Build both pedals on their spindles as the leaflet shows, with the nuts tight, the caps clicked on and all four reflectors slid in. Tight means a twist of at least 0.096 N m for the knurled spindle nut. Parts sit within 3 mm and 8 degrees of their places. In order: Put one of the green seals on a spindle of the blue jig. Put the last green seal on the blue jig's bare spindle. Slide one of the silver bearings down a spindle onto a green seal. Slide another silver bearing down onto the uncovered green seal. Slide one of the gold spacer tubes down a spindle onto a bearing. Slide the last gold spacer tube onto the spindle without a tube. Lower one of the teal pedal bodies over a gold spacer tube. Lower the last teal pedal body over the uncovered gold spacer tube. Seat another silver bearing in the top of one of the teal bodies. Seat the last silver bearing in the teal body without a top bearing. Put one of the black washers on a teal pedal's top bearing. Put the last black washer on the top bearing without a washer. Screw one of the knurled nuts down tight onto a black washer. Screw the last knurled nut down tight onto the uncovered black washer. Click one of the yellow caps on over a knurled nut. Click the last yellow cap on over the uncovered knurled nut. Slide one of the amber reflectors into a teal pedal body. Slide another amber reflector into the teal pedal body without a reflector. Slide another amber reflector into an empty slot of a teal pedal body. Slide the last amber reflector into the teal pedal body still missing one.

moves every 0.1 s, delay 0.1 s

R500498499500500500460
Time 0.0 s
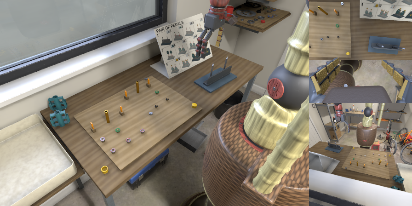C542 R566621477500600500570500572132e585484399

R496501499500501500460
R489506499500502500460
R481512499500504500500
R474517499500505500460
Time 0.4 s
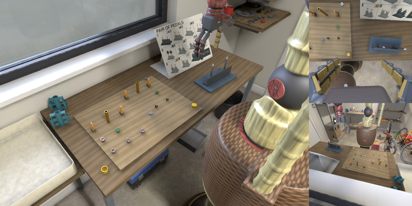C542 R562624477500600500572500569125e583485402

R467523499500506500460
R461527500501507500460
R457530500501508501460
R455530500501509501460
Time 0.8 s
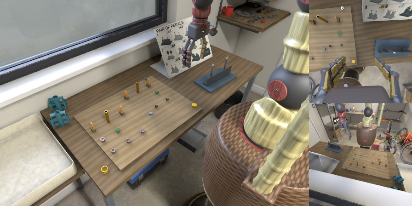C542 R546636478501600500579499562089e573492410

R455531499500509501460
R455531499500509501460
R455531500501509501500
R455531501501510501500
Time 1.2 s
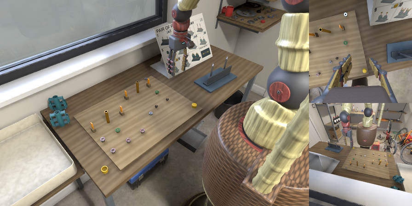C542 R527650478501600500587499550053e560501419

R458532501501510501500
R461533501500510502500
R468531500500508502500
R477527500501506501500
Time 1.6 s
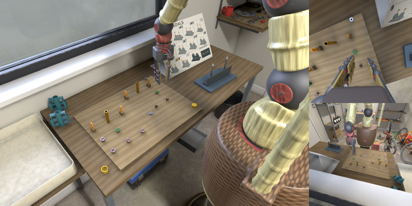C542 R510664479501600499593499538040e548513426

R486522500501504501500
R493516499
R498509499500501501500
hold
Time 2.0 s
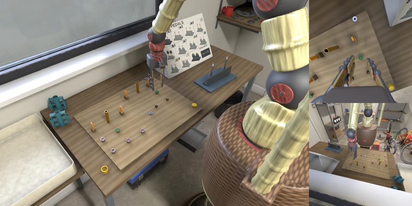C542 R505672479501600500594499534040e543519428

hold
hold
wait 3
R501497499
hold
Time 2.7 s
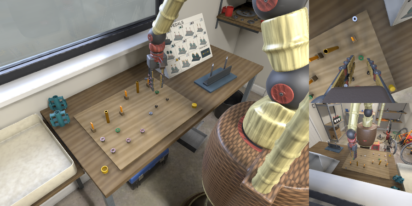C542 R505672479500600500594500534040e543519428

hold
hold
R501505503500500500492
R500511505
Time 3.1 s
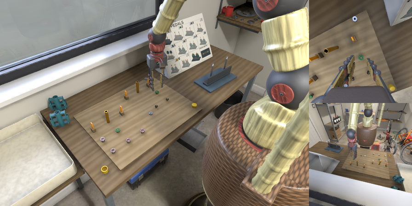C542 R505672479500600500594500534040e543520429

R500515505
R501514503
R501512501
R501509499501500501480
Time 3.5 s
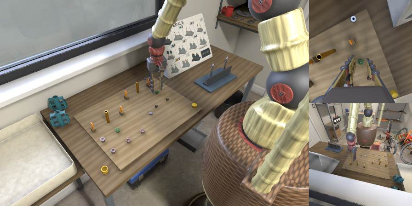C542 R505679481500600499594500534032e542525432

R501504499
R501501500
hold
hold
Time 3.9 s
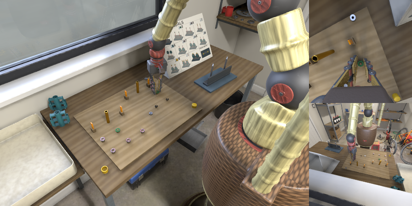C542 R505681481500600500594500534020e541526432

hold
R501499499500500500493
R501499499500500500504
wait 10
R501493499
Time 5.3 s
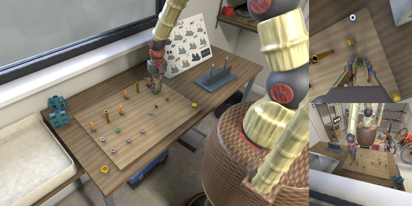C542 R505681481500600500594500534020e541526432

R501487499
R500482500
R501483500
R505481502
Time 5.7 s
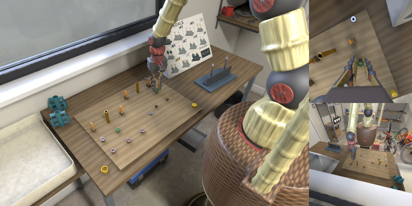C542 R505675481500600500594500534020e543522430

R511478505
R522477509
R532477513
R541478517
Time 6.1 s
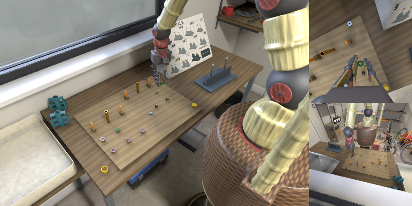C542 R514666485499600500594501534020e550516429

R546479520
R549481521
R550483521
R550484521
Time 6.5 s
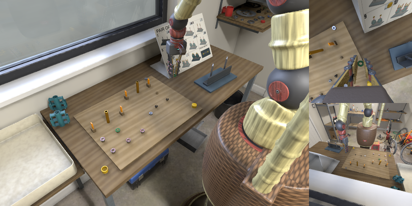C542 R534659494499600500594501534020e563510431

R550484521
R549483521
R549483521
R549483521
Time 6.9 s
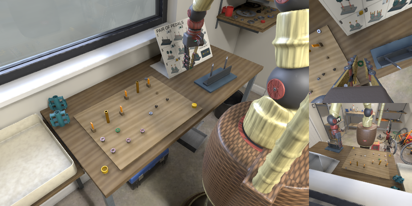C542 R555652503499600500594501534020e575507433

R550483520
R549483520
R549483521
R549484521
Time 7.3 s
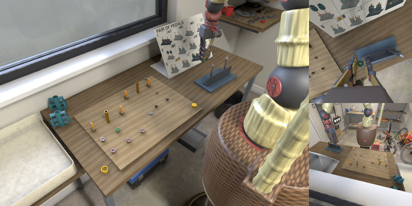C542 R576646512499600500594501534020e586506435

R549484521
R548485519
R545487518
R538491515
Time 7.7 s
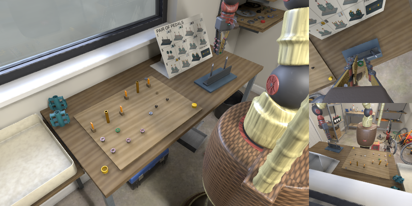C542 R597640521499600500594501534020e596507437

R530494513
R521499509
R513502504
R506502500
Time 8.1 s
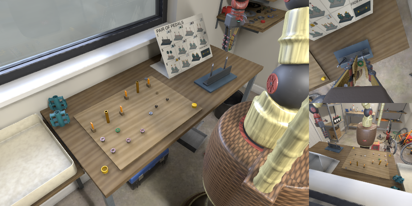C542 R607640525500600500594500534020e600510440

R502499499
hold
hold
hold
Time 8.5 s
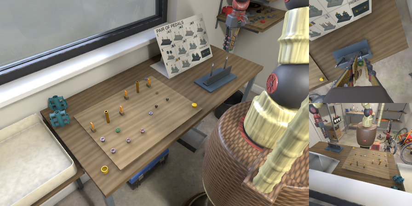C542 R608640525500600500594500534020e600510440

hold
R499498498
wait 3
R500504499
R501511500
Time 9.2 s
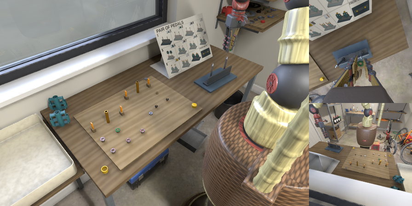C542 R607640525500600500594500534020e600510440

R501516500
R501515500
R500515500
R500514499501499499500
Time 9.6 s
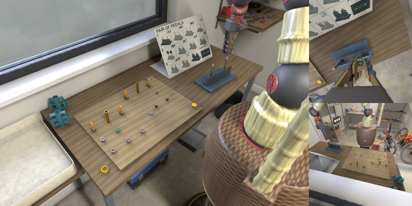C542 R608648526500600500594500534020e601514444

R500513499
R500511498501500500500
R500506499
R501502499
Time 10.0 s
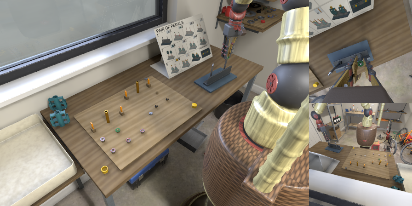C542 R608653526500600501594499534020e601517445

R500499499
R499499498
R499499497
R500499497
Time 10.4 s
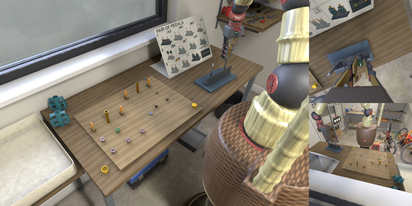C542 R608654526501600501594499534020e601517446

R501499498
R502499498
R501500498
R500501498
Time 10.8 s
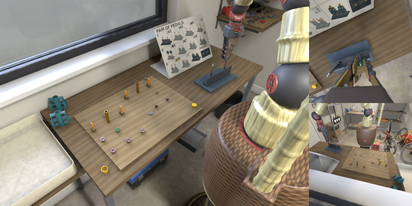C542 R608654526500600501594499534020e601517446

hold
hold
hold
R500507498
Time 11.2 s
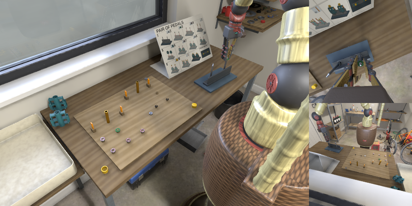C542 R608655526500600501594499534020e601518446

R500516498
R500525498
R500531498
R500532499
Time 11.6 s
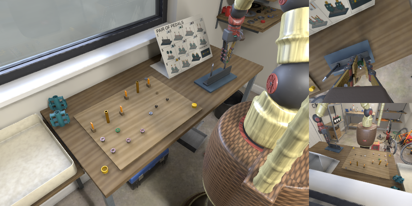C542 R608663526500600500594500534020e601524450

R500529499
R500522498
R500514498501500500510
R500506499500500500508
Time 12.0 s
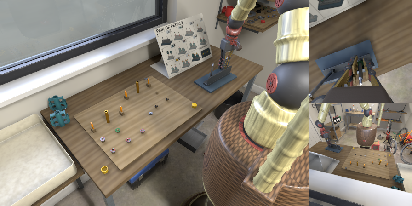C542 R608675526500600501594499534019e601530453

R500502499
hold
hold
hold
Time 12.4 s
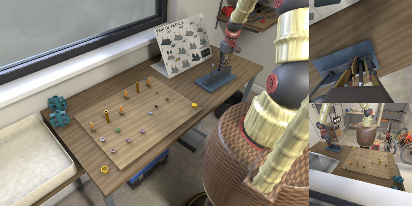C542 R608676526500600500594499534028e601531454

hold
hold
R500489499
R500480499
R500469499
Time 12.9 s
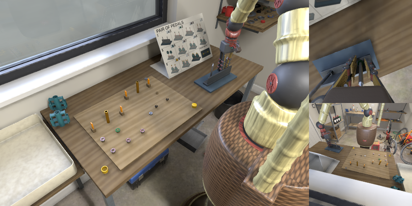C542 R608674526501600501594499534028e601528452

R500463497
R500453498
R499447498500500500512
R495444495
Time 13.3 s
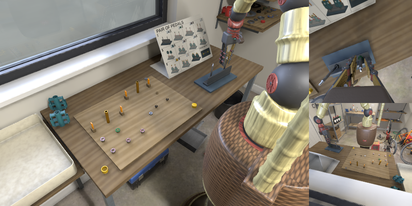C542 R608657526501600501594499534028e601517445

R489448490499500500500
R476461480
R464477471
R457492465
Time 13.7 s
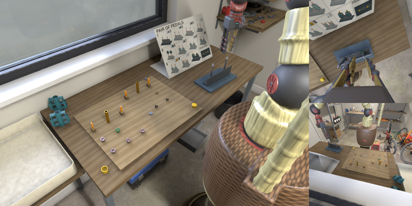C542 R601639520501600501594499534040e595505435

R456500464
R456505463
R456507464
R457508464
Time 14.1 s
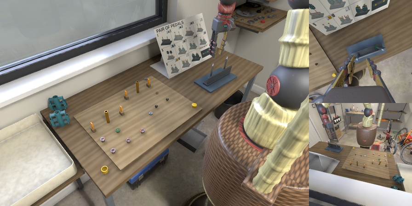C542 R582640506501600501594499534040e587500427

R457508463
R456507464
R456507464
R456507464
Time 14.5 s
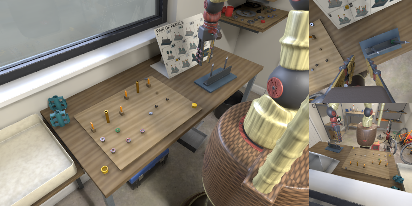C542 R563644491501600501594499534040e578498420

R457508464
R457508464
R456508464
R456508464
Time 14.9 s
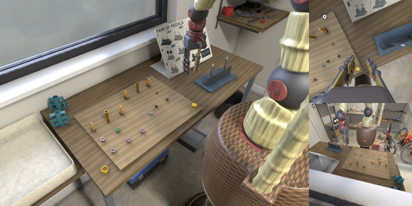C542 R544648477501600501594498534040e569498415

R456508464
R456508464
R456508465
R457508465
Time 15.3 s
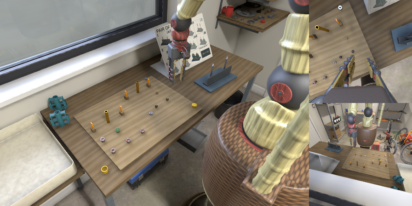C542 R525652462501600501594498534040e558499409

R457508465
R456508465
R456508465
R457508465
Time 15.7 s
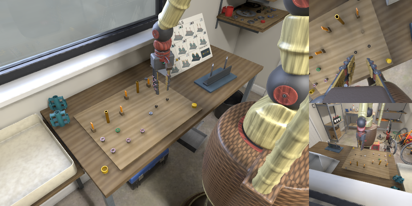C542 R506656447501600501594498534040e547501404

R457508465500500501500
R457509465
R457509466
R457509466
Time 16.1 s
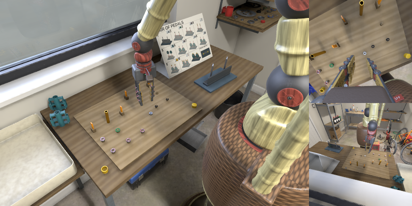C542 R487660432502600502594498534040e536506397

R457509466
R459511468
R463513470
R470515476
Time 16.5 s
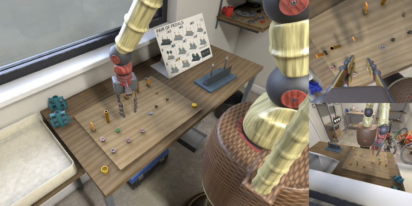C542 R469665418502600501594498534040e524512391

R477516482
R487515490
R494512495
R499506498
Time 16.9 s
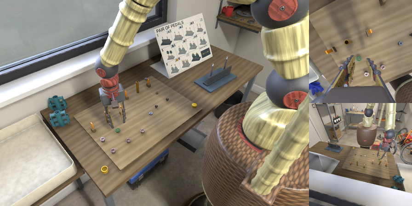C542 R460672412501600501594498534040e518519389

hold
hold
hold
hold
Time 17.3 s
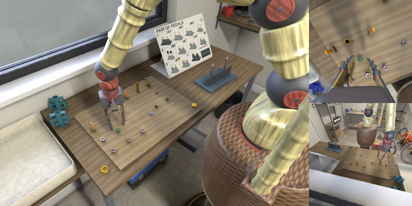C542 R460673411501600501594499534040e517519389

hold
R502499502
hold
R502498501
hold
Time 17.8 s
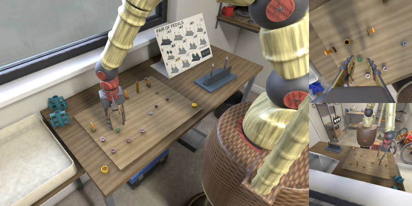C542 R460673412501600501594499534040e518519390

hold
hold
R500504501500500500492
R499510501
R499513501
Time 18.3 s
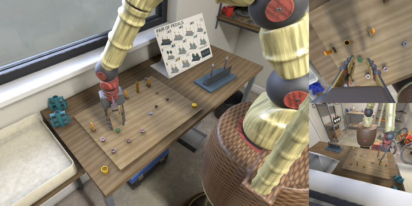C542 R460675412501600501594499534040e516521390

R500512500
R501509500
R502507500500500501483
R502504500
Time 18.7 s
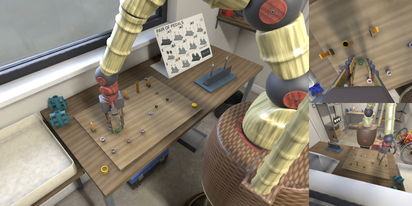C542 R459680412501600501594499534028e514524391

R502501500500500500500
hold
hold
hold
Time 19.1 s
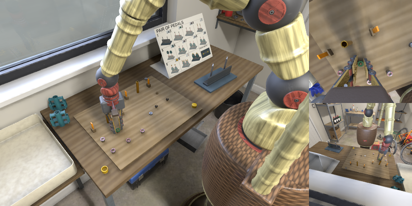C542 R459681412501600501594499534020e514525391

R501499500500500500493
R501499500500500500504
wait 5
R501493500
R501487500
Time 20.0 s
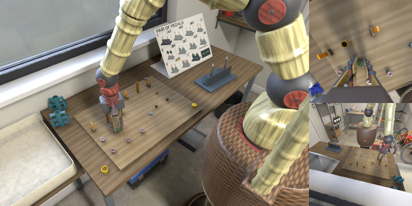C542 R459680412501600501594499534020e514525391

R501483500
R503483500
R506481503
R510479507
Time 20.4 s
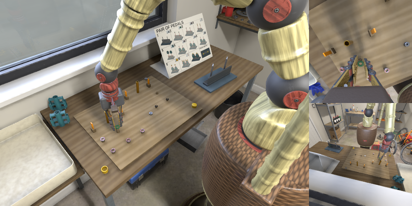C542 R460674413501600501594499534020e517519390

R518479514
R526479520
R535481526
R541483530
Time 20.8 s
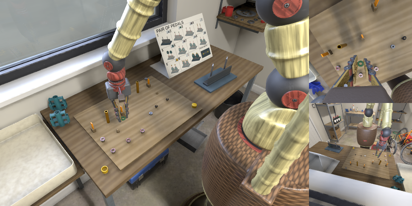C542 R470666421500600501594500534020e526512393

R544486532
R544487533
R543488533
R543488532
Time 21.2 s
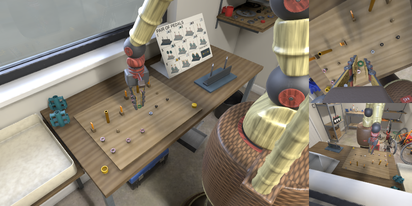C542 R488660434500600500594500534020e538506400

R544488532
R544488533
R544488533
R544489533
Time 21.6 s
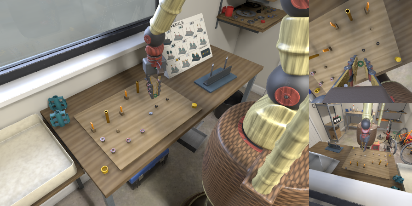C542 R507656448500600500594500534020e550501405

R544489533
R543488534
R543488534
R544488533
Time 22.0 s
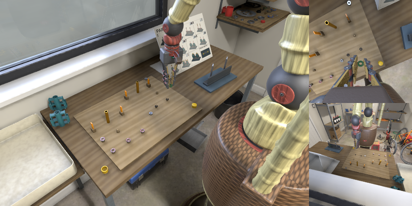C542 R525651462500600500594500534020e560499410

R544488533
R543488533
R543489533
R543489533
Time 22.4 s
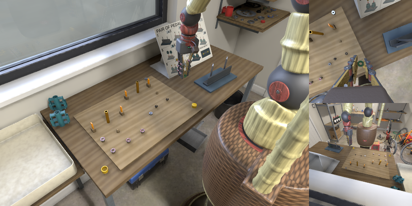C542 R544647476500600500594500534020e570497415

R543489533500500500500
R543489533
R543488533
R543488533
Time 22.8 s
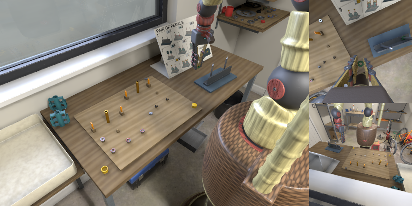C542 R562643490499600500594501534020e580498420

R541490531
R538492529
R532495524
R526497519
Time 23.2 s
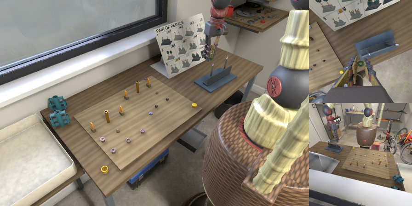C542 R578640503499600500594501534020e587500426

R518501512
R511502508
R505502502
hold
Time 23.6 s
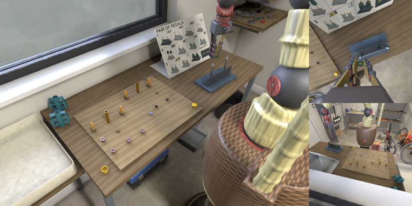C542 R584641507500600500594500534020e589502429

hold
hold
R500499499
R500499498
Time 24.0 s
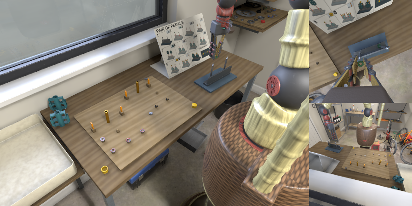C542 R584641507500600500594500534020e589502429

R499499498
hold
hold
R500498498
hold
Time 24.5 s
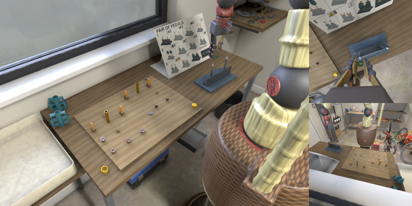C542 R584641507500600500594500534020e589502429

R500501498
R500507499
R499512499
R499514499
R499515499501500500500
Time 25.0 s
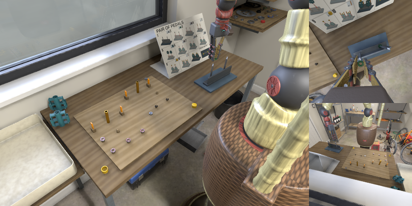C542 R583645507500600500594500534020e589505431

R500514499
R500512498
R500511499
R500509499
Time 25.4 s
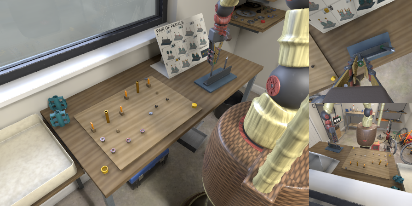C542 R583652507500600501594499534020e588508434

R500504499
R500500499
R499499498
R499499497
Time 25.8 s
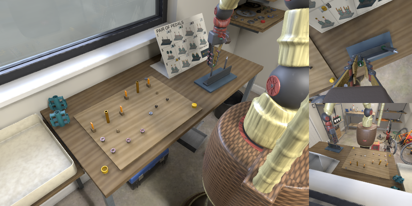C542 R583654507500600501594499534020e588509435

R500499497
R501499498
R502499498
R501500499
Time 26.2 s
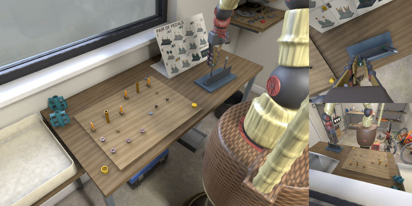C542 R583654507500600501594499534020e588509435

R500501499
R500501498
hold
hold
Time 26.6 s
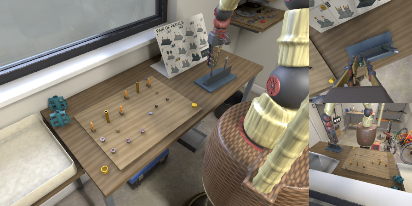C542 R583655507500600501594499534020e588509435

hold
hold
hold
R500497498
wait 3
R500506498
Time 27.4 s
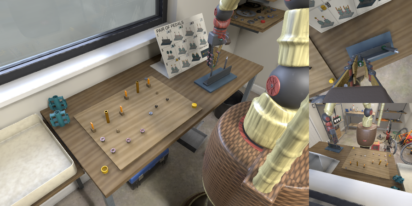C542 R583655507500600501594499534020e588509435

R500515498
R501525498
R501531498
R500532498
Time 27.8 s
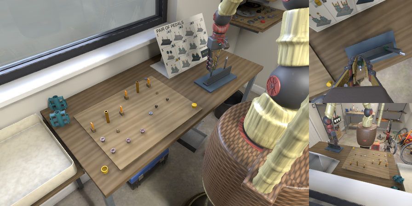C542 R583665507500600501594500534020e588515440

R500529498
R500523498
R500515498501500500510
R501506498500500500507
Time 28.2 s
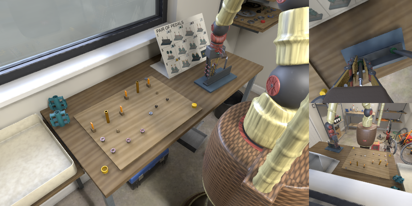C542 R583675507500600501594499534019e588522445

R501501499
R500500499
hold
hold
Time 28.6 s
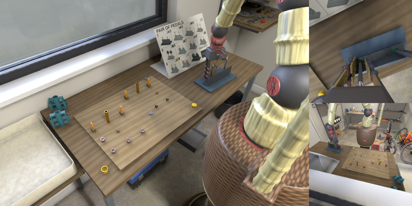C542 R583676507500600500594500534027e588523445

Re498498506
hold
hold
hold
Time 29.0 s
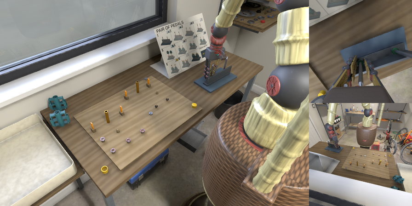C542 R583676507500600500594500534027e587522446

hold
R500489499
R500480499
R500470499
R500464497
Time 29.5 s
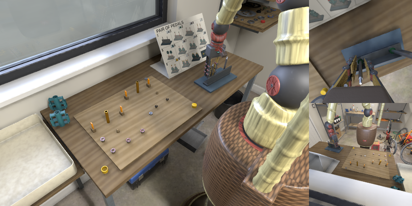C542 R583670507500600500594500534027e588517443

R500454499
R499448498500500500511
R496445495
R491448490
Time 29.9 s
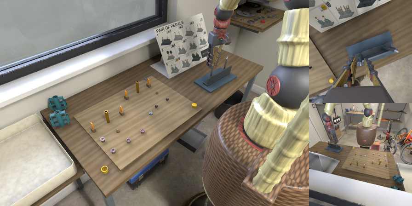C542 R583649506500600501594499534027e588505432

R480462478
R469478467
R462494460
R460502459
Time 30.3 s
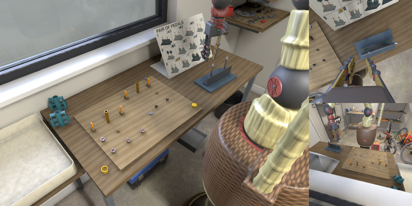C542 R571639494501600502594499534038e583496420

R461508459
R462510460
R462511460
R462512459
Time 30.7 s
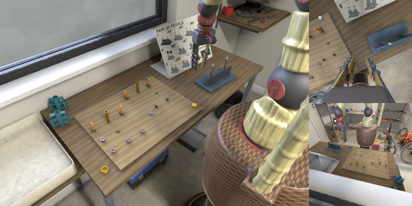C542 R554643478501600501594499534038e576495413

R462511459
R462511459
R462511459
R462512459
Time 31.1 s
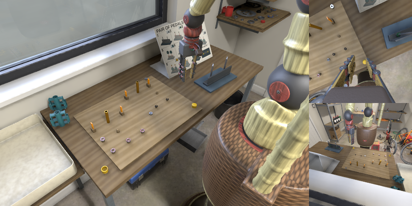C542 R538648461501600501594499534038e567495407

R462512460
R462512460
R462511460
R462511460
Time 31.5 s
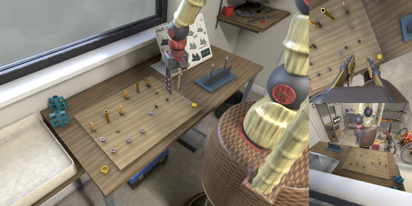C542 R521654445501600501594498534038e558496402

R462512460
R462512460
R463512461
R463513461
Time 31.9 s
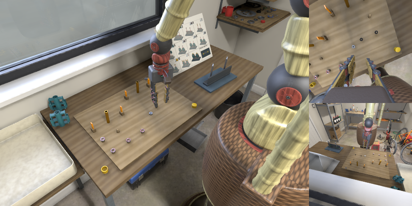C542 R505659428501600501594498534038e546500396

R465515463499500501500
R468516467
R475518473
R482518479
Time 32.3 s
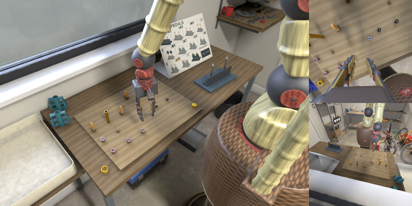C542 R491666414501600501594498534038e535506391

R490516488
R495513494
R499507498500500501500
hold
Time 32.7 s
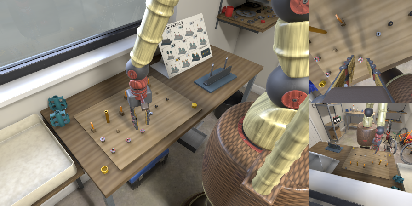C542 R487672411501600501594499534038e530510390

hold
hold
hold
R501499501
R502499502
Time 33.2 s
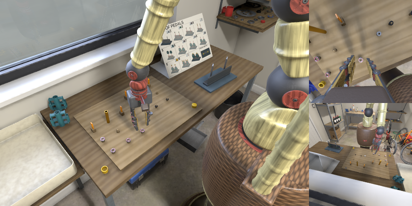C542 R487672411500600501594499534038e530510390

hold
hold
R501498500
hold
R501500500500500500492
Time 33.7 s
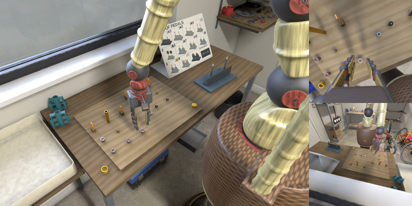C542 R488672411500600501594499534038e530510391

R501505500
R502510500
R502513499
R502512499
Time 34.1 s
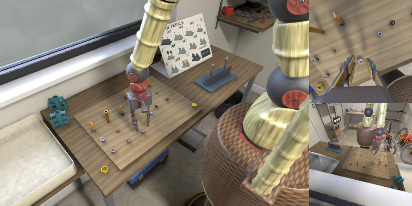C542 R488677411501600501594499534032e528513392

R501509499
R501506500500500501482
R502503500
R502500500500500500500
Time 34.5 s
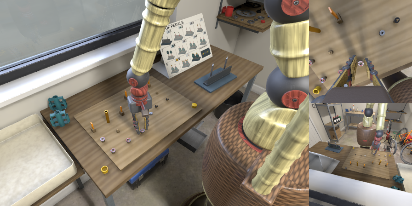C542 R488680411500600501594499534019e526516392

hold
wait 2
R501498500500500500493
R501498500500500500504
hold
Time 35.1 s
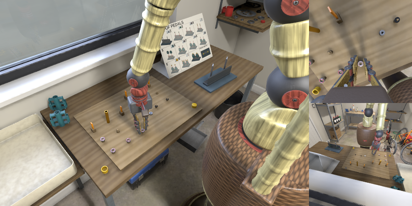C542 R488680411501600501594499534018e526516392

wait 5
R501493500
R501487500
R501483500
R502483500
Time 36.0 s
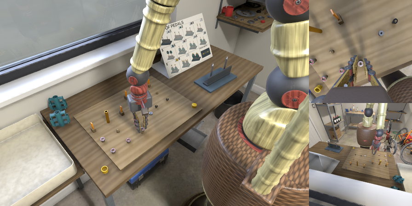C542 R488676411501600501594499534018e528513391

R505482503
R509481508
R516480515
R524480523
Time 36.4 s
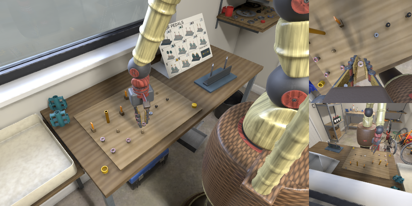C542 R491669414500600501594499534018e534507392

R532482529
R536483534
R538486537
R539488538
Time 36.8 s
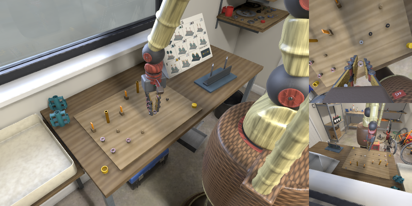C542 R505662428500600500594500534018e545502398

R540489537
R539488537
R540489537
R540490538
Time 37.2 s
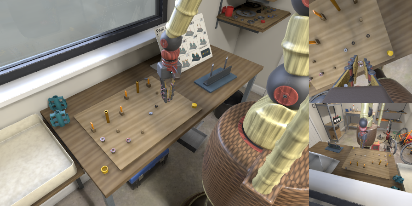C542 R522658444500600500594500534018e556499404

R540489538
R539489538
R539489538
R539489538
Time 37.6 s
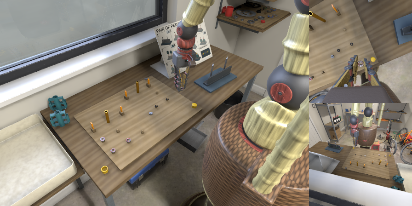C542 R538654460500600500594500534018e566497410

R539489538
R539489538
R540489538
R539489538
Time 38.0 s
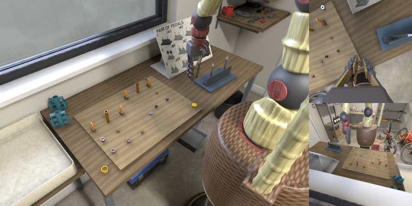C542 R555650476500600501594500534018e575497416

R539490537
R538490537
R539489537500500500500
R539489537
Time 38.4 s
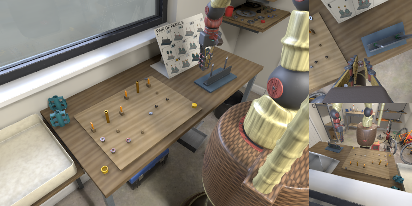C542 R572646492500600500594500534018e584499423

R538489537
R538489536
R538489537
R538489536
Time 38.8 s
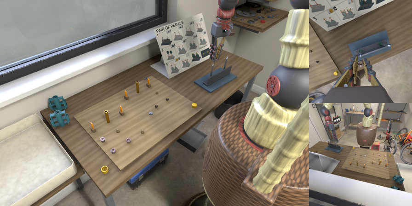C542 R588642508500600500594501534018e591503430

R536491535
R534492532
R529495527
R523498521
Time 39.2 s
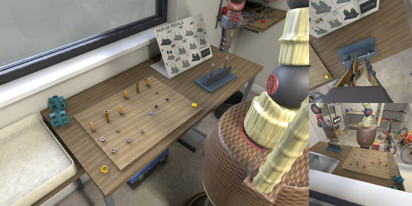C542 R603639522500600500594500534018e598508437

R515501514
R510503507
R505502502
R501500500
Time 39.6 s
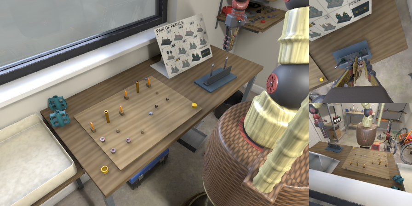C542 R608641527500600500594500534018e600511441

hold
hold
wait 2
R500498497
R499497497
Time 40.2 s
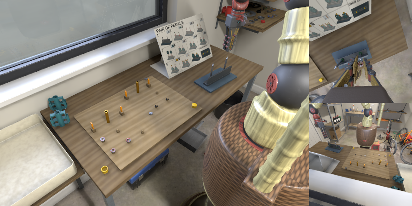C542 R608641527500600500594500534018e600511441

R499497497
hold
hold
hold
R500504498
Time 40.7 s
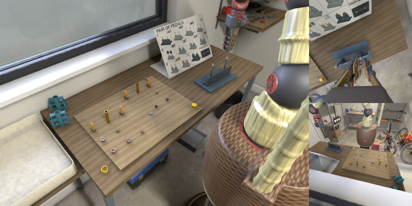C542 R607640526500600500594500534018e600511440

R501510498
R501514498
R501514499501500500500
R500514499
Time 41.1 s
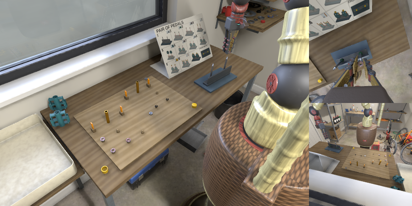C542 R608645526500600500594500534018e600514443

R500513498
R500511498
R501509498
R501505499
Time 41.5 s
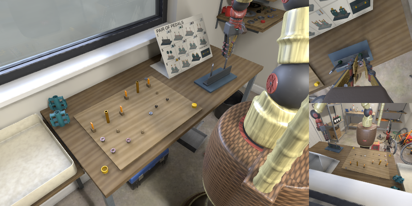C542 R608652526500600501594499534018e601517444

R500502500
R499500499
R499499497
hold
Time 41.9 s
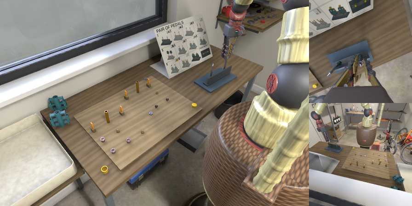C542 R608653527500600501594499534018e601517445

R500498497
R501499498
R502499499
R501500499
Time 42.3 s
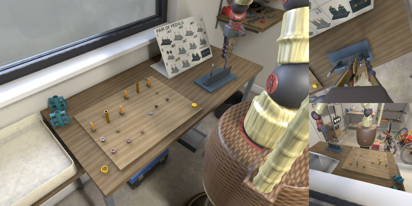C542 R608653526500600501594499534018e601517445

R500501499
hold
R500501498
Re499502507
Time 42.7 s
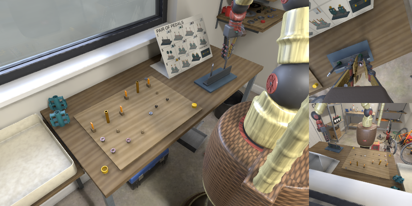C542 R608654526500600501594500534018e601518445

hold
hold
hold
R500506498
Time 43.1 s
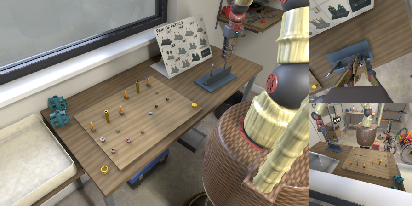C542 R608654526500600501594500534018e601517446

R500514498
R501524499
R501528499
R501529499
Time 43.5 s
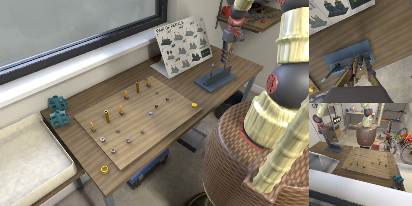C542 R608664526500600500594500534018e601523449

R501527499
R500521499
R500514499501500500510
R501506498501500500507
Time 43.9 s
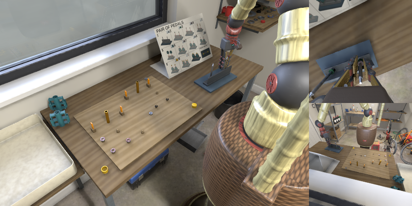C542 R608674526500600500594500534018e601529453

R501501499
hold
hold
hold
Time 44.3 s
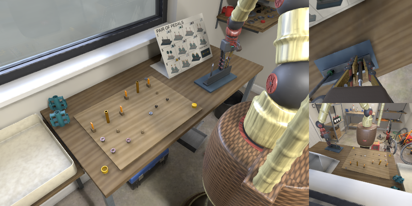C542 R608674527500600501594500534025e602530453

R499498498
hold
hold
hold
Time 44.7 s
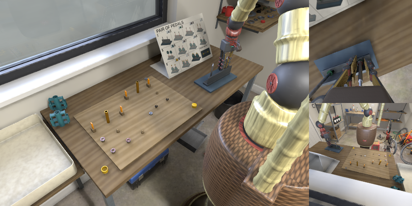C542 R608674526500600501594499534025e601530453

R500490499
R500480499
R500469499
R500462498
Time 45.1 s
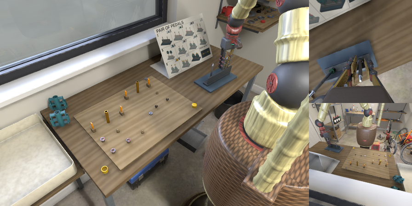C542 R608668526500600501594499534025e601525450

R500454498
R499448498500500500513
R494447493
R487451486
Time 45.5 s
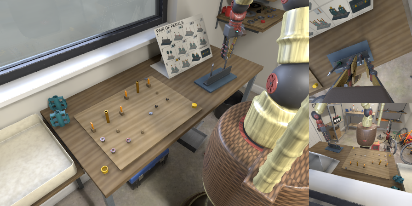C542 R607647525500600502594499534025e600513442

R475465475
R466480466
R461494460
R460501460499500500500
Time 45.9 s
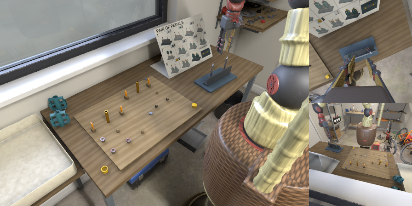C542 R594638513501600502594499534038e594502430

R460506459
R461507460
R461508460
R461507460
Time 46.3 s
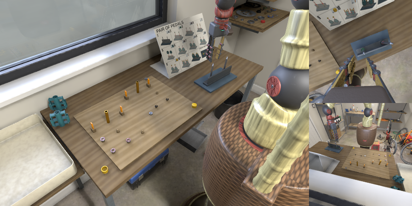C542 R577641497501600501594499534038e586498422

R461507460
R460507460
R460508459
R461508460
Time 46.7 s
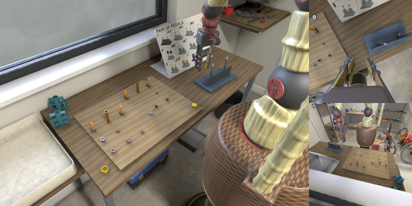C542 R559645480501600501594498534038e578496415

R461508460
R461507460
R460507460
R460508460
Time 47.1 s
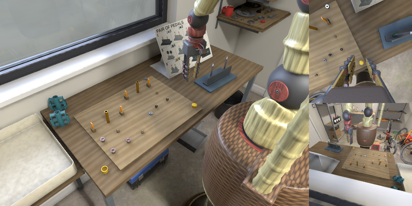C542 R543649464501600501594498534038e569495409

R460508460
R461508461
R461508461
R461508461
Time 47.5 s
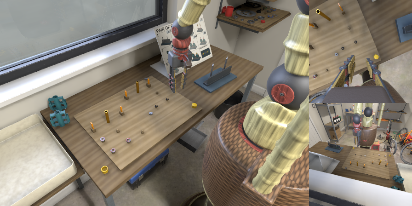C542 R525653447501600501594498534038e560496403

R461507461
R461507461
R461508461
R461509462
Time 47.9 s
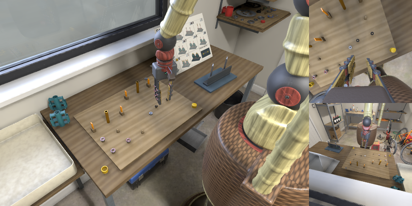C542 R508657430501600502594498534038e550498396

R461508462
R461508462
R461508461
R462509462
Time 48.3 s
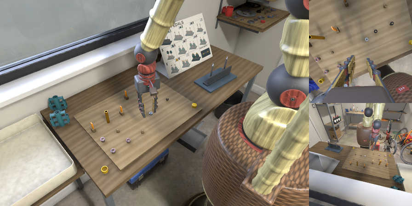C542 R491661414501600501594498534038e538502389

R463511464
R466514467
R473516473
R480516480
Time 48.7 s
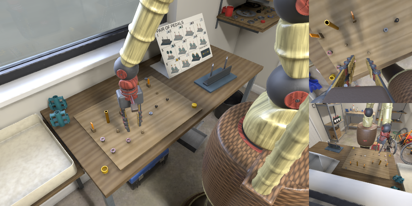C542 R477667400501600501594499534038e528509383

R488514488
R495512494
R499506498500500500500
R501501500
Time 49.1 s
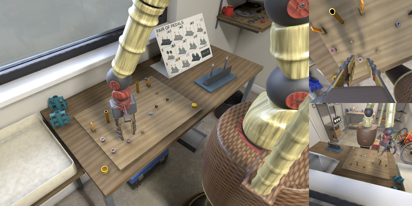C542 R473673397501600501594498534038e523513381

R500498501500500501500
hold
hold
hold
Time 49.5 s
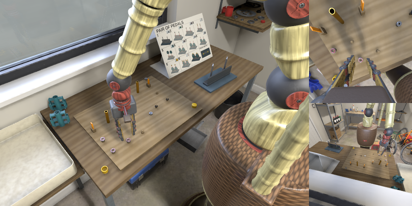C542 R473673397501600501594499534038e523513382

hold
hold
R502499501
hold
R502498501
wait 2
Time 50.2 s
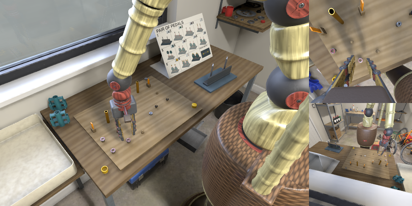C542 R473673397501600501594499534038e523513382

R501504500500500500492
R501509500
R502512500
R502511500
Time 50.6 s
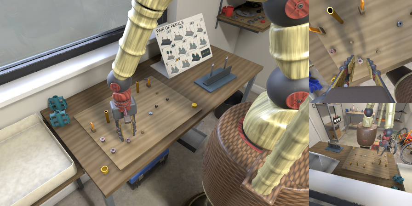C542 R473676397501600501594499534038e521516382

R502509500
R501506500500500501482
R501503500
hold
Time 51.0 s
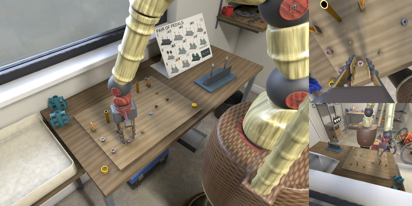C542 R473680397501600501594499534024e519518383

R501499500
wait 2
R501499500500500500493
R501499500500500500504
hold
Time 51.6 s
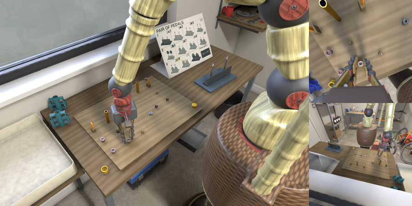C542 R473680397501600501594499534018e519518383

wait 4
R501493500
R501487500
R501483500
R502483500
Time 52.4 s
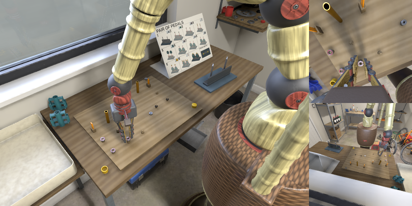C542 R473676397500600501594499534018e521515382

R505481503
R509480508
R516479516
R525480523
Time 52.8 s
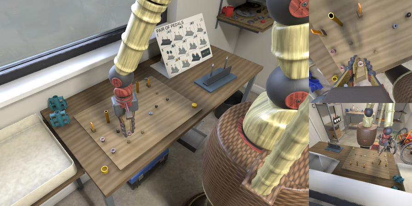C542 R476669401500600501594500534018e527509383

R532481530
R536483535
R538486537
R539488537
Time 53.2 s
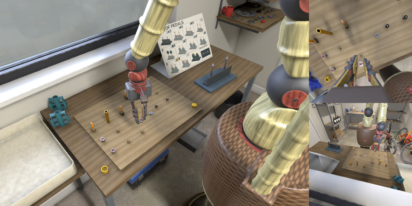C542 R491662415500600500594500534018e538503390

R539488538
R539488538
R539488538
R540489538
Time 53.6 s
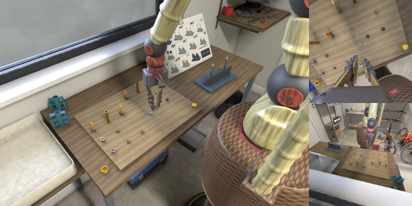C542 R507657431500600500594500534018e549499397

R539488538
R539488538
R539489538
R539489539
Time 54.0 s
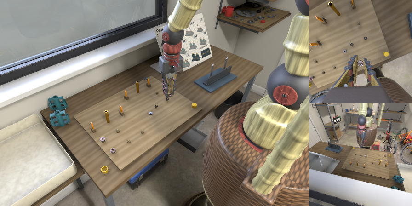C542 R523653447500600500594500534018e560496403

R539488539
R539488539
R539489538
R539489538
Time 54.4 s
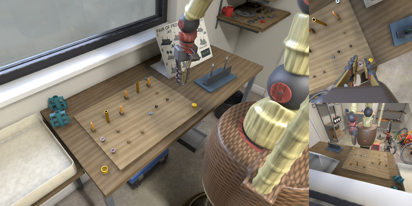C542 R540649463500600500594500534018e569495408

R539488539
R539488538
R539489538500500499500
R538489538
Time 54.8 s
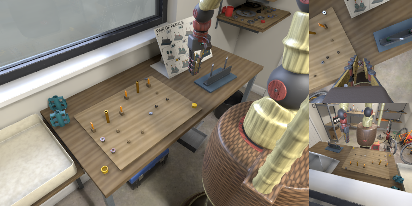C542 R556644479500600500594500534018e577496415

R538489538
R538489538
R537490536
R534492533
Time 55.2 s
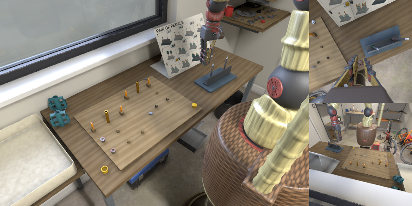C542 R573640496500600500594500534018e584498422

R528495528
R523497523
R516501515
R510503509
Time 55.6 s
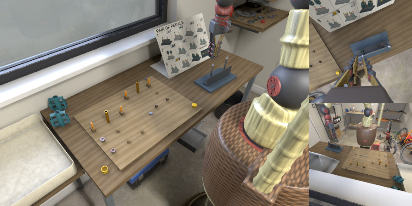C542 R583640506500600500594500534018e589501428

R504502503
hold
hold
hold
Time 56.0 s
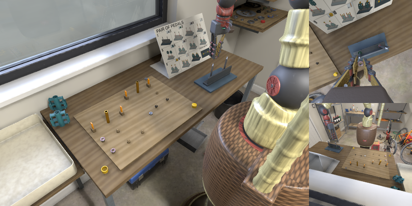C542 R584641507501600500594499534018e589502429

hold
R500498498
R499498497
hold
hold
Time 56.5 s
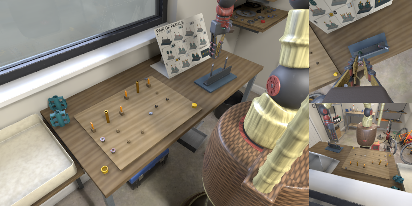C542 R584641507501600501594499534018e589502428

hold
R500504499
R500510499
R500514499
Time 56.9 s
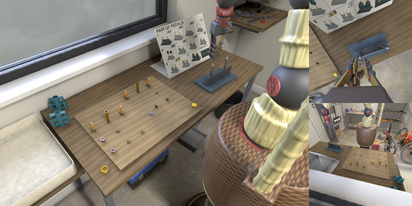C542 R584643507501600500594499534018e589503430

R499513499
R499513499
R500513499
R500511498
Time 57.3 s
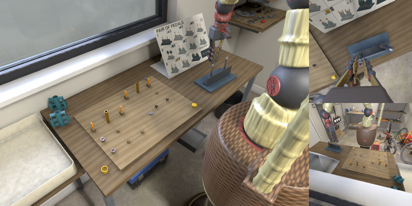C542 R583650507501600500594499534018e588507433

R500509498
R500506499
hold
R499499499
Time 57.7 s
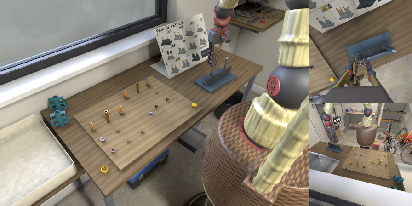C542 R583653507501600500594499534018e588508435

R499498498
R500499497
R501499497
R502499498
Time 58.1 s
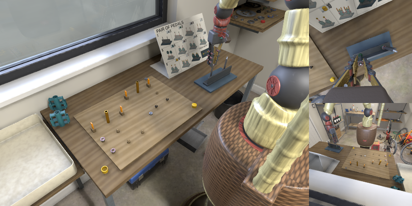C542 R583653507501600501594499534018e588508434

hold
R501500499
R500501499
hold
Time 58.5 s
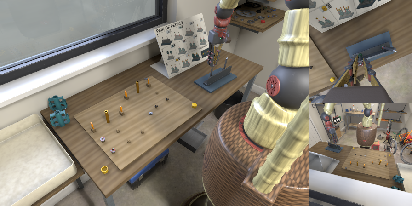C542 R583653507501600500594499534018e588509435

R500501498
hold
hold
hold
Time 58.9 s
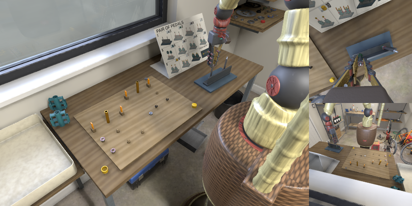C542 R583654507501600500594499534018e588509435

R500506498
R500515498
R501524499
R501529499
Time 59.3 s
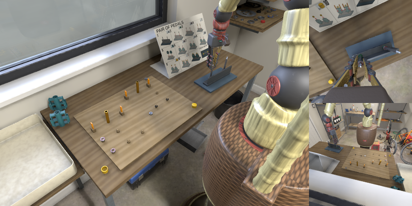C542 R583660507501600500594499534018e588513438

R501529499
R501527499
R500521499
R501514499501500500510
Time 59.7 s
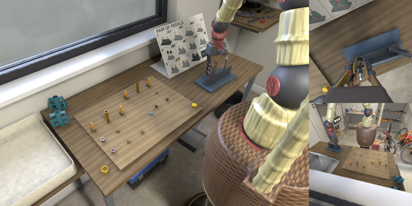C542 R583672507500600500594500534018e588520444

R501506499501500500507
hold
hold
R500498498
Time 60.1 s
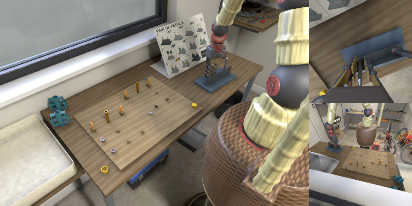C542 R584674507500600501594500534028e588521444

R499498498
hold
hold
hold
R500490499
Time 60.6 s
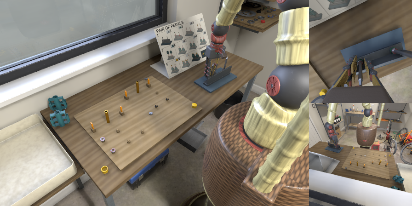C542 R584674507500600501594499534025e588521444

R500481499
R500470499
R500463498
R500453499
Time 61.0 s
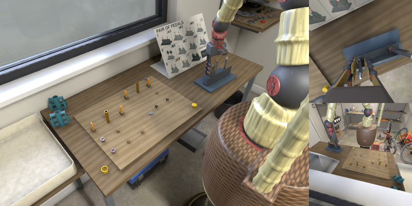C542 R584666507500600501594499534025e588514439

R498449498500500500507
R486452496500499500500
R471462492499497500500
R457478489499495500500
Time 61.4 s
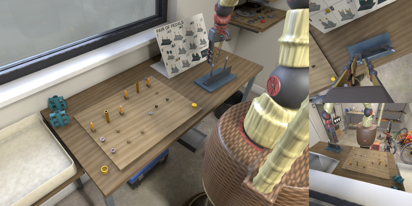C542 R580646506500600501594499535025e586503429

R448491487499494500500
R445500485500495500500
R446502485500495500500
R447503485500495500500
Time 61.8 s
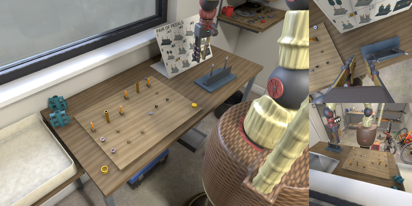C542 R558643501501600501591499542032e575503426

R446504485500496501500
R446504485500496501500
R446503486500496501500
R445503486500495501500
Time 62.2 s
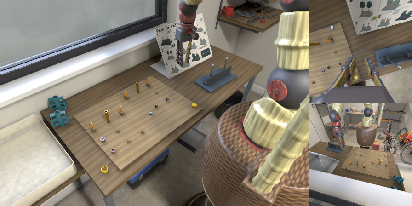C542 R535645496502600501588498548032e564505425

R446504485500495501500
R446504485500496501500
R446505485499496501500
R446504486500496501500
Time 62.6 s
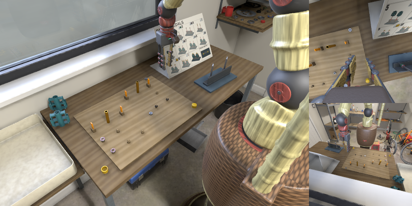C542 R511647490502600501584498554032e551509424

R447505486500495501500
R450507486500495501500
R454510488500495501500
R462513490500496501500
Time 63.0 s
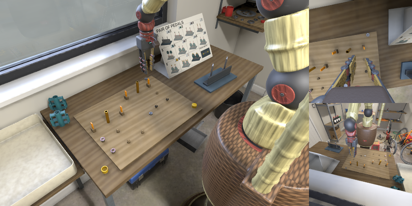C542 R489651484502600501580498559032e539516422

R472514493500497502500
R484513496500498502500
R494511498
R499506499
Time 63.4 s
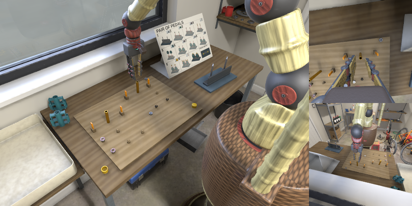C542 R478657482501600501578499563032e533521423

hold
hold
hold
hold
hold
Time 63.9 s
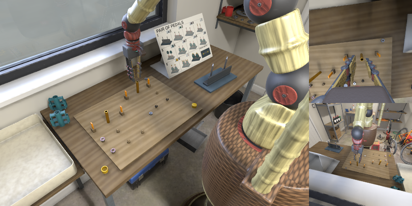C542 R477658482500600501578499563032e533522423

R502498501
R503498501
hold
hold
Re493503505
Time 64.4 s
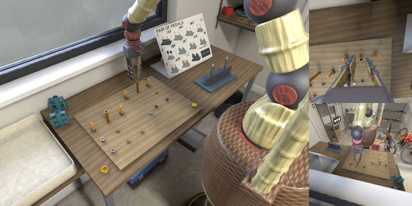C542 R478658482500600501578499563032e534521423

hold
R502503500500500500492
R504509500
R506514500
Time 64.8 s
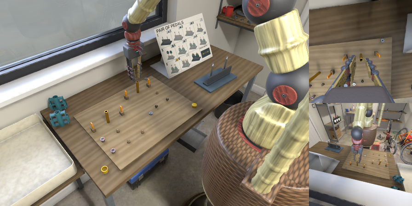C542 R478660482500600501578499563031e533522424

R504516500
R502516500
R502513499
R502508499500500500484
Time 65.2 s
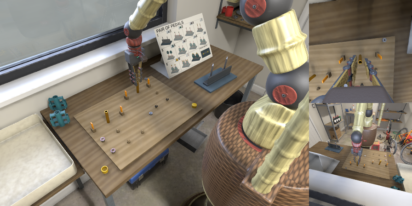C542 R479668482501600501578499563024e532526426

R501504500
hold
hold
hold
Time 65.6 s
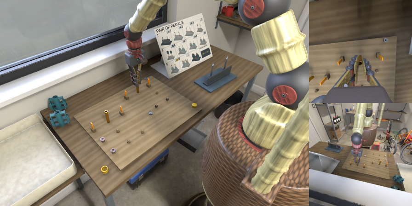C542 R479669482501600500578499563013e531527427

hold
hold
hold
R502491499
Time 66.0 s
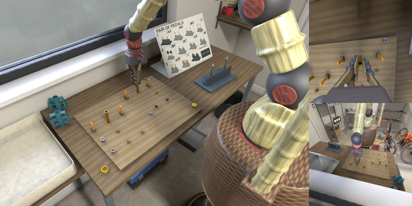C542 R479669482501600500578499563012e531527427

R502484499
R501479500
R502479500
R506477502500500500492
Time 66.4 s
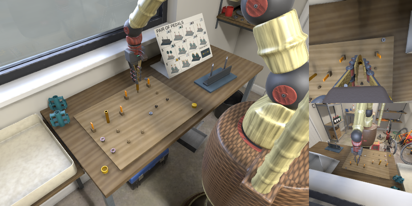C542 R479662482500600501578499563012e533523425

R513477504
R525477508
R536478511
R545480514
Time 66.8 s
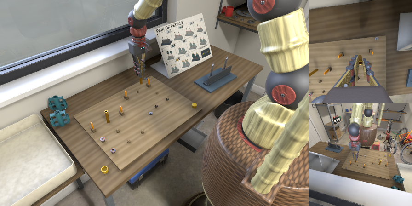C542 R488653485500600501578499563012e540515424

R550482517
R552485518
R552487517
R552487517
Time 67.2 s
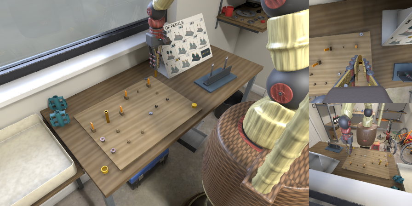C542 R510647492500600501578500563012e553509425

R552487517
R552487517
R552487517
R552487517
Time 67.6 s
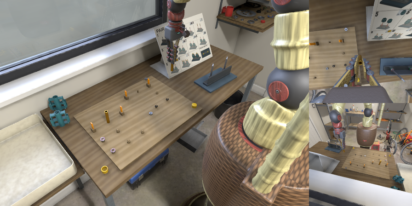C542 R532642500500600501578500563012e565505426

R552487516
R552488516
R551487516
R551487517
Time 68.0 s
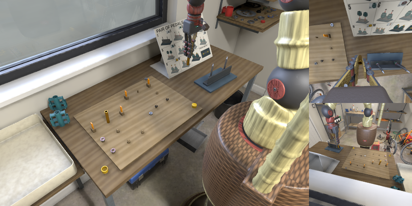C542 R554637507500600501578500563012e576502428

R551486517
R552487516
R552487516
R551487516
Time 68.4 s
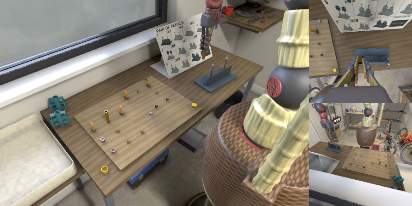C542 R577632514500600501578500563012e586502430

R551487516
R549489515
R546491514
R539494512
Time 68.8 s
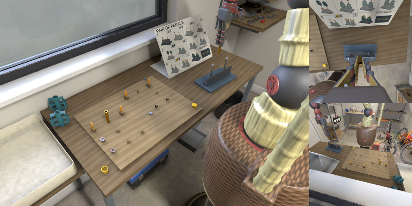C542 R598628521500600501578500563012e595503433

R532497510
R522500506
R513502503
R506502500
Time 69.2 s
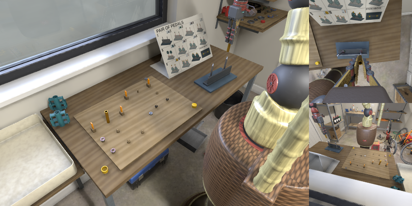C542 R608629525500600501578499563012e600505435

hold
hold
hold
R500498499
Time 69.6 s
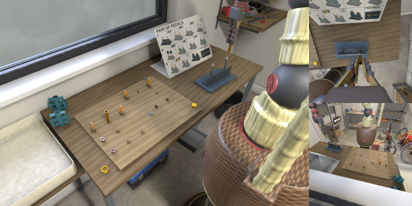C542 R609629525501600501578499563012e600505435

hold
R499498498
hold
hold
hold
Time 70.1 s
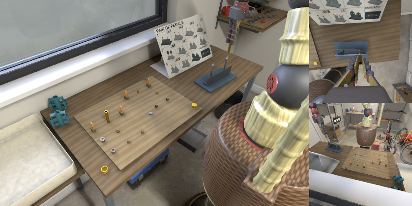C542 R608629525501600501578499563012e600505435

hold
R500505498500499501500
R500511497501499501500
R501515496501500501500
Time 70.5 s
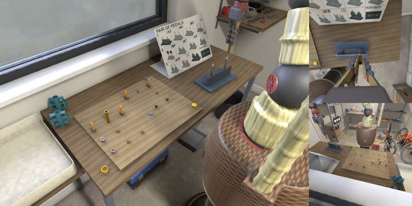C542 R608632525500600501577499563012e600506436

R501514497502500501500
R501514497
R501512498
R500507499
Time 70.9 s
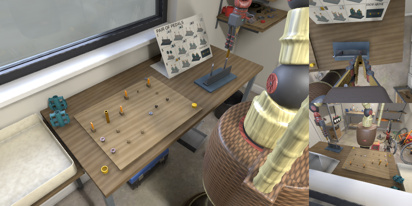C542 R609639524499600502577499563012e601509438

R500502500
R499499498
hold
R500499497
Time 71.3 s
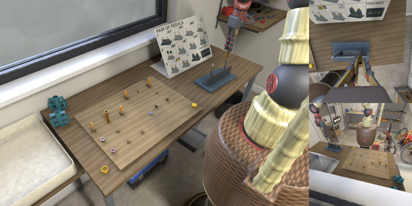C542 R608640524499600503577499563012e601509438

R501499497
hold
R502500499
R501500499
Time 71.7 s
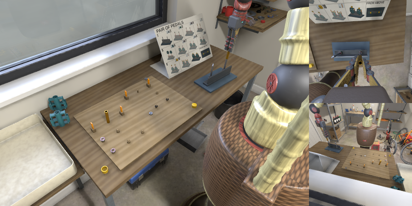C542 R609640524499600502577499563012e601509438

R499501499
hold
hold
hold
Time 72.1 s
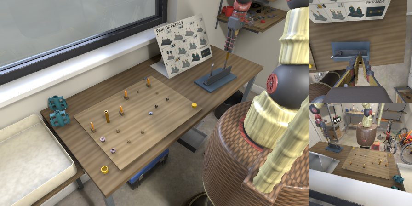C542 R609641524499600502577499563012e601510438

hold
R500505499
R500513499
R500522499
R500525499
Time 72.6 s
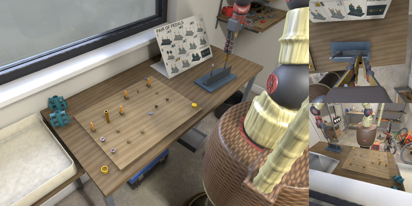C542 R609646524499600502577499563012e601513441

R500527498
R500524498
R500518499
R500511499500500500510
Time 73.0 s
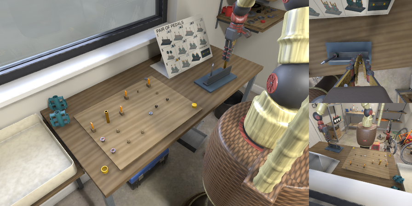C542 R609657524499600502577499563012e602518445

R500505499
hold
hold
hold
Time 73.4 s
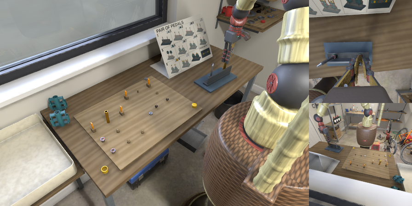C542 R609659525499600502577499563015e602519446

hold
hold
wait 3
R500499497
Re500499504
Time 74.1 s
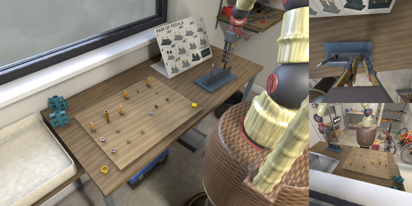C542 R609659525499600502577499563022e602519446

hold
hold
hold
R500490499
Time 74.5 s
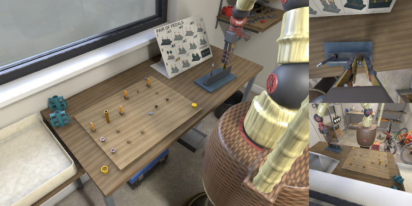C542 R609659524499600502577499563022e602519446

R500480499501500500510
R500470499
R498466495
R485467489
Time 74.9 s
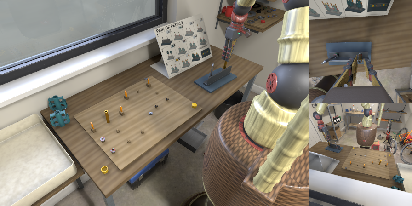C542 R609651524499600503577499563022e601513441

R470473481
R459484473499500500500
R455492471
R454498470499500500500
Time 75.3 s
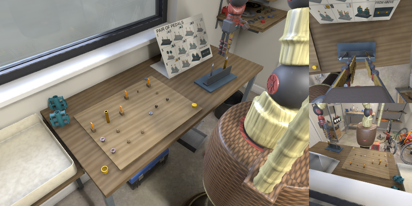C542 R595642516499600503578499563032e593504433

R455500470
R455501469
R454501469
R454501469
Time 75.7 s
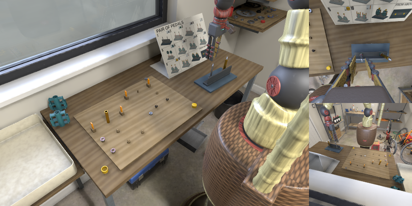C542 R576643504500600503578498563032e584500426

R454501470
R454501470499500500500
R454501470
R454501470
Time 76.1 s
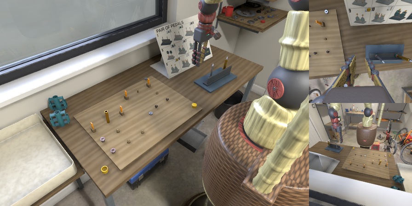C542 R556644491501600502578498563032e575498420

R454501469
R454501469
R454501470
R454502470
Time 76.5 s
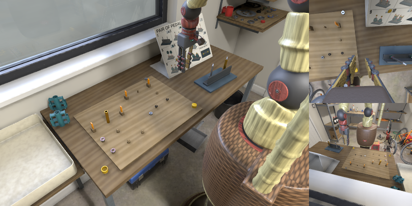C542 R536645479501600502578498563032e566498414

R454502470
R454502470
R454501470
R455501470
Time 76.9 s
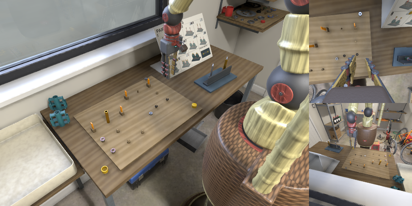C542 R516646467501600502578498563032e556499409

R455501470499500501500
R454502471
R454502471
R454502471
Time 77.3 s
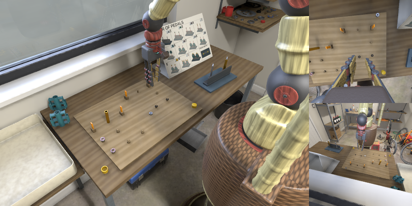C542 R496647454501600502578498563032e546501404

R454501471
R455502471
R455502472
R455502472
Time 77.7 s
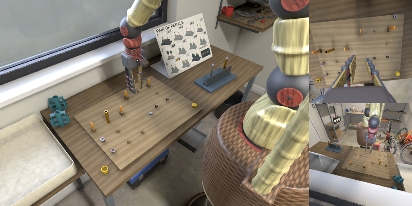C542 R476649442501600502578498563032e535505399

R455503472
R457505473
R462508475499500500500
R469510480
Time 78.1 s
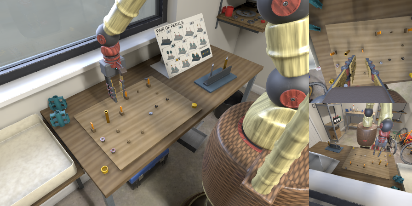C542 R457651430501600501578498563032e524511394

R477512485
R487513491
R495511496
R499505499
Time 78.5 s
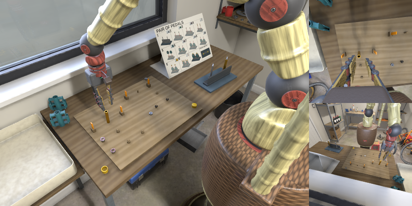C542 R448657424502600501578498563032e518517393

hold
hold
hold
hold
R502499501
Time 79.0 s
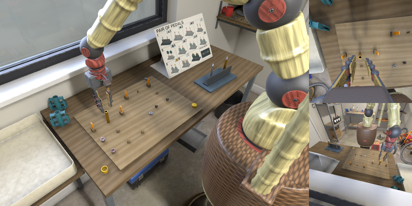C542 R447658424501600501578499563032e518517393

R502499502
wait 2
R502498500
hold
R501501500500500500492
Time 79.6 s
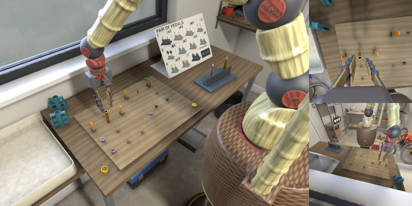C542 R448658425501600501578499563032e518517394

R499507501
R498514501
R499517501500500501500
R501516501
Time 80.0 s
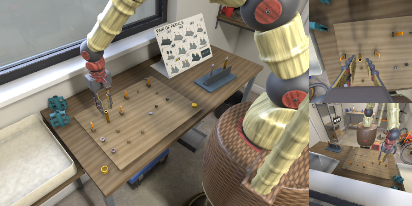C542 R447664425501600501578499563026e515521395

R502512501
R502508500500500501484
R501505500
R501501500
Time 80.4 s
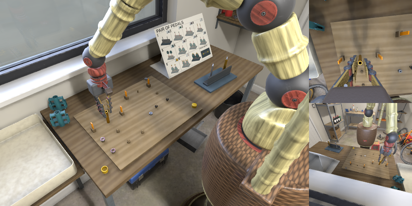C542 R447669425500600501578500563014e514524396

hold
hold
hold
hold
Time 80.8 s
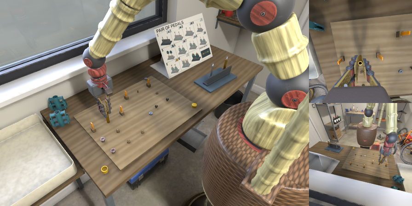C542 R447669425500600501578500563012e514524396

R502498500500500500492
hold
hold
hold
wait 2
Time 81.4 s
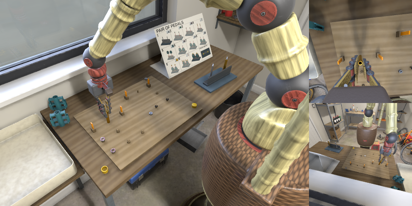C542 R447669425500600501578500563012e514524396

hold
R501491500
R501484500
R501479500
R502479500
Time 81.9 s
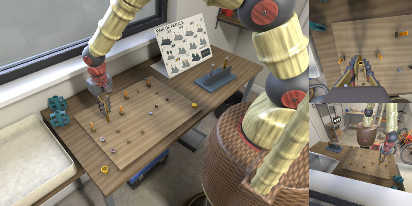C542 R447665425500600501578500563012e515521395

R505477503
R512477506
R523477512
R533479518
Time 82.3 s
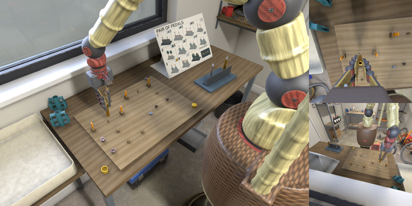C542 R450656427500600501578500563012e521514395

R541481523
R545484526
R547487527
R548489527
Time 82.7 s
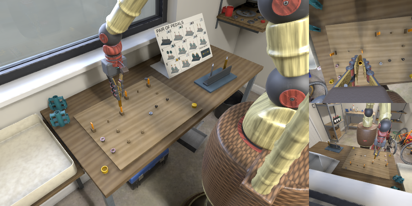C542 R467649437499600500578500563012e534506399

R548489528
R548488528
R549489527
R549489527
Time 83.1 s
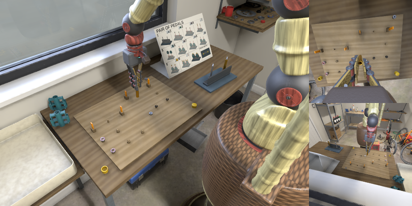C542 R487645449499600500578500563012e546500402

R549489528
R548489528
R548489528
R549490528
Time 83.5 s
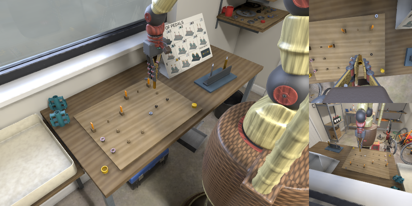C542 R507641460499600500578500563012e557496406

R549489528
R549489527
R548489527
R548489528
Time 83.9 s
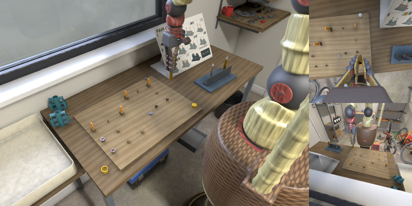C542 R528637472499600500578500563012e567493408

R548490528
R548489528
R548489528
R547489528
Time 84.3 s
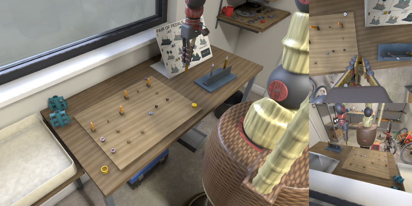C542 R548633484499600500578500563012e576493412

R547490527
R547490527
R546491526
R543492525
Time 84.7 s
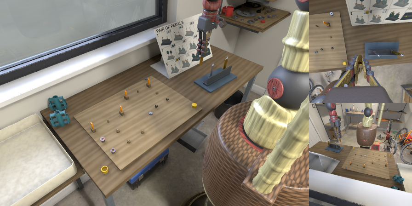C542 R568629495499600500578500563012e585493416

R536495520
R529498516
R520502511
R512503506
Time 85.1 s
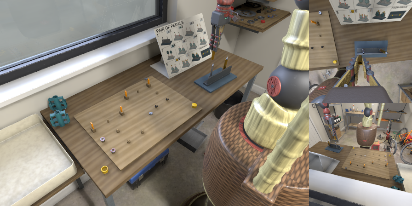C542 R583628504500600500578500563012e590496421

R505502502
hold
hold
hold
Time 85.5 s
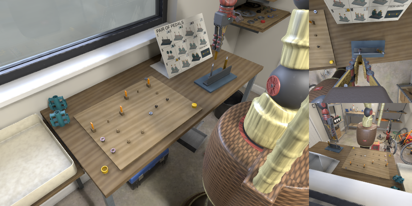C542 R585629505500600501578499563012e590496422

hold
hold
R499498498
R499498497
hold
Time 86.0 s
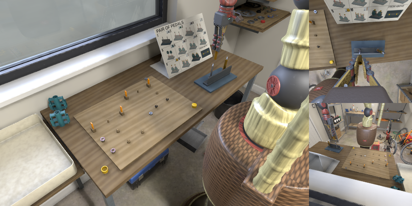C542 R585629505500600501578499563012e590496422

hold
hold
R499505499
R499511499
R498515500
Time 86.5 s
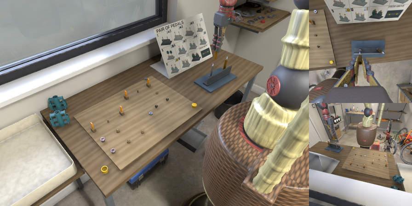C542 R584631505500600501578499563012e590497423

R498515500
R499514498
R500511498
R500506499
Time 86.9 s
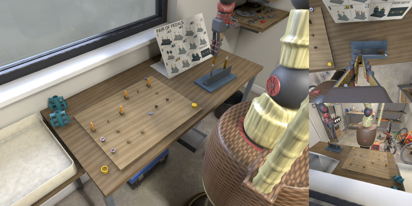C542 R584638505500600501578499563012e589500426

hold
R500499499
R499499497
R500499497
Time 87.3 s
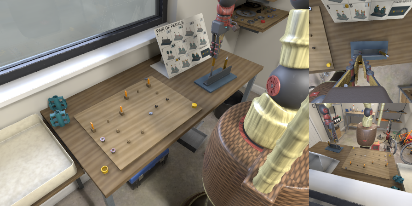C542 R584639506500600501578499563012e589501427

R501499497
hold
R501499499
R501500499
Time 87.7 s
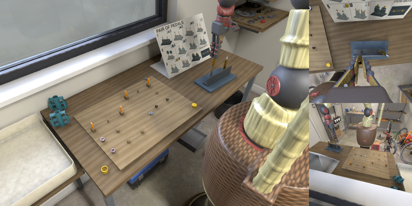C542 R584640505500600501578499563012e589501427

R500501499
hold
hold
hold
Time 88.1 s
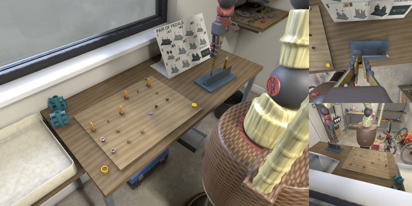C542 R584641505500600501578499563012e589501427

R500505498
R500513498
R500522499
R500526499
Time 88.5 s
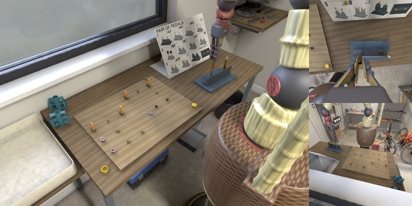C542 R584646505500600501578499563012e589504430

R500526499
R500524499
R500518499
R500511499500500500510
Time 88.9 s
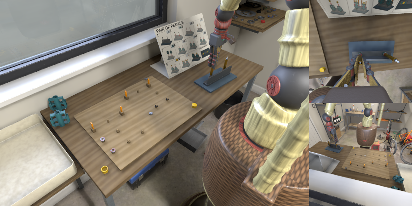C542 R584657505500600501578499563012e589510436

R500505499
hold
hold
hold
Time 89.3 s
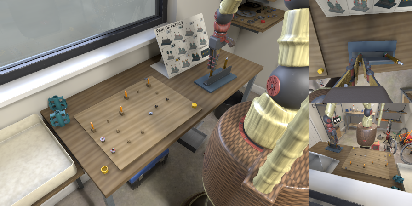C542 R584659506500600501578499563014e589511436

hold
hold
hold
hold
R500490498
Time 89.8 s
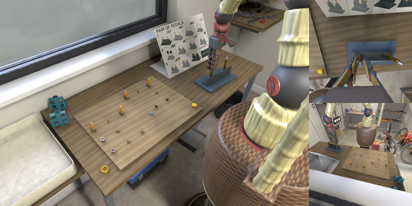C542 R584659506500600501578499563022e589511436

R500481498500500500540
R499469499500500500540
R495464497500501500540
R480467491500501500540
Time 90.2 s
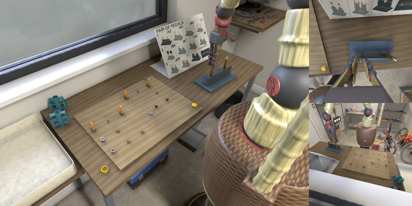C542 R583648505500600501578499563023e589505431

R464476482500502500540
R453486478500502500540
R449493477500502500540
R448499476499502500540
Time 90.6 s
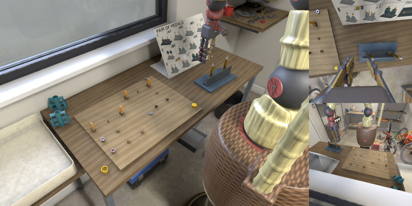C542 R565642497501600501580499560054e580500423

R449500476499502501533
R449501476499502501500
R449501476500502501500
R448502475500502501500
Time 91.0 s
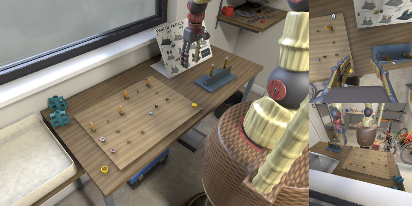C542 R543643488501600501581499558076e570499419

R448502475500502501500
R448501476500502501500
R448501477500502501500
R448501477499502501500
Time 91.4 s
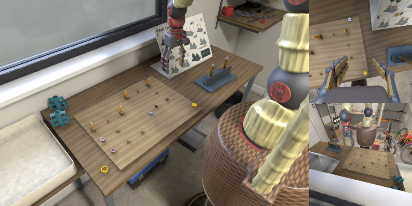C542 R521644478501600501583498555087e560500415

R448502477499502501500
R448502477500502501500
R449502476500502501500
R449501477
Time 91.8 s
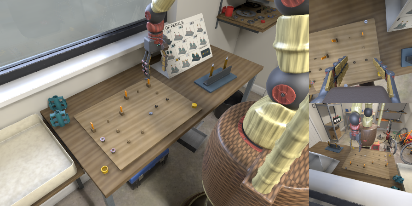C542 R498645469501600501585498553087e548503411

R449501477499502502500
R448501477
R449502477500502501500
R449502478500502501500
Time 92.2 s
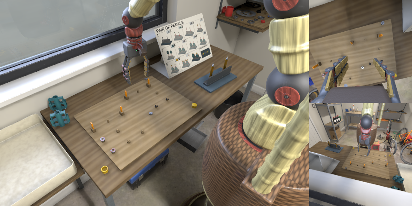C542 R476646459501600501586499550087e537508408

R450501478500502501500
R450501478500502501500
R450501477499502501500
R450501478499502502500
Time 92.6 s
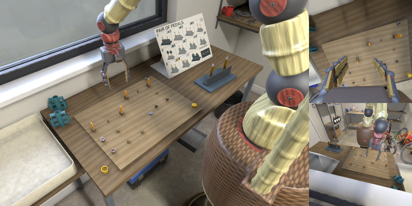C542 R454647449501600500588499548087e524515404

R450501478500502502500
R450502477500502501500
R449501477500502501500
R450501478500502501500
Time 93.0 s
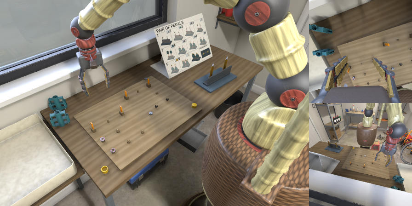C542 R431648440501600500589499545087e512525400

R450501478
R450502478500502502500
R451502478500502502500
R453504479500502501500
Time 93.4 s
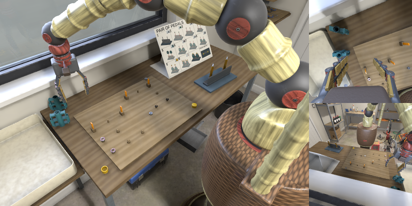C542 R409650430501600500591499542087e500539396

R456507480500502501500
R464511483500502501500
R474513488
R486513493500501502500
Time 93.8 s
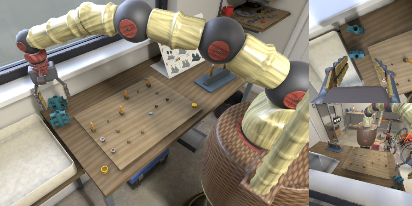C542 R392654423501600500592499540087e490559393

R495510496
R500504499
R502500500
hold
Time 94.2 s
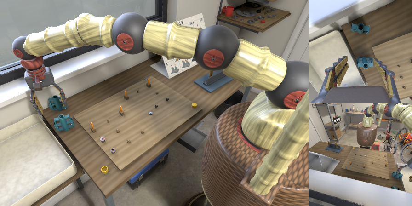C542 R390658422500600500592500539087e489563392

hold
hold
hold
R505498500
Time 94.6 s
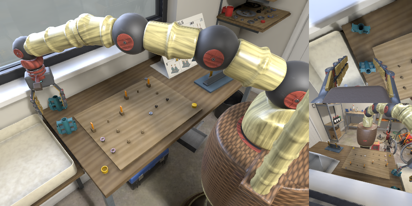C542 R390658422500600500592500540087e489563392

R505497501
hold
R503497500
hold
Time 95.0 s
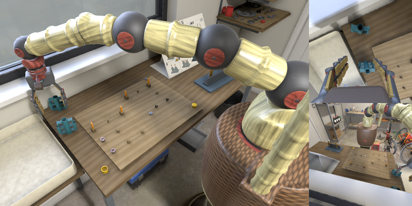C542 R391658423500600500592500540087e489562392

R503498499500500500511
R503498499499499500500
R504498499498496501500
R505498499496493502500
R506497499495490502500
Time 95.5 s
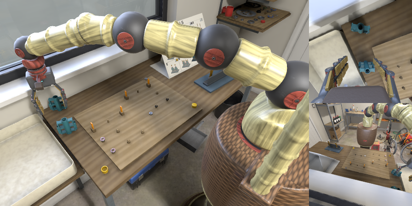C542 R391658422499600498590502543087e490561393

R507499498494487503500
R507499497493484504500
R508499498493483505500
R508499498493483505500
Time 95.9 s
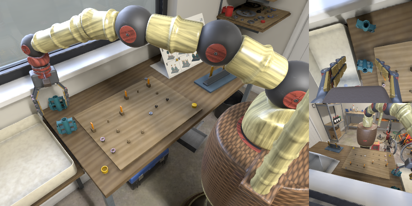C542 R393658422496599489579510560098e492558397

R508498497493483506500
R509500497493484507500
R508499498493484508500
R508499497494483509500
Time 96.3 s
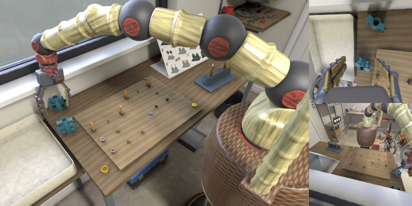C542 R395659421490597478560524576098e495555400

R507498498495484510500
R508499498495484510500
R508499498495484510500
R508500497496484511500
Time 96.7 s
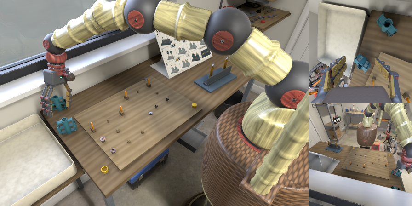C542 R398659420484593467536536586098e498552404

R508498498497485512500
R509498497497485512500
R508499497498486513500
R508500497498486513500
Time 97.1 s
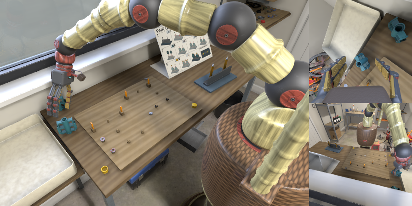C542 R400660419476588459509544589098e502549406

R508500497499486514500
R508500498500486514500
R508499498501487515500
R508499497502488515500
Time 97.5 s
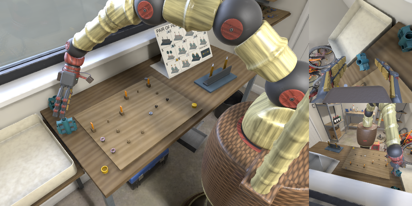C542 R403661418468582453481543588098e505548408

R508500496503488515500
R507501496504488515500
R506502496505488515500
R506503496506489515500
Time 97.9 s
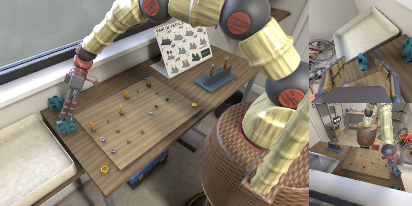C542 R405662416459577451457531585098e509546409

R505503496507489514500
R503503496507490513500
R501502497506491512500
R501502497506493510500
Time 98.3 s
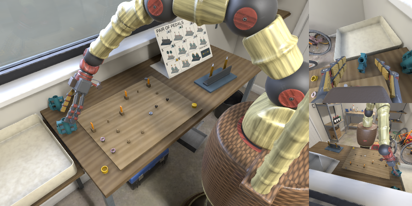C542 R406664414452573451440513579098e511547408

R500500498505495508500
R500499498504496505500
R501499499502498503500
hold
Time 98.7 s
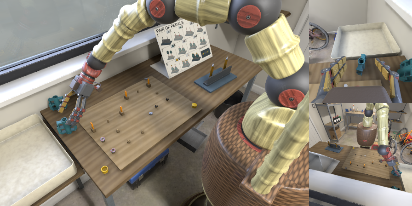C542 R406665414448571452433501574098e512548407

hold
hold
hold
hold
Re490500506
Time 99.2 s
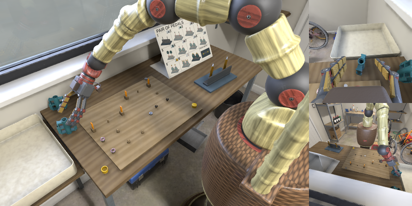C542 R406665414448571453433500574098e512547407

R501498499
hold
Re493504504
hold
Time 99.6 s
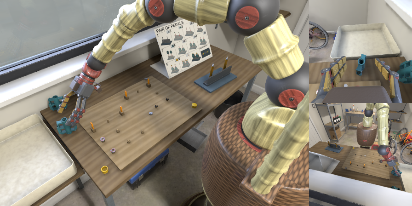C542 R405665413448571452433500574098e511546407

hold
R505491504
R509486508
R511483509500501498500
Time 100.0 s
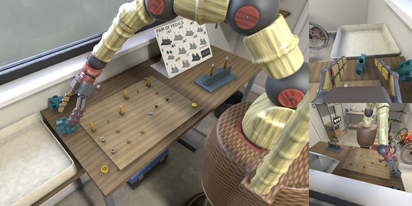C542 R407662415447571453433500575098e512544408

R511485506499503494500
R506487503499506490500
R503492499499508486500
R501495495500509485500
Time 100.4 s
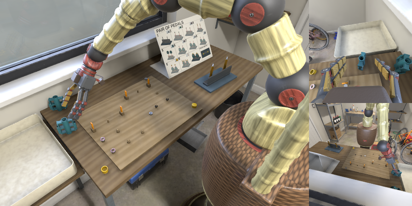C542 R410658417454577455440510580098e513538407

R501495494501510484500
R502495494501511485500
R502495494502512486500
R502497494504513486500
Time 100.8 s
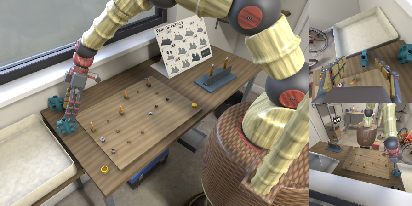C542 R410657414465586463458520588098e510534402

R501497493505513487500
R501498493505513488500
R502499493505514489500
R502499494506515490500
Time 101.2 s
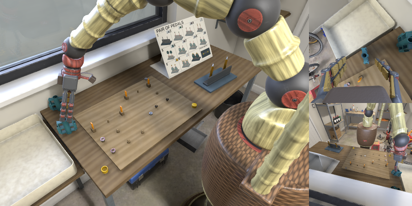C542 R409657412475594475480520596098e507532396

R502498493507515491500
R501498493508515492500
R501498494508516493500
R502499494508516494500
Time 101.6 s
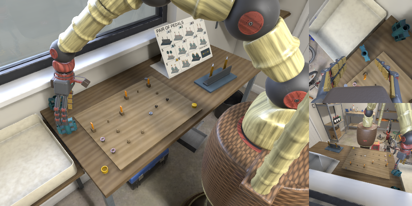C542 R410657409483598490504511599098e505530389

R502498494509516495500
R502499494510516496500
R501499493510516498500
R501499493510516500500
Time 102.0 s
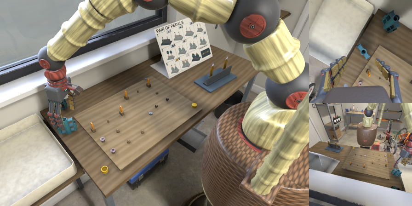C542 R409658406488599507528497596098e503530382

R501499494510516501500
R502499494510516502500
R502499494510516503500
R501500493510516504500
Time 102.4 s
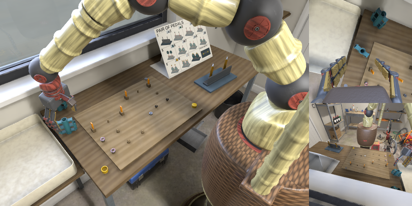C542 R409658404489597524550485585098e502530374

R501500493510515505500
R500500493510515507500
R500500493509514509500
R501501494509514510500
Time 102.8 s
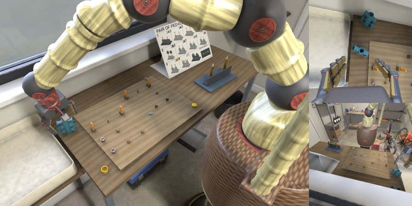C542 R409659401487591539569480569098e501532367

R500501494508513510500
R499502494507513512500
R500503496507512513500
R501503498506511513500
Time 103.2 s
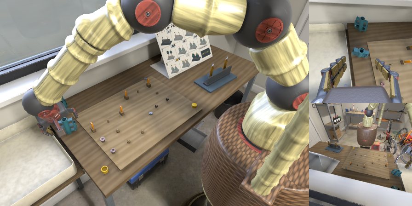C542 R408661398482584552584486553098e502535362

R500503499505510512500
R499502501504508511500
R500502501503506509500
R501501502501505507500
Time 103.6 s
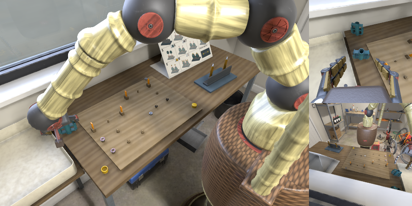C542 R407663399476577559591497541098e502539359

R501500501501503505500
hold
hold
hold
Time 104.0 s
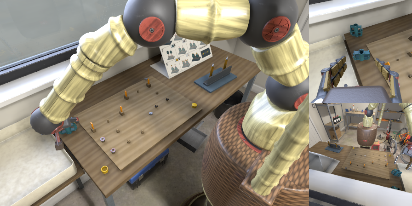C542 R407663399474575561592501538098e502540358

R501497503499502498489
R500495506498504496500
R499493509496505494500
R499491511493506492500
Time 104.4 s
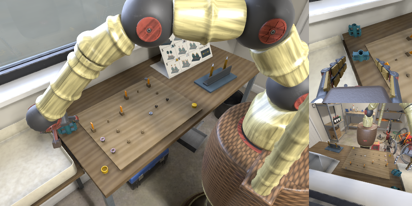C542 R406662401481578559594497534097e500540360

R498490512490506491500
R498490512487505491500
R497490512484504491500
R497490512482502493500
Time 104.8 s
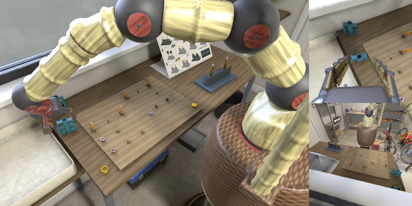C542 R405659406497589545595489528087e497541368

R498491511481501495500
R498492510481499496500
R498493510482498498500
R498496509483498499500
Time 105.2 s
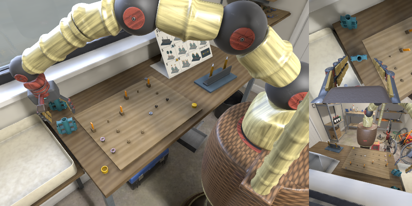C542 R403656410502598520594492532087e495542379

R499499507485498500500
R500500505488497501500
R501501502492498501500
R502500500495499501500
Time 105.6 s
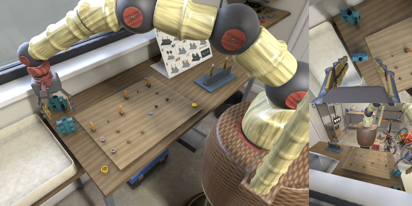C542 R402657413501600502593498537087e495545386

R502500500497499500500
hold
hold
hold
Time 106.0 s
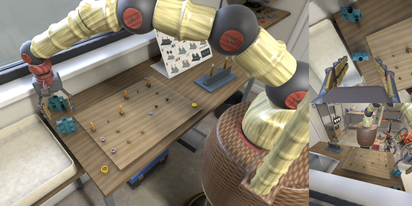C542 R402657413502600500593499538087e495546387

R503504500500500501492
R503510499
R503515499
R502515499
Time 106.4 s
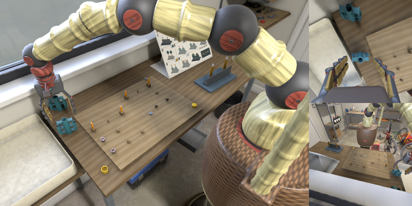C542 R402662413501600500593499538087e494548388

R503515499500499501500
R503514499
R503512500
R502509500500500501479
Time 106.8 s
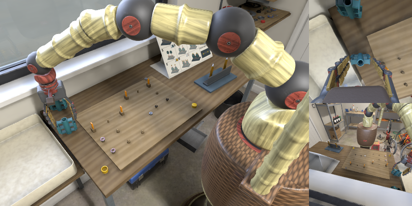C542 R403669412501600500592500538079e493551388

R502504500
R502500500
hold
hold
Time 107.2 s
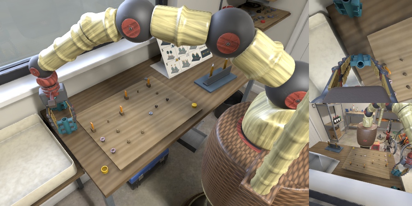C542 R403670412500600500592500538065e493552388

hold
R501498499500500500491
hold
hold
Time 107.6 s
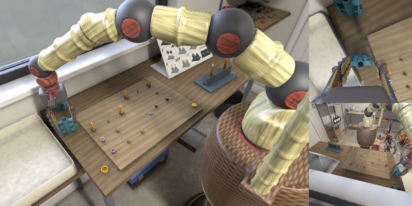C542 R403670412500600500592500538065e493552388

R502498500
hold
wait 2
R503490501
R505482502
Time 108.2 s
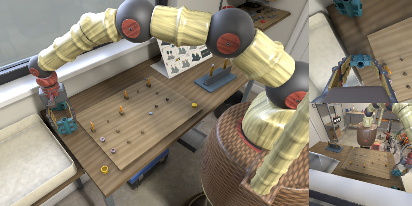C542 R403670412500600500592500538065e494551388

R513475507
R525475512500499500500
R535476518500498500500
R543479522500498499500
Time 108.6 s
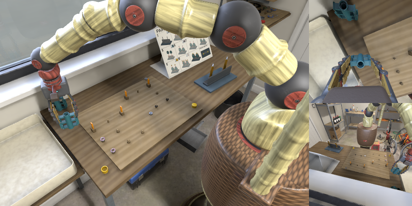C542 R409661416499600500592501539065e500538390

R547482525500498499500
R548485526500498499500
R549486526500498499500
R549487527500498499500
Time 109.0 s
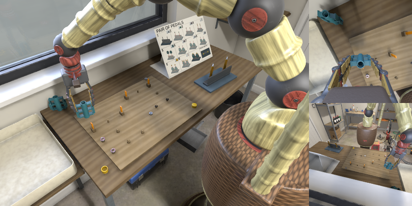C542 R429655427499600500591501542065e512525395

R549487527
R549487527500499499500
R550487526500498499500
R549486526500498499500
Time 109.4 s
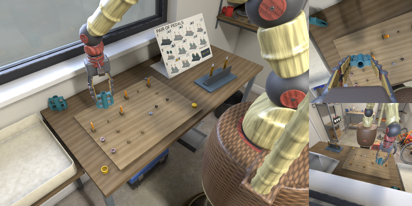C542 R449650438499600500590501544065e525514399

R549487526500498499500
R549487527
R549487527500498499500
R549487527
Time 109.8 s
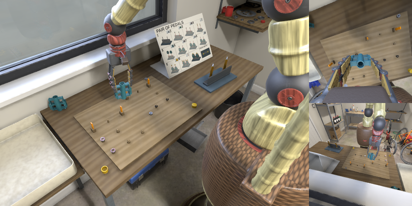C542 R470645449499600500588501547065e537507403

R549487527501498499500
R549487527
R549487527500498499500
R549487527
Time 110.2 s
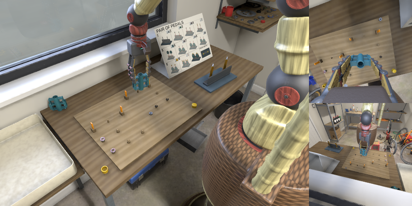C542 R491641460499600500587501549065e549501406

R549488527500498499500
R549487527
R550488527501498499500
R549487527
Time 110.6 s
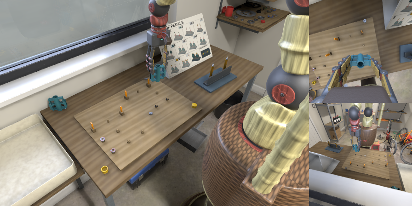C542 R511636471499600500586501551065e560497408

R549487527500499499500
R549487527500498499500
R549488527
R548488527501498499500
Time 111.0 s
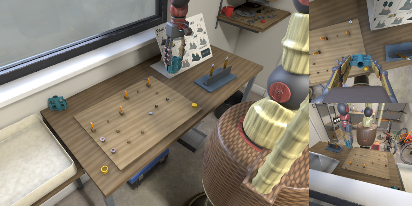C542 R532631483499600500584501554065e570495411

R548487526
R549487526500498499500
R549487527
R548487527500499499500
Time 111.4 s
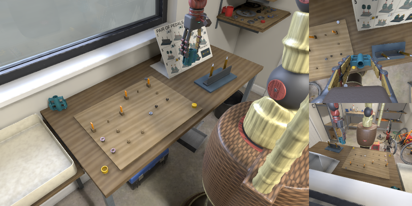C542 R553627494499600500583501556065e579495415

R548487527501498499500
R548487526
R548488525501498499500
R548487526
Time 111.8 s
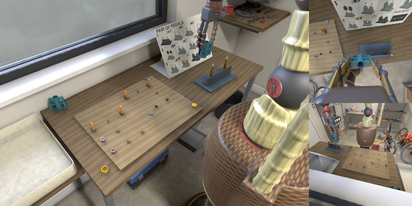C542 R573622505499600500582501558065e587496419

R548488527501499499500
R548490526500498499500
R546493525
R543497523501498499500
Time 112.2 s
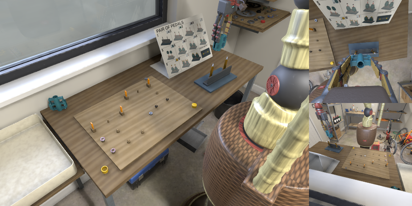C542 R594618517499600500580501560065e595499426

R535504517501498499500
R526510513
R515513507
R506511502
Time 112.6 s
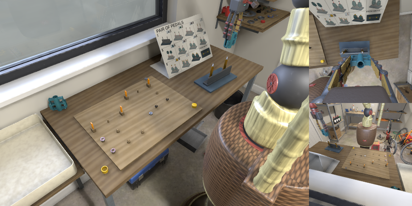C542 R608621524500600500579500562065e600504432

R501505499
R500500498
hold
R500498499500499500500
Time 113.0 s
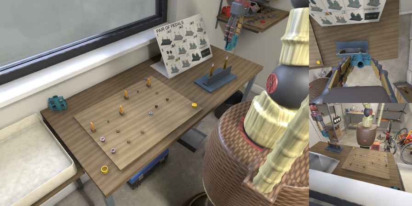C542 R609624525500600500579500562065e600505433

R500498499
hold
hold
hold
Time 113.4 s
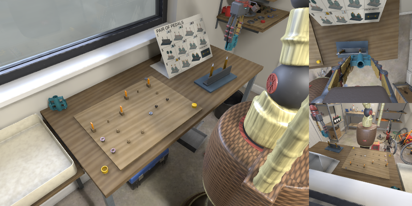C542 R609624525500600500578500562065e600505433

R499498497
R499498497
R499498497
hold
hold
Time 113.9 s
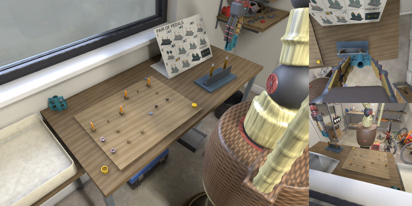C542 R608624524500600500578500562065e600504433

hold
R500505499
R500513499
R500519499
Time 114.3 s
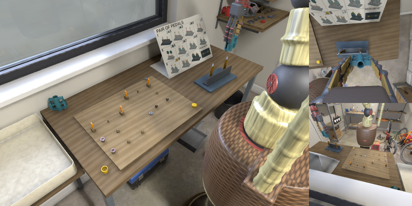C542 R608627524500600500578500562065e600506434

R500520499
R500521498
R500520498
R500516498
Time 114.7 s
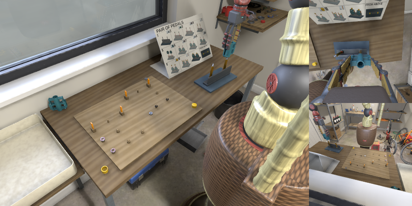C542 R608637525500600500578500562065e600510437

R500512498
R500507499
R500503500
R499499499
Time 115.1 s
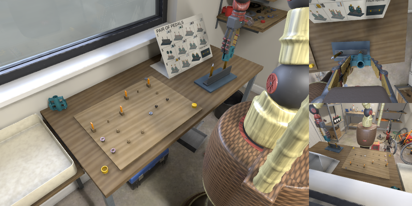C542 R608641525500600500578500562065e601512439

R499498498
R499498497
R499498497
R500498497
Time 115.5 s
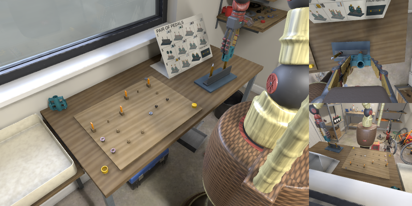C542 R608641525501600500578499562065e600512439

R501498497
R502498497
R502498498
R502498500
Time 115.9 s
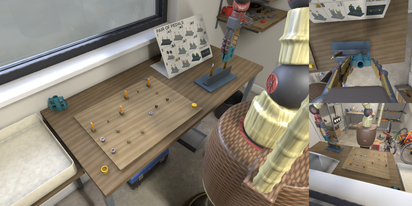C542 R608641524500600500578500562065e601512438

hold
R500498501
R499498501
R498498500
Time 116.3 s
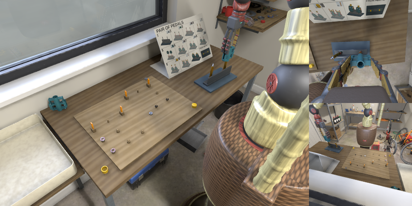C542 R608641525500600499578500562065e601512439

R497498498
R499499497
R501500497
hold
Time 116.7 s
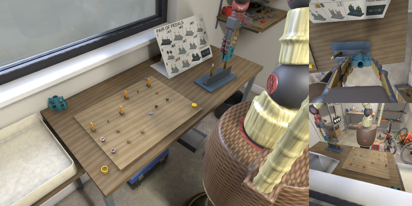C542 R608642525500600500578500562065e600512439

hold
hold
R500504498
R500511498
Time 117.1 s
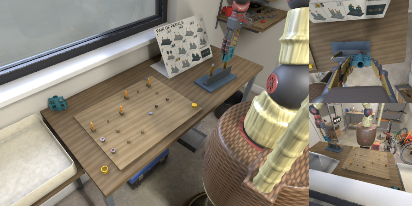C542 R608643525500600500578500562065e601513439

R500518498
R500521499
R500522499
R500519499
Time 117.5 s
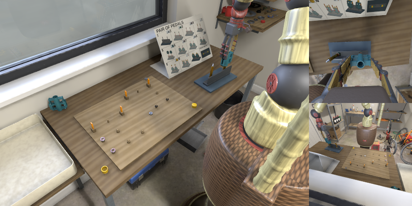C542 R608652525500600500578500562065e601518443

R500514498
R500509498
R500505498499500500500
R500503498498500500500
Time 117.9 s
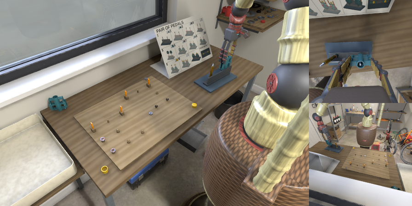C542 R608658525500600499578500562065e601521445

R500500499501500500500
R500499498505500500500
R500499498503500498500
R500497499499500497500
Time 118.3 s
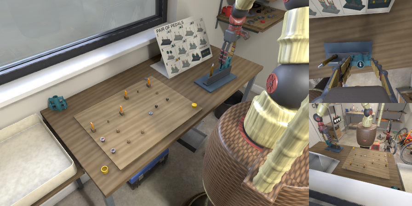C542 R608658524501600502578498562065e601520444

R500497499498500501500
R501499499499500505500
R501500498500500503500
R500501498501500499500
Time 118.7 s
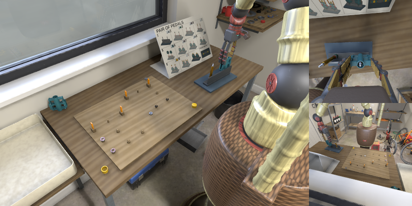C542 R608658525499600500578501562065e602521445

R499501499
R499499499
hold
hold
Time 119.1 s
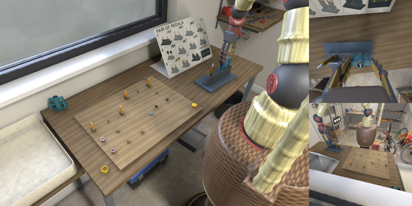C542 R608659525500600501578500562065e601521445

R500498499500500500513
hold
hold
hold
hold
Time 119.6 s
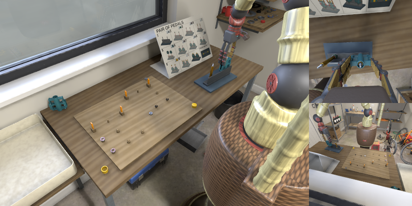C542 R608659525500600500578500562068e601521446

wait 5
R500498498
hold
hold
hold
R500487498
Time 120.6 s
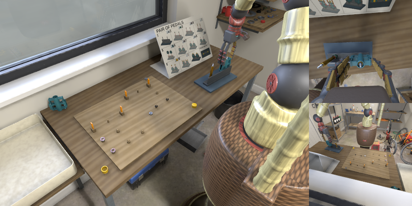C542 R608659525500600500578500562078e601521446

R499475498500500500508
R492465495500496499500
R481465489500492498500
R468471485499487497500
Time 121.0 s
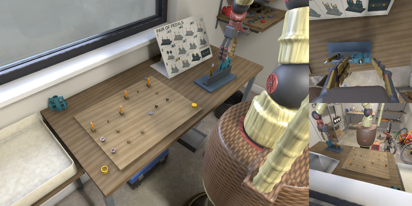C542 R606649524501600501576499565081e598513440

R459481481498483497500
R454491479497481497500
R453496479497481496500
R454499478496482496500
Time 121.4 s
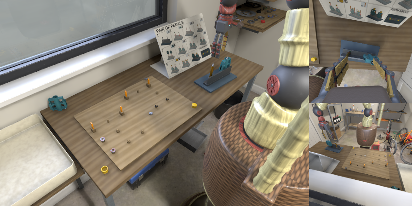C542 R588643516506600499557497582086e587508434

R454500479497482497500
R455501479497481497500
R455501479497481497500
R455500479498482497500
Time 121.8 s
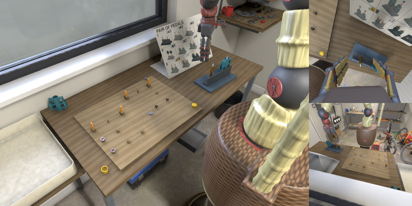C542 R568644508513599497532498595086e576508431

R455500479498482497500
R456501479498481497500
R456501480498481497500
R456501479499481497500
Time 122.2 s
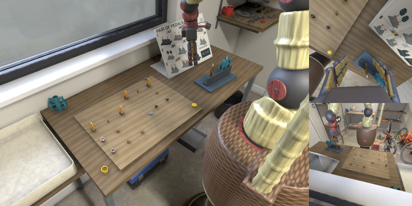C542 R549645500519598499505500600086e565508427

R455501480499481497500
R455501479499482497500
R455501480499482497500
R455501479500481498500
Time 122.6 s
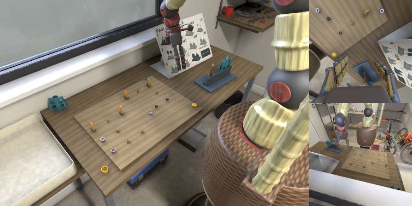C542 R530646491524597503478502597086e553509422

R454501479500481498500
R454501479501481498500
R453501480501481497500
R452501480501481497500
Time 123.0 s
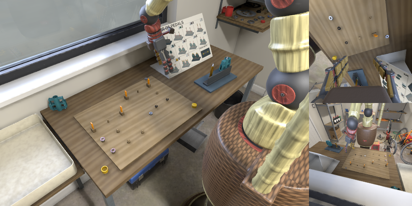C542 R510647483526596511451503587086e542511416

R452502479501481498500
R452502479501481498500
R452501478502482498500
R451501478502482498500
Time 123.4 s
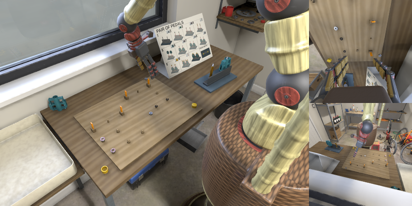C542 R488648474527594521429505570086e531515409

R450502479502482499500
R450502479503482499500
R451501479503482499500
R450501479503482499500
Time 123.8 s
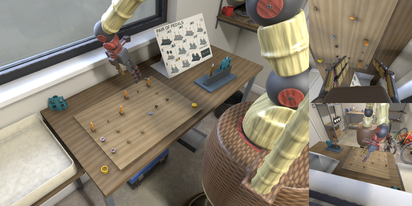C542 R466649465523592531413505549086e520520402

R450501479504483500500
R450502478504484500500
R451501479504484500500
R451501479505484500500
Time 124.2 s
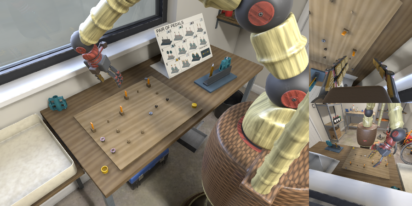C542 R444650456516590541404505527086e510527394

R450501479505485501500
R450502479505485501500
R450501479505486502500
R450501479505486502500
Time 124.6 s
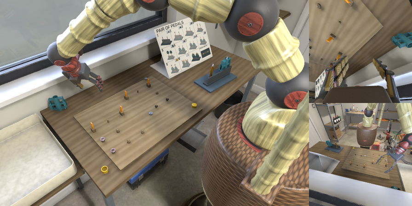C542 R422652447507586550400505505086e501536387

R450502480506486502500
R449504481506487503500
R450506483506488504500
R455510490506490504500
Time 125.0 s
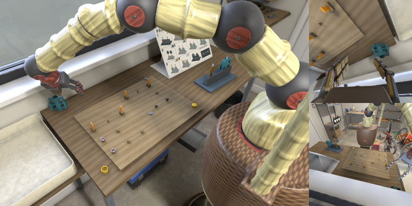C542 R399654439495582557401504487086e493548380

R462514497506492504500
R473514502505494504500
R483510504503496503500
R493504503502498503500
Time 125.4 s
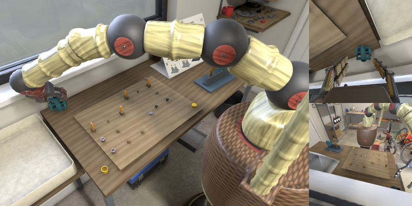C542 R384660437487577562403502477086e488562378

R499499502501499502500
hold
hold
hold
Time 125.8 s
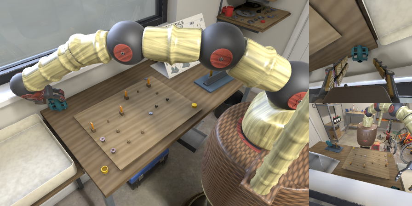C542 R382661438484576563403500475086e488563378

hold
R503498501
R505498502
hold
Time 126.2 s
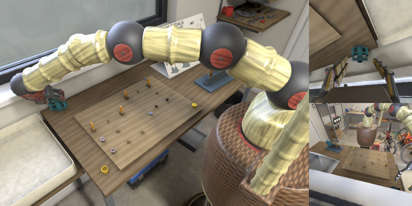C542 R382661438484576563403500475086e488562379

R503497501
hold
hold
R500502506500500500492
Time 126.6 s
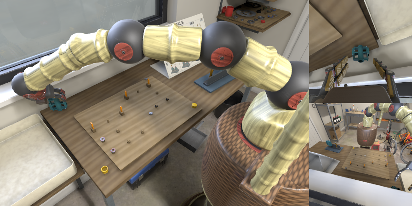C542 R383661438484576563403500475086e488562379

R499506511
R499510513500500501500
R499510511
R500510510
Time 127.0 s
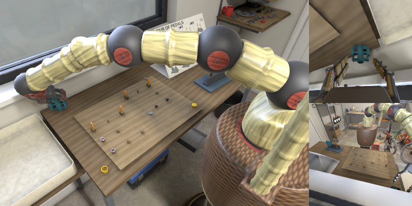C542 R381665443484576563403500476081e487568381

R500509509
R500508508
R500506507500500500480
R501503504
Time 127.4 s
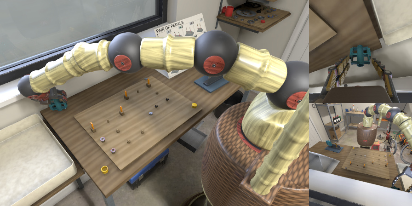C542 R380670447484577562403500476075e486574383

hold
R502497500
hold
hold
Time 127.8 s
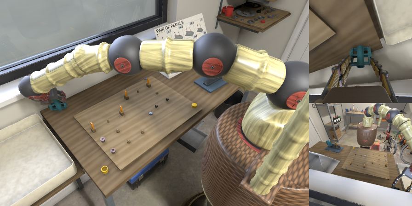C542 R380670447485577563403500476066e486575384

hold
R503497500500500501490
hold
hold
hold
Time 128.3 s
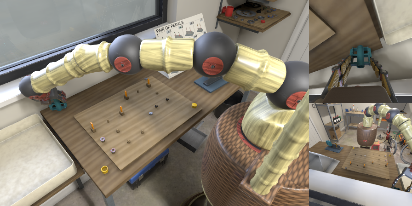C542 R380670447484576562403499476066e486574384

hold
hold
hold
hold
R507496495
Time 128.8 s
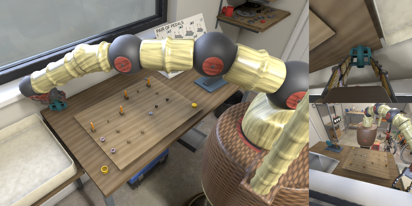C542 R380670447484576562403500476066e486574384

R511495491
R513493489
R513493491499501500500
R514490496497505502500
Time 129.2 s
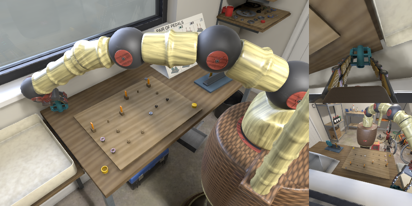C542 R384669443484576562403499476066e488567382

R515487501494509504500
R518482505492512506500
R521480506490514506500
R524482506490515506500
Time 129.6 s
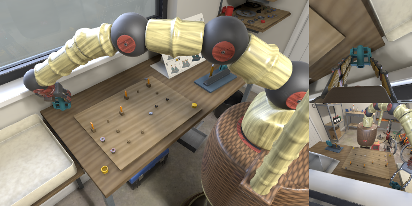C542 R391663445487582556401489492066e491556384

R526485507490516506500
R528489508490517506500
R528489508490517505500
R528490508491517505500
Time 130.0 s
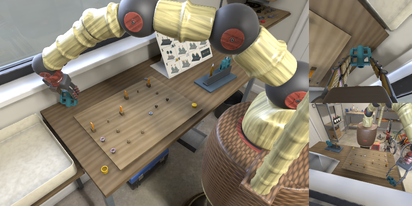C542 R402659448491588547403481518066e497546389

R528491507491517505500
R528492507491517505500
R527492507491517505500
R527492508492517504500
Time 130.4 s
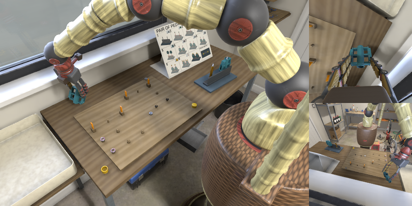C542 R413656451494593537413477543066e502538394

R528493508492517504500
R527493507492517504500
R527493507492518504500
R526492507492518504500
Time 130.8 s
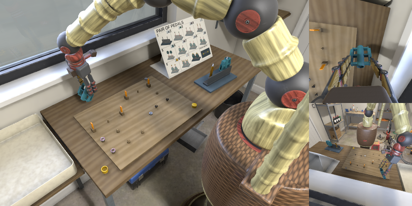C542 R424654454496596527429478567066e508531399

R526493507493518504500
R526493507493518504500
R526493507493518504500
R525492507493517504500
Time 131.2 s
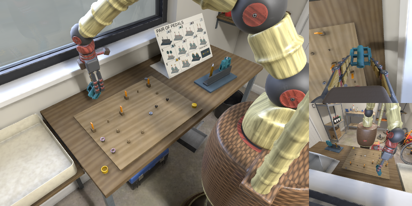C542 R434652457496598518450482585066e515525403

R525493507493517504500
R525493507493518503500
R525493506493518503500
R525493506494518503500
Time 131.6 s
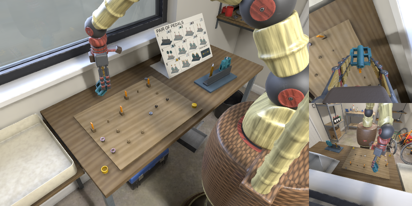C542 R444650459494599509475489596066e522521407

R525493506494518503500
R525493507494518503500
R524494507494518503500
R524494507494518503500
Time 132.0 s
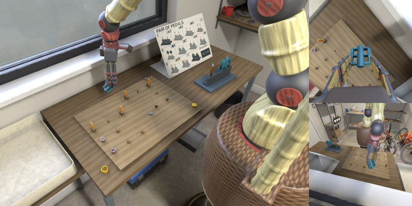C542 R454648462490599503502498600066e529516410

R524493507494518503500
R524493506494518503500
R524493506494519503500
R524494507494519502500
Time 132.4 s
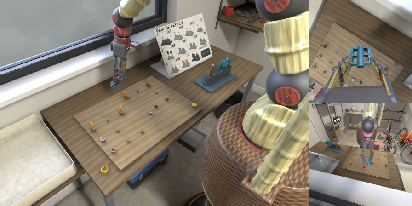C542 R464646465485599497529507595066e536512412

R523494507494518502500
R523494507494518503500
R524493507494518503500
R524493506494518502500
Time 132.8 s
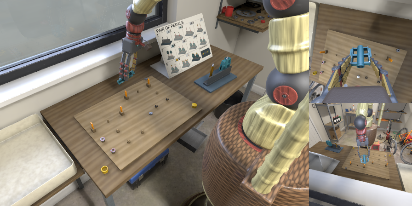C542 R474644468480598493554517583066e543509414

R523493506495518502500
R523494506495518502500
R523494506494518502500
R523494506494518503500
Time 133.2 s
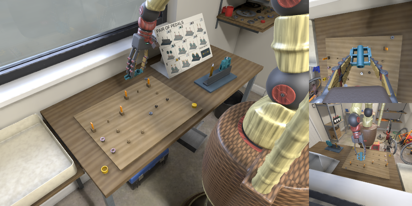C542 R483642470474596491573525564066e550506415

R522493507495519503500
R522493506495519502500
R521494506495517502500
R514496503497511501500
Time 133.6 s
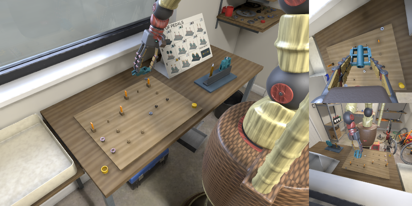C542 R492640473468594492586532540066e557503416

hold
hold
R500499499
hold
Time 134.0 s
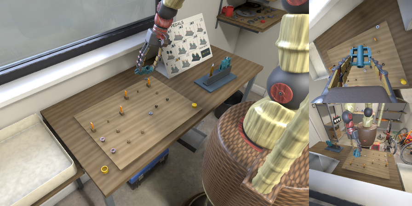C542 R493640474468594492587533536066e558503415

hold
R501498499500500501500
R501498498
hold
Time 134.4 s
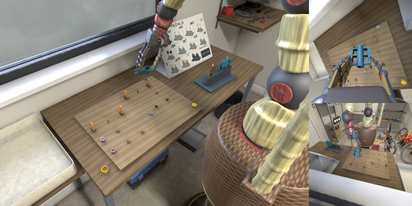C542 R493640473467594492587533536066e558503415

hold
hold
R509496502497508501500
R518494505495515502500
R523493506495518503500
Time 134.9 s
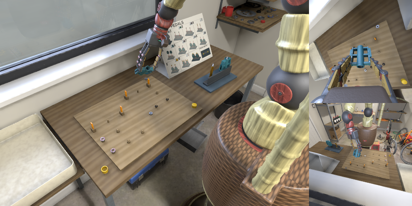C542 R495639474466594492589535529066e561502415

R524494506495518503500
R522494506495519502500
R522494506494519502500
R521494507495518502500
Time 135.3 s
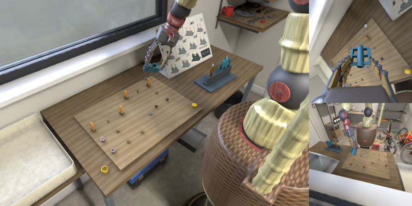C542 R505637477460592495592540500066e567499415

R522494506495518503500
R522494506495518503500
R522493506495519503500
R522494505494519502500
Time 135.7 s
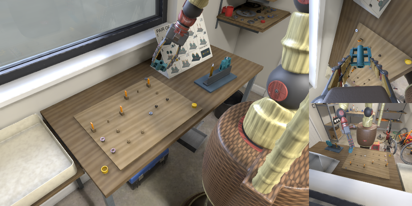C542 R514635480455589499586543473066e573497413

R521494505495518503500
R521494506495518503500
R522494506495519503500
R522494506495518503500
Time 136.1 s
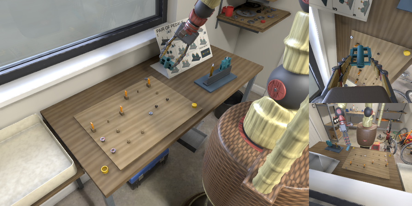C542 R523634483452587505573543447066e579496412

R522494506495518503500
R522494506495518503500
R522494506495519503500
R522493505496519504500
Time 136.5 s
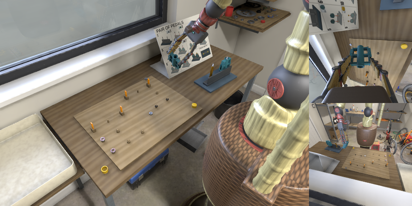C542 R533632486449585512553542426066e583494410

R522494505496518504500
R522494505495518504500
R522494506495518504500
R522494506496518504500
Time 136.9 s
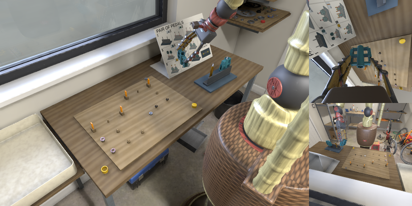C542 R542630489448583520528538412066e588492408

R522494506496519504500
R523493506496519504500
R523493505496518504500
R522493506496518505500
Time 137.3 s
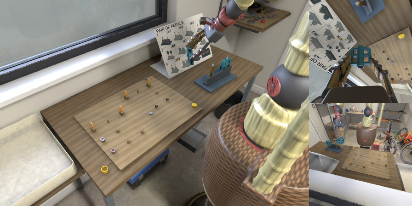C542 R552628492450581529500534406066e591491405

R523494506496519505500
R523494506496519505500
R523494506496518505500
R523494506497518505500
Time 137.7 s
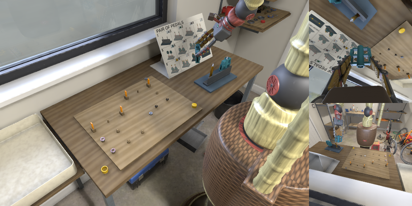C542 R562626495452579537472527408066e595490403

R523494506497518506500
R524494506497518506500
R524495506496518506500
R524496506496518506500
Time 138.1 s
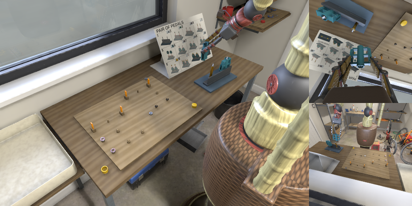C542 R572624498456577546447518417066e597489401

R523498506497518506500
R523499506497518506500
R522500505496517506500
R518500504497514504500
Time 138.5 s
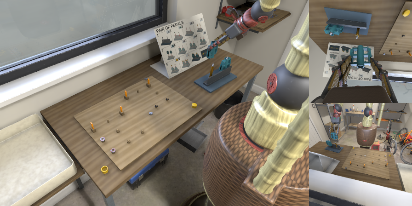C542 R582624501461576552426508434066e600489402

R512500503498510503500
R506499500499506502500
hold
hold
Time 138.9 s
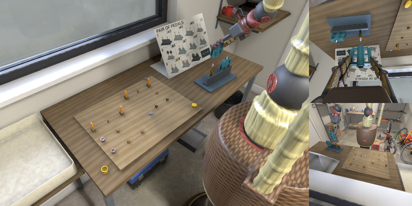C542 R586625503465576555417502444066e600489402

hold
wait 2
R499498498
hold
hold
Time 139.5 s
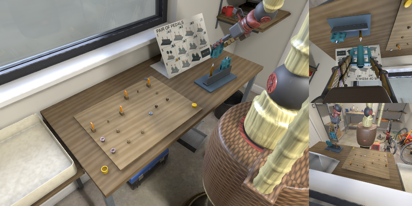C542 R586624502465576555417502444066e600489402

hold
R500506499
R500514499
R500520499
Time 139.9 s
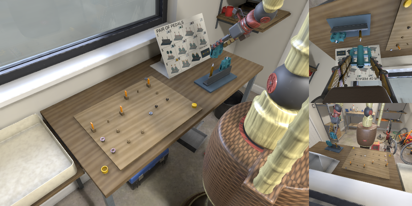C542 R586627502465576554417502444066e601491404

R500520499501500501500
R500520498
R500519498
R500516498
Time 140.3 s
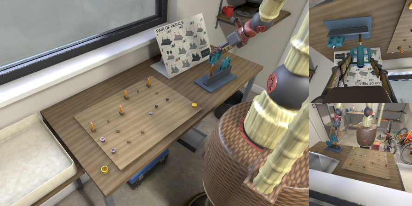C542 R586636503464576555418502443066e602498409

R500513498
R500508499
R500503499
R499500498
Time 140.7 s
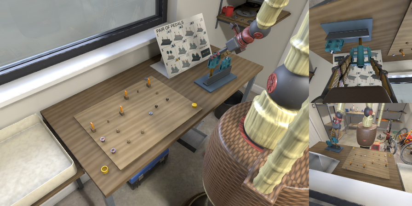C542 R586642503464575555417502444066e602501411

hold
R499498498
R499498497
R500498496
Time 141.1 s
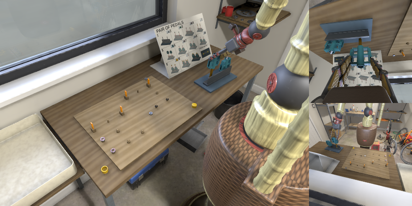C542 R586642503464576555417502444066e602501411

R501498496
R502498497
R502499498
R502499499
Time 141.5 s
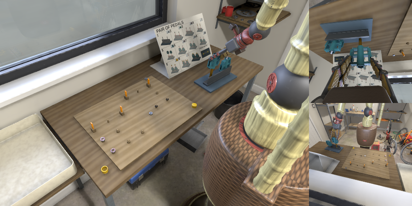C542 R586642503464575555418502444066e602501411

R501499500
R500498500
R499498500
R498498499
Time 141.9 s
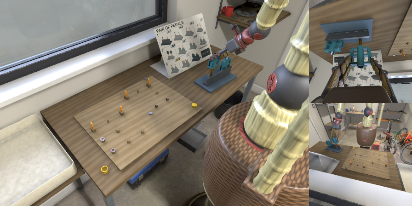C542 R586642503464576555417502444066e602501411

R497498498
R499499497
R501500497
hold
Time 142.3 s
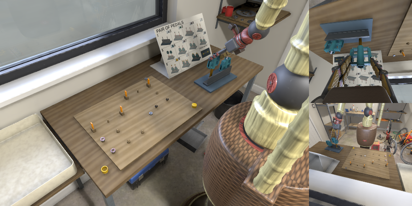C542 R586642503464576555417502444066e602501411

hold
hold
R500505498
R500511498
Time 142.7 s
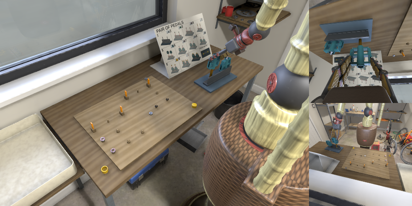C542 R586643503464576555417502444066e602502412

R500518498
R500521498
R500522498
R500519498
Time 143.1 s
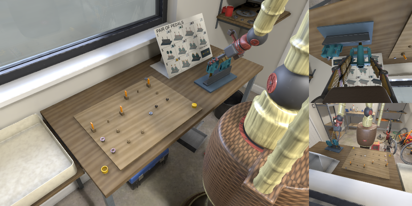C542 R586652503464575555418502444066e603509416

R500514498
R500510498
R500505498498500500500
R501502499497500500500
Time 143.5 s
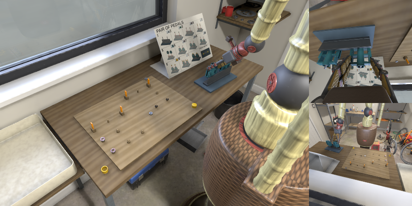C542 R586658503464576555417502444066e603512419

R500501498501500500500
R500501497505500500500
R500501497503500498500
R500500498499500497500
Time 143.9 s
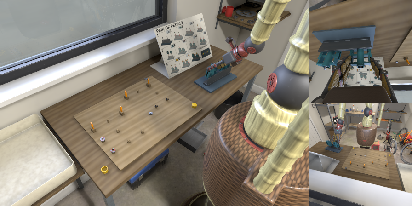C542 R586659503464574557417503444066e603514418

R500499499498500501500
R501499499498500505500
R501500498499500503500e504502509
R500502497500500499500e499502504
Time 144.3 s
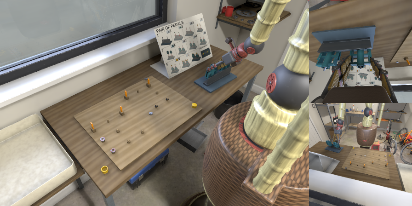C542 R586659503463575555418500443066e604513420

Re498502503
hold
hold
R500499498500500500512
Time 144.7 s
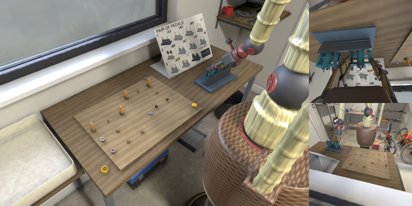C542 R586660503464575555417502444066e604514420

hold
hold
hold
hold
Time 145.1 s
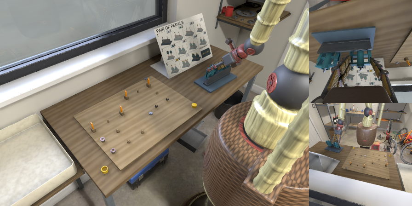C542 R586660503464575555417502444074e603514420

hold
hold
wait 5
R500490499
R500480499
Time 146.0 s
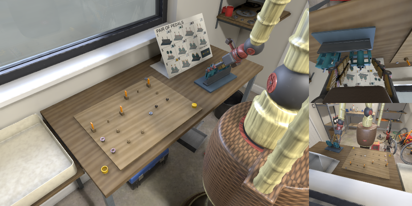C542 R586660503464575555417502444078e603513420

R500470499
R498465496500499499460
R487465487500494499500
R475471476500488498500
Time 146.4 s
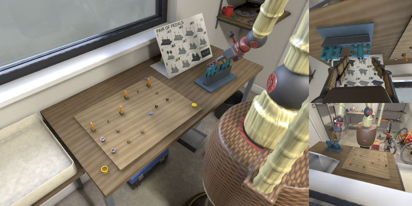C542 R585647502464576555418503443078e602503412

R465484467499484497500
R460494462497482497500
R459503460496482498500
R460505461496481498500
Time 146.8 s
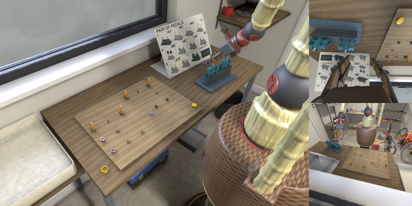C542 R570642488457579544433505426061e596497407

R461506460496480497500
R462506461496480497500
R463507462496481497500
R464506464496481497500
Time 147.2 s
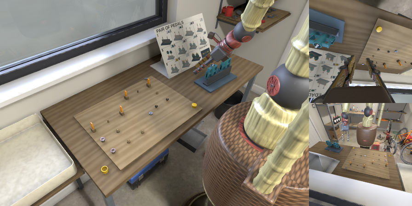C542 R554645472451583527456503410038e590495406

R465506464497480496500
R466506465498480496500
R467505466498481496500
R468505467498481496500
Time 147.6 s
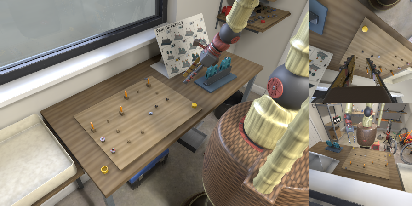C542 R539648458452587511482502402038e582494407

R469505468498480497500
R470505469499480497500
R471505470500481496500
R471505470500481496500
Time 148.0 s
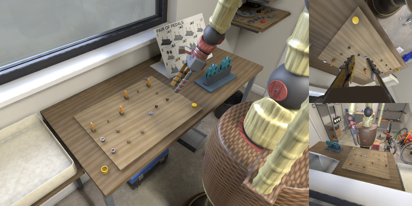C542 R526651446457590496510501401038e572495407

R472504470500481496500
R472504471501481497500
R472504472502481497500
R473504472501481497500
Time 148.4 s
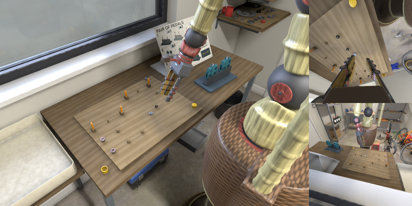C542 R513654433465593487537500407038e561495406

R473504473502482497500
R474504472502482497500
R473504472503481497500
R473504473503481497500
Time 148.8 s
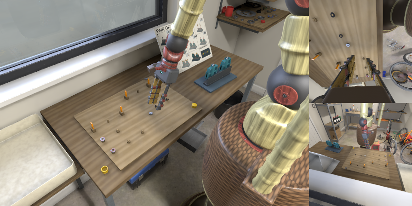C542 R501656422475595482561500421038e549497402

R473504473504482497500
R473504473504482498500
R473504472504482498500
R473504473505482498500
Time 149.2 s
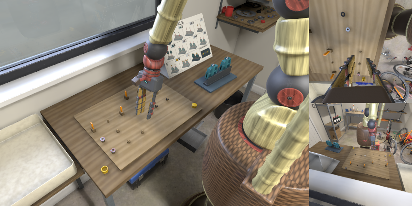C542 R489659410485597482580501440038e538499395

R472504472505482498500
R471504472506482499500
R471505472506482499500
R471507471506482499500
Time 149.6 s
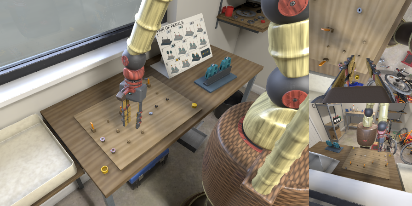C542 R476661398493599488593502464038e527502386

R472509472506483499500
R473510474506485499500
R479514479505487499500
R485516485505489499500
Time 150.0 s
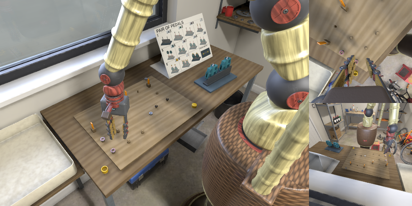C542 R463666386498600496599501488038e517509377

R491514490503493499500
R494509493502495500500
hold
R501499499
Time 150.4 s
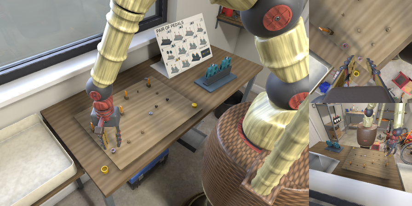C542 R459672382500600501600500498038e512513373

hold
R501499500500500500500
R501499500
R501499500500500500492
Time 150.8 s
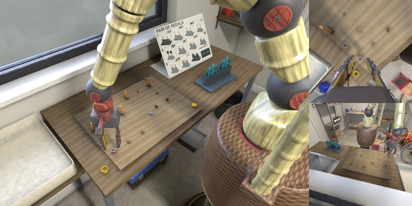C542 R459672382500600501600500498038e512513373

R502503500
R502508500
R502512499
R501512499
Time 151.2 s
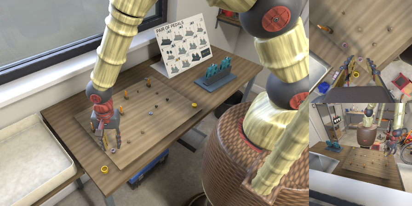C542 R459675382500600501600500498038e510516374

R502510500
R501506500
R501503500500500500477
hold
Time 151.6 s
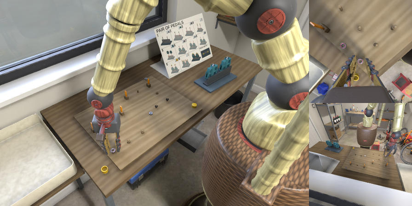C542 R459679382500600501600500498029e508518374

hold
hold
hold
hold
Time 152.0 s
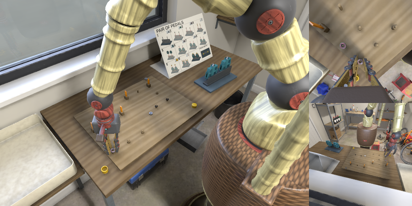C542 R459680382501600501600499498018e508519374

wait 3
R502498501
hold
R502498501
hold
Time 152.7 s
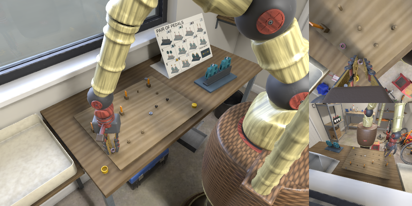C542 R459680383501600501600499498018e508518374

hold
R502493500
R502487500
R501482500
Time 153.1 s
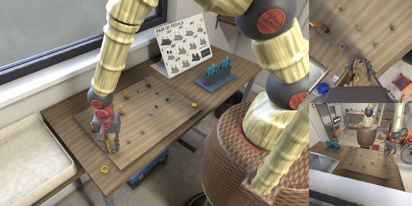C542 R459677383500600501600500498018e510517374

R502482500
R505482504500499500500
R510480509500498500500
R518479516500497500500
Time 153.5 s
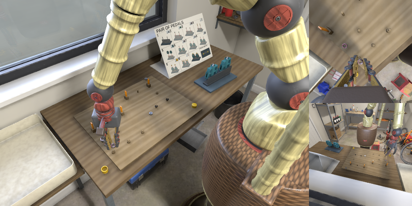C542 R461670384500600501600500500018e515511374

R526481524500496500500
R534484531500495500500
R538485535500494499500
R540488537500494499500
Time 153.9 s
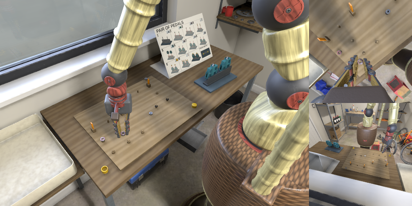C542 R474663396499600501600501507018e524503381

R540490538501495499500
R541491538501495499500
R540490538501495499500
R541490538500495499500
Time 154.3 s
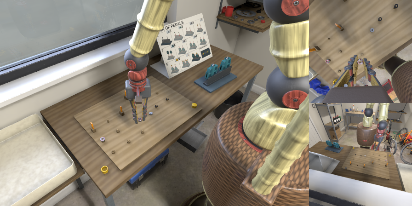C542 R491660413499600501599500514018e535498390

R541491538501495499500
R541491538501495499500
R540491538501495499500
R541491538501495499500
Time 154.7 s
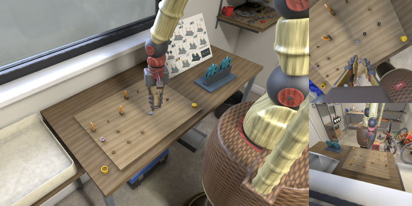C542 R508656429499600501598500522018e546495398

R541491538501495499500
R541491538500495499500
R541491539500495499500
R541491539501495499500
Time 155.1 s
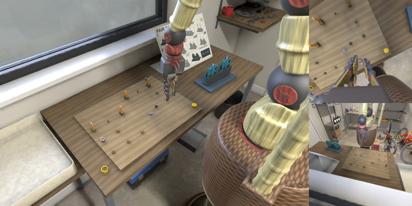C542 R525653445499600500596501529018e558493406

R540491539501495499500
R540491538501495499500
R540491539501495499500
R540491539501495499500
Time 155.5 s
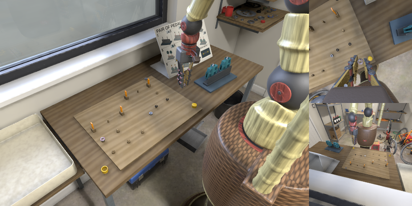C542 R542650461499600501593501536018e568492412

R541491538501495499500
R540491538501495499500
R540491538501495499500
R540491539501495499500
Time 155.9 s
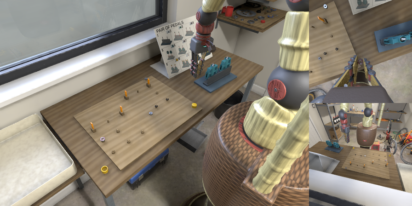C542 R559646477499600501590501543018e577493418

R540491539501494499500
R540491538500495498500
R539491538500495498500
R539491538501495499500
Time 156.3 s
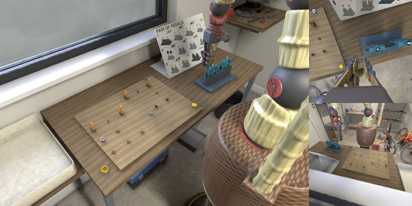C542 R576643494500600500587500550018e585496425

R539491538501495499500
R540490538501495499500
R539491538501494499500
R537493535501494500500
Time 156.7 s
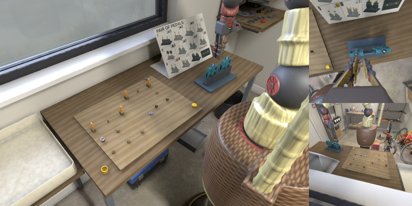C542 R593640510500600500582500557018e594500432

R535494533501494500500
R530496528501496499500
R524499522501497499500
R516502515501498499500
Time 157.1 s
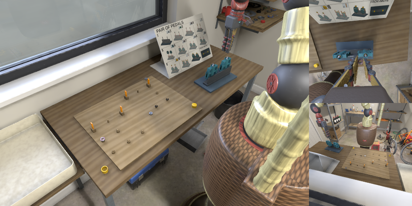C542 R606639523500600500579500562018e600506439

R510503509
R504503502
hold
R500498498
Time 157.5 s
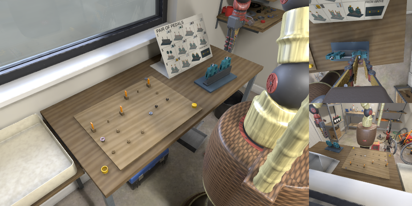C542 R609641525500600501578499563018e601508441

hold
hold
hold
R499498498
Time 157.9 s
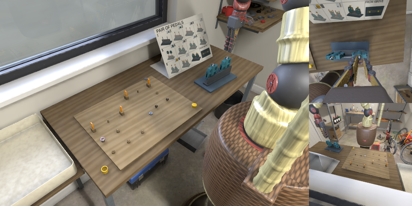C542 R609641525500600501578499563018e601508441

R499498497
hold
hold
hold
R500503499498500500500
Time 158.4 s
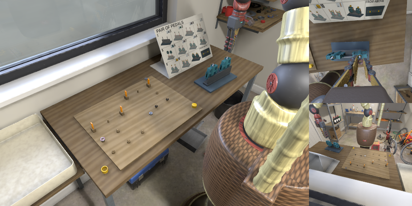C542 R609641525500600501578499563018e601508441

R499509499497499500500
R499513499496499500500
R499513499497500500500
R499512498497500500500
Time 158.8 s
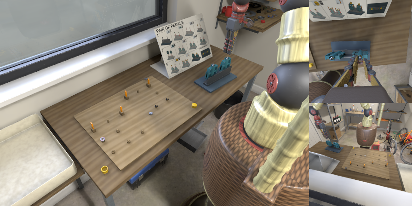C542 R609645525500600496578502563018e601513445

R500512497
R500511498
R500509498
R500505500
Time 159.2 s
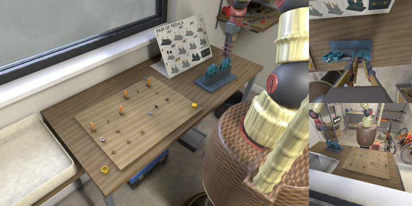C542 R608651525500600494577504563018e601516448

R500502501
R499500498503500496500
R497499496507500493500
R498499494510500498500
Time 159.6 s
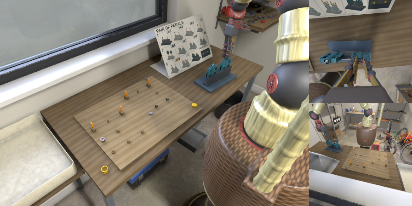C542 R608652525504600497578499563018e599515447

R502499494509500505500
R505499497502500509500
R505499500495500509500
R501499503491500503500
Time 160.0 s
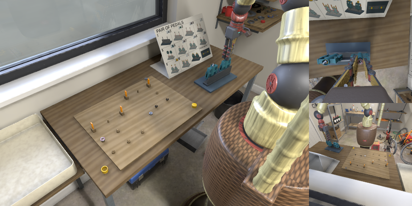C542 R609652524497600505578499563018e603514445

R498499502491500495500
R496498500498500490500
R497498497506500491500
R498498496510499498500
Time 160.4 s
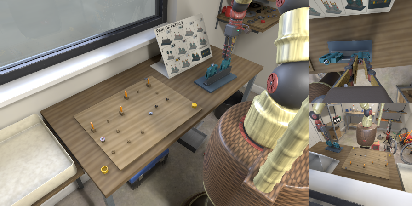C542 R608653525504600497578499563018e599515446

R501499497509499505500
R503499499502500509500
R502499499495500509500
R500499500495500502500
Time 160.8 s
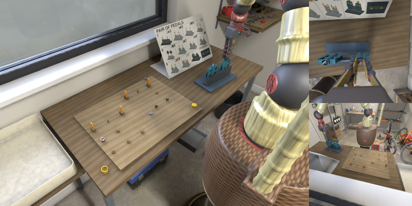C542 R609653524497600504578499563018e603514445

R498498499498500496500
R498498498500500495500
hold
hold
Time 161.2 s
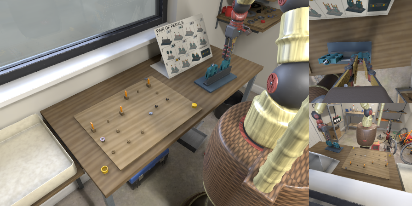C542 R608653525500600500578500563018e601514446

hold
R500498499500500500510
R500497499500500500508
hold
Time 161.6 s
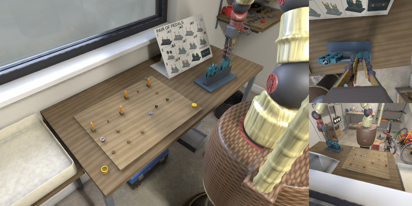C542 R608653525500600500578500563018e601514446

hold
hold
hold
hold
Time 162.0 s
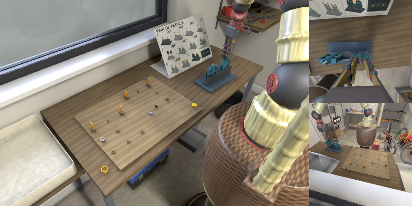C542 R608652525500600500578500563026e601514446

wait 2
R499495498
R499493498500500500486
R499493498
R500496498
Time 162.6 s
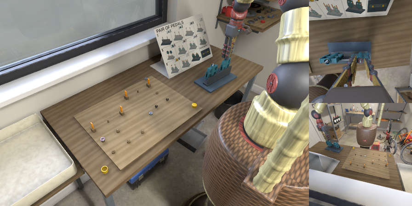C542 R608651525500600500578500563026e601513445

hold
hold
hold
hold
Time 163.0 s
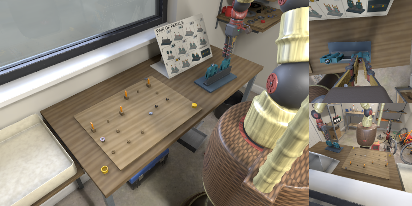C542 R608651525500600500578500563012e601513445

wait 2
R500501498
R500504498
R500506499
R500505499
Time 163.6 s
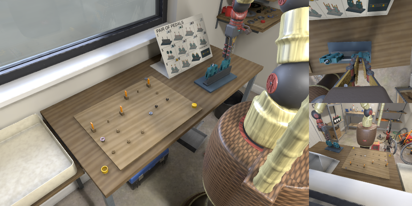C542 R608652525500600500578500563012e601514446

R500503499
R500502499
R500499499
R500496499501500500514
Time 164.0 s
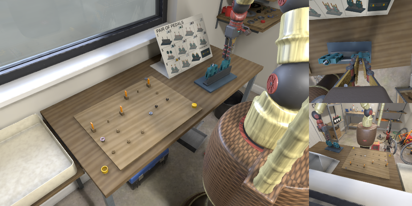C542 R608653525500600500578500563012e601515446

R500495499
R500495498
hold
hold
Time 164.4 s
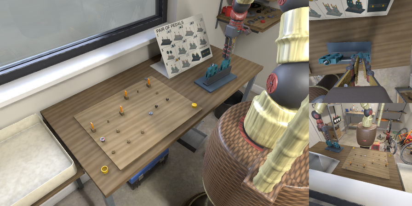C542 R608652525500600501578499563012e601514445

hold
hold
Re499501508
hold
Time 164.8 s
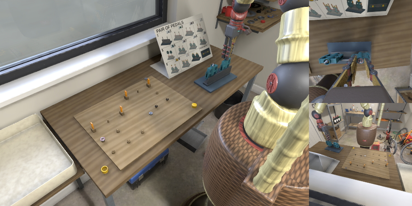C542 R608652525500600501578499563026e601513446

hold
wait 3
R500498498
hold
R500498498
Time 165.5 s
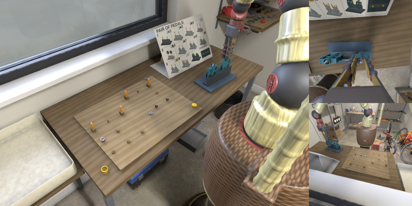C542 R608652525500600501578499563026e601513446

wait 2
R500490498500500500512
R498482497
R491477492
R482478484
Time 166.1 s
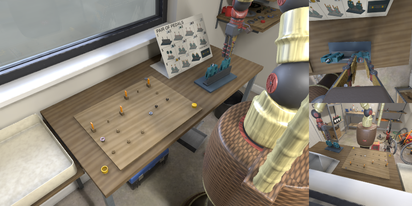C542 R608648524500600501578499563026e600509443

R471484476
R463492469
R459499466
R459502465499500500500
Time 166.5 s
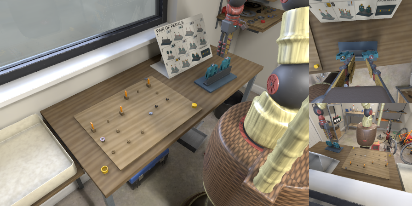C542 R594643514500600501578499563038e593502435

R459503465
R458504465
R458504465
R458505464
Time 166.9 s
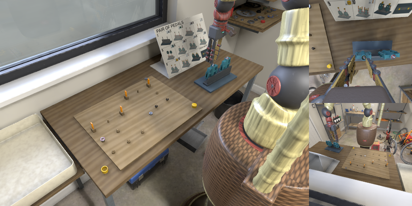C542 R576645499501600501578499563038e584498428

R458505465
R458504465
R458505465
R458504465
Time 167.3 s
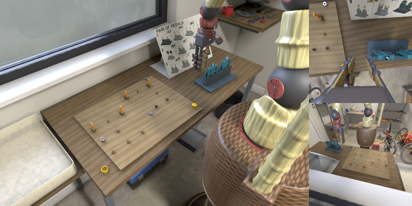C542 R558648485501600501578499563038e574496422

R458505465
R457504465
R457504465
R458505465
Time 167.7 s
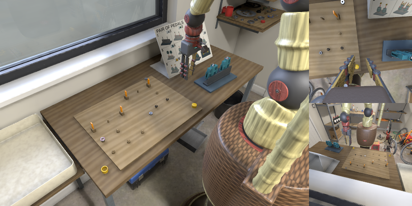C542 R540650471501600501578499563038e565495416

R458505465
R458505465
R458505466500500501500
R458505466
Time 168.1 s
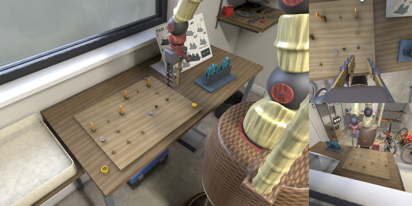C542 R522653456501600501578499563038e554496410

R457505466
R458505466
R458505466
R458505466
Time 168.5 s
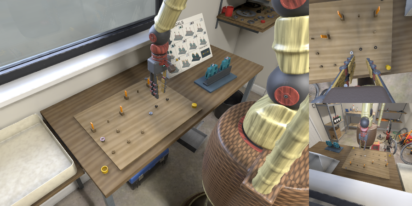C542 R503656442501600502578498563038e543499403

R458505466
R458505467
R458505467
R458505467
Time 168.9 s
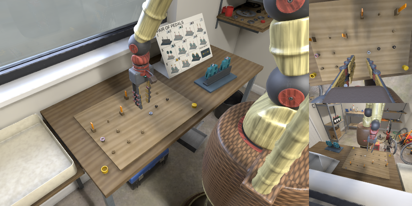C542 R485659427501600502578498563038e532503396

R458505466
R459505466
R459505467
R458506468
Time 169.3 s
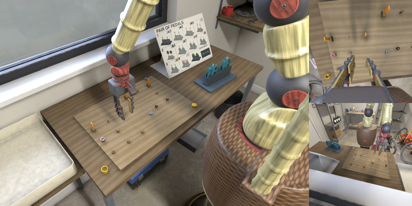C542 R467662413501600501578498563038e522508388

R460509469
R464511471
R472513477
R479514483
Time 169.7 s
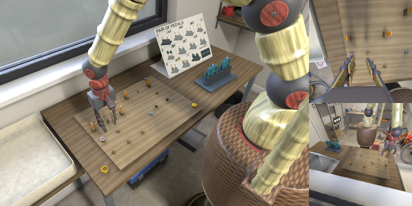C542 R450666400501600501578499563038e512516382

R488513490
R494510495
R499505499
R501501500
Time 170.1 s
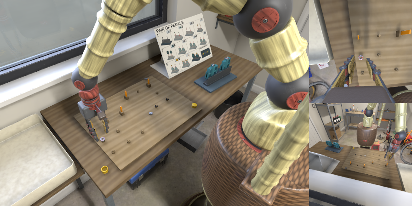C542 R445672396501600501578499563038e508521381

R502498500500500500500
hold
R501498500
hold
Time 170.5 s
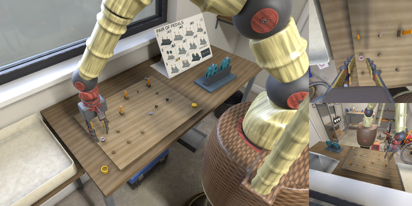C542 R445672396501600501578499563038e508521381

hold
R502498501
R503498502
R502498502
hold
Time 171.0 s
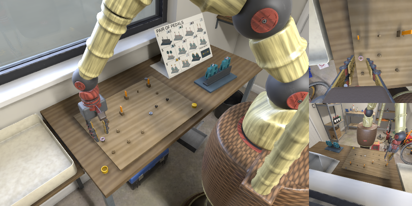C542 R445672397501600501578499563038e508521381

hold
hold
R502503500500500500492
R502508501
R502511501
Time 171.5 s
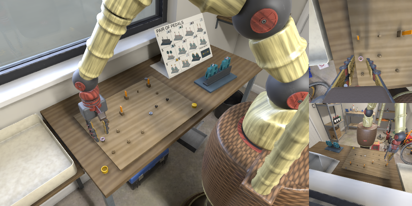C542 R445674397501600501578499563038e507522381

R501511501
R501509500
R502506500500500501473
R502503500
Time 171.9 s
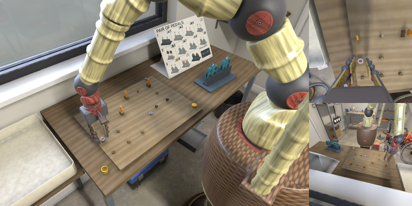C542 R445679397501600501578499563024e506525382

hold
R501499500
hold
hold
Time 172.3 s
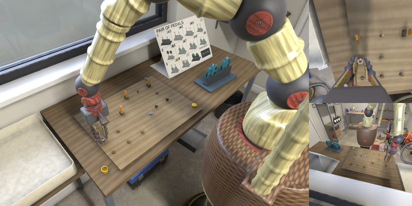C542 R445679397500600501578499563018e506525382

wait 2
R501493500
R501487500
R501482500
R503481501
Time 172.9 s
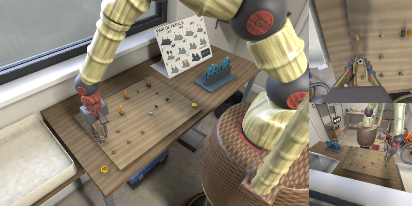C542 R445676397500600501578499563018e507523381

R506480504
R512480508
R521479516
R530480523
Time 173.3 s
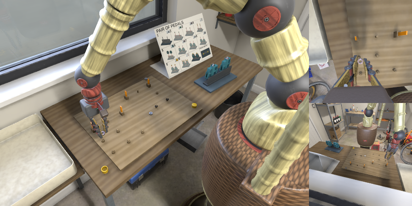C542 R448668399500600501578500563018e513516383

R538482529
R543484532
R545486534
R545488534
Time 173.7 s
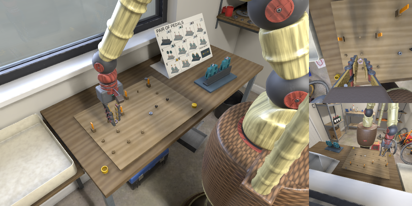C542 R465662412499600500578500563018e524507390

R544489535
R545489535
R545489534
R545489534
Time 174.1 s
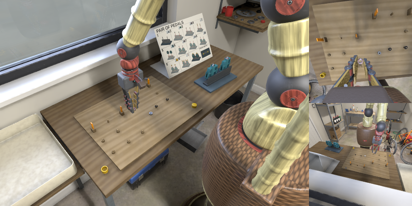C542 R483658427499600500578500563018e536501397

R545489535
R545489535
R545490535
R545489535
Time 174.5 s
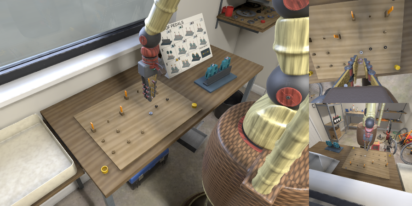C542 R502654441499600500578500563018e548497403

R545489535
R545489536
R545489535
R545489535
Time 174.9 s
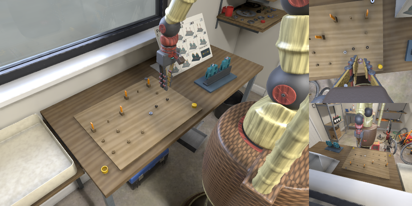C542 R521650456499600500578500563018e559495409

R545489535
R545489536
R545489535
R545490535
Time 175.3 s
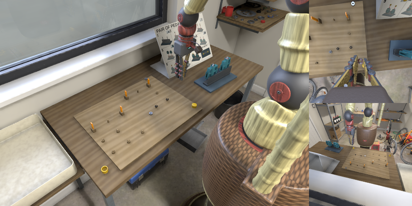C542 R540645471499600500578500563018e570493414

R544490535
R544489535
R544489535
R544490535
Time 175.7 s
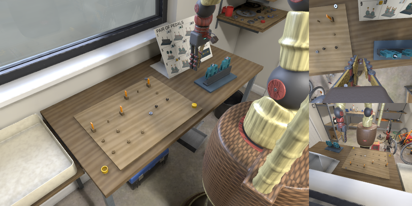C542 R559642485500600500578500563018e579494419

R543491534
R540492532
R534495526
R527498521
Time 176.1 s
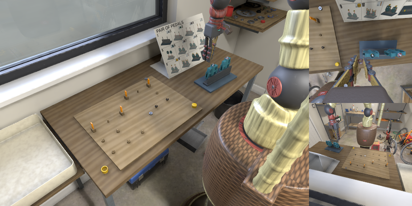C542 R577639500500600501578500563018e587497425

R519501514
R512503508
R505502504
R501500501500500500500
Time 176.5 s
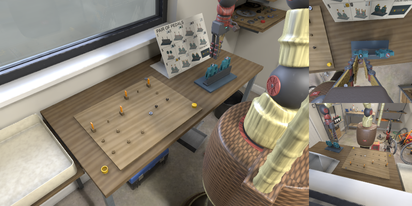C542 R584640505500600501578499563018e589499429

hold
R500498498
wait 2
R500498498
R499498497
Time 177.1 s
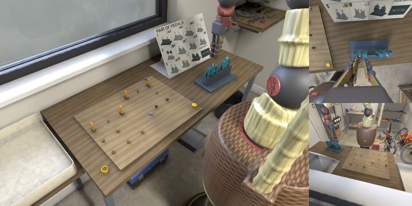C542 R584640505500600501578499563018e589499429

hold
hold
hold
R500504499499500500500
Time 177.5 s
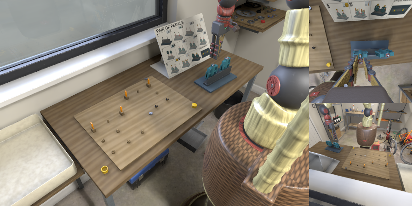C542 R584640505500600500578499563018e589499429

R500510499497500500500
R500513500496500500500
R499513501497500499500
R499513500498500499500
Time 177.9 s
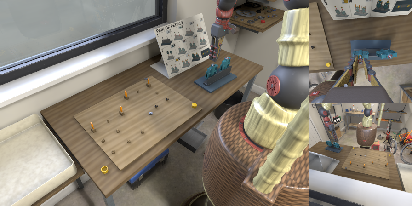C542 R584646506501600495578502563018e589504434

R499512499499500500500
R500510498
R501509498500500500500
R501506499
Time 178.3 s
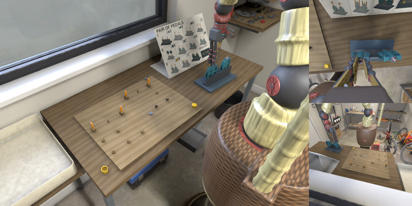C542 R584651506501600494578503563018e588507437

R500503500
R498500498504500496500
R497500495508500494500
R498500493510500500500
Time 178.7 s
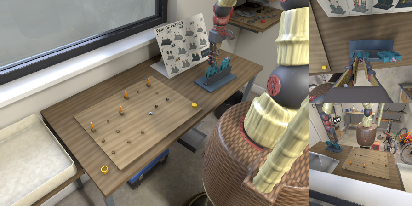C542 R583652506506600500578496563018e586506435

R502499494508499507500
R505499498501500509500
R505499501493500508500
R500499502490500501500
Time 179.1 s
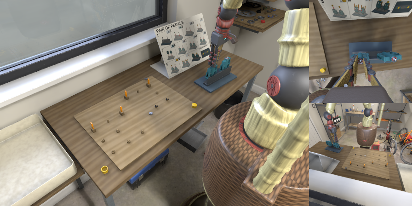C542 R585652505496600502578502563018e591505435

R497499501492500494500
R497498499500500490500
R498498497507499492500
R499497496510499500500
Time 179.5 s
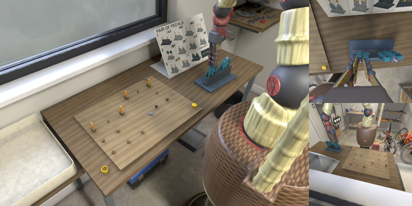C542 R584653506506600499578496563018e587506436

R501497497508500507500
R502498499501501509500
R501499500494500508500
R500500500494500501500
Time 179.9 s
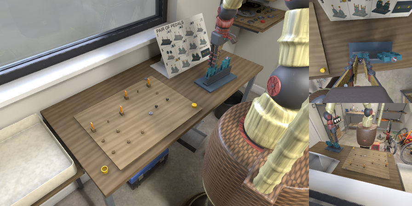C542 R584652505496600502578502563018e590505435

R499500499498500495500
R498499498501500495500
hold
hold
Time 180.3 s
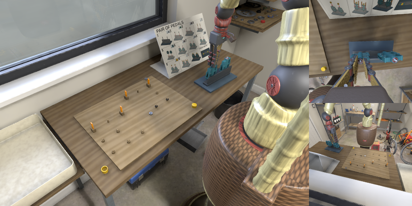C542 R584653505501600501578499563018e588506435

R500498498500500500510
R500498498500500500508
hold
hold
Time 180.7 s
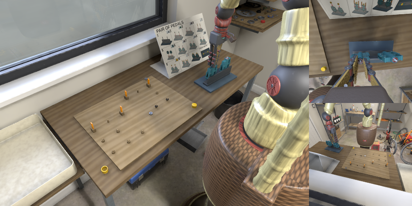C542 R584653505500600501578499563018e589506435

hold
R500498499
hold
hold
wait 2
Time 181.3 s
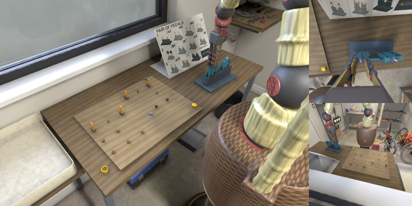C542 R584653505500600501578499563026e589506435

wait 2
R500490499
R499482498500500500508
R491478493
R480481486
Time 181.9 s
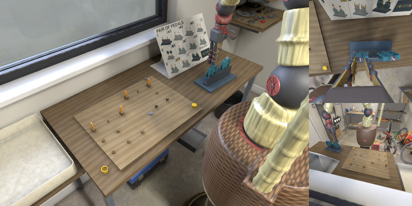C542 R583647505500600501578500563026e588502432

R468491479
R460502474
R456510471
R455513471
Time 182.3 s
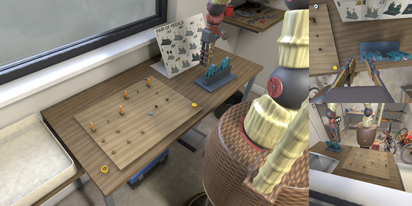C542 R566647495501600501578499563034e580500427

R456516470
R456516471
R456516471
R455516471
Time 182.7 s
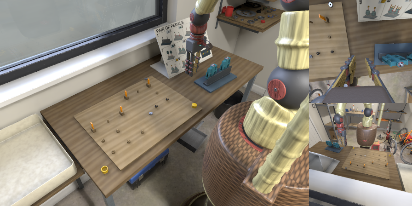C542 R547655483501600501578499563034e569502425

R455517471
R456518471
R459519473
R463520476
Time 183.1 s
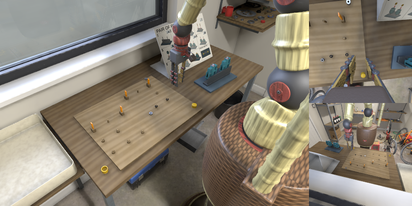C542 R528663472501600501578499563034e557506423

R471520481500500501500
R478520486
R488517491
R495513496
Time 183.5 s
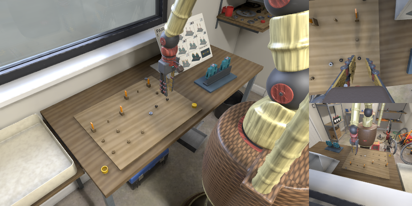C542 R518672465501600501578499563034e548512423

R499506499
hold
hold
R501498499
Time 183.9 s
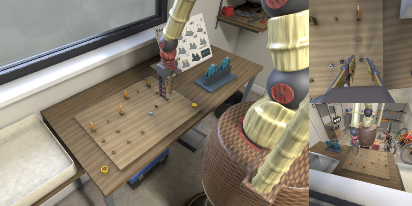C542 R518674465500600501578499563034e547513424

hold
hold
R501499500
R501499501
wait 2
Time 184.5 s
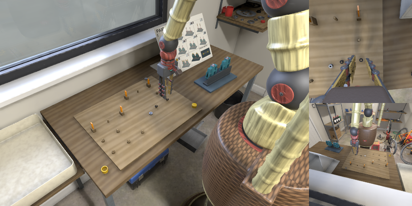C542 R518674466500600501578499563034e548513424

hold
R503503498500500500492
R505508497
R505511497
R504511498
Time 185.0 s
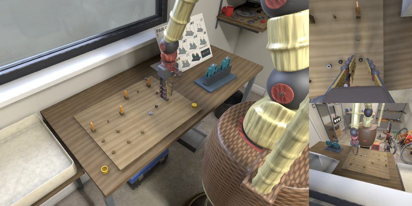C542 R519677465500600501578499563033e547515425

R503509499
R501507500500500500480
R500503500
R501501499
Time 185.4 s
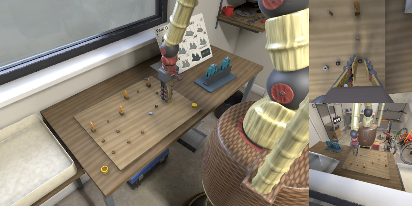C542 R519681465501600500578499563015e546518427

hold
hold
hold
hold
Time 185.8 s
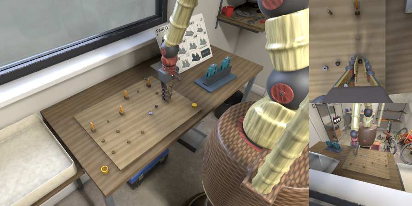C542 R519681465500600500578499563014e546518427

hold
R500493499
R500487499
R501483500
R502483500
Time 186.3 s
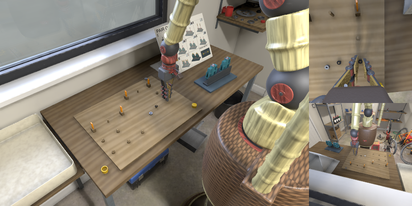C542 R519677465500600501578499563014e547515425

R505481503
R509478507
R518476512
R528476517
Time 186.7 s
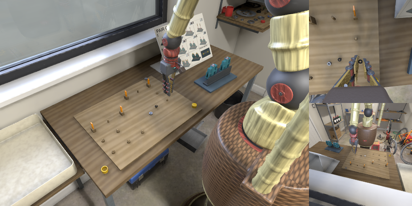C542 R523669468500600501578499563014e553509423

R536477523
R541478528
R543479530
R544480530
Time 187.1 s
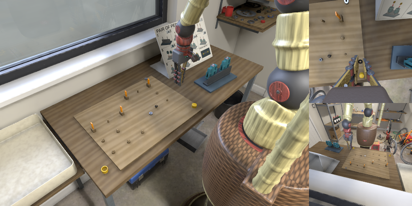C542 R540660479500600500578500563014e565504425

R544481530
R544482530
R544482530
R544482529
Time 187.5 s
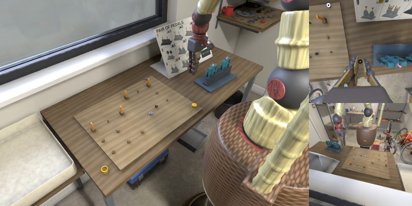C542 R559652492500600500578500563014e576502428

R544482529
R544481530
R544481529
R544481529
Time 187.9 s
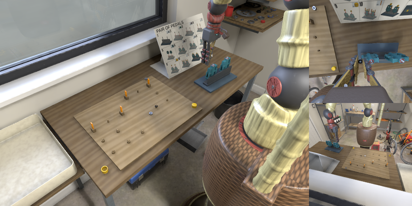C542 R578645504500600500578500563014e586502430

R544482529
R543483530
R542487529
R540492526
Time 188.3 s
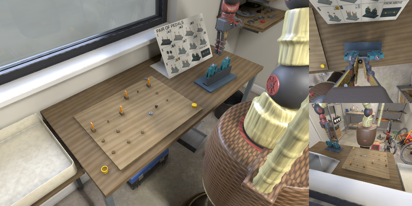C542 R596638517500600500578500563014e595504435

R533500522
R525506516
R515511509
R507510503
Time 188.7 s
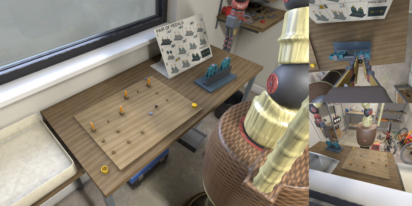C542 R608641525500600500578500563014e600510441

R501506499
R500501498501500500500
R500498498
hold
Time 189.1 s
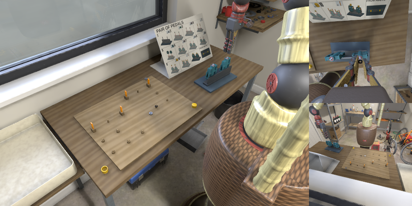C542 R608643525501600501578499563014e601510441

hold
hold
R499498498
hold
hold
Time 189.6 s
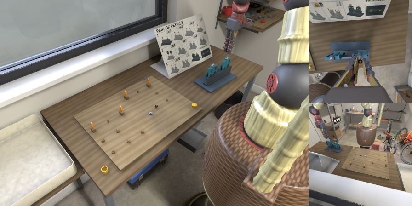C542 R608643525500600501578499563014e601510441

hold
R500504498
R501509497
R501512497
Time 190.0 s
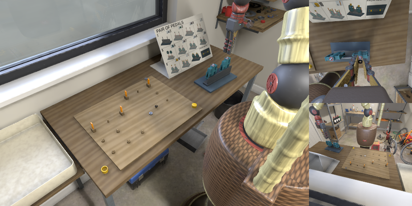C542 R608645525500600500578499563014e601512442

R501511498
R500510497
R500508498
R500504499
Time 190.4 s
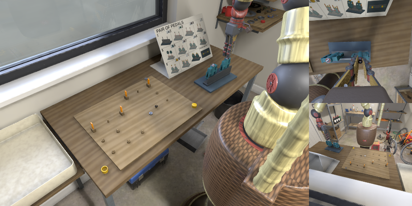C542 R608650525500600500578499563014e601514444

R500501500
R500499499
R499499498
hold
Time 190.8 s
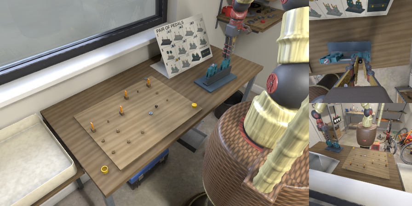C542 R608651525500600501578499563014e601514444

R500498497
R501498498
Re502501508
R501500499
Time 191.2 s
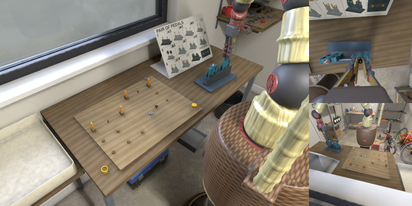C542 R608651525500600501578499563014e601514444

R500501499
hold
hold
hold
hold
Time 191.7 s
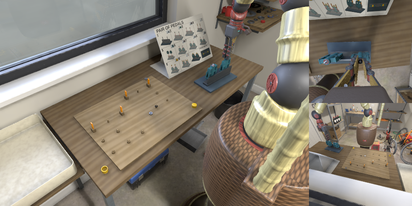C542 R608652525500600501578499563014e601514445

R500500498500500500510
R500501498500500500508
hold
hold
hold
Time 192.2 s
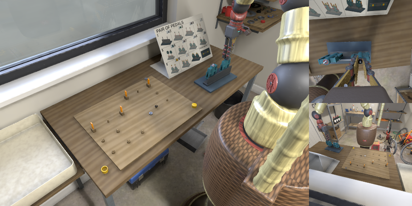C542 R608653525500600501578499563015e601515445

hold
hold
R500498499
hold
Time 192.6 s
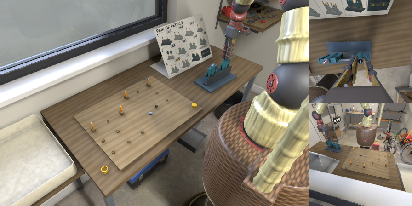C542 R608653525500600501578499563022e601515445

hold
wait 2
R500490499
R498481498500500500512
R491476492
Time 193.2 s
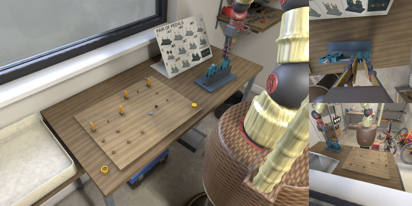C542 R608649525500600501578499563022e601513444

R480478483
R468485476
R459493470
R455501467
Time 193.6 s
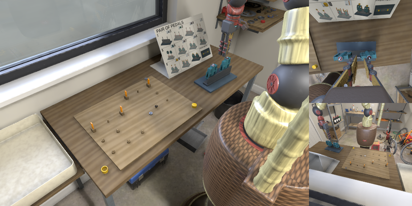C542 R596644516501600501578499563030e594505436

R454504467
R455507466
R455506466
R454507466
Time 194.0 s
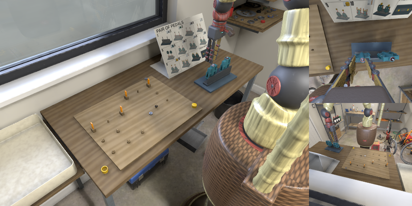C542 R576647502501600501578499563034e585502430

R454506466
R454507466
R454506467
R454507466
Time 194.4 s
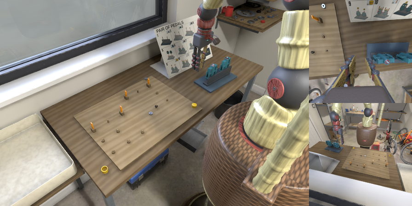C542 R556650488501600501578499563034e574500425

R454507466
R454507467
R454507466
R454507466
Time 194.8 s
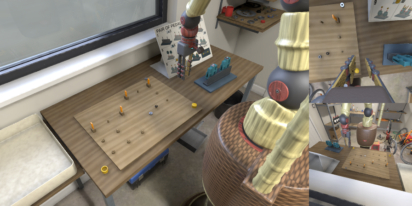C542 R536654475501600501578499563034e564500419

R454507467
R454509467500500501500
R456512468
R459518470
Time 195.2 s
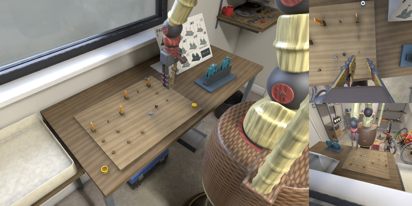C542 R517658461501600501578498563034e552502414

R464522474
R473525481
R483526488
R492522494
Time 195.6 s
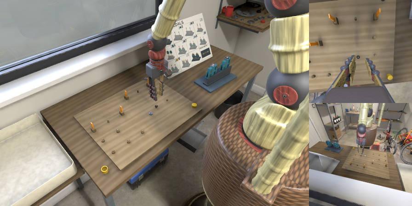C542 R504669452501600501578498563034e541510414

R498515498
R500507500
hold
hold
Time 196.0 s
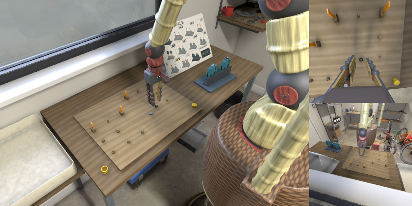C542 R503674452501600501578499563034e539513416

hold
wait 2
R502498501
R503498502
hold
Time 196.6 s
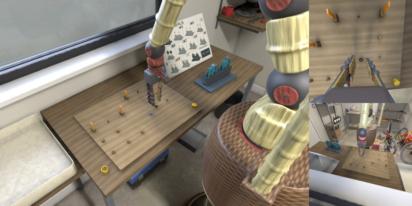C542 R503674452500600501578499563034e539513416

hold
hold
R502504498500500500492
R503509497
R504512497
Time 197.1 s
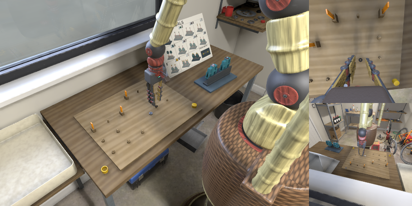C542 R504675452501600501578499563034e538514417

R503511499
R503509499
R502507499500500500482
R501504500
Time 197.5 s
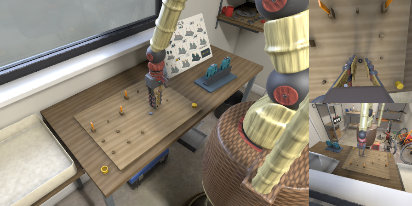C542 R504680451501600501578499563025e537518418

hold
hold
hold
hold
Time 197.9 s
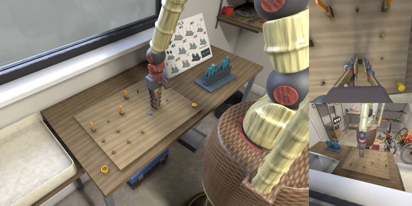C542 R504681451501600501578499563014e536518418

hold
hold
R501493500
R501487499
R501483500
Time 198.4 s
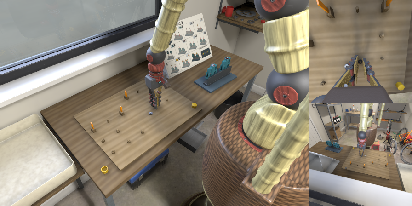C542 R504679451501600501578499563014e537516417

R503484500
R505482502
R510479506
R518477512
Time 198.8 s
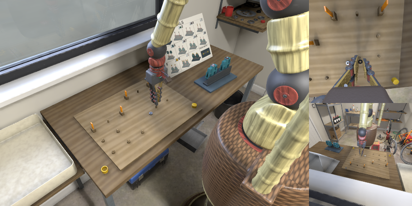C542 R506672452501600501578499563014e541511415

R527477518
R536478523
R540479528
R543481529
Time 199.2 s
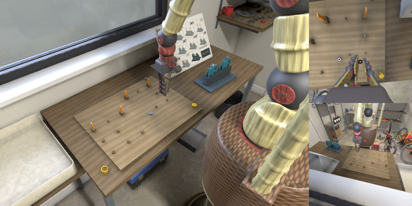C542 R520662462500600500578500563014e553505417

R544483529
R544483530
R545483530
R544484530
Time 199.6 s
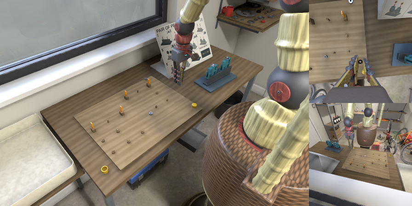C542 R538656474500600500578500563014e565501420

R544484529
R544484529
R544483529
R544483530
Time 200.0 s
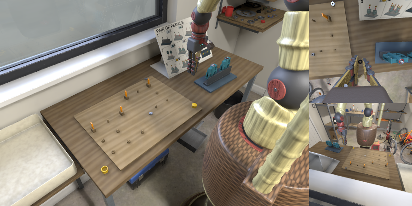C542 R557649487500600500578500563014e576499423

R543484529
R542486528
R539487526
R533491522
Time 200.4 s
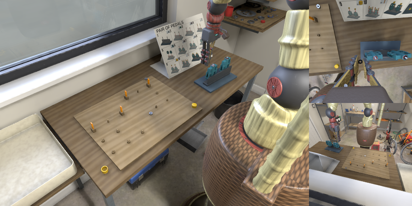C542 R575644499500600500578500563014e585499427

R527494517
R519499512
R512502507
R505502502
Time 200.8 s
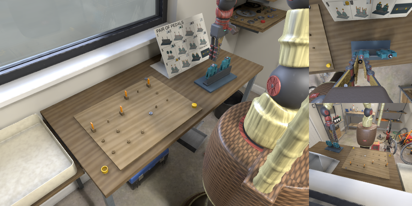C542 R584643505501600500578499563014e589501430

hold
R500498498
hold
hold
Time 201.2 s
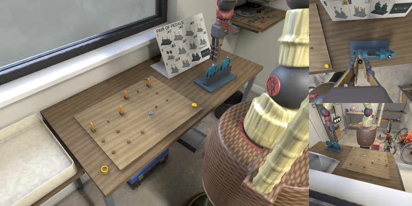C542 R584644505501600501578499563014e589501430

hold
R500498498
R499498497
hold
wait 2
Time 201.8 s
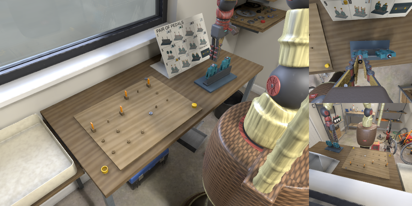C542 R584644505501600501578499563014e589501430

R500503499
R500508500
R500511500
R499511500
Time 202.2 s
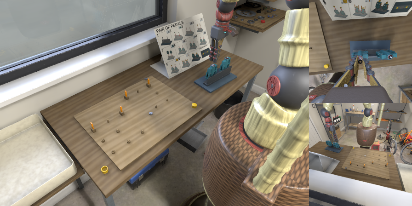C542 R584647505501600500578499563014e589503432

R499509499
R500507498
R500504499
R500502499
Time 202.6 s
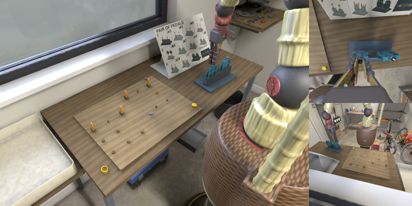C542 R584651506501600501578499563014e588505434

hold
R499499498
R500499497
R501499497
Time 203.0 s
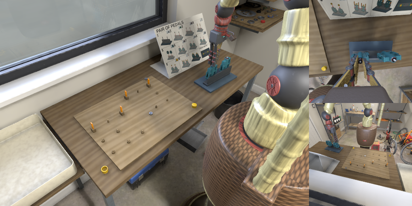C542 R584651506501600501578499563014e588505434

R502499498500500501500
hold
R501500499
R500501499
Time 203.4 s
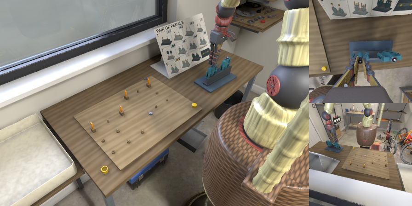C542 R584652506500600501578500563013e589506434

hold
Re497497507
hold
hold
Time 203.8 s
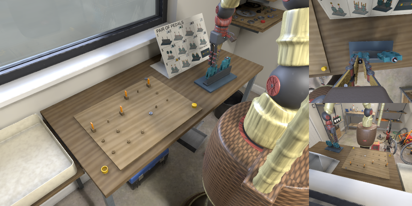C542 R584652506500600501578500563013e589505435

hold
R500499498500500500510
R500500498500500500509
hold
hold
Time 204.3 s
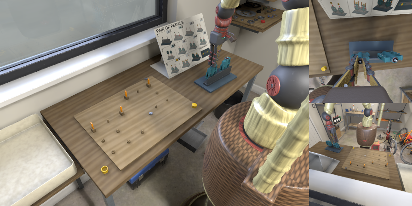C542 R584653505500600500578500563014e589506435

R500498499
hold
hold
hold
R500490498
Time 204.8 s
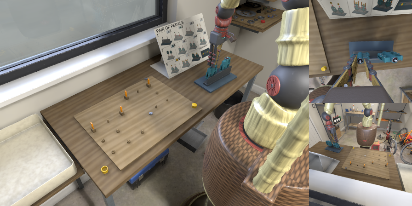C542 R584653506500600500578500563023e589506435

R499483498500500500514
R491478499
R480480500500501500500
R466488502
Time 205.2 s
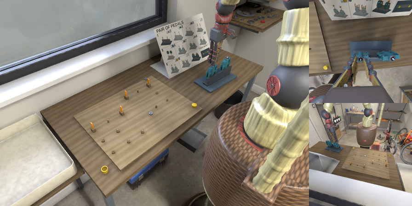C542 R582646506500600501578500563023e587502432

R456499502500502500500
R450507502500503500500
R449509502
R449511502500502500500
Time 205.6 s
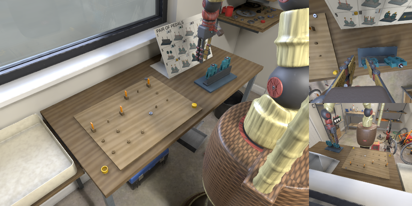C542 R562647507501600500580499560037e576505434

R450511501
R450512501501502501500
R449512502
R449513502501502501500
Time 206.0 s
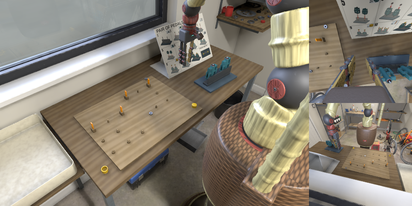C542 R541653509501600500581499558037e564512437

R449513502
R450513502500502501500
R450512502
R450513502501502501500
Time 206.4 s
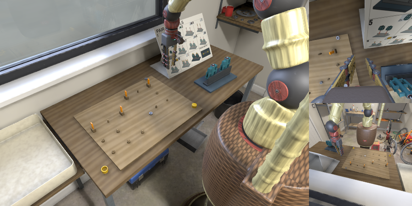C542 R519659510501600500583499556037e552521440

R451514502501502501500
R454516501501502501500
R459517502500502501500
R468518501
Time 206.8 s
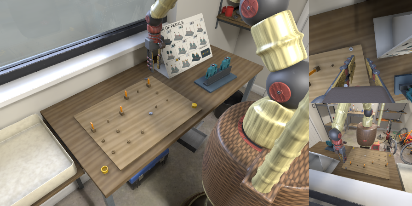C542 R498666512501600500585499553037e541533442

R477518501501501501500
R487515500
R494510500
R499505499
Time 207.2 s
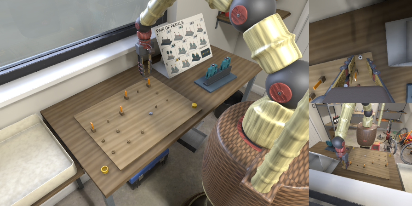C542 R489673512501600501585499552037e536540443

hold
hold
hold
hold
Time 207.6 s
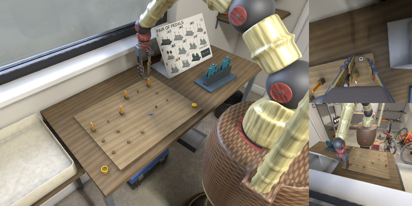C542 R489674512500600501585499552037e536540444

R501504500500500500491
R502509500
R502512500
R501511500
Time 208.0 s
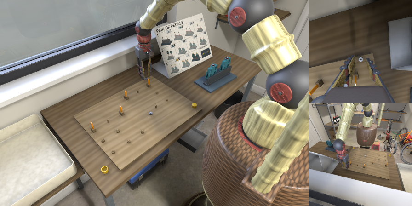C542 R489678513501600501585499552035e536543445

R501509499
R502507499500500500480
R501504499
R501501499
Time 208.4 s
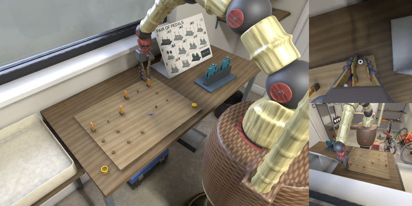C542 R489682513501600500585499552017e535546446

hold
hold
hold
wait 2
R502490499
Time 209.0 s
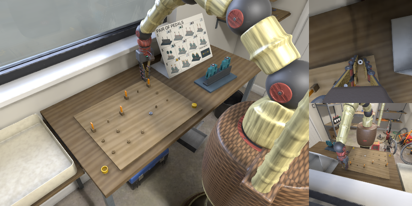C542 R489682513501600501585499552016e535546446

R505481500
R514474501
R525474501
R538474503
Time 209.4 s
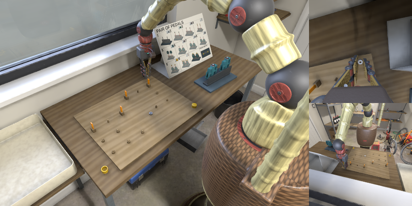C542 R493675513500600501585499552016e540538444

R547476505
R552478506
R554481505
R554482505
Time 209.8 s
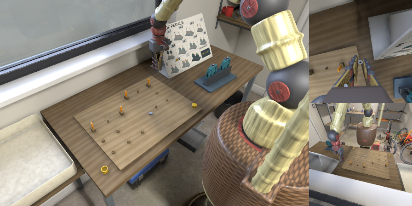C542 R513666515500600501585500552016e552527444

R554482505
R554481505
R554482504
R554482504
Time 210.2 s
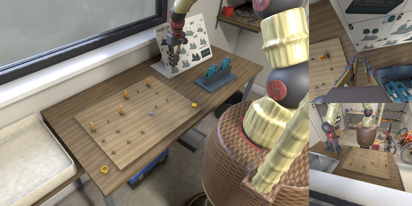C542 R536659518500600501585500552016e565519443

R554482505
R553482505
R554482505
R554482505
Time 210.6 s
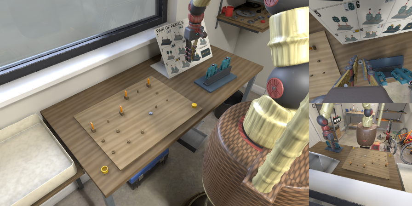C542 R560652520500600501585500552016e578513442

R554482505
R554482504
R553482505
R552484505
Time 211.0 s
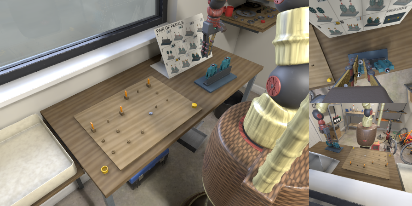C542 R583645523500600501585500552016e590509440

R549486504
R542489503
R534493502
R524498501
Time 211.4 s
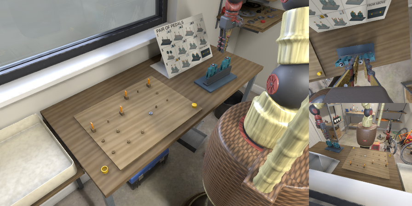C542 R602640525500600501585500552016e598509440

R515501501
R507501500500500500500
hold
hold
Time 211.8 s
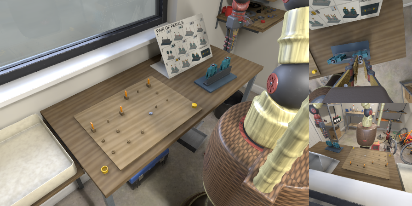C542 R608641525500600500585500552016e601510441

hold
hold
R500504498
R501510497
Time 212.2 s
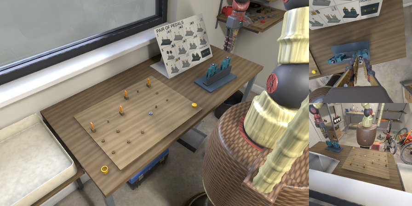C542 R608641525500600501585499552016e601510441

R501514497
R501512497
R500511497
R500509498
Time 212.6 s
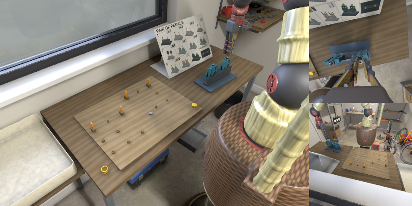C542 R608647525500600500585500552016e601513443

R500505499
R500501500
R500499499
R499499497
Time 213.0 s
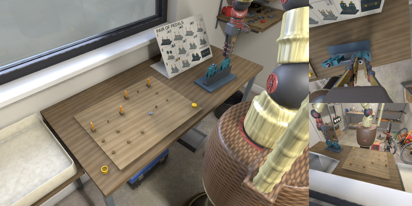C542 R608650525500600500585500552016e601514444

hold
R500498497
R501498498
R502499498
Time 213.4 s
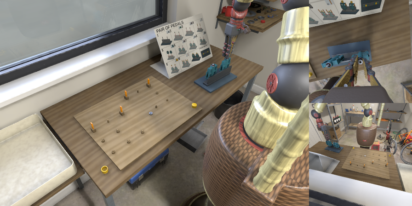C542 R608650525500600501585499552016e601514444

R501500499500501500500
R500502499
hold
hold
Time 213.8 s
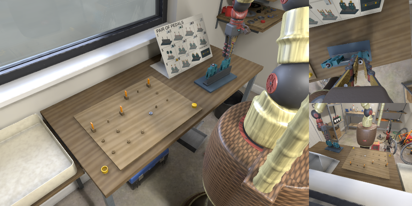C542 R608651525500600500586499551016e601514444

hold
R500500498500521500500
R500500498501543500500
R500500498501552500500
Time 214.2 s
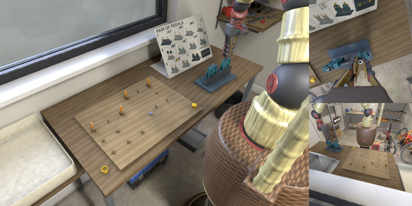C542 R609651525500600501597499524016e601514444

R500500498500553500500
R499500499500553500500
R499499499500553500500
R499499499501553500500
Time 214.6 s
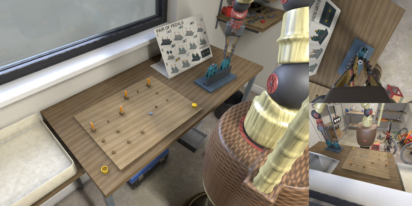C542 R609651525501600500586499449016e601515444

R499499499501554500500
R499499499501554500500
R498499499501553501500
R498499500501553501500
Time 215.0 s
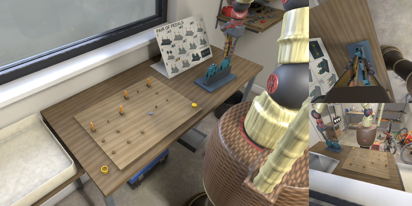C542 R609651524501600500526500403016e601515444

R498499500501553500500
R498499500501553500500
R498499501501553500500
R499499501501554500500
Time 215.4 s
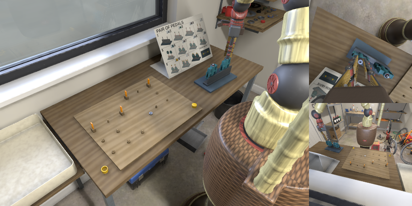C542 R609651524501600500451500413015e601515444

R499499501502554500500
R499499501502553500500
R499499501501550500510
R500499501501534500507
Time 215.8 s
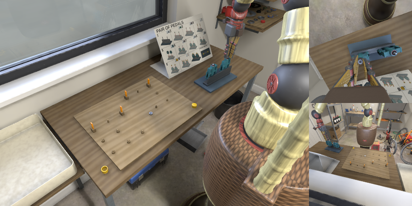C542 R608651524501600500404500471015e601515444

R500499501501516500500
R500499501501505500500
hold
Re501496505
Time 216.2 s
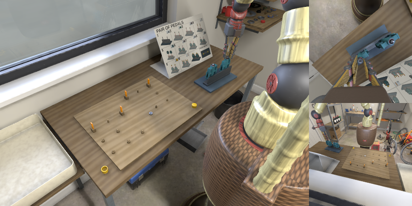C542 R608652525501600500401501485023e601515445

hold
hold
hold
hold
R500498498500477500500
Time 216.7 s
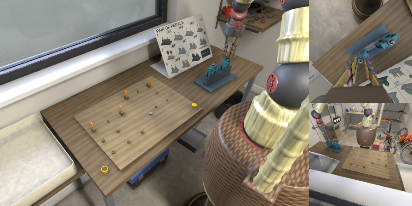C542 R608651525501600500401501485023e601514445

R500498498500454500500
R500498499500445500500
R500498499500445500500
R500498498500444500500
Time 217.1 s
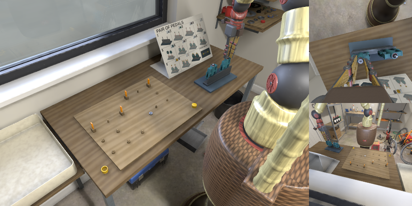C542 R608651525501600501429501430023e601514445

R500498498500444500500
R500498498500444500500
R500498499500444500500
R500498499500444500500
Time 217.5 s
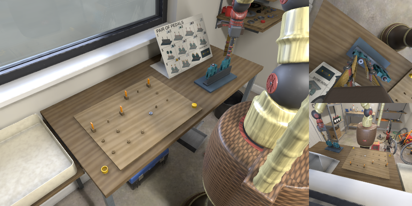C542 R608651525500600501504501400023e601514444

R500498498499444500500
R501498498499444500500
R500498499500444500500
R500499498500444500500
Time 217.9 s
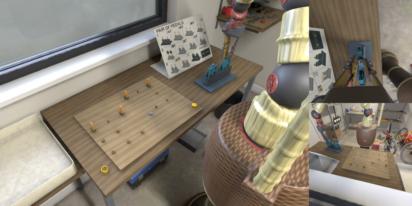C542 R608651525500600500576500435023e601514445

R500498498500444500500
R500498498500444500500
R500498499500444500500
R500498499500444500500
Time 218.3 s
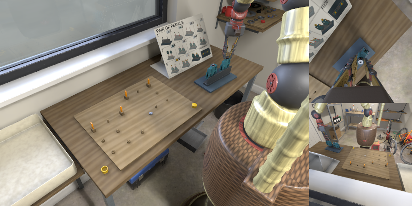C542 R608651525500600501599500512023e601514444

R500498499500444500500
R500498498500444500500
R500498498500444500500
R500498499500444500500
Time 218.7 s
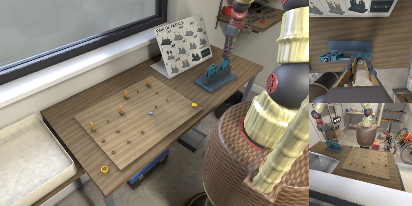C542 R608651525500600500559500581023e601515444

R500498499500444500500
R500498499500444500500
R500498499501444500500
R500498498501444500500
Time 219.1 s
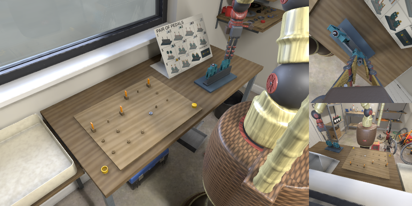C542 R608651525500600500480500598023e601515444

R500497498500445500500
R500498498500445500500
R500498499500447500487
R500498499500464500500
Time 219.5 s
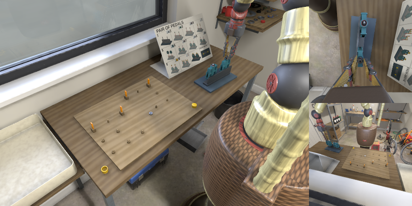C542 R608651525500600501415500553023e601515444

R500498499500484500500
hold
R500498498500499500500
hold
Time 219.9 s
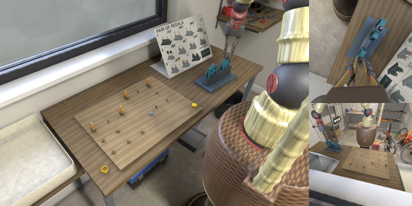C542 R609651525500600500405500531016e601515444

hold
hold
hold
R499498498501523500500
R499498498501546500500
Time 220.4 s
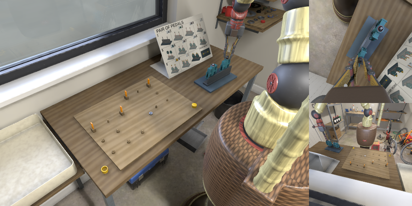C542 R609651525500600501409500542016e601515444

R499498499500556500500
R499498499500557501500
R499498499500557501500
R499498499501557500500
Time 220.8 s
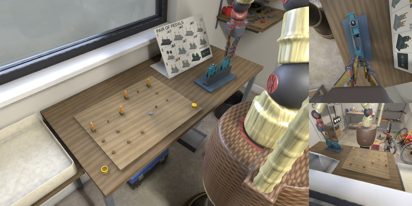C542 R609651524500600500469500595016e601515444

R498498499501557500500
R498498500501557500500
R498498500501557501500
R498498500501557501500
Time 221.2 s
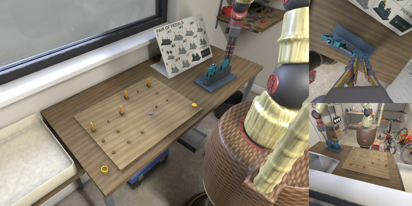C542 R609651524501600500549499587016e601515444

R499498501501557501500
R499498501501557501500
R499498501501557500500
R499498501501557500500
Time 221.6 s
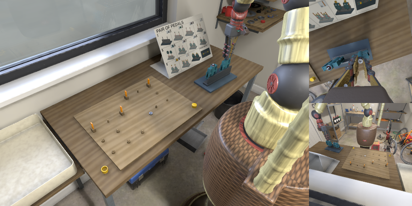C542 R609651524501600500597499523016e601515444

R499498501502557500500
R500498501502557500500
R500497502502557500500
R500497501501557500500
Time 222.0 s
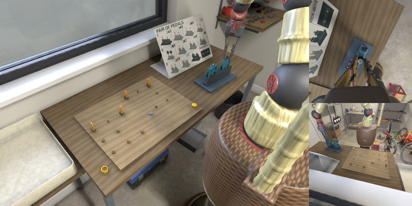C542 R608651524500600500583500444016e601515444

R500497501501557500500
R501497501501557500500
R501497501502557500500
R501497501502557499500
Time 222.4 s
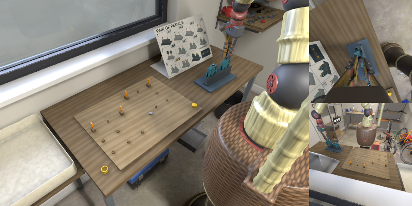C542 R608652524500600500515500401016e601515444

R501497500501557499500
R501497500501557500500
R501497500501557500500
R501497499501557500500
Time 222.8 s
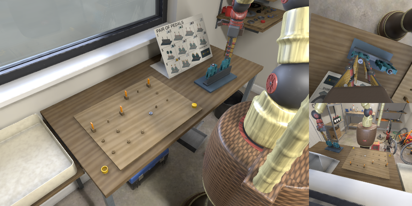C542 R608652525500600500438500422016e601515444

R501497499501557499500
R501497499501553499510
R500497499500535500506
R500497499500516500500
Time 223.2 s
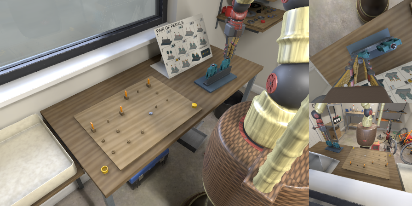C542 R608652525500600500402500481016e601515444

R500497499500505500500
hold
hold
Re499496508
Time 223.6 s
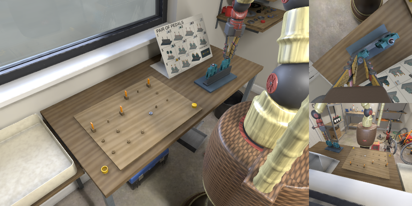C542 R608651525500600500401500486022e601515444

Re499496508
Re499497507
R500498498
hold
hold
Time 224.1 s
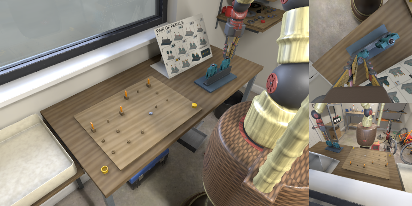C542 R608651525500600500401500485022e601515444

R500498499500477500500
R500498499500454500500
R500498498500445500500
R500498498500445500500
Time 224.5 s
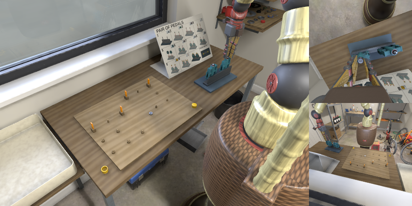C542 R608651525500600500422500438022e601515444

R500498498500444500500
R500498499500444500500
R500498499500444500500
R500498498500444500500
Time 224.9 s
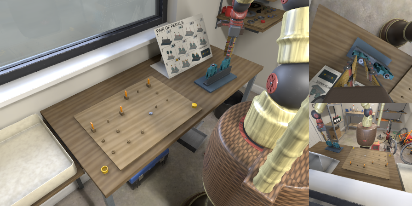C542 R608651525500600500493500400022e601515444

R500498498500444500500
R501498498500444500500
R501498499500444500500
R500498499500444500500
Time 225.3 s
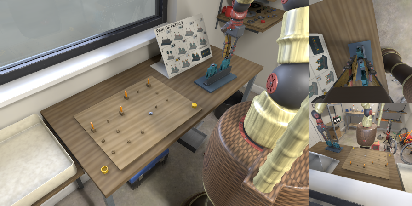C542 R609651525500600501568500427022e601515444

R500499499500444500500
R500499498500444500500
R500498498500444500500
R500497498500444500500
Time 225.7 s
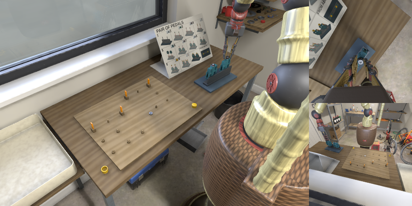C542 R608651525500600501600500501022e601515444

R500498499500444499500
R500498499500444499500
R500498498500444500500
R500498498500444500500
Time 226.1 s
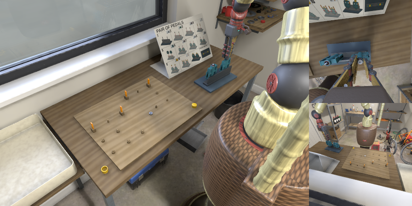C542 R608651525500600501567499574022e601515444

R500498498500444500500
R500498499500444500500
R500498499500444500500
R500498498500444500500
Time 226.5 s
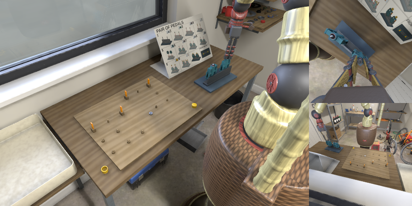C542 R608651525500600501491499600022e601515444

R500498498500444499500
R500498498500444499500
R500498499500444500500
R500498499500448500487
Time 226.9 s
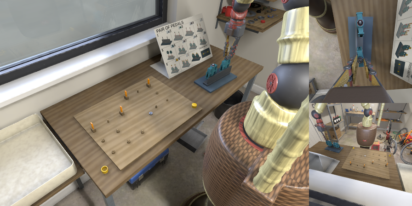C542 R608651525501600501421500561022e601515444

R500499498500465500500
R500498498500484500500
R500498498500495500500
hold
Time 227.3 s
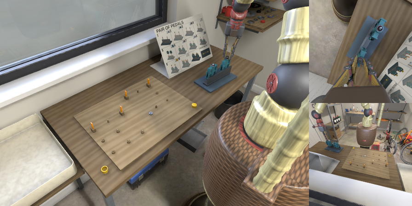C542 R608651525501600501405500532016e601515444

hold
hold
hold
hold
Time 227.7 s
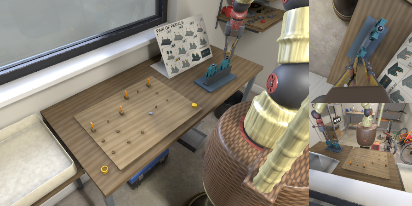C542 R608651525501600501405500532015e601515444

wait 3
R500498498500523500500
R500498498500546500500
R500498498500555500500
R499498498501556500500
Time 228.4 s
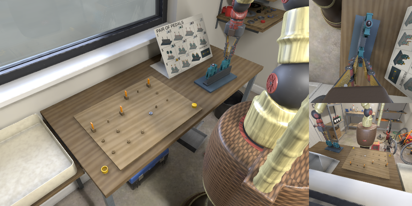C542 R609651525501600500434500575015e601515444

R499498498501556500500
R499498498500556501500
R499498498500556501500
R499498499500556500500
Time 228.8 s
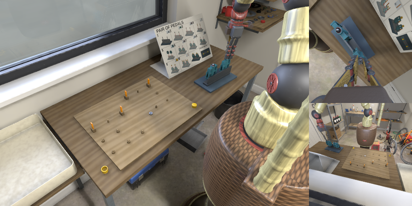C542 R609651524500600501511499599015e601515444

R499498499500556500500
R499498499501556500500
R499498499501556501500
R499498499501556501500
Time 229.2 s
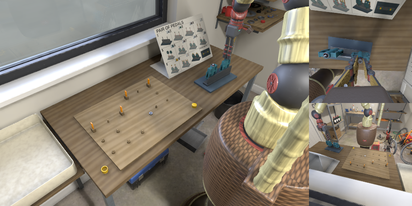C542 R609651524501600500580499560015e601515444

R499498500501556500500
R499498500501556500500
R499498500501556501500
R499498500501556501500
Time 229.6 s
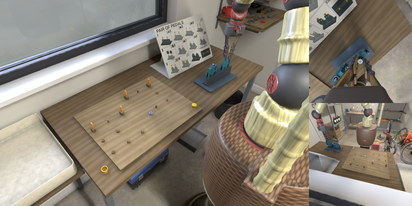C542 R609651524501600500598499481015e601515444

R499498500501556500500
R499498500501556500500
R499497500501555500500
R500497500501556500500
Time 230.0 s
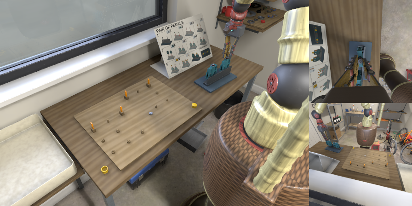C542 R608651524501600500553500415015e601515444

R500497500501556500500
R500497500501556500500
R500497500501556500500
R500497500501556500500
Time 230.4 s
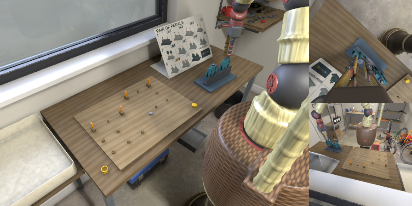C542 R608651524500600500474500403015e601516444

R500497500501556500500
R500497499501556500500
R500497499501556499500
R500497499501552499510
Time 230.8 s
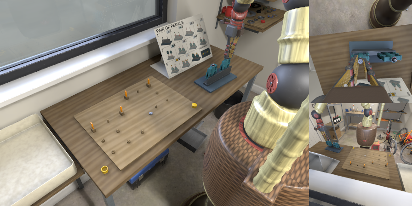C542 R608652524500600500411500454015e601516444

R500497499501535500507
R500497499501516500500
R500497499500505500500
hold
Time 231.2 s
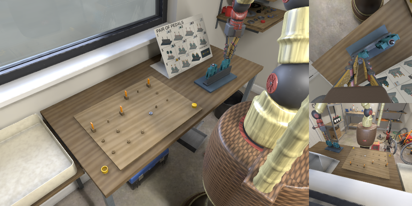C542 R608651525500600501401500485020e601515443

R500499498500500500500
hold
hold
hold
R500498498500477500500
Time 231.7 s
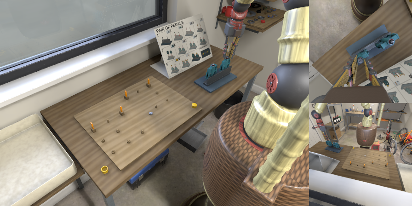C542 R608651525500600501401500485022e601515443

R500498498500454500500
R500498498500445500500
R500499499500444500500
R501499499500444500500
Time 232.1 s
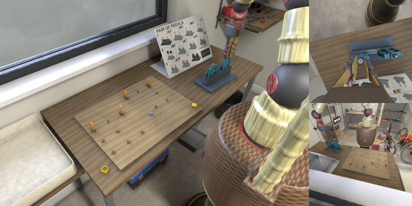C542 R608651524500600501429501430022e601515443

R501498498500444500500
R500498498500444500500
R500498498500444500500
R500498498500444500500
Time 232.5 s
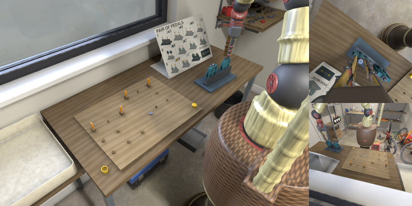C542 R608651524500600501504501400022e601515443

R500498499500444500500
R500499499500444500500
R500499499500444500500
R500498498500444500500
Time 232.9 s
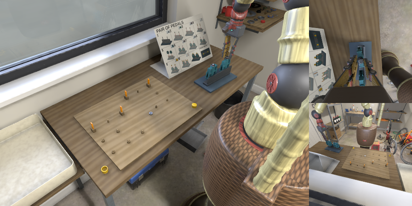C542 R608652525500600501576500435022e601516443

R500498498500444500500
R500498498500444499500
R500498499500445499500
R500498499500445500500
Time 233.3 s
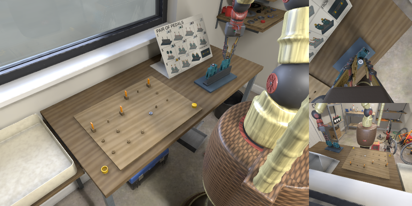C542 R608651524501600501599499512022e601516443

R500498499500444500500
R500498498500444500500
R500498498500444500500
R500498498500444500500
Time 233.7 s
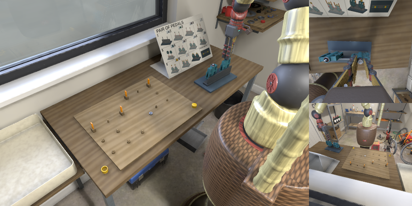C542 R608651525500600501559499581022e601516443

R500498499500444500500
R500498499500444500500
R500499499500444500500
R500499498500444500500
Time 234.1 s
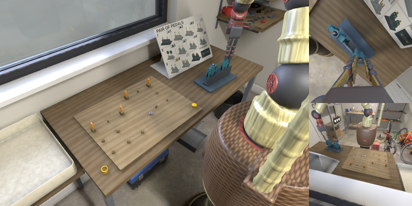C542 R608652525500600501481499598022e601516444

R500498498500444500500
R500497498500444500500
R500498499500448500487
R500498499500465500500
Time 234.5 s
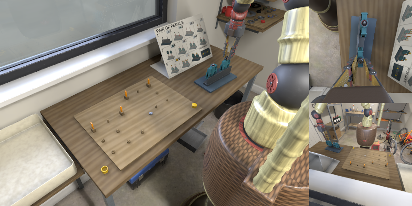C542 R608652524500600500415500553022e601516444

R500498498501484500500
R500498498501495500500
hold
hold
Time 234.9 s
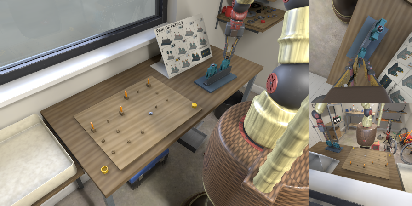C542 R608652524500600501405500531016e601516443

hold
hold
R500498499500523500492
R500498499500546500500
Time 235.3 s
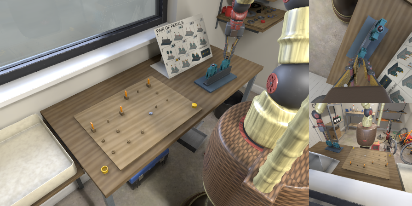C542 R608652525500600501410500543015e601516443

R500498499500555500500
R500498498500555500500
R500498498500556500500
R499498498500556500500
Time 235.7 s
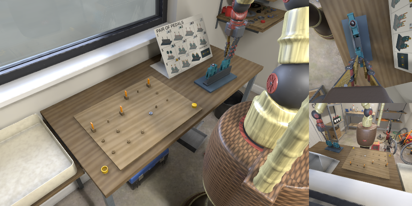C542 R609652525500600501470500595015e601516443

R499498499501556500500
R499498499501556500500
R499498499500556500500
R499498499500556501500
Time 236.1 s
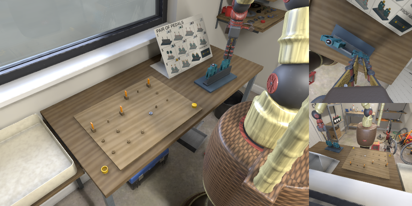C542 R609652524501600500549499587015e601516443

R499498499501556501500
R499498499501556500500
R499498499501556500500
R499498499501556500500
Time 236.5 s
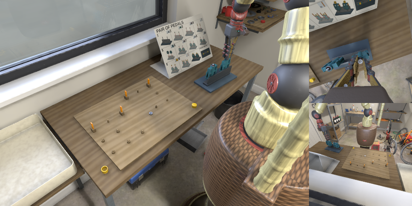C542 R609652524501600500597499523015e601516443

R499497500501556501500
R499497500501556501500
R499497500501556500500
R499497500501556500500
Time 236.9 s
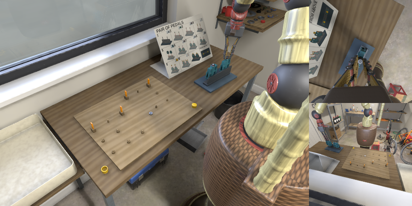C542 R609652524501600500583499444015e601516443

R499497500501556500500
R499497500501556500500
R500497500501556500500
R500497500501556500500
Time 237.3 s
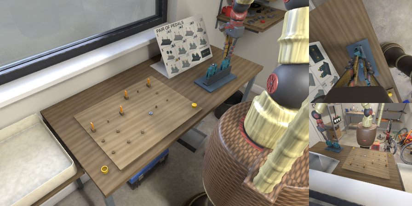C542 R608652524500600500515500401015e601516443

R500497500501556500500
R500497500501556500500
R500497500501556500500
R500497500501556499500
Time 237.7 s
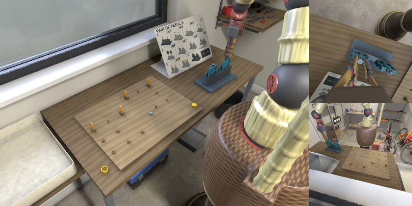C542 R608652524500600500437500422015e601516444

R500497499501556499500
R500497499501553500510
R500497499501536500507
R500497499501516500500
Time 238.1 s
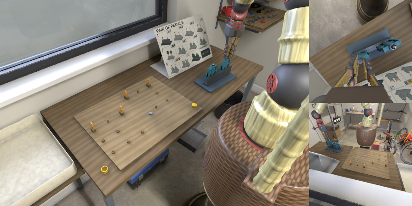C542 R608652524500600500402500482015e601516443

R500497499501505500500
hold
hold
hold
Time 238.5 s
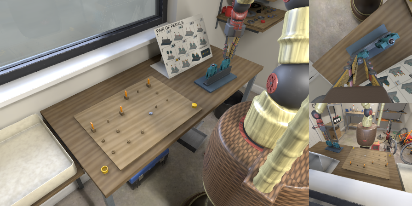C542 R608652525500600501401500486022e601516443

hold
hold
R500498498500477500500
R500498498500453499500
R500498499500444499500
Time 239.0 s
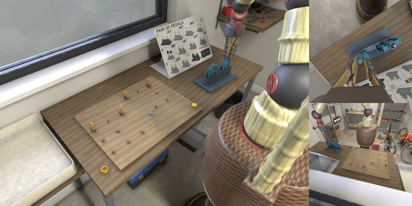C542 R608652524500600501411501455022e601516443

R500498499500444500500
R501498499499443500500
R501498498500443500500
R500499498500443500500
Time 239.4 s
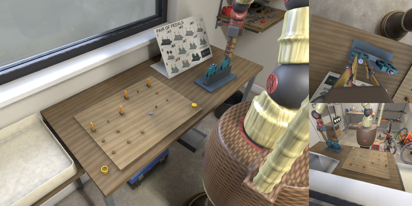C542 R608652525500600501474501403022e601516443

R500499498500444500500
R500498499500444500500
R500498499500443500500
R500498499500443500500
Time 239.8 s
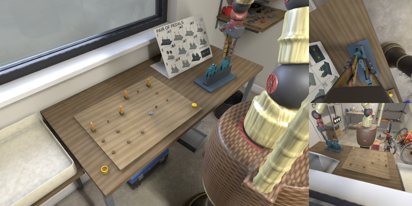C542 R608652525500600501554501416022e601516443

R500498498500444500500
R500498498500444500500
R500498498500443499500
R500498499500443499500
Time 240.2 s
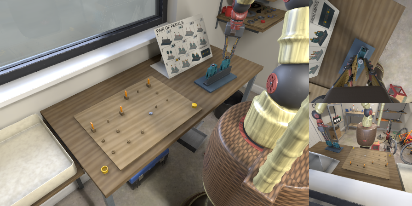C542 R608652524500600501599500483022e601516443

R500498499500443500500
R500498499499444500500
R501498499500444500500
R500498499500443500500
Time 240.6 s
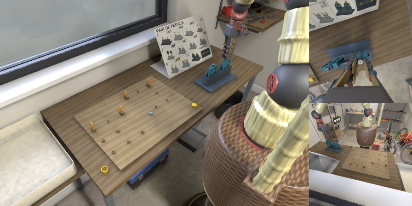C542 R608652525500600501579499562022e601516443

R500499498500443500500
R500498498500443500500
R500498498500444500500
R500498498500444500500
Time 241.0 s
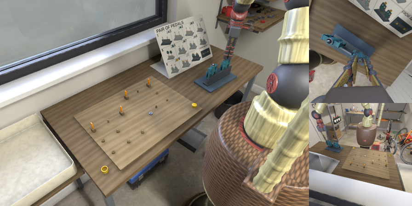C542 R609652525500600500507500600022e601516443

R500499498500443500500
R500499499500443500500
R500498499500447500487
R500498498500465500500
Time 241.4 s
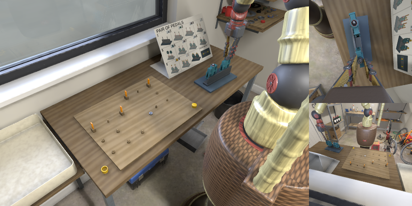C542 R609652525500600500432500573022e601517444

R500498498501484500500
R500498498501495500500
hold
hold
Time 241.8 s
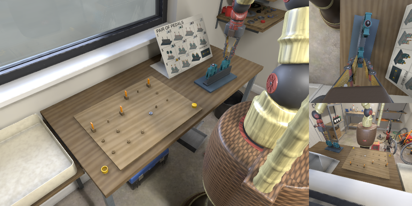C542 R608652525500600501422500562016e601516443

hold
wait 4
R501497500
hold
hold
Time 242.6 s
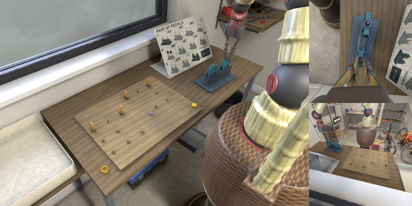C542 R608652525500600501422500563015e601516443

R501497500500523500500
R501497500500546500500
R500497500501556500500
R500497500501557499500
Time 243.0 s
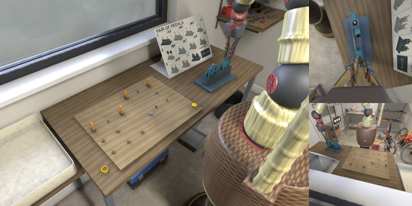C542 R609652525500600500464500593015e601517443

R500497500500557500500
R500497500500557500500
R500497500501557500500
R500497500501557500500
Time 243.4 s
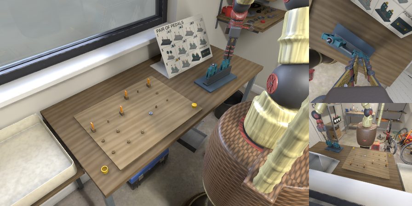C542 R609652524500600500545500589015e601517443

R500497500501557500500
R500497500501557500500
R500497500501557500500
R500497500501557500500
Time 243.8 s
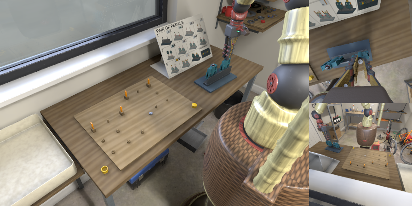C542 R609652524500600500596500527015e601517443

R500497501501557500500
R500497501501557500500
R500497501501557500500
R500497501501557500500
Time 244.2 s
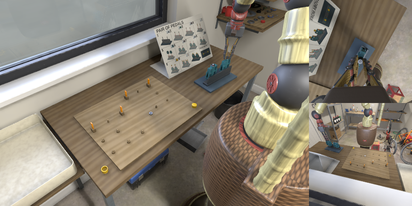C542 R609652524500600500585500447015e601517444

R500497501501557499500
R500497501501558499500
R500497501501558500500
R500496501502557500500
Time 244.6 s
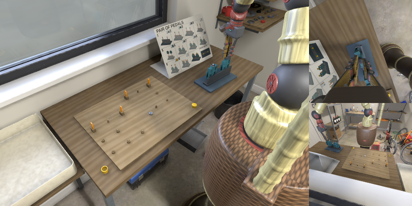C542 R608652524500600500518500402015e601517444

R500496501501557499500
R500496501501557499500
R500497501501557500500
R500497501502557500500
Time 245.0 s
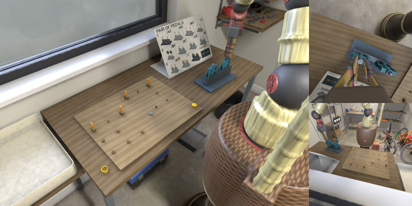C542 R608652524500600499440500420015e601517444

R501497501502557500500
R501497501501554499500
R501497500501537499500
R501497501501518500500
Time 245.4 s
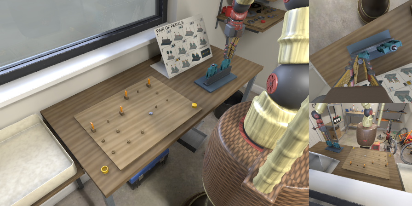C542 R608652524500600500402500478016e601517444

hold
R501497500501502500500
hold
hold
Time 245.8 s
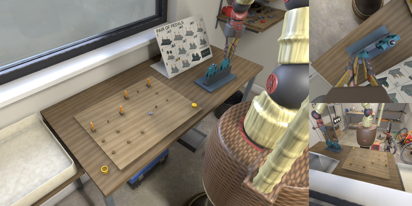C542 R608652524500600500401500483015e601517443

R501497500501500499510
R501497500501500499507
hold
hold
hold
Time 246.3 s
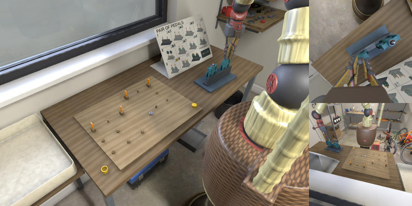C542 R608652525500600501401500483017e601517443

hold
hold
R499498498500500500500
hold
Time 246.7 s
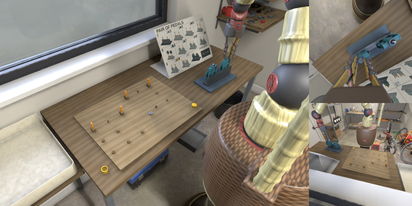C542 R609652525501600501401501484022e601516443

hold
hold
R500490498500500500514
R499481497500499500500
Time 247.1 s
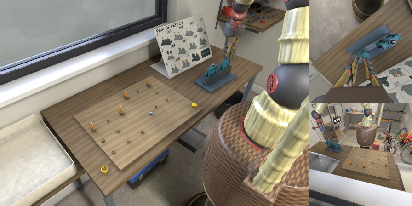C542 R609651525501600501401501484022e601516443

R491477491500495500500
R483480484500490500500
R478486481500486500500
R476493480500483500500
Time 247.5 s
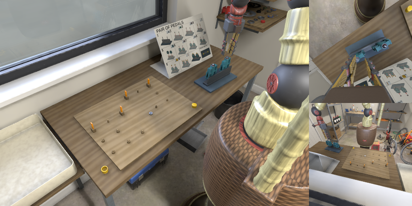C542 R602643520501600501404501471037e598509437

R474499478499481500500
R472500476499481500500
R468502473500481500500
R465503470500481500500
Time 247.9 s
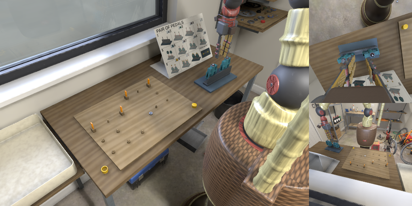C542 R590644510501600501416501446036e592505431

R463504468499480501500
R462504468499480501500
R462506468499481500500
R462506468500481500500
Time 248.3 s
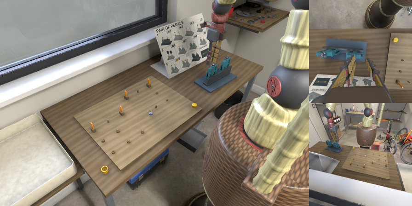C542 R574647497501600501435501424036e584502425

R462505468500481501500
R462505467499481501500
R462505468499481501500
R462506468500481501500
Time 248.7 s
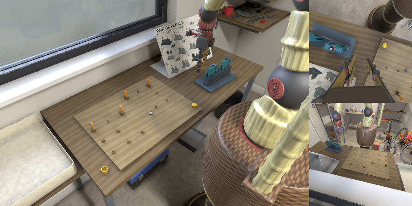C542 R557650484501600501460501408036e576501420

R462506468500481501500
R462505468499480500500
R462505468499480500500
R462505468499481501500
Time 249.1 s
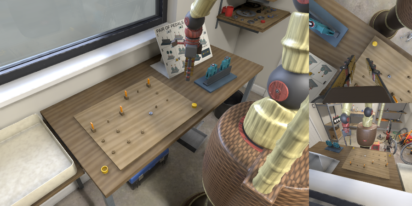C542 R541653471502600501488501401036e567500414

R462506468499481501500
R462506468499481501500
R462506468500481501500
R462505469500481501500
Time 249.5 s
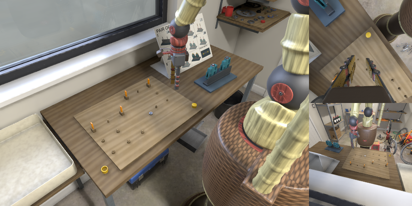C542 R524656458502600501517501401036e558501409

R464506471499481501500
R466508473499481501500
R470510476499481501500
R474512478499481501500
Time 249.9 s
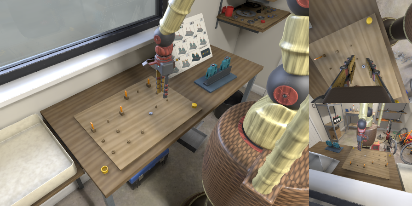C542 R509660446501600501544501410036e549504405

R477515480499481501500
R479519482499482501500
R484522486499485501500
R489522491500488501500
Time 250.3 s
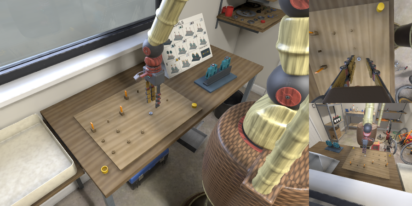C542 R500668438501600501566500425036e540509404

R495518496500492501500
R499513498500495501500
R501505500500497501500
hold
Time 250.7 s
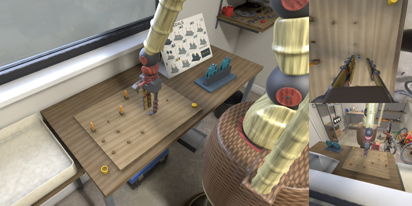C542 R498675437501600501572500431036e537514406

hold
R501499500
hold
hold
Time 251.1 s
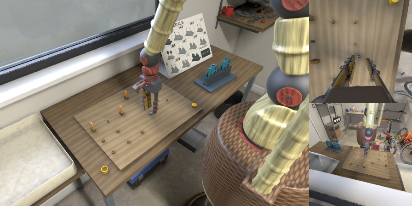C542 R498675437501600501572500431036e537514406

R502499501
hold
R502499501
hold
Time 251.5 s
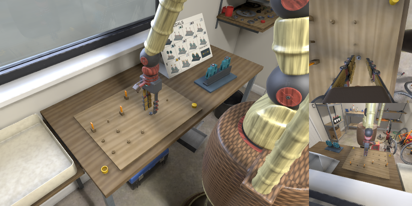C542 R498675438501600501572500431036e537514406

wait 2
R501503502500500500492
R500509504
R500512504
R501512503
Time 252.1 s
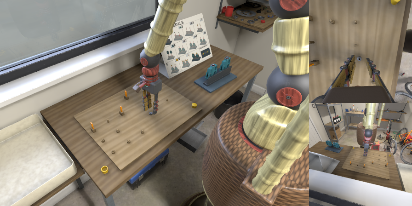C542 R498678439501600501572500431034e535517408

R501510501
R501507500500500500481
R502503499
Re490501509
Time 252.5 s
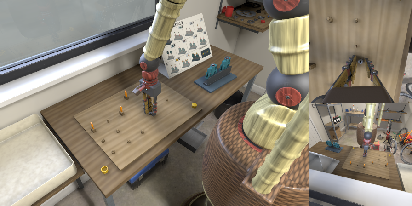C542 R498682439501600501572500431022e533520410

R501499500
hold
hold
hold
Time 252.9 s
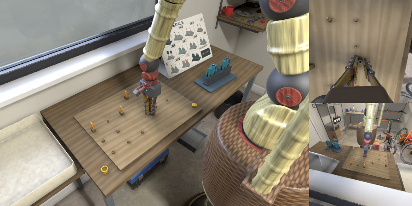C542 R498683439501600501572500431016e532519410

hold
R502491500500499500500
R504483502500497500500
R510477507500495501500
R517476512499493500500
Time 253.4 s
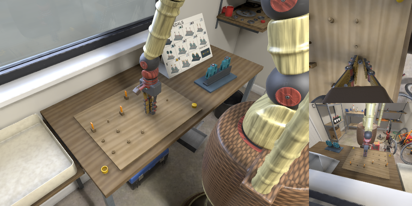C542 R499678440501600501574500433016e536515409

R522477517499489500500
R525480519500485500500
R528482522500483500500
R532482524500482499500
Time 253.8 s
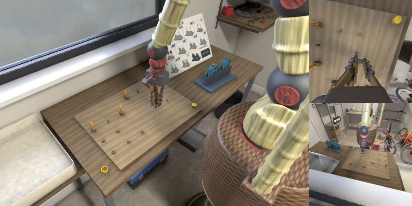C542 R508670447500600501585500448016e545509411

R536482527500482499500
R540483529500482499500
R541482531500482499500
R541482531500482499500
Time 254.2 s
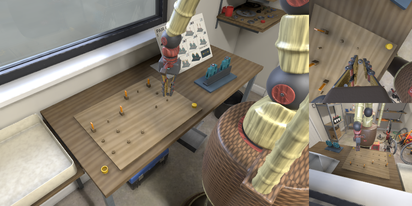C542 R523663459500600500596500472016e557504415

R541482531501482499500
R541482531501482499500
R541482531500482499500
R540483531500482499500
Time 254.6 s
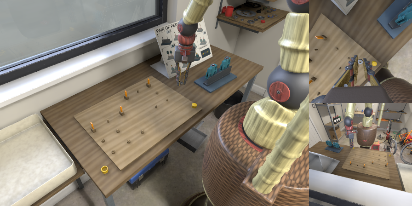C542 R541656472500600500600500498016e568501418

R540482531500483499500
R541482530500482499500
R541482530501482499500
R540483530501482499500
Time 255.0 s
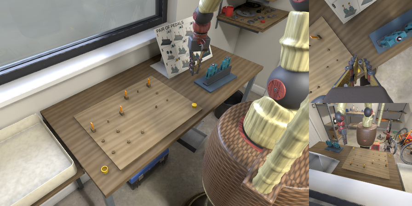C542 R558649485500600500597500525016e578499421

R537484528500482499500
R534485527500482499500
R529489522501483499500
R524491518501484499500
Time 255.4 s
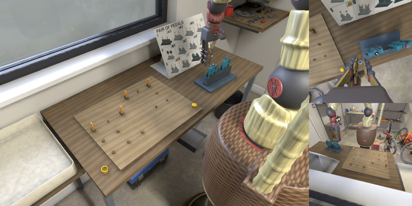C542 R574643497500600500587500549016e585500424

R521492515501488499500
R519495513500492499500
R515500510500495500500
R511502507500497500500
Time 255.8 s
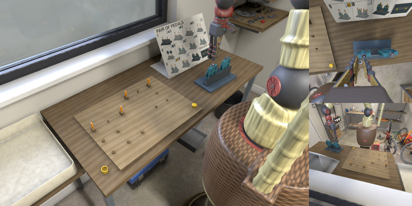C542 R583641504500600500578500563016e589501428

R505501503
hold
hold
hold
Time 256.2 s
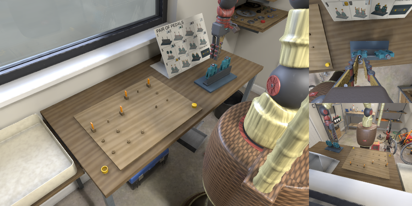C542 R585642506500600500577500564016e589502428

hold
hold
R500498498
R500498497
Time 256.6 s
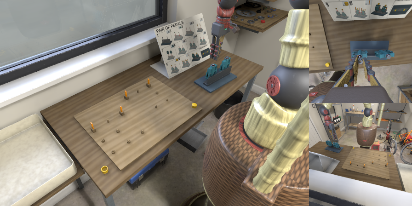C542 R585642506500600500577500564016e589502428

hold
hold
hold
R499504499
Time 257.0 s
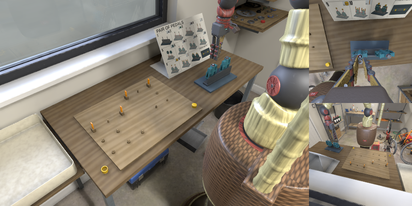C542 R585642505500600500577500564016e589502428

R498509499501499500500
R498512499
R499512499
R500511498
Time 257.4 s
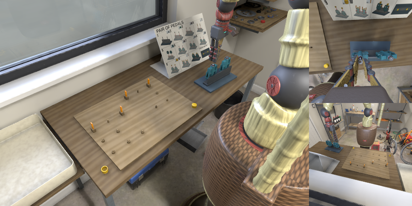C542 R584647506500600501576499565016e589504431

R500509499
R500504500
R500501499
R499499498
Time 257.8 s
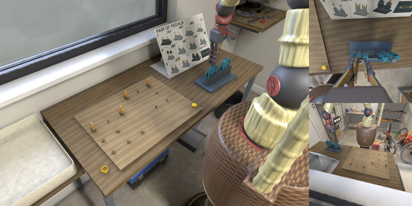C542 R584650506500600501576499565016e589506432

Re497501507
R500498497
R501499498
hold
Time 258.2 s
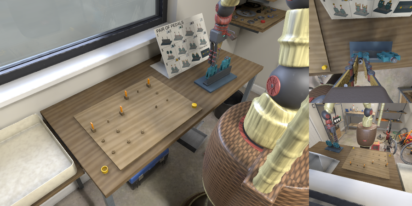C542 R584650505500600501576499565016e589505432

R501500499
R501501499
R500502499
hold
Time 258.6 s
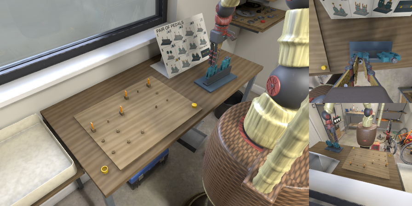C542 R584651506500600501576499565016e589506433

hold
hold
R500500499500522500500
R500500499500543500500
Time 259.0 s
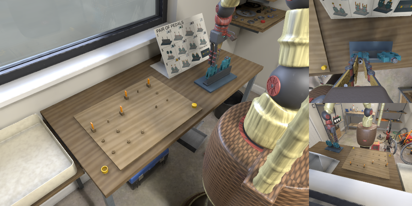C542 R584651506500600501583499555015e589506433

R500500499500552500500
R499500499501553500492
R499500499501554500500
R499499499501553500500
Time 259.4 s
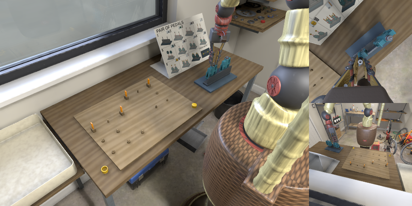C542 R584651505501600500598499482015e589506433

R499499499501553500500
R499499499501553500500
R499499499501554500500
R499499499501554500500
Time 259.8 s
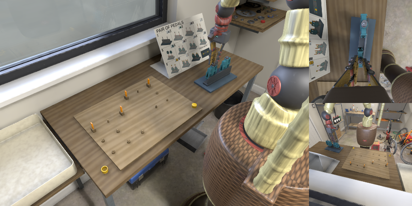C542 R584651505501600500558499418015e589506433

R498499500501553500500
R498499500502553500500
R498499500502553500500
R499499500502554501500
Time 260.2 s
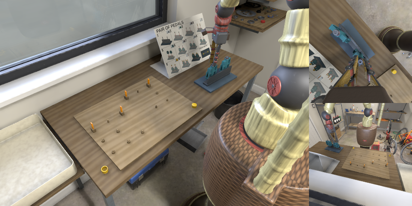C542 R584651505501600500484500401015e588506433

R499499501501554501500
R499499501501553500500
R499499501501553500500
R499499501502550500510
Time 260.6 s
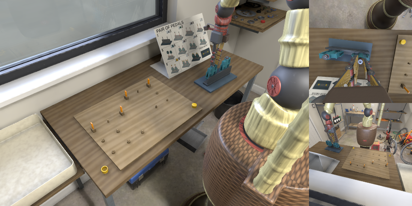C542 R584651505501600500419500441015e588507433

R500499501502534500507
R500499501501516500500
R500499501501506500500
hold
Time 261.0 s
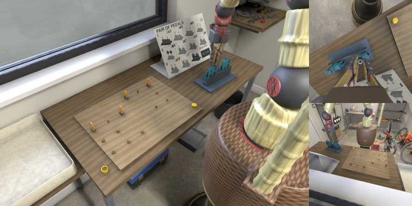C542 R584651505501600500405501470018e588507433

hold
hold
R500497497
hold
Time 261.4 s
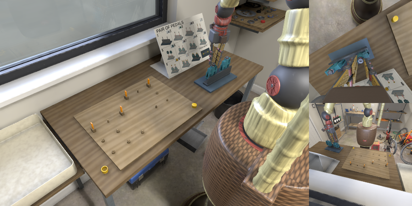C542 R584651506501600501405501470022e589507433

hold
hold
R500498499500477500500
R500498499500454500500
R500498498500444500500
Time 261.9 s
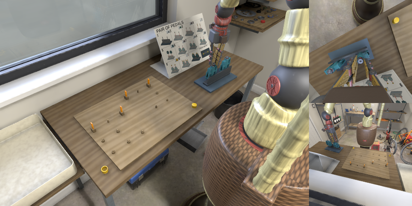C542 R584651506501600501414501450022e589506433

R500498498499444500500
R500498498499444500500
R500498499500444500500
R500498499500444500500
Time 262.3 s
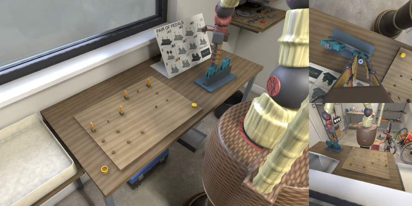C542 R584651506501600501478501402022e589506433

R500498498500444500500
R500498498499444500500
R501498499499444500500
R500498499500444500500
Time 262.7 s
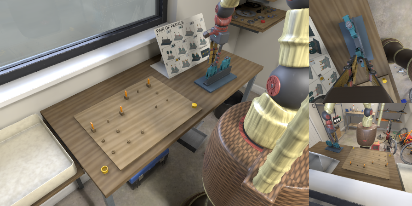C542 R584651505501600500557500418022e589507433

R500499498500444500500
R500499498500444500500
R500498499500444500500
R500498499500444500500
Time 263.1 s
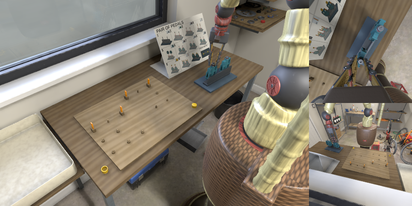C542 R584651505500600501599500486022e589507433

R500498499500444499500
R500498498500444499500
R500498498499444500500
R500498498499444500500
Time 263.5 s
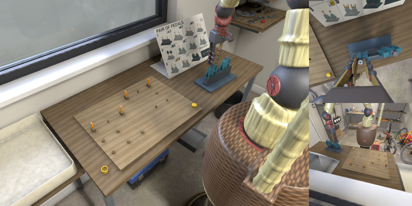C542 R584651505501600501577499564022e589506433

R501498499500444500500
R500498499500443500500
R500498499500443500500
R500498499500444500500
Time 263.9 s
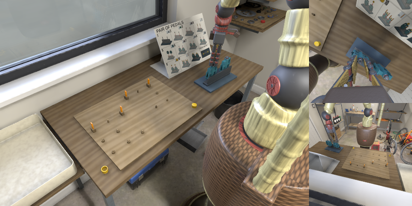C542 R584651506500600501505499600022e589507433

R500499498500444500500
R500499498500444500500
R500498498500444500500
R500498499500444499500
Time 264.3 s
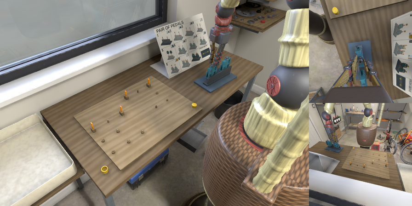C542 R584652506500600501430500571022e589507433

R500498499500448499487
R500498498500465500500
R500498498500484500500
R500498498500495500500
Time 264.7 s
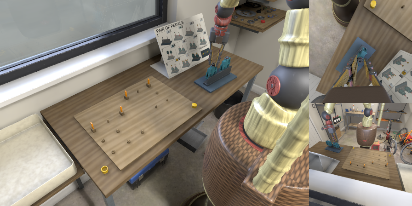C542 R584651505501600501401501517022e589507433

R500498499
hold
hold
hold
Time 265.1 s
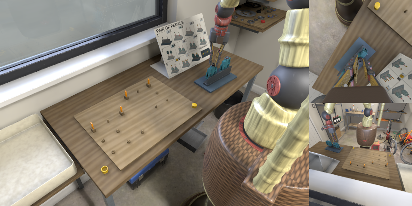C542 R584651505501600501401501515015e589507433

hold
R500498499501523500500
R500498499501546500500
R500498499501555500500
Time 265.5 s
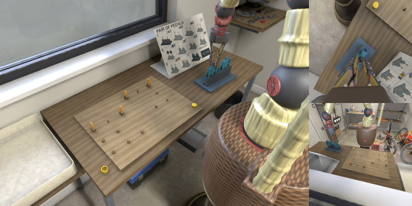C542 R584651505501600501407501536015e588507433

R500498499501555501500
R500498499501556501500
R499498499501556500500
R499498499500556500500
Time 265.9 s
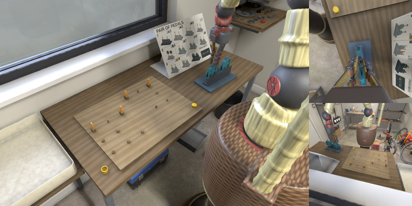C542 R584651505501600501463499593015e588507433

R499498499501556501500
R499498499501556501500
R499498499501556500500
R499498500501556500500
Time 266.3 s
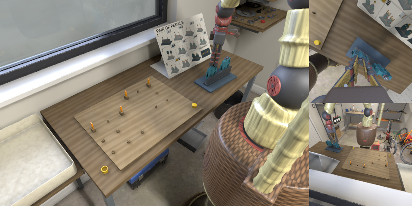C542 R584652505501600501543499590015e588507433

R499498500501556501500
R499498500501556501500
R499498500501556500500
R499498500501556500500
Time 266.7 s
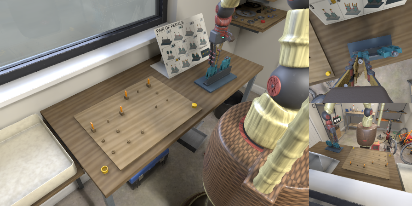C542 R584652505501600500595499530015e588507433

R499498500501556501500
R499498500502557501500
R499498500502556500500
R499498500501556500500
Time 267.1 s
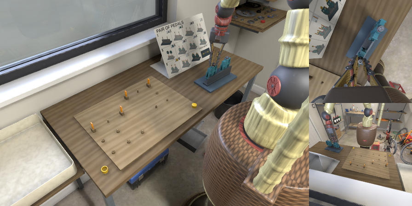C542 R584652505501600500586499449015e588507433

R499498500501556501500
R499497500502556500500
R500497500502556500500
R500497500502556500500
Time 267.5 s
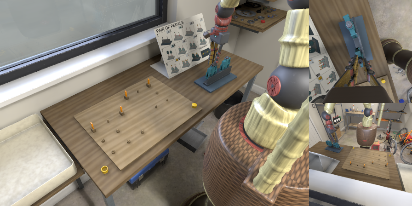C542 R584652505501600500522500402015e588507433

R500497500501556501500
R500497500501556500500
R500497500502556500500
R500497500502556500500
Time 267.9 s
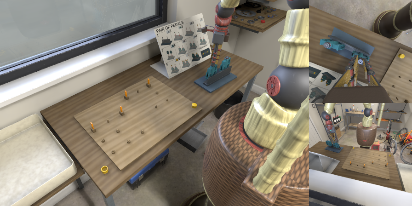C542 R584652505501600500443500418015e589507433

R500497500501553500510
R500497500501536500507
R500497500501516500500
R500497500501505500500
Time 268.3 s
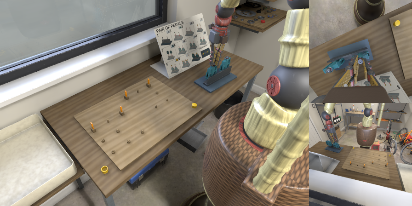C542 R584652505500600500406500467015e589507433

hold
hold
hold
hold
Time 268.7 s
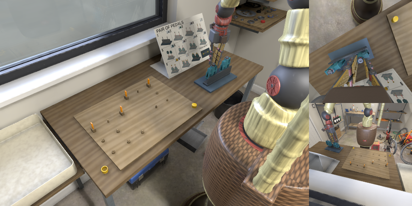C542 R584651506500600501405501469022e589507432

hold
hold
R500499498500477500500
R500499498500454499500
R500498498499445499500
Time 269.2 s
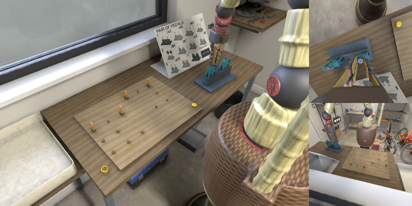C542 R584652506501600501420501440022e589507432

R500498499499444500500
R500498499500444500500
R501498498500444500500
R500498498500444500500
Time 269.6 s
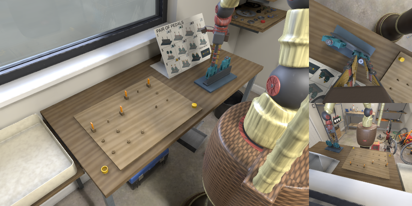C542 R584651506501600501489501401022e589507432

R500498499499444500500
R500499499499444500500
R500499499500444500500
R500498498500444500500
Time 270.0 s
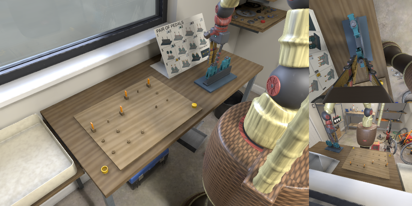C542 R584652506501600501566500425022e589507433

R500497498500444500500
R500498498500444500500
R500499499500444500500
R500499499500444499500
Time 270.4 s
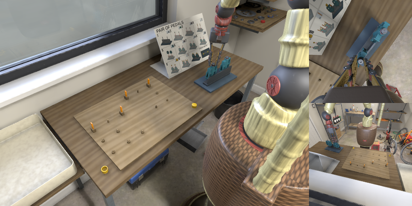C542 R584652505500600501600500498022e589507432

R500498499500444499500
R500498498499444500500
R501498498499445500500
R501499499500445500500
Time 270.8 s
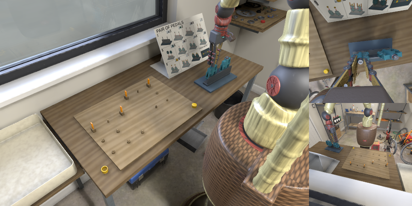C542 R584652505500600500570499571022e589507433

R500498499500444500500
R500498498500444500500
R500498498500444500500
R500498498500444500500
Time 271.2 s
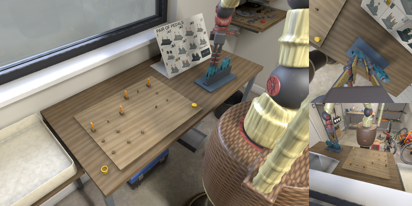C542 R584652505500600501495499600022e589507433

R500498499500444499500
R500498499500444499500
R500499499500444500500
R500499498500444500500
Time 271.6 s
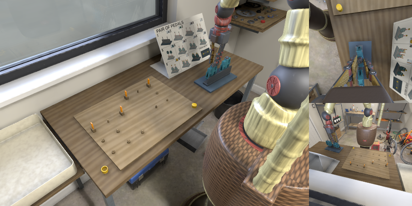C542 R584652506501600501423500564022e589507433

R500498498500448500487
R500498498500465500500
R500498499500484500500
R500498499500495500500
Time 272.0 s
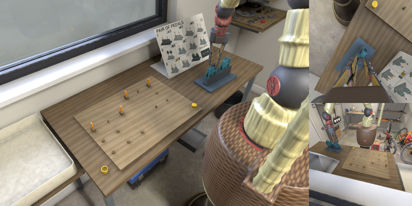C542 R584652505501600501401500517022e589507433

hold
hold
hold
hold
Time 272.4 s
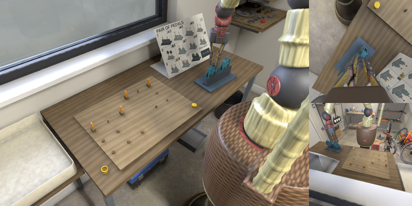C542 R584652506501600501401501515016e589507433

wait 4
R499498498
hold
hold
R499498498500523500500
R500498498500546500500
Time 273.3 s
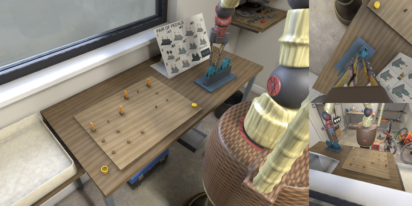C542 R584652506501600501404500527015e589507432

R499498498500555500500
R499498498500556500500
R499498498501557500500
R499497498501557501500
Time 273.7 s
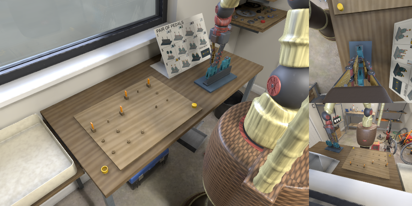C542 R584652505501600501454500589015e588507432

R498497498501556501500
R498497499501556501500
R498497499501557501500
R498497499501557501500
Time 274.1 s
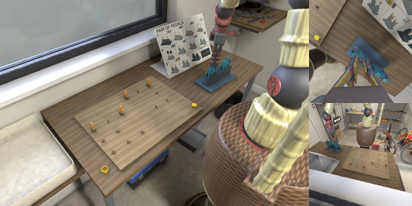C542 R584652505501600501534499594015e588507432

R498497499501557501500
R498497500501556501500
R498497500501556501500
R498497500501557501500
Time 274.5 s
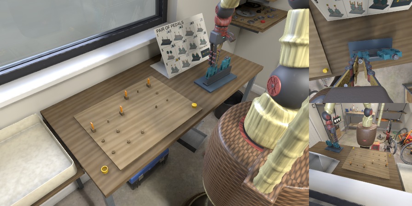C542 R584652505501600500592499539015e588507432

R498497500501557501500
R499497500501557500500
R499497500501557500500
R499497500502556500500
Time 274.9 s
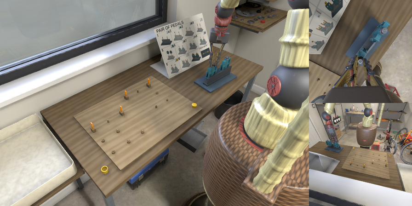C542 R584652505501600500591499458015e588508433

R499497500502556500500
R499497500502557500500
R499497500501557501500
R500497500501556501500
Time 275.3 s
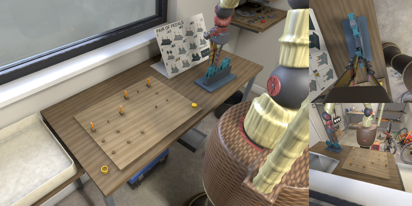C542 R584652505501600500531500405015e588508432

R500497500501556500500
R500497500501557500500
R500497500502556500500
R500497499502556500500
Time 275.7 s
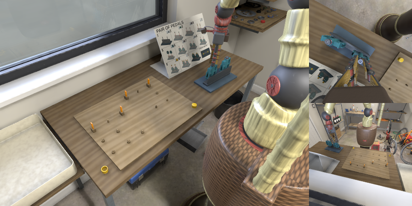C542 R584652505500600500451500413015e589508432

R500497499501556500500
R500497499500553500510
R500497499500535500507
R500497499501516500500
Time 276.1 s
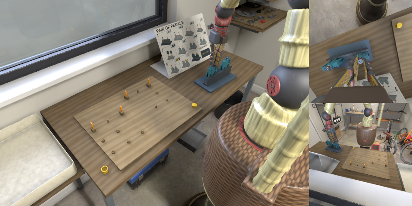C542 R584652505500600500406500465015e589508432

R500497499501505500500
hold
hold
hold
R500498498
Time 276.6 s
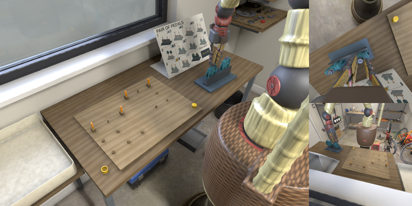C542 R584652506500600501405501469022e589507432

hold
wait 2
R500498499500477500500
R500498499499454500500
R500498498499445499500
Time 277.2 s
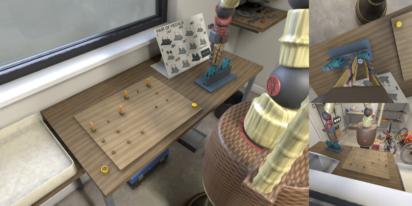C542 R584651505500600501420501440022e589507432

R500499498500445500500
R500498498500444500500
R501498499500444500500
R500498499500444500500
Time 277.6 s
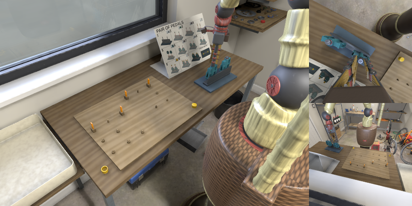C542 R584652505501600501489501401022e589507432

R500498499499444500500
R500498498499444500500
R500498498500444500500
R500499498500444500500
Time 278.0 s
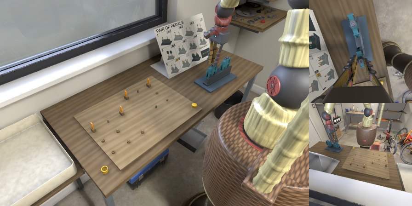C542 R584652505501600501565500424022e589507432

R500498499500444500500
R500498499500444500500
R500498499500444500500
R500498498500444499500
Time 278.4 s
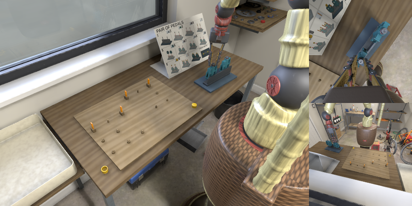C542 R584652505500600501600500497022e589507432

R500498498500444499500
R500498498499444500500
R500498499499444500500
R501499499500444500500
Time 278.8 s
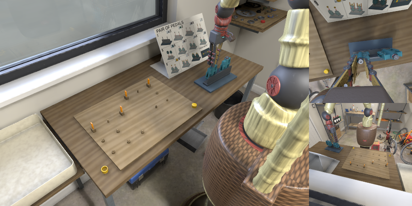C542 R584651505501600500570499571022e589507432

R500499499500444500500
R500498498500444500500
R500498499500444500500
R500498498500444500500
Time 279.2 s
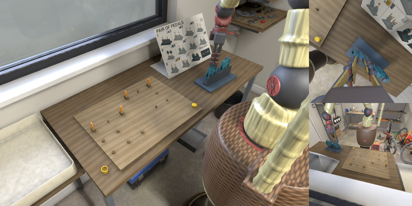C542 R584652505500600501495499600022e589507432

R500498498500445499500
R500498499500445499500
R500498499500444500500
R500498498500444500500
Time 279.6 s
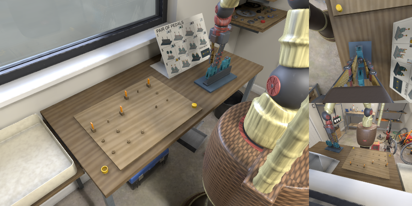C542 R584652506501600501424500564022e589507432

R500498498500447500487
R500498498500464500500
R500498499500484500500
hold
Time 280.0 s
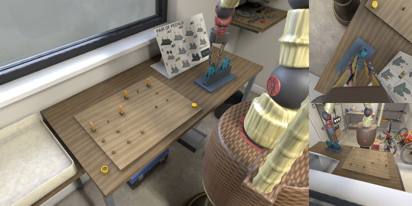C542 R584652505501600501401500516022e589507432

R500499499500499500500
hold
hold
hold
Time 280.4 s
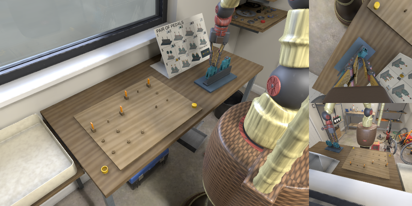C542 R584652505501600501401500515015e589507432

hold
R500498498500523500492
R500498498500546500500
R500498498501556500500
R499498498501556500500
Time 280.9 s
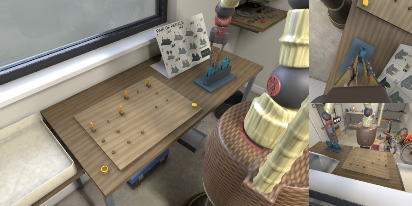C542 R584652505501600501417500555015e589507432

R499498498501556500500
R499498498500556501500
R499498499500556501500
R499498499501556501500
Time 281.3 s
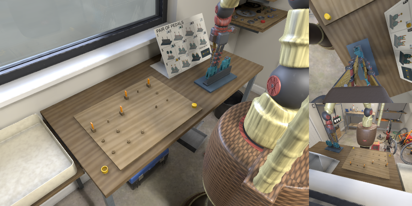C542 R584652505501600501484500599015e589507432

R499498499501556500500
R499498499501556501500
R498498499501556501500
R498498499501556501500
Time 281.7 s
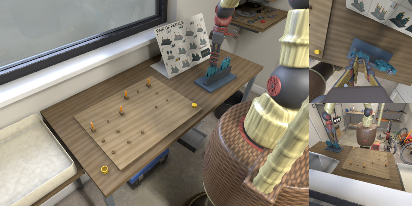C542 R584652505501600501562499579015e589507432

R498498499501556501500
R498498499501556501500
R498498500501556501500
R498498500501556501500
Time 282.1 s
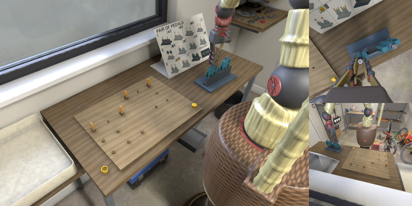C542 R584652505501600501600499508015e588508432

R499498500501556501500
R499498500501556500500
R499498500501556500500
R499497500502556501500
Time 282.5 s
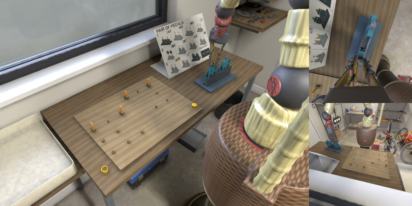C542 R584652505501600500574499432015e588508432

R499497500502556501500
R499497500501556500500
R499497500501556500500
R499497500501556500500
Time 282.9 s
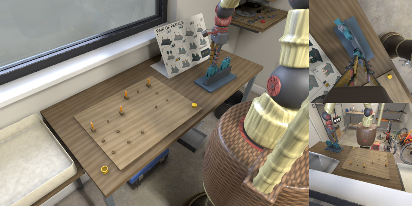C542 R584652505501600500500500400015e588508432

R500497500502556500500
R500497500502556500500
R500497500501556500500
R500497500501553500510
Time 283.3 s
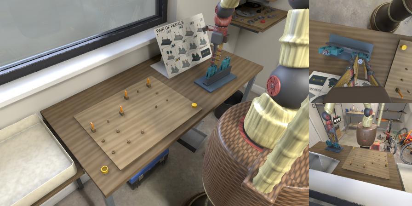C542 R584652505501600500427501432015e589508432

R500497499501535500507
R500497499501516500500
hold
hold
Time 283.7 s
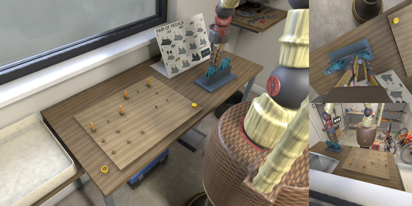C542 R584652505501600501405501469018e589507432

R500499498500500500500
hold
hold
hold
R500498498500477500500
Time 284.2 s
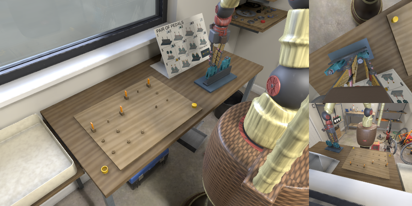C542 R584652505501600501405501469022e589508432

R500498498500454500500
R500498499500444500500
R500498499500443500500
R500498499500443500500
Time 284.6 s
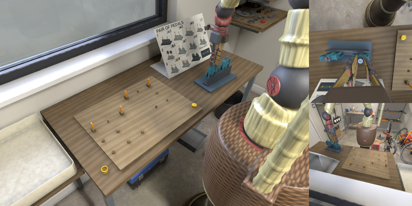C542 R584652505500600501442501419022e589508432

R500498498500444500500
R500499498499444500500
R500499498499443499500
R500498499500443500500
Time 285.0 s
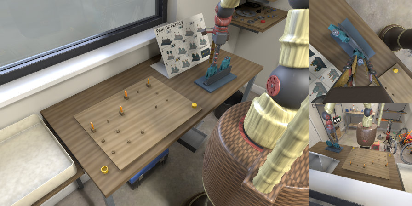C542 R584652505501600500521500402022e588508432

R500498499500444500500
R501498498500444500500
R500498498500443500500
R500498499500443500500
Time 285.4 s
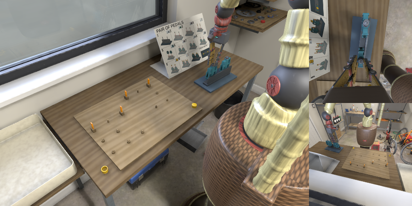C542 R584652505500600501587500450022e589507432

R500498499500443500500
R500499499499444499500
R500499498499444499500
R500498499500443500500
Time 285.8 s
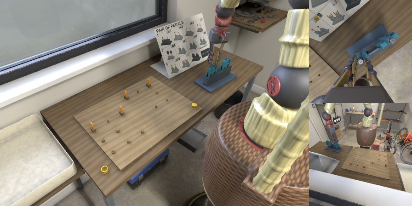C542 R584652505501600500595499530022e588508432

R501498499500443500500
R501498498500444500500
R500498498500444500500
R500498499500443500500
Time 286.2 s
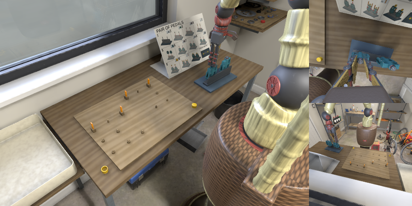C542 R584652505500600501542499591022e589508432

R500498499500443500500
R500499498500444500500
R500499498500444499500
R500498498500443499500
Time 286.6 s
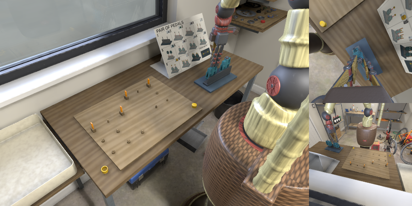C542 R584652505500600501461499592022e589508432

R499498499500446500487
R500498499500464500500
R500498499500484500500
hold
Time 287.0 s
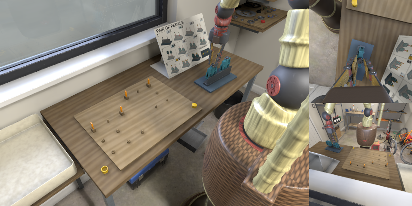C542 R584652505501600501414500550022e589508432

R500498498500499500500
hold
hold
hold
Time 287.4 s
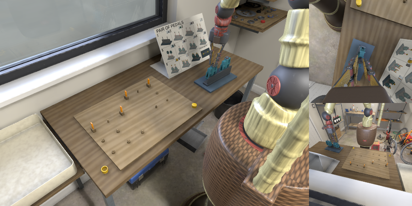C542 R584652505501600501413500549016e589508432

R500498499
hold
hold
R500498499500523500500
R500498499500546500500
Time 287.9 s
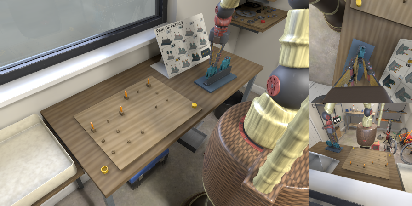C542 R584652505501600501419500559015e589508432

R500498499501556500500
R500498499501556500500
R500498499501556500500
R499498499501557500500
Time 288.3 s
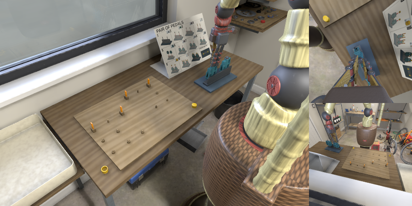C542 R584652505501600501489500599015e589508432

R499498499501557500500
R499498499501556501500
R499498499501556501500
R499498499501557501500
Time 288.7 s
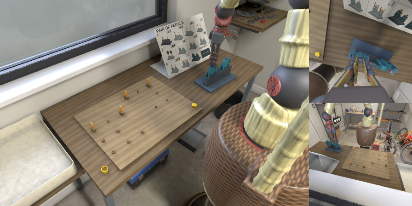C542 R584652505501600500566499575015e589508432

R499498499501557500500
R499498499501556500500
R499498499501556500500
R499498499501557501500
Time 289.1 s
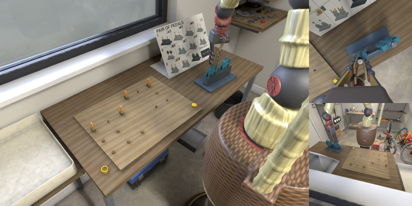C542 R584652505501600500600499502015e588508432

R499498499502557501500
R498498499502556500500
R498498500501556500500
R499498500501556501500
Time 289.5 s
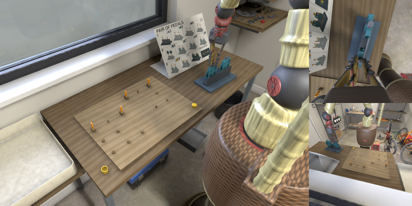C542 R584652505501600500569499428015e588508432

R499498500501557501500
R499497500501557500500
R499497500502556500500
R499498500502556500500
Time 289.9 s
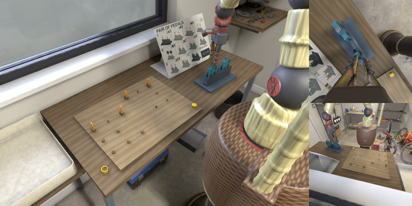C542 R584652505501600500493500400016e588508432

R499498500502557501500
R499498500501557501500
R500498500501557500500
R500498499501554500500
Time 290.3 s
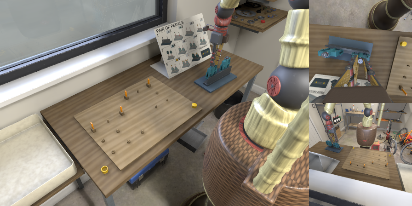C542 R584652505501600500422500438016e589508432

R500498500502536500500
R500498499501517500500
hold
hold
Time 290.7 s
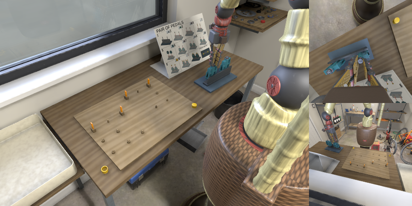C542 R584652506501600501406501467016e589508432

hold
R500498498500501500510
R500498498500501500506
hold
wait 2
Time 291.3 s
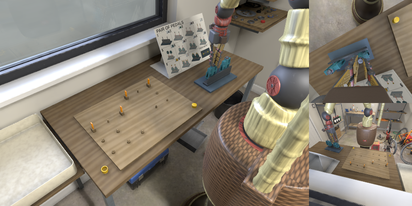C542 R584652505501600501405501468020e589508432

hold
R500498499
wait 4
R500490498500500500522
R500483498500499500500
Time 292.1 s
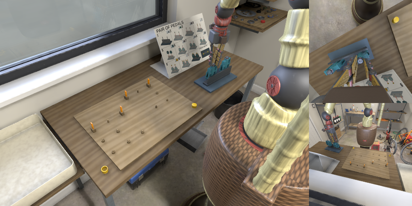C542 R584652505501600501405501468022e589507432

R498481496501494500500
R496486491500490500500
R492491484500486500500
R489496479500483500500
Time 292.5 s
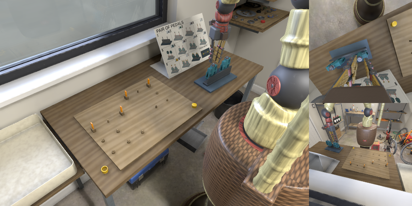C542 R583645503501600501409501458031e588503427

R490499479499482500500
R492500483499482500500
R492502484500482500500
R491504483500481500500
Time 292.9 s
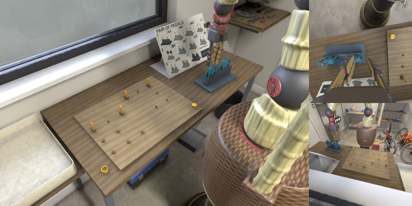C542 R578646496501600501423501436044e586501423

R491504481500481500500
R490505479499482500500
R489506478500482500500
R489507477500482500500
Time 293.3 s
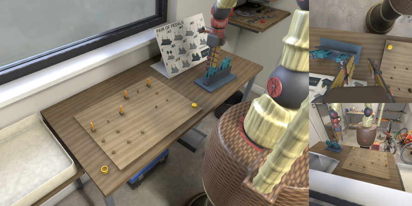C542 R574649488501600501444501417044e584500420

R488507476500481500500
R488509476499481500500
R488509476499482501500
R487508476500482501500
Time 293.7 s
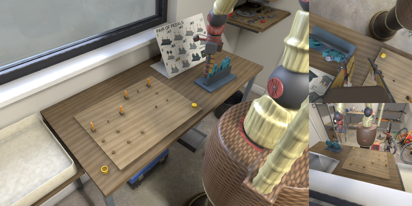C542 R569653478501600501469501405044e581500417

R488509475500482500500
R488509476500481500500
R489508478499481500500
R490508479499482500500
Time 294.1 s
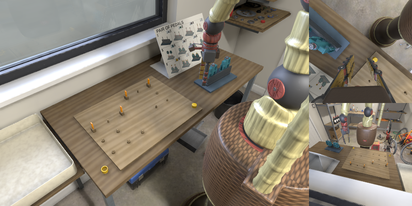C542 R563657469501600501496501400044e578500415

R491508481500482500500
R491508482500482501500
R492508482499482501500
R492509483500482500500
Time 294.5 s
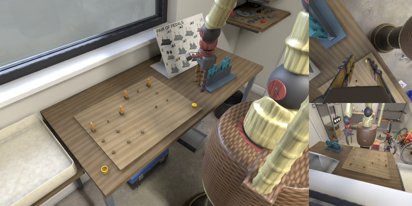C542 R559662461501600501523501403044e575501414

R491511483500482500500
R491514481500484500500
R493516483500487500500
R494515487500489501500
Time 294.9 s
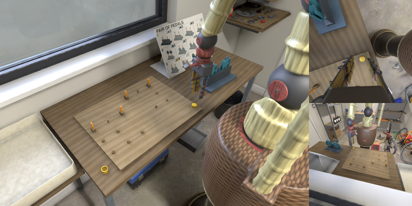C542 R555667454501600501546500411044e571504414

R497511493499492501500
R499507496500495500500
R500503499500497500500
hold
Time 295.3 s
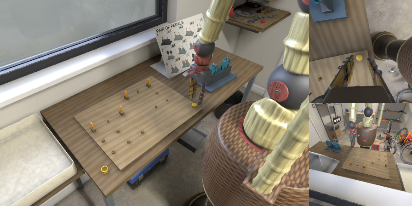C542 R554672451501600501556500417044e569506416

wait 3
R501499499
hold
R501499500
hold
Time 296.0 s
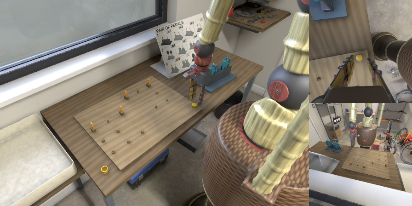C542 R554673452501600501556500417044e569506417

hold
hold
R500505500500500500492
R500511502
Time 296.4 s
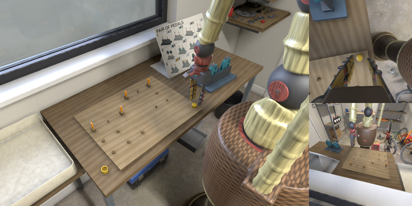C542 R554673452501600501556500417044e569507417

R501515502
R501514502
R501512499
R501509499501500501476
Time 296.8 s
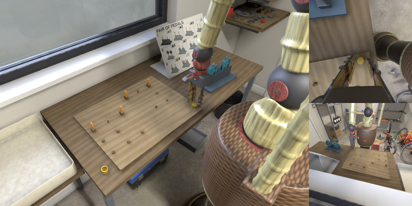C542 R554680453501600500556499417036e567512422

R500505499
hold
hold
hold
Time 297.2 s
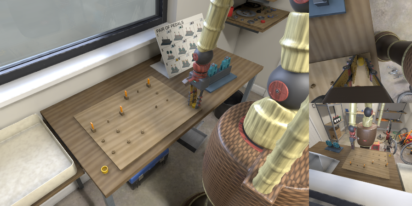C542 R554682453500600501556501417025e567514423

hold
hold
hold
R501491500500499500500
R503482502500497500500
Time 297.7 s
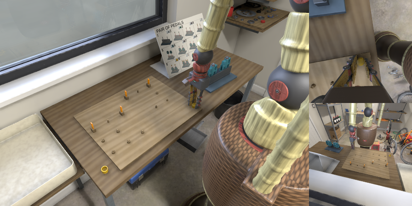C542 R554681453500600501557501418024e567513422

R507474509500494500500
R513472514500491499500
R515474519500487499500
R516479521499483500500
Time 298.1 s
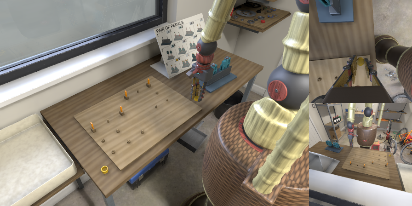C542 R559670458500600501567501426024e573506418

R517480523499481500500
R519479525500480499500
R522478529501480499500
R524478531500481499500
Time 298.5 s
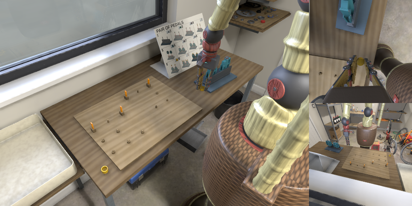C542 R567662470500600501585500448024e579502419

R525477533500481499500
R526477533500481499500
R526477533500480500500
R526477533500480500500
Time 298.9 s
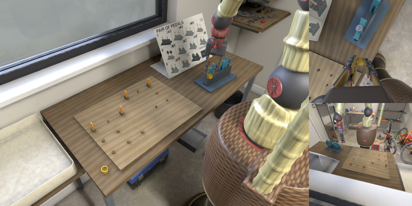C542 R578653484500600500597500475024e586501421

R525476534501481499500
R525477534501481499500
R525477534500480499500
R526477533500480499500
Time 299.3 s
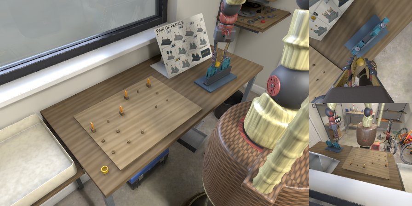C542 R589643499500600500600500504024e591501424

R525478533501481499500
R524479531501481500500
R522482528500481500500
R520486525500481500500
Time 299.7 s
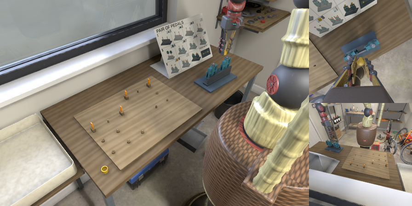C542 R599635513500600500595500532024e596502429

R517490522501481499500
R515493520501482499500
R514500517501485499500
R512506514500488500500
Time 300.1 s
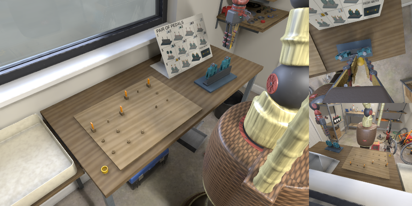C542 R606633522501600500583499555024e599506434

R508509508500491500500
R503508503501494500500
R500504499
hold
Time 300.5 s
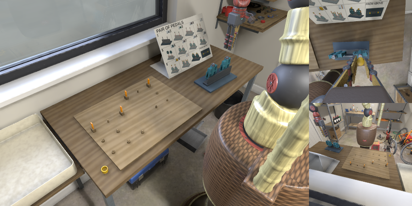C542 R608637525500600501578499563024e600509437

hold
hold
R501506499
R501513499
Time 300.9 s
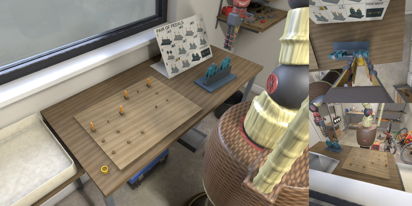C542 R608638525501600501578499563024e600510438

R500517498
R500516498
R500516497
R501516498
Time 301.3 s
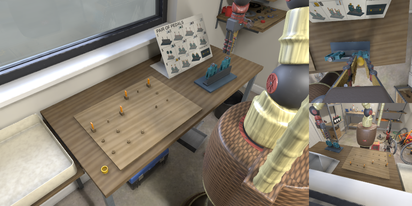C542 R608646525501600501578499563024e601513441

R501514498
R500512498
R500509498
R500507497
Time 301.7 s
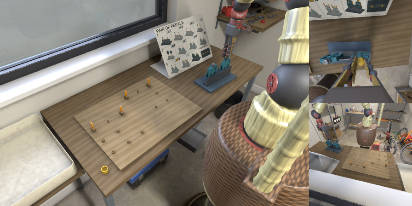C542 R608651525500600501578499563024e601516443

R500508497
R500511496
hold
hold
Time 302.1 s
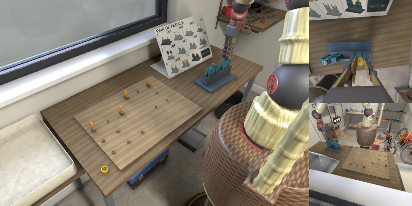C542 R608652525500600502578499563025e601517443

R500505497
R500500498
R500497498
R500495498
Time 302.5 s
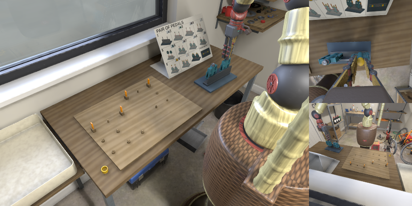C542 R608652525500600501578499563024e601517443

R500494498
hold
hold
hold
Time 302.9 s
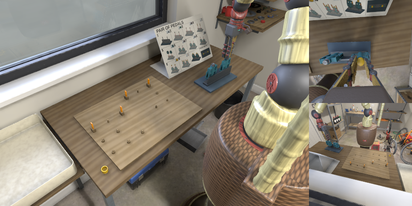C542 R608651525501600501578499563024e601516443

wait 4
R499498497
hold
R500498498
hold
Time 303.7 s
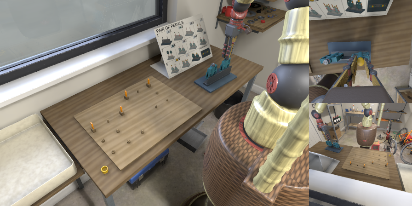C542 R608651524501600501578499563024e601516442

hold
R500495499
R500491499
R500491499
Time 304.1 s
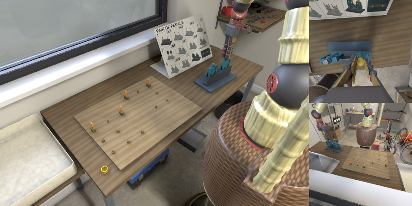C542 R608650525501600501578499563024e601515442

R500494498
R500499499
R500503499
R500506499
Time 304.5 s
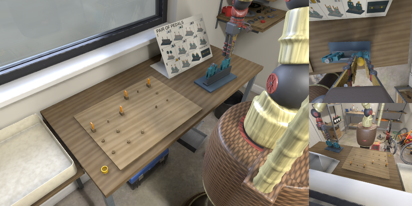C542 R608649525501600501578499563024e601515442

R500505499
R500505498
R500505497
R500507497
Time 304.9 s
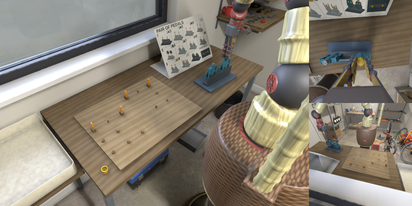C542 R608652525501600501578499563024e601516443

R500510496
hold
hold
R500505497
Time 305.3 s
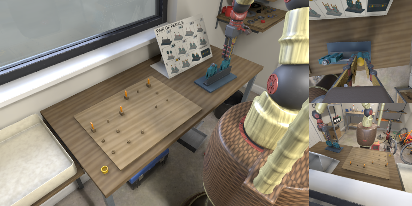C542 R608652525501600502578499563024e601517443

R500499498
R500496498
R500494498
hold
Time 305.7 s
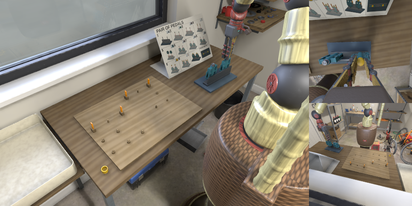C542 R608652525501600501578499563024e601516443

hold
hold
hold
R500495499
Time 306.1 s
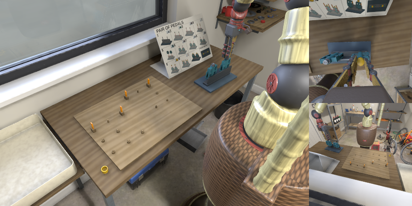C542 R608651525501600501578499563024e601516443

R500491499
R500490498
hold
R500499498
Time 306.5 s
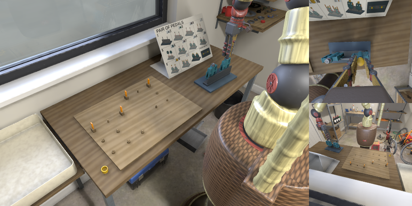C542 R608648524501600501578499563024e601514441

R500504499
R500506499
R500506499
R500504498
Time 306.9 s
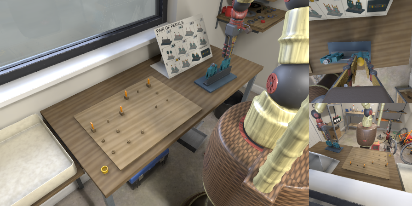C542 R608651525501600501578499563024e601516443

R500505497
R500507497
R500511496
hold
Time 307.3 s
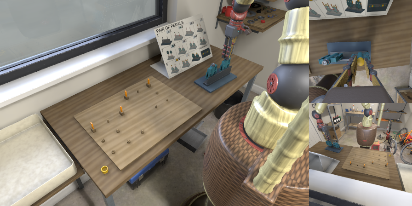C542 R608652525501600502578498563024e601517443

hold
R500504498
R500498498
R500495498
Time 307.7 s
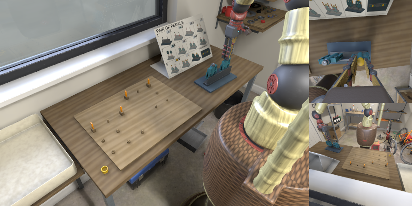C542 R608652525501600501578499563024e601517443

R500493498
hold
R500493498
hold
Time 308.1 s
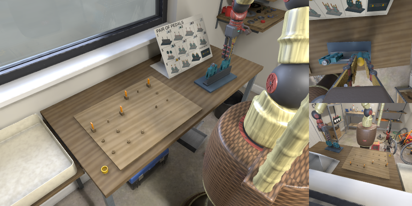C542 R608652525501600501578499563024e601516443

hold
R500495499500500500510
R500497499
hold
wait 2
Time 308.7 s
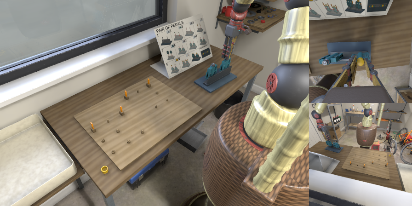C542 R608651525501600501578499563033e601516443

hold
hold
hold
hold
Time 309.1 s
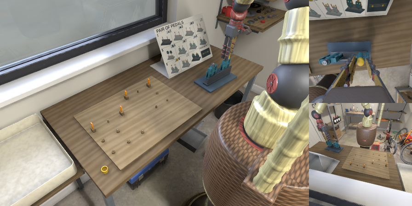C542 R608652525501600501578499563034e601516443

R500490497500500500510
R499481497501500500500
R497471495504502500500
R493467490506504500500
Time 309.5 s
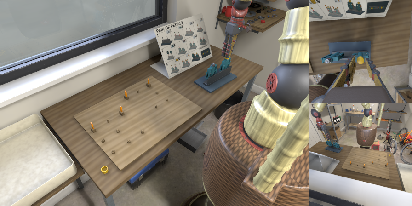C542 R608645524501600503579498562035e600512439

R486465483507505500500
R478468474506506501500
R472478466504505501500
R468488461503504501500
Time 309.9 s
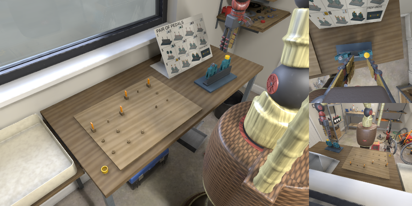C542 R599633514501599512583493555044e596499424

R465499459501503502500
R465503459500502502500
R465507458500502502500
R465508457
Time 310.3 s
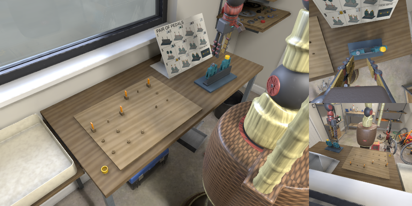C542 R584635497499599515585493552045e590493412

R465508456500501502500
R465508457500500503500
R466508457500500503500
R466508458500500503500
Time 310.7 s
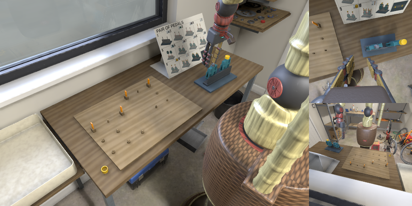C542 R569639479497599516586495551045e585491403

R465508458500499503500
R464508458500498503500
R465509458501496503500
R465509458501495503500
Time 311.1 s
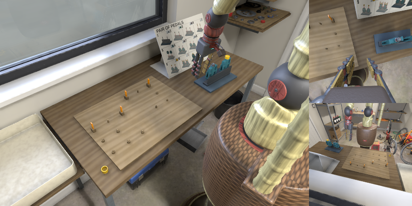C542 R554643462494598517585496553045e580489395

R465508458502493504500
R464508458504490505500
R465508458506487506500
R465509458506486506500
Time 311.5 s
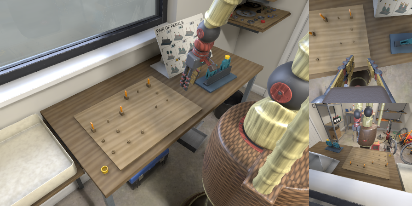C542 R539647444486596522577497563045e577489387

R464508459505486505500
R463508458504486504500
R462508457502488503500e482506488
R460508455501490502500
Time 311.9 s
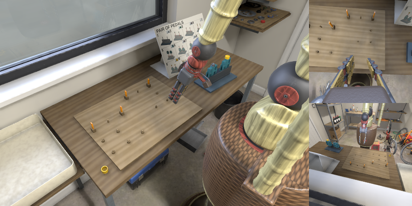C542 R524652428476594525564496577045e569490385

R460507454499491500500
R462507455498491500500
R463507457498492500500
R463506458499493500500
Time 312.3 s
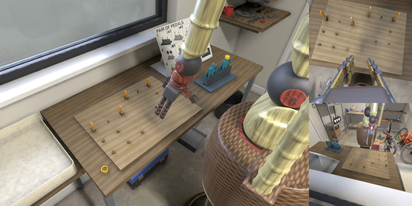C542 R508656410475594522555495583044e552491381

R463507458499493500500
R463508458499494501500
R464508458499495501500
R465507458499495501500
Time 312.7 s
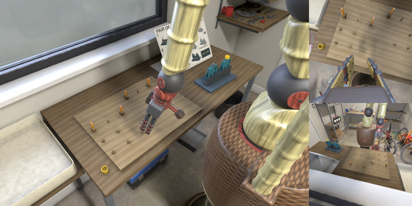C542 R493660392474594520548495587045e537494373

R464507459498496502500
R463508459498497502500
R464509459498498502500
R464511460498499502500
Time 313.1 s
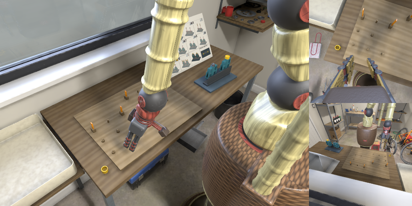C542 R478664375472594518545496589045e526499362

R466513463
R468514467498500502500
R473516475497501501500
R478517482497502501500
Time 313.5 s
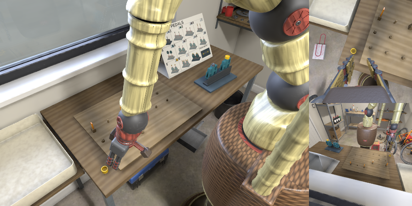C542 R465671361471594517546498589045e516506353

R485514489498502501500
R490509493499502501500
R495503496
hold
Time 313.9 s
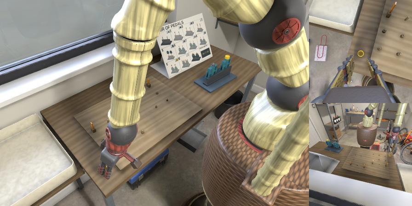C542 R459676357472594516549500587045e511511350

hold
hold
hold
hold
R502499501
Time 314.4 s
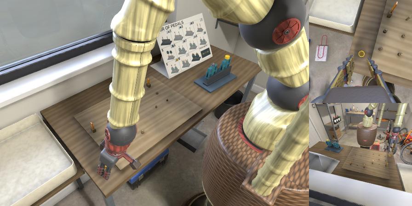C542 R459676357471594516548500588045e511511350

R503499502
R503499502
hold
hold
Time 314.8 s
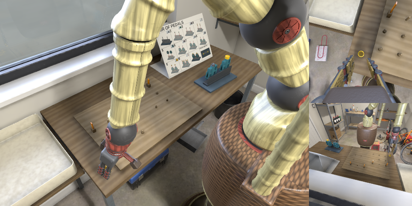C542 R460676358471594516548500588045e511511351

R498503504500500499492
R494507507499500499500
R492511508
R494512506
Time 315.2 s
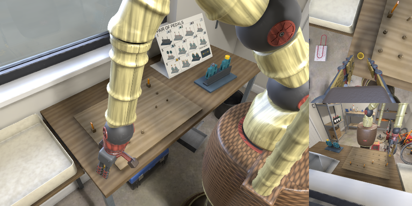C542 R457679360472595515548500588045e508514353

R497510503
R499508501
R500504501500500500478
R501502501
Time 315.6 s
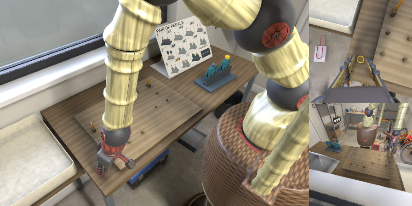C542 R455683361473595515548500588033e506518353

hold
hold
hold
hold
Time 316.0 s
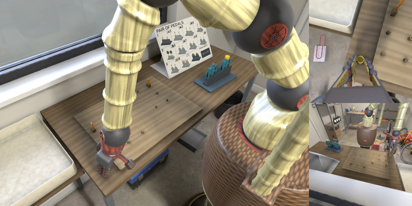C542 R455684361473595515548500588024e506518353

hold
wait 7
R503490501499500502500
R504482503498499503500
R507474508497499504500
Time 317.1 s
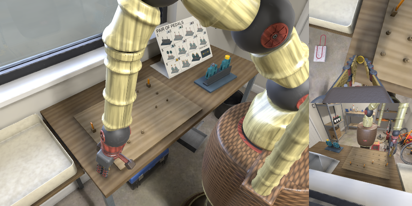C542 R455681361471595514548502588024e509515354

R512473513495500504500
R517477519493502503500
R521484524493504500500
R522489525494505497500
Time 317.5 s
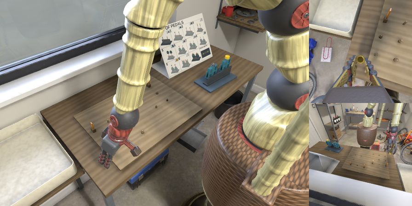C542 R460672367467594507549511587024e524509363

R516494519496504496500
R512499512498503495500
R509500509500502494500
R509500509500502494500
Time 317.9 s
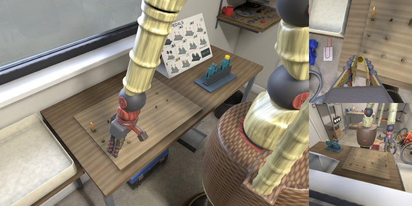C542 R466669375472596504554513583024e522505368

R509500507498502494500
R510500506498502495500
R513499512499503493500e493502508
R519500521499505487500
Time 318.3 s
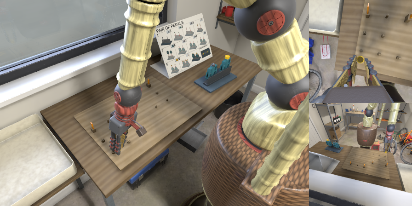C542 R468669378480598501557511581024e517503372

R526501531498507481500
R530502540497508477500
R526500536495508480500
R524500527494507483500
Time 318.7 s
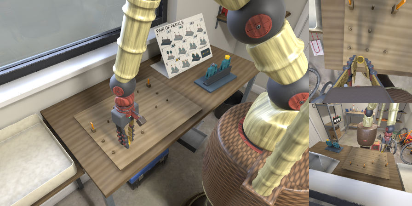C542 R477670389504600497565500576024e515506382

R523500525492507484500
R523500524491507484500
R521500524489507485500
R521500524488508486500
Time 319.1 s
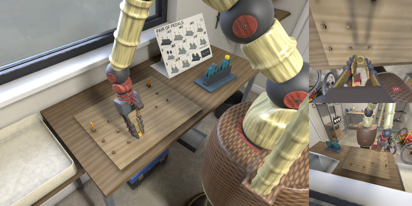C542 R487671400526595483572493569024e513513395

R521500524488508487500
R520500523487508488500
R520500522487508489500
R520500522486508490500
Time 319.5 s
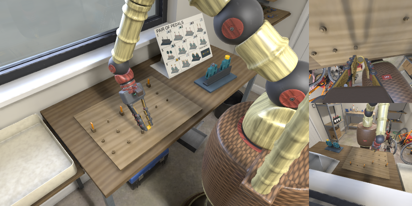C542 R495671410539584462578491562024e513524411

R519500521485508491500
R518501521484507491500
R518502521484507492500
R518503520483508493500
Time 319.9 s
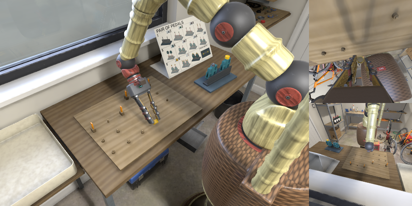C542 R503672420544567440584493555024e515538428

R517503519484508494500
R516505516485506496500
R512506512487505497500
R509506508490504497500
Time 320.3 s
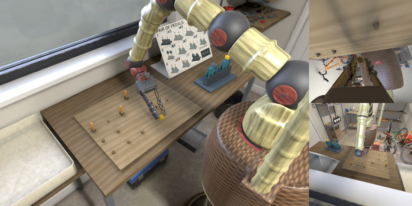C542 R509674428542548423588498547024e520554441

R506506505494502498500
R504509502497501500500
R502511499
R501511499500500500500
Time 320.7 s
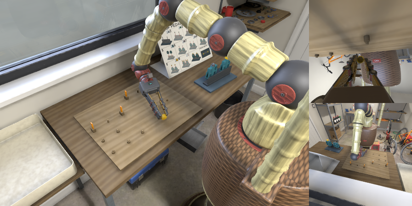C542 R511677430540540418590500544024e521562444

R500509500
hold
R501500499500500501510
hold
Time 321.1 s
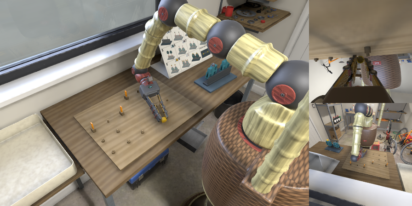C542 R511681430541540418590500544024e520564444

R501500499501500500500
hold
hold
hold
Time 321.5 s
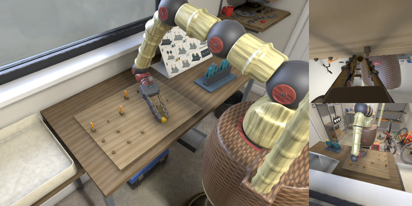C542 R511681430540540418590500544034e520564444

hold
hold
hold
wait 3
R498496506501500500509
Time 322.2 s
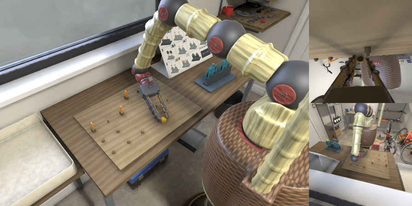C542 R511681430540540418590500544034e520564444

R495493511502500500500
R496492509506500501500
R500493502511500502500
R502492498515500503500
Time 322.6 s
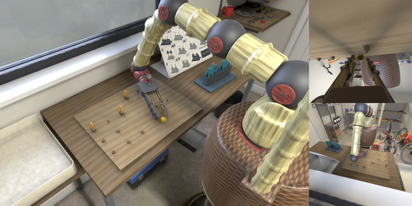C542 R509679433540545420590498544040e521559443

R503492497518499503500
R502492497519499504500
R502492497519499505500
R503492497519500505500
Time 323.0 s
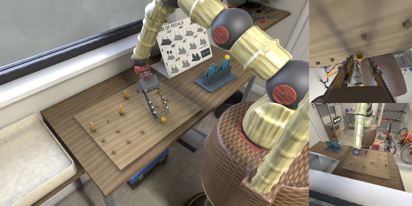C542 R510676432538566435590491543044e522539436

R503492496519500505500
R503492496518499507500
R504492495518499508500
R504492495518500508500
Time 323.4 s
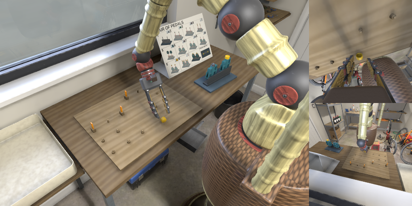C542 R511674430531584456591487541044e526521425

R503491495517500509500
R504492495516500510500
R504492494516500511500
R504492494515500512500
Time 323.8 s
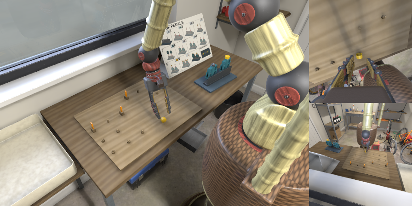C542 R512672428519596479592490537044e531508414

R504491493514501512500
R504492494514501513500
R504492493513500515500
R504493493512499515500
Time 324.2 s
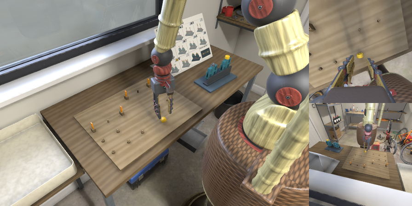C542 R513669425500600500594500535044e537499406

R505493493512499515500
R505496490513500513500
R506498489515500510500
R506504492517499505500
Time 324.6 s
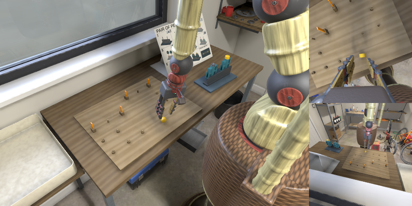C542 R515667421480596518592512537044e537497400

R504509497517497501500
R502510500515496499500
R502508501512497498500
R502505502509498498500
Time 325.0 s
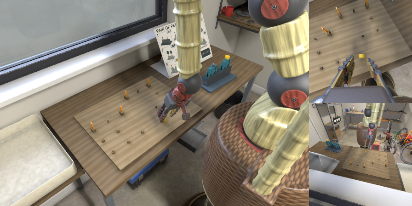C542 R516670420477589539590505542044e524506395

R502503501506498499500
hold
hold
hold
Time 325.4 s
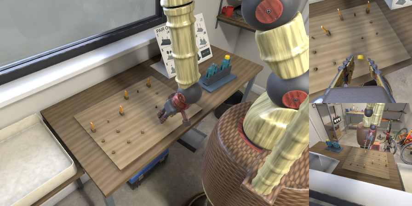C542 R516672420478587545590500544044e521509394

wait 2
Re519498489
R501499499
Re519498489
hold
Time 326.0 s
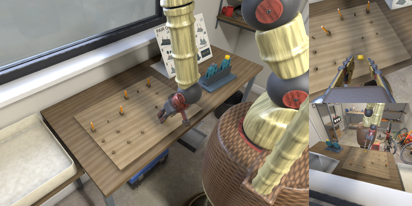C542 R516672420478587545590500544044e521509393

hold
R499504506501499500493
R497509511501498500500
R496513512
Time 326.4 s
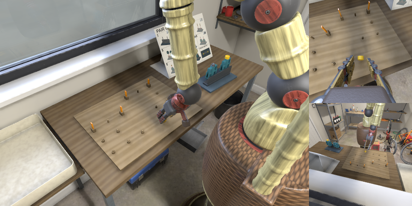C542 R515674422477586545589500546044e519511396

R497513510
R498512507
R499509505
R499505503
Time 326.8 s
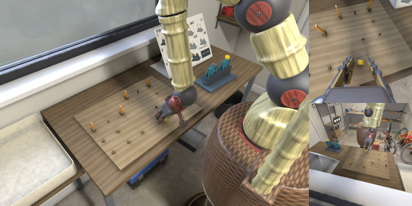C542 R513680426477586545589499546044e517517401

Re508503496
R501499501500500501476
Re508500495
Re507500495
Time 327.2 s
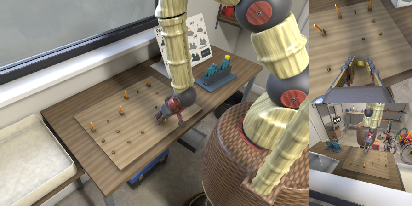C542 R513680426477586545589500546026e517518401

Re506500495
Re505500496
Re504500496
Re504501497
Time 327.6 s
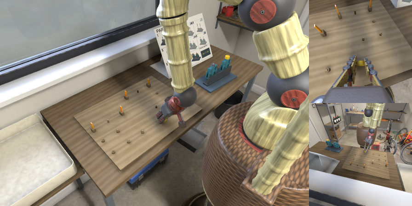C542 R513680426477586545589500546024e518518401

hold
hold
R502493500500498499500
R503486502500496498500
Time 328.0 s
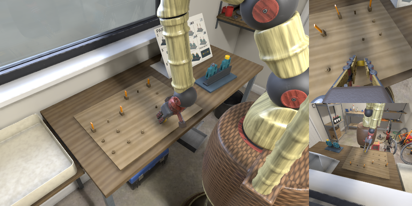C542 R513680426477586545588499547024e519517400

R506481505500493497500
R509480508499490496500
R514480515499487494500
R519480520499485493500
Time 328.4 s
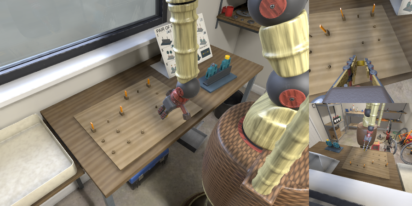C542 R516672430476588541581494559024e530507403

R521482523500483492500
R522484523500483491500
R521485523501483491500
R522486523501483492500
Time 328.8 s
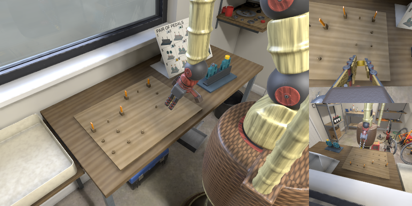C542 R525665440477591535562486577024e546499410

R521487523501483492500
R521489522501483492500
R520489522500484492500
R520490521498486491500
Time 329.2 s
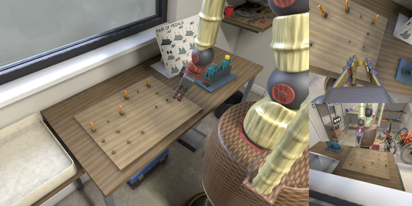C542 R534661449480593530538480590024e558494414

R519490520493492490500
R520490520488498489500
R519490520488500488500
R520490520490497488500
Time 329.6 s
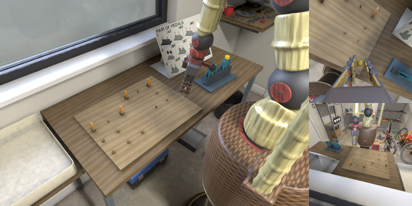C542 R542657457493599515528488595024e564491415

R521489521495492488500
R520489520499488488500
R518489519502486487500
R517490518503486486500
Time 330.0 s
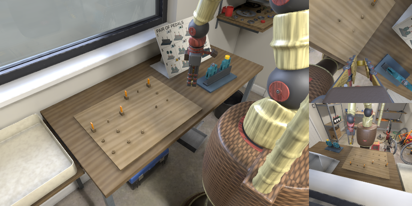C542 R551653466508599511511489599024e566491417

R515491517504486486500
R514491517504487486500
R514491516504487486500
R514491515504487486500
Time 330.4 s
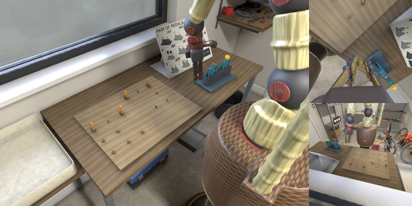C542 R558650474525595518488485598024e564493417

R514492515504487486500
R513492515505487486500
R513492514505487485500
R513491515505487485500
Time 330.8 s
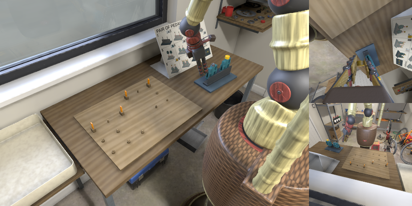C542 R564647481539587529466484593024e561494418

R513491515505488486500
R514492515506488486500
R514492515506487486500
R514493515506487486500
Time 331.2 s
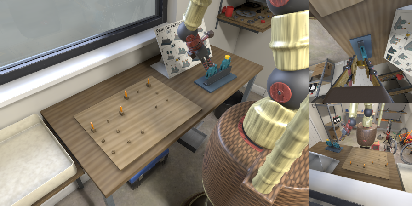C542 R570643488550575543447487584024e559497419

R514493515506487487500
R515493515507487487500
R515494515507487488500
R514496515506488489500
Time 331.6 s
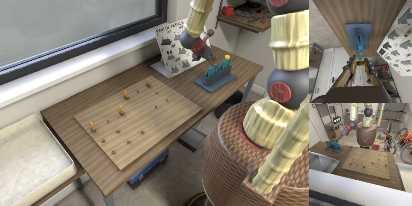C542 R577640496553561559430492571024e558501423

R512499513505489491500
R509501510504491493500
R507502506503493495500
R504501503502495496500
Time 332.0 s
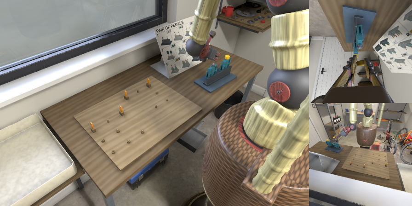C542 R581640502551551569421497561024e560505427

R502500500
hold
hold
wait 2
R500498498
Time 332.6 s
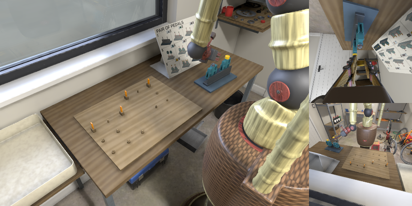C542 R582641502551550571419498559024e559506428

hold
R501498498
hold
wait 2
R500505499
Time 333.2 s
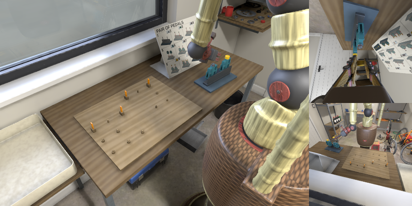C542 R582641502551550571419498559024e560506428

R500511499
R500515499
R500516499500499501500
R500516498
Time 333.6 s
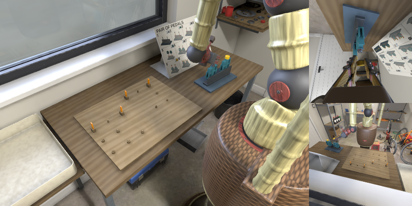C542 R582647502550550571419498559024e558511432

R501515498
R500513499
R500511499
R500507498
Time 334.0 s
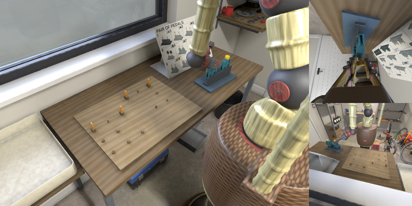C542 R582654502550550571419498559024e556517435

hold
R500499498500500501500
hold
R501499499
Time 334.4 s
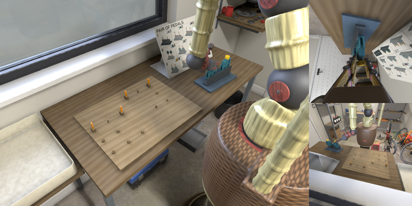C542 R582654502550550571419497559024e556517436

hold
hold
R500500499500500500510
hold
hold
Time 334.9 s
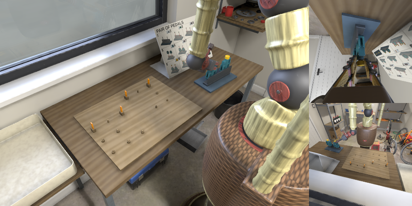C542 R581654502550550571419497559025e556517436

R501500499
hold
hold
hold
R500497499497500502504
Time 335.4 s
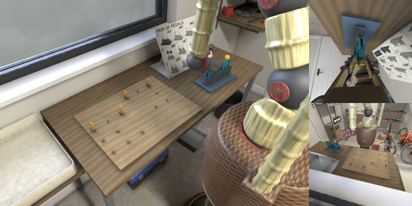C542 R582655502550550571419497559035e556518436

R501496500494500504500
R502495500490501507500
R502496499487501509500
R501494500486500510500
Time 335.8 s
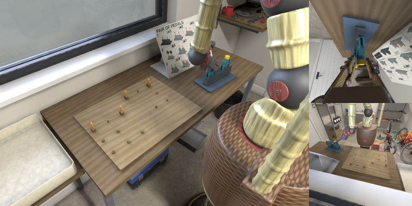C542 R582654502546561564420498560039e562510433

R501495500485500510500
R501495501485500510500
R501496501485500511500
R502496500485500511500
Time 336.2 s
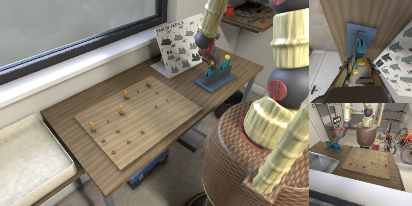C542 R582653503536579550420499560039e572501430

R502496500486500510500
R501497501487500509500
R501498501489500508500
R502498500490500507500
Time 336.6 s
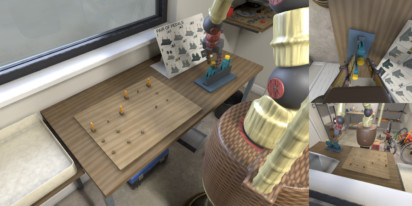C542 R583652504523592533420499560039e579497431

R502498500489500507500
R502498500489500508500
R502498500488500509500
R502499500486500509500
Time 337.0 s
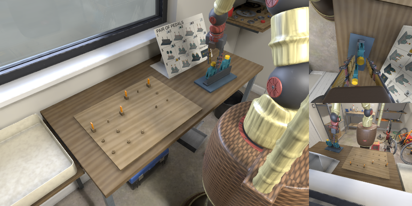C542 R584651504513598518420499560039e584498434

R501498501487500509500
R500499500490499507500
R500499499494499505500
hold
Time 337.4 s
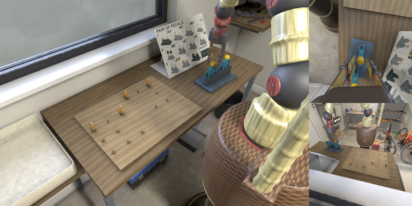C542 R584651506502600502420500560039e588501438

hold
hold
hold
R500499498500500500478
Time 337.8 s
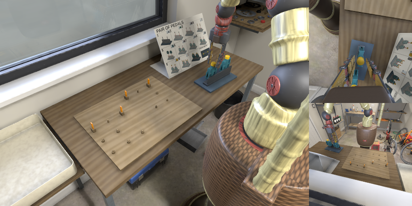C542 R584651505500600501420500560039e588502438

R499499497
hold
hold
hold
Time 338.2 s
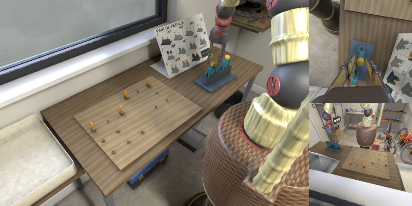C542 R584652505500600501420500560033e588502438

hold
hold
R500501498
R500503498
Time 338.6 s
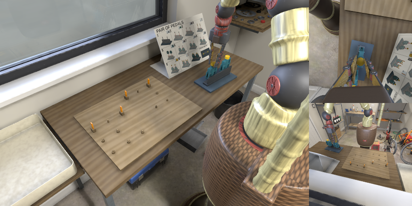C542 R584652505500600501420500560025e588502438

R500506497
R500510496
R500510496
hold
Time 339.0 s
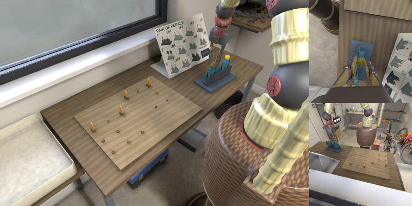C542 R584652505500600502420499560025e588502439

R500504497
R500499497
R500496498
R500494497
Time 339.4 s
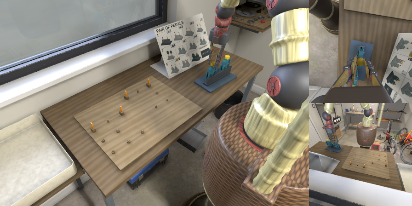C542 R584652505500600501420500560024e588502438

R500493498
hold
hold
R500496498500500500510
R500497498
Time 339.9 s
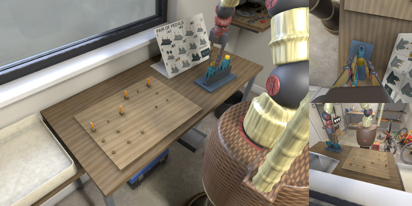C542 R584652505500600501420500560024e588501438

hold
hold
R500498498
hold
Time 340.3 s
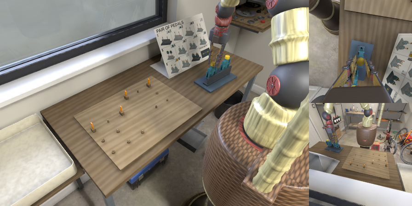C542 R584651505500600501420500560034e588501438

hold
hold
hold
R500490498500501500490
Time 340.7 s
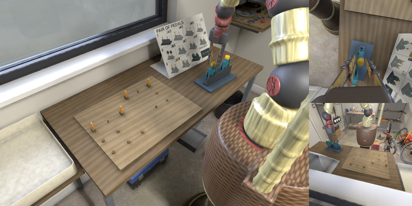C542 R584652505500600500420500560035e588502438

R499482498500502500500
R491478498501506500500
R483481496500510500500
R476487496500514500500
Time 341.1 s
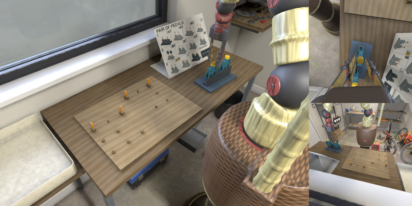C542 R581645504500600501424500565034e587498434

R473494496500517500500
R472498496500518500500
R472499496500519500500
R470501495500519500500
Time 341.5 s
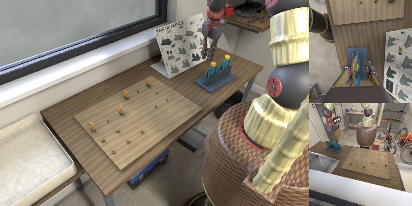C542 R570643503501600501442500582025e581498433

R466503495500519501500
R463504494500519501500
R461505494500519501500
R460505494501519500500
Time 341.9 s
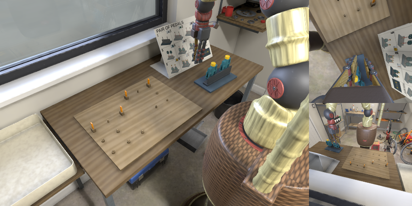C542 R555646502501600500468500595025e572500433

R460505494501519500500
R460505494500519501500
R460505494500520501500
R460505494501520501500
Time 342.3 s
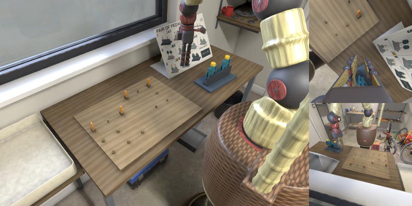C542 R537648500501600500496500600025e563503433

R460505494501519501500
R460505494500519501500
R461505495500519501500
R463506494500519500500
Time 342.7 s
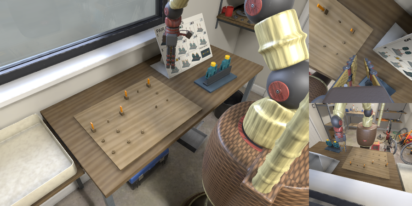C542 R520651498501600501524499597025e553508433

R465506495501519500500
R468506495501519501500
R471506495500519501500
R474506496500518501500
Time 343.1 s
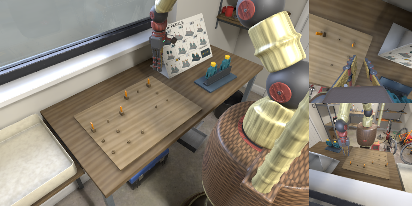C542 R505655497501600501551499586025e545513433

R477508497500517501500
R478512497501514501500
R479515497501511501500
R486514498500508501500
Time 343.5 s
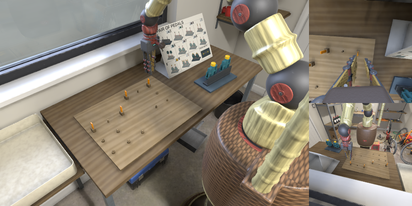C542 R495660496501600501569499572025e539518434

R494510498500505501500
R500504499
R501499499500501500500
hold
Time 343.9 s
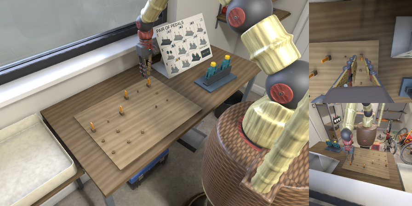C542 R492664495501600501574499568025e537521435

hold
R501499500
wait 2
R502498500
hold
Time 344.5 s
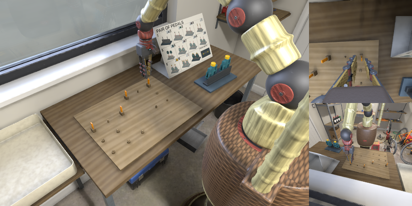C542 R492664495501600500574499567025e537521435

hold
hold
R501504501500498500491
R501509502501497500500
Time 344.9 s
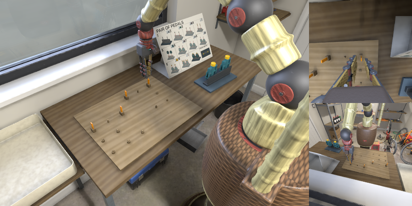C542 R492664496501600500573499568025e537521436

R501513502
R501512501500499501500
R502510500
R502507499500500500485
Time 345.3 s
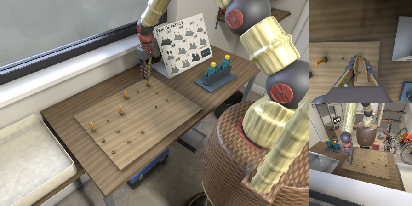C542 R492670497500600500572499569016e536525438

R501503499
R500501499
hold
hold
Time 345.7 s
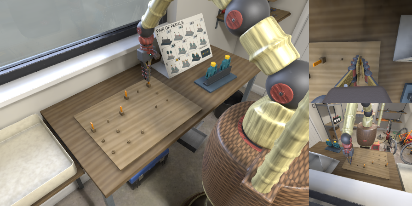C542 R492671497501600501572499569004e536526438

hold
hold
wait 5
R500491499
R500484499
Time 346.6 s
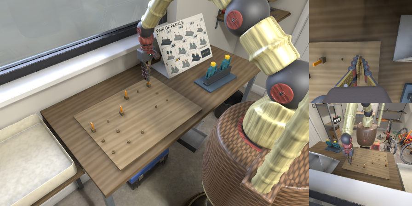C542 R492671497501600501572499569003e536526438

R500479499
R502479499
R507478500
R513476502
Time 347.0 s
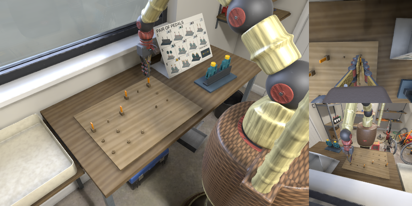C542 R493662497501600501572499569003e538520435

R524477504
R535477507
R546480509
R551481511
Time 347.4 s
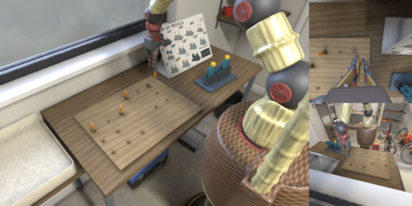C542 R507653500500600501572499569003e548512434

R553484511
R553486511
R553487510
R553486510
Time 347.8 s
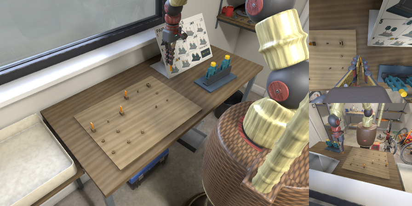C542 R529648504500600501572500569003e561506435

R553486510
R553486510
R553487510
R553486510
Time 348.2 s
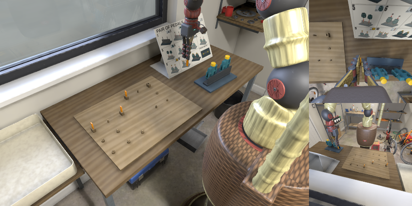C542 R552642509500600501572500569003e573502435

R553486510
R553486510
R553487510
R552488511
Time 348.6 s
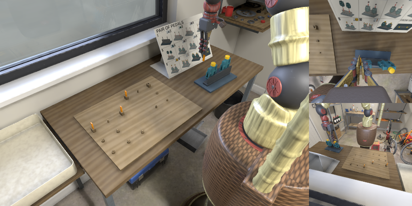C542 R575637514500600501572499569003e585499435

R551492510
R548497509
R539504507
R529510505
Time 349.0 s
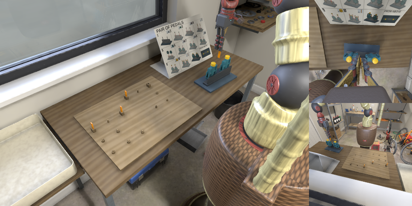C542 R595637518500600500572500569003e594501437

R516512503
R507511500
R502506498
hold
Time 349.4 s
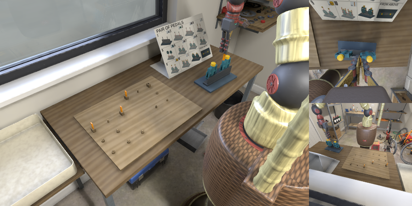C542 R600642519501600501572499569003e596503440

hold
hold
R500498499
hold
hold
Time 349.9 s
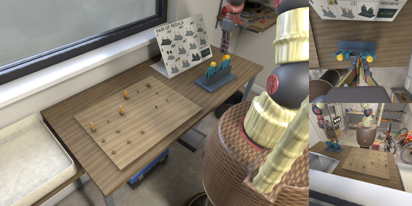C542 R600642519501600501572499569003e596503440

R499498498
hold
hold
hold
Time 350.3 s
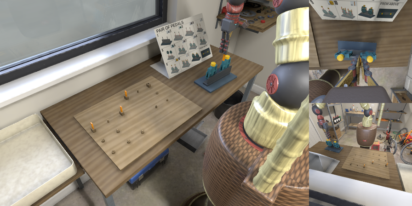C542 R600642519501600501572499569003e596503440

R501503499500499501500
R502508500500498501500
R502511500
R502512500
R501510499
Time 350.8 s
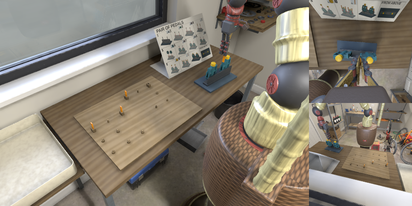C542 R600646520500600500571500571003e597506442

R500507499
R500503499
R500502499
R500501499
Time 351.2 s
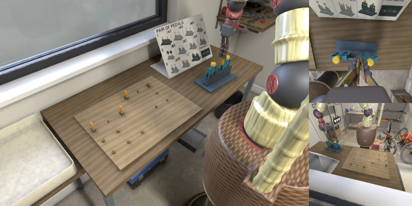C542 R600649520500600501571499571003e597508444

R500502498
hold
hold
hold
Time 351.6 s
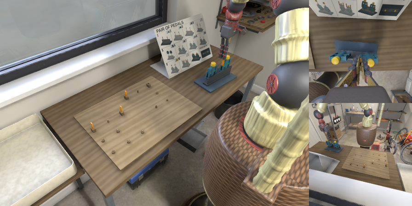C542 R600650520500600501571499571003e597508444

hold
R500498499
R500501500500503500500
R499505501500509500500
R498508501500510500500
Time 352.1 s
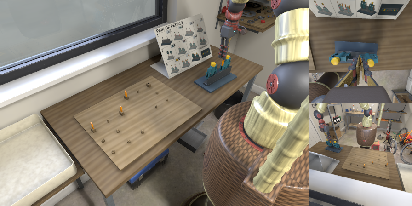C542 R600652520500600500575500566003e597509445

R499507500
R500504499500501500510
R500501498500500500506
hold
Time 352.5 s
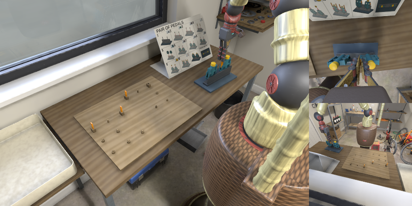C542 R600654521500600500578500563003e597511447

hold
hold
hold
hold
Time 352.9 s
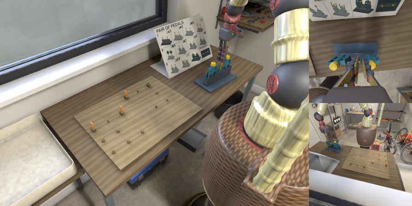C542 R600655521500600500578500563012e597511447

hold
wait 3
R501498498
hold
hold
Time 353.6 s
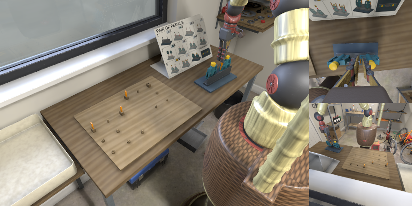C542 R600654521500600500578500563012e597511447

hold
R500491498
R499482498501500500512
R494473496
R486471493
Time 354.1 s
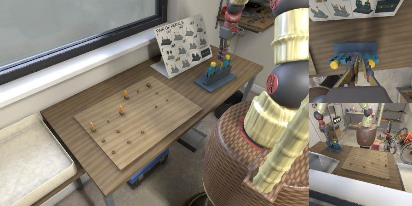C542 R600650520500600501578499563012e596507443

R472478488500499500500
R459487484
R452496480499498500500
R450500480
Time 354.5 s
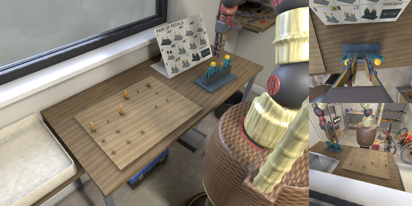C542 R586643515500600501577499564024e588502438

R450502479500499501500
R450503479500499501500
R450503478500498501500
R450504479
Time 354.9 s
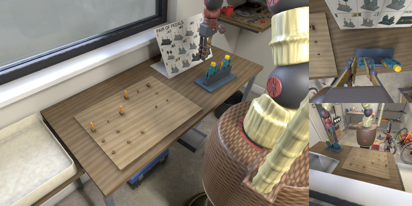C542 R565645507500600501576499565024e577500434

R450504479500499500500
R450504479500499500500
R450504479500499501500
R450504479500499501500
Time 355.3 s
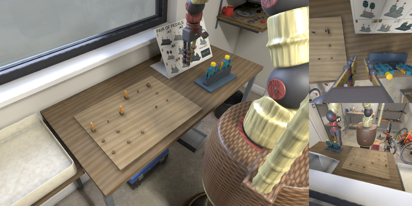C542 R543647499501600501575498567024e566501431

R450504479500498501500
R450504479
R450504479
R450504479500499501500
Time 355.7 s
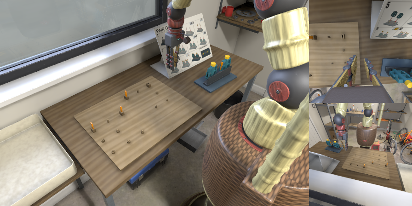C542 R521649491501600501573499568024e554503428

R450504479
R451504479500498501500
R450503480
R450504480500499501500
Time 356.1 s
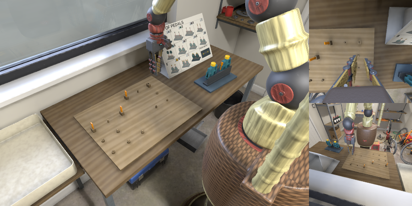C542 R500652482501600501572498569024e542507424

R451505480500499501500
R452506480
R454507482500498501500
R458510484
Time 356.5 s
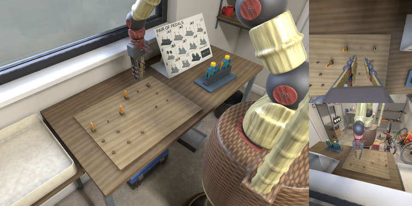C542 R478655474501600502571498570024e530513420

R467513486
R476514490
R486513494500499501500
R494510497
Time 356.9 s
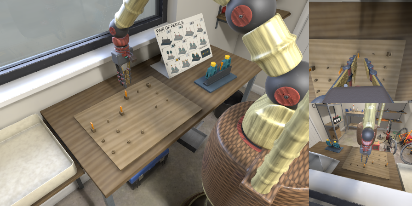C542 R464661469501600502570498571024e523520419

R499505499
hold
hold
hold
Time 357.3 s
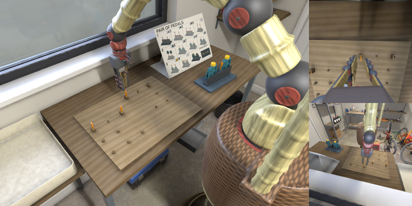C542 R463663468500600502570499572024e522521419

hold
hold
R502499502
R503499502
hold
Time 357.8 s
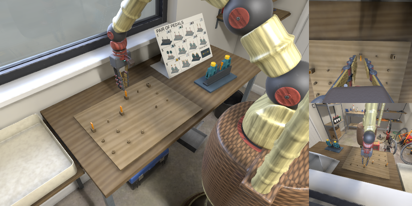C542 R463663469500600502570499572024e522521420

hold
hold
R501503500500500500492
R500509500500501500500
R500513501
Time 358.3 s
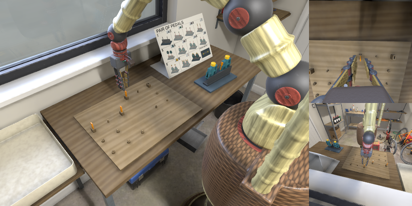C542 R463665469501600502570499571024e521523420

R501513501
R501510501500501501500
R501507501500501501484
R501503500
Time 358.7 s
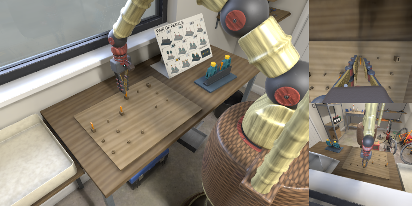C542 R463671470500600501571499571013e520526422

hold
R501499500
hold
hold
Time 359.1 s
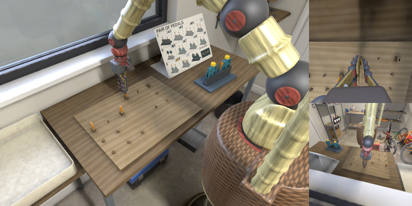C542 R463671469500600501571499571003e520527422

hold
hold
R501491500
R501484500
R501478500
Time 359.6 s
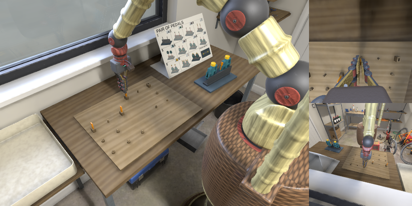C542 R463669470500600501571499571003e520525421

R503478500
R508477501
R515476504
R526475509
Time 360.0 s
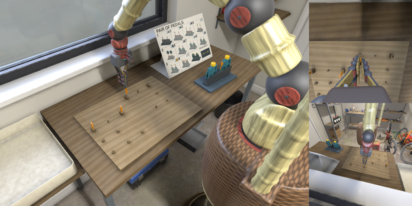C542 R465659470500600502571499571003e525518419

R537477513
R546479516
R551481518
R553484518
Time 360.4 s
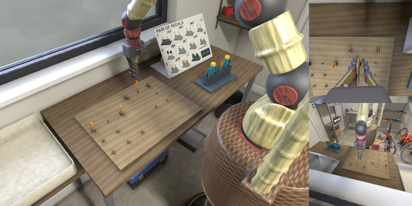C542 R483651477499600502571500571003e537509421

R554486518
R554486518
R553486518
R553486518
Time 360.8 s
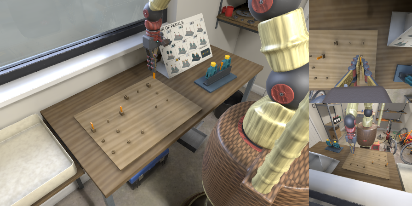C542 R506645484499600501571500571003e550502423

R553486518
R553486518
R553486517
R553486517
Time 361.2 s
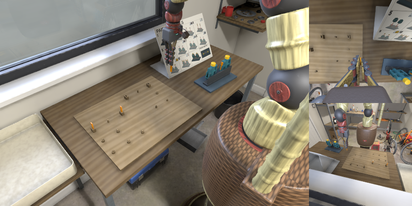C542 R528640492499600501571500571003e563497424

R553486517
R553486518
R553485518
R552486518
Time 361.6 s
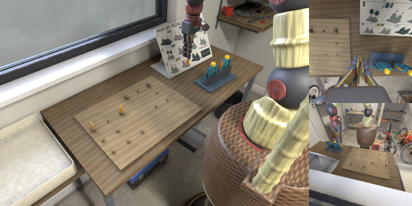C542 R551635499499600501571500571003e574495425

R552486518
R553488517
R553491517
R550499516
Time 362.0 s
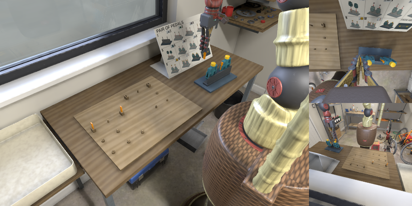C542 R574630507499600501571500571003e585494427

R545508515
R533518511
R521523506
R509521502
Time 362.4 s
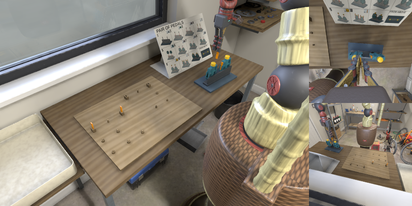C542 R589637513500600501571500571003e591499433

R503515500
R500506499
R500501498
hold
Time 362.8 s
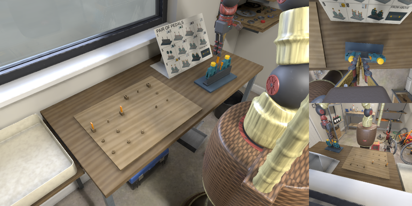C542 R590641513500600502571499571003e592501435

hold
hold
hold
R499498498
R499498497
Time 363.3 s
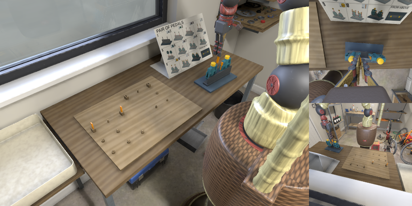C542 R590642513500600501571499571003e592501435

R499498497
hold
hold
hold
R500504499
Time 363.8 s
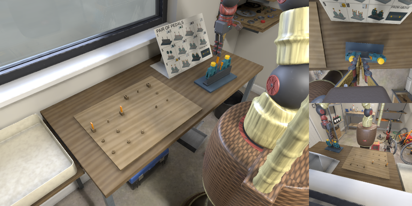C542 R589641513500600501571499571003e591501435

R500509500500500501500
R499512499
R499511499
R499510497500500500500
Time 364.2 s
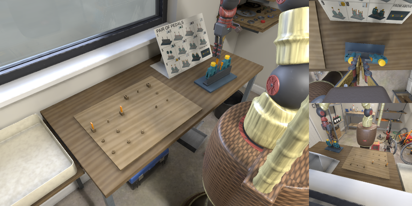C542 R589646513499600501571500571003e591504438

R500507498
R500504498
R500502498
R500502498
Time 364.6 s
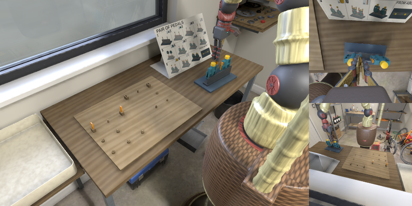C542 R589649513500600501571500571003e591505439

R500501498
R500500499
hold
hold
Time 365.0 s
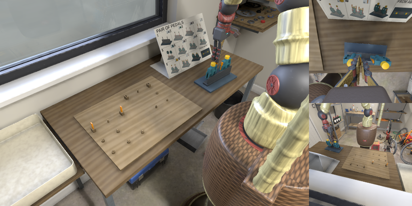C542 R589651513500600501571500571003e591506440

hold
R502503497500506500500
R503507496500510500500
R502509497500508500500
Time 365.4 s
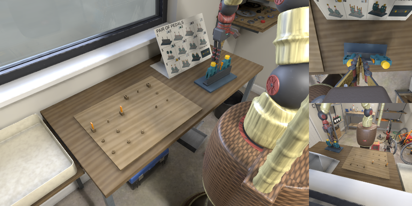C542 R589652512500600501576500565003e592507440

R501506498500503500510
R500504498500501500506
hold
hold
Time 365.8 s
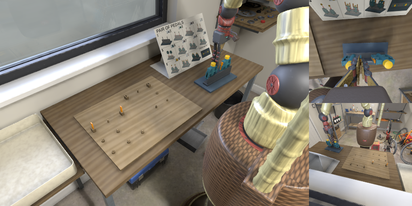C542 R590655512500600501578500563003e592508442

R500498499
hold
hold
hold
hold
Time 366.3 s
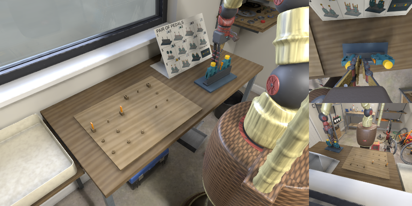C542 R590655512500600501578500563012e592508442

hold
hold
hold
hold
R500491498
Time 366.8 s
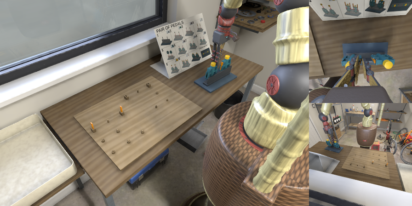C542 R590655512500600501578500563012e592508442

R499482498500500500512
R495473495
R487472491
R473478484
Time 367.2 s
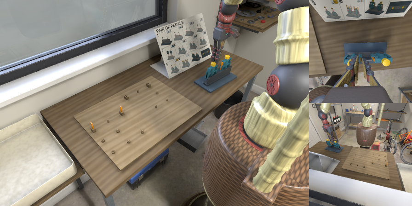C542 R588647511500600501578500563012e590502436

R461487477500499500500
R454495473
R453499472
R453502472
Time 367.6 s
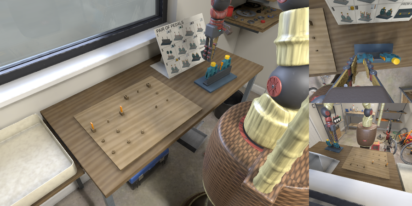C542 R571643502500600501577499563024e581498429

R453504471
R453504471
R453504471
R453503472
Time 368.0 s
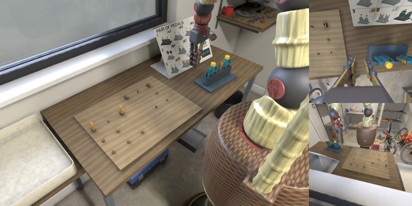C542 R551646490500600501577499563024e571497425

R453503472
R453504472
R452504472500499500500
R453504472
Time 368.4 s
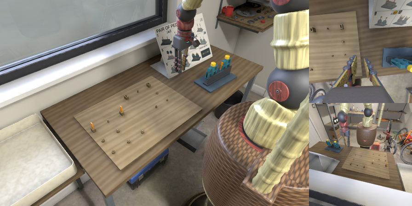C542 R531648479500600501577499563024e560497420

R453504472500500501500
R453504472
R453504472
R453504472
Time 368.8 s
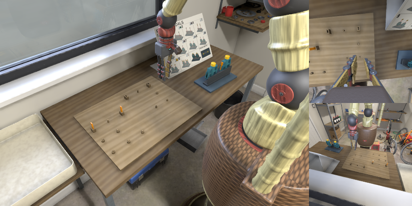C542 R510650468501600502577498564024e549499415

R453504472
R453504473500499501500
R453504473
R454505473
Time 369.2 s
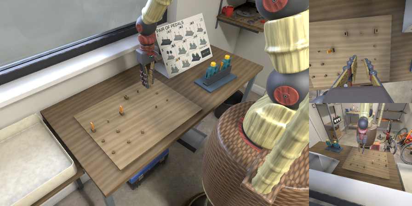C542 R490652456501600502577498564024e538503409

R454506474
R456508475
R460510477
R468512482
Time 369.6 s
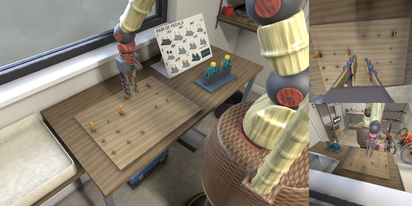C542 R470656445501600502576498564024e526509405

R477513486
R487513492
R494511497
R499506499
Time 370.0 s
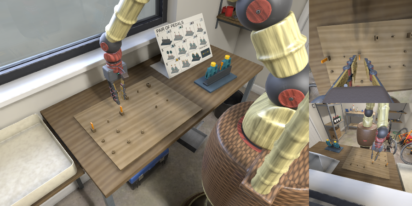C542 R461662440501600502577498564024e520515404

hold
hold
hold
hold
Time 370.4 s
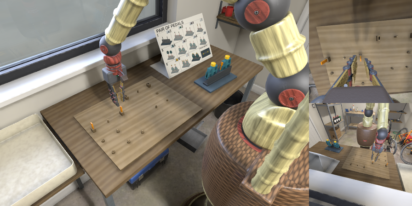C542 R460663439500600501577499564024e520515404

R502498501
R503498502
hold
hold
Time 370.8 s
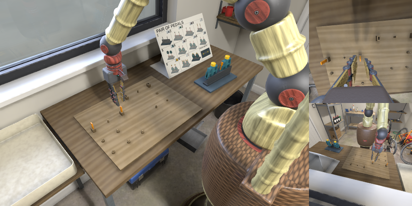C542 R461663440500600501577499564024e520515404

hold
R501503499500497500492
R500508499500495500500
R500511500500495500500
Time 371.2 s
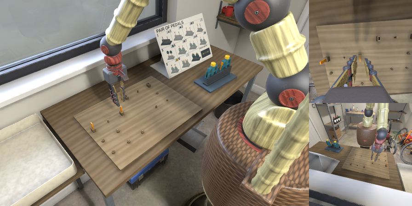C542 R461665440500600501574499567024e519516404

R500512500500496500500
R501512500
R501509500500500500483
R502505500
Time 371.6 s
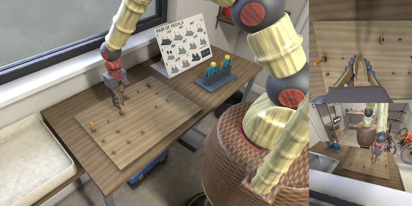C542 R460671440501600501572499570013e517520406

hold
hold
hold
hold
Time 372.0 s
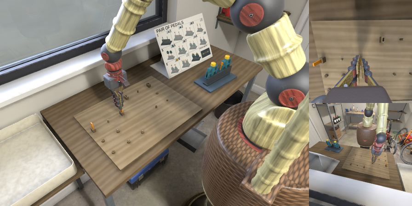C542 R460671440500600501572499569003e517520406

hold
hold
R501491500
R501484500
R501479499
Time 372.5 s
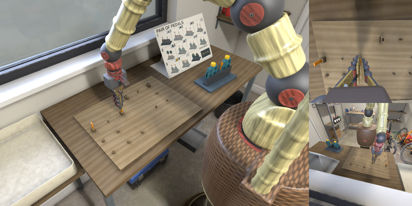C542 R460669440500600501572499569003e518518405

R502478500
R506477503
R512477507
R523477514
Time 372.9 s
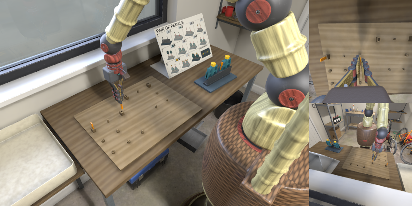C542 R462660441500600501572499569003e523512404

R534479520
R542482525500501500500
R546484527
R548487528
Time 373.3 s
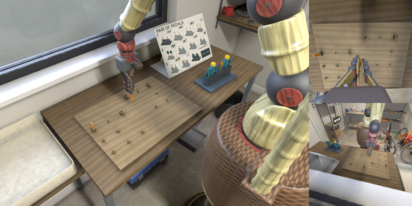C542 R479652451499600501573500569003e534505407

R548488528500501499500
R548489529
R548489529
R549489529501501499500
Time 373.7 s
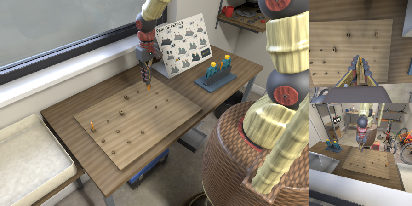C542 R499648463500600501573500568003e546500412

R549489529
R549489528
R548490528500501499500
R548489529
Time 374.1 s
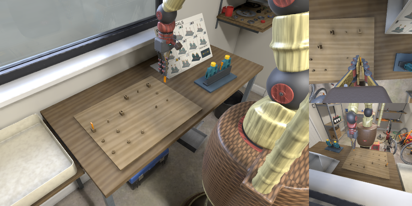C542 R519644475500600501574499567003e558497416

R548489529
R548489529
R548489529501501499500
R548489529
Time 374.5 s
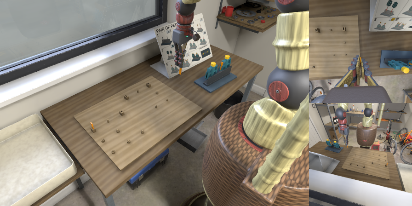C542 R540640487500600501575499567003e569495420

R547489529501501499500
R547489528
R547489528
R547489528500501499500
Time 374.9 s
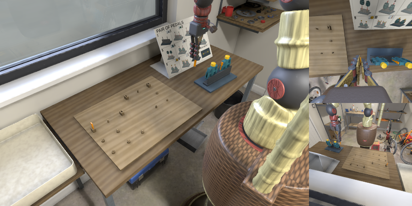C542 R560636500500600502575499566003e578495424

R548489528
R548489528501501499500
R547489528
R546489528501501500500
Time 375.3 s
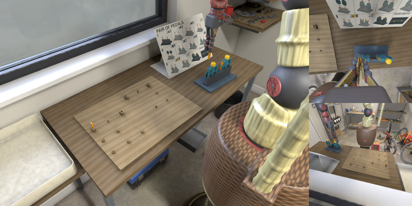C542 R581632512500600502576499565003e588497429

R547489528
R548492528
R547496527501501499500
R544504525
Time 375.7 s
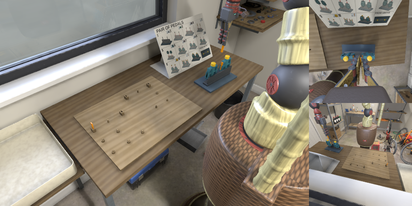C542 R601629524499600502577499564003e597502435

R539511523501501499500
R528519516
R517523509501501499500
R508521503
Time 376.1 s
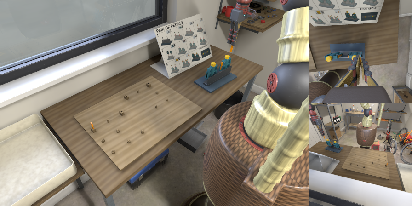C542 R614637532500600502578499563003e603510443

R502514500
R500507498
hold
hold
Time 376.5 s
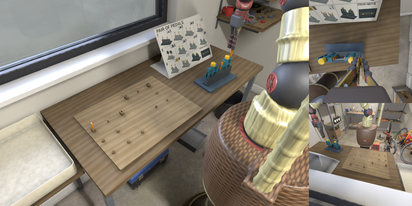C542 R615642532500600502578498563003e604512445

R500498499
hold
hold
R499498498
R498498497
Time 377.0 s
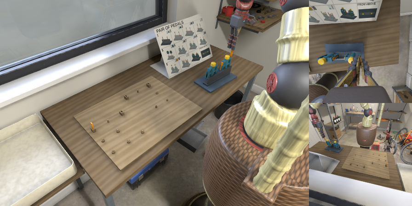C542 R614642532500600502578498563003e604512445

hold
hold
hold
R501503498
R501508497
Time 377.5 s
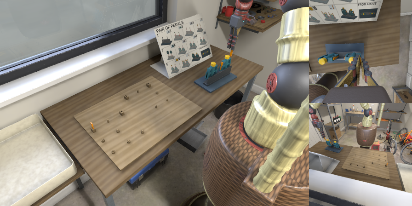C542 R614642532500600502578498563003e604513445

R501511496
R500511497
R499510497
R499507498
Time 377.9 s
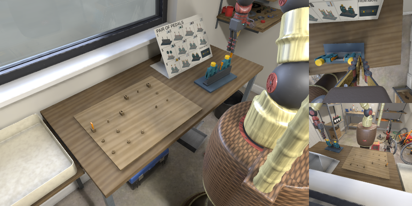C542 R614647531500600502578498563003e604515447

R500504498
R500502498
R500501498
R500501499
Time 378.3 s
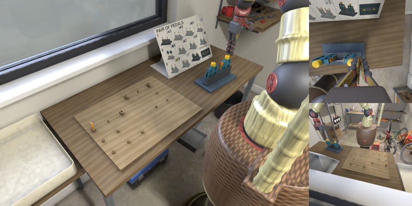C542 R614650531500600502578498563003e604516447

hold
hold
hold
R500498498
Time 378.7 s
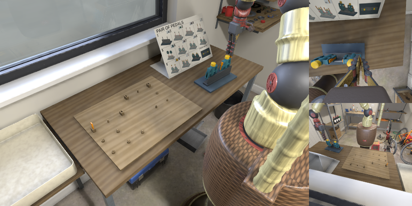C542 R614650531500600502578498563003e604516448

hold
hold
R500498498
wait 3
R500503498
R500507498
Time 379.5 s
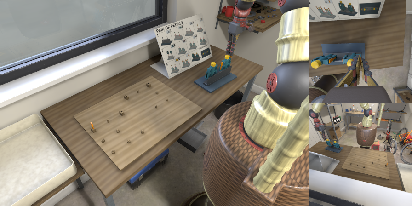C542 R614651531500600502578498563003e604516448

R500508499
R500506499500500500510
R500503498500500500506
R500501498
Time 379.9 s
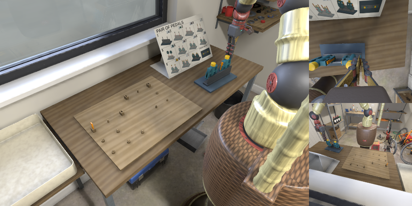C542 R614654531500600502578498563003e604518449

hold
hold
hold
hold
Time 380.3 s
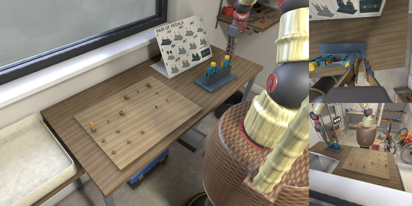C542 R614654531500600502578498563012e604519449

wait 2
R500490498
R499482498500500500512
R495473495
R488471490
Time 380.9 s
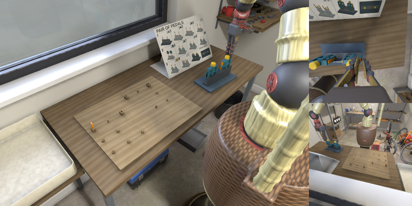C542 R614650531500600502578498563012e603515446

R475476482
R463486474500499500500
R457494470
R455497470
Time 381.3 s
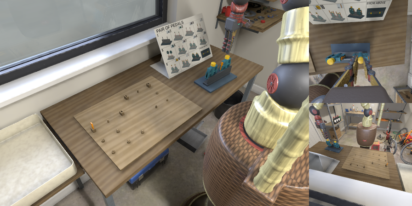C542 R602643523501600503577498563024e596506439

R455500469
R455501468499499501500
R455501468
R455502468
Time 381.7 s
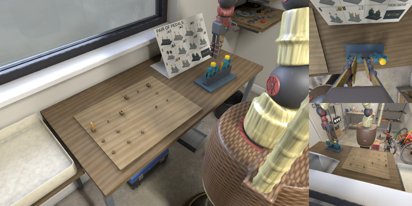C542 R582643510501600502577498564024e587501432

R455502469500499500500
R455502469
R454502468
R454502468
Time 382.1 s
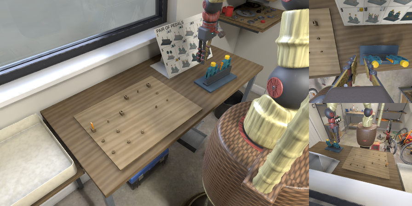C542 R563645497501600503576497565024e577499426

R455502469499499501500
R455502469
R455502469
R455502469
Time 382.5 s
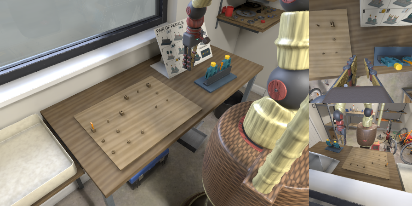C542 R543647485501600502576498565024e567498420

R454502468
R454502469500499501500
R455502469
R455502469
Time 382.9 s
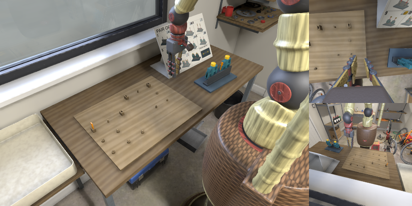C542 R523648472501600502575497566024e557498414

R455502469
R455502470499499501500
R455502470
R455502470
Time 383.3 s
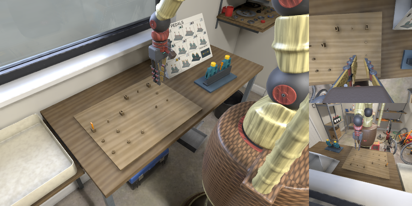C542 R504650459501600502575498566024e547500409

R454502470
R455503470500499502500
R455502470
R456503470499499501500
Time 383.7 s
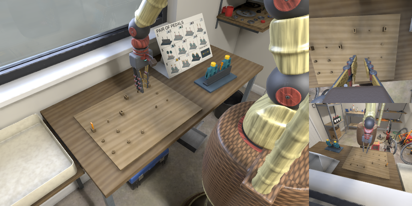C542 R484651446501600502574498567024e536503402

R455502471
R455503471
R455502470
R456502470
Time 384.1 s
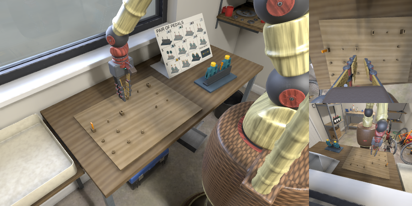C542 R464653433501600502574498568024e525508397

R456502470500499501500
R456504471
R458506472499499501500
R462508474
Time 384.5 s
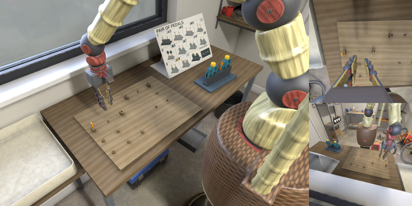C542 R445655420501600502573498568024e515516390

R470511479
R478513485
R487512491
R494510496
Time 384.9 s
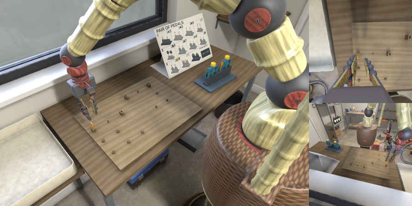C542 R432661412501600501573498569024e507523387

R500505499500499501500
hold
R502498500
hold
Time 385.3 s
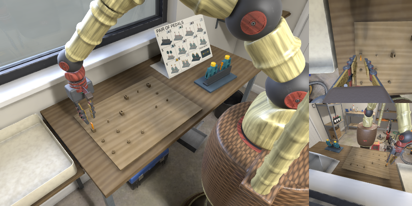C542 R431663412500600501572499569024e507524387

hold
hold
R501498501
R502497502
hold
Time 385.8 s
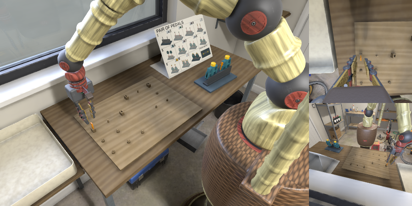C542 R431663412500600501572499569024e507524388

R502498501
hold
hold
R501503500500500500492
R501509500
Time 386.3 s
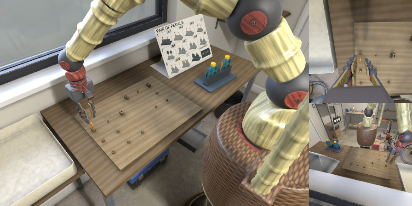C542 R431663412500600501572499569024e506525388

R501513501500499501500
R501513501
R501510501
R501507500500499500484
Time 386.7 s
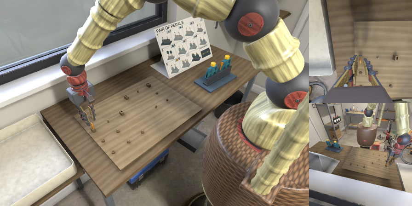C542 R431669413500600501572499570016e504529389

R501503500
R501501500
hold
hold
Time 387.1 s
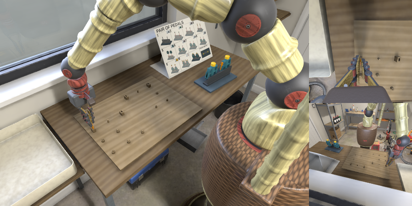C542 R430671413500600501571499570004e504530389

hold
hold
hold
R502491500
R502484500
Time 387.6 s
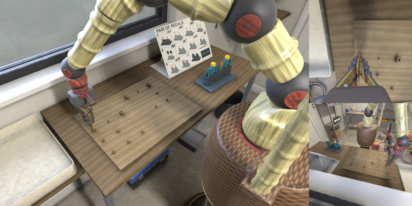C542 R431671413500600501571499570003e504529389

R501479500
R502479500
R506478502
R512478506
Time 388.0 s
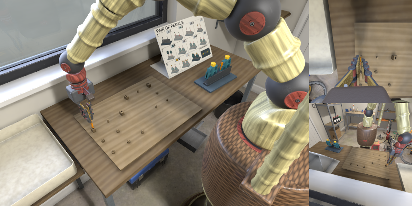C542 R431663413500600501571499570003e507524388

R522479513500501500500
R532481519
R540484524500501500500
R545487526
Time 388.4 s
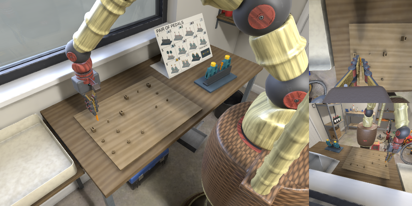C542 R441656419499600501572500570003e516514391

R547490527500501499500
R547492528
R547493528
R548492528
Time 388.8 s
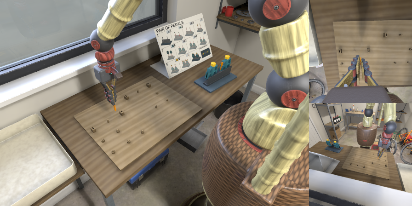C542 R460652431499600501572500569003e528507397

R548492528501501500500
R548492528
R548493528
R547493528500501499500
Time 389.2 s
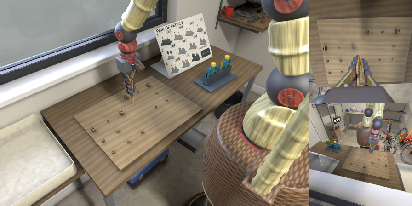C542 R481650443498600502573500568003e539501402

R547493528
R547493528
R547493528501501499500
R548493529
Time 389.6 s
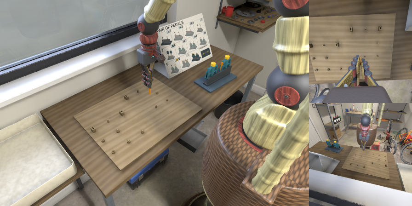C542 R500647454499600501574500568003e550498406

R548493529
R548493528
R547493528500501499500
R547493528
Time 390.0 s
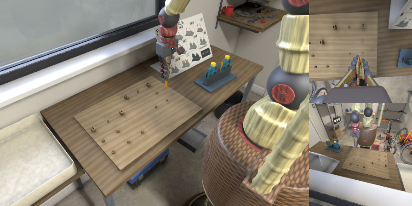C542 R521645466499600502574500567003e561495411

R547493529501501499500
R547493529
R547493528501501499500
R547493528
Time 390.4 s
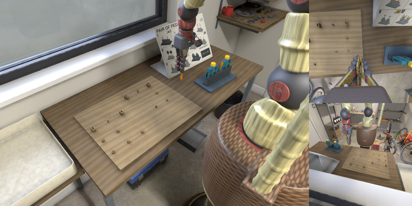C542 R541643478499600502575499566003e571495415

R547493528
R546493528501501499500
R544494527
R541496525501501499500
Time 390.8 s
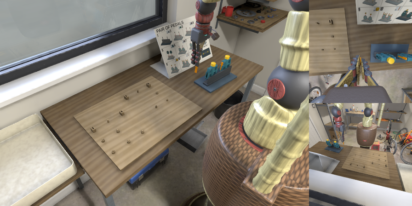C542 R560640490499600502576499565003e580495420

R535499520
R528500517
R519503511
R511504506
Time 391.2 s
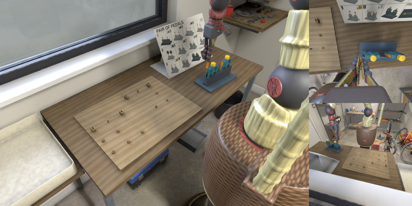C542 R575641499499600503576499565003e585498424

R504502502
hold
R500499498
hold
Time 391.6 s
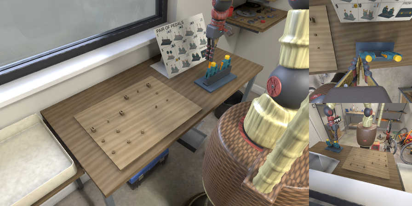C542 R576642500500600503576498565003e586498425

hold
hold
hold
R499498497
Re499498508
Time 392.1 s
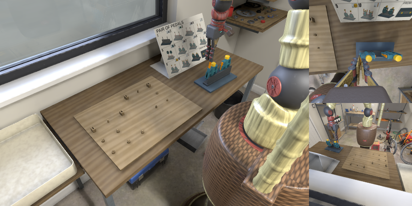C542 R576642500500600503576498565003e586498425

R500498498
hold
hold
R499503499
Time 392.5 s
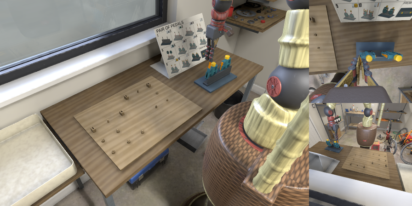C542 R576642500500600503576498565003e586498426

R498507500500501500500
R498511501
R500511501500500500500
R501510500
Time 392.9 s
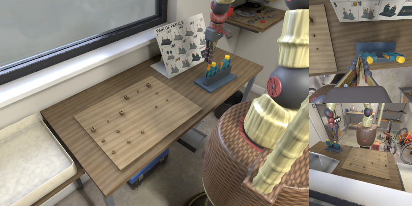C542 R576647501500600502577499564003e585501429

R501507500
R500504499
R500502498
R500501498
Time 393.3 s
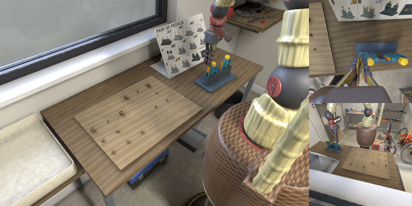C542 R576650501500600503577498564003e585502431

R500502498
hold
hold
hold
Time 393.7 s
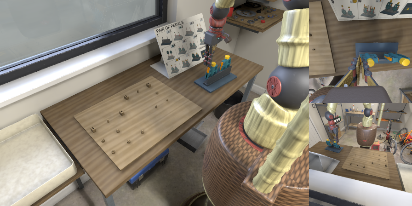C542 R576651501500600503577498564003e585503431

R500502499500501500500
R500507499
R500509499500501500500
R500507499500501500510
R500503498500500500506
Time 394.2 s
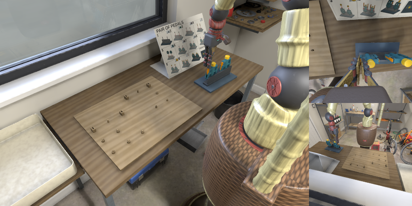C542 R576654501500600502577499563003e584505433

R500500498
hold
hold
hold
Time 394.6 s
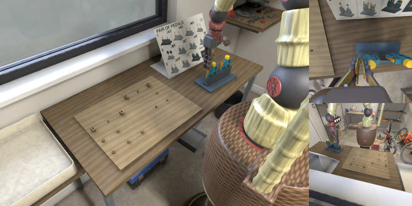C542 R576655501500600502577499563012e584505434

hold
hold
R500491499
R500483499501500500540
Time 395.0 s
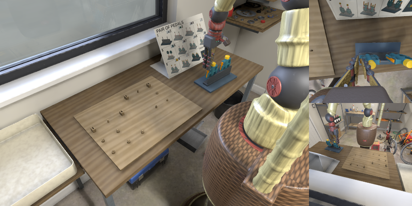C542 R576655501500600502577499563012e584505433

R502474499501500500540
R506470499500500500540
R514464503499500500540
R522462506499501500540
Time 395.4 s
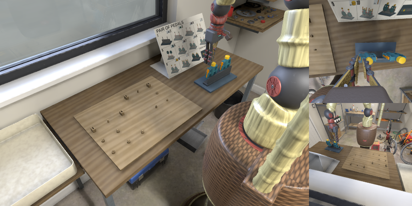C542 R577644501500600503577498563012e587498427

R528460509500501500540
R531461508499500500540
R531463508499500500540
R529469508499500500540
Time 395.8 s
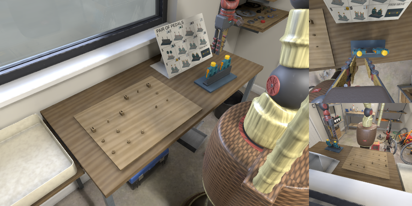C542 R590628505499600502578499563039e593493421

R526475507500500499540
R522483505500500499540
R515493503500500499540
R510501502500500500540
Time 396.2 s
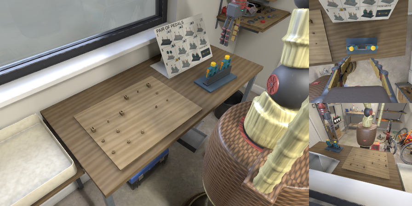C542 R600619508499600501578499563075e597492420

R504502500500500500540
R501500499
hold
hold
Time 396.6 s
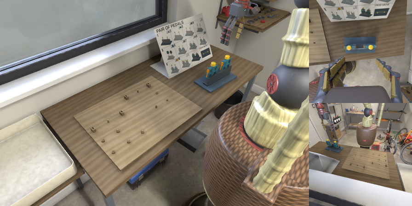C542 R602620509499600501578500563110e597493421

hold
hold
hold
hold
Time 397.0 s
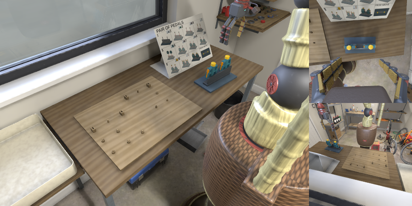C542 R602620509500600501578500563120e597493421

hold
hold
hold
hold
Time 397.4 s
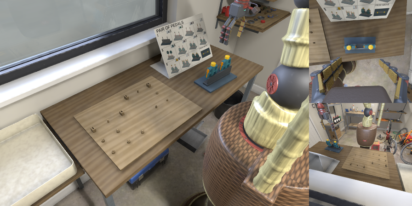C542 R602620509500600501578500563120e597493421

hold
hold
hold
hold
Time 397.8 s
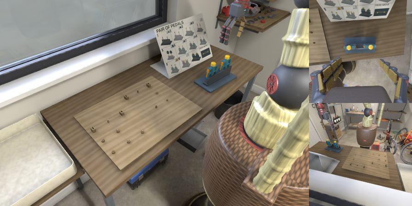C542 R602620509500600501578500563120e597493421

done
